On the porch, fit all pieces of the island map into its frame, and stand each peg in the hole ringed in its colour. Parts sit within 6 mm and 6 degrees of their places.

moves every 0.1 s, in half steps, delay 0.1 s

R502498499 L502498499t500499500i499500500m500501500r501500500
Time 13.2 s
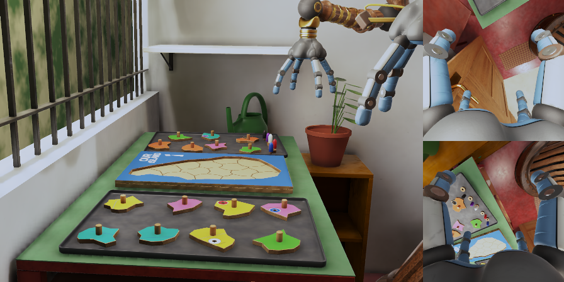C513 R581546665500600500524500403195t500390679i609500679m500609679r391500679e671480718 L584527430500600500476500597195t500610679i610500679m500390679r390500679e617454528

Rt500506500i494500500m500494500r506500500 L503500501500502500500t500494500i494500500m500506500r506500500
R504498498t500512500i489500500m500489500r511500500 L502502504500508500500t500488500i488500500m500512500r512500500
R504498494t500511500i489500500m500489500r511500500 L501504513500520500500t500489500i488500500m500512500r512500500
R505498491t500508500i489500500m500489500r511500500 L501508523500538500500t500492500i489500500m500511500r511500500
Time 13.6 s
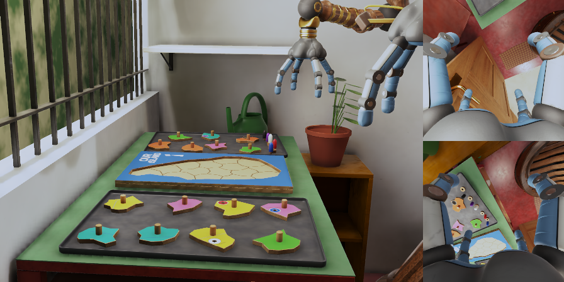C513 R581546665500600500524500403181t500400679i601500679m500601679r399500679e671480718 L584528430500600500480500598181t500600679i600500679m500400679r400500679e617455529

R506498489t500505500i489500500m500489500r511500500 L501514534500554500500t500495500i489500500m500511500r511500500
R506500484t500505500i489500500m500489500r511500500 L502518540500566500500t500495500i489500500m500511500r511500500
R506500482t500506500i489500500m500489500r511500500 L499520544501574502500t500494500i489500500m500511500r511500500e529536527
R506498482t500507500i489500500m500489500r511500500 L498522546503576501500t500492500i489500500m500511500r511500500e530534524
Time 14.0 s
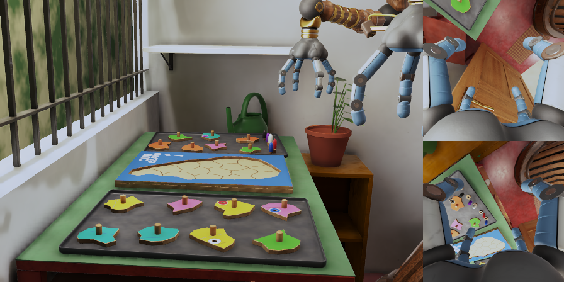C513 R582546661500600500524500403157t500409679i585500679m500585679r415500679e670481717 L583531440500600500532500595156t500591679i585500679m500415679r415500679e624464536

R508498482t500508500i489500500m500489500r511500500 L497520545500574500500t500492500i489500500m500511500r511500500e535536522
R508498482t500508500i489500500m500489500r511500500 L499520544500574500500t500491500i488500500m500512500r512500500e538538519
R508498482t500509500i489500500m500489500r511500500 L500520546502576499500t500491500i488500500m500512500r512500500e539538516
R508498482t500509500i489500500m500489500r511500500 L500520546503576501500t500491500i488500500m500512500r512500500e540536513
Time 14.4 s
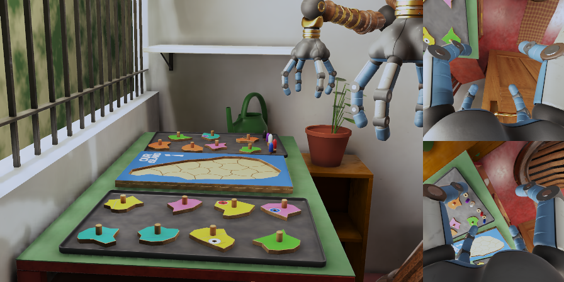C513 R583546658500600500524500403133t500419679i572500679m500572679r428500679e670483715 L582536450500600499579500561131t500580679i571500679m500429679r429500679e633473541

R506498482t500509500i488500500m500488500r512500500 L498520546503574501500t500491500i488500500m500512500r512500500e542534513
R506498484t500509500i488500500m500488500r512500500 L499520544500574500500t500491500i488500500m500512500r512500500e542532508
R506500484t500510500i488500500m500488500r512500500 L499520544500574500500t500489500i488500500m500512500r512500500e542532506
R506500482t500512500i487500500m500487500r513500500 L500520546503574501500t500488500i487500500m500512500r513500500e541530505
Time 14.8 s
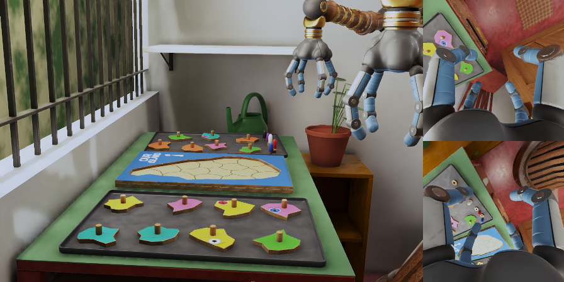C513 R584546654500600500524500403107t500431679i558500679m500558679r442500679e669483714 L581541460500600499600500507104t500568679i556500679m500444679r444500679e643481544

R506498482t500512500i487500500m500487500r513500500 L500518541503568501500t500488500i487500500m500513500r513500500e538524502
R506498484t500513500i487500500m500487500r513500500 L499516535500560500500t500487500i487500500m500513500r513500500e532520499
R506498489t500513499i487500499m500487499r513500499 L501512528500548500500t500487500i487500500m500513500r513500500
R505498491t500513499i487500499m500487499r513500499 L500508522503534501500t500487500i487500500m500513500r513500500
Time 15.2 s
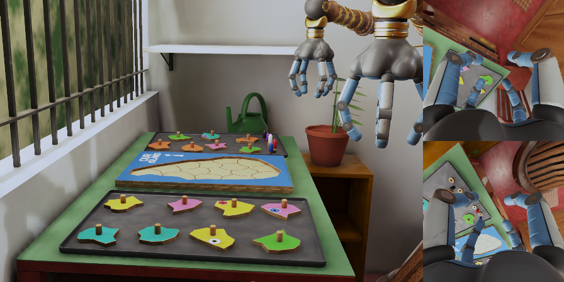C513 R584546651500600500524500403074t500448679i542500679m500542679r458500679e668484712 L581544469500600499592499461072t500551679i541500679m500459679r459500679e652486545

R504498494t500513500i487500500m500487500r513500500 L501504513503522501500t500487500i487500500m500513500r513500500
Rt500512500i488500500m500488500r512500500 L502504506500510500500t500487499i487500499m500513499r513500499
Rt500512500i488500500m500488500r512500500 L503500501500504500500t500487499i493500499m500508499r507500499
Rt500512500i494500500m500494500r506500500 L502498499t500488500i494500500m500506500r506500500
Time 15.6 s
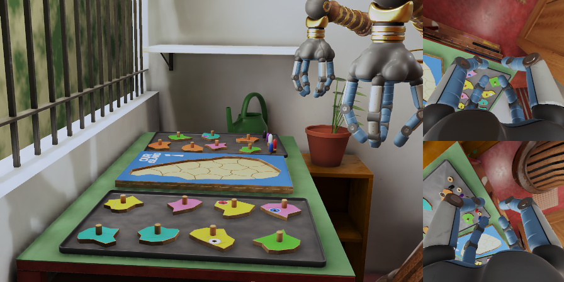C513 R585546650500600500524500403047t500462679i529500679m500529679r471500679e668484712 L581545471500600500588500452044t500536679i527500679m500473679r473500679e654487544

Rt500512500i495500500m500495500r505500500 Lt500489500i496500500m500505500r504500500
Rt500503500i497500499m500497499r503500499 Lt500498499i494500498m500506498r506500498
Rt500505497i487500495m500487495r513500495 Lt500491495i482500491m500518491r518500491
Rt500503500i499500500m500499500r501500500 Lt500498500i499500500m500501500r501500500
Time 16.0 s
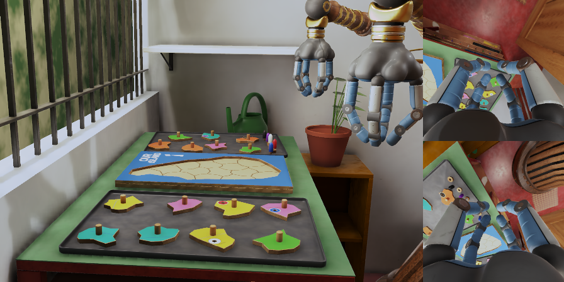C513 R585546650500600500524500403027t500474678i520500678m500520678r480500678e668484712 L581545471500600500587500451022t500524677i518500676m500483676r482500676e654487544

Rt500504499i496500498m500496498r504500498 Lt500493497i493500496m500508496r507500496
R506496498t500511495i487500492m500487492r513500492 L504498498t500488494i485500491m500515491r515500491
Rt500501501i503500502m500503502r497500502 Lt500502502i505500503m500495503r495500503
Rt500500501i501500501m500501501r499500501 Lt500501501i499499500m500501500r501499500
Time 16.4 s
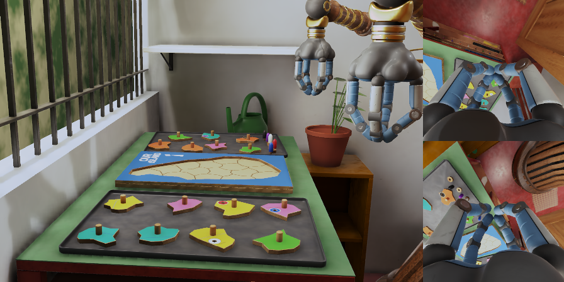C513 R585546650500600500524500403011t500482675i512500674m500513674r488500674e668484712 L581545470500600500587500451007t500516674i511501674m500489674r489501674e654487544

Rt500504498i494500497m500494497r506500497 Lt500506504i511499505m500489505r489499505
Rt500499501i506500502m500505502r494500502
Rm500508503
Lt500501501 B504502498
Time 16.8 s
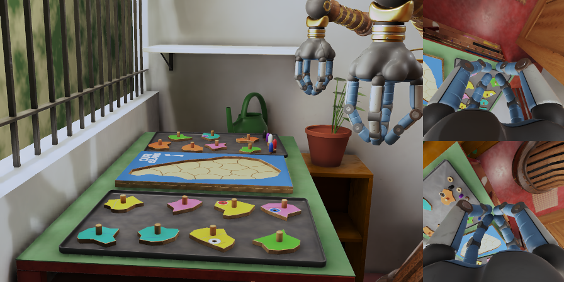C513 R585546650500600500524500403018t500480678i518500677m500518677r482500677e668484712 L581545470500600500587500451023t500522678i521500678m500479678r479500678e654487544

Rt500498501 Li501500501r499500501 B510505494
B518508490
B524511486
B530514483
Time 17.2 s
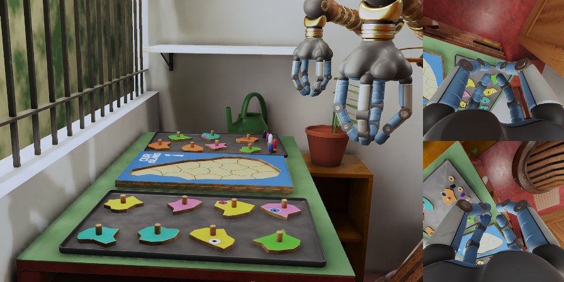C513 R582545650500600500522500402024t500478679i522500679m500522678r478500679e667485710 L574545470500600500586500449024t500522679i522500679m500478679r478500679e649487542

B536517480
B540519477
B544520474
B547521473
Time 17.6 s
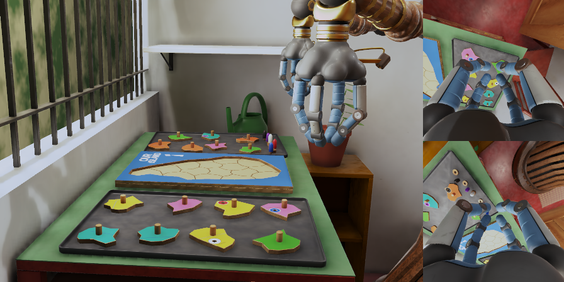C513 R569546646500600500515500401024t500478679i522500679m500522679r478500679e658485699 L547545468500600500582500443024t500522679i522500679m500478679r478500679e627487534

B549522472
L502500499 B549522472
B550522471
B549522472
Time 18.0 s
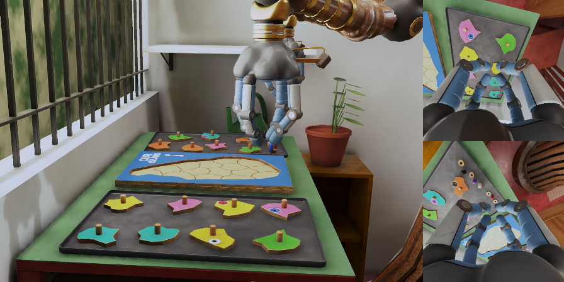C513 R554546644500600500506500400024t500478679i522500679m500522679r478500679e648484689 L517545468500600500577500436024t500522679i522500679m500478679r478500679e602487527

B547522473
B544520474
B541519476
B536517479
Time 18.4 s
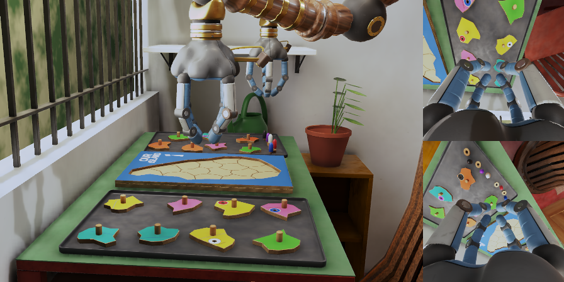C513 R541546643500600500498500400024t500478679i522500679m500522679r478500679e638484681 L490545471500600500571500430024t500522679i522500679m500478679r478500679e580487523

B531514482
B525511486
B519509489
B512506493
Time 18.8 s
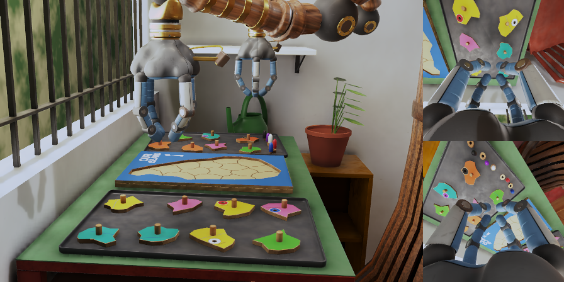C513 R533546643500600500493500400024t500478679i522500679m500522679r478500679e632484676 L474545473500600500568500427024t500522679i522500679m500478679r478500679e566487521

B506503497
hold
hold
hold
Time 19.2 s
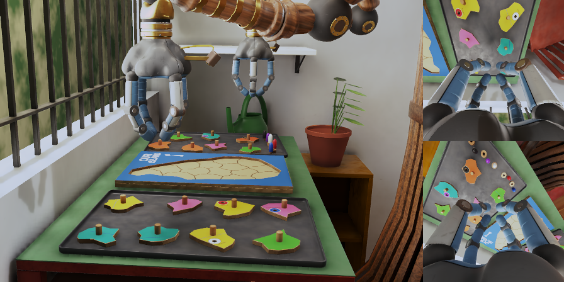C513 R533545643500600500493500400024t500478679i522500679m500522679r478500679e631484676 L473545474500600500568500426024t500522679i522500679m500478679r478500679e565488521

hold
hold
hold
hold
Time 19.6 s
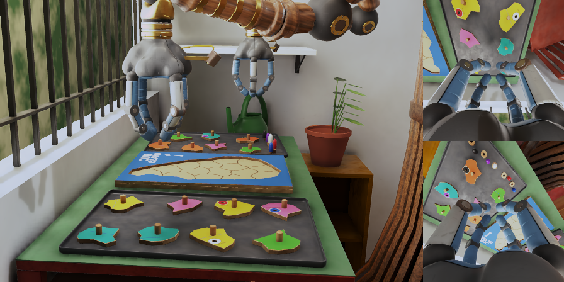C513 R532546643500600500493500400024t500478679i522500679m500522679r478500679e631484676 L472545474500600500568500426024t500522679i522500679m500478679r478500679e564487521

hold
hold
hold
hold
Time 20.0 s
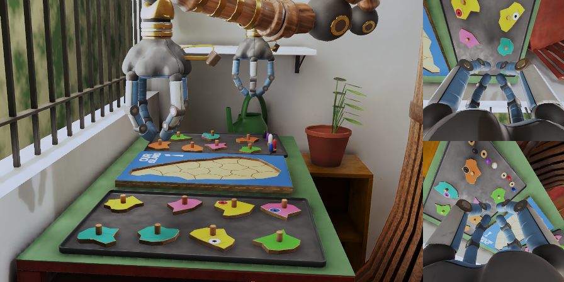C513 R532546643500600500493500400024t500478679i522500679m500522679r478500679e631484676 L472545474500600500568500426024t500522679i522500679m500478679r478500679e564487521

R503502497
R507504495
R509504496499502498500e504508488
R511506495e506510482
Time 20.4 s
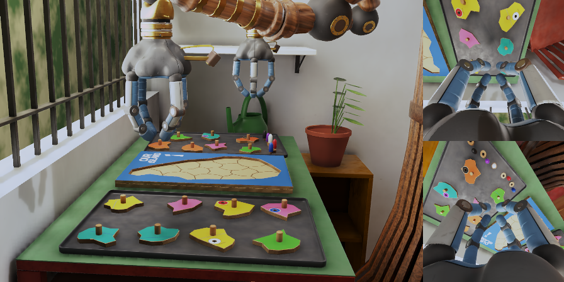C513 R533546643500600500493500400024t500478679i522500679m500522679r478500679e631484676 L472545474500600500568500426024t500522679i522500679m500478679r478500679e564487521

R515508494499500498500e508510482
R514508492499500498500e509510481
R514510492497502499500e509512479
R517512489497502497500e510512476
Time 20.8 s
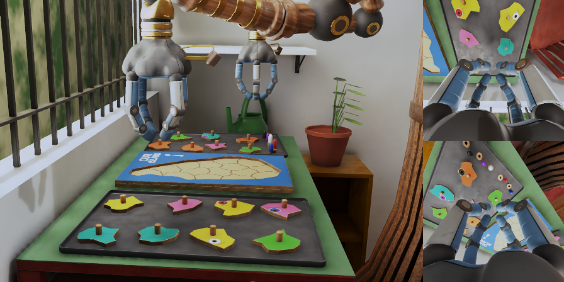C513 R536549641502600498491498400024t500478679i522500679m500522679r478500679e635487671 L472545474500600500568500426024t500522679i522500679m500478679r478500679e564487521

R517512489e511512474
R516512487499502498500e511514469
R515514485497504497500e510516468
R515512485e509516466
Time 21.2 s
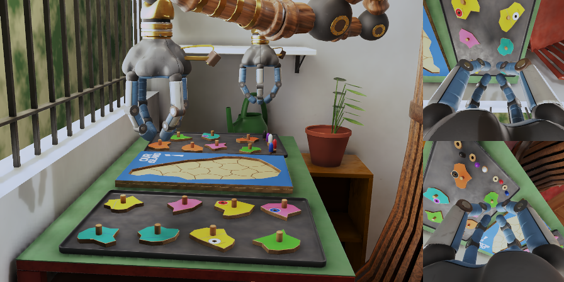C513 R539552639503600496490497401024t500478679i522500679m500522679r478500679e637489667 L472545474500600500568500426024t500522679i522500679m500478679r478500679e564487521

R514512481497502499500e510516461
R514512481497502497500e509516459
R511510480497502497500e506516456
R507510480496502500500e505516455
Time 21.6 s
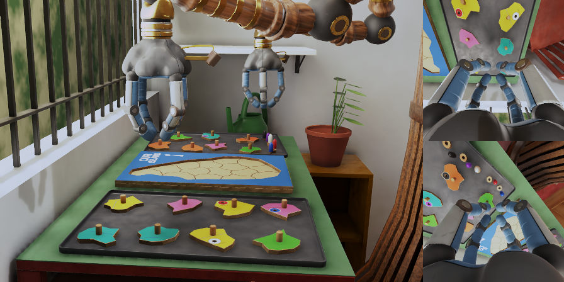C513 R542555635505600493488494401024t500478679i522500679m500522679r478500679e641492659 L472545474500600500568500426024t500522679i522500679m500478679r478500679e564487521

R504508479496504500500e503516455
R502506478e498516453
R500506478497502499500e495514452
R496504480496504502500e493514453
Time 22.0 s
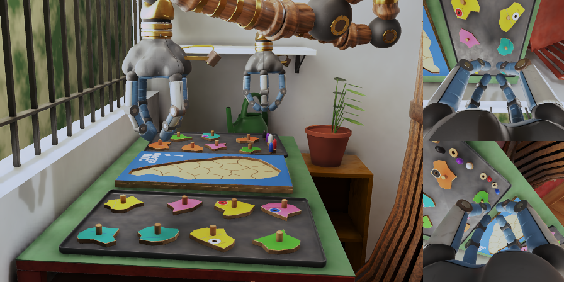C513 R542557631505599490486491401024t500478679i522500679m500522679r478500679e642495650 L472545474500600500568500426024t500522679i522500679m500478679r478500679e564487521

R492502480496504502500e491514452
R488500481498504501500e486514452
R484498483498506501500e483512453
R483498485498506501500e480512456
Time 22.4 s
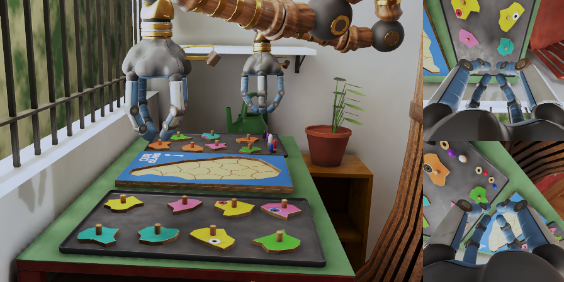C513 R539557627504599488483489402024t500478679i522500679m500522679r478500679e641498640 L472545474500600500568500426024t500522679i522500679m500478679r478500679e564487521

R480498489498508501500e476510458
R478496490500510500500e474510459
R478494494500512500500e471508462
R475494497500512500500e468508466
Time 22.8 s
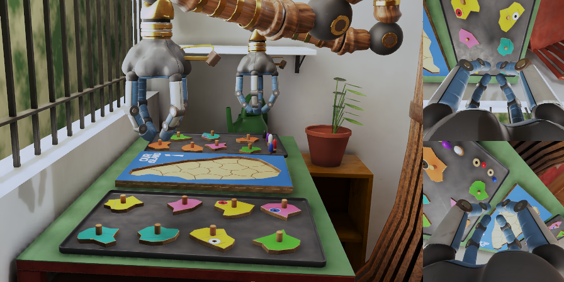C513 R534557624503599486475488404024t500478679i522500679m500522679r478500679e635500629 L472545473500600500568500426024t500522679i522500679m500478679r478500679e564487521

R472494501502512499500e465506469
R473494503504514498500e464506472
R472490505502514499500e466504475
R472490510503514501500e465504478
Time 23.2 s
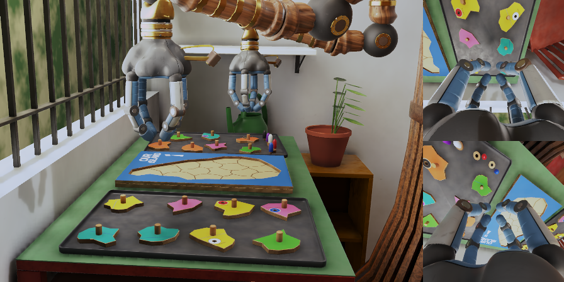C513 R527555625502599487465489407024t500478679i522500679m500522679r478500679e628501623 L472545473500600500568500426024t500522679i522500679m500478679r478500679e564487521

R472490512504514500500e464502482
R472488516504514500500e462502486
R473486518504512500500e463500489
R474486522504512500500e462500492
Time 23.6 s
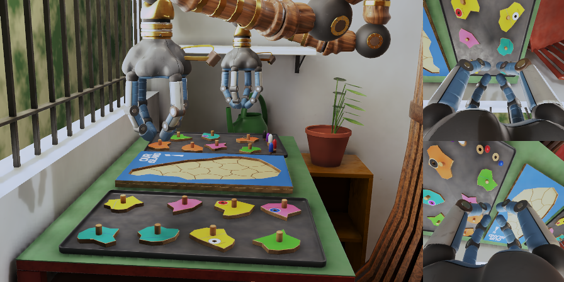C513 R521553628501599490456491410024t500478679i522500679m500522679r478500679e623502620 L472545473500600500568500426024t500522679i522500679m500478679r478500679e564487521

R474486522504512500500
R475484523504512500500
R478484524504510500500
R480486526504510500500
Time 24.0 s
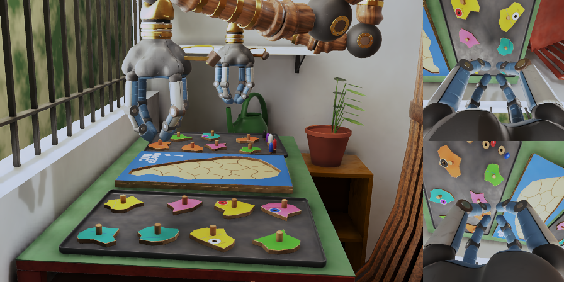C513 R514550634500600493448494415024t500478679i522500679m500522679r478500679e615501619 L472545473500600500568500426024t500522679i522500679m500478679r478500679e564488521

R484488524504510500500
R486486523504508500500
R488488522506506500500
R487488521504506500500
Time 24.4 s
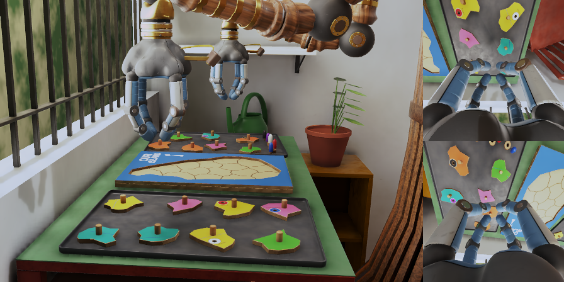C513 R511548640500600497442498418024t500478679i522500679m500522679r478500679e610501619 L472545473500600500568500426024t500522679i522500679m500478679r478500679e564488521

R488488518504506500500
R492492518504506500500e484496509
R495494515503504501500
R495494515503504501500
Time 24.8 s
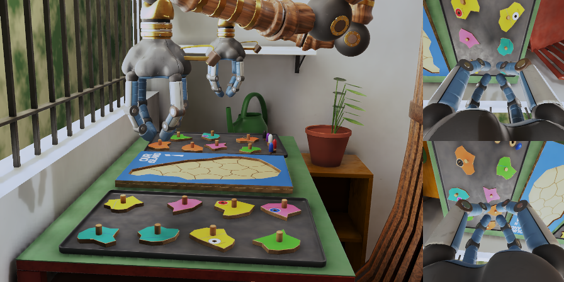C513 R508546643500600499440499420024t500478679i522500679m500522679r478500679e607501619 L472545473500600500568500426024t500522679i522500679m500478679r478500679e564487521

R498494510
R499496503500502500500
hold
R502498499
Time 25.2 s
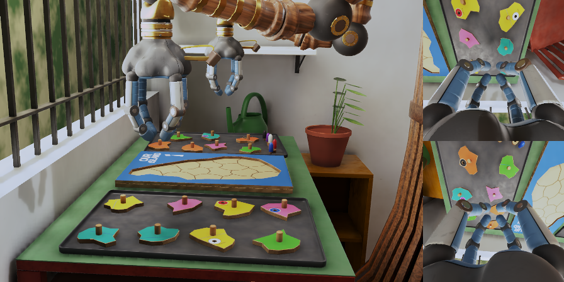C513 R507545645500600500438500422024t500478679i522500679m500522679r478500679e606500620 L472545473500600500568500426024t500522679i522500679m500478679r478500679e565487521

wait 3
R502504499 L502504499
R502516499e494516502 L502516499e494514500
R502530499e494534502 L502530499e494532500
R503542501e496542500 L503542501e496542500
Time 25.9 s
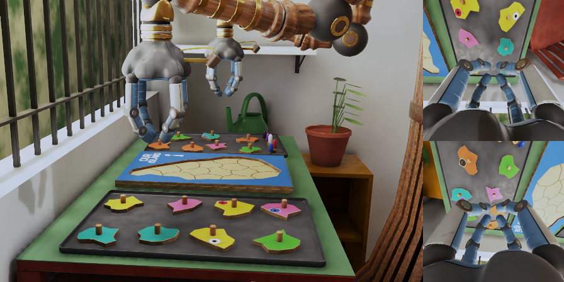C513 R508547645500600500438500422024t500478679i522500679m500522679r478500679e606502621 L472547473500600500568500426024t500522679i522500679m500478679r478500679e564489521

R502548499e497540499 L502548499e497540499
R502546499e498540501 L502546499e497538499
R502538499e496540502 L502538499e496538500
R502536499e494540500 L503536501e496538500
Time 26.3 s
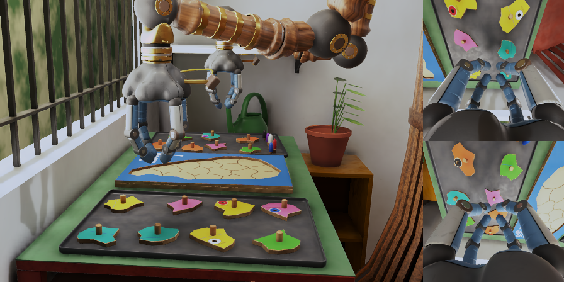C513 R507559645500600500438500422024t500478679i522500679m500522679r478500679e606513620 L472559473500600500568500426024t500522679i522500679m500478679r478500679e565500520

R502538499e496540500 L503538501e496538502
R502538499e496540502 L502540499e494538502
R503534501e494540502 L502534499e494538502
R503522501e492536501 L502522499e493532503
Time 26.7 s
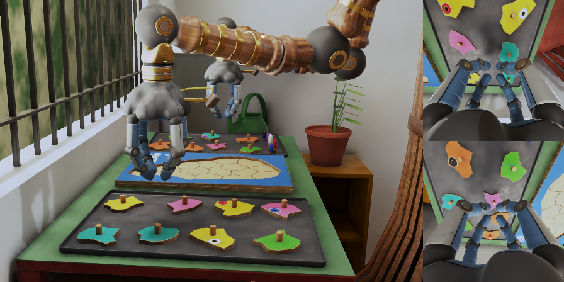C513 R508567645500600500438500422024t500478679i522500679m500522679r478500679e606522621 L472567473500600500568500426024t500522679i522500679m500478679r478500679e565509521

hold
hold
hold
hold
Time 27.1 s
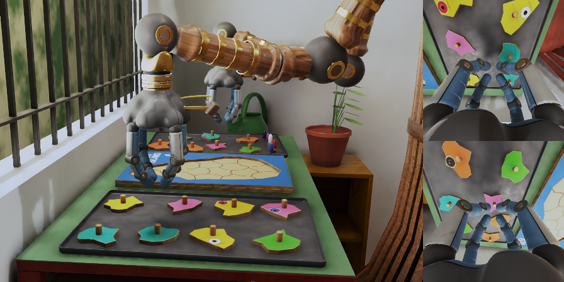C513 R507569645500600500438500422024t500478679i522500679m500522679r478500679e606525621 L472569473500600500568500426024t500522679i522500679m500478679r478500679e564511521

hold
hold
Le503506481
Le510512468
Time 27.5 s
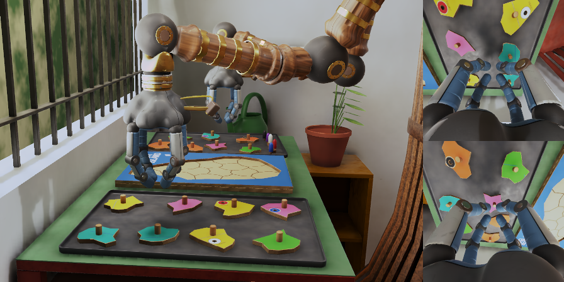C513 R508569645500600500438500422024t500478679i522500679m500522679r478500679e606524621 L472569474500600500568500426024t500522679i522500679m500478679r478500679e564511521

Le511512465
Le508510468
Le507508469
Le507508469
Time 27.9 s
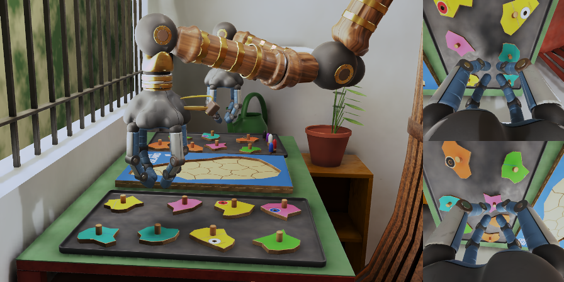C513 R508569645500600500438500422024t500478679i522500679m500522679r478500679e606524621 L472569473500600500568499427024t500522679i522500679m500478679r478500679e568515512

Le506506472
Le503504477
hold
hold
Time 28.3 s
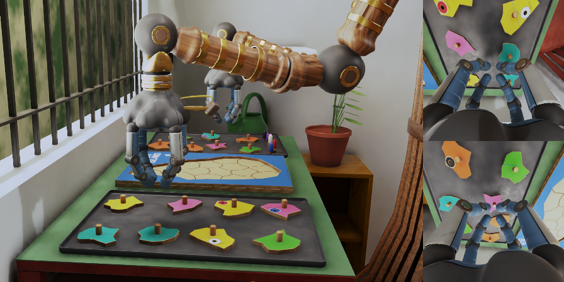C513 R508569645500600500438500422024t500478679i522500679m500522679r478500679e606524621 L472569473500600500568500427024t500522679i522500679m500478679r478500679e569516507

L503498501
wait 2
R500498506500504500500 L498498505500502500500
R497498519500512500500 L488498514500508500500
R490500548500526500500 L471498534500518500500
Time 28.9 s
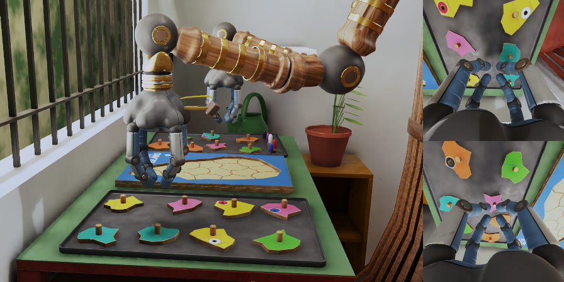C513 R507569646500600500437500422024t500478679i522500679m500522679r478500679e606524621 L472569474500600500567500426024t500522679i522500679m500478679r478500679e569516507

R482500577500540500500 L453500552500526500500
R475502601500554500500 L437502572500536500500
R471506612503562501500 L431506579500540500500
R477520605503558501500 L436520575501538502500
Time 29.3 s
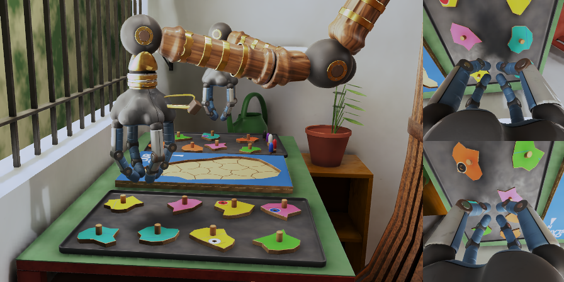C513 R503570661500600499417500444024t500478679i522500679m500522679r478500679e598523624 L462570485501600500551500414024t500522679i522500679m500478679r478500679e562512510

R482534586501548502500 L447534561501532502500
R489544561501536502500 L465544541501522502500
R494546537503522501500 L478546524502514504500
R499538518503512501500 L491540510502508504500
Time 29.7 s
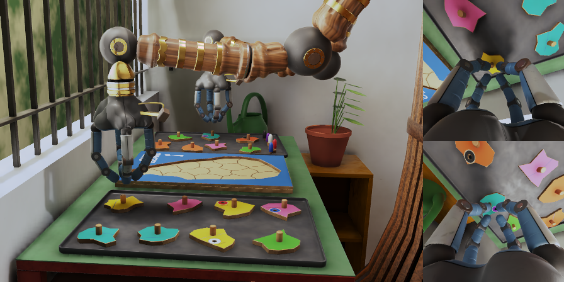C513 R498579682500600499402500481024t500478679i522500679m500522679r478500679e588520630 L449578499501600500528499404024t500522679i522500679m500478679r478500679e552506513

R500524504 L499526503
R502512499 L502512499
hold
hold
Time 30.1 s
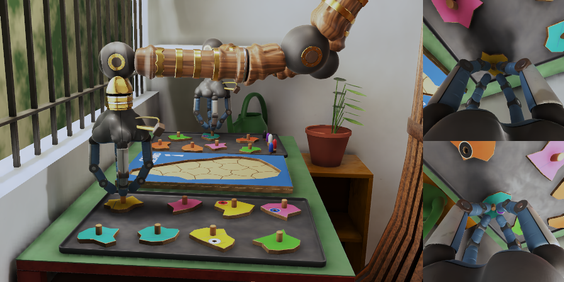C513 R498583684500600500401500484024t500478679i522500679m500522679r478500679e588519631 L448583501500600500526500403024t500522679i522500679m500478679r478500679e551506513

hold
R502504499 L502506499
R502512499 L502514499
R502520499 L502520499
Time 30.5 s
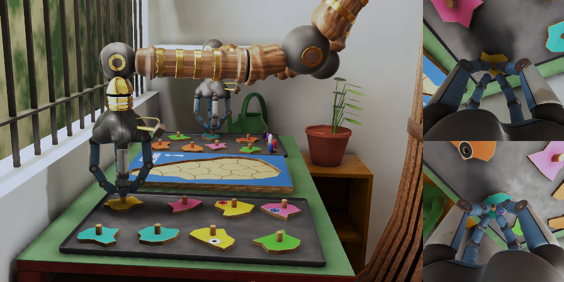C513 R498584684500600500401500484024t500478679i522500679m500522679r478500679e588520630 L448584501500600500526500403024t500522679i522500679m500478679r478500679e552506513

R501522497 L502522499
R501516497 L502516499
R502508499 L502508499
R504502498
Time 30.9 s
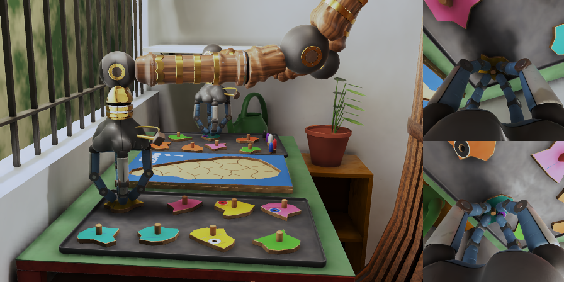C513 R498589683500600500401500484024t500478679i522500679m500522679r478500679e588520630 L448589501500600500526500403024t500522679i522500679m500478679r478500679e551505512

hold
hold
hold
L502500499t500495500i495500500m500504500r505500500
L502502499
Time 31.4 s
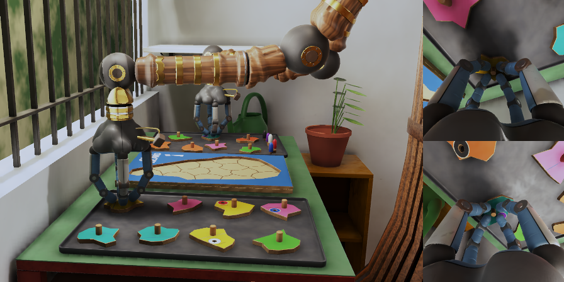C513 R498589683500600500401500484024t500478679i522500679m500522679r478500679e589520630 L448589501500600500526500403024t500522679i522500679m500478679r478500679e551505512

Lt500495500i494500500m500505500r506500500
Lt500495500i494500500m500505500r506500500
Lt500495500i494500500m500505500r506500500
Lt500501500i499500500m500505500r506500500
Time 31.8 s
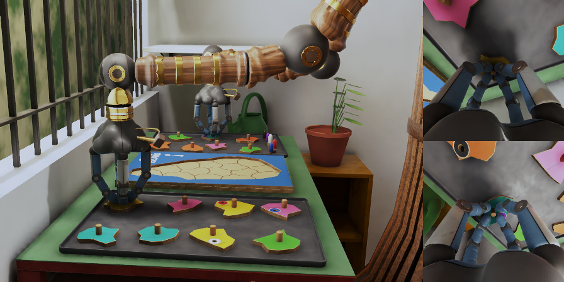C513 R498589683500600500401500484024t500478679i522500679m500522679r478500679e589520630 L448589501500600500526500403012t500516679i516500680m500484679r485500680e551505512

Lt500501499i500500499m500506500r502500499
L502500499t500497499i496500498m500502499r503500498
L504486498t500492497i489500495m500507495r509500495
L504468500t500489495i484500492m500512492r514500492
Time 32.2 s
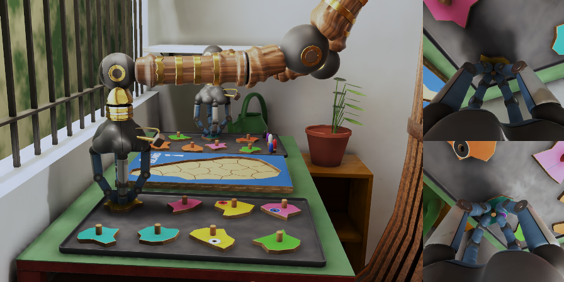C513 R498589683500600500401500484024t500478679i522500679m500522679r478500679e589520630 L448589501500600500526500403009t500515679i516500680m500487680r487500680e551506512

L508452508500496500500t500488494i482501490m500515490r517500490
L515448520500490500500t500489494e507500521
R502498499 L530458546500480500500
L545474572499470498500
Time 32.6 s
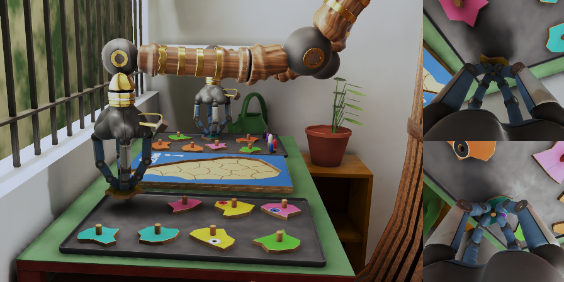C513 R498589683500600500401500484024t500478679i522500679m500522679r478500679e589520630 L449580503499600500529500404007t500514679i514499679m500487678r488500679e554507514

L556488592499460498500
L563496604500454500500
L567500609500452500500
L567502609501452497500
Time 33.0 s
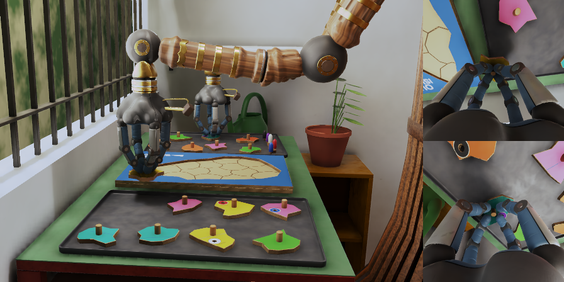C513 R498589684500600500401500484024t500478679i522500679m500522679r478500679e589520630 L462577525499600499559500419007t500514679i514499679m500487678r488500679e569513522

L566502607501452497500
L566500607502452499500i482501490m501514492r516500491e544508532
L567500609502452499500
L567500609502452499500
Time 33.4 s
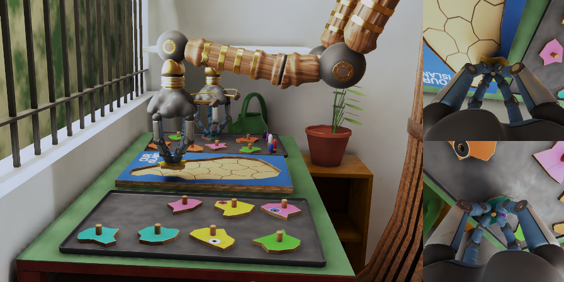C513 R498589684500600500401500484024t500478679i522500679m500522679r478500679e588520630 L475577546499600499582500443007t500514679i514499679m500487678r488500679e578515527

L564502606502452499500
L561504600502456499500
L553508586502462499500
L545514570502468499500
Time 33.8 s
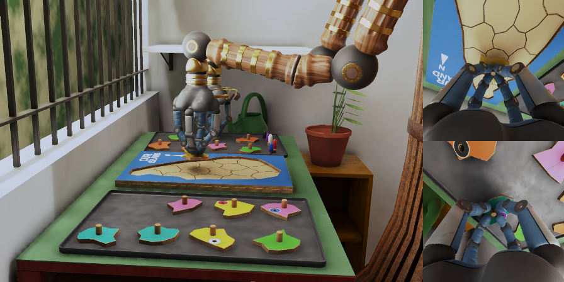C513 R498589684500600500401500484024t500478679i522500679m500522679r478500679e588520630 L489577570499600499597501475007t500513679i514499680m500487678r488500679e586516531

L532518550502476499500
L522518532502486499500
L511514515502494499500m500513493r516499491
L504510505502498499500
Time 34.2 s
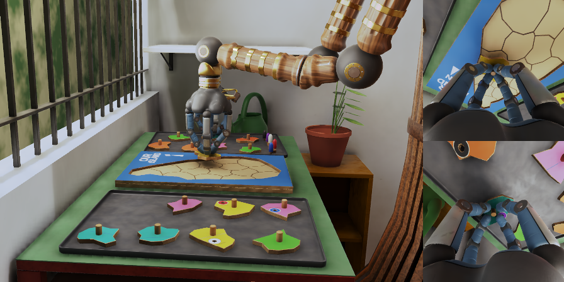C513 R498589684500600500401500484024t500478679i522500679m500522679r478500679e588520630 L496581582499600499600500494007t500513679i514499680m500487678r488500679e589516534

hold
hold
hold
L505502496
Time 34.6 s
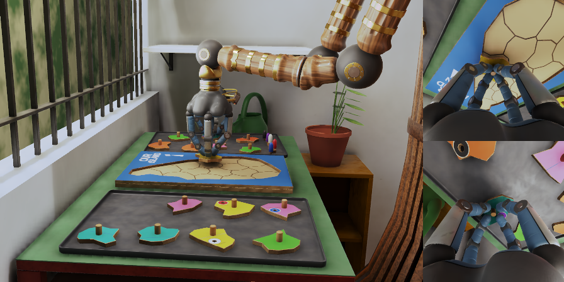C513 R498589684500600500401500484024t500478679i522500679m500522679r478500679e588520630 L496583583500600499600500495007t500513679i514499680m500487679r488499679e589516535

L505506496
L503508497
L503508497500498500500
L501510497e500498511
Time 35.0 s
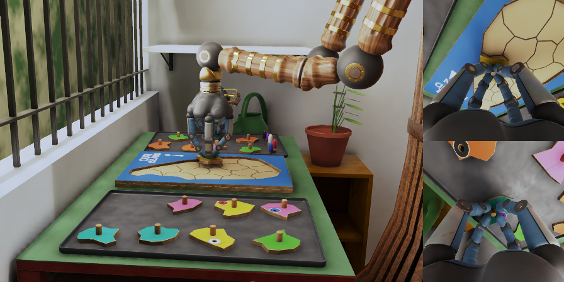C513 R498589684500600500401500484024t500478679i522500679m500522679r478500679e588520630 L497584583500600499600500495007t500513679i514499680m500487679r488499679e589516534

L502512499t499489493i482501489e500496511
L503508501
L502504499
hold
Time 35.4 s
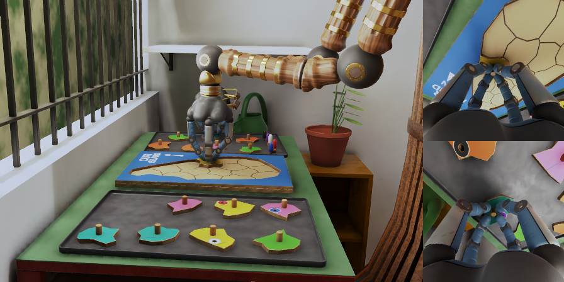C513 R498589684500600500401500484024t500478679i522500679m500522679r478500679e588520630 L497587583500600499600500496007t500513678i514498679m499487679r488499679e590516535

hold
Rt500505500i496500500m500496500r504500500 L502502499t500495497i491500495m501507496r508500495
R502500499 Lt500500501i499500500m500501500r501500500
Rt500505500i495500500m500495500r505500500 Lt500501500i501500500m500499500r499500500
Rt500505500i495500500m500495500r505500500 L501504497t500501500i502500500m500498500r499500500
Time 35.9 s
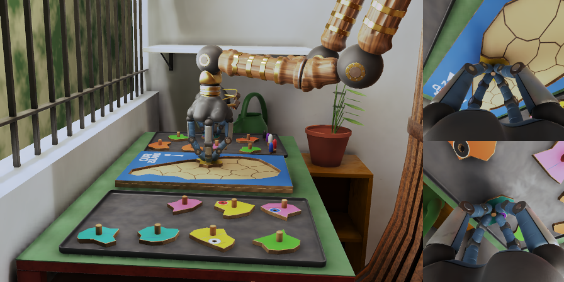C513 R498589684500600500401500484017t500483679i519500679m500519679r481500679e588520630 L497587583500600500600500496009t500514679i515498680m499486679r487499680e590516535

Rt500505500i495500500m500495500r505500500 Lt500502499i502500500m500498500r498500500
Rt500505500i495500500m500495500r505500500 Lt500502499i503500500m500497500r497500500
Rt500499500i500500499m500495500r505500500 Lt500507500i508501500m500492500r490500500
R501498497i500500499m500500499 L503500497t500505500i509501500m501491500r489500500
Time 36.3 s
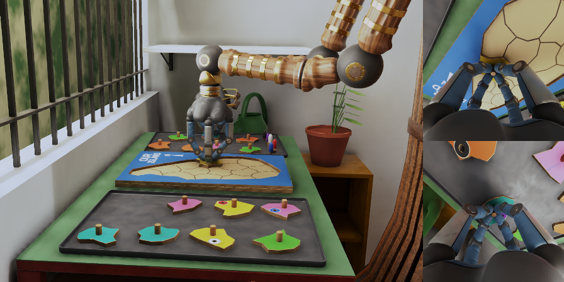C513 R498589684500600500401500484009t500486680i515500680m500515680r486500679e588520630 L497587583500600500600500496013t500517678i516499679m499484679r485499679e589516535

R501486497t500506497i492500496m500494496r506500496 L503492497t500504500i509501500m501492500r489501500
R503468497t500511495i487500494m500489494r510501494 L503480497i506501500r496501500
R504452488500496500500i487500494r509500494 L502468490500502500500i500501500m500501500r501501500
R509446475500488500500m500489494 L503464475500506500500t500500501i497500501
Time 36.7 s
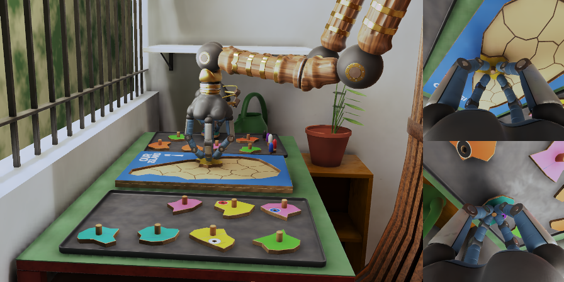C513 R498583683500600500402500483007t500487679i515501679m500514679r488500679e589520630 L497583582500600499600500495026t500522678i525500678m500476678r476500679e590516535

R518456449500476500500i487499493m500488493r510499493 L504472448500512500500r503500500
R524472423500462500500t500510495i486499492m501487492r512500493 L504484422500518500500
R530488401499452498500t500511494i485499492m501486492r513500492 L504494401500522500500
R535496386499446498500i484499491m501485492r514500492 L503498388500526500500
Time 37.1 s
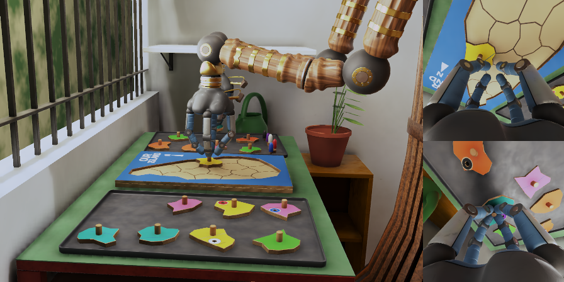C513 R502577670499600500408500462007t500487679i514500679m500514679r488500678e594522627 L497579570499600499599500485024t500522679i522500679m500478678r478500679e592519528

R536500383500442500500 L505500383499526498500
R536500383500442500500m501485491 L506500385499526498500
R536500383499442498500 L504500386500526500500
R536500383499442498500 L504500386500526500500
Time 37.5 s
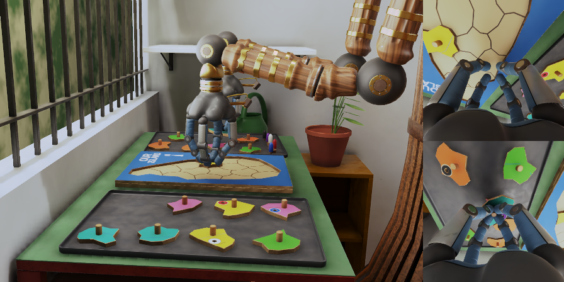C513 R509577645499600501433500426007t500487679i514500679m500513679r488500678e608525620 L498579545500600500594500465024t500522679i522500679m500478678r478500679e596523514

R534500384497444499500 L506500385500526500500
R535500386497444499500 L506500385500528500500
R536500385499442498500 L504498386497528499500
R536500383499442498500 L504498386497526499500
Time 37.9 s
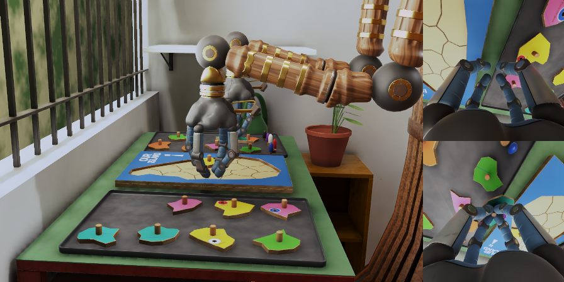C513 R518577615500600501477501403007t500487679i514500679m500513679r488500678e620526616 L499579516500600500582500443024t500522679i522500679m500478678r478500679e601525501

R534500384497444499500 L504500386500526500500
R535500386498444501500 L505500387500526500500
R536500385498444501500 L505498387498526501500
R535500386497444499500 L505498387498526501500
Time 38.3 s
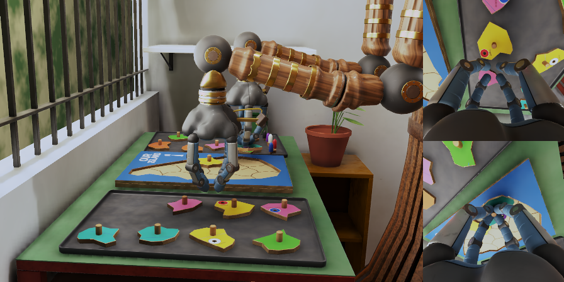C513 R525577590500600501521501402007t500487679i514500679m500513679r488500678e625526615 L499579490500600500569500428024t500522679i522500679m500478678r478500679e602525497

R534500388497444499500 L504500390498526501500
R532504395497446499500 L504502396498526501500
R529510410497454499500 L504506412498522501500e477498512
R523514425498464501500i484498491m502485492r513499492 L504510427498518501500
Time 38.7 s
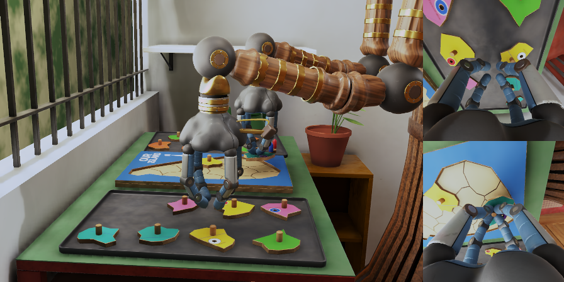C513 R532578566500600501558500418007t500487679i514500679m500513679r488500678e623526614 L500580467500600501554501416024t500522679i522500679m500478678r478500679e598525498

R517518447498474501500 L503512449498512501500
R512518467498482501500 L503512466497508499500
R506516484 L501508487
R503510497497498499500 L501506497
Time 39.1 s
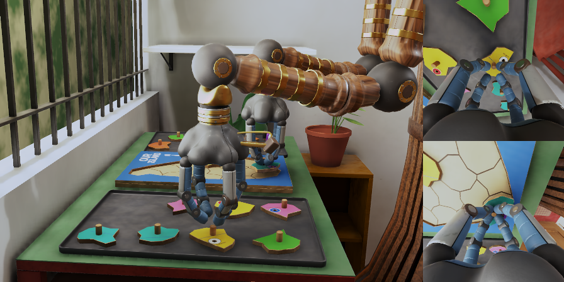C513 R535582557500600501569501428007t500487679i514500679m500513679r488500678e622526613 L500583459501600501548500412024t500522679i522500679m500478678r478500679e595524499

R503504501
hold
L503498501
hold
hold
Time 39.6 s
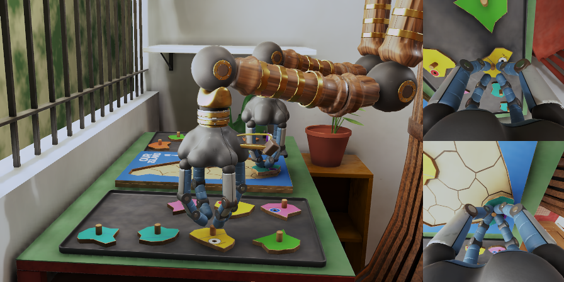C513 R535583557501600500569499428007t500487679i514500679m500513679r488500678e622526613 L500583458501600500548500412024t500522679i522500679m500478678r478500679e595524499

hold
R502500504 L502498504
L502496506
R502500504
hold
R501498502 L501498502
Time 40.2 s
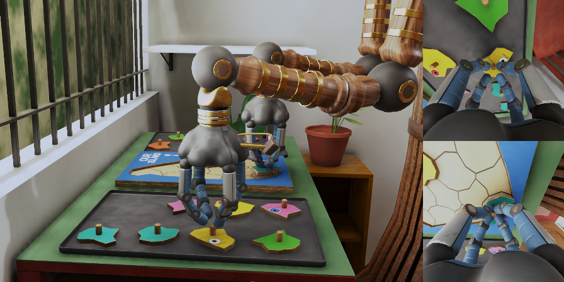C513 R535583558501600500569499428007t500487679i514500679m500513679r488500678e622526613 L500583459501600500548500412024t500522679i522500679m500478678r478500679e596524499

hold
L501502502
R502502504 L501508502
R502504504 L503516501499500503500
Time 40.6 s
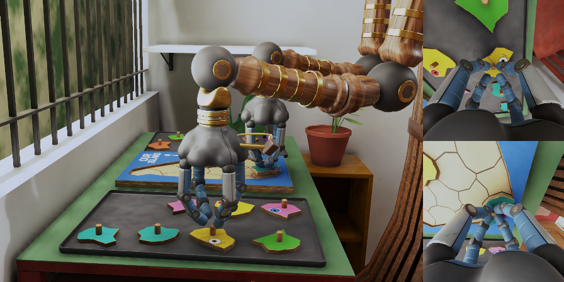C513 R535583558501600500569499428007t500487679i514500679m500513679r488500678e622526613 L500584459501600500548500412024t500522679i522500679m500478678r478500679e595524499

R501508502 L503522503
R503510501t501512493i484497491m502486492r512499493 L503522503
R503512501 L501514502
R503512501 L501504502
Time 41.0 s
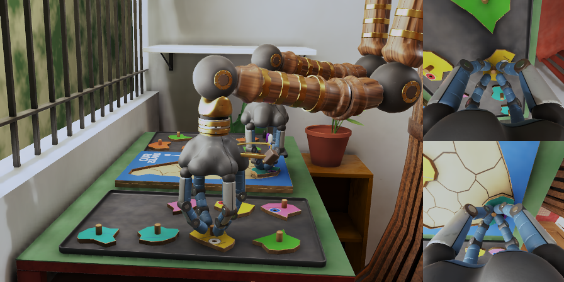C513 R535585558501600500569499428007t500487679i514500679m500513679r488500678e622526613 L500589459500600500548500412024t500522679i522500679m500478678r478500679e597525498

R504506500
R504502500
hold
hold
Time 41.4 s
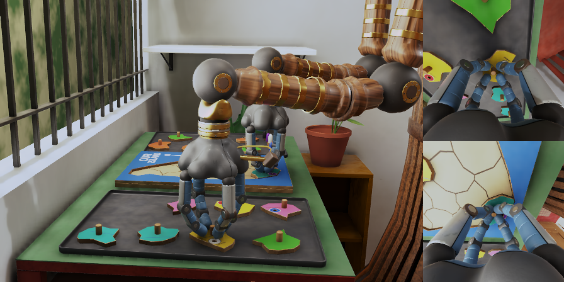C513 R535587558500600500569500428006t500487679i514500679m500513679r488500678e622526613 L500589459500600500548500412024t500522679i522500679m500478678r478500679e597525498

R503502501t500506497i492499496m501493496r506500497 L501500502t500494500i494500500m500504501r504500501
R503504501t500501500i499500500m500499500r501500500
Rt500499500i501500500m500501500r499500500 L503500503t500494500i494500500m500505500r505500500
Rt500498500i502500500m500501500r498500500 Lt500494499i494500499m500506499r507500499
Rt500498499i502500499m500502499r498500499 L501500502t500499499i494500499m500506499r506500499
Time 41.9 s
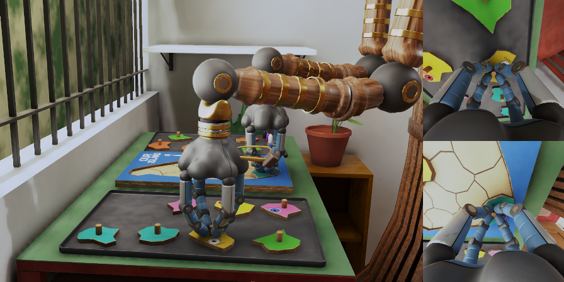C513 R535587558500600500569500428009t500486679i516500679m500515679r486500679e622526613 L500589459500600500548500412013t500515679i516500679m500482679r483500679e597525498

Rt500497500i503500500m500503500r497500500 Li497500500m500505500r506500500
Rt500491500i508500500m500508500r493500500 Lt500497498i497500498m500503498r503500498
R503500501t500490500i509500500m500509500 L503498501t500492497i491500495m500508495r509499495
R503492501t500490501i508500501m500509501r494500501 L503486501t500489495i485500491m500513491r514499491
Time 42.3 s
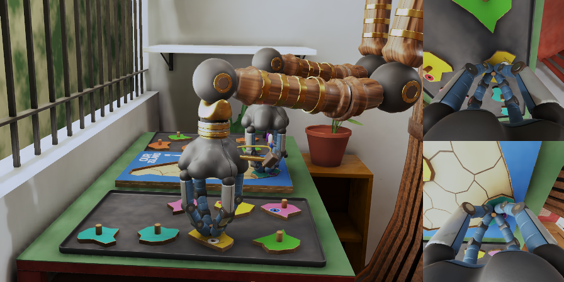C513 R535587558500600500569500428014t500484678i518500678m500517678r484500678e622526613 L500589459499600500548500412010t500515679i514500680m500485680r486501680e597525498

R502480504i504500501m500504501 L503468501t500490495i484500491m500515491r515500491
R498470512500502500500t500501500i498500500m500499500r499500500 L505452511500498500500
R493466525500504500500t500503500i497500500 L506444526500494500500
R482474551500508500500t500504500 L509456553500486500500
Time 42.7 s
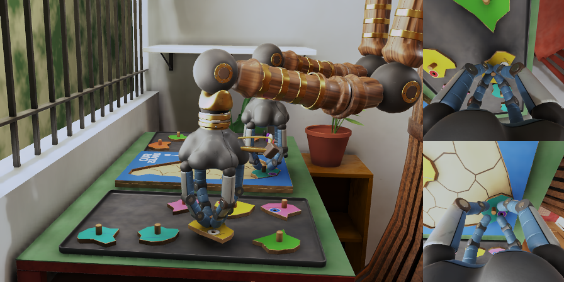C513 R534582559500600500568500427028t500476679i524500679m500524679r478500679e622526613 L500582461499600500549500413007t500512678i513499679m500486678r487500679e598525497

R473484576500514500500t500502500 L514474581502480499500m500514492
R465492597500518500500 L517486603502474499500
R461496609502518499500 L521494617499470498500
R459500615502520499500 L520500622500468500500
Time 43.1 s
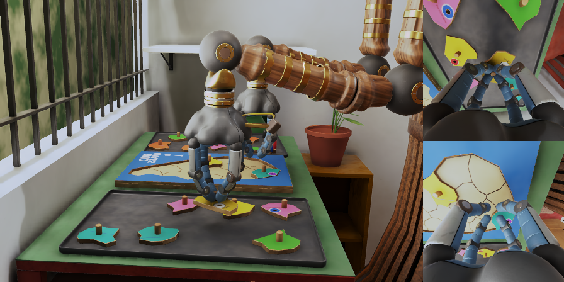C513 R527579577501600499560499420024t500478679i522500679m500522678r478500679e623526615 L503576479499600499563500423007t500512678i513499679m500486678r487500679e606525493

R459500615501520502500 L521502623502468499500
R459500615501520502500 L521500623504468498500
R459498615503520501500 L521500623502468499500
R456498614503520501500 L519500624502468499500
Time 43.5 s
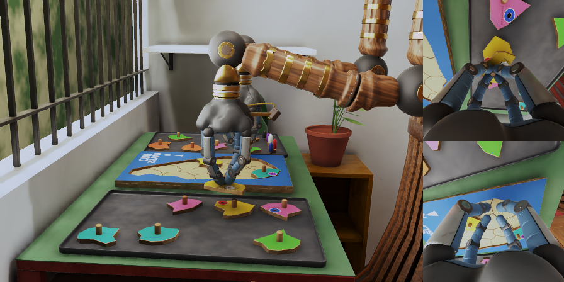C513 R519579599500600499549499413024t500478679i522500679m500522678r478500679e621526616 L507577503500600499579500438007t500512678i513499679m500486678r487500679e609526492

R458498613503520501500 L519498622503468501500
R459498610501520502500 L519500618503470501500
R462500605501518502500 L519504613502472499500
R467504592503516501500 L517510597502474499500
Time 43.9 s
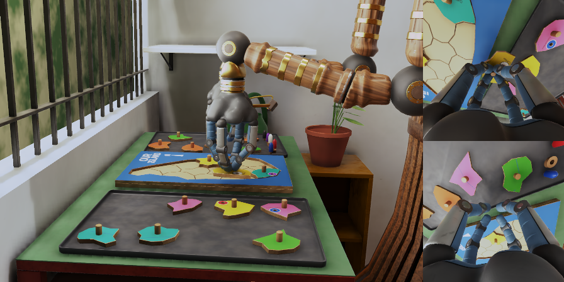C513 R510579624500600499535499406024t500478679i522500679m500522678r478500679e612525617 L511577530499600499591500459007t500512678i513499679m500486678r487500679e608526495

R473508574503512501500 L514514581502478499500t500490494i485500491r514500491
R482512551503510501500 L512520556502486499500
R490510532 L508520534503492501500
R495508515503502501500 L504516516503494501500
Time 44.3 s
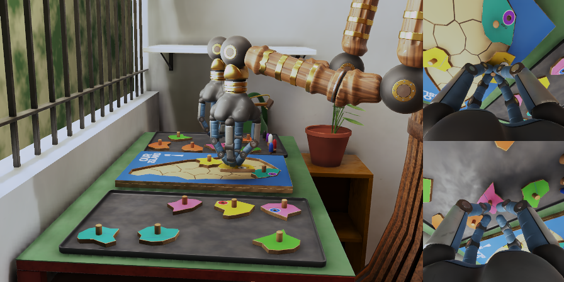C513 R503582642500600500524500403024t500478679i522500679m500522678r478500679e604524620 L514581549500600499597499475007t500512678i513499679m500486678r487500678e605525501

R497504503501502502500 L504510505
R502502499 L502506499m500513493r514500492
R502500499
hold
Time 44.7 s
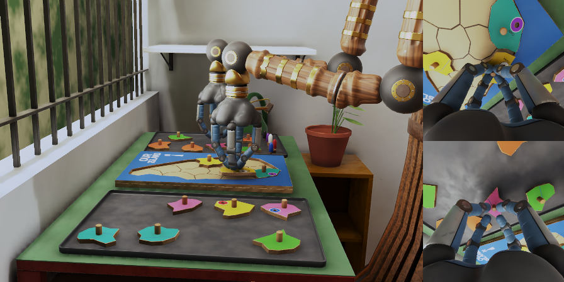C513 R502583644500600500523500403024t500478679i522500679m500522678r478500679e604524620 L514583551500600499597500477007t500512678i513499679m500486678r487500678e605525501

R501498497 L502498499
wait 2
R503498497
R502498495 L502500495
hold
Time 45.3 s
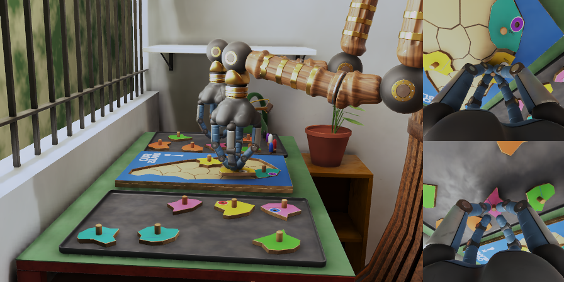C513 R502583644500600500523500403024t500478679i522500679m500522678r478500679e604524620 L514583551500600500597500477007t500512678i513499679m500485679r487500678e605525501

hold
hold
R501504497 L504500500
R503512497 L507502501
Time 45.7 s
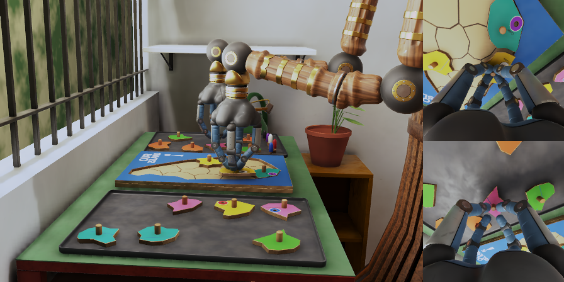C513 R502584643500600500523500403024t500478679i522500679m500522678r478500679e604524620 L515583550500600500597500477007t500512678i513499679m500485679r487500678e605525500

R503520497 L506506500t500490494i485499491m500514492r513499492
R501524497500500500500 L504510498
R501518497 L502512499
R501508497 L504512498
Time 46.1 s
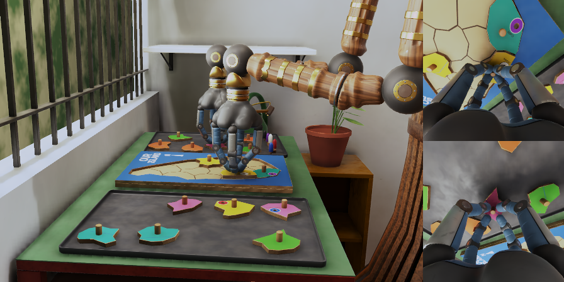C513 R502588643500600500523500403024t500478679i522500679m500522678r478500679e604524620 L515585550500600500597500477007t500512678i513499679m500485679r486499678e606525500

R502502499 L504508498500498500500
R502500499 L504504498
hold
hold
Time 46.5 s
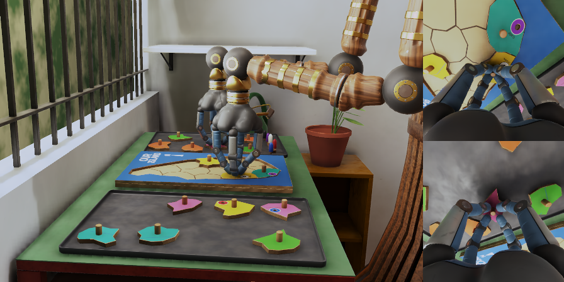C513 R502589643500600500523500403024t500478679i522500679m500522678r478500679e604524620 L515587550500600500598500478007t500512678i513499679m500485679r486499678e606525499

R501500502t500503500i497500500m500498500r502500500 L501502497t500492496i489500494m500510495r510500495
Rt500505500i495500500m500496500r504500500 Lt500497499i496500498m500503498r503500498
Rt500505500i495500500r504500500 Lt500501500i501500500m500499500r499500500
Rt500505500i495500500m500496500r505500500 Li501500500m500499500r499500500
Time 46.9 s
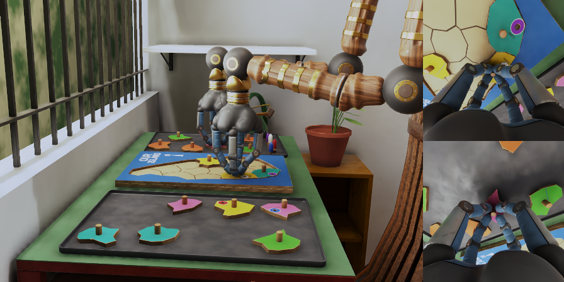C513 R502589643500600500523500403017t500483679i518500679m500519679r481500679e604524620 L515587550500600500598500478009t500512678i514499679m500484679r485499679e606525499

R502498499t500505500i494500500m500496500r505500500 Lt500502500i502500500m500498500r498500500
Rt500505500i494500500m500496500r505500500 Lt500502500i503500500m500498500r498500500
Rt500505500i494500499m500495500r505500500 Lt500506500i507500500m500494500r494500500
R502496499t500501499i497500498m500498499r502500499 L504500498t500508500i509501500m500492500r492500500
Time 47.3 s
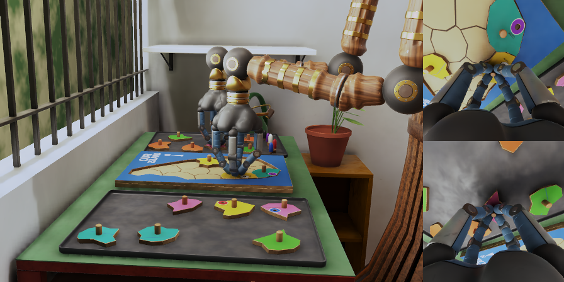C513 R502589643500600500523500403010t500487680i514500680m500516679r485500680e604524620 L515587550500600500598500478012t500514678i515499678m500483678r484500678e606525499

R501484497t500505497i492500495m500493496r508500495 L504490498t500509501i509501501m500492501r492500501
R501470493t500509494i486500491m500488492r513500491 L503480497t500507501i504501501m500496501r496500501
R505454487500506500500t500510494i484500491m500486492r515500491 L505470491t500501500i500501500m500501500r500501500
R514448477500514500500m500486492 L510466483500496500500t500498500i498500500
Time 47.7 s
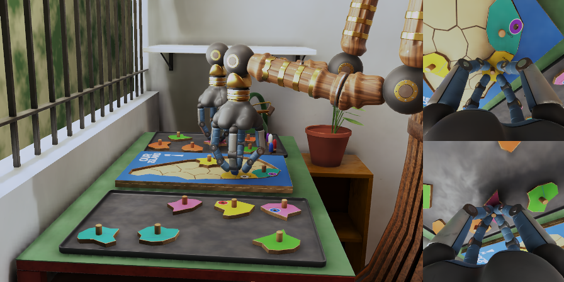C513 R502585642500600500523500403007t500488679i513500679m500515678r486500678e604524620 L516584550500600500598500478029t500524679i524500679m500476679r476500679e606526499

R526458452500530500500 L518472464500492500500r502500500
R537474428499546498500 L527482445500490500500i499500500m500501500e521500457
R545486410499556498500 L533492430500486500500e529498440
R551496399500562500500 L537496424500484500500
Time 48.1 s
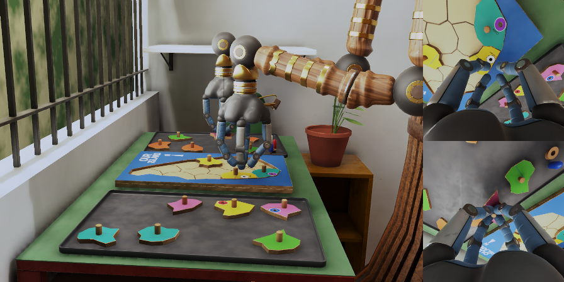C513 R508577631500600500495500400007t500488678i513500679m500515678r486500678e609525618 L520579541500600500599500484025t500522679i522500679m500478679r478500679e610526493

R552500396500566500500 L538500419500484500500
R553500398499568498500 L539500421500484500500
R551500399499568498500 L539500423499484498500
R551502399497566499500e535500485 L537500422499484498500
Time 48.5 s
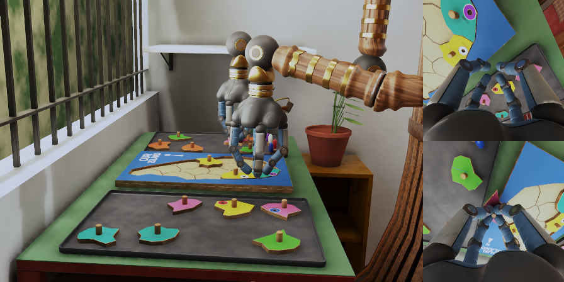C513 R521577605500600501442501419007t500488678i513500679m500515678r486500678e623526616 L529579521500600500600500498024t500522679i522500679m500478679r478500679e622523475

R551502399498566501500 L537500424500484500500
R550502401498566501500 L539502423500484500500e547480448
R546506409497558499500 L534506431500486500500e542480456
R538512425499550498500 L528508443500488500500e537484469
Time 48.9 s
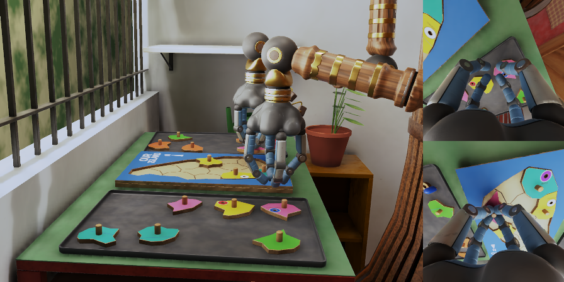C513 R531578583500600501411500455007t500488678i513500679m500515678r486500678e629525613 L537580504500600500599500510024t500522679i522500679m500478679r478500679e633519464

R529518445499538498500 L521512457499490498500e528488480
R519520464498526501500 L516514472499494498500
R512518482498514501500 L509512485
R507512495 L505508496
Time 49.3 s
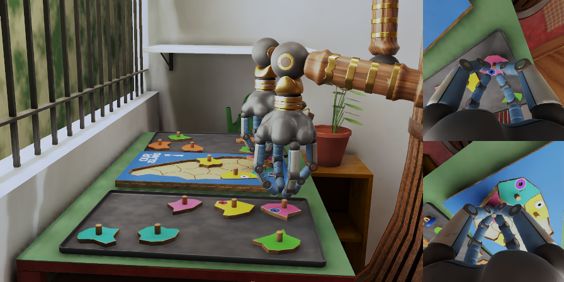C513 R536582574500600501403501475007t500489678i512499679m501515678r486499678e631525613 L540583497500600500599500515024t500522679i522500679m500478679r478500679e638517461

R504506500 L503504501
R503502501498500501500i487501493m497486492r514504492
Rt500507496i489502493r515506491
L503498501
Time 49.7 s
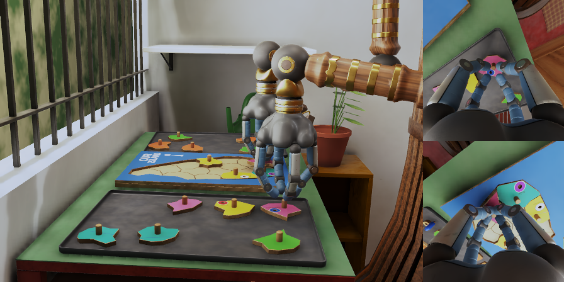C513 R536583573500600500403500476006t500490677i510499678m502516679r486497678e632525613 L540583497500600500599500515024t500522679i522500679m500478679r478500679e638517461

R501498502
Rm496484491r514506492 L503498501500498500500
hold
R500498504
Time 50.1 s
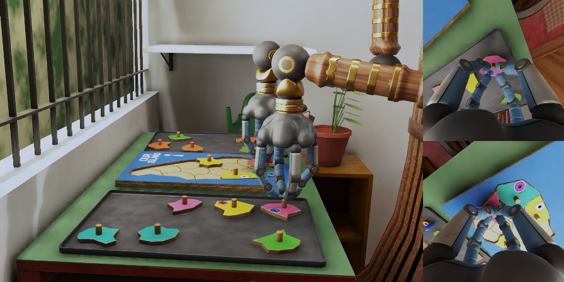C513 R536583573500600500403500476006t500490677i510499678m502516679r486497678e632525613 L541583497500600500599500516024t500522679i522500679m500478679r478500679e638517461

Rt500506497i489502494m495484491r515507492
hold
hold
R507500501501504502500t500505497i490502494m495483490r515508491 L501506502
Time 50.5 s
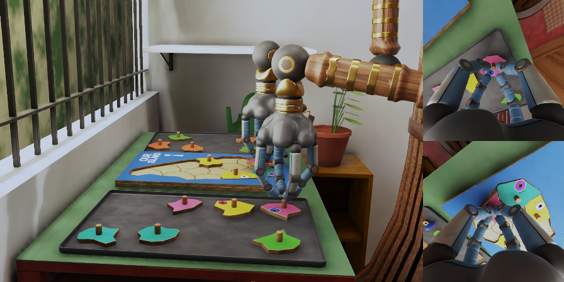C513 R536583574500600500403500476006t500490678i510499678m501516679r486498679e632525613 L541583497500600500599500516024t500522679i522500679m500478679r478500679e638517461

R511502500501506502500 L501514502
R509506501 L502520504
R505510502t500502499i495502497m495487493r511507494 L502522504
R503512501 L503518501
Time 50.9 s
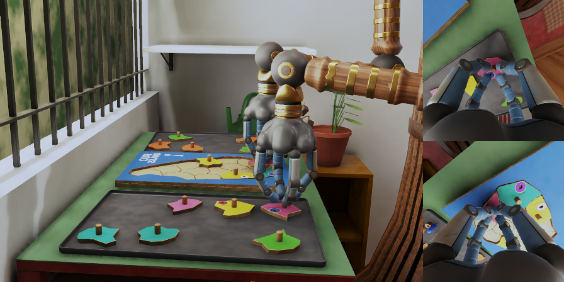C513 R537584574499600501402500478007t500490678i511499678m501517679r486498679e633525613 L540588497501600500599499516024t500522679i522500679m500478679r478500679e638517461

R503512501 L503508501
R503508501498502501500t500502499r512507493 L501502502
R504504500
R504502500
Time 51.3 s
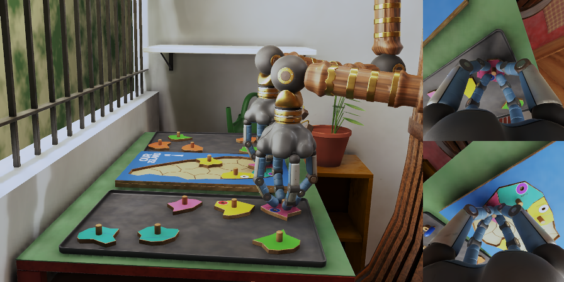C513 R537586573499600500402499479007t500490678i511499678m501517679r486498679e634525613 L540589497501600500599500516024t500522679i522500679m500478679r478500679e638517461

hold
Rr511507494
Rt500503498m494485491r513507492
Rt500504498i492503496m494484491r514507492
Rt500505497i491503495m494482489r516508490
Rt500503498i493503496m494484490r514508491
Rt500504497i492503495m494482489r516508490
Rt500501499i496503498m495487493r511507494 L502498504
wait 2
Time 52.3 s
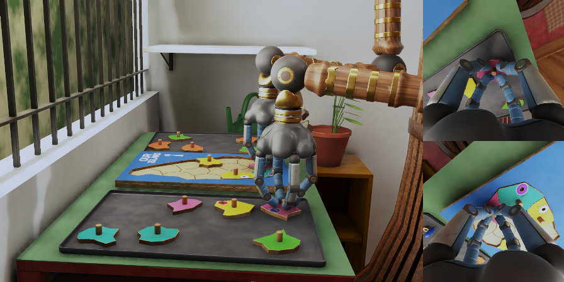C513 R538586573499600500402499479007t500490677i511500678m501517679r486498678e634525613 L540589497500600500599500516024t500522679i522500679m500478679r478500679e638517461

Rt500502499i494502497m495485492r514507492 L503500501
Rt500501499i497501498m497492496r507503496 Lt500495500i495500500m500504500r505500500
R501502502t500501500i500499500m500499500r501500500 L502500499
Rt500499500i501500500m500501500r499500500 Lt500495500i495500500m500505500r505500500
Rt500498500i502501500m500502500r498501500 L503500501t500495500i495500500m500505500r506500500
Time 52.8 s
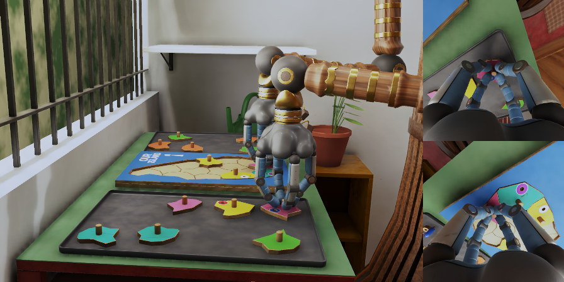C513 R538586573499600500402499479009t500489678i512499678m501518679r485497679e634525613 L540589497500600500599500516016t500517679i518500679m500481679r483500679e638517461

Rt500497500i502501500m500502500r498501500 Lt500495500i495500500m500505500r506500500
Rt500497500i503500500m500503500r497501500 Lt500495500i494500500m500505500r506500500
Rt500493500i508500500m499506499r494501499 Lt500500499i499500499m500506499r501500499
Rt500493501m499504500r496501500 Lt500496497i493500496m500506497r507500496
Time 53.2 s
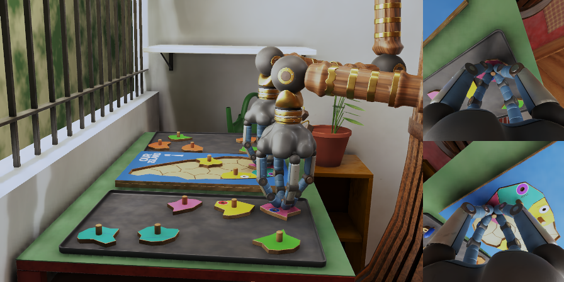C513 R538587573499600500402499479017t500484678i516500678m501521679r481499678e634525613 L541589497500600500599500516009t500514680i515500680m500485680r486500680e638517461

R503494501t500494501m499501500 L501492502t500492495i488500493m500511493r513500492
R503484501i503500501 L501476502t500488494i484500491m500514491r517500490
R502474504 L499460507501504502500
R500468511500504500500r500501500 L493448514501508502500
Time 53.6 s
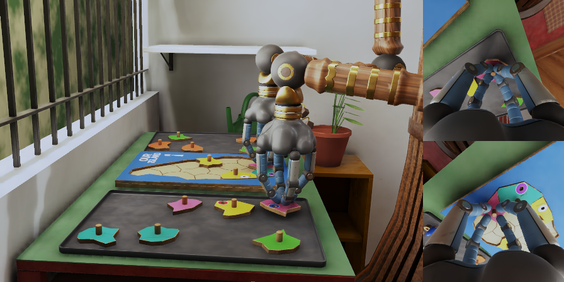C513 R538584573499600500402499479024t500479679i521500679m500522679r479499679e634525613 L540584498500600500599500515007t500513679i514500679m500486679r487500679e638517461

R499470524500508500500 L480450530500518500500
R497480538500512500500 L465464551497530499500e443520524
R495490554500518500500 L449480571498542501500
R492496564500522500500 L438492585500552500500
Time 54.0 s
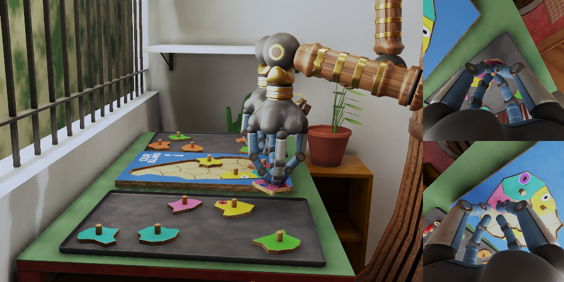C513 R537579581499600500401499488024t500479679i521500679m500522679r479500679e635525613 L533577508500600500600500493007t500513679i514500679m500486679r487500679e627521467

R493498570500522500500 L435498592500556500500
R494498570502522499500 L434498595498558501500
R494498570502524499500 L435498592498558501500
R494498570500524500500 L435498592501558502500
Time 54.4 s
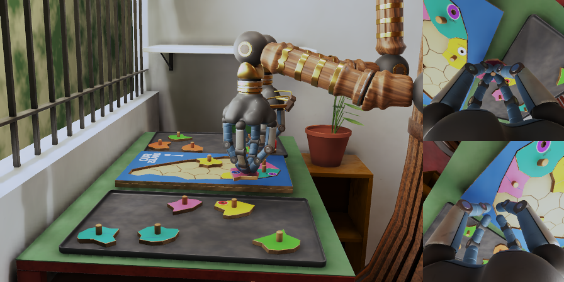C513 R535579595500600500400500504024t500479679i521500679m500522679r479500679e637525612 L519577526501600500589499455007t500513679i514500679m500486679r487499679e614525481

R494500570500524500500 L435498592501558502500
R494500570500522500500 L435498592499556503500
R492498568502522499500 L434498591499556503500
R492498568502524499500 L433498589499558503500
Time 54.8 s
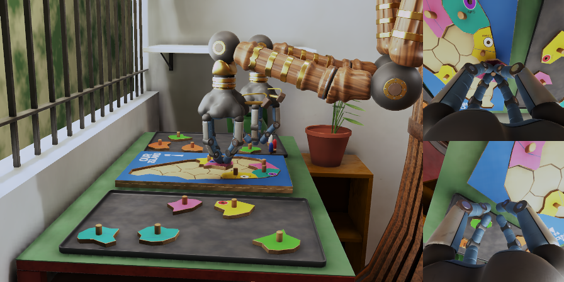C513 R533579610500600499402500522024t500479679i521500679m500522679r479500679e637525612 L505577547501600500562499421007t500513679i514500679m500486679r487499679e601525506

R494500568500524500500 L432498587499556503500r515502491
R495500565501522502500 L436500585499554503500
R494502559503520501500 L442504579502550504500e447466570
R497508549502516499500 L451512564502544504500e454468556
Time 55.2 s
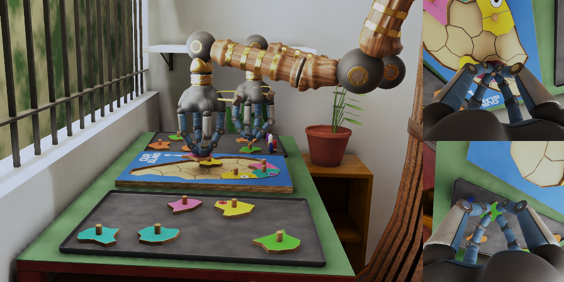C513 R531579626500600500408500539024t500479679i521500679m500522679r479500679e634525612 L490577566501600499523499403007t500513679i514500679m500486679r487500679e588518527

R498512536500512500500 L461518547499532503500
R499512524500510500500 L474520530499522503500
R499510513502506499500 L485518515502512504500
R502508504 L495514504
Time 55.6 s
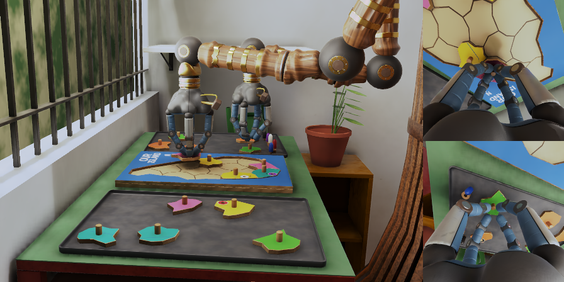C513 R530582633501600499412501547024t500479679i521500679m500522679r479500679e632525613 L482581577501600499500499400007t500513679i514500679m500486679r487500679e579512537

R502504499 L499508498501502502500
R502502499501500502500 L501502497
hold
hold
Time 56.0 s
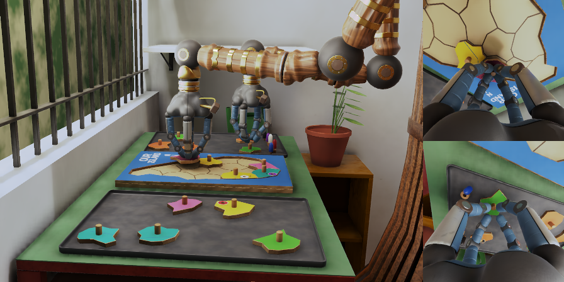C513 R530583634500600500412500547024t500479679i521500679m500522679r479500679e632525613 L482583577500600499498499400007t500513679i514500679m500486679r487500679e578512537

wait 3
R502498495 L502498495
hold
R503498497
hold
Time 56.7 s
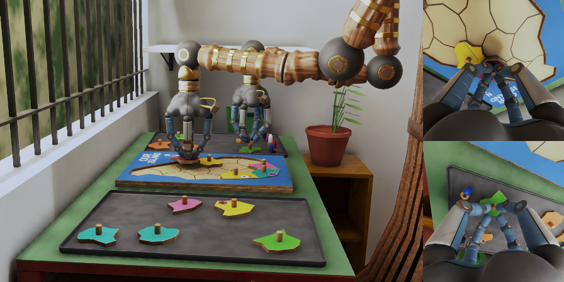C513 R530583633500600500412500547024t500479679i521500679m500522679r479500679e632525613 L482583577500600499499499400007t500513679i514500679m500486679r487500679e578512537

hold
R501504497 L503500497500496500500
R501512497 L503502497500494500500
R501520497 L503506497m499514491
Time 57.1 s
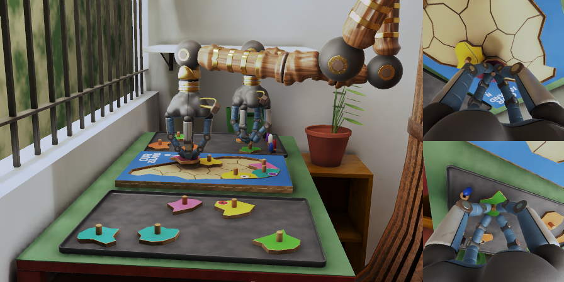C513 R530585633500600500412500547024t500479679i521500679m500522679r479500679e632525613 L482583576500600499501499400007t500513679i514500679m500486679r487500679e578512537

R502522499 L504510498501498502500
R502516499 L502512499
R501508497 L502512499
R503504497 L502508499
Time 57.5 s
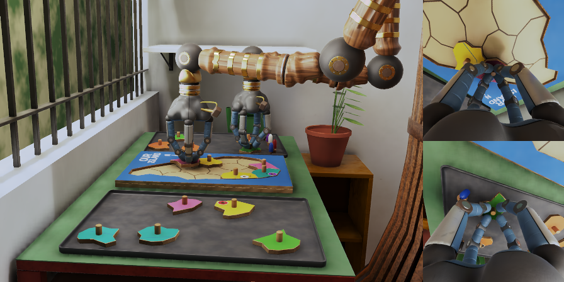C513 R530589633500600500412500547024t500479679i521500679m500522679r479500679e633525613 L482586577499600499502499400007t500513679i514500679m500486678r487500679e579512537

hold
R502498499 L502500499
hold
hold
hold
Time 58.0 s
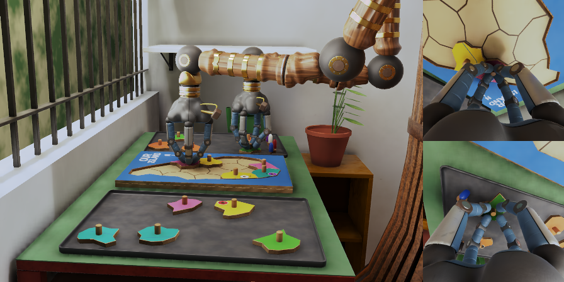C513 R530589633500600500412500547024t500479679i521500679m500522679r479500679e633525613 L482587577499600499502499400007t500513679i514500679m500486678r487500679e579512537

Rt500504500i495500500m500495500r505500500 Lt500495497i492500496m500507496r508501496
R502500499 L503500497t500499500i499500500m500501500r501500500
Rt500505500i495500500m500495500r505500500 Lt500501500i501500500m500499500r499500500
R501500497t500505500i494500500m500495500r506500500 Lt500502500i502500500m500499500r498500500
Rt500505500i494500500m500495500r506500500 L502502499t500502499i502500499m500498499r498500499
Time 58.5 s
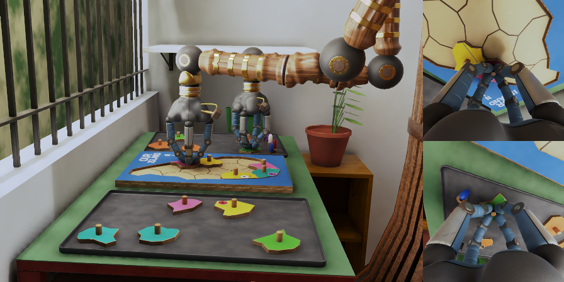C513 R531589633500600500412500547013t500484679i516500679m500517679r484500679e633525613 L482587577499600499502499400011t500515679i515500679m500484679r485499679e579512536

Rt500505500i494500500m500495500r506500500 Lt500503500i503500500m500498500r497500500
Rt500501500i497500499m500498500r503500499 Lt500507500i508500500m500492500r492500500
R502496499t500504497i492500495m500493496r508500495 L501498497t500508500i509500500m500493500r491500500
R502484499t500508494i486500491m500488492r514500491 L501490497t500507500i508500500m500494500r492501500
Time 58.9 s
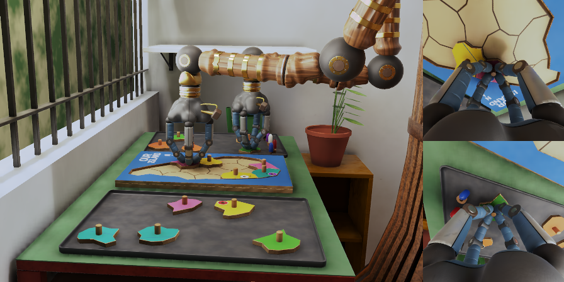C513 R530589633500600500412500547009t500486680i514500681m500515680r486500681e633525613 L482587577499600499502499400019t500519679i519500678m500480678r481500679e579512537

R501466497t500511493i483500489m500485490r517500489 L503478497i502500500m500498500r498500500
R503448497t500510494i484500490 L502468490t500499500i499500500m500501500
R502440495500498500500t500509495r516500491 L502464478r502500500
R500452489500490500500m499486492 L497472456500498500500
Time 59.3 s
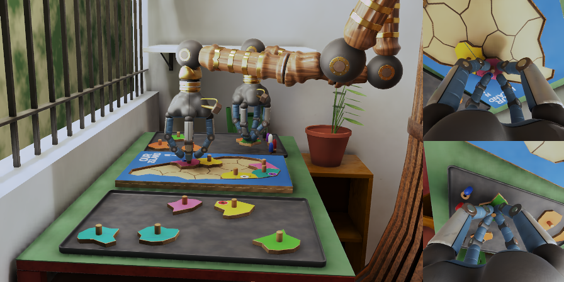C513 R531579633500600500412500547007t500487678i513500679m500514678r487500679e632525613 L482581575499600499502499400025t500523679i523500678m500478678r477500679e579513535

R499470481500480500500 L496482434499494498500
R497486467499462498500 L495492415501494497500
R495496452500446500500 L495498405502494499500e507514471
R495498441502434499500 L493500401500492500500
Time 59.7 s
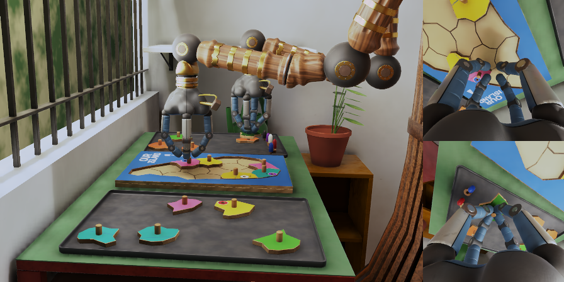C513 R530575626500600500402500520007t500487678i513500679m500514678r487500679e631525614 L480579557500600500506500400024t500522679i522500678m500478678r478500679e581516529

R493498438500428500500 L496498402500492500500
R493498438500426500500 L496498402500494500500
R493500438500426500500 L495500400498494501500
R495500437500426500500 L493500401498492501500
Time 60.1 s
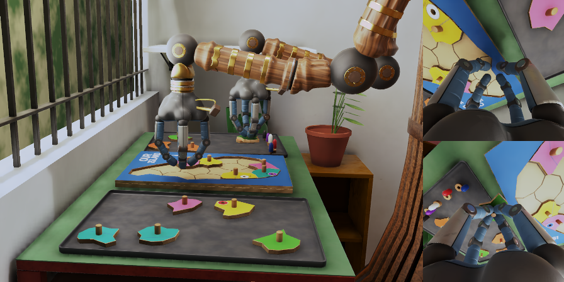C513 R528575613500600501407500464007t500487678i513500679m500514678r487500679e630526614 L479579536500600500511500401024t500522679i522500678m500478678r478500679e582519521

R495498437498426501500 L494498403500492500500
R493498438497426499500 L494498403500494500500
R493500438499426498500 L494498403500494500500e490498487
R493500438500426500500 L494500403500492500500
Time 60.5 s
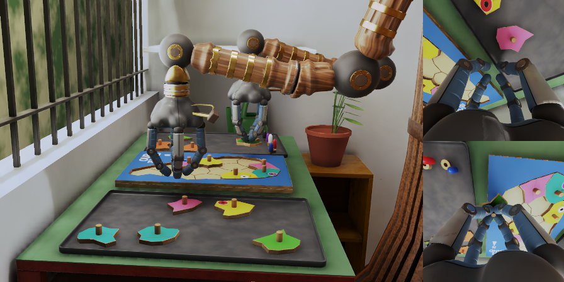C513 R526575600501600500435501424007t500487678i513500679m500514678r487500679e628526615 L477579517500600500516500401024t500522679i522500678m500478678r478500679e582519517

R493498438498426501500r516499491 L495498405498492501500
R496498439498426501500 L496498402498494501500
R494498440498426501500 L496498402500494500500
R493498438498426501500 L494498403500492500500
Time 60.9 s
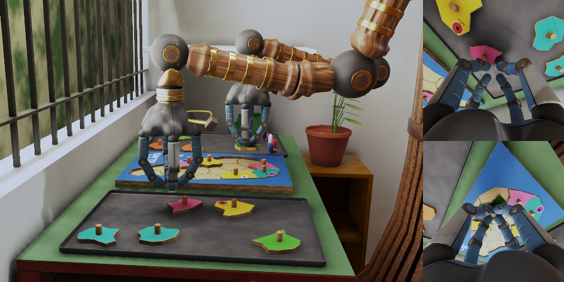C513 R525575587501600500488500401007t500487678i513500679m500513678r487500679e623526615 L476579495500600501521501402024t500522679i522500678m500478678r478500679e579519513

R493500438500428500500 L494498403498492501500e468490492
R495500441500428500500 L496500406498494501500
R497504445498432501500 L496500413498494501500
R495510452498440501500 L497504421498494501500
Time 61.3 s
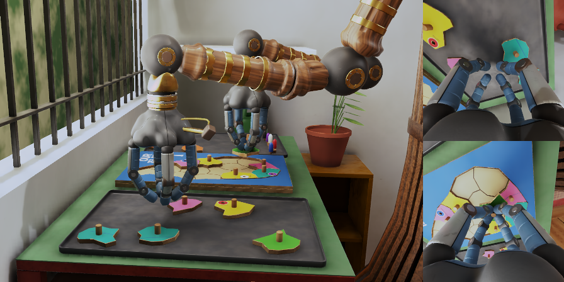C513 R523576573501600501543500409007t500487678i513500679m500513678r487500679e617526613 L474579473500600501527501404024t500522679i522500678m500478678r478500679e572517510

R498518460498450501500 L498510438498494501500
R499522472498466501500 L499512457
R499524483498478501500 L499512472498498501500
R501520493498488501500 L499508487
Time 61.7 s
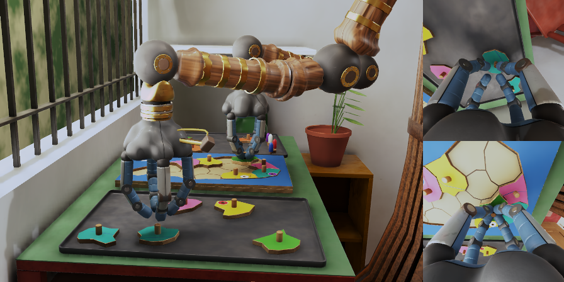C513 R522580565501600500570500429007t500487678i513500679m500513678r487500679e613525612 L473582461500600501530501405024t500522679i522500678m500478678r478500679e567515506

R502512499 L501506497
R503506501 L503502501
hold
R503498501501500502500
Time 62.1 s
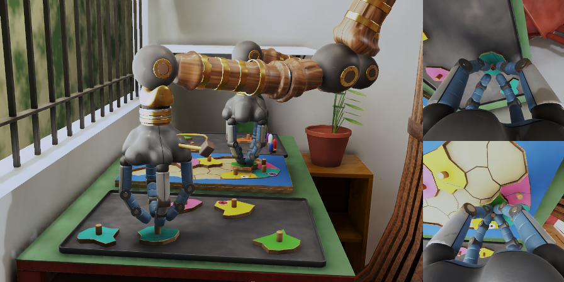C513 R522583564501600500572500431007t500487678i513500679m500513678r487500679e613525612 L473583459500600500530500405024t500522679i522500678m500478678r478500679e567515505

hold
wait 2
Rm500487493r516498491
R502500504 L502498504
L502496506
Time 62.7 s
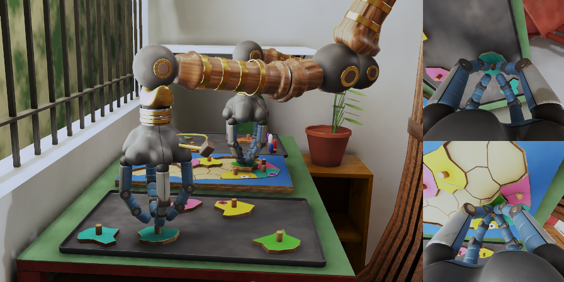C513 R522583564500600500572500431007t500487678i513500679m500514678r487500679e614525612 L473583459500600500530500405024t500522679i522500678m500478678r478500679e567515505

R502498504
hold
hold
hold
R503502503500504500500 L501504502
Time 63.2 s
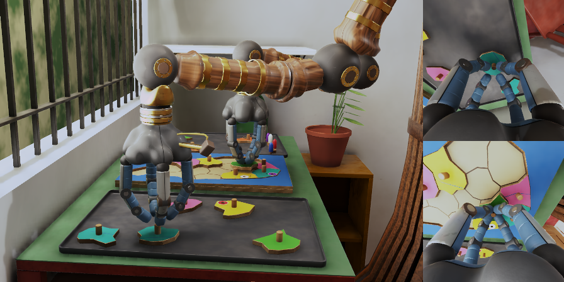C513 R522583564500600500572500431007t500487678i513500679m500514678r487500679e614525612 L473583460500600500530500405024t500522679i522500678m500478678r478500679e567515506

R503506503500506500500 L501512502
R502508504500504500500 L501520502
R501510502 L503522501
R503512501 L503516501
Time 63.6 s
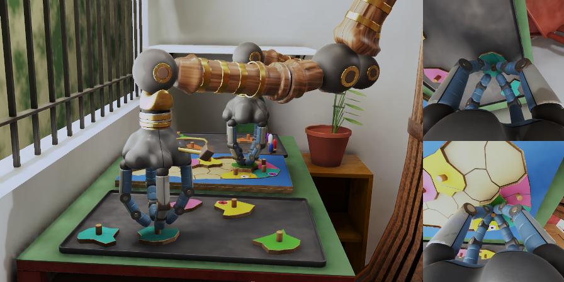C513 R522584565500600500570500429007t500487678i513500679m500514678r487500679e614525612 L473586460500600500530500405024t500522679i522500678m500478678r478500679e567515505

R503512501 L503510501
R503508501
hold
R503500501
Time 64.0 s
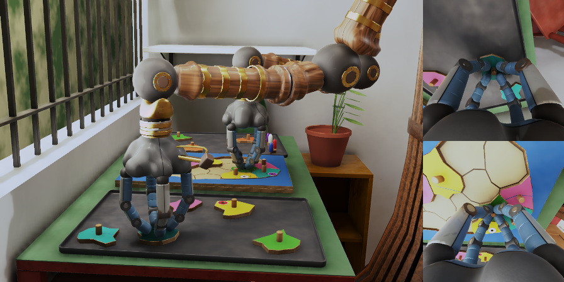C513 R522587565500600500570500429007t500487678i513500679m500513678r487500679e614525612 L473589460500600500530500405024t500522679i522500678m500478678r478500679e567515505

hold
hold
R503502501t500505498i492500496m500493497r508499496 L501498502t500496500i496500500m500504500r504500500
Rt500500499i499500500m500499500r501500500 L501500502
Rt500499500i501500500m500501500r499500500 Lt500495500i496500500m500504500r505500500
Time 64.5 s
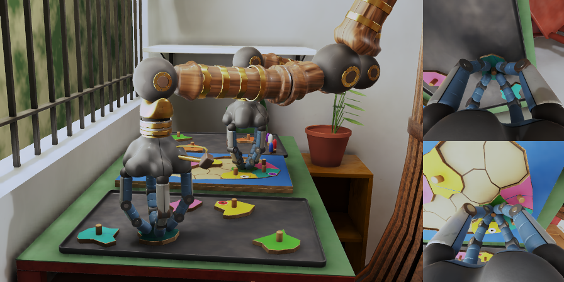C513 R522587565500600500570500429008t500486679i514500679m500514679r487500679e615525612 L473589460500600500530500405020t500520679i521500678m500480679r480500679e567515505

Rt500499500i502500500m500502500r498500500 Lt500495500i496500500m500504500r505500500
R503504501t500498499i502500499m500502499r498500499 Lt500495500i496500500m500504500r505500500
Rt500497500i503500500m500503500r497500500 Lt500495500i496500500m500504500r505500500
Rt500493500i508500500m500507500r491500500 Lt500495500i495500500m500505500r505500500
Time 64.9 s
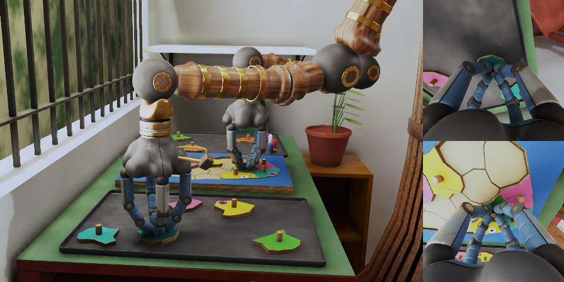C513 R522587565500600500570500429013t500483678i515499678m500516678r485500678e615525612 L473589460500600500530500405010t500514679i516500679m500484679r485500679e567515505

R503500501t500495500i509501500r490500500 L503494501t500501500i495500500m500500499r501500500
R503490501t500496501i509501501m500507501r491500501 L503482501t500497498i496500498m500505497r505500497
R501480502t500498501i505500501 L503468503t500492495i491500494m500511494r511500493
R502470510i500500501m500501500r501500500 L505454513t500490494i488500492m500513493r515500491e498498512
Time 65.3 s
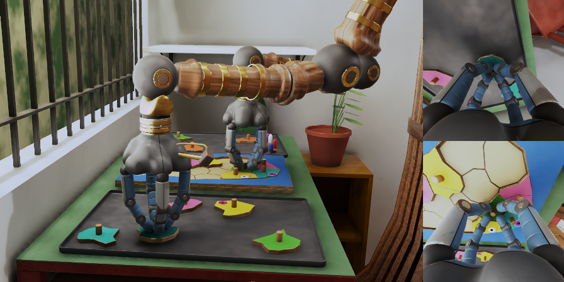C513 R522586564500600500570500429025t500478679i524500679m500523679r476500679e615525612 L473587460500600500530500405009t500513679i514500679m500485679r486500680e567515505

R504466524500502500500i498500500m500499500 L511446526500502500500t500491495r514500492e504500516
R506472550500506500500t500501500i497500500r503500500 L521456554500508500500t500491495i488500493m500513493e524508516
R509482572500508500500 L529472581500510500500t500490495i487500492m500514492r515500491
R510492591500510500500 L539488603499512498500
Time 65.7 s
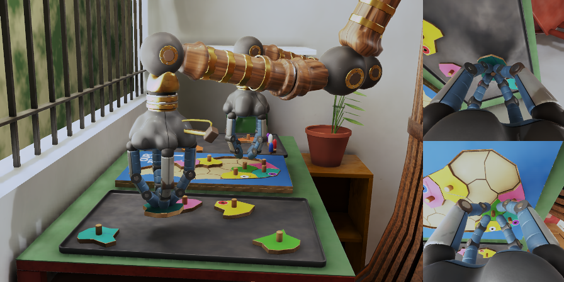C513 R523579572500600500568500427025t500478679i522500679m500523679r478500679e617525613 L476577468499600500527500404007t500512679i514500678m500486678r487500679e571517508

R511498604500512500500 L542496617499514498500
R512500608500512500500 L545500622502516499500
R511500608502512499500 L545500624502516499500
R511498608502512499500 L545502622502516499500
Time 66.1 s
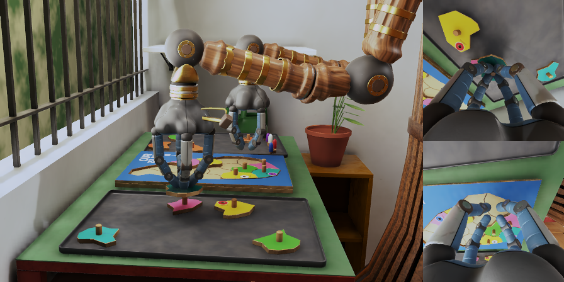C513 R525579598500600500561500420024t500479679i522500679m500522679r478500679e627526616 L486576497499600499515499401007t500512679i514500678m500486678r487500679e589522507

R511500608502512499500 L543502623504516498500
R511500608502510499500 L543500623503516497500
R511498608500510500500 L545500624501514497500
R512498608500512500500 L545500624502514499500
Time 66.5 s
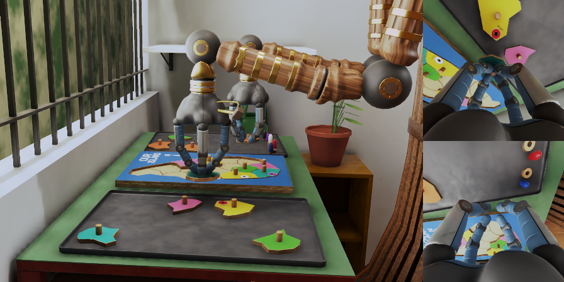C513 R527579619500600499555499416024t500479679i522500679m500522679r478500679e629525617 L494576521500600499504499400007t500512679i514500678m500486678r487500679e595524506

R512500608502512499500 L545500622502516499500
R512500606503512501500 L545500622502516499500
R509498605503512501500 L544500620504516498500
R511498604502512499500 L542502617504514498500
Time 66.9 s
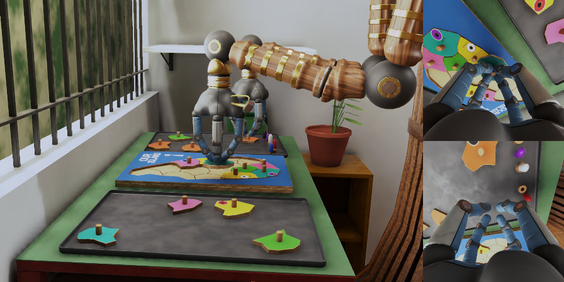C513 R529579643500600499547499412024t500479679i522500679m500522679r478500679e629525617 L504576548500600499493499400007t500512679i514500678m500486678r487500679e598524507

R510500598502510499500 L540504611502514499500e498496538
R509506585502510499500 L536508597502512499500
R507508569503508501500 L532514582502510499500
R505510548503506501500 L521518554500508500500
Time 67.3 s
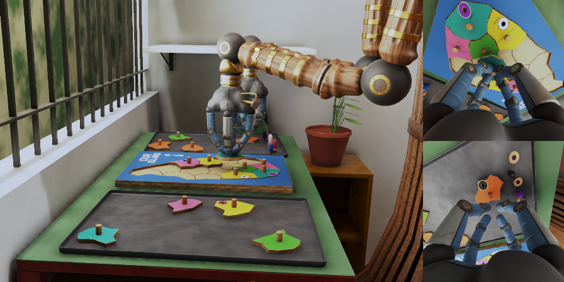C513 R531580666500600499539499408024t500479679i522500679m500522679r478500679e623526619 L513578573500600500482500402007t500512679i514500678m500486678r487500679e598523516

R504512531 L514520533
R504510514 L509516516502502499500
R502506504 L504510505
L502504499
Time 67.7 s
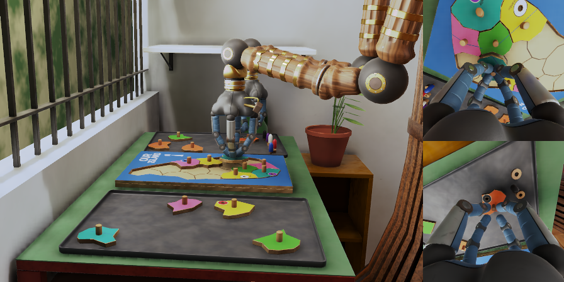C513 R532583670500600500538499407024t500479679i522500679m500522679r478500679e622526620 L515582578501600499480500402007t500512679i514500678m500486678r487500679e598523517

hold
Lt500490494m499514492r515501491
hold
hold
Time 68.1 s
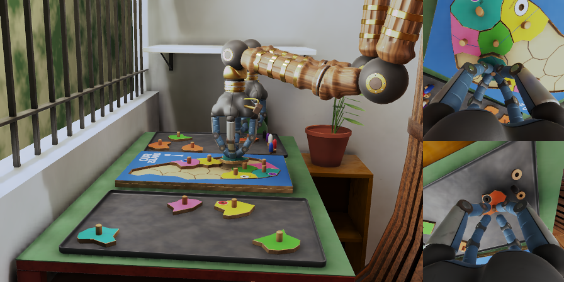C513 R532583670500600500538500407024t500479679i522500679m500522679r478500679e622526620 L515583578501600500480500402007t500512679i514500678m500486678r487500679e598523517

hold
R503498497 L500500496
R502496495 L502500495
hold
R501498497
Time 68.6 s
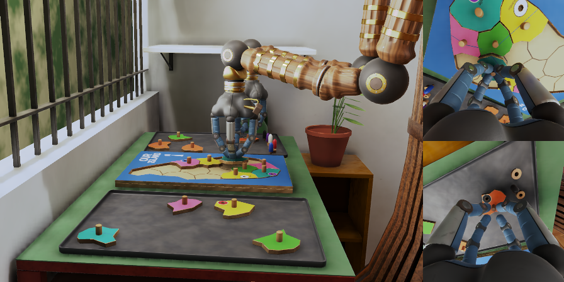C513 R532583670500600500538500407024t500479679i522500679m500522679r478500679e622526620 L515583578501600500480500402007t500512679i514500678m500486678r487500679e598523517

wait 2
R501504497 L500500496500504500500
R500512496500502500500 L500502496500506500500
R502520495 L500506496
R503524497 L501510497
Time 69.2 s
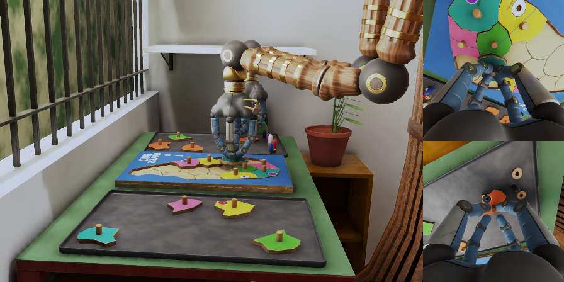C513 R531585670500600500537500407024t500479679i522500679m500522679r478500679e622526620 L514583578501600500478500403007t500512679i514500678m500486678r487500679e598523517

R501518497 L501512497
R501508497 L501512497
L503510497
hold
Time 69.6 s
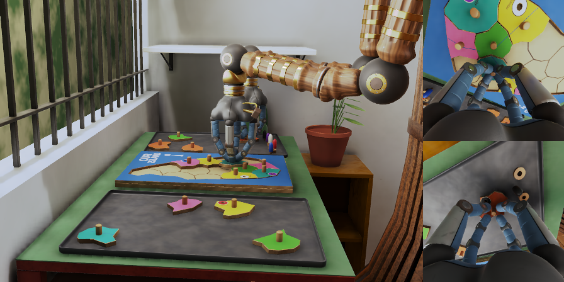C513 R531589669500600500537500407024t500479679i522500679m500522679r478500679e623526620 L514586577501600499477500403007t500512678i514499678m500486678r487500679e598523516

L501500497
hold
R502500499
hold
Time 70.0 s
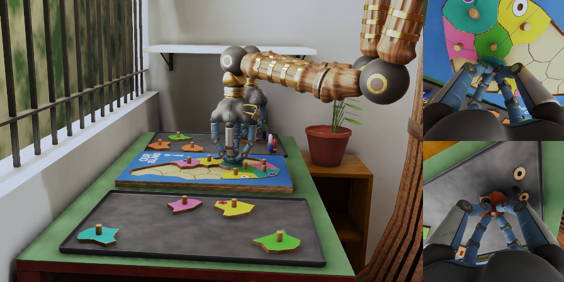C513 R532589669500600500537500407024t500479679i522500679m500522679r478500679e623526620 L514587577501600500477500403007t500512678i514500678m500486678r487500679e598523516

hold
hold
Rt500505500i494500500m500495500r505500500 Lt500495497i493501496m499507496r508500496
R502500499 L502502499t500501500i499500500m500501500r501500500
Rt500505500i494500500m500494500r505500500 Li501500500m500499500r499500500
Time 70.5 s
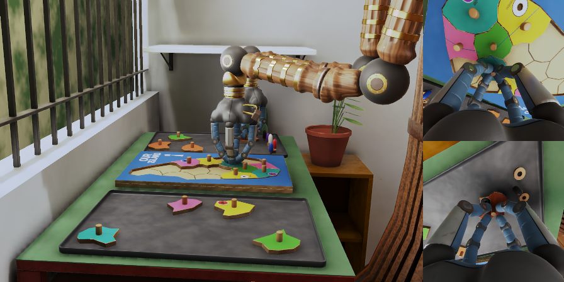C513 R532589669500600500537500407019t500481679i519500680m500520679r480500679e623526620 L514587577501600500477500403007t500513679i514500678m500485678r487500679e598523516

Rt500505500i494500500m500494500r506500500 Lt500501500i502500500m500498500r498500500
Rt500505500i494500500m500494500r505500500 Lt500501499i502500499m500498499r498500499
Rt500502499i493500499m500494499r506500499 Lt500502500i503500500m500497500r497500500
Rt500503498i495500497m500496498r504500498 Lt500508500i506500500m500494500r492500500
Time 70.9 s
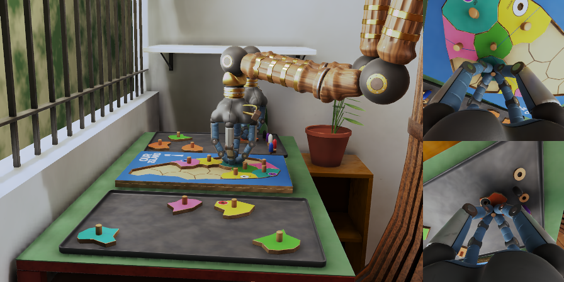C513 R532589670500600500537500407009t500486680i514500681m500515680r485500680e623526620 L514587577501600500477500403012t500515678i517500678m500483678r485500678e598523516

R501496497t500507496i490500494m500491494r509500494 L501498497t500509500r491500500
R501482497t500511494i485500490m500486491r515500491 L501488497t500509501r491500501
R501464497t500511494i483500490m500485491r516500490 L503478497t500504501m500499501r497500501
R501448497 L503470492t500499500r501500500
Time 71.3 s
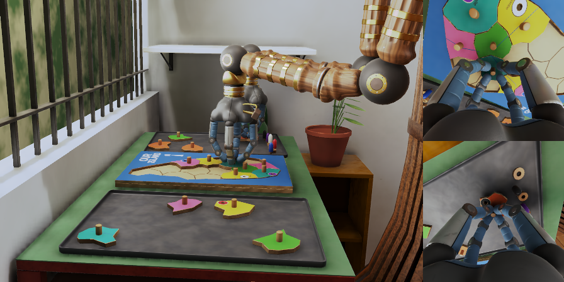C513 R531585669500600500537500407007t500487679i513500679m500513679r486500679e623526620 L514585577501600500477500403027t500524679i522500678m500478679r476500679e598523516

R502440495 L501466482r502500500
R497452482500506500500 L500472463500502500500t500498500
R492470464500514500500 L500482444
R484486435500526500500 L500492428
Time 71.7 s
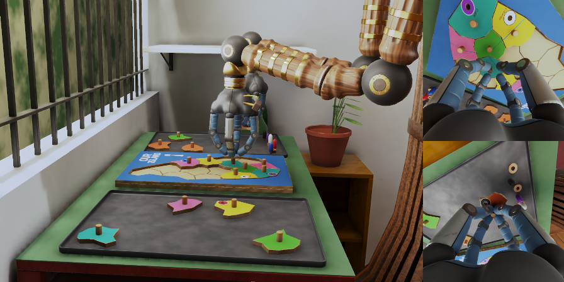C513 R531576667500600500534500406007t500487679i513501679m500513679r486500679e622526620 L514579571500600500477500403024t500522679i522500678m500478679r478500679e599523514

R477494410500538500500 L499498420500502500500
R472500392499546498500 L499500416
R468500383499548498500 L499500416
R468498381500550500500 L498500416500502500500
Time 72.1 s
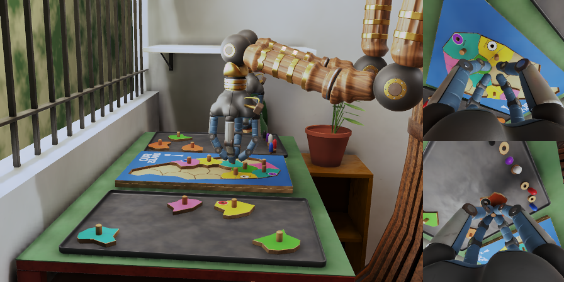C513 R524575643501600501500501400007t500487679i513501679m500513679r486500679e623526618 L514579552500600500476500403024t500522679i522500678m500478679r478500679e604525502

R470498381498552501500 L500498418
R470500381498550501500 L500498418
R470500381498550501500 L500500418
R468498381498552501500 L500500418500502500500
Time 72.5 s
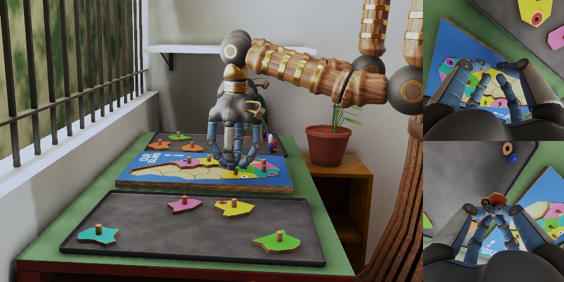C513 R517575617500600501461501408007t500487679i513501679m500513679r486500679e619526617 L513579534500600500475500403024t500522679i522500678m500478679r478500679e608526495

R468498381498552501500 L499500416
R468498381498550501500 L498500418e512498471
R468500383498550501500 L498498418498502501500
R469500385498550501500 L500498422
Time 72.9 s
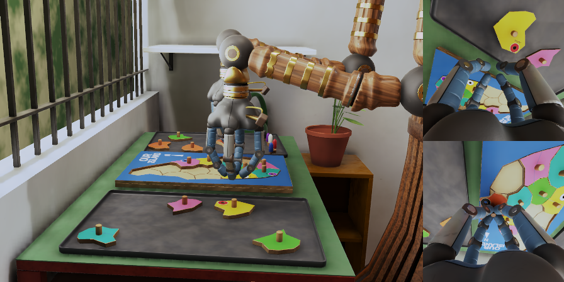C513 R510575594501600501432501426007t500487679i513501679m500513679r486500679e611525615 L513579517500600501473501404024t500522679i522500678m500478679r478500679e611525490

R472502390498548501500i484498490 L501502424
R474510407496540502500 L501506435
R479518424496534502500 L500510448
R487522447498524501500 L502514462
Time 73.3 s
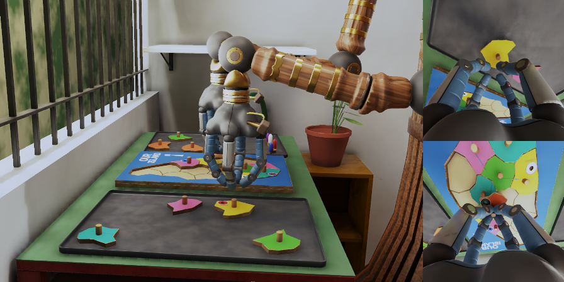C513 R504577571501600501412501453007t500487679i513500679m500513679r486500679e600523611 L512580502500600500473500404024t500522679i522500678m500478679r478500679e614525485

R492522464499516503500 L502514478
R496518484 L502510488
R498514496498502501500 L503506497500502500500
R501506502
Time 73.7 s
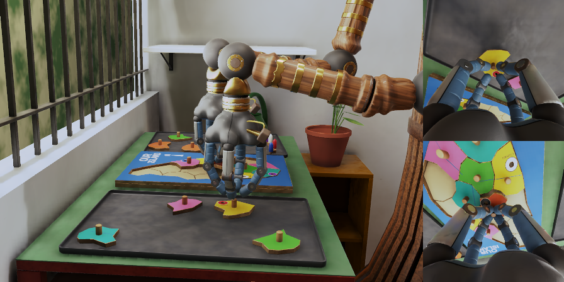C513 R502582564500600501407500462007t500487679i513500679m500513679r486500679e595522608 L512583497500600500472501404024t500522679i522500678m500478679r478500679e615525484

R501500502498500501500
hold
hold
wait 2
R503498503 L502498504
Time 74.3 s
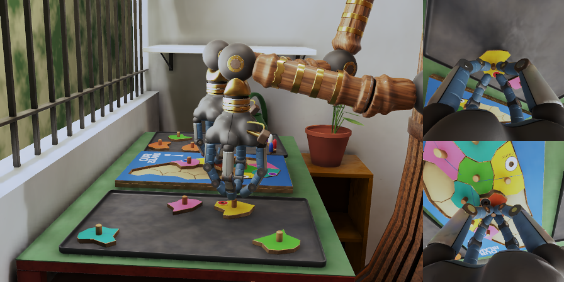C513 R502583564500600500407500462007t500487679i513500679m500513679r486500679e596522609 L512583497500600500472500404024t500522679i522500678m500478679r478500679e615525484

R504500505
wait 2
R501498502
hold
R503500501 L503502501
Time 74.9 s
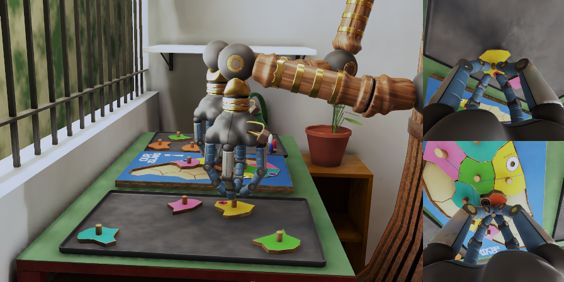C513 R502583564500600500407500462007t500487679i513500679m500513679r486500679e596522609 L512583497500600500472500404024t500522679i522500678m500478679r478500679e615525484

R504502498500498500500 L503508503
R504504498 L502516504
R503508501500498500500 L501522502
R503512501 L503520501498498501500
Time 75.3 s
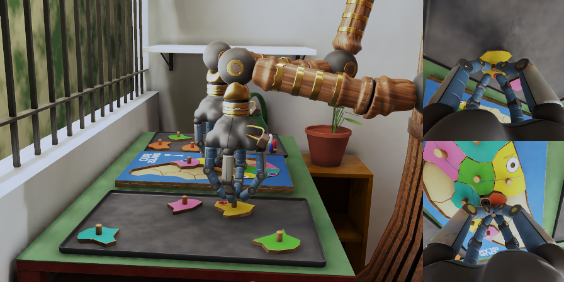C513 R502584564500600500408500461007t500487679i513500679m500513679r486500679e596522609 L512586497500600500472500404024t500522679i522500678m500478679r478500679e615525484

R503512501 L503514501
R505510502 L503506501
R505506502m501485491
hold
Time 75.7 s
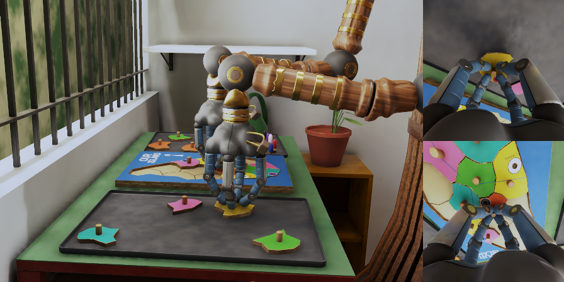C513 R503587564500600500408500461007t500487679i513500679m500513679r486500679e597522609 L512589497500600500473500404024t500522679i522500678m500478679r478500679e615525484

hold
R501500502t500508496i488499493m501489494r512500494 L501500502t500497500i498500501m500504500r503500500
R501502502t500503499i496500498m500496498r504500498 Lt500495500i496500501m500506500r505500500
Rt500499500i501500500m500501500r499500500 Lt500495500i495500500m500506500r505500500
Rt500499500i501500500m500501500r499500500 Lt500495500i494500500m500506500r505500500
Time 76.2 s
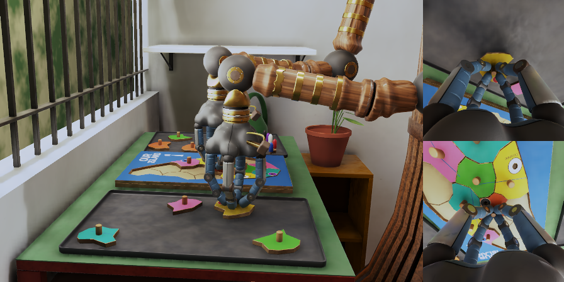C513 R503587564500600500408500461008t500486679i513500679m500514679r486500679e596522609 L512589497500600500473500404017t500518679i520500679m500482680r481500679e615525484

R503502501t500498500i502500500m500502500r498500500 Lt500495500i494500500m500506500r505500500
Rt500498500i502500500m500502500r498500500 Lt500495500i494500500m500507500r506500500
Rt500494500i507500500m500506500r494500500 Lt500500499i493500500m500502499r506500500
R503500501t500492500i509500500m500508500r492500500 L503498501t500497498i496500498m500505497r503500498
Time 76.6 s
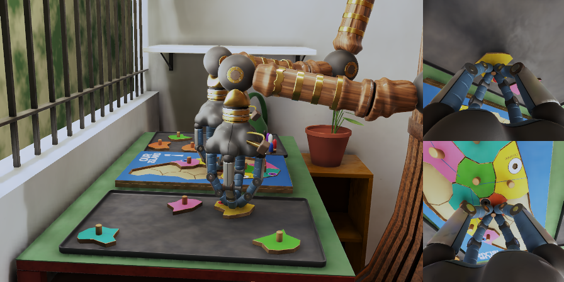C513 R503587564500600500408500461013t500484679i516500679m500517679r483500679e597522609 L512589497500600500473500404009t500515680i515500681m500486681r486500680e615525484

R503490501t500492500i510500500m500508500r492500500 L503486501t500493496i491500494m500510494r507500495
R502480504500498500500t500494500i505500500m500504500r496500500 L501468502t500489494i486500490m500516491r513500491
R499470509t500499500i500499500m499500500r500501500 L495452509500496500500t500488494i483500490m501518490r516500491
R495466519500496500500t500502500i498500500m500499500r502500500 L485448517500490500500
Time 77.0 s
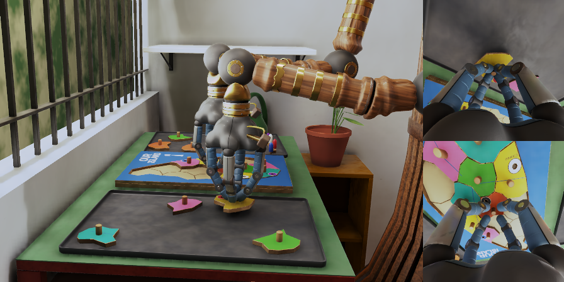C513 R502583565500600500408500460028t500476679i524500679m500523679r477500679e596522609 L511583498500600500474500403007t500514679i513500679m500487680r487500679e614525485

R489474541500490500500 L469458535500480500500i484500491r515500491
R483484563500486500500m500499500r501500500 L450472556500468500500
R476492584500484500500 L435486573500458500500
R474496593500482500500 L427496580500452500500
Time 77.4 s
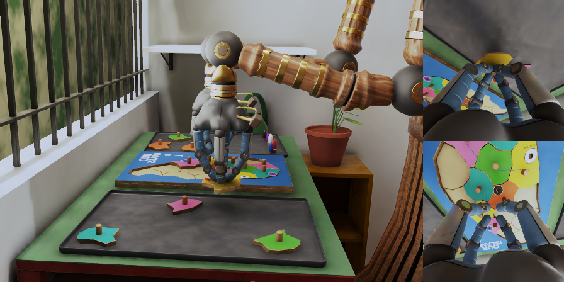C513 R499579575500600500412500453025t500478679i522500679m500522679r478500679e596522610 L503577506500600500492500400006t500513679i513500679m500487680r487500679e607525493

R473498596500480500500 L424498582498450501500
R473498596500480500500 L424498582498448501500
R474498593500480500500 L425498579501448502500e427472589
R474498593503480501500 L425498579501450502500e429464588
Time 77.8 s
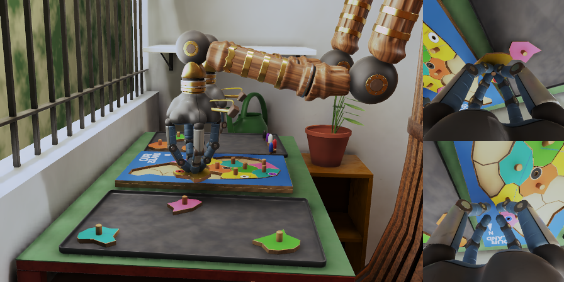C513 R492579599500600499421500438024t500478679i522500679m500522679r478500679e594522615 L483577526501600500536500407006t500513679i513500679m500487680r487500679e586520517

R475498595503480501500 L425496581499450503500e428458582
R474498593501480502500 L425496579499450503500e426452577
R473498591501482502500 L428500576499452503500
R475500586502482499500 L431502572499454503500
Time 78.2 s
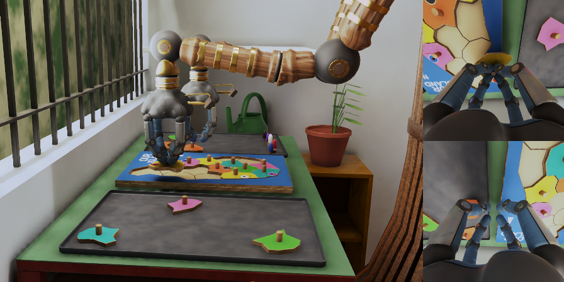C513 R487579617500600499430499428024t500478679i522500679m500522679r478500679e591521618 L468577542501600500565500424006t500513679i513500679m500487680r487500679e574513531

R479504574502484499500 L439506562501458502500
R482508562501488502500 L452512551501466502500
R489510541501490502500 L467518535501476502500
R494510526503494501500 L480520519501486502500
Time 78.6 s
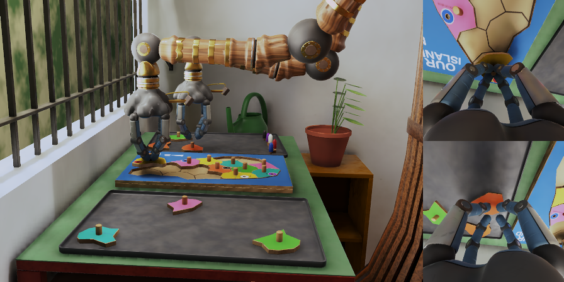C513 R481581634500600499440499420024t500478679i522500679m500522679r478500679e585519623 L455580557501600500585499448006t500513679i513500679m500487680r487500679e558499542

R498508512 L490516508502492504500
R501504502 L498510501
R502502499
hold
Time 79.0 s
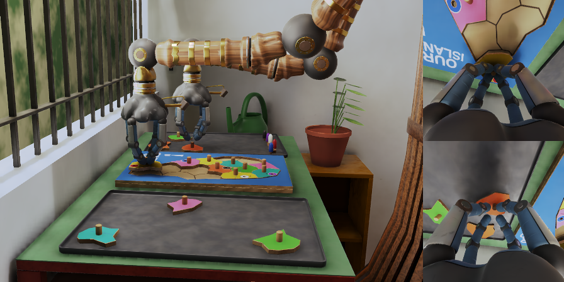C513 R481583636500600500441500420024t500478679i522500679m500522679r478500679e585519623 L453582558500600500587500451006t500513679i513500679m500487680r487500679e556499542

L502500499500500500500
hold
hold
hold
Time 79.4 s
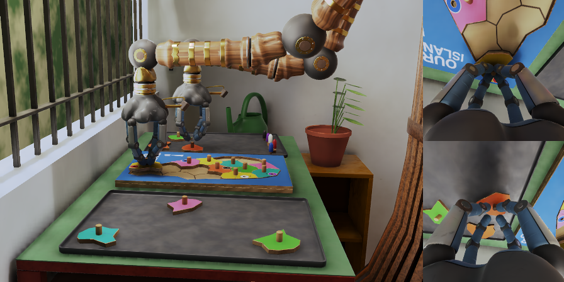C513 R481583636500600500440500420024t500478679i522500679m500522679r478500679e585519623 L453583558500600500587500451006t500513679i513500679m500487680r487500679e556498542

hold
R502496495 L502498495
L502496495
R502498495500498500500
L503498497
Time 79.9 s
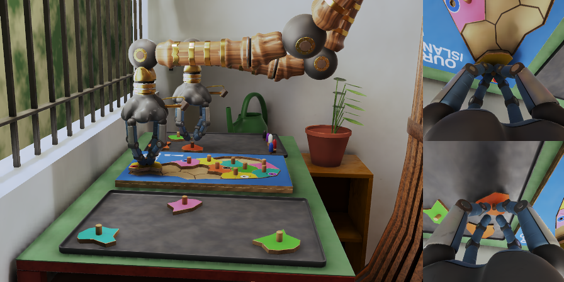C513 R481583635500600500441500419024t500478679i522500679m500522679r478500679e585519623 L453582558500600500587500451006t500513679i513500679m500487680r487500679e556499542

R502498499500500500500
hold
R502500499 L504500498
R504508498 L504502498500504500500
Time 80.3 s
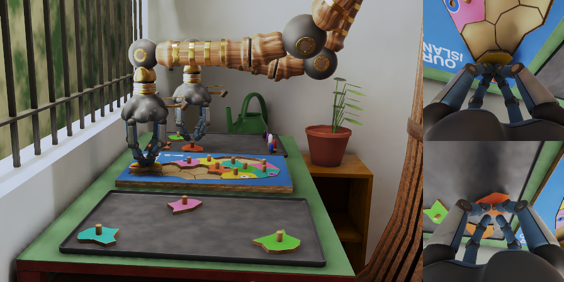C513 R481583636500600500441500419024t500478679i522500679m500522679r478500679e585519623 L453583558500600500587500451006t500513679i513500679m500487680r487500679e556499542

R504516498 L504506498
R502522499 L503508497
R502520499 L503510497
R501514497 L501512497
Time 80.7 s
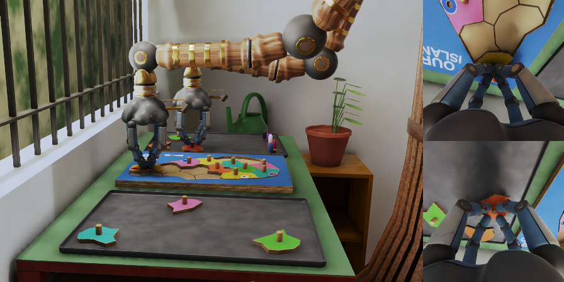C513 R481587636500600500441500419024t500478679i522500679m500522679r478500679e585519623 L453584558500600500586500449006t500513679i513500679m500487680r487500679e556499542

R501506497 L502510499
L503506497i483501490
L501504497
L501500497
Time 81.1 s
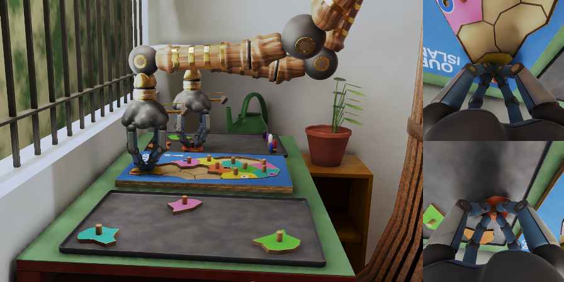C513 R481589636500600500441500419024t500478679i522500679m500522679r478500679e585519623 L453586557500600500586500449006t500513679i513500679m500487680r487500679e556499541

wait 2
R503500497t500505500i496500500m500495500r505500500 Lt500494497i491500495m500510495r508500496
R502500495 L504502498t500499500i499500500m500501500r501500500
Rt500505500i495500500m500495500r505500500 Lt500501500i501500500m500499500r499500500
Rt500505500i495500500m500495500r505500500 Lt500501500i501500500m500498500r499500500
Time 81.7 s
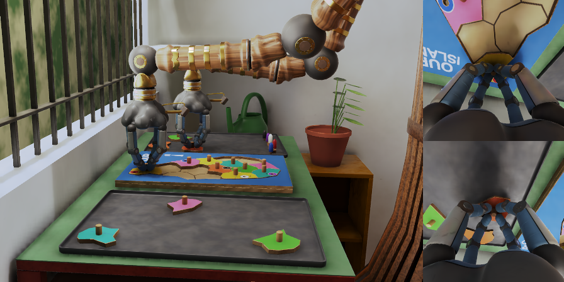C513 R481589635500600500441500419016t500482679i519500679m500518679r482500679e585519623 L453586558500600500586500449008t500514680i514500680m500487680r486500680e556499541

Rt500505500i495500500m500495500r505500500 Lt500502499i502500499m500498499r498500499
Rt500505500i495500500m500495500r505500500 Lt500502499i503500499m500497500r497500499
Rt500500499i497500500m500499500r506500500 Lt500508499i508500499m500490499r492500499
R502496499t500504497i494500496m500494496r506500496 Lt500508500i508500500m500489500r494500500
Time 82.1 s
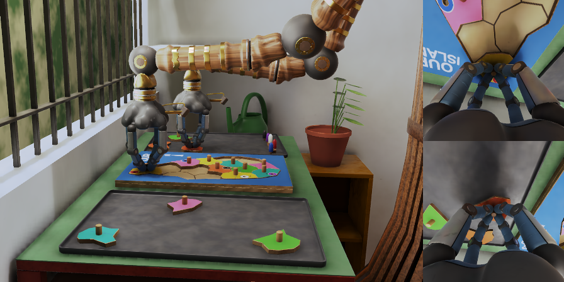C513 R481589635500600500441500419009t500486680i515500680m500515680r486500680e585519623 L453587558500600500586500449012t500517679i517500679m500485679r483500678e556499541

R502484499t500508495i489500493m500488493r511500493 L501490497t500507500i505500500m500490500
R504468498t500511494i484500490m500484490r515500490 L503478497t500505501i501500501m500496501
R510452494500498500500i485500491 L507466491501506502500t500499500m500501500
R521448483500496500500 L514464477500514500500i499500500m500503500
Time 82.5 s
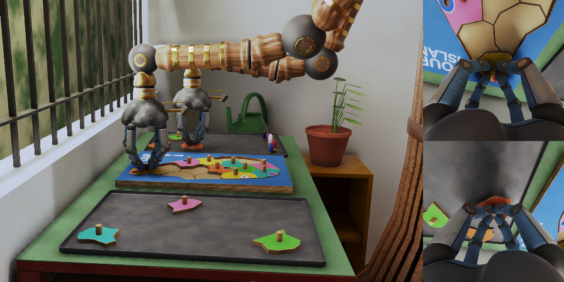C513 R481584635500600500441500419007t500487678i514500679m500514679r487500679e586520623 L453584557500600500586500449030t500525679i523500679m500475679r479500678e557500541

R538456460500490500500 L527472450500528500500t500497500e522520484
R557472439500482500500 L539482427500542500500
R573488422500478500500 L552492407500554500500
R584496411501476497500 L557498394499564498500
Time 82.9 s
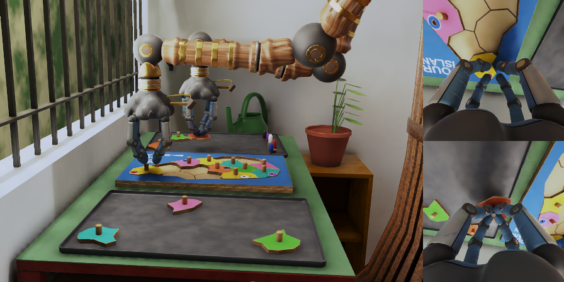C513 R489577628499600500447500415007t500487678i514500678m500514679r487500679e593522621 L458579548499600500574501433025t500522679i522500679m500478679r478500678e563505537

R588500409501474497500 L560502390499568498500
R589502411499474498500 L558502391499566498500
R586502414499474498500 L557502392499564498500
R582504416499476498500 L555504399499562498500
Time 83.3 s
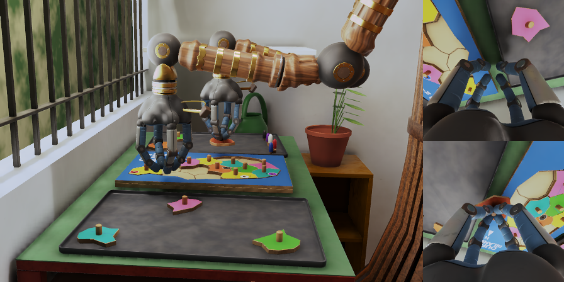C513 R510576606500600500467500406007t500487678i514500678m500513678r487500679e615525615 L472578522499600500527500404024t500522679i522500679m500478679r478500678e578518518

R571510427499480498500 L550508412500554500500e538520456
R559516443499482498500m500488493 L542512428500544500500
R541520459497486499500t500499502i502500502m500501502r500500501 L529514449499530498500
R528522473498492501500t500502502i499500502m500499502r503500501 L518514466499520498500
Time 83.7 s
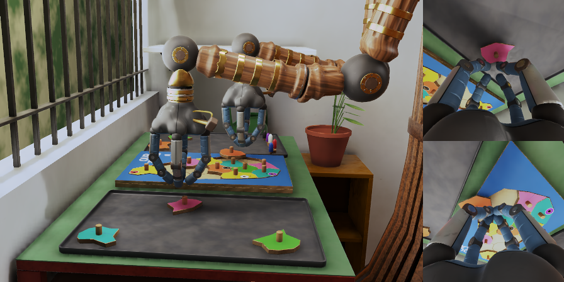C513 R523578592500600501480501402002t500489677i511500677m500511677r490500678e624526614 L481580505499600500491500400024t500522679i522500679m500478679r478500678e586521510

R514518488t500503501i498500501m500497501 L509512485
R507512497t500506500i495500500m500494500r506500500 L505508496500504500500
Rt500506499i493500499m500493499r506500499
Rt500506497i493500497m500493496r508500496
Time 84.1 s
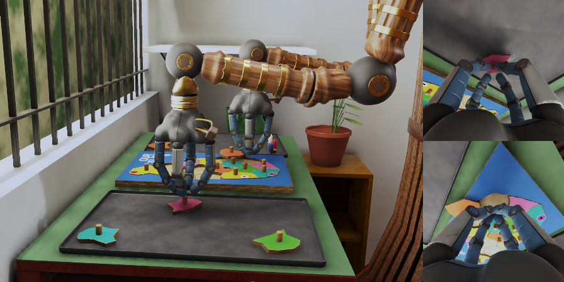C513 R527582588500600500484500401004t500489681i513500680m500512681r488500681e627525614 L484583500500600500481500402024t500522679i522500679m500478679r478500678e587522508

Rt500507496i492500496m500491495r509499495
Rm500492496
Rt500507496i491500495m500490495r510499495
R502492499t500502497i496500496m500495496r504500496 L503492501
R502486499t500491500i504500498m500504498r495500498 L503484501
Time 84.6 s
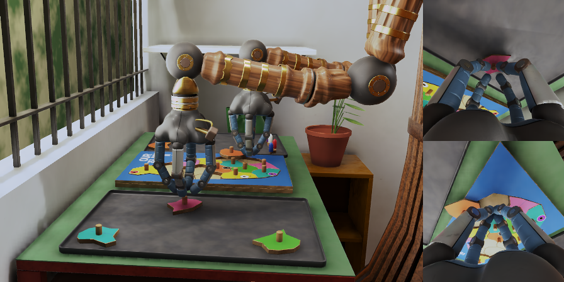C513 R527583588500600500484500401002t500490681i512500681m500511681r489501681e628525614 L484583500500600500481500402024t500522679i522500679m500478679r478500678e587522508

R501480502t500488500i510500499m500511499r489500498 L502480499
R495478509500504500500t500488500m500510499 L502478499
R478482526500516500500t500495499 L501488502
R460490545500528500500 L501502502
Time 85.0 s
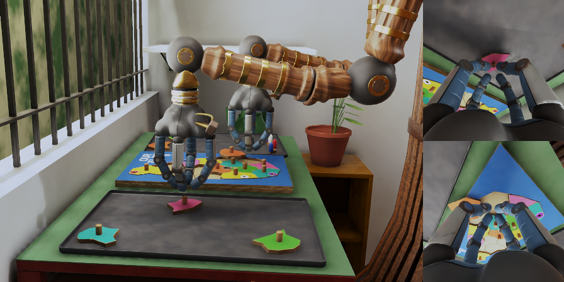C513 R527579589500600500483500402021t500479680i519500679m500519679r481500678e627526614 L484579500500600500481500402024t500522679i522500679m500478679r478500678e587522508

R450498556500534500500t500501499i501500500 L500512500
R449502558500534500500 L502518499
R465502541498524501500 L503516501
R483500522500512500500 L503508501
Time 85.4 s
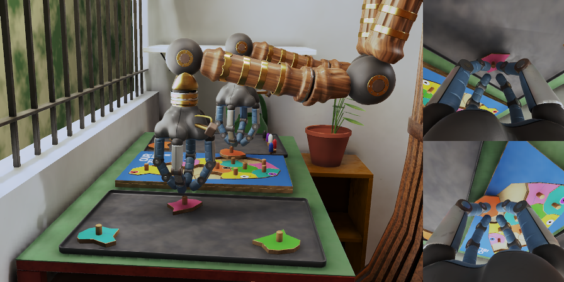C513 R516578600500600500460500408024t500478679i521500679m500522679r478500679e618526615 L484582500500600500481500402024t500522679i522500679m500478679r478500678e587522508

L502502499
hold
hold
R502498499
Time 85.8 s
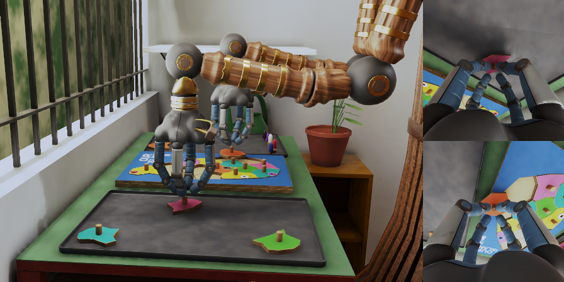C513 R514578603500600500455500411024t500478679i521500679m500522679r478500679e616525615 L484583500500600500481500402024t500522679i522500679m500478679r478500678e587522508

hold
hold
R501500502 L503498503
L502498504
hold
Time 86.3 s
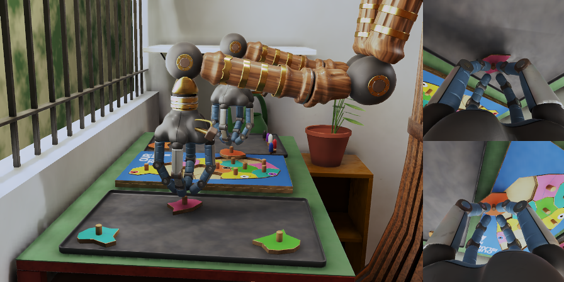C513 R514578603500600500455500411024t500478679i521500679m500522679r478500679e616525615 L484583501500600500481500402024t500522679i522500679m500478679r478500678e587522508

hold
hold
R503506501 L502506499
R501514502 L504514498
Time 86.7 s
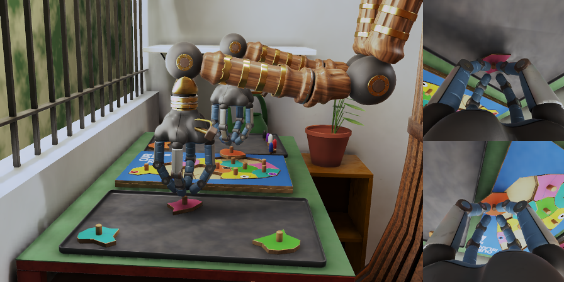C513 R514579603500600500455500411024t500478679i521500679m500522679r478500679e616525615 L483584501500600500481500402024t500522679i522500679m500478679r478500678e587522508

R500520500 L504520498
R500522500 L503522501
R502518499 L503518501
R502510499 L502510499
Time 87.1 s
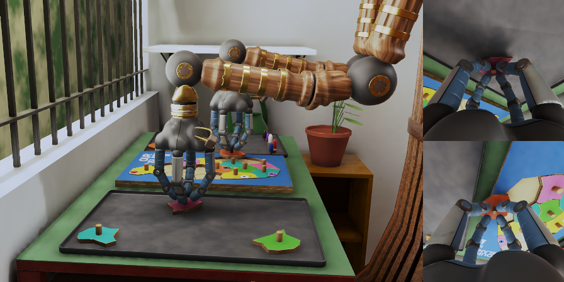C513 R513584603501600500455500411024t500478679i521500679m500522679r478500679e616525615 L484588501500600500481500402024t500522679i522500679m500478679r478500678e588522507

hold
hold
hold
R504500498t500504500i495500500m500495500r505500500
R506502498
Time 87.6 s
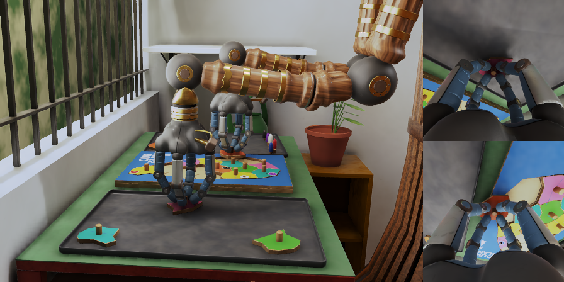C513 R513584603500600500455500411024t500478679i521500679m500522679r478500679e616525615 L484589500500600500481500402024t500522679i522500679m500478679r478500678e588522507

Rt500505500i494500500m500495500r505500500
R502498499t500505500i494500500m500495500r506500500
Rt500505500i494500500m500495500r506500500
Rt500505500i494500499m500495500r506500499
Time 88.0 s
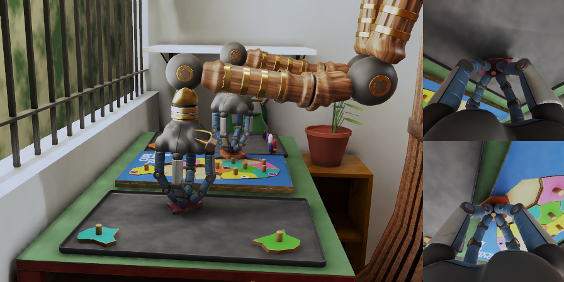C513 R514584603500600500455500411011t500485679i515500680m500516679r484500680e617525615 L484589500500600500481500402024t500522679i522500679m500478679r478500678e588522507

Rt500501500i497500499m500498499r503500499
R502498499t500504497i491500495m500493495r508500495
R501488502t500508495i486500491m500487492r514500492
R500476504t500510494i483500490m500485491r517500490
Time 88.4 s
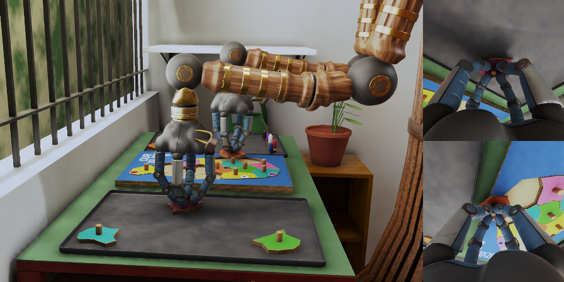C513 R514583603500600500455500411008t500486679i513500680m500514679r486500679e617525615 L484589500500600500481500402024t500522679i522500679m500478679r478500678e588522507

R501468502
R507466495
R524480475500494500500
R546500455500490500500
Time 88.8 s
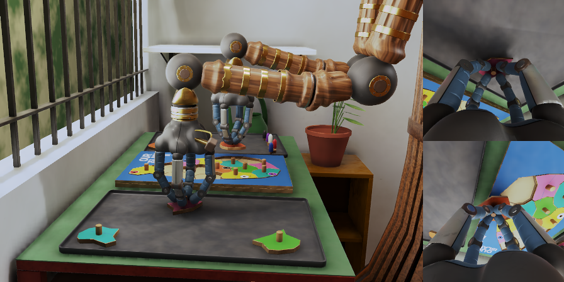C513 R514577602500600500456500410007t500487678i513500679m500514678r486500679e616525615 L484589501500600500481500402024t500522679i522500679m500478679r478500678e588522507

R560514440500488500500
R560522440500486500500
R539520460500490500500
R516514482
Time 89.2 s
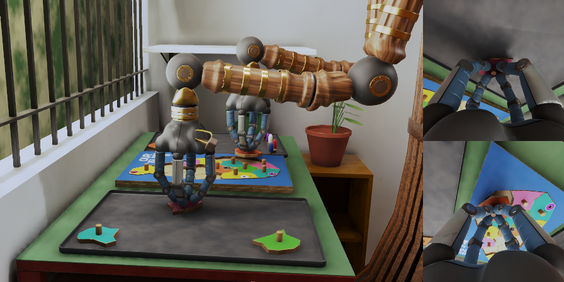C513 R526581590500600500465500406007t500487678i513500679m500514678r486500679e626526614 L484589500500600500481500402024t500522679i522500679m500478679r478500678e588522507

R507508495
hold
hold
hold
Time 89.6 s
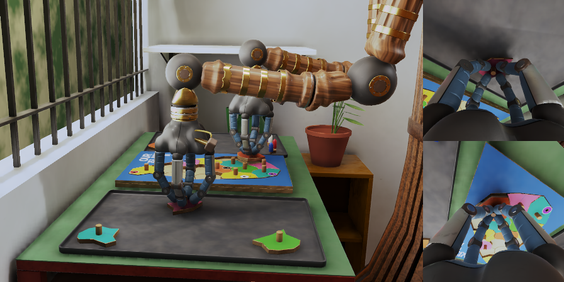C513 R527582589500600500465500406007t500487678i513500679m500514678r486500679e628525614 L484589500500600500481500402024t500522679i522500679m500478679r478500678e588522507

R504502500498494501500
R504506500498492501500
R503508501500494500500
R502510499
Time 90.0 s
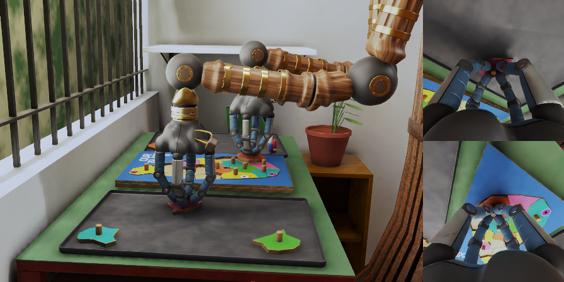C513 R528584589500600499469499405007t500487678i513500679m500514678r486500679e628525614 L484589500500600500481500402024t500522679i522500679m500478679r478500678e588522507

R502512499
R503512501
R503508501501502502500
hold
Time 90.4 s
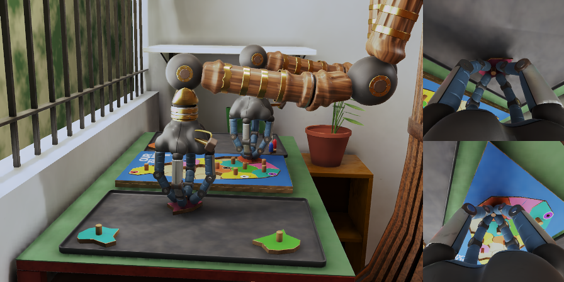C513 R528586589500600500469500405007t500487678i513500679m500514678r486500679e628525614 L484589500500600500481500402024t500522679i522500679m500478679r478500678e588522507

R502500499
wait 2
R503502501t500507496i488500493m500490494r512500493 L503500501t500497500i497500500m500502500r502500500
Rt500502499i496500498m500496498r504500498 L502500499t500495500i495500500m500505500r504500500
Rt500499500i501500500m500501500r499500500 L502500499t500495500i495500500
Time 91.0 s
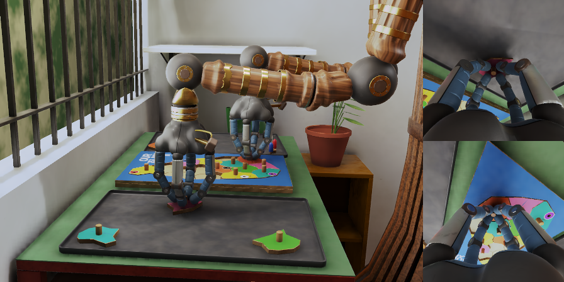C513 R528586589499600500469500405007t500487678i513500679m500514678r486500679e629525614 L484589501500600500481500402023t500521679i521500679m500478679r479500679e588522507

Rt500499500i501500500m500501500r499500500 Lt500495500i495500500m500505500r504500500
Rt500498500i502500500m500502500r498500500 Lt500495500i494500500m500505500r504500500
Rt500498500i502500500m500502500r498500500 Lt500495500i494500500m500505500r505500500
Rt500494500i508500500m500506500r494500500 Li494500500m500506500r505500500
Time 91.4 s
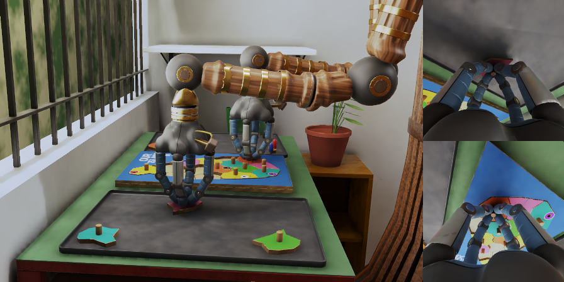C513 R528587589499600500469500405011t500485679i514500679m500516679r484500680e629525614 L484589500500600500481500402011t500515679i515500679m500484679r483500679e588522507

Ri510500499r492500499 L503496501t500498499i497500499m500502499r501500500
R500490500t500496500i509500499r492500499 L503484501t500495497i492500495m500508495r506500496
R501478502i503500500r497500500 L501468502498498501500t500491494i486500491m500513491r512500492
R497468508500498500500r500500501 L504454509500492500500t500488493i483500490m501517490r515500491
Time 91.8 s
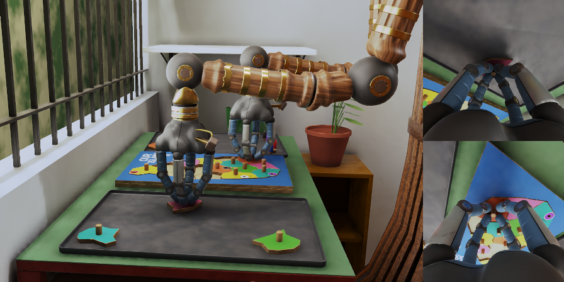C513 R528585589499600500469500405022t500479679i523500678m500521679r477500678e629525614 L484587500500600500482500402008t500513679i513500680m499485679r485500679e588522507

R490466517500496500500i498500501 L507448521500486500500t500489494m501516491
R475474539500490500500 L513458542500468500500t500491495i486500492m501514492r513500493
R459484558500484500500r501500500 L519474561500450500500t500490494i484500490m501516491r514500492
R450492573499482498500 L523488577499440498500
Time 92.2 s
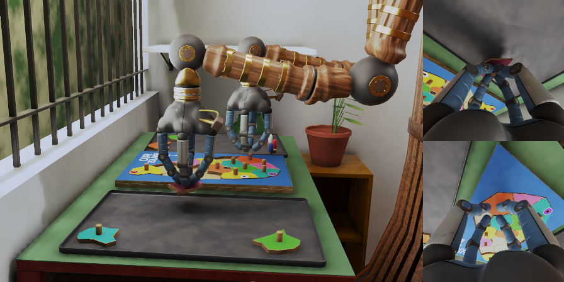C513 R523579595499600500474500403023t500479679i522500679m500522679r477500679e624526615 L486577507499600500501500400007t500512679i512500679m499486679r486500678e590523508

R444496580500480500500 L525496585499434498500
R445498581500478500500 L525498587500432500500i485501491
R445498581500478500500 L527498584503432501500
R443498582501480502500 L527498586502430499500e507498523
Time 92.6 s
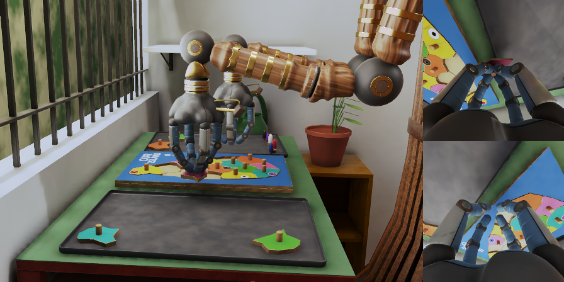C513 R513579610500600499488499401023t500479679i522500679m500522679r478500679e615525616 L490576523500600499543499410007t500512679i512500679m499486679r486500678e592523510

R443498582501480502500 L526500589502428499500e505496528
R441498583503478501500 L527500591502428499500e503496529
R440498586503478501500 L526498589500428500500
R440498586501478502500 L527498591500426500500
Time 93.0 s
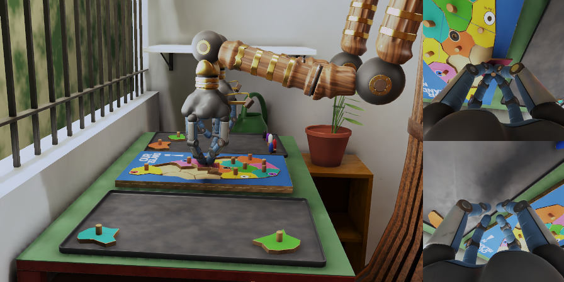C513 R499579629501600499505499400023t500479679i522500679m500522679r478500679e602524619 L496577543500600499584500445007t500512679i512500679m499486679r486500678e595523514

R440496586501478502500 L528498592503424501500
R440496586501478502500 L528498592503424501500
R439496588502476504500 L528498592502424499500
R439498586503476503500 L528500592500426500500
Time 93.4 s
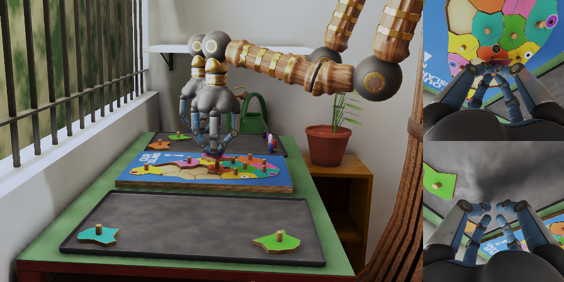C513 R486579648501600498522498402023t500479679i522500679m500522679r478500679e587519626 L501577564500600499600500500007t500512679i512500679m499486679r486500678e596521521

R441498583503478501500 L527500591501428502500
R447500576501480502500 L527502580501432502500e506486552
R455504564501484502500 L524508568503442501500
R465508547503488501500 L518514553503456501500
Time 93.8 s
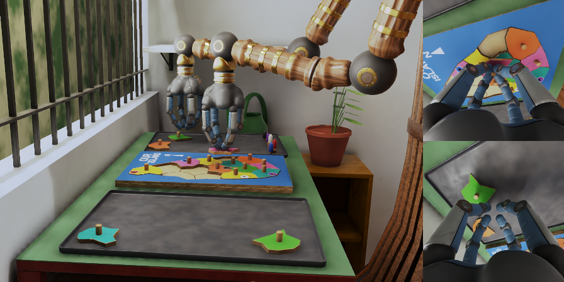C513 R472580667501600498539498408023t500479679i522500679m500522679r478500679e571512635 L507577584500600498585501552007t500512679i512500679m499486679r486500678e597519531

R476510532503490503500 L512518534500468500500
R485512517 L508516520500480500500
R494508507501498502500 L506512508
R500504500 L503506501503498501500t500491495i487501492m501513492r512499493
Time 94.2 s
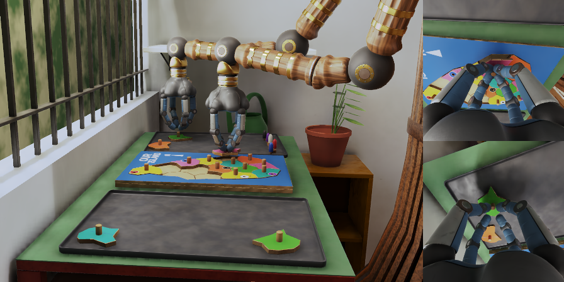C513 R466583676500600499546499411023t500479679i522500679m500522679r478500679e564506640 L510582593500600498568501573007t500512679i512500679m499486679r486500678e597517537

Lt500493497i489501494m502511494r510499495
hold
Lt500493496m501511494
L501500497
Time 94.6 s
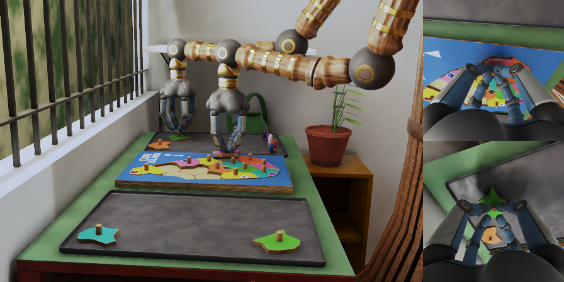C513 R466583676500600499546499411023t500479679i522500679m500522679r478500679e564507640 L510582594500600499568501574007t500513679i513500679m500486679r486500679e598517537

hold
hold
L502498495
R503496497
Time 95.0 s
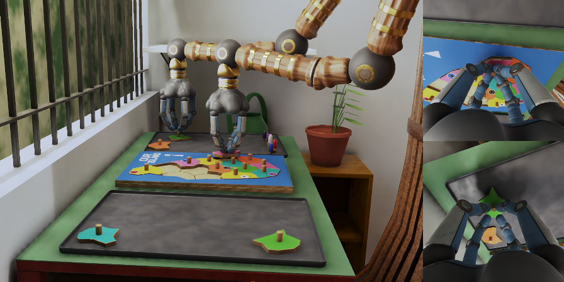C513 R466583676500600499546499411023t500479679i522500679m500522679r478500679e564507640 L510582594500600499568501574007t500513679i513500679m500486679r486500679e598517536

hold
hold
hold
R501504497 L502502499500502500500
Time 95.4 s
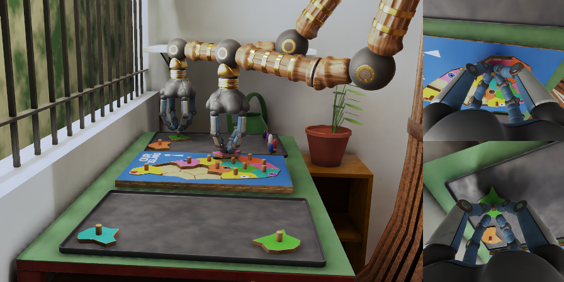C513 R466583676500600499546499411023t500479679i522500679m500522679r478500679e564507640 L510582593500600499568501574007t500513679i513500679m500486679r486500679e598517536

R501510497 L502506499
R501518497 L504510498500502500500
R502520499503500501500 L504510498
R502516499 L502510499
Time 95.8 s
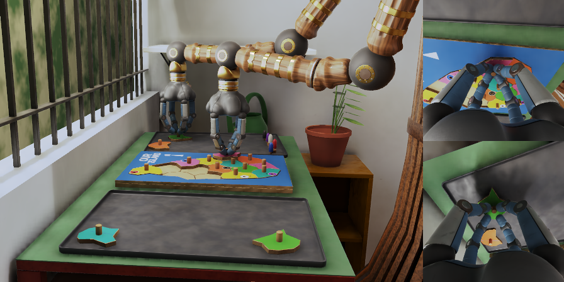C513 R466587676500600500546500411023t500479679i522500679m500522679r478500679e564507640 L510585593500600499569501572007t500513679i513500679m500486679r486500679e597517536

R501508497 L501512497
L501508497
L503504497
R504498498
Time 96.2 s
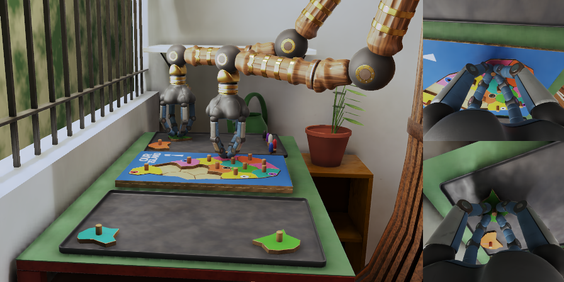C513 R466589676500600500546500411023t500479679i522500679m500522679r478500679e564506640 L510587593500600499569501572007t500513679i513500679m500486679r486500679e597517536

hold
L502500499
hold
Rt500502500i497500500m500497500r503500500 Lt500495497i491500495m501508496r508500496
R503498497t500504500i494500500m500495500r506500500 Lt500498499i497500499m500503499r503500499
R505500496t500504500m500495500 L502502499t500501500i501500500m500499500r499500500
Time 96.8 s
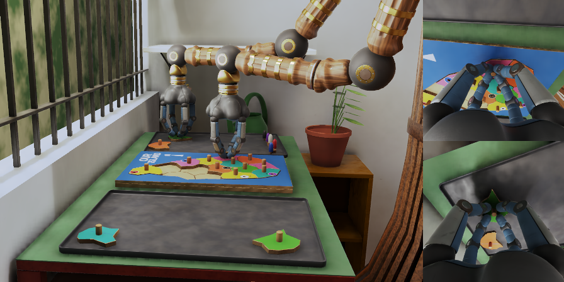C513 R466589676500600500546500411022t500479679i521500679m500521679r478500679e564507640 L510587593500600499569501572007t500513679i513500679m500486679r486500679e597517536

Rt500504500i494500499m500495499r506500499 Lt500501500m500499500r499500500
Rt500504500i494500499m500495499r506500499 Lt500502500i502500500m500498500r498500500
Rt500504500i494500500m500495500r506500500 Lt500503500i503500500m500498500r498500500
Rt500501500i500499500r501500500 Lt500507500i508500500m501494500r494500500
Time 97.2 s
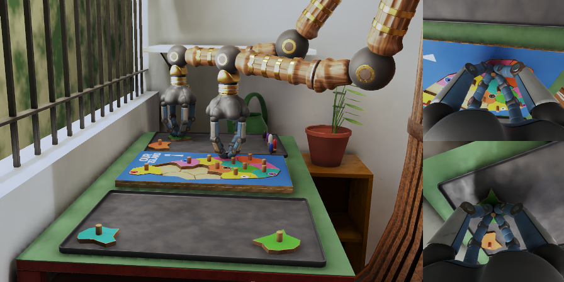C513 R466589676500600500546500411011t500484679i515500679m500515678r485500679e564507639 L510587594500600499569501572010t500514679i513500679m499484679r484500679e597517536

Rt500502498i495500497m500497498r505500497 Lt500509500i511500500m501492500r492500500
R502496499t500506496i489500493m500492494r510500493 L501498497t500508500i510500500m501491500r492500500
R500482500t500510494i484500490m500487491r515500490 L501490497t500506500i508500500r493500500
R499466498500502500500r515500491 L502478495i501500500m500499500r499500500
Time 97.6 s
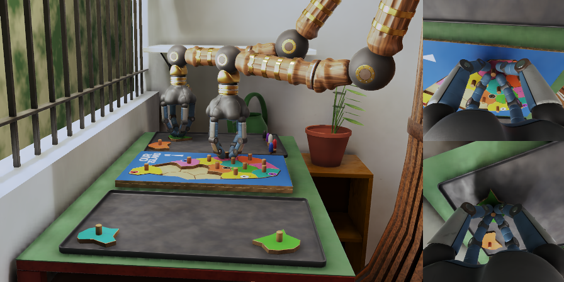C513 R466589676500600500546500411008t500486678i514500679m500513678r486500679e564507639 L510587593500600499569501572027t500523678i524500678m500476679r476500679e597517536

R501452491500506500500 L499468487t500499500i498500500m500502500r503500500
R502446480500514500500 L492466475t500497500m500503500
R501456461500532500500 L479472450i497500500
R501472439499548498500 L466482423
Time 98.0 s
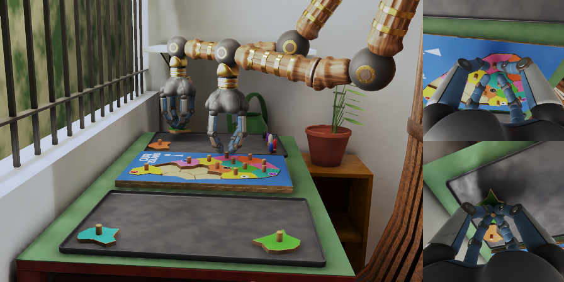C513 R466579673499600500538500407007t500486678i513500678m500513678r487500678e565508637 L508580590500600499569501572026t500523678i523500678m500477679r477500679e597518534

R502486421499560498500 L455492402
R502494412500570500500 L450498391e483504481
R502498410500574500500 L448500385e480502484
R503500410499574498500 L448498387e476498484
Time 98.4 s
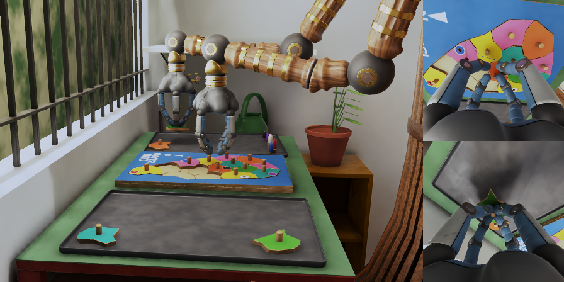C513 R466576656499600500490500400007t500486678i513500678m500513678r487500678e568511628 L498579568500600500569500572024t500522678i522500678m500478679r478500678e594519528

R503498410499574498500 L448498385e471496488
R502498410500572500500 L448498385
R502498410500572500500 L448498385
R503498410498574501500 L448498385
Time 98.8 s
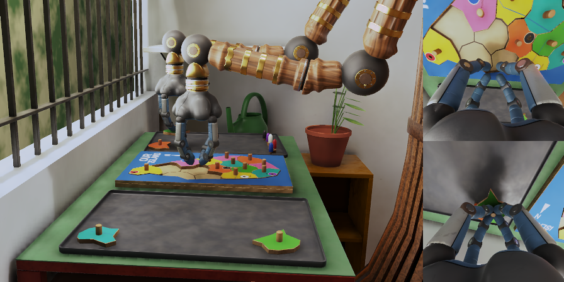C513 R466576636500600500438500421007t500486678i513500678m500513678r487500678e570513619 L486579543500600500569500572024t500522678i521500678m500478679r478500678e587519525

R503498410498574501500 L448500385
R502498410499574498500 L448498387499502503500
R502498410499574498500 L448498387
R502498410500574500500r514499492 L448498385e432476498
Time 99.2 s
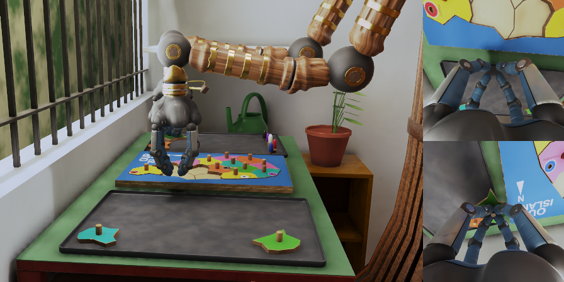C513 R466576616500600500406500467007t500486678i513500678m500513678r487500678e570513611 L474579517500600500570500572024t500522678i521500678m500478679r478500678e576516523

R502498410500574500500 L448498387
R502498410498574501500 L447498388498500501500
R504498412498574501500 L448498387
R504498412500572500500 L447496388
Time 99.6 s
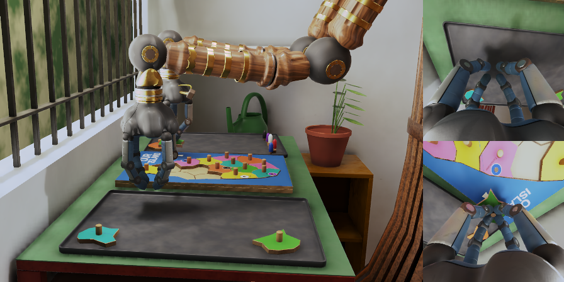C513 R466576596500600500403500524007t500486678i513500678m500513678r487500678e570512602 L461579492501600500570499572024t500522678i521500678m500478679r478500678e560509519

R503498414500570500500 L448498392
R503500419498568501500 L450500397
R503506429498560501500 L459502411
R505514444500550500500 L467506427
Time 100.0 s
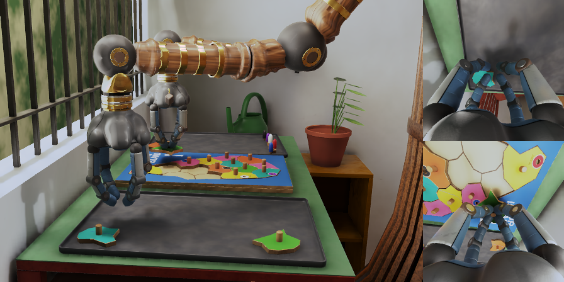C513 R466577577500600500428500570007t500486678i513500678m500513678r487500678e570510594 L450580468501600500570499572024t500522678i521500678m500478679r478500678e544501509

R503518460500536500500 L475510450
R501518476498522501500 L483510470
R502514490498512501500 L493506488
R504508498 L499504498
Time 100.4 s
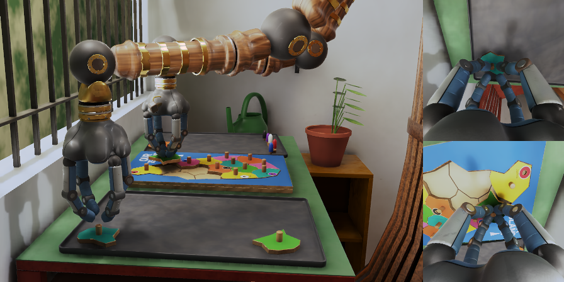C513 R466581569501600500447500585007t500486678i513500678m500513678r487500678e569509591 L445582457501600500570500572024t500522678i521500678m500478679r478500678e538496502

R504504500
L503498501
hold
hold
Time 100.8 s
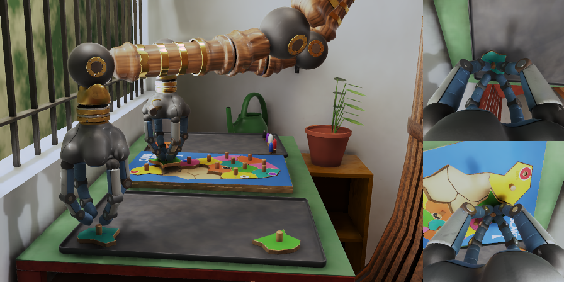C513 R466582569500600500448501585007t500486678i513500678m500513678r487500678e569509591 L445583457500600500570500572024t500522678i521500678m500478679r478500678e538497502

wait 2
R502498504 L502496504
R502498506 L503496507
hold
L503496503
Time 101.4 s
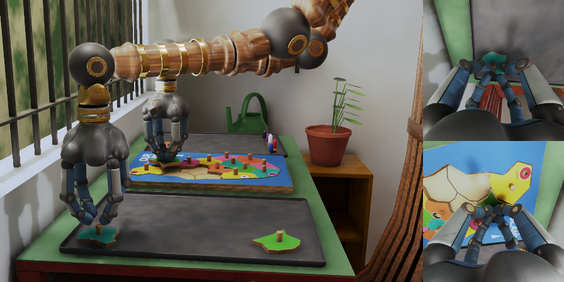C513 R466582569500600500448500585007t500486678i513500678m500513678r487500678e569509591 L445583458500600499570500572024t500522678i521500678m500478679r478500678e538497503

hold
hold
R503502501500504500500r514498492 L503504501
R503506501 L503512501
R501508502500502500500 L501518502500502500500
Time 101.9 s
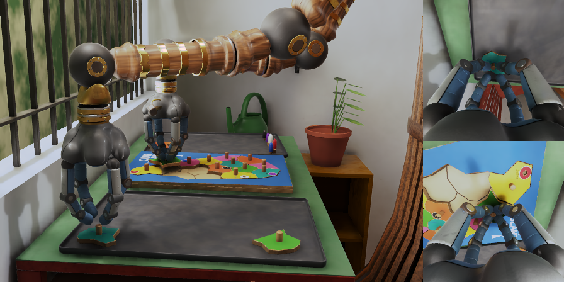C513 R467583569501600500449501586007t500486678i513500678m500513678r487500678e569509591 L445584458500600499570500572024t500522678i521500678m500478679r478500678e538497502

R501510502 L502522504
R503512501 L503516501
R503512503 L503508501
R503510503
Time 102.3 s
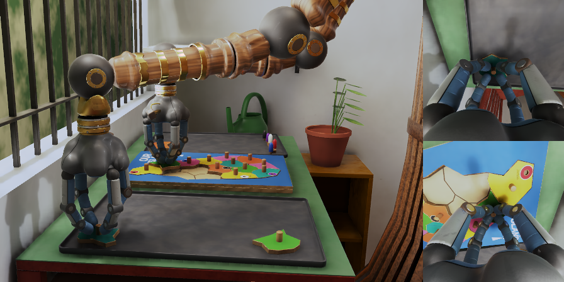C513 R466585569501600500450500586007t500486678i512500678m499513678r486500679e569509591 L444588458500600500570500571024t500522678i521500678m500478679r478500678e538496501

hold
R501502502
hold
hold
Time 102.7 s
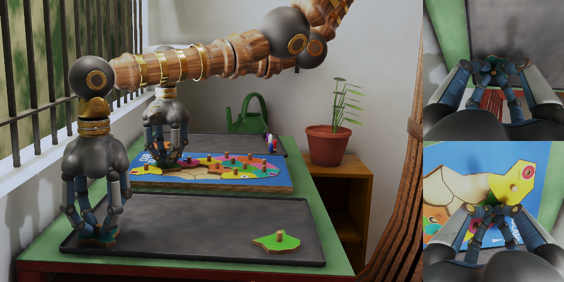C513 R466587569501600500450501586007t500486678i512500678m500513677r486500679e568509591 L444589458500600500570500571024t500522678i521500678m500478679r478500678e538496501

R503500501t500507497i490499495m501491495r512499494 L503498503t500499500i498500500m500502500r502500500
Rt500502499i496500498m500497498r504500498 Lt500497500i496500500m500505500r504500500
Rt500499500i500500499m500501500r499500500 L503498501i496500500r504500500
Ri501500500m500501500r498500500 Lt500496501i496500500m500505500r505500500
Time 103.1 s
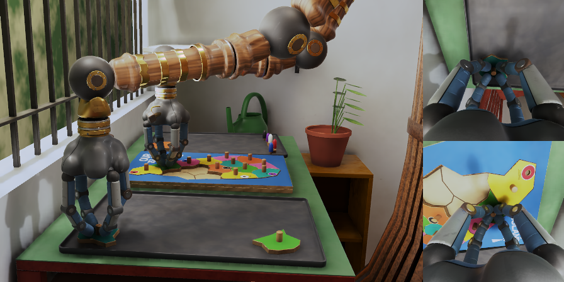C513 R466587569501600500450500586009t500485678i513500679m500514678r486500679e568508591 L444589458500600500570500571020t500520678i519500679m500481679r480500679e538496501

Rt500498500i501500500m500502500r498500500 Lt500496501i495500500m500505500r505500500
Rt500498500i502500500m500502500r497500500 Lt500496500i495500500m500505500r505500500
Rt500495500i506500500m500505500r494500500 Lt500495500i495500500m500505500r505500500
Ri508500500m500505500r493500500 Lt500495500i499500500m500506500r501500500
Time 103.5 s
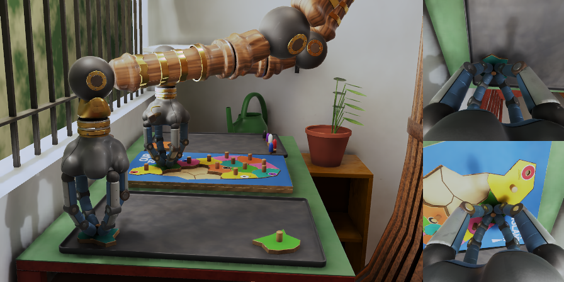C513 R466587569501600500450500586013t500483678i515500678m500515678r484500679e568509591 L444589458500600500570500571011t500516679i515500679m500485679r485500679e538496501

R501488502i506500500m500505501r496500500 L503482503t500497498i495500497m500505497r505500497
R502478504i503500500 L504468505t500494495i489500493m500510493r511500493
R501468508500494500500 L507452512500506500500t500490493i484500490m500516489r516500490e499496518
R501464517500484500500t500499500 L512446523500514500500i485500491r515500491e504502526
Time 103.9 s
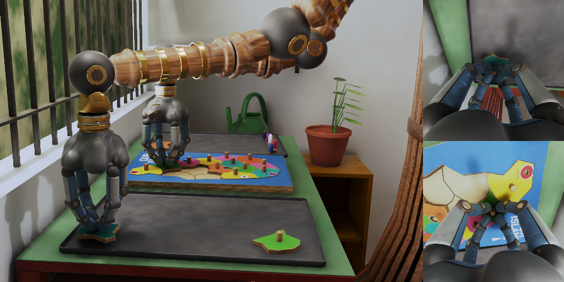C513 R466584569501600500449500586022t500479678i522500678m500521679r478500679e569509591 L445584458500600500571500571008t500514679i513500678m500487679r486500679e539497504

R495470535498468501500 L521456550500528500500t500491495i486500492m500514491r514500492
R494482552500452500500 L533474573502544499500
R490490565500438500500 L539486594500558500500
R487496573500430500500 L545496607499566498500
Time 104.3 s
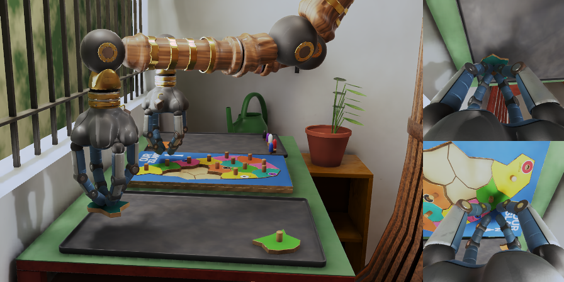C513 R465579576500600500431500572023t500478678i522500678m500521679r478500679e568509594 L449576468499600500584500555007t500514678i513500678m500487678r487500678e545502510

R487498577500428500500 L547500613501570497500
R489500576500426500500 L547500613502572499500
R489500576500426500500 L547502613502570499500
R487498577500426500500 L550502614501570497500
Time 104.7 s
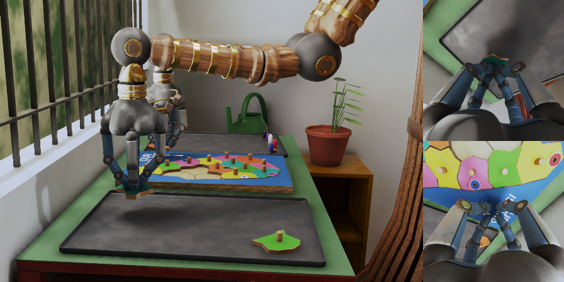C513 R462579595501600500402501518023t500478678i522500678m500521679r478500679e566510604 L459576495499600499600501499007t500514678i513500678m501487678r487500678e564513515

R487498577500426500500 L547500613502570499500
R489498576501426502500 L547500613502570499500
R489498576501426502500 L547500613502572499500e534510514
R489498576500424500500 L547500613501572497500
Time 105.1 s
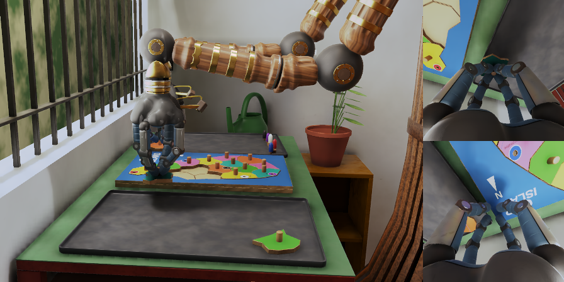C513 R459579610500600500405500468023t500478678i522500678m500521679r478500679e563509611 L468576516499600500589501454007t500514678i513500678m501487678r487500678e573516516

R488498574500424500500e476486532 L547500613501570497500
R488498574501426502500 L548502610502568499500
R487498573501428502500 L547502606502566499500
R488500570500432500500 L544502599500564500500
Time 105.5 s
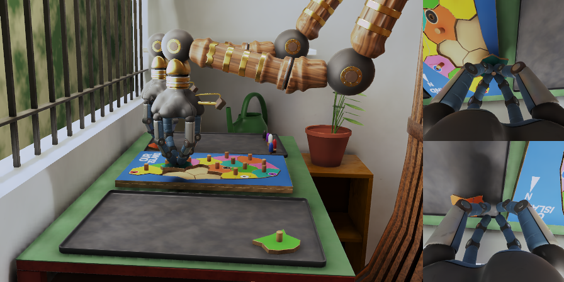C513 R456579627500600500438500421023t500478678i522500678m500521679r478500679e560507619 L478576541500600500552500415007t500514678i513500678m501487678r487500678e580518518

R491504560500440500500 L537508589502556499500
R492508549501450502500 L530514572502546499500
R496512532501466502500 L521516550502532499500
R500512520501478502500 L515518531502520499500
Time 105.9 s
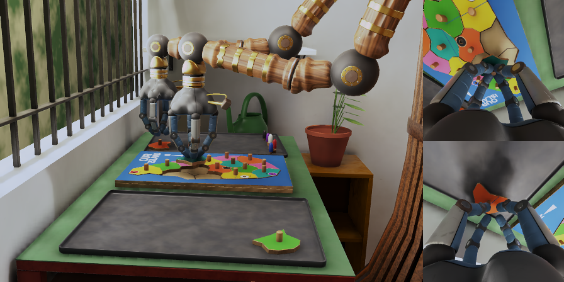C513 R453581642500600499483499401023t500478678i522500678m500521679r478500679e556504627 L487579562500600499508499400007t500514678i513500678m501487678r487500678e583519521

R499508509501488502500 L509516516503512501500
R501506502 L504510505
L504504498
R502498499502500499500
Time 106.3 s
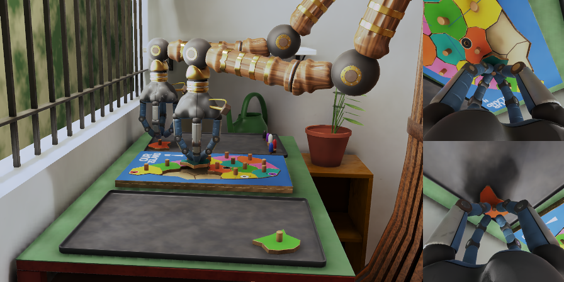C513 R452583644500600499491499400023t500478678i522500678m500521679r478500679e556503628 L488582566500600500501500400007t500514678i513500678m501487678r487500678e583519521

hold
hold
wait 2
R502498495
R503498492 L500500496
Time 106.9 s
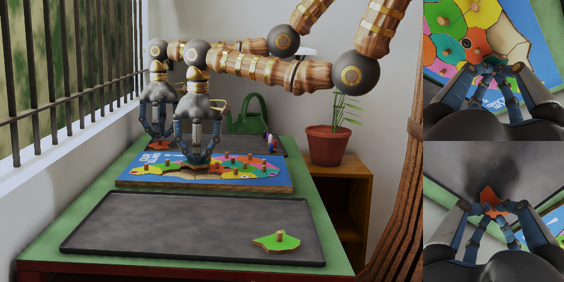C513 R452583644501600500491500400023t500478678i522500678m500521679r478500679e555503628 L488582566500600501501501400007t500514678i513500678m501487678r487500678e583519521

L500500494i486499492m499514492
R501496497
hold
L504498498
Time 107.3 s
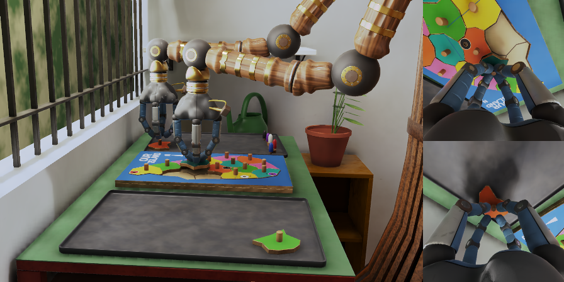C513 R452583643501600500491500400023t500478678i522500678m500521679r478500679e555503628 L488582565500600501501501400007t500514678i513500678m500487678r487500678e583519521

R504500498
R504506498 L504502498500496500500
R502512499 L502506499500492500500
R502518499 L502508499
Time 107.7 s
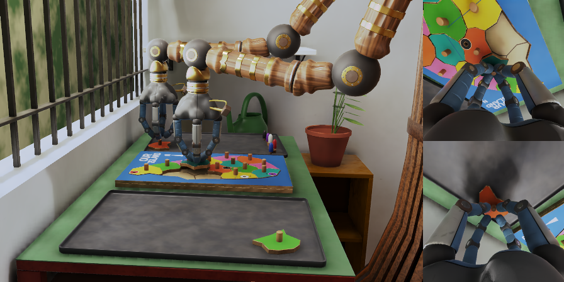C513 R453584643501600500491500400023t500478678i522500678m500521679r478500679e556503628 L488582565500600500502500400007t500514678i513500678m500487678r487500678e583519521

R501520497 L502508499
R501516497 L502512499
R501508497 L502512499
L502506499
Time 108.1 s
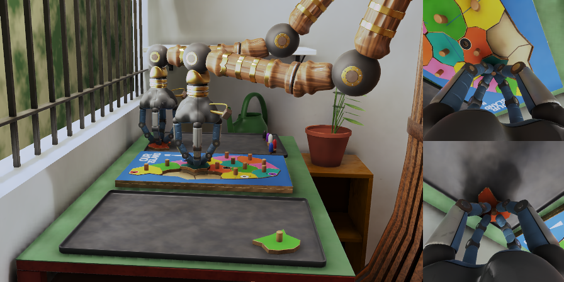C513 R452588643501600500491500400023t500478678i522500678m500521679r478500679e555502628 L488585565500600500505500400007t500514678i513500678m500487678r487500678e583519521

R504498498 L502502499
hold
hold
R503498497m500499500 Li488499493m499512493r512500493
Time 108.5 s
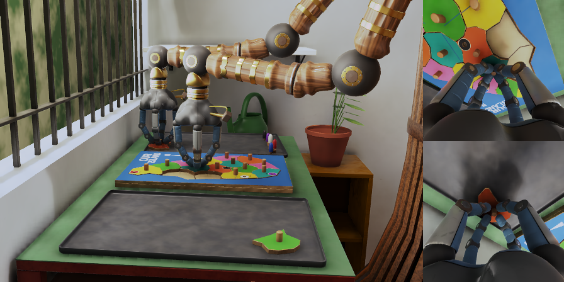C513 R452589643501600500491500400023t500478678i522500678m500521679r478500679e555502628 L488586566500600500505500400007t500514678i513500678m500487678r487500678e583519521

R505500496t500504500i496500500m500495500r504500500 L502500499t500496498i494500497m500506497r506500497
Lt500501500i501500500m500499500r499500500
Rt500504500m500495500r505500500
Rt500504500i496500500m500495500r505500500 Lt500502500i502500500m500498500r499500500
Rt500504500i496500500m500495500r505500500 Lt500502500i502500500m500498500r498500500
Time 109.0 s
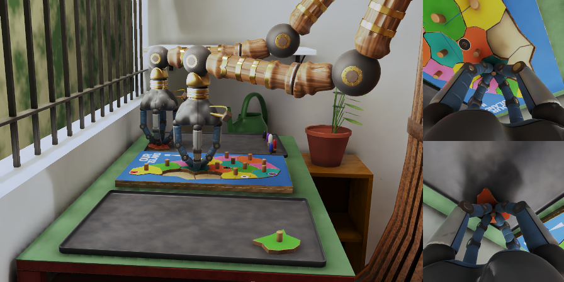C513 R453589643501600500491500400015t500482678i519500678m500517679r482500679e555503628 L488586566500600500505500400010t500516679i515500679m500486679r485500679e583519521

Rt500504500i496500500m500495500r505500500 L501500497t500504500i504500500m500496500r496500500
R502494499t500499500i496500500m500499499r505500500 L503498497t500505500i506500500m500494500r494500500
R502482499t500499500i495500500r500500499 L503488497
R502466499t500504498i497500498m500494497r504500497 L503478497m500496500
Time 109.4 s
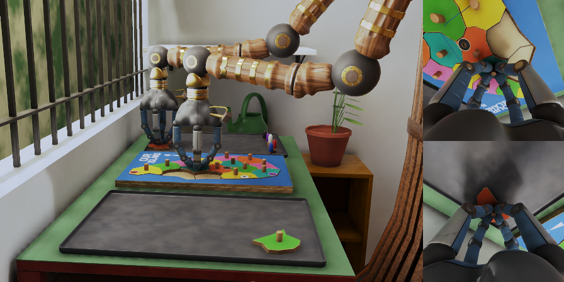C513 R453589643501600500491500400010t500484679i515500679m500514680r486500680e555503628 L488586565500600500505500400020t500521679i519500678m500481679r481500679e584519520

R503452492501504502500t500508497i492500495m500488495r510500494 L506470489
R507446480500512500500t500509496i490500493m500487494r513500493 L512466476
R513456458500526500500i489500494m500487493 L522474450500502500500
R517472437500538500500t500509495i488500493m500486492r514500493 L530484422
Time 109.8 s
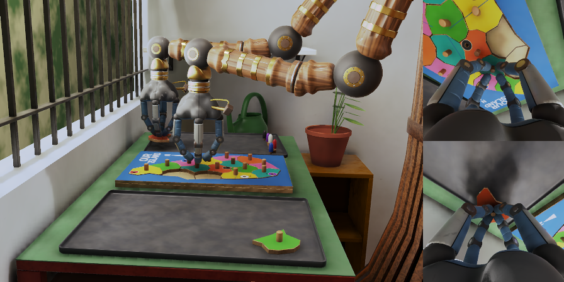C513 R453580641500600500487500401007t500486679i514500679m500512679r486500679e557504627 L489581563499600501505501400023t500522679i521500679m500478679r479500679e585520519

R523486419500548500500t500510495i487500493m500484491r515500492 L538492399
R525494409500556500500t500511494i487500492m500484490r515500491 L544498388
R528500406499558498500 L547500385
R528500406499558498500 L547500385499502498500
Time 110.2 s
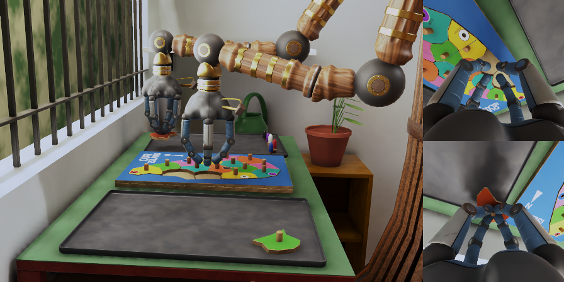C513 R457576625499600500453500412007t500486679i514500678m500512679r487500679e562508619 L497578543499600501504501400024t500522679i521500679m500478679r478500679e595524507

R526500407500560500500i487501492 L547500385
R526498407498560501500 L547502385
R528498406497558499500 L547500385
R526498407499558498500 L547500385e549500456
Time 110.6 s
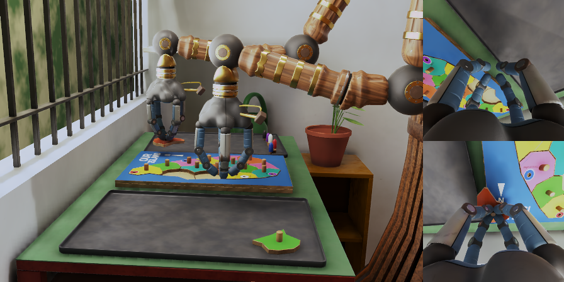C513 R464576601499600500416500446006t500486679i514500678m500512679r487500679e569512608 L508579514499600501503501400024t500522679i521500679m500478679r478500679e612526493

R527500409500558500500 L545500386497502499500
R527500409498560501500 L546500387
R527498409498560501500 L548498387
R527498409498558501500 L546498387
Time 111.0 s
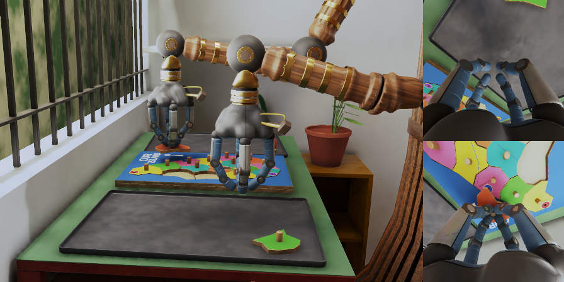C513 R468576583500600500401500484006t500486679i514500678m500512679r487500679e571513602 L517579491500600500502500400024t500522679i521500679m500478679r478500679e621525486

R526500411497556499500 L543500391500502500500
R524502416497554499500i488501493m500483490 L542502398
R522508428500548500500 L538506410
R519516442500540500500e506494467 L532510426497500499500
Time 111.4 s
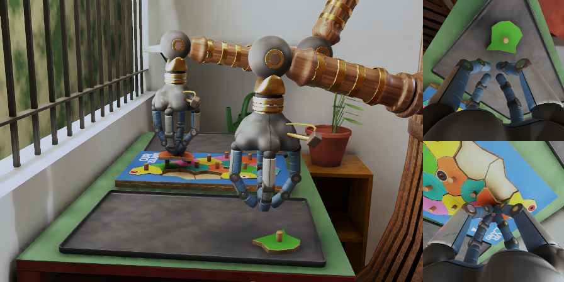C513 R474577563500600500404500527006t500486679i514500678m500512679r487500679e573512595 L527579467500600501501501400024t500522679i521500679m500478679r478500679e629523481

R513518460498528501500 L524512449
R511518474498518501500 L517512467
R505514487 L508510484
R503510497500502500500t501510494i491501495m500485491r512500493 L505508496
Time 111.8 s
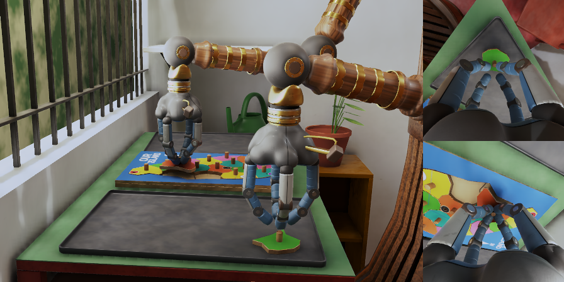C513 R477581553500600500413500549006t500486679i514500678m500512679r487500679e575511590 L532582454500600501501501400024t500522679i521500679m500478679r478500679e632523479

Rt501508495i493501496m500487493r510500495
R503500501498500501500
hold
hold
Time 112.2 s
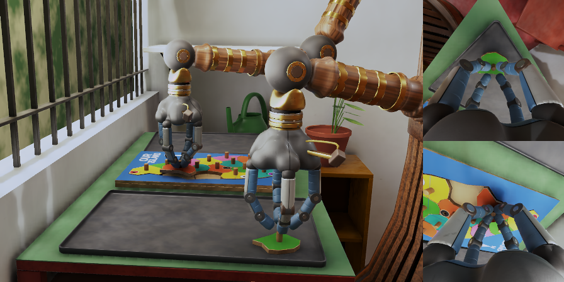C513 R477583552500600500413500549007t500486679i514500678m500512679r487500679e575511589 L532583453500600500501500400024t500522679i521500679m500478679r478500679e633523479

hold
R501498502
R500498504 L502498504
R500498506 L500498506
hold
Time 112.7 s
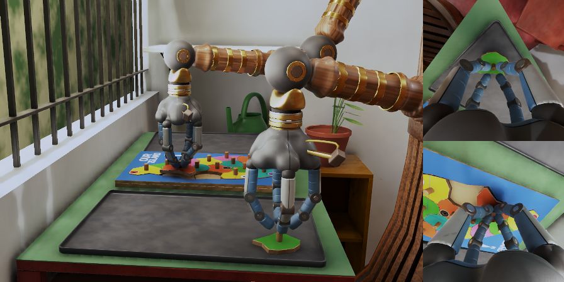C513 R477582552500600500413500549007t500486679i514500678m500512679r487500679e575511589 L532583453500600500501500400024t500522679i521500679m500478679r478500679e633523479

hold
hold
R501500502500504500500 L503504501
R502502504500506500500t501508496i493501497m499486492 L503512501
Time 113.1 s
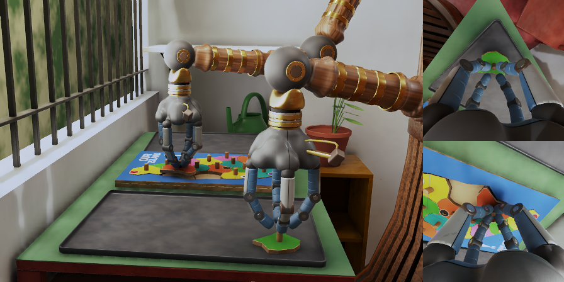C513 R477583552500600500414500550007t500486679i514500678m500512679r487500679e575511589 L532584454500600500501500400024t500522679i521500679m500478679r478500679e633523479

R502506504500504500500 L501518502
R503510501 L501522502
R503512501 L503516501
R503512501 L503508501
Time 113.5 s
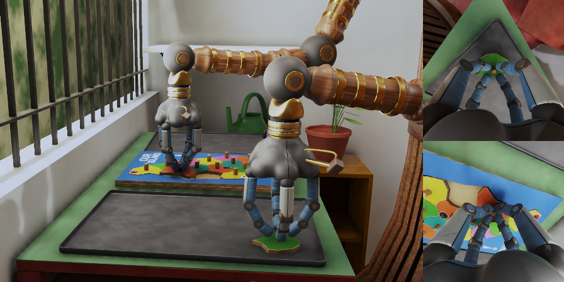C513 R477585553500600500415500552007t500485679i514500679m500512679r487500679e575511589 L532588454501600500501500400024t500522679i522500679m500478679r478500679e633523479

R501508502t501509495i493501496r510501494
R499504503
R501500502 L501498502
hold
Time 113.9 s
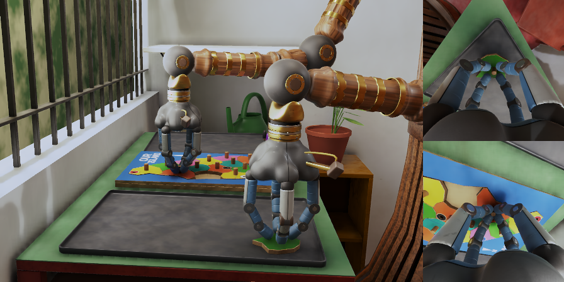C513 R476586553500600500415500552007t500486679i514500679m500512679r487500679e574511589 L532589454500600500501500400024t500522679i521500679m500478679r478500679e633523479

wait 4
Rt501509495
R503500501t501509495
Rt501509495m499485491
Rt501509495
Rt501509495
Rt501506496i495500497m500489493r507500496 Lt500497500i498500500m500502500r503500500
Rt500502499i498500499m500496498r503500499 Lt500495500i495500500m500504500r505500500
R503502501t500499500i501500500m500501500r499500500 L501500502t500495500m500505500r505500500
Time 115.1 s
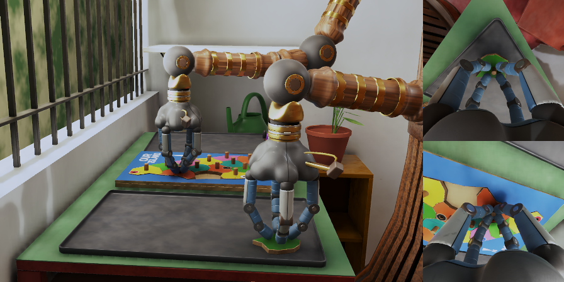C513 R476586553500600500415500552007t500485679i514500678m500512679r487500679e574511589 L532589454500600500501500400021t500520679i521500679m500479679r480500679e633523479

Rt500499500i501500500m500501500r499500500 Lt500495500i495500500m500505500r505500500
Rt500498500i502500500m500502500r498500500 Lt500495500i495500500m500505500r505500500
Rt500498500i503500500m500502500r497500500 Lt500495500i495500500m500505500r506500500
Rt500494500i506500500m500508500r493500500 Li494500500m500503500r506500500
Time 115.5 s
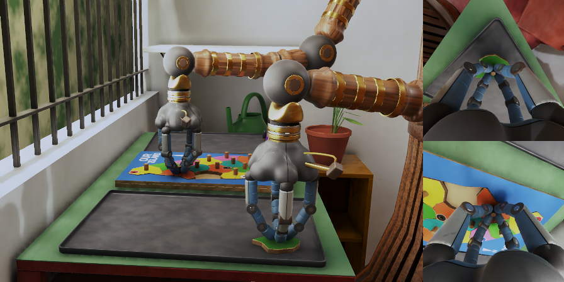C513 R476587552500600500415500552011t500483679i516500679m500514679r485500679e574511589 L532589454500600500501500400010t500514679i515500679m500484679r485500680e633523479

Rt500493500m500510500r491500500 Lt500497498i496500497m500504497r504500497
R503496503t500493500m500510500r491500500 L503498501t500494495i490500493m500510493r510500493
R503488503m500504500r496500500 L503486501t500490494i485500490m500515491r515500490
R503478503t500500501m500500501r500500501 L503468503t500490494r515500491
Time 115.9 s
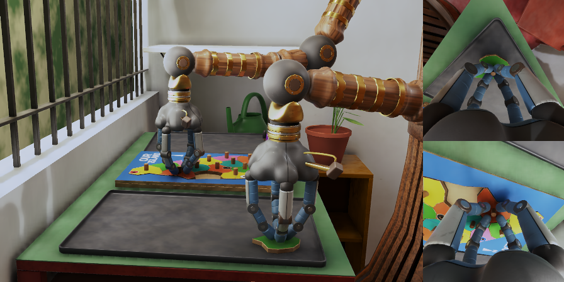C513 R477586553500600500415500552028t500476679i521500679m500524678r476500678e574511589 L532588454500600500501500400008t500513678i514500679m500486678r487500679e633523479

R508468508t500502500 L500452511501494502500
R517466519500498500500t500502500 L496446521500486500500
R535472542500492500500 L485458543500468500500t500491495
R552484563500488500500 L476474566500452500500
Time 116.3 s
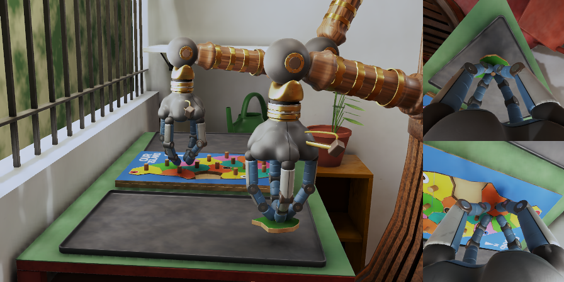C513 R479580555500600500414500551026t500477679i522500679m500523679r477500679e577513591 L531579457500600500509500400007t500512678i514500678m500486678r487500679e632523480

R567494578500484500500 L470486584500438500500
R577498587500482500500 L466494595500428500500
R580500592502482499500 L466498599500426500500
R580500592501480497500 L466498599502426499500
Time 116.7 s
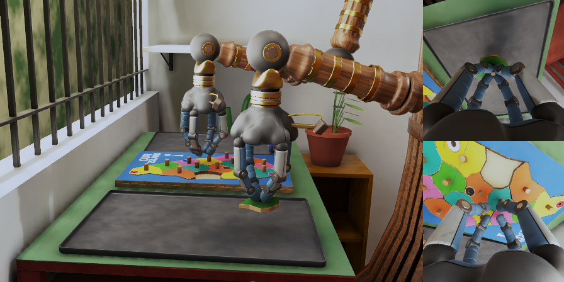C513 R494578573499600499408499540026t500477679i522500679m500523679r477500679e592520602 L524576476500600500556500417007t500512678i514500678m500486678r487500679e627524485

R578502589501480497500 L465498597502426499500
R578502589501482497500 L464500595500428500500
R578502589501482497500 L467500596500428500500
R579500591500482500500 L466498599503426501500
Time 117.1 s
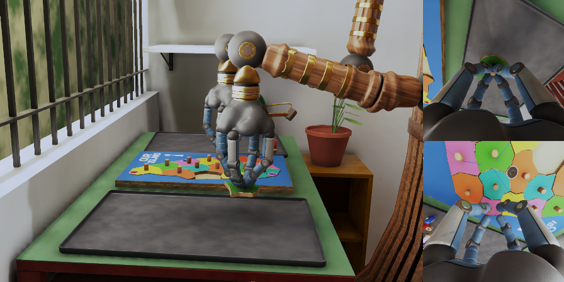C513 R511578592499600499403500526025t500477679i522500679m500523679r477500679e610525613 L516576497500600499591500459007t500512678i514500678m500486678r487500679e619525490

R580500592500482500500 L466496599503424501500
R580500592502482499500 L465498597501424502500
R578500589501482497500 L465498597501424502500
R578502589501482497500e575488540 L465498597503426501500
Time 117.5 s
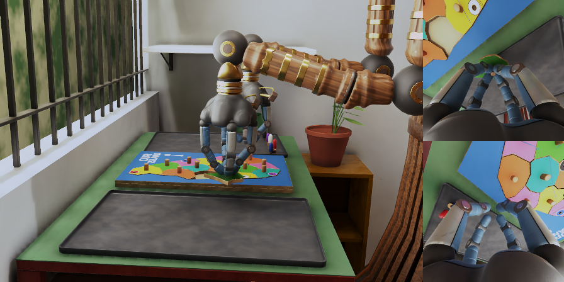C513 R528578612499600499401499512025t500477679i522500679m500523679r477500679e629525623 L508576519500600499599500516007t500512678i514500678m500486678r487500679e609526496

R577502587502482499500 L466498595503428501500
R574500584502482499500 L467500592501430502500
R565502573502484499500 L472506579501438502500
R553506558500488500500 L477512564503448501500
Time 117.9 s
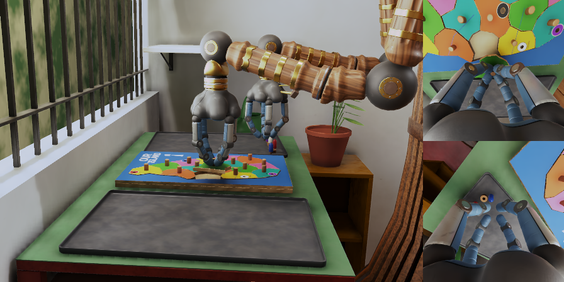C513 R545579631500600500400500498025t500477679i522500679m500523679r477500679e647522631 L500577540500600499576501565007t500512678i514500678m500486678r487500679e597524503

R539506542500492500500 L484518546503462501500
R527506528502494499500 L491518530503476501500
R516504513 L495514513503486501500
R508502503 L499510503
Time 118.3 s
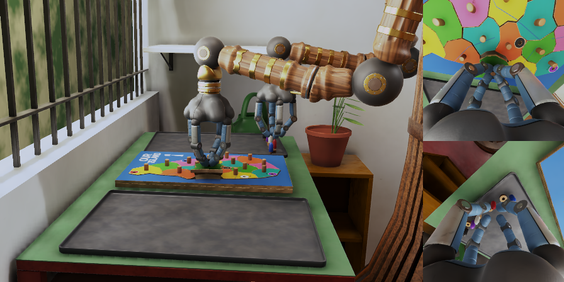C513 R553581640500600500400500492025t500477679i522500679m500523679r477500679e657519635 L496581550500600500556500583007t500512678i514500678m500486678r487500679e591523508

L502506499
R501500497
R501500497 L501498497
hold
hold
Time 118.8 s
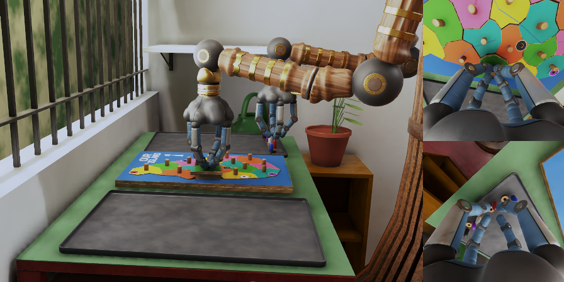C513 R553581640500600500400500492025t500477679i522500679m500523679r477500679e657519635 L496582550500600500556500583007t500512678i514500678m500486678r487500679e591523508

hold
R501498497 L503500497
R500498496 L502500495
L502498495
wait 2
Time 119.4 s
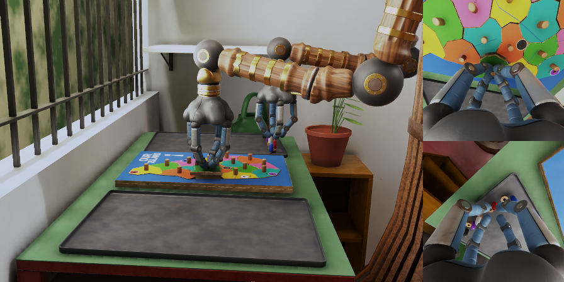C513 R553581640500600500400500492025t500477679i522500679m500523679r477500679e657519635 L496582549500600500556500583007t500512678i514500678m500486678r487500679e591523508

R502506495 L502504499500496500500
R501516493500498500500 L504508498500492500500
R500524496 L504510498
R501528497 L501510497
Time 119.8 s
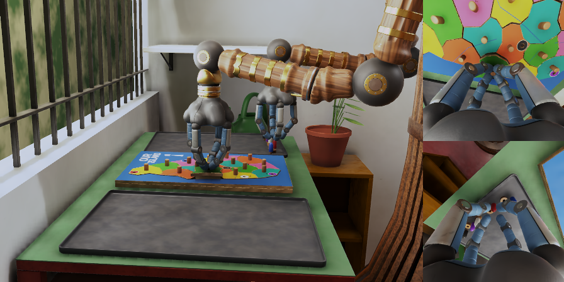C513 R553583639500600500400500491025t500477679i522500679m500523679r477500679e657519635 L496583549500600500553500585007t500512678i514500678m500486678r487500679e592523508

R501522497 L499512498
R501512497 L502512499
R502504499 L504508498
L503506497
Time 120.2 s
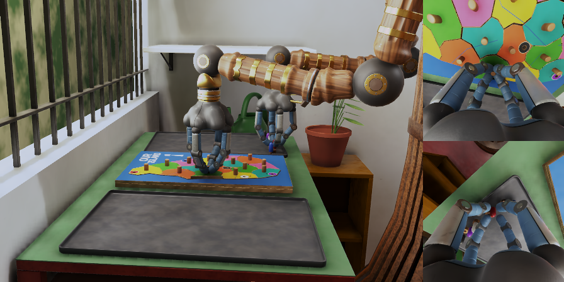C513 R552588639500600500400500491025t500477679i522500679m500523679r477500679e657519635 L496586550500600500553500585007t500513678i514500679m501486678r487500678e592523508

hold
hold
L503502497
L504500498
hold
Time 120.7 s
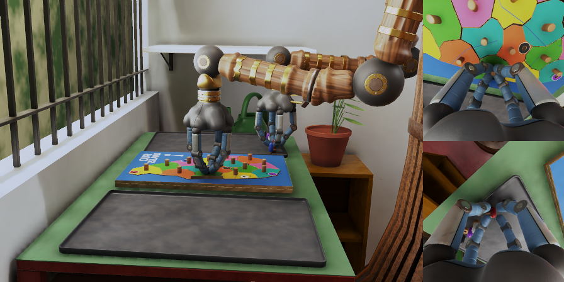C513 R552588639500600500400500491025t500477679i522500679m500523679r477500679e657519635 L496586550500600500553500585007t500513678i514500679m501486678r487500678e592523508

L503504497
L501504497
hold
hold
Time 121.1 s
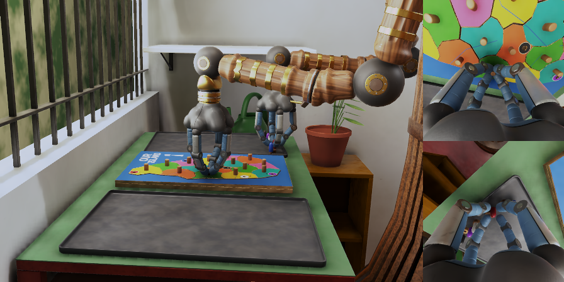C513 R552588639500600500400500491025t500477679i522500679m500523679r477500679e657519635 L496587550500600500553500585007t500513678i514500678m501486678r487500679e592523508

R502500499t500505500i495500500m500494499r506500499 L502502499t500495498i492500496m500507497r508500496
Lt500501500i499500500m500501500r501500500
R502500499t500505500i495500500m500494500r506500500 L502504499i501500500m500499500r499500500
Rt500505500i495500500m500495500r505500500 Lt500502500i502500500m500499500r499500500
Rt500505500i495500500m500495500r505500500 Lt500502499i502500499m500498499r498500499
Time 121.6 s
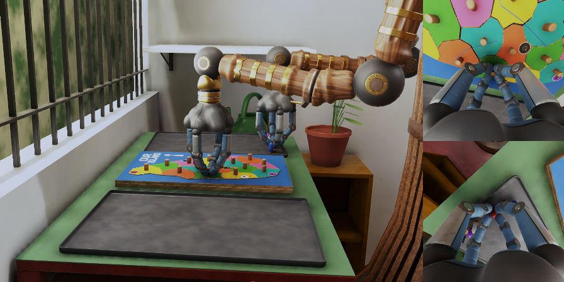C513 R553588639500600500400500491015t500482679i517500679m500517679r483500679e657519635 L496587550500600500553500585010t500514679i515500679m501485679r486500679e592523508

Rt500503500i494500500m500494500r506500500 Lt500503500i503500500m500497500r497500500
Rt500503497i494500496m500494496r506500496 Lt500506500i507500500m500493500r492500500
R502498499t500507495i489500492m500488492r511500492 L502498499t500507501i508500501m500492501r491500501
R501484497t500510493i485500489m500484489r516500489 L501488497t500507501i508500501m499492501r491500501
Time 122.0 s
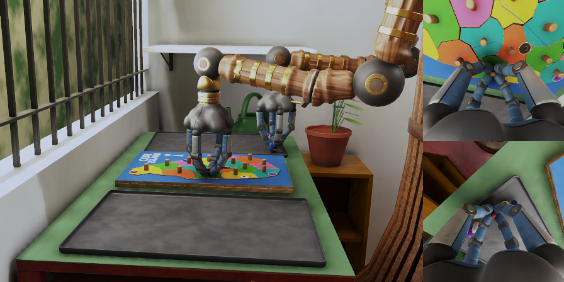C513 R552588639500600500400500491010t500485679i515500680m500515680r485500680e657519635 L496587550500600500553500585018t500518678i519500678m500481678r482500678e592523508

R500466496i486500491m500486491r515500491 L501478497t500505501i503500501m499496501r497500501
R498452494t500509495 L501468493t500501500i499500500m500501500r501500500
R489446489500502500500 L502464484t500499500
R469456472500504500500 L499468468t500498500
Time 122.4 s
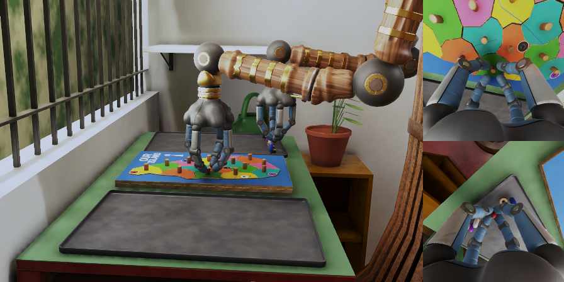C513 R552580639500600500400500491009t500486678i514500678m500514678r486500678e655519634 L496582549500600500553500585028t500524679i523500679m500476679r477500679e592523507

R446472453500504500500 L498478453
R424486437500506500500 L497488441m500501500
R409494423500508500500 L496492434
R403498417500508500500 L497492430
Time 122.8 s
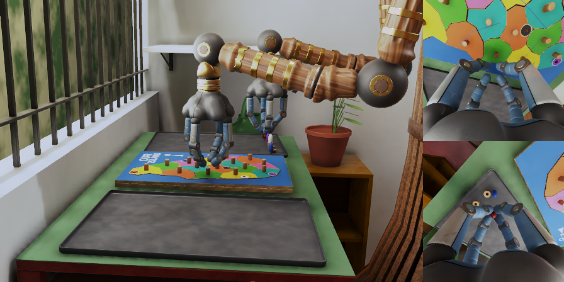C513 R541575630499600500400499495009t500485678i514500678m500514678r486500678e644523630 L496578540500600500553500585025t500522679i522500679m500478679r478500679e593523505

R402498415500508500500 L499492429
R403498417501510502500 L499494431
R403498419499510503500 L497492432
R403498419499508503500 L497492432
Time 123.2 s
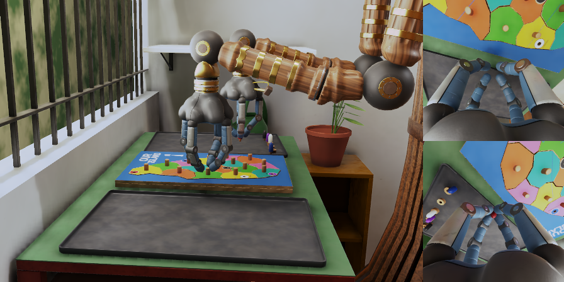C513 R518575611500600500400500502009t500485678i514500678m500514678r486500678e620525620 L495576524500600501553500585024t500522679i522500679m500478679r478500679e596524502

R403496417501508502500 L497494432
R401496418499508503500 L497494432
R401498418499508503500e403474439 L497492432
R403498419499508503500 L499492431
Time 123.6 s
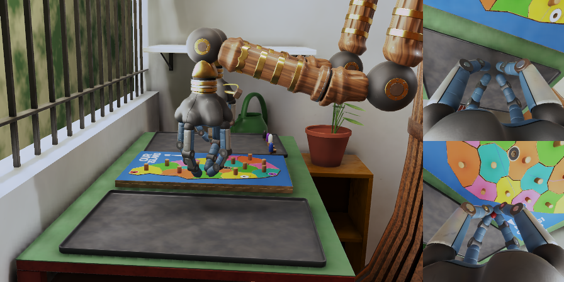C513 R496575593500600500400500508009t500485678i514500678m500514678r486500678e598523608 L494575509500600501553499585024t500522679i522500679m500478679r478500679e596524500

R403498417499508503500 L498492434
R401496420499510503500 L497492432
R401496420500508504500 L498492434
R406500425500508504500 L498492434
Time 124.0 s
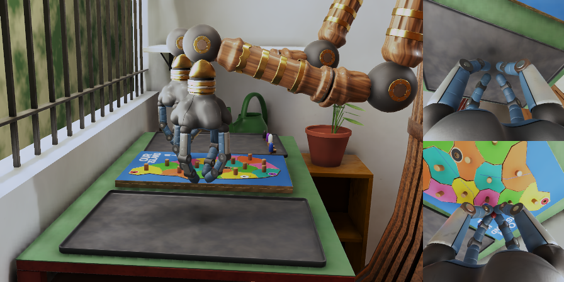C513 R473575575500600500401500515009t500485678i514500678m500514678r486500678e576513595 L493574494500600501553499585024t500522679i522500679m500478679r478500679e595524498

R409502428497508503500 L497492436
R422508437497506503500 L498492444
R435514449500506504500 L500494452
R457520464 L501494465
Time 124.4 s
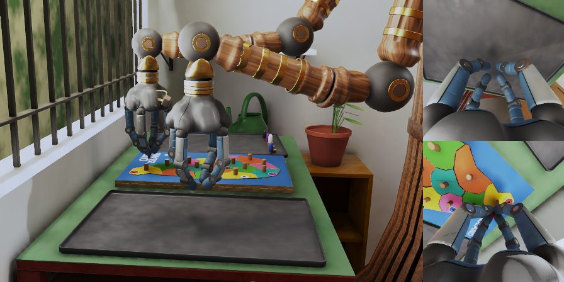C513 R451577557500600500402500521009t500485678i514500678m500514678r486500678e550493583 L492572478500600501553499585024t500522679i522500679m500478679r478500679e592524496

R474520478497502503500 L501494476
R489518494 L501496487
R498512501 L502498495
R503506501
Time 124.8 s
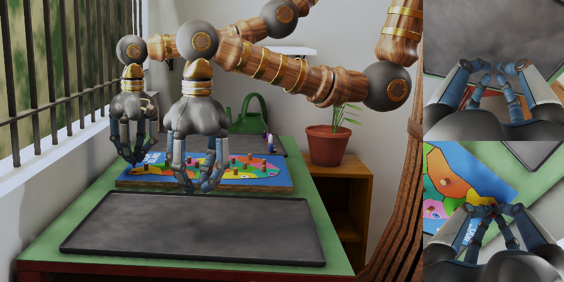C513 R445580552499600500403499523009t500485678i514500678m500514678r486500678e545487582 L491572473500600501553499585024t500522679i522500679m500478679r478500679e591524496

hold
hold
hold
hold
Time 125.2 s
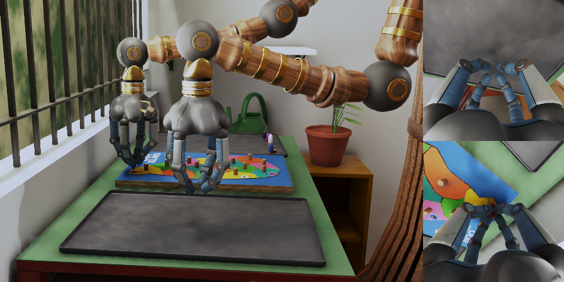C513 R445581552498600499403498523009t500485678i514500678m500514678r486500678e545487582 L492572473500600500553500585024t500522679i522500679m500478679r478500679e591524496

R502498506 L502496504
R503496507 L502496506
hold
hold
hold
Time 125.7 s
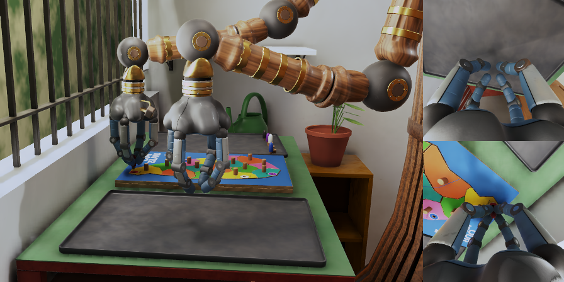C513 R445581553498600499403498523009t500485678i514500678m500514678r486500678e545487582 L492572473500600500553500585024t500522679i522500679m500478679r478500679e591524496

R503502503502502499500
R503504503501502497500
R503506503
R503510503
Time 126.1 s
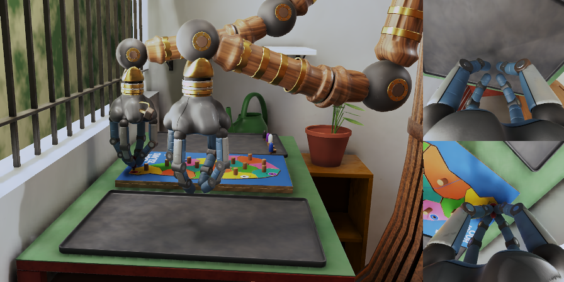C513 R445583553499600500403499523009t500485678i514500678m500514678r486500678e543485582 L492572473500600500553500585024t500522679i522500679m500478679r478500679e591524496

R504512505
R503508503
R503506503
R503502503
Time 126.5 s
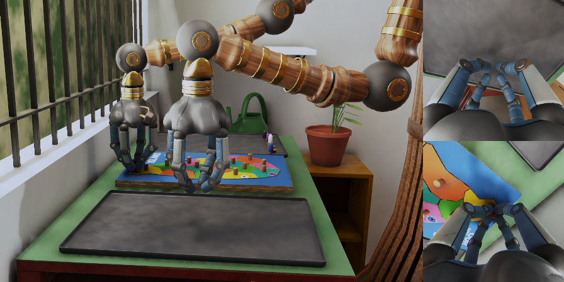C513 R445585553500600500403500523009t500485678i514500678m500514678r486500678e542484582 L492572473500600500553500585024t500522679i522500679m500478679r478500679e591524496

R503500503
Ri487501493m499487493
hold
hold
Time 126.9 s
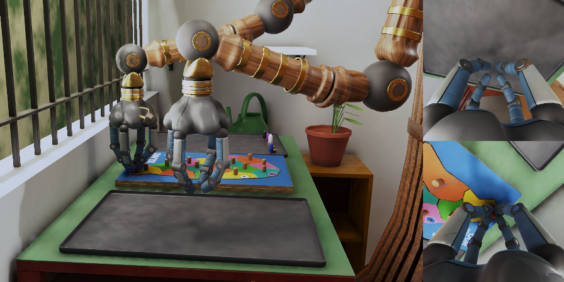C513 R445586553499600500403500523009t500486678i514500678m500514678r486500678e542484583 L492572473500600500553500585024t500522679i522500679m500478679r478500679e591524496

Rt500505498i493500497m500493497r508500496
R503500501t500499500i500499500m500499500r500499500
Ri501500500m500501500r499500500
Rt500498499i502500499m500501499r499500499
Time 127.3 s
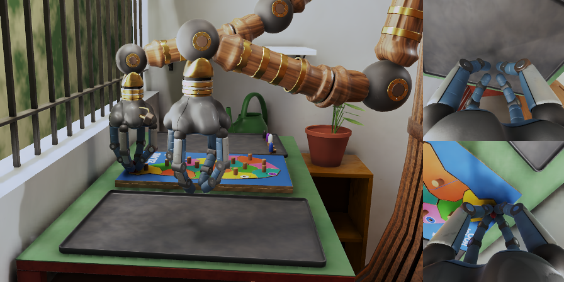C513 R445586553499600500403500523012t500484678i516499679m500515679r484500679e541483583 L492572473500600500553500585024t500522679i522500679m500478679r478500679e591524496

R505500502t500498499i502500499m500502499r498500499
Rt500497500i503500500m500503500r497500500
Rt500495500i505500500m500506500r494500500
R503494503t500496501i504500501
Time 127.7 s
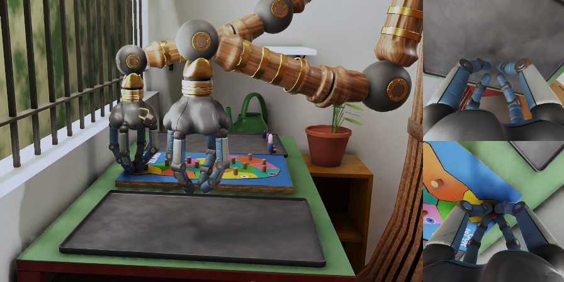C513 R445586553499600500403500523018t500480678i519500678m500518678r481500678e541484583 L491572473500600500553500585024t500522679i522500679m500478679r478500679e591524496

R503484503i503500501
R505472502m500502501r499500501
R511460511500498500500
R518456523500496500500
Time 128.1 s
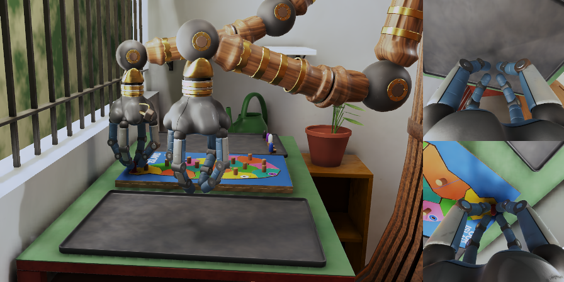C513 R446581554499600500403499523025t500478679i521500679m500522679r478500679e545488583 L492572473500600500553500585024t500522679i522500679m500478679r478500679e591524496

R537466541500492500500
R553480560502488499500
R566492581501484497500
R574498593499482498500
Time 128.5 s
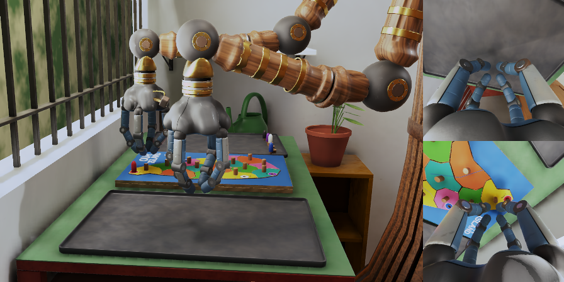C513 R456575566499600500401499514025t500478679i521500679m500522679r478500679e559502589 L492572473500600500553500585024t500522679i522500679m500478679r478500679e591524496

R580502597499482498500
R582502598501482497500
R582500598501480497500
R580502599502480499500
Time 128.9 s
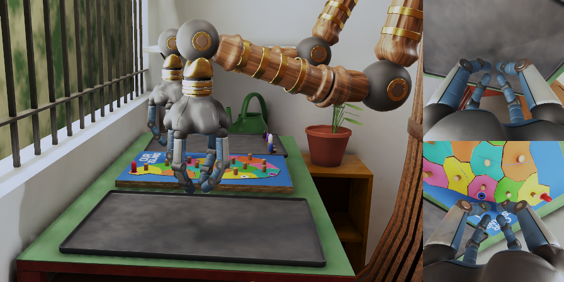C513 R471575584499600499400499502025t500478679i521500679m500522679r478500679e573513598 L492572473500600500553500585024t500522679i522500679m500478679r478500679e591524496

R580502599501480497500
R582502598501480497500
R580502599501482497500
R580502599501482497500
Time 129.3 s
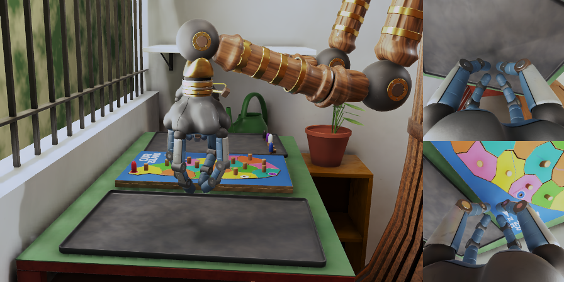C513 R491576608499600499401499485025t500478679i521500679m500522679r478500679e595522611 L492572473500600500553500585024t500522679i522500679m500478679r478500679e591523496

R580500599502480499500
R581500596501480497500
R581502596501482497500
R580502597500482500500
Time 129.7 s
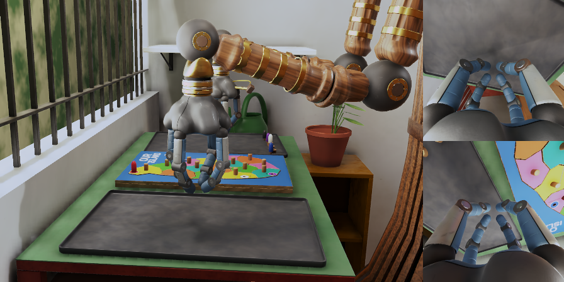C513 R506576627500600500404500472025t500478679i521500679m500522679r478500679e607525616 L492572473500600500553500585024t500522679i522500679m500478679r478500679e591523496

R579500595500480500500
R579500595501480497500
R579500595501482497500
R579500595502482499500e548498517
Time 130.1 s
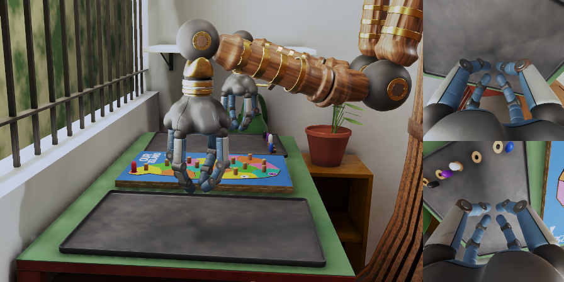C513 R526576651500600499410499456025t500478679i521500679m500522679r478500679e624526621 L492572473500600500553500585024t500522679i522500679m500478679r478500679e591523496

R578500593502482499500e546496517
R574502588502482499500
R565506577500486500500
R555512564500488500500
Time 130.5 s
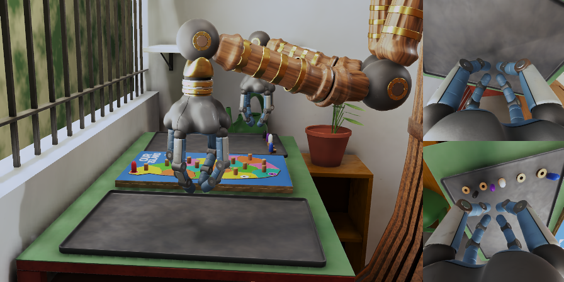C513 R540576668500600500416500445025t500478679i521500679m500522679r478500679e632525624 L492571474500600500553500585024t500522679i522500679m500478679r478500679e591523496

R539514547502490499500
R527516528502494499500
R514512514502498499500
R507508506
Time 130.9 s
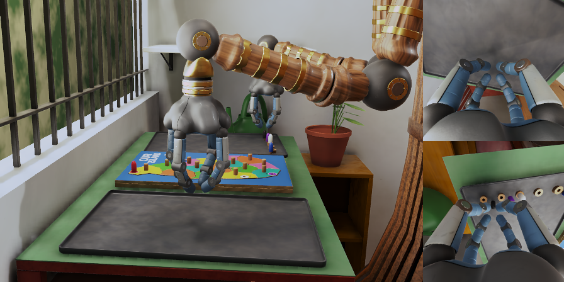C513 R548580677500600499420500440025t500478679i521500679m500522679r478500679e636524625 L492572474500600500553500585024t500522679i522500679m500478679r478500679e591523496

R503504501
hold
hold
hold
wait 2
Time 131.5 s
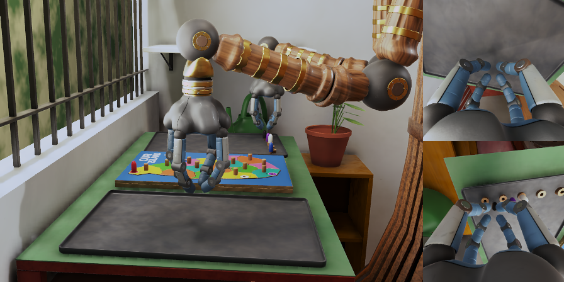C513 R548581678500600500420500440025t500478679i521500679m500522679r478500679e637524625 L492572474500600500553500585024t500522679i522500679m500478679r478500679e591523496

R501498497
hold
R501500497
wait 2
R501506497
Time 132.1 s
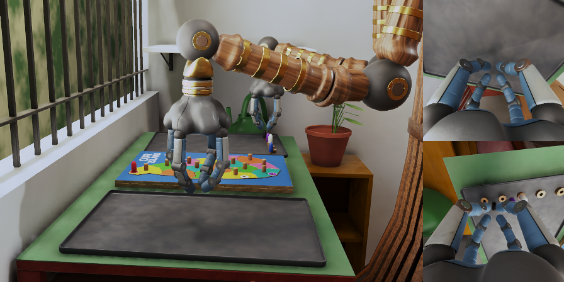C513 R548581677500600500420500440025t500478679i521500679m500522679r478500679e637524625 L492572474500600500553500585024t500522679i522500679m500478679r478500679e591523496

R500516496500498500500
R500524496
R501528497
R504522498
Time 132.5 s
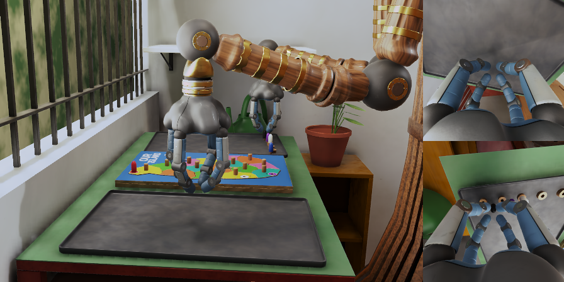C513 R548585677500600500420500440025t500478679i521500679m500522679r478500679e637524625 L492572474500600500553500585024t500522679i522500679m500478679r478500679e591523496

R502514499
hold
hold
hold
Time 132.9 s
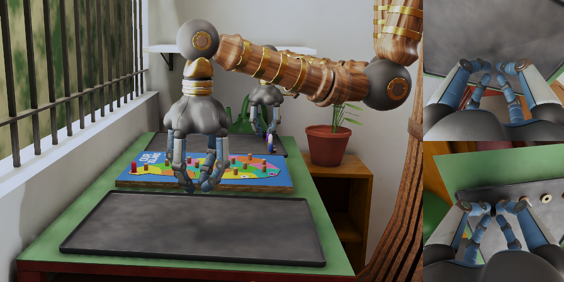C513 R548588677500600500420500440025t500478679i521500679m500522679r478500679e638524625 L492572474500600500553500585024t500522679i522500679m500478679r478500679e591523496

R506500500t500505500i495500500m500495500r505500500
R509500501
R506500500t500505500i495500500m500494500r506500500
Rt500505500i494500500m500494500r506500500
Rt500505500i494500500m500494500r506500500
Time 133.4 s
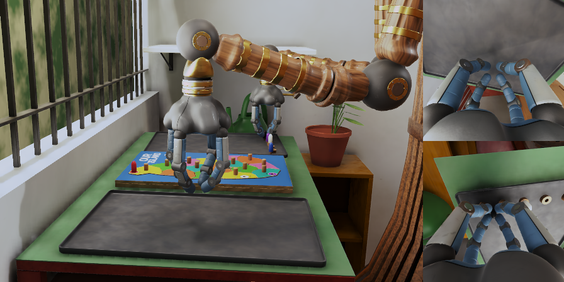C513 R549588677500600500420500439016t500483679i517500679m500518679r483500679e639524625 L492572474500600500553500585024t500522679i522500679m500478679r478500679e591523496

Rt500503500i499500499m500498499r502500499
Rt500503497i494500495m500493495r507500495
R502496499t500507495i488501492m500487492r513500492
R500480500t500510494i484501491m500484490r517500490
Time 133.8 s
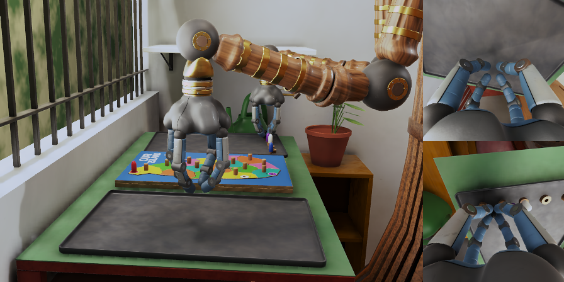C513 R548588677500600500420500439010t500485679i515499679m500515679r485500679e639524625 L492572474500600500553500585024t500522679i522500679m500478679r478500679e591523496

R495462498t500509495m499485491r516500491
R495446493
R496438484m500486492
R489450463500496500500
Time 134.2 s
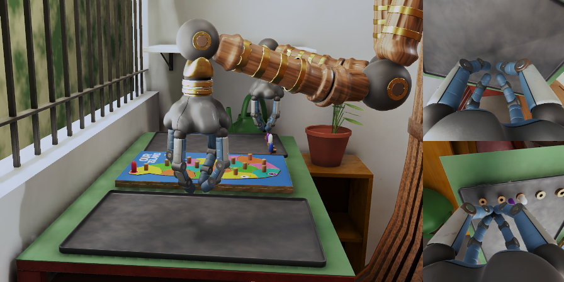C513 R547581676500600500420500439009t500486678i514500678m500514678r486499679e637524625 L492572474500600500553500585024t500522679i522500679m500478679r478500679e591523496

R480468437500492500500
R472486412499490498500
R466496393499488498500
R462498384498486501500
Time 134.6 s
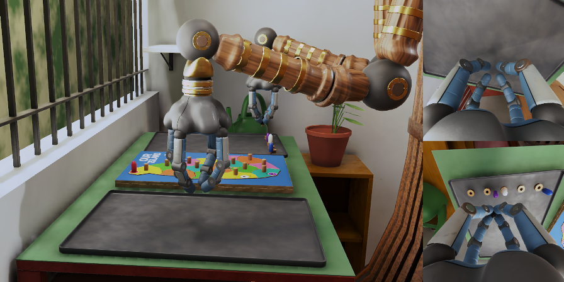C513 R542573660500600500424501435009t500486678i514500678m500514678r486499679e637524625 L492572474500600500553500585024t500522679i522500679m500478679r478500679e591523496

R462498384498486501500
R462500384498486501500
R461500382498486501500
R460500384498488501500
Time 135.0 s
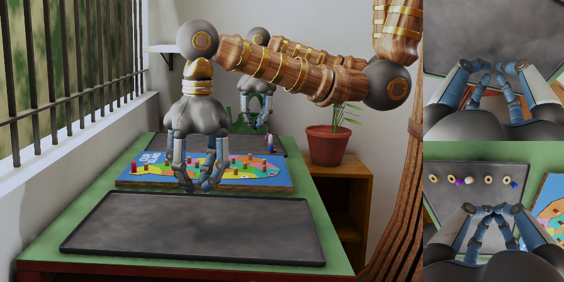C513 R534573637500600501431501428009t500486678i514500678m500514678r486499679e635525624 L492572473500600500553500585024t500522679i522500679m500478679r478500679e591523496

R460498384498488501500
R462498384498486501500
R462498384498486501500
R462498384498486501500
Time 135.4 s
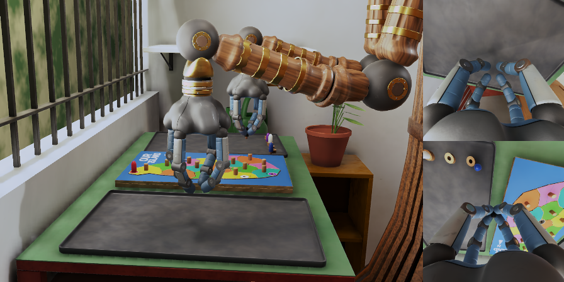C513 R525573611500600501438501421009t500486678i514500678m500514678r486499679e626525621 L492572473500600500553500585024t500522679i522500679m500478679r478500679e591523496

R463498385498486501500i486500492r515501491
R464500387498488501500
R464502394498488501500
R470510408498488501500
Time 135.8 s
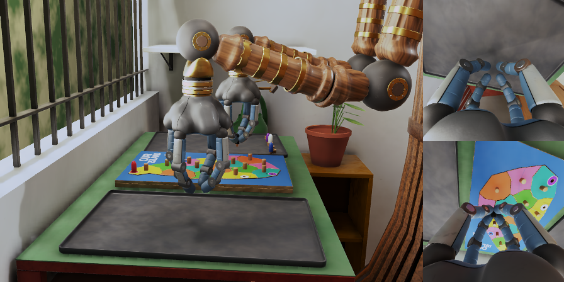C513 R516573585500600501447501415009t500486678i514499678m500514678r486500679e614525614 L492572473500600500553500585024t500522679i522500679m500478679r478500679e591523496

R477520425498492501500
R484526446498494501500
R491528467498496501500
R496522484
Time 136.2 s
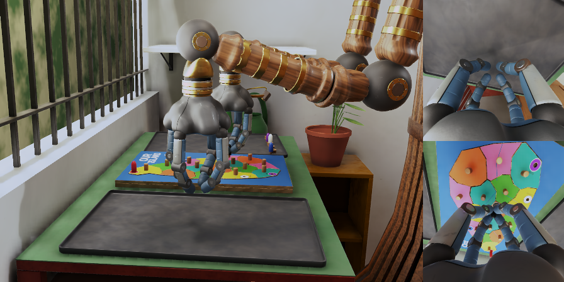C513 R510578567501600501453501412009t500486678i514499678m500514678r486500679e604524608 L492572473500600500553500585024t500522679i522500679m500478679r478500679e591523496

R498516496
hold
R503502503
hold
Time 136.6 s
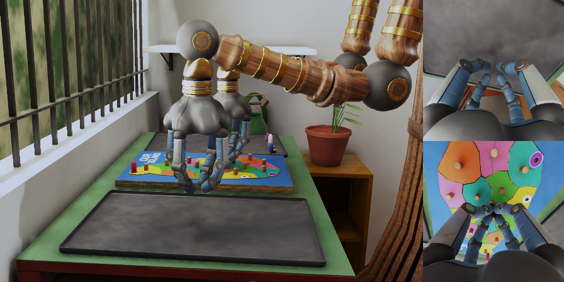C513 R509581566501600500453500412009t500486678i514499678m500514678r486500679e604524608 L492572473500600500553500585024t500522679i522500679m500478679r478500679e591523496

hold
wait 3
R502498504t500510494m499487493r515500491
hold
hold
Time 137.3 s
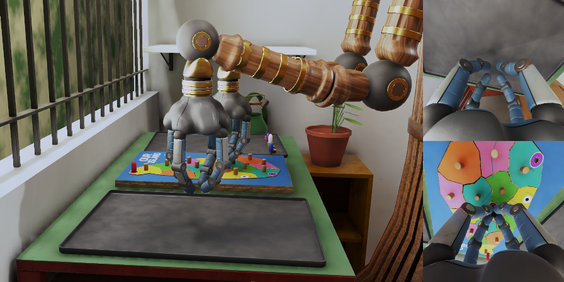C513 R509581566500600500453500412009t500486678i514500678m500515678r486500679e604524608 L492572473500600500553500585024t500522679i522500679m500478679r478500679e591523496

hold
R502502504
R500506506500498500500
R500510506
R502510504
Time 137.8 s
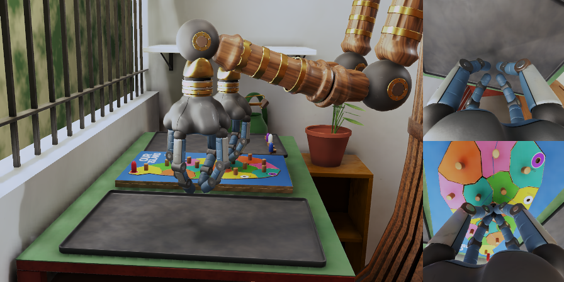C513 R509582567501600500454500411009t500486678i514500678m500515678r486500679e604524608 L492572473500600500553500585024t500522679i522500679m500478679r478500679e591523496

R503510501
R503510501
R503510501
R501506502
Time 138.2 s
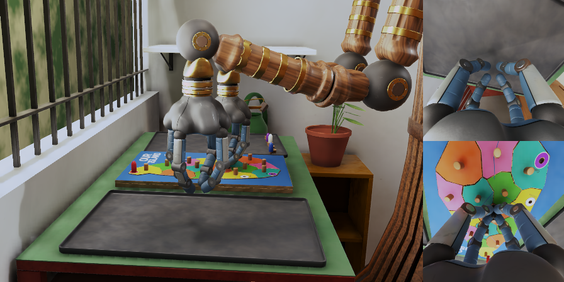C513 R509585567501600500454500411009t500486678i514500678m500515679r486500679e604524608 L492572473500600500553500585024t500522679i522500679m500478679r478500679e591523496

R501502502
hold
hold
Rt500505498i493500497m500493497r508500496
R503502501t500499500i499500500m500499500r501500500
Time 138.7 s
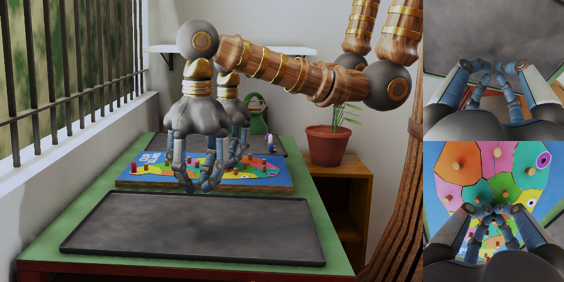C513 R509586567501600500454500411009t500486678i514500678m500515678r486500679e604524608 L492572473500600500553500585024t500522679i522500679m500478679r478500679e591523496

Ri501500500m500501500r499500500
Rt500499499i501500499m500502499r498500499
Rt500498499i502500499m500502499r498500499
Rt500497500i503500500m500503500r497500500
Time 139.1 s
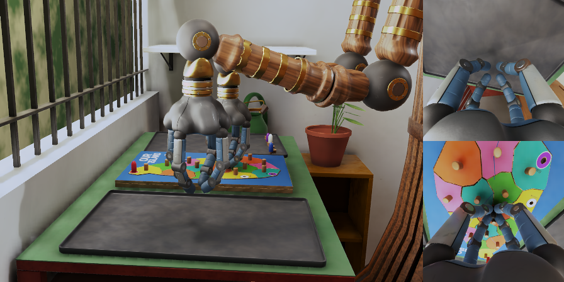C513 R509586567500600500454500411012t500484678i516500679m500516679r484500679e604524608 L492572473500600500553500585024t500522679i522500679m500478679r478500679e591523496

Rt500494500i506500500m500505500r494500500
R501496502t500496501
R501486502
R503472503t500499501
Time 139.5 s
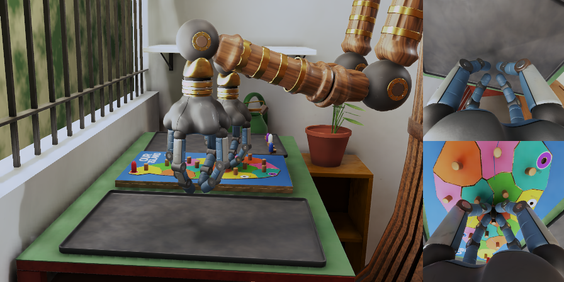C513 R509586567501600500454500411023t500479678i521500678m500521678r479500678e604524608 L492572473500600500553500585024t500522679i522500679m500478679r478500679e591523496

R508462508
R515458520
R527468543
R540480564
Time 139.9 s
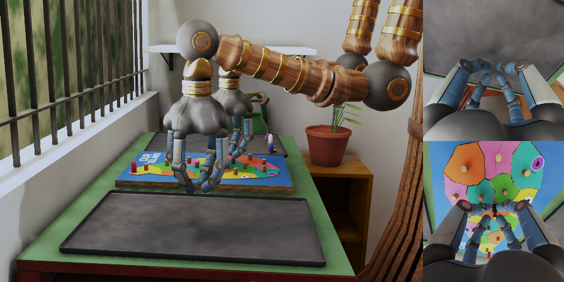C513 R511578569500600500454500411024t500478679i522500678m500522678r478500678e606524609 L492572473500600500553500585024t500522679i522500679m500478679r478500679e591523496

R553490580
R560498592
R562502596
R562500596e571498540
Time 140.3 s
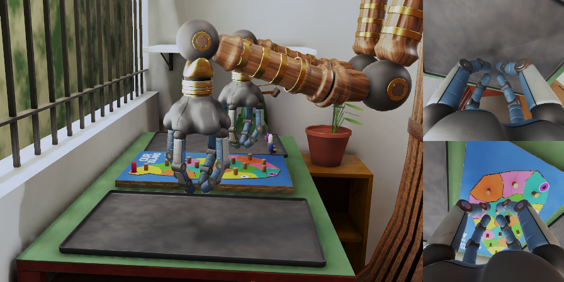C513 R521576585500600500454500411024t500478679i522500678m500522678r478500678e619526616 L492572473500600500553500585024t500522679i522500679m500478679r478500679e591523496

R562500596e569496541
R561500594
R558502593
R556504587
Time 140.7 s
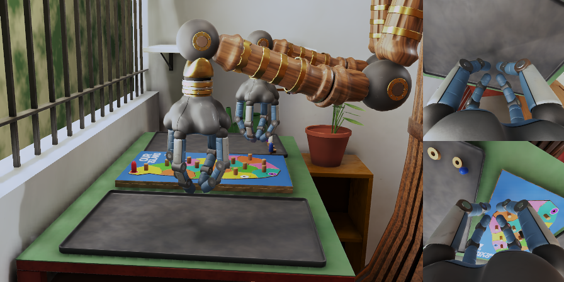C513 R536576609500600499454500411024t500478679i522500678m500522678r478500678e639524627 L492572473500600500553500585024t500522679i522500679m500478679r478500679e591523496

R551508574
R541512563
R529514544
R520516528
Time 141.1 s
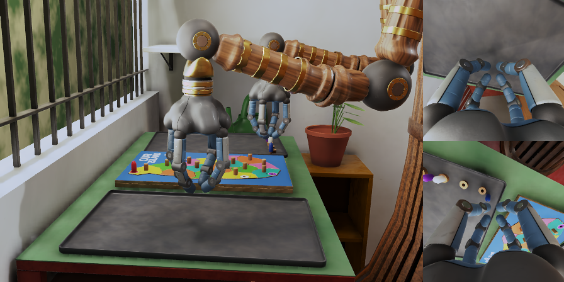C513 R546578624500600499454500411024t500478679i522500678m500522678r478500678e650521630 L492572473500600500553500585024t500522679i522500679m500478679r478500679e591523496

R511514515
R504508505
hold
R502500499
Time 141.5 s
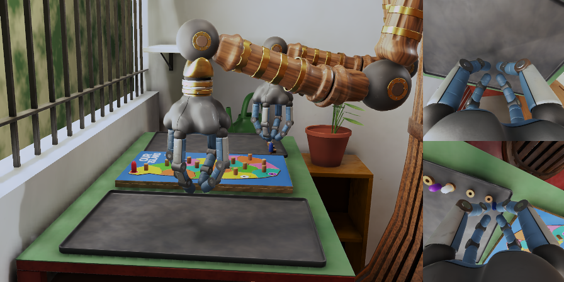C513 R548580627500600500454500411024t500478679i522500678m500522678r478500678e651521631 L492572473500600500553500585024t500522679i522500679m500478679r478500679e591523496

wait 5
R504500498
hold
hold
hold
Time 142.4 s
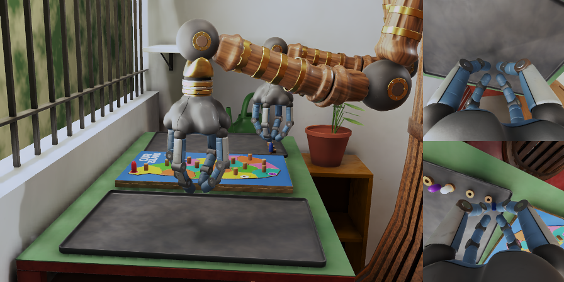C513 R548581627500600500454500411024t500478679i522500678m500522678r478500678e651521631 L492572473500600500553500585024t500522679i522500679m500478679r478500679e591523496

R501506497
R501516497
R503526497501500502500
R504530498
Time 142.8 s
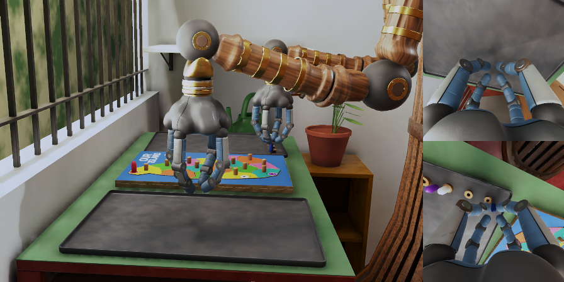C513 R548583627500600500454500411024t500478679i522500678m500522678r478500678e651521631 L492572473500600500553500585024t500522679i522500679m500478679r478500679e591523496

R502522499
R500512500
hold
R503500501
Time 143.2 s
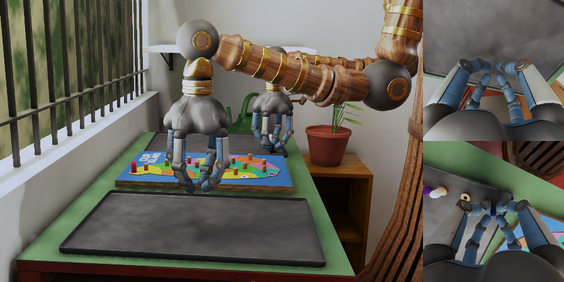C513 R548588626500600500454500411024t500478679i522500678m500522678r478500678e652521631 L492572473500600500553500585024t500522679i522500679m500478679r478500679e591523496

hold
hold
R500500500t500503500i498500501m500498501r502500501
Rt500505500i496500501m500496501r504500501
R501500502t500505500i495500500m500495500r505500500
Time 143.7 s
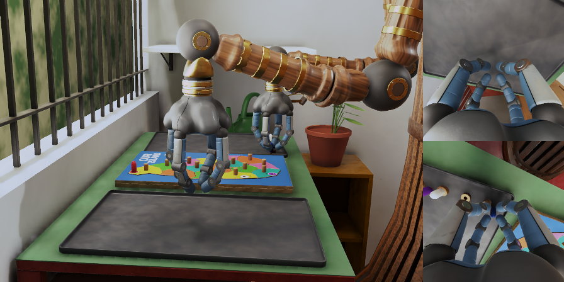C513 R548588626500600500454500411023t500479679i522500679m500522679r478500679e652521631 L492572473500600500553500585024t500522679i522500679m500478679r478500679e591523496

Rt500505500i494500500m500494500r506500500
Rt500505500i494500500m500494500r506500500
Rt500506500i494500500m500494500r506500500
Rt500500499i498500499m500499499r507500499
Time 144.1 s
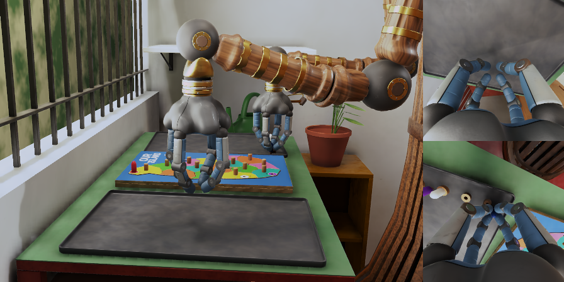C513 R548588627500600500454500411012t500485679i516500680m500516680r484500680e652521631 L492572473500600500553500585024t500522679i522500679m500478679r478500679e591523496

R502498499t500504497i494500496m500493496r506500496
R502482499t500508495i488500493m500487493r511500493
R501462497t500511494i485501491m499484491r513500491
R498446496t500508496i488501493m499487493r511500494
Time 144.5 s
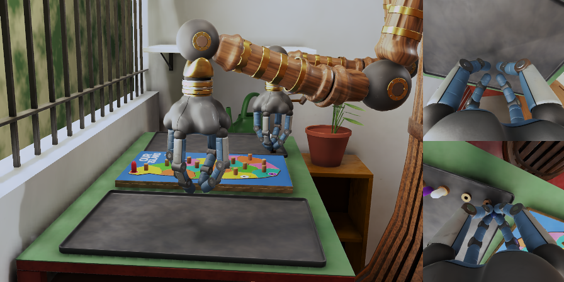C513 R548585627500600500454500411009t500486679i515499679m500515680r486500679e652521631 L492572473500600500553500585024t500522679i522500679m500478679r478500679e591523496

R491438493t500508496i487501494m500487493r511500494
R471450482t500509495i486500493m500485492r513500493
R449470467499496498500t500510495i485500492m500484491r515500492
R429486454499494498500t500511494i484500490m500483490r515500491
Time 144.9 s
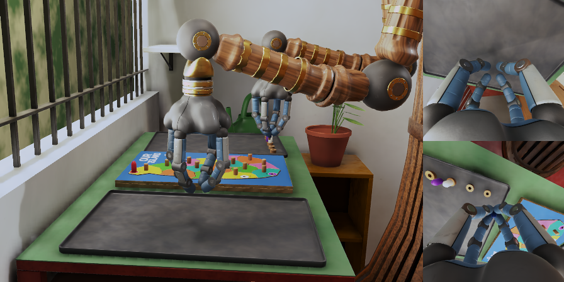C513 R545575624499600500454500411009t500486679i515500679m500515680r486500679e648522629 L492571473500600500553500585024t500522679i522500679m500478679r478500679e591523496

R414494445500494500500
R408498441500494500500
R405498440501494502500
R407498439501494502500
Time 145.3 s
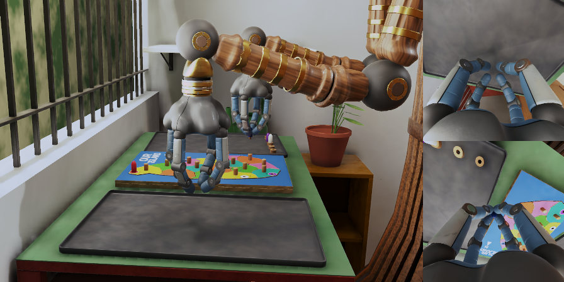C513 R526573613501600500458500409009t500486679i514499679m500515679r486500679e628525622 L491572473500600500553500585024t500522679i522500679m500478679r478500679e591523496

R408498441501494502500
R406498442501494502500
R406498442499494503500
R409498443499494503500
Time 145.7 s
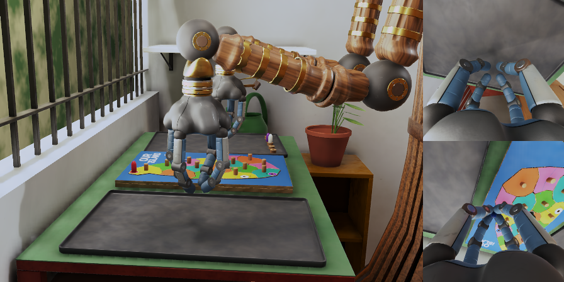C513 R505573600501600501462501407009t500486679i514499679m500515679r486500679e606524613 L492572473500600500553500585024t500522679i522500679m500478679r478500679e591523496

R415502447499494503500
R427512455499496503500
R441520462499496503500
R458526472
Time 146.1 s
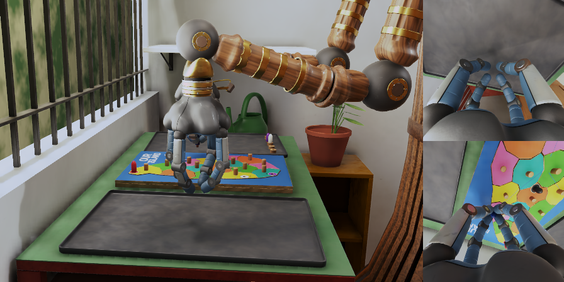C513 R486575588501600500466500406009t500486679i514499679m500515679r486500679e587519604 L491572473500600500553500585024t500522679i522500679m500478679r478500679e591523496

R474528485499498503500
R490524496
R498516501
R503508501
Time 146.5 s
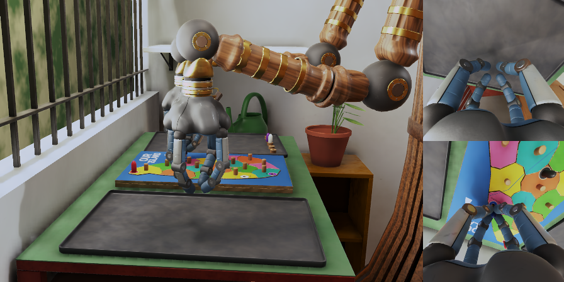C513 R478581583500600500468500405009t500486679i514500679m500515679r486499679e581517602 L492572473500600500553500585024t500522679i522500679m500478679r478500679e591523496

Ri485500492
hold
hold
hold
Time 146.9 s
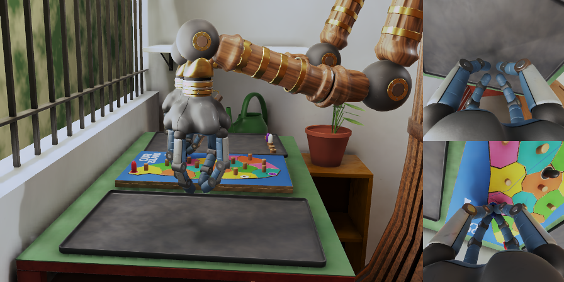C513 R478581583500600500468500405009t500486679i514500679m500515679r486499679e581517602 L492572473500600500553500585024t500522679i522500679m500478679r478500679e591523496

hold
R502498504
hold
hold
R503498501
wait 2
R503500503
R503504503
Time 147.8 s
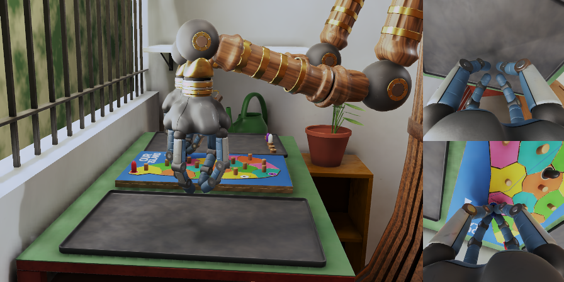C513 R478581583500600500468500405009t500486679i514500679m500515679r486499679e582517602 L492572473500600500553500585024t500522679i522500679m500478679r478500679e591523496

R503508503
R503510503
R503512501
R503510501
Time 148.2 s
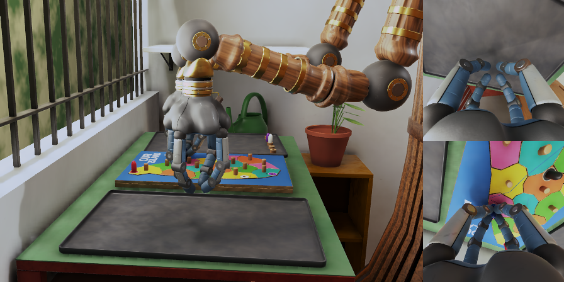C513 R479583584500600500468500405009t500486679i514500679m500515679r486499679e582517602 L492572473500600500553500585024t500522679i522500679m500478679r478500679e591523496

R501508502
R501504502
hold
R503502501
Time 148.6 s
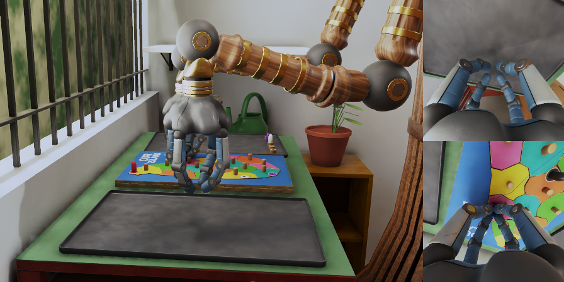C513 R479585584500600500468500405009t500486679i514499679m500515679r486499679e582517602 L492572473500600500553500585024t500522679i522500679m500478679r478500679e591523496

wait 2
Rt500506497i492500496m501492496r508500496
R503504501t500501500i499500500m500499500r501500500
Rt500499500i501500500m500501500r499500500
Rt500498500i502500500m500502500r498500500
R503502501t500498499i502500499m500502499r498500499
Rt500497499i503500499m500503499r498500499
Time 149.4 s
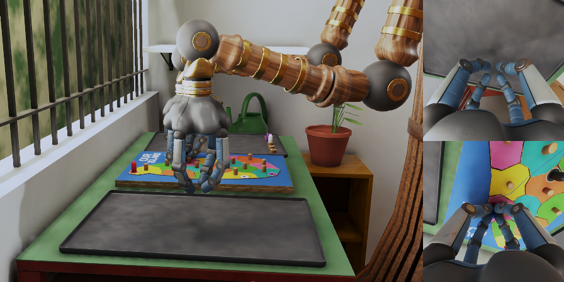C513 R479586584500600500468500405014t500484679i516499679m500517679r483499679e582517602 L492572473500600500553500585024t500522679i522500679m500478679r478500679e591523496

Rt500494500i506500500m500506500r494500500
R503496501t500495500m500505500
R503486501
R503474503
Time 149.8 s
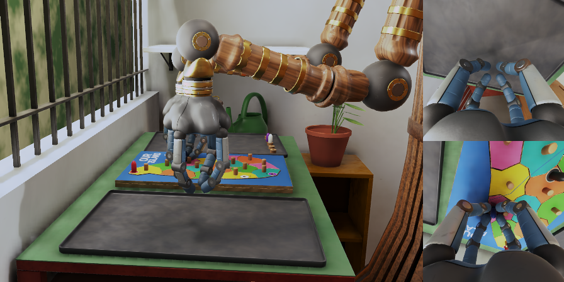C513 R479585584500600500468500405024t500478679i522499679m500522679r478499679e582517602 L492572473500600500553500585024t500522679i522500679m500478679r478500679e591523496

R508462510
R517458519502502499500
R537466541502504499500r500501500
R557480563499506498500
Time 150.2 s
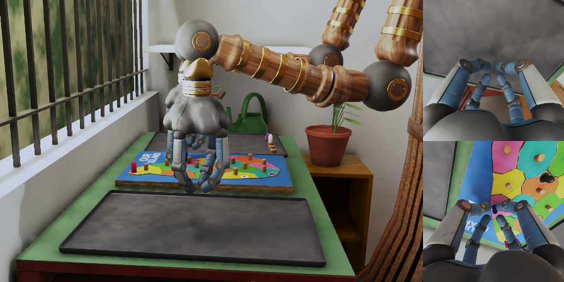C513 R481577586499600501467500406025t500478679i522499679m500522679r478499679e584518603 L492572473500600500553500585024t500522679i522500679m500478679r478500679e591523496

R571492583499508498500
R580498592500508500500
R583502595500508500500
R584502597499510498500
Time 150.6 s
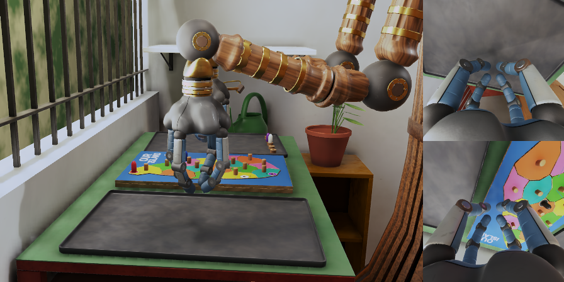C513 R497576604499600500462500408025t500478679i522499679m500522679r478500679e598523611 L492572473500600500553500585024t500522679i522500679m500478679r478500679e591523496

R584500597499510498500
R583500595501510497500
R583500595502510499500
R583500595502508499500
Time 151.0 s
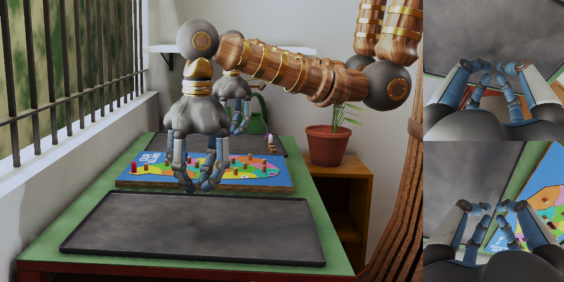C513 R515576626500600500455500411025t500478679i522499679m500522679r478500679e616525618 L492572473500600500553500585024t500522679i522500679m500478679r478500679e591523496

R583500595499510498500e565498527
R582502593499510498500
R581502590502508499500
R577502587502508499500
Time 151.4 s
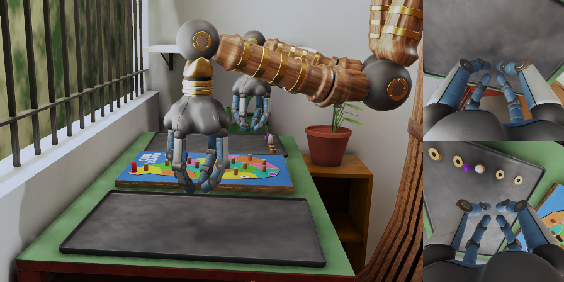C513 R536576649500600500448500415025t500478679i522499679m500522679r478500679e636525625 L492572474500600500553500585024t500522679i522500679m500478679r478500679e591523496

R566506574502508499500
R555512559500506500500
R540514544500504500500
R525514529502504499500
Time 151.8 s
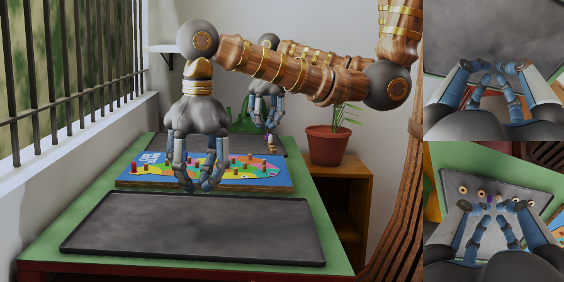C513 R548578663499600499444499417025t500478679i522499679m500522679r478500679e644523626 L492571474500600500553500585024t500522679i522500679m500478679r478500679e591523496

R515512515
R507508506
R503504501500500500500
hold
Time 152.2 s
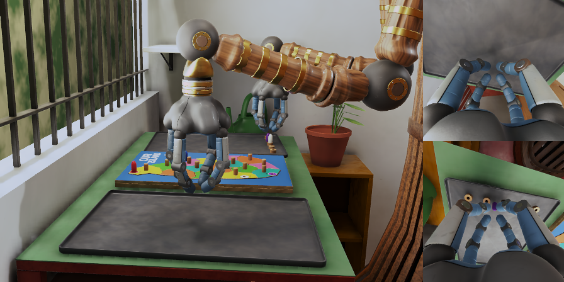C513 R550580665500600500443500418025t500478679i522499679m500522679r478500679e646523626 L492572474500600500553500585024t500522679i522500679m500478679r478500679e591523496

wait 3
R501498497
R500498496
hold
hold
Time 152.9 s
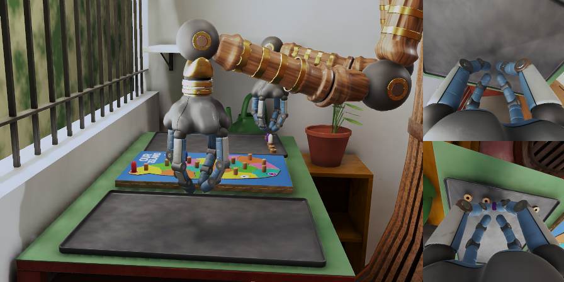C513 R550580665500600500443500418025t500478679i522499679m500522679r478500679e646523626 L492572474500600500553500585024t500522679i522500679m500478679r478500679e591523496

hold
R501508497
R500518496
R500526496
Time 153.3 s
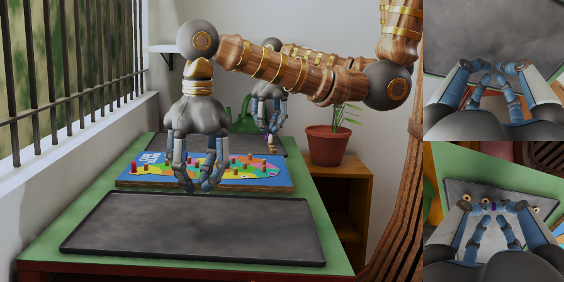C513 R549582664500600500443500418025t500478679i522499679m500522679r478500679e646523626 L492572474500600500553500585024t500522679i522500679m500478679r478500679e591523496

R501530497
R501524497
R502512499
R502504499
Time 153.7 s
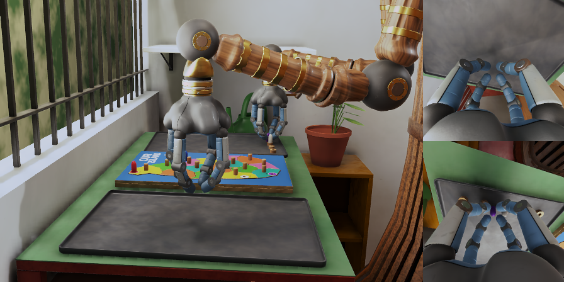C513 R549588664500600500443500418025t500478679i522499679m500522679r478500679e646523626 L492572474500600500553500585024t500522679i522500679m500478679r478500679e591523496

hold
hold
hold
R504500500t500505500i494501500m500495500r506500500
R505500502
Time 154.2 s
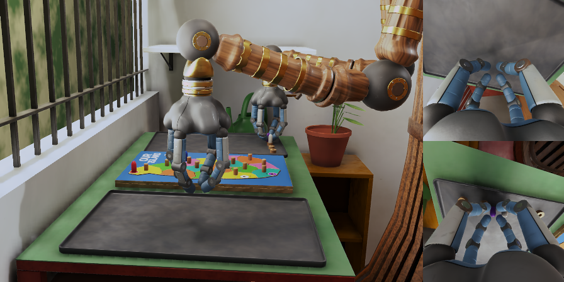C513 R549588664500600500443500418024t500478679i522499679m500522679r478500679e646523626 L492572474500600500553500585024t500522679i522500679m500478679r478500679e591523496

Rt500505500i494500500m500494500r506500500
R503500501t500505500i493500499m500494499r507500499
Rt500505500i494500499m500494499r507500499
Rt500501500i498500499m500499500r502500499
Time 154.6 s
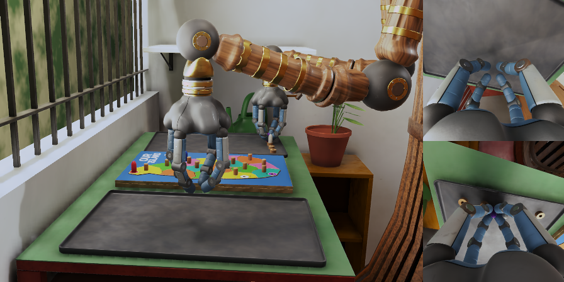C513 R550588664500600500443500418011t500485680i515500680m500516679r485500680e647523626 L492572474500600500553500585024t500522679i522500679m500478679r478500679e591523496

Rt500504497i493500495m500494496r507500495
R502496499t500507495i487500492m500488493r513500492
R501480497t500510494i484500491m500485491r516500491
R498462496
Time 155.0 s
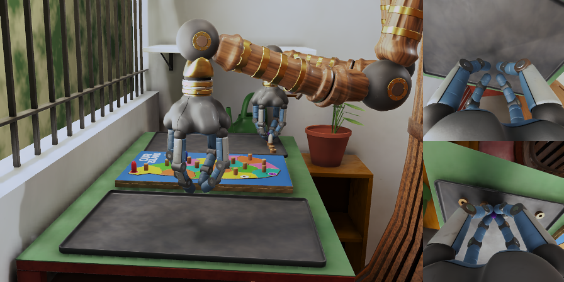C513 R550587664500600500443500418009t500486678i515500679m500515678r486500679e647523626 L492572474500600500553500585024t500522679i522500679m500478679r478500679e591523496

R498446496
R500438494
R500448478500504500500
R497468458499510498500
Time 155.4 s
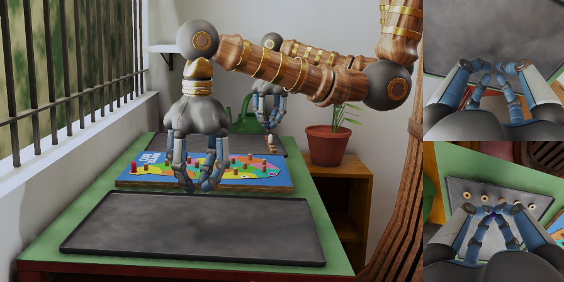C513 R549576663500600500443500418009t500486678i514500679m500515678r486500679e646523626 L492572474500600500553500585024t500522679i522500679m500478679r478500679e591523496

R496486428499516498500
R494496403500522500500
R493498386500526500500
R493500379498528501500
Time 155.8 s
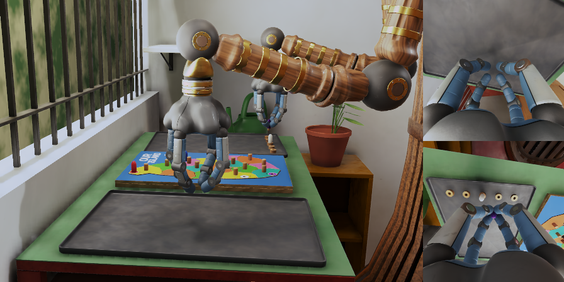C513 R548573645500600501432501427009t500486678i514500679m500515678r486500679e648522625 L492572474500600500553500585024t500522679i522500679m500478679r478500679e591523496

R492500378498528501500
R492500378497528499500
R492498378497528499500
R492498378498526501500
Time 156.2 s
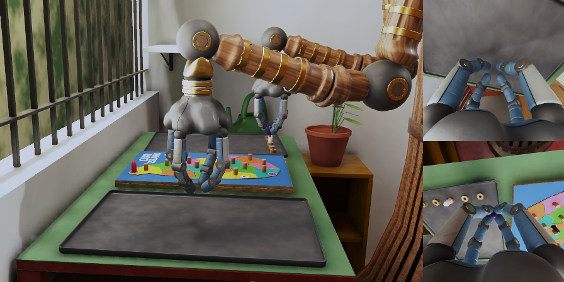C513 R545573614500600501416501446009t500486678i514500679m500515678r486500679e647523623 L492572473500600500553500585024t500522679i522500679m500478679r478500679e591523496

R492500378498526501500
R493500379498528501500
R493498379498528501500
R493500379497528499500
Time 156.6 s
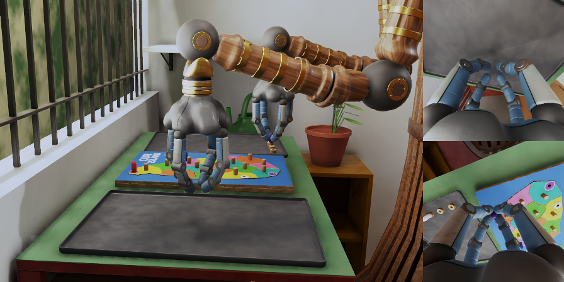C513 R544573591500600501407500462009t500486678i514500679m500515678r486500679e642524621 L492572473500600500553500585024t500522679i522500679m500478679r478500679e591523496

R492500382497528499500
R492504388498526501500
R492512404498522501500
R495520422498518501500
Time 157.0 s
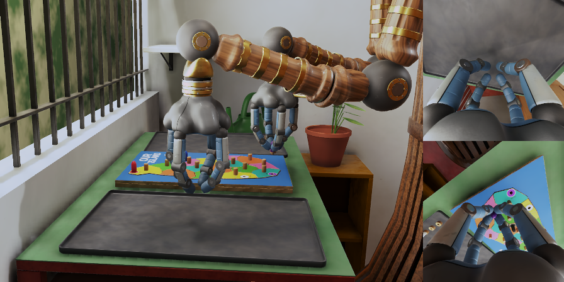C513 R541574563500600502401501484009t500486678i514500679m500515678r486500679e628525615 L492572473500600500553500585024t500522679i522500679m500478679r478500679e591523496

R498526442496512502500
R498530464496508502500
R498524486
R501516497497502499500
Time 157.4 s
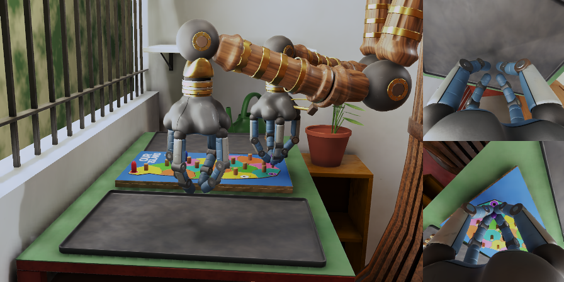C513 R541580553500600501400500491009t500486678i514500679m500515678r486500679e624526614 L492572473500600500553500585024t500522679i522500679m500478679r478500679e591523496

R503508501
hold
hold
hold
hold
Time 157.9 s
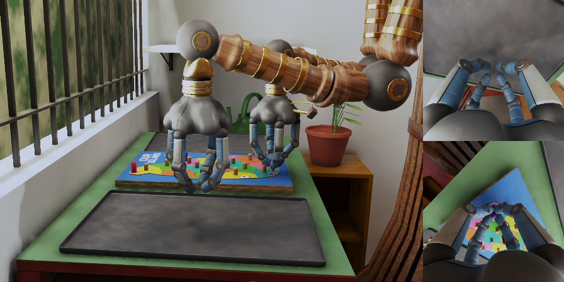C513 R541581553500600500400500491009t500486678i514500679m500515678r486500679e624526614 L492572473500600500553500585024t500522679i522500679m500478679r478500679e591523496

hold
R502500504
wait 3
R502502504
R502506504
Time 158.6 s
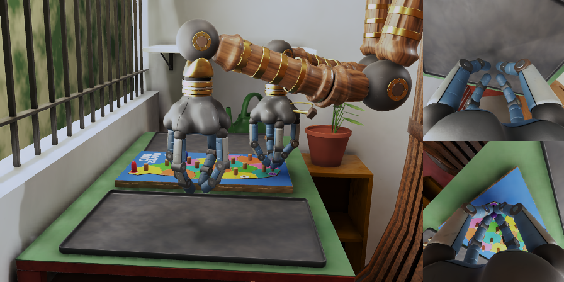C513 R541582553500600500400500491009t500486678i514500679m500515678r486500679e624526614 L492572473500600500553500585024t500522679i522500679m500478679r478500679e591523496

R502508504
R501510502
R501512502
R503510501
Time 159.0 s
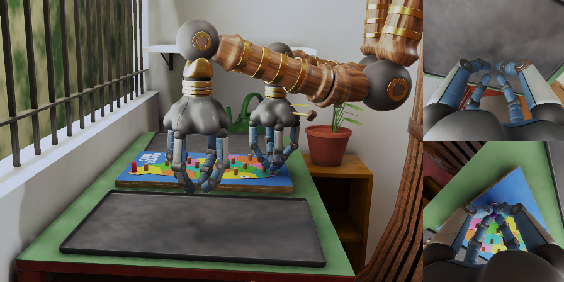C513 R541584554501600500400501491009t500486678i514500679m500515678r486500679e625526614 L492572473500600500553500585024t500522679i522500679m500478679r478500679e591523496

R503508501
R503506501
hold
R501500502
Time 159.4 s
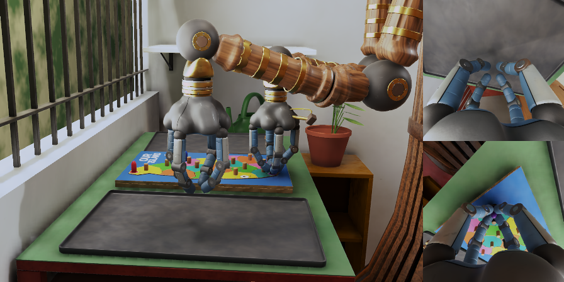C513 R541586554500600500400500491009t500486678i514500679m500514678r486500679e625526614 L492572473500600500553500585024t500522679i522500679m500478679r478500679e591523496

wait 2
Rt500507496i489500494m500490495r511500494
R503502501t500502498i496500498m500497498r504500498
Rt500499500i501500500m500501500r499500500
Rt500499500i501500500m500501500r499500500
Rt500498500i502500500m500502500r498500500
Rt500498500i502500500m500502500r498500500
R501500502t500495500i506500500m500506500r494500500
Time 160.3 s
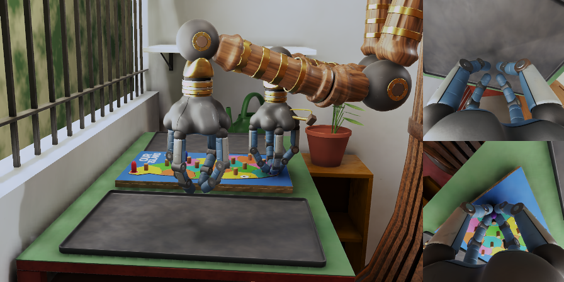C513 R541586554501600500400501491014t500483678i517500679m500517679r483500679e625526614 L492572473500600500553500585024t500522679i522500679m500478679r478500679e591523496

R501498502t500495500m500505500
R501486502
R502472504r498500500
R503462512
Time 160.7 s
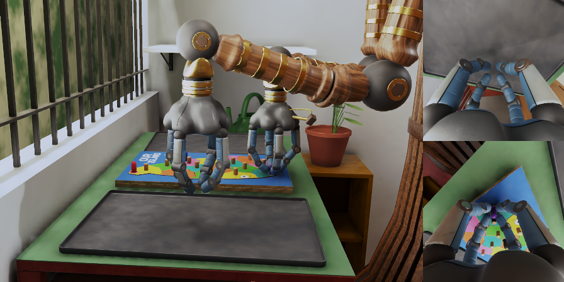C513 R540585554500600500400500491023t500479678i522500679m500521678r479500679e625526614 L492572473500600500553500585024t500522679i522500679m500478679r478500679e591523496

R504458524501498502500
R507466553
R510478580500496500500
R513490603
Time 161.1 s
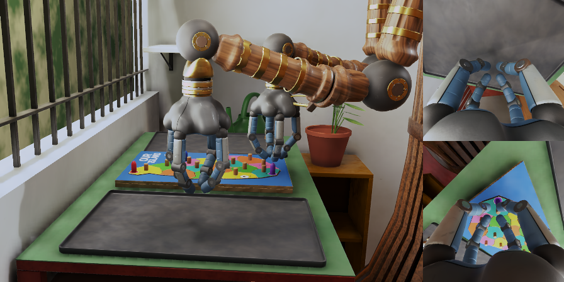C513 R541577560499600500400499490024t500478678i522500679m500522678r478500679e628525615 L492572473500600500553500585024t500522679i522500679m500478679r478500679e591523496

R514498616500496500500
R513500620502494499500
R512500623502494499500
R513500620502494499500
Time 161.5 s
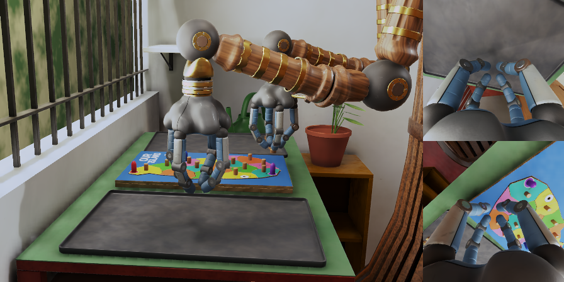C513 R544576584500600499401500487024t500478678i522500679m500522678r478500679e640524619 L492572473500600500553500585024t500522679i522500679m500478679r478500679e591523496

R513502620503494501500
R512500623503496501500e527494513
R514500622502496499500
R512500621502494499500
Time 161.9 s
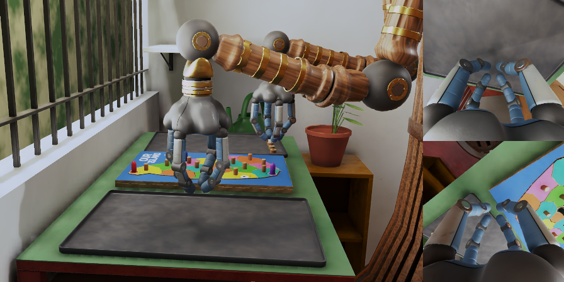C513 R546576611500600499402500482024t500478678i522500679m500522678r478500679e649522621 L492572473500600500553500585024t500522679i522500679m500478679r478500679e591523496

R513500620
R514500616503496501500
R511502610503494501500
R510506596
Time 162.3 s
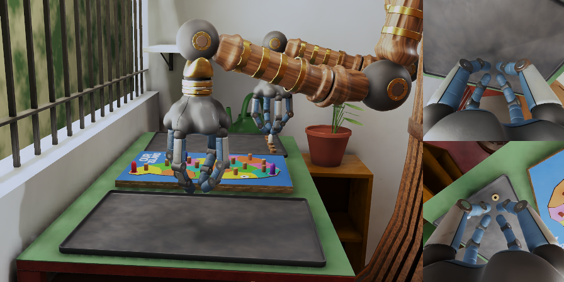C513 R549576638500600499402500479024t500478678i522500679m500522678r478500679e651522621 L492572473500600500553500585024t500522679i522500679m500478679r478500679e591523496

R510510580502498499500
R506514556
R504514535503498501500
R503510518
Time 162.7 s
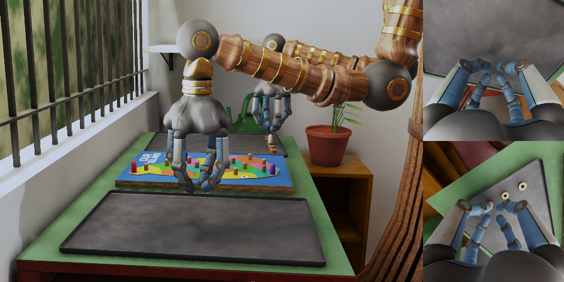C513 R550578656500600499403500476024t500478678i522500679m500522678r478500679e648523622 L492572474500600500553500585024t500522679i522500679m500478679r478500679e591523496

R503506507
R503504501
R502502499500500500500
hold
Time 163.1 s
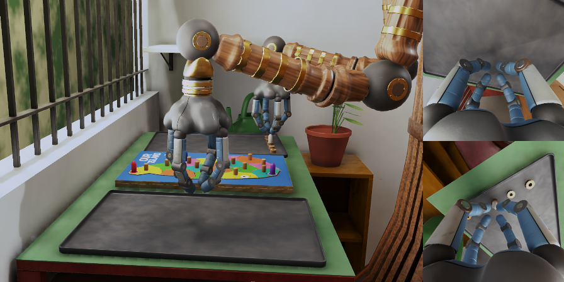C513 R551580658500600500403500475024t500478678i522500679m500522678r478500679e648523622 L492572474500600500553500585024t500522679i522500679m500478679r478500679e591523496

hold
R502498499
hold
R501498497
R501498497
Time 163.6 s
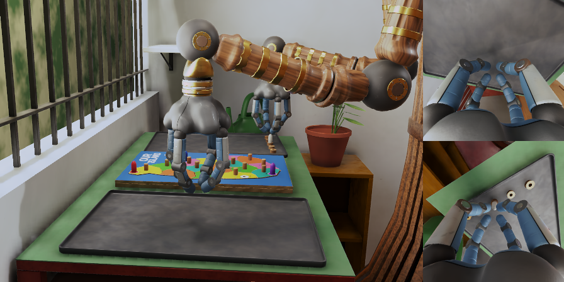C513 R551580658500600500403500475024t500478678i522500679m500522678r478500679e648523622 L492572474500600500553500585024t500522679i522500679m500478679r478500679e591523496

hold
hold
R503508497
R502516495
R502524495
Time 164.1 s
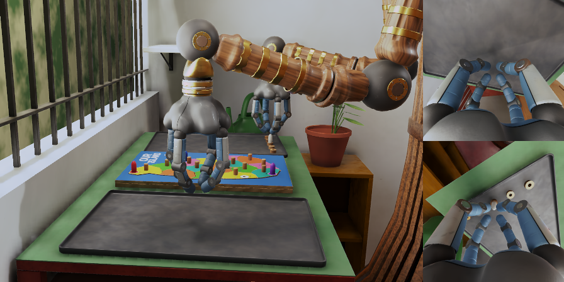C513 R551581658500600500403500475024t500478678i522500679m500522678r478500679e648523622 L492572474500600500553500585024t500522679i522500679m500478679r478500679e591523496

R501530497
R502524499
R502512499
hold
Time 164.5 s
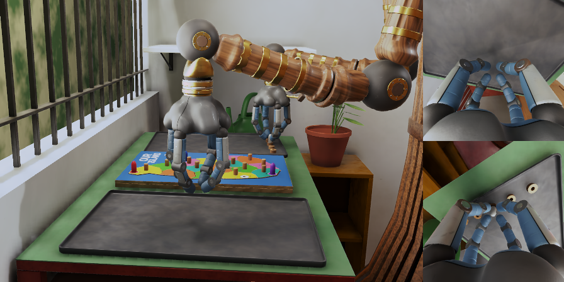C513 R551587657500600500403500475024t500478678i522500679m500522678r478500679e649522622 L492572474500600500553500585024t500522679i522500679m500478679r478500679e591523496

hold
hold
R504500498t500504501i494500500m500496501r505500500
R506502500
Rt500505500i494500500m500495500r506500500
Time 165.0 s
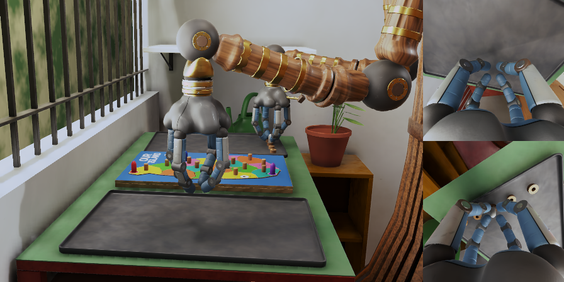C513 R551587657500600500403500475021t500480679i520500679m500521679r480500679e649522622 L492572474500600500553500585024t500522679i522500679m500478679r478500679e591523496

Rt500506499i494500499m500493499r506500499
Rt500506500i494500500r506500500
Rt500505500i499500499m500499499r501500499
Rt500502498i494500496m500494496r506500496
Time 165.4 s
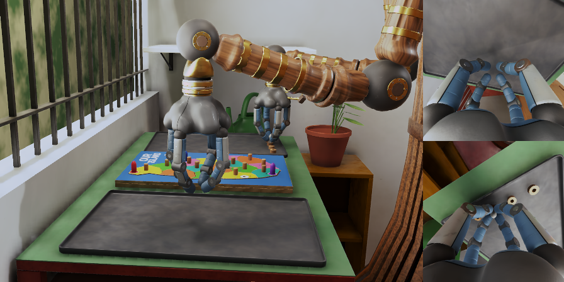C513 R551588657500600500403500475011t500486680i515500680m500516680r484500680e649522622 L492572474500600500553500585024t500522679i522500679m500478679r478500679e591523496

R502496499t500506495i488500493m500487493r512500493
R500482500t500509494i484500491m500483491r516500491
R497464499
R497446499m500485492
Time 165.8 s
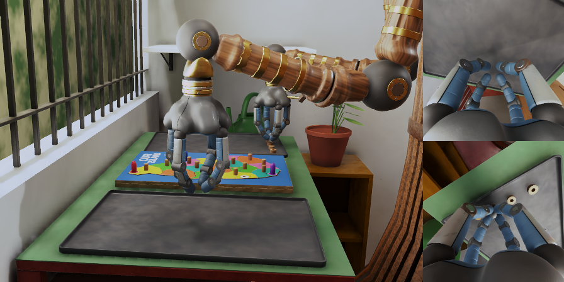C513 R551586657500600500403500475009t500486678i514499679m500515679r485500679e649522622 L492572474500600500553500585024t500522679i522500679m500478679r478500679e591523496

R498440496i486501492
R496452480
R491468458499502498500
R483484427
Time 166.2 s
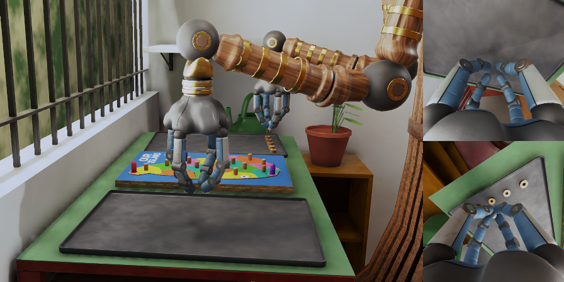C513 R550575655499600500403499475009t500486678i514499679m500515679r485500679e647523622 L492572474500600500553500585024t500522679i522500679m500478679r478500679e591523496

R474496400500502500500
R471500384500502500500
R471500378500502500500
R471498378498502501500
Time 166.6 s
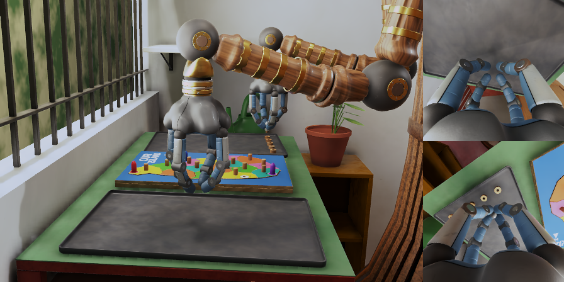C513 R544573632500600501403500477009t500486678i514499679m500515679r485500679e645523621 L492572473500600500553500585024t500522679i522500679m500478679r478500679e591523496

R469498379498502501500
R469500379498502501500
R468500377498502501500
R468498377498504501500
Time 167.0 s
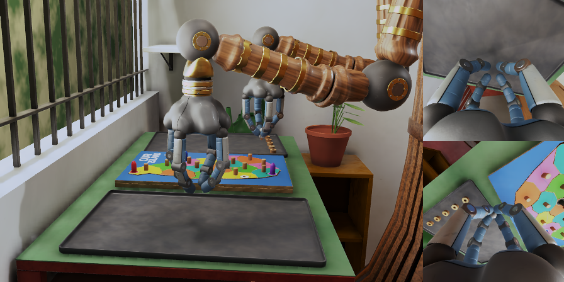C513 R537573608500600501402500479009t500486678i514499679m500515679r485500679e638524620 L492572473500600500553500585024t500522679i522500679m500478679r478500679e591523496

R469498379
R469498379498502501500i486502492m499485492
R469498379
R470500382496502500500
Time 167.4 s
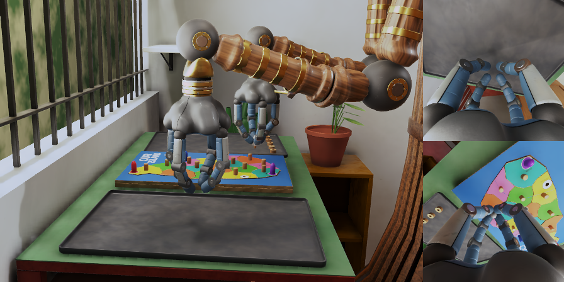C513 R530573580500600501402500481009t500486678i514499679m500515679r485500679e625526616 L492572473500600500553500585024t500522679i522500679m500478679r478500679e591523496

R473504388
R475512404498502501500
R479520420
R485526443
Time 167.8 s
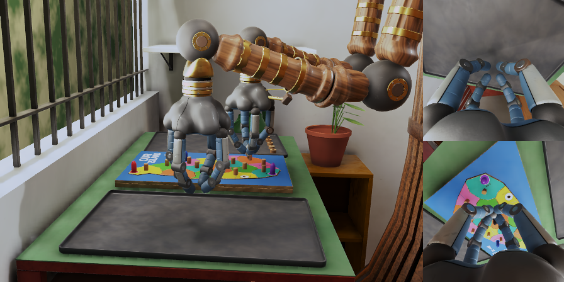C513 R523575553500600501401501483009t500486678i514500679m500515679r485500679e607524608 L492572473500600500553500585024t500522679i522500679m500478679r478500679e591523496

R492528466
R498522484
R500516496
R501508502498502501500
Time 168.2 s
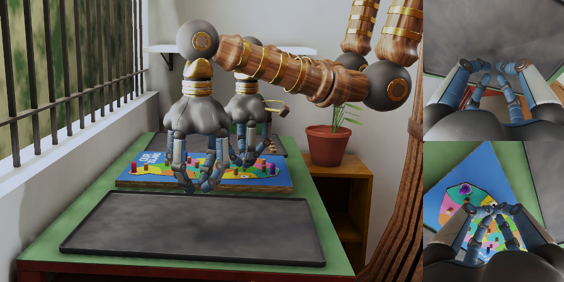C513 R521580546500600501401501483009t500486678i514500679m500515679r485500679e604524607 L492572473500600500553500585024t500522679i522500679m500478679r478500679e591523496

hold
hold
hold
hold
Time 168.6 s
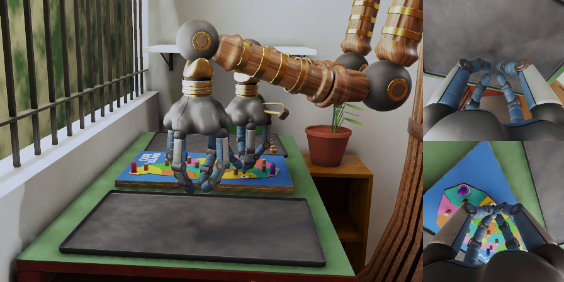C513 R521581546500600500401500484009t500486678i514500679m500515679r485500679e604524607 L492572473500600500553500585024t500522679i522500679m500478679r478500679e591523496

hold
R502500504
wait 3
R501502502
R501504502
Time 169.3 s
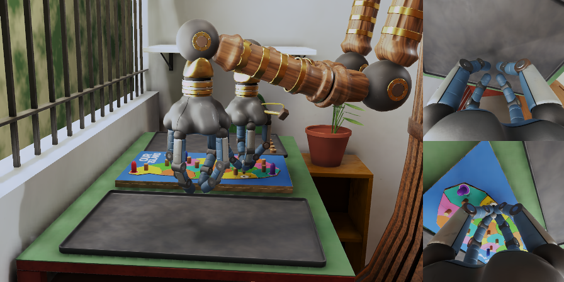C513 R521582546500600500401500484009t500486678i514500679m500515679r485500679e604524607 L492572473500600500553500585024t500522679i522500679m500478679r478500679e591523496

R501508502
R503510501
R503512503
R503512503
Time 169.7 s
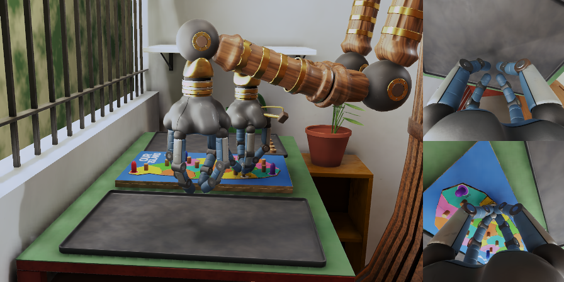C513 R520584546500600500401500484009t500486678i514500679m500515679r485500679e605524607 L492572473500600500553500585024t500522679i522500679m500478679r478500679e591523496

R503514503t500509494i487503492m500485491r514502492
hold
R502514504
hold
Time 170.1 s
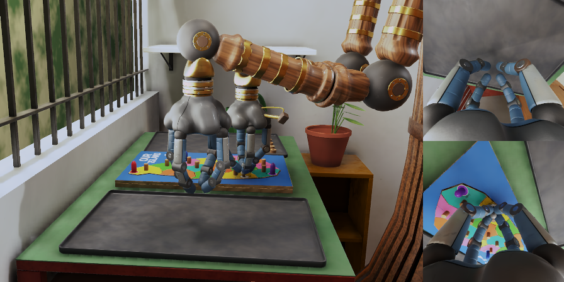C513 R520584546500600500401500484008t500487678i514500678m500515678r486500678e605524607 L492572473500600500553500585024t500522679i522500679m500478679r478500679e591523496

Rt500508496i486500492m500486492r515500492
hold
R503510503
R503502503500498500500
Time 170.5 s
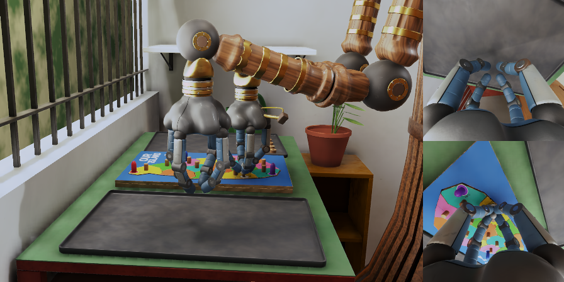C513 R520584546500600500401500484009t500486678i514499678m500514678r486499678e605524607 L492572473500600500553500585024t500522679i522500679m500478679r478500679e591523496

R505492502
R507488501
R507490501
R505500502
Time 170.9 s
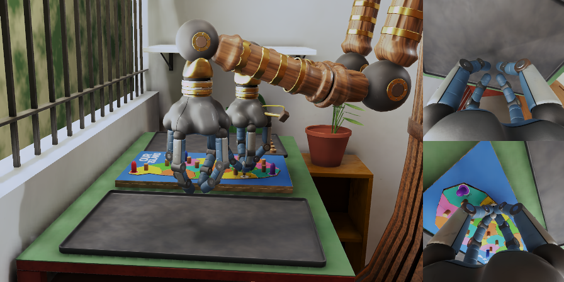C513 R521582546500600500401500483009t500486678i514499678m500514678r485499679e605524607 L491572473500600500553500585024t500522679i522500679m500478679r478500679e591524496

R503508501
R503512501
R503512501
R501508502
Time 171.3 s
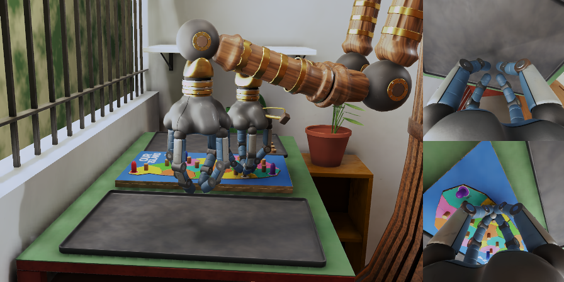C513 R521585546500600500401500483009t500486678i514499678m500514678r485499679e605524607 L492572473500600500553500585024t500522679i522500679m500478679r478500679e591523496

R501504502
Rt500510495i486502493m499487493
hold
hold
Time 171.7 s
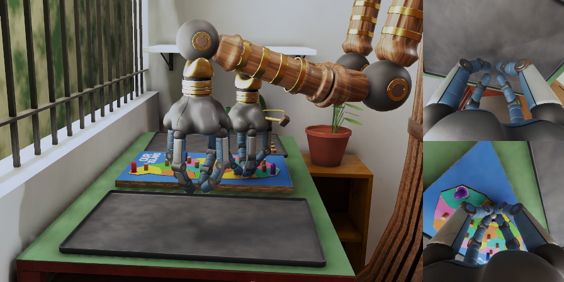C513 R521586546500600500401500483009t500486678i514500678m500515678r485500679e606524607 L492572473500600500553500585024t500522679i522500679m500478679r478500679e591523496

hold
R503500501t500505497i493500496m500493496r508500496
R503502501t500499500i500499500m500499500r501500500
Ri501500500m500501500r499500500
Rt500499500i502500500m500501500r499500500
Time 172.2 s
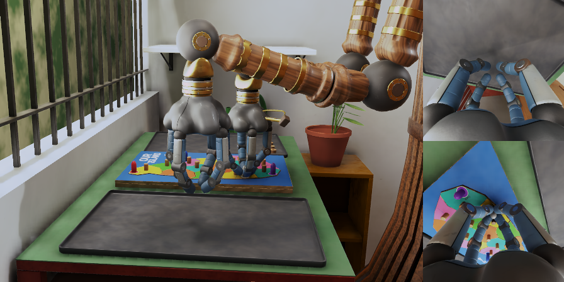C513 R521586546500600500401500483011t500485679i515499679m500516679r484500679e606524607 L492572473500600500553500585024t500522679i522500679m500478679r478500679e591523496

Rt500498499i502500499m500502499r498500499
Rt500497499i503500499m500503499r497500499
Rt500494500i506500500m500506500r494500500
R501496502i505501501m500504501
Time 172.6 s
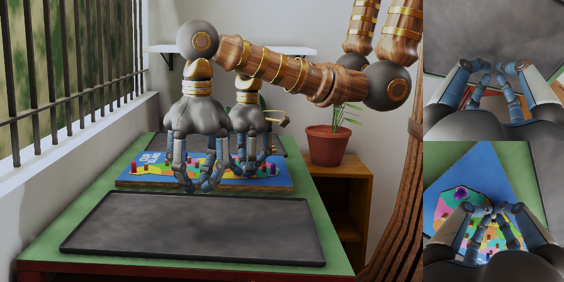C513 R521586546500600500401500483015t500483678i517499678m500518678r482500678e606524608 L492572473500600500553500585024t500522679i522500679m500478679r478500679e591523496

R501486502r497500501
R502474504m500501500r499500500
R501462513i501500500
R501454528
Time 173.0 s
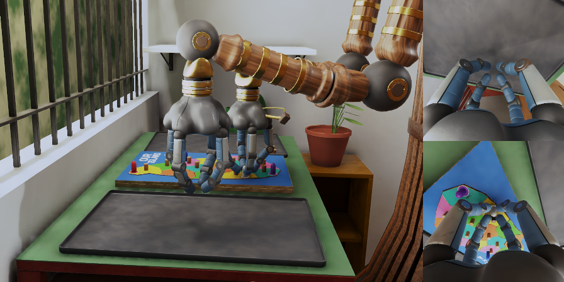C513 R521582547500600500401500483024t500478678i521500679m500522679r478500679e606524608 L492572473500600500553500585024t500522679i522500679m500478679r478500679e591523496

R497458555
R494468585
R494478611
R492482625
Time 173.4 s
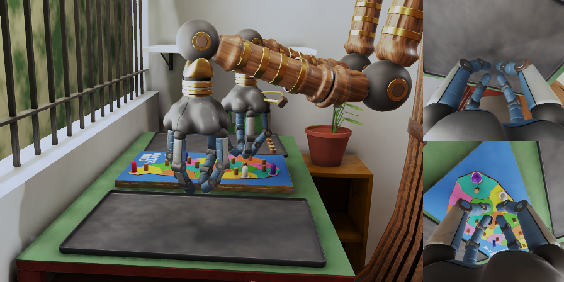C513 R520574561500600500401499483024t500478678i522500679m500522679r478500679e611525611 L492572473500600500553500585024t500522679i522500679m500478679r478500679e591523496

R491484629
R491486629
R491486629
R490484628
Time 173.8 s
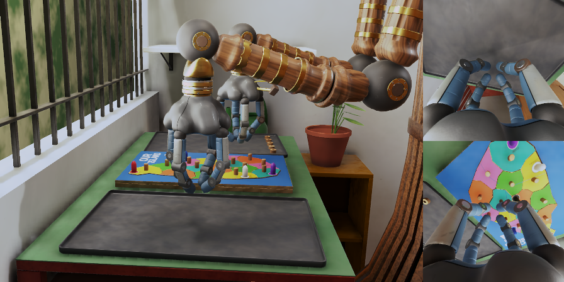C513 R518571586500600499402499483024t500478678i522500679m500522679r478500679e616526615 L492572473500600500553500585024t500522679i522500679m500478679r478500679e591523496

R490484628
R491484623
R492486612
R494488596
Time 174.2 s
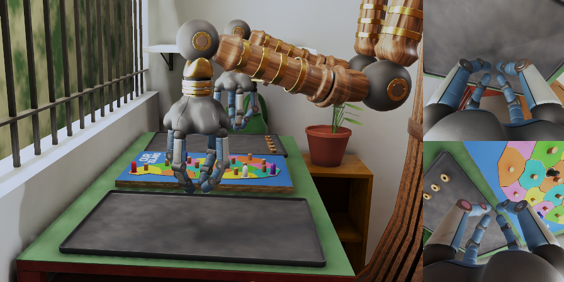C513 R516567617500600499402500483024t500478678i522500679m500522679r478500679e616526617 L492572473500600500553500585024t500522679i522500679m500478679r478500679e591523496

R496490573
R497494551
R499496529
R500496511
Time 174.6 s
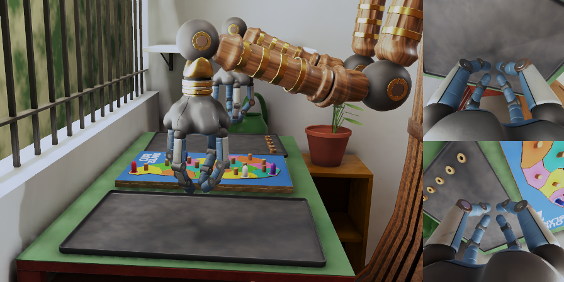C513 R515566631500600499401500483024t500478678i522500679m500522679r478500679e614525618 L492572473500600500553500585024t500522679i522500679m500478679r478500679e591523496

R501498502
hold
hold
hold
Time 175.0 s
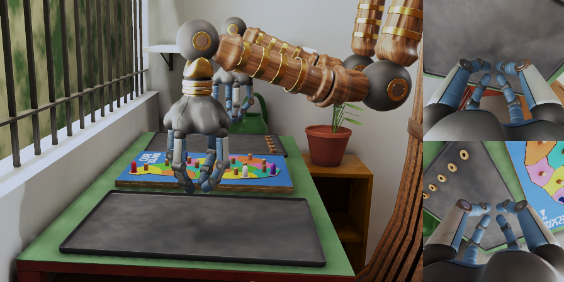C513 R515565632500600500401500483024t500478678i522500679m500522679r478500679e614525618 L492572473500600500553500585024t500522679i522500679m500478679r478500679e591523496

R503498501
hold
hold
hold
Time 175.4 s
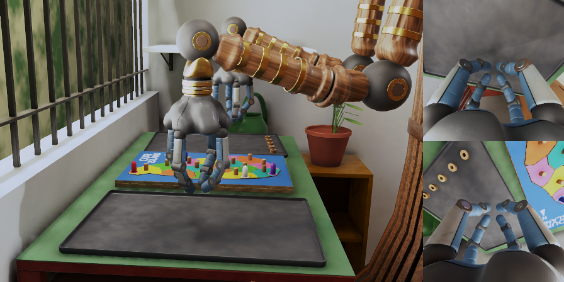C513 R515565632500600500401500483024t500478678i522500679m500522679r478500679e614525618 L492572473500600500553500585024t500522679i522500679m500478679r478500679e591523496

hold
hold
hold
hold
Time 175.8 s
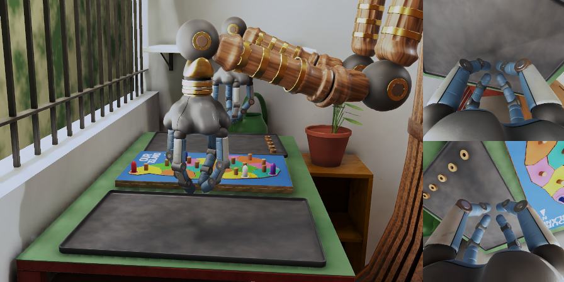C513 R515565632500600500401500483024t500478678i522500679m500522679r478500679e614525618 L492572473500600500553500585024t500522679i522500679m500478679r478500679e591523496

done
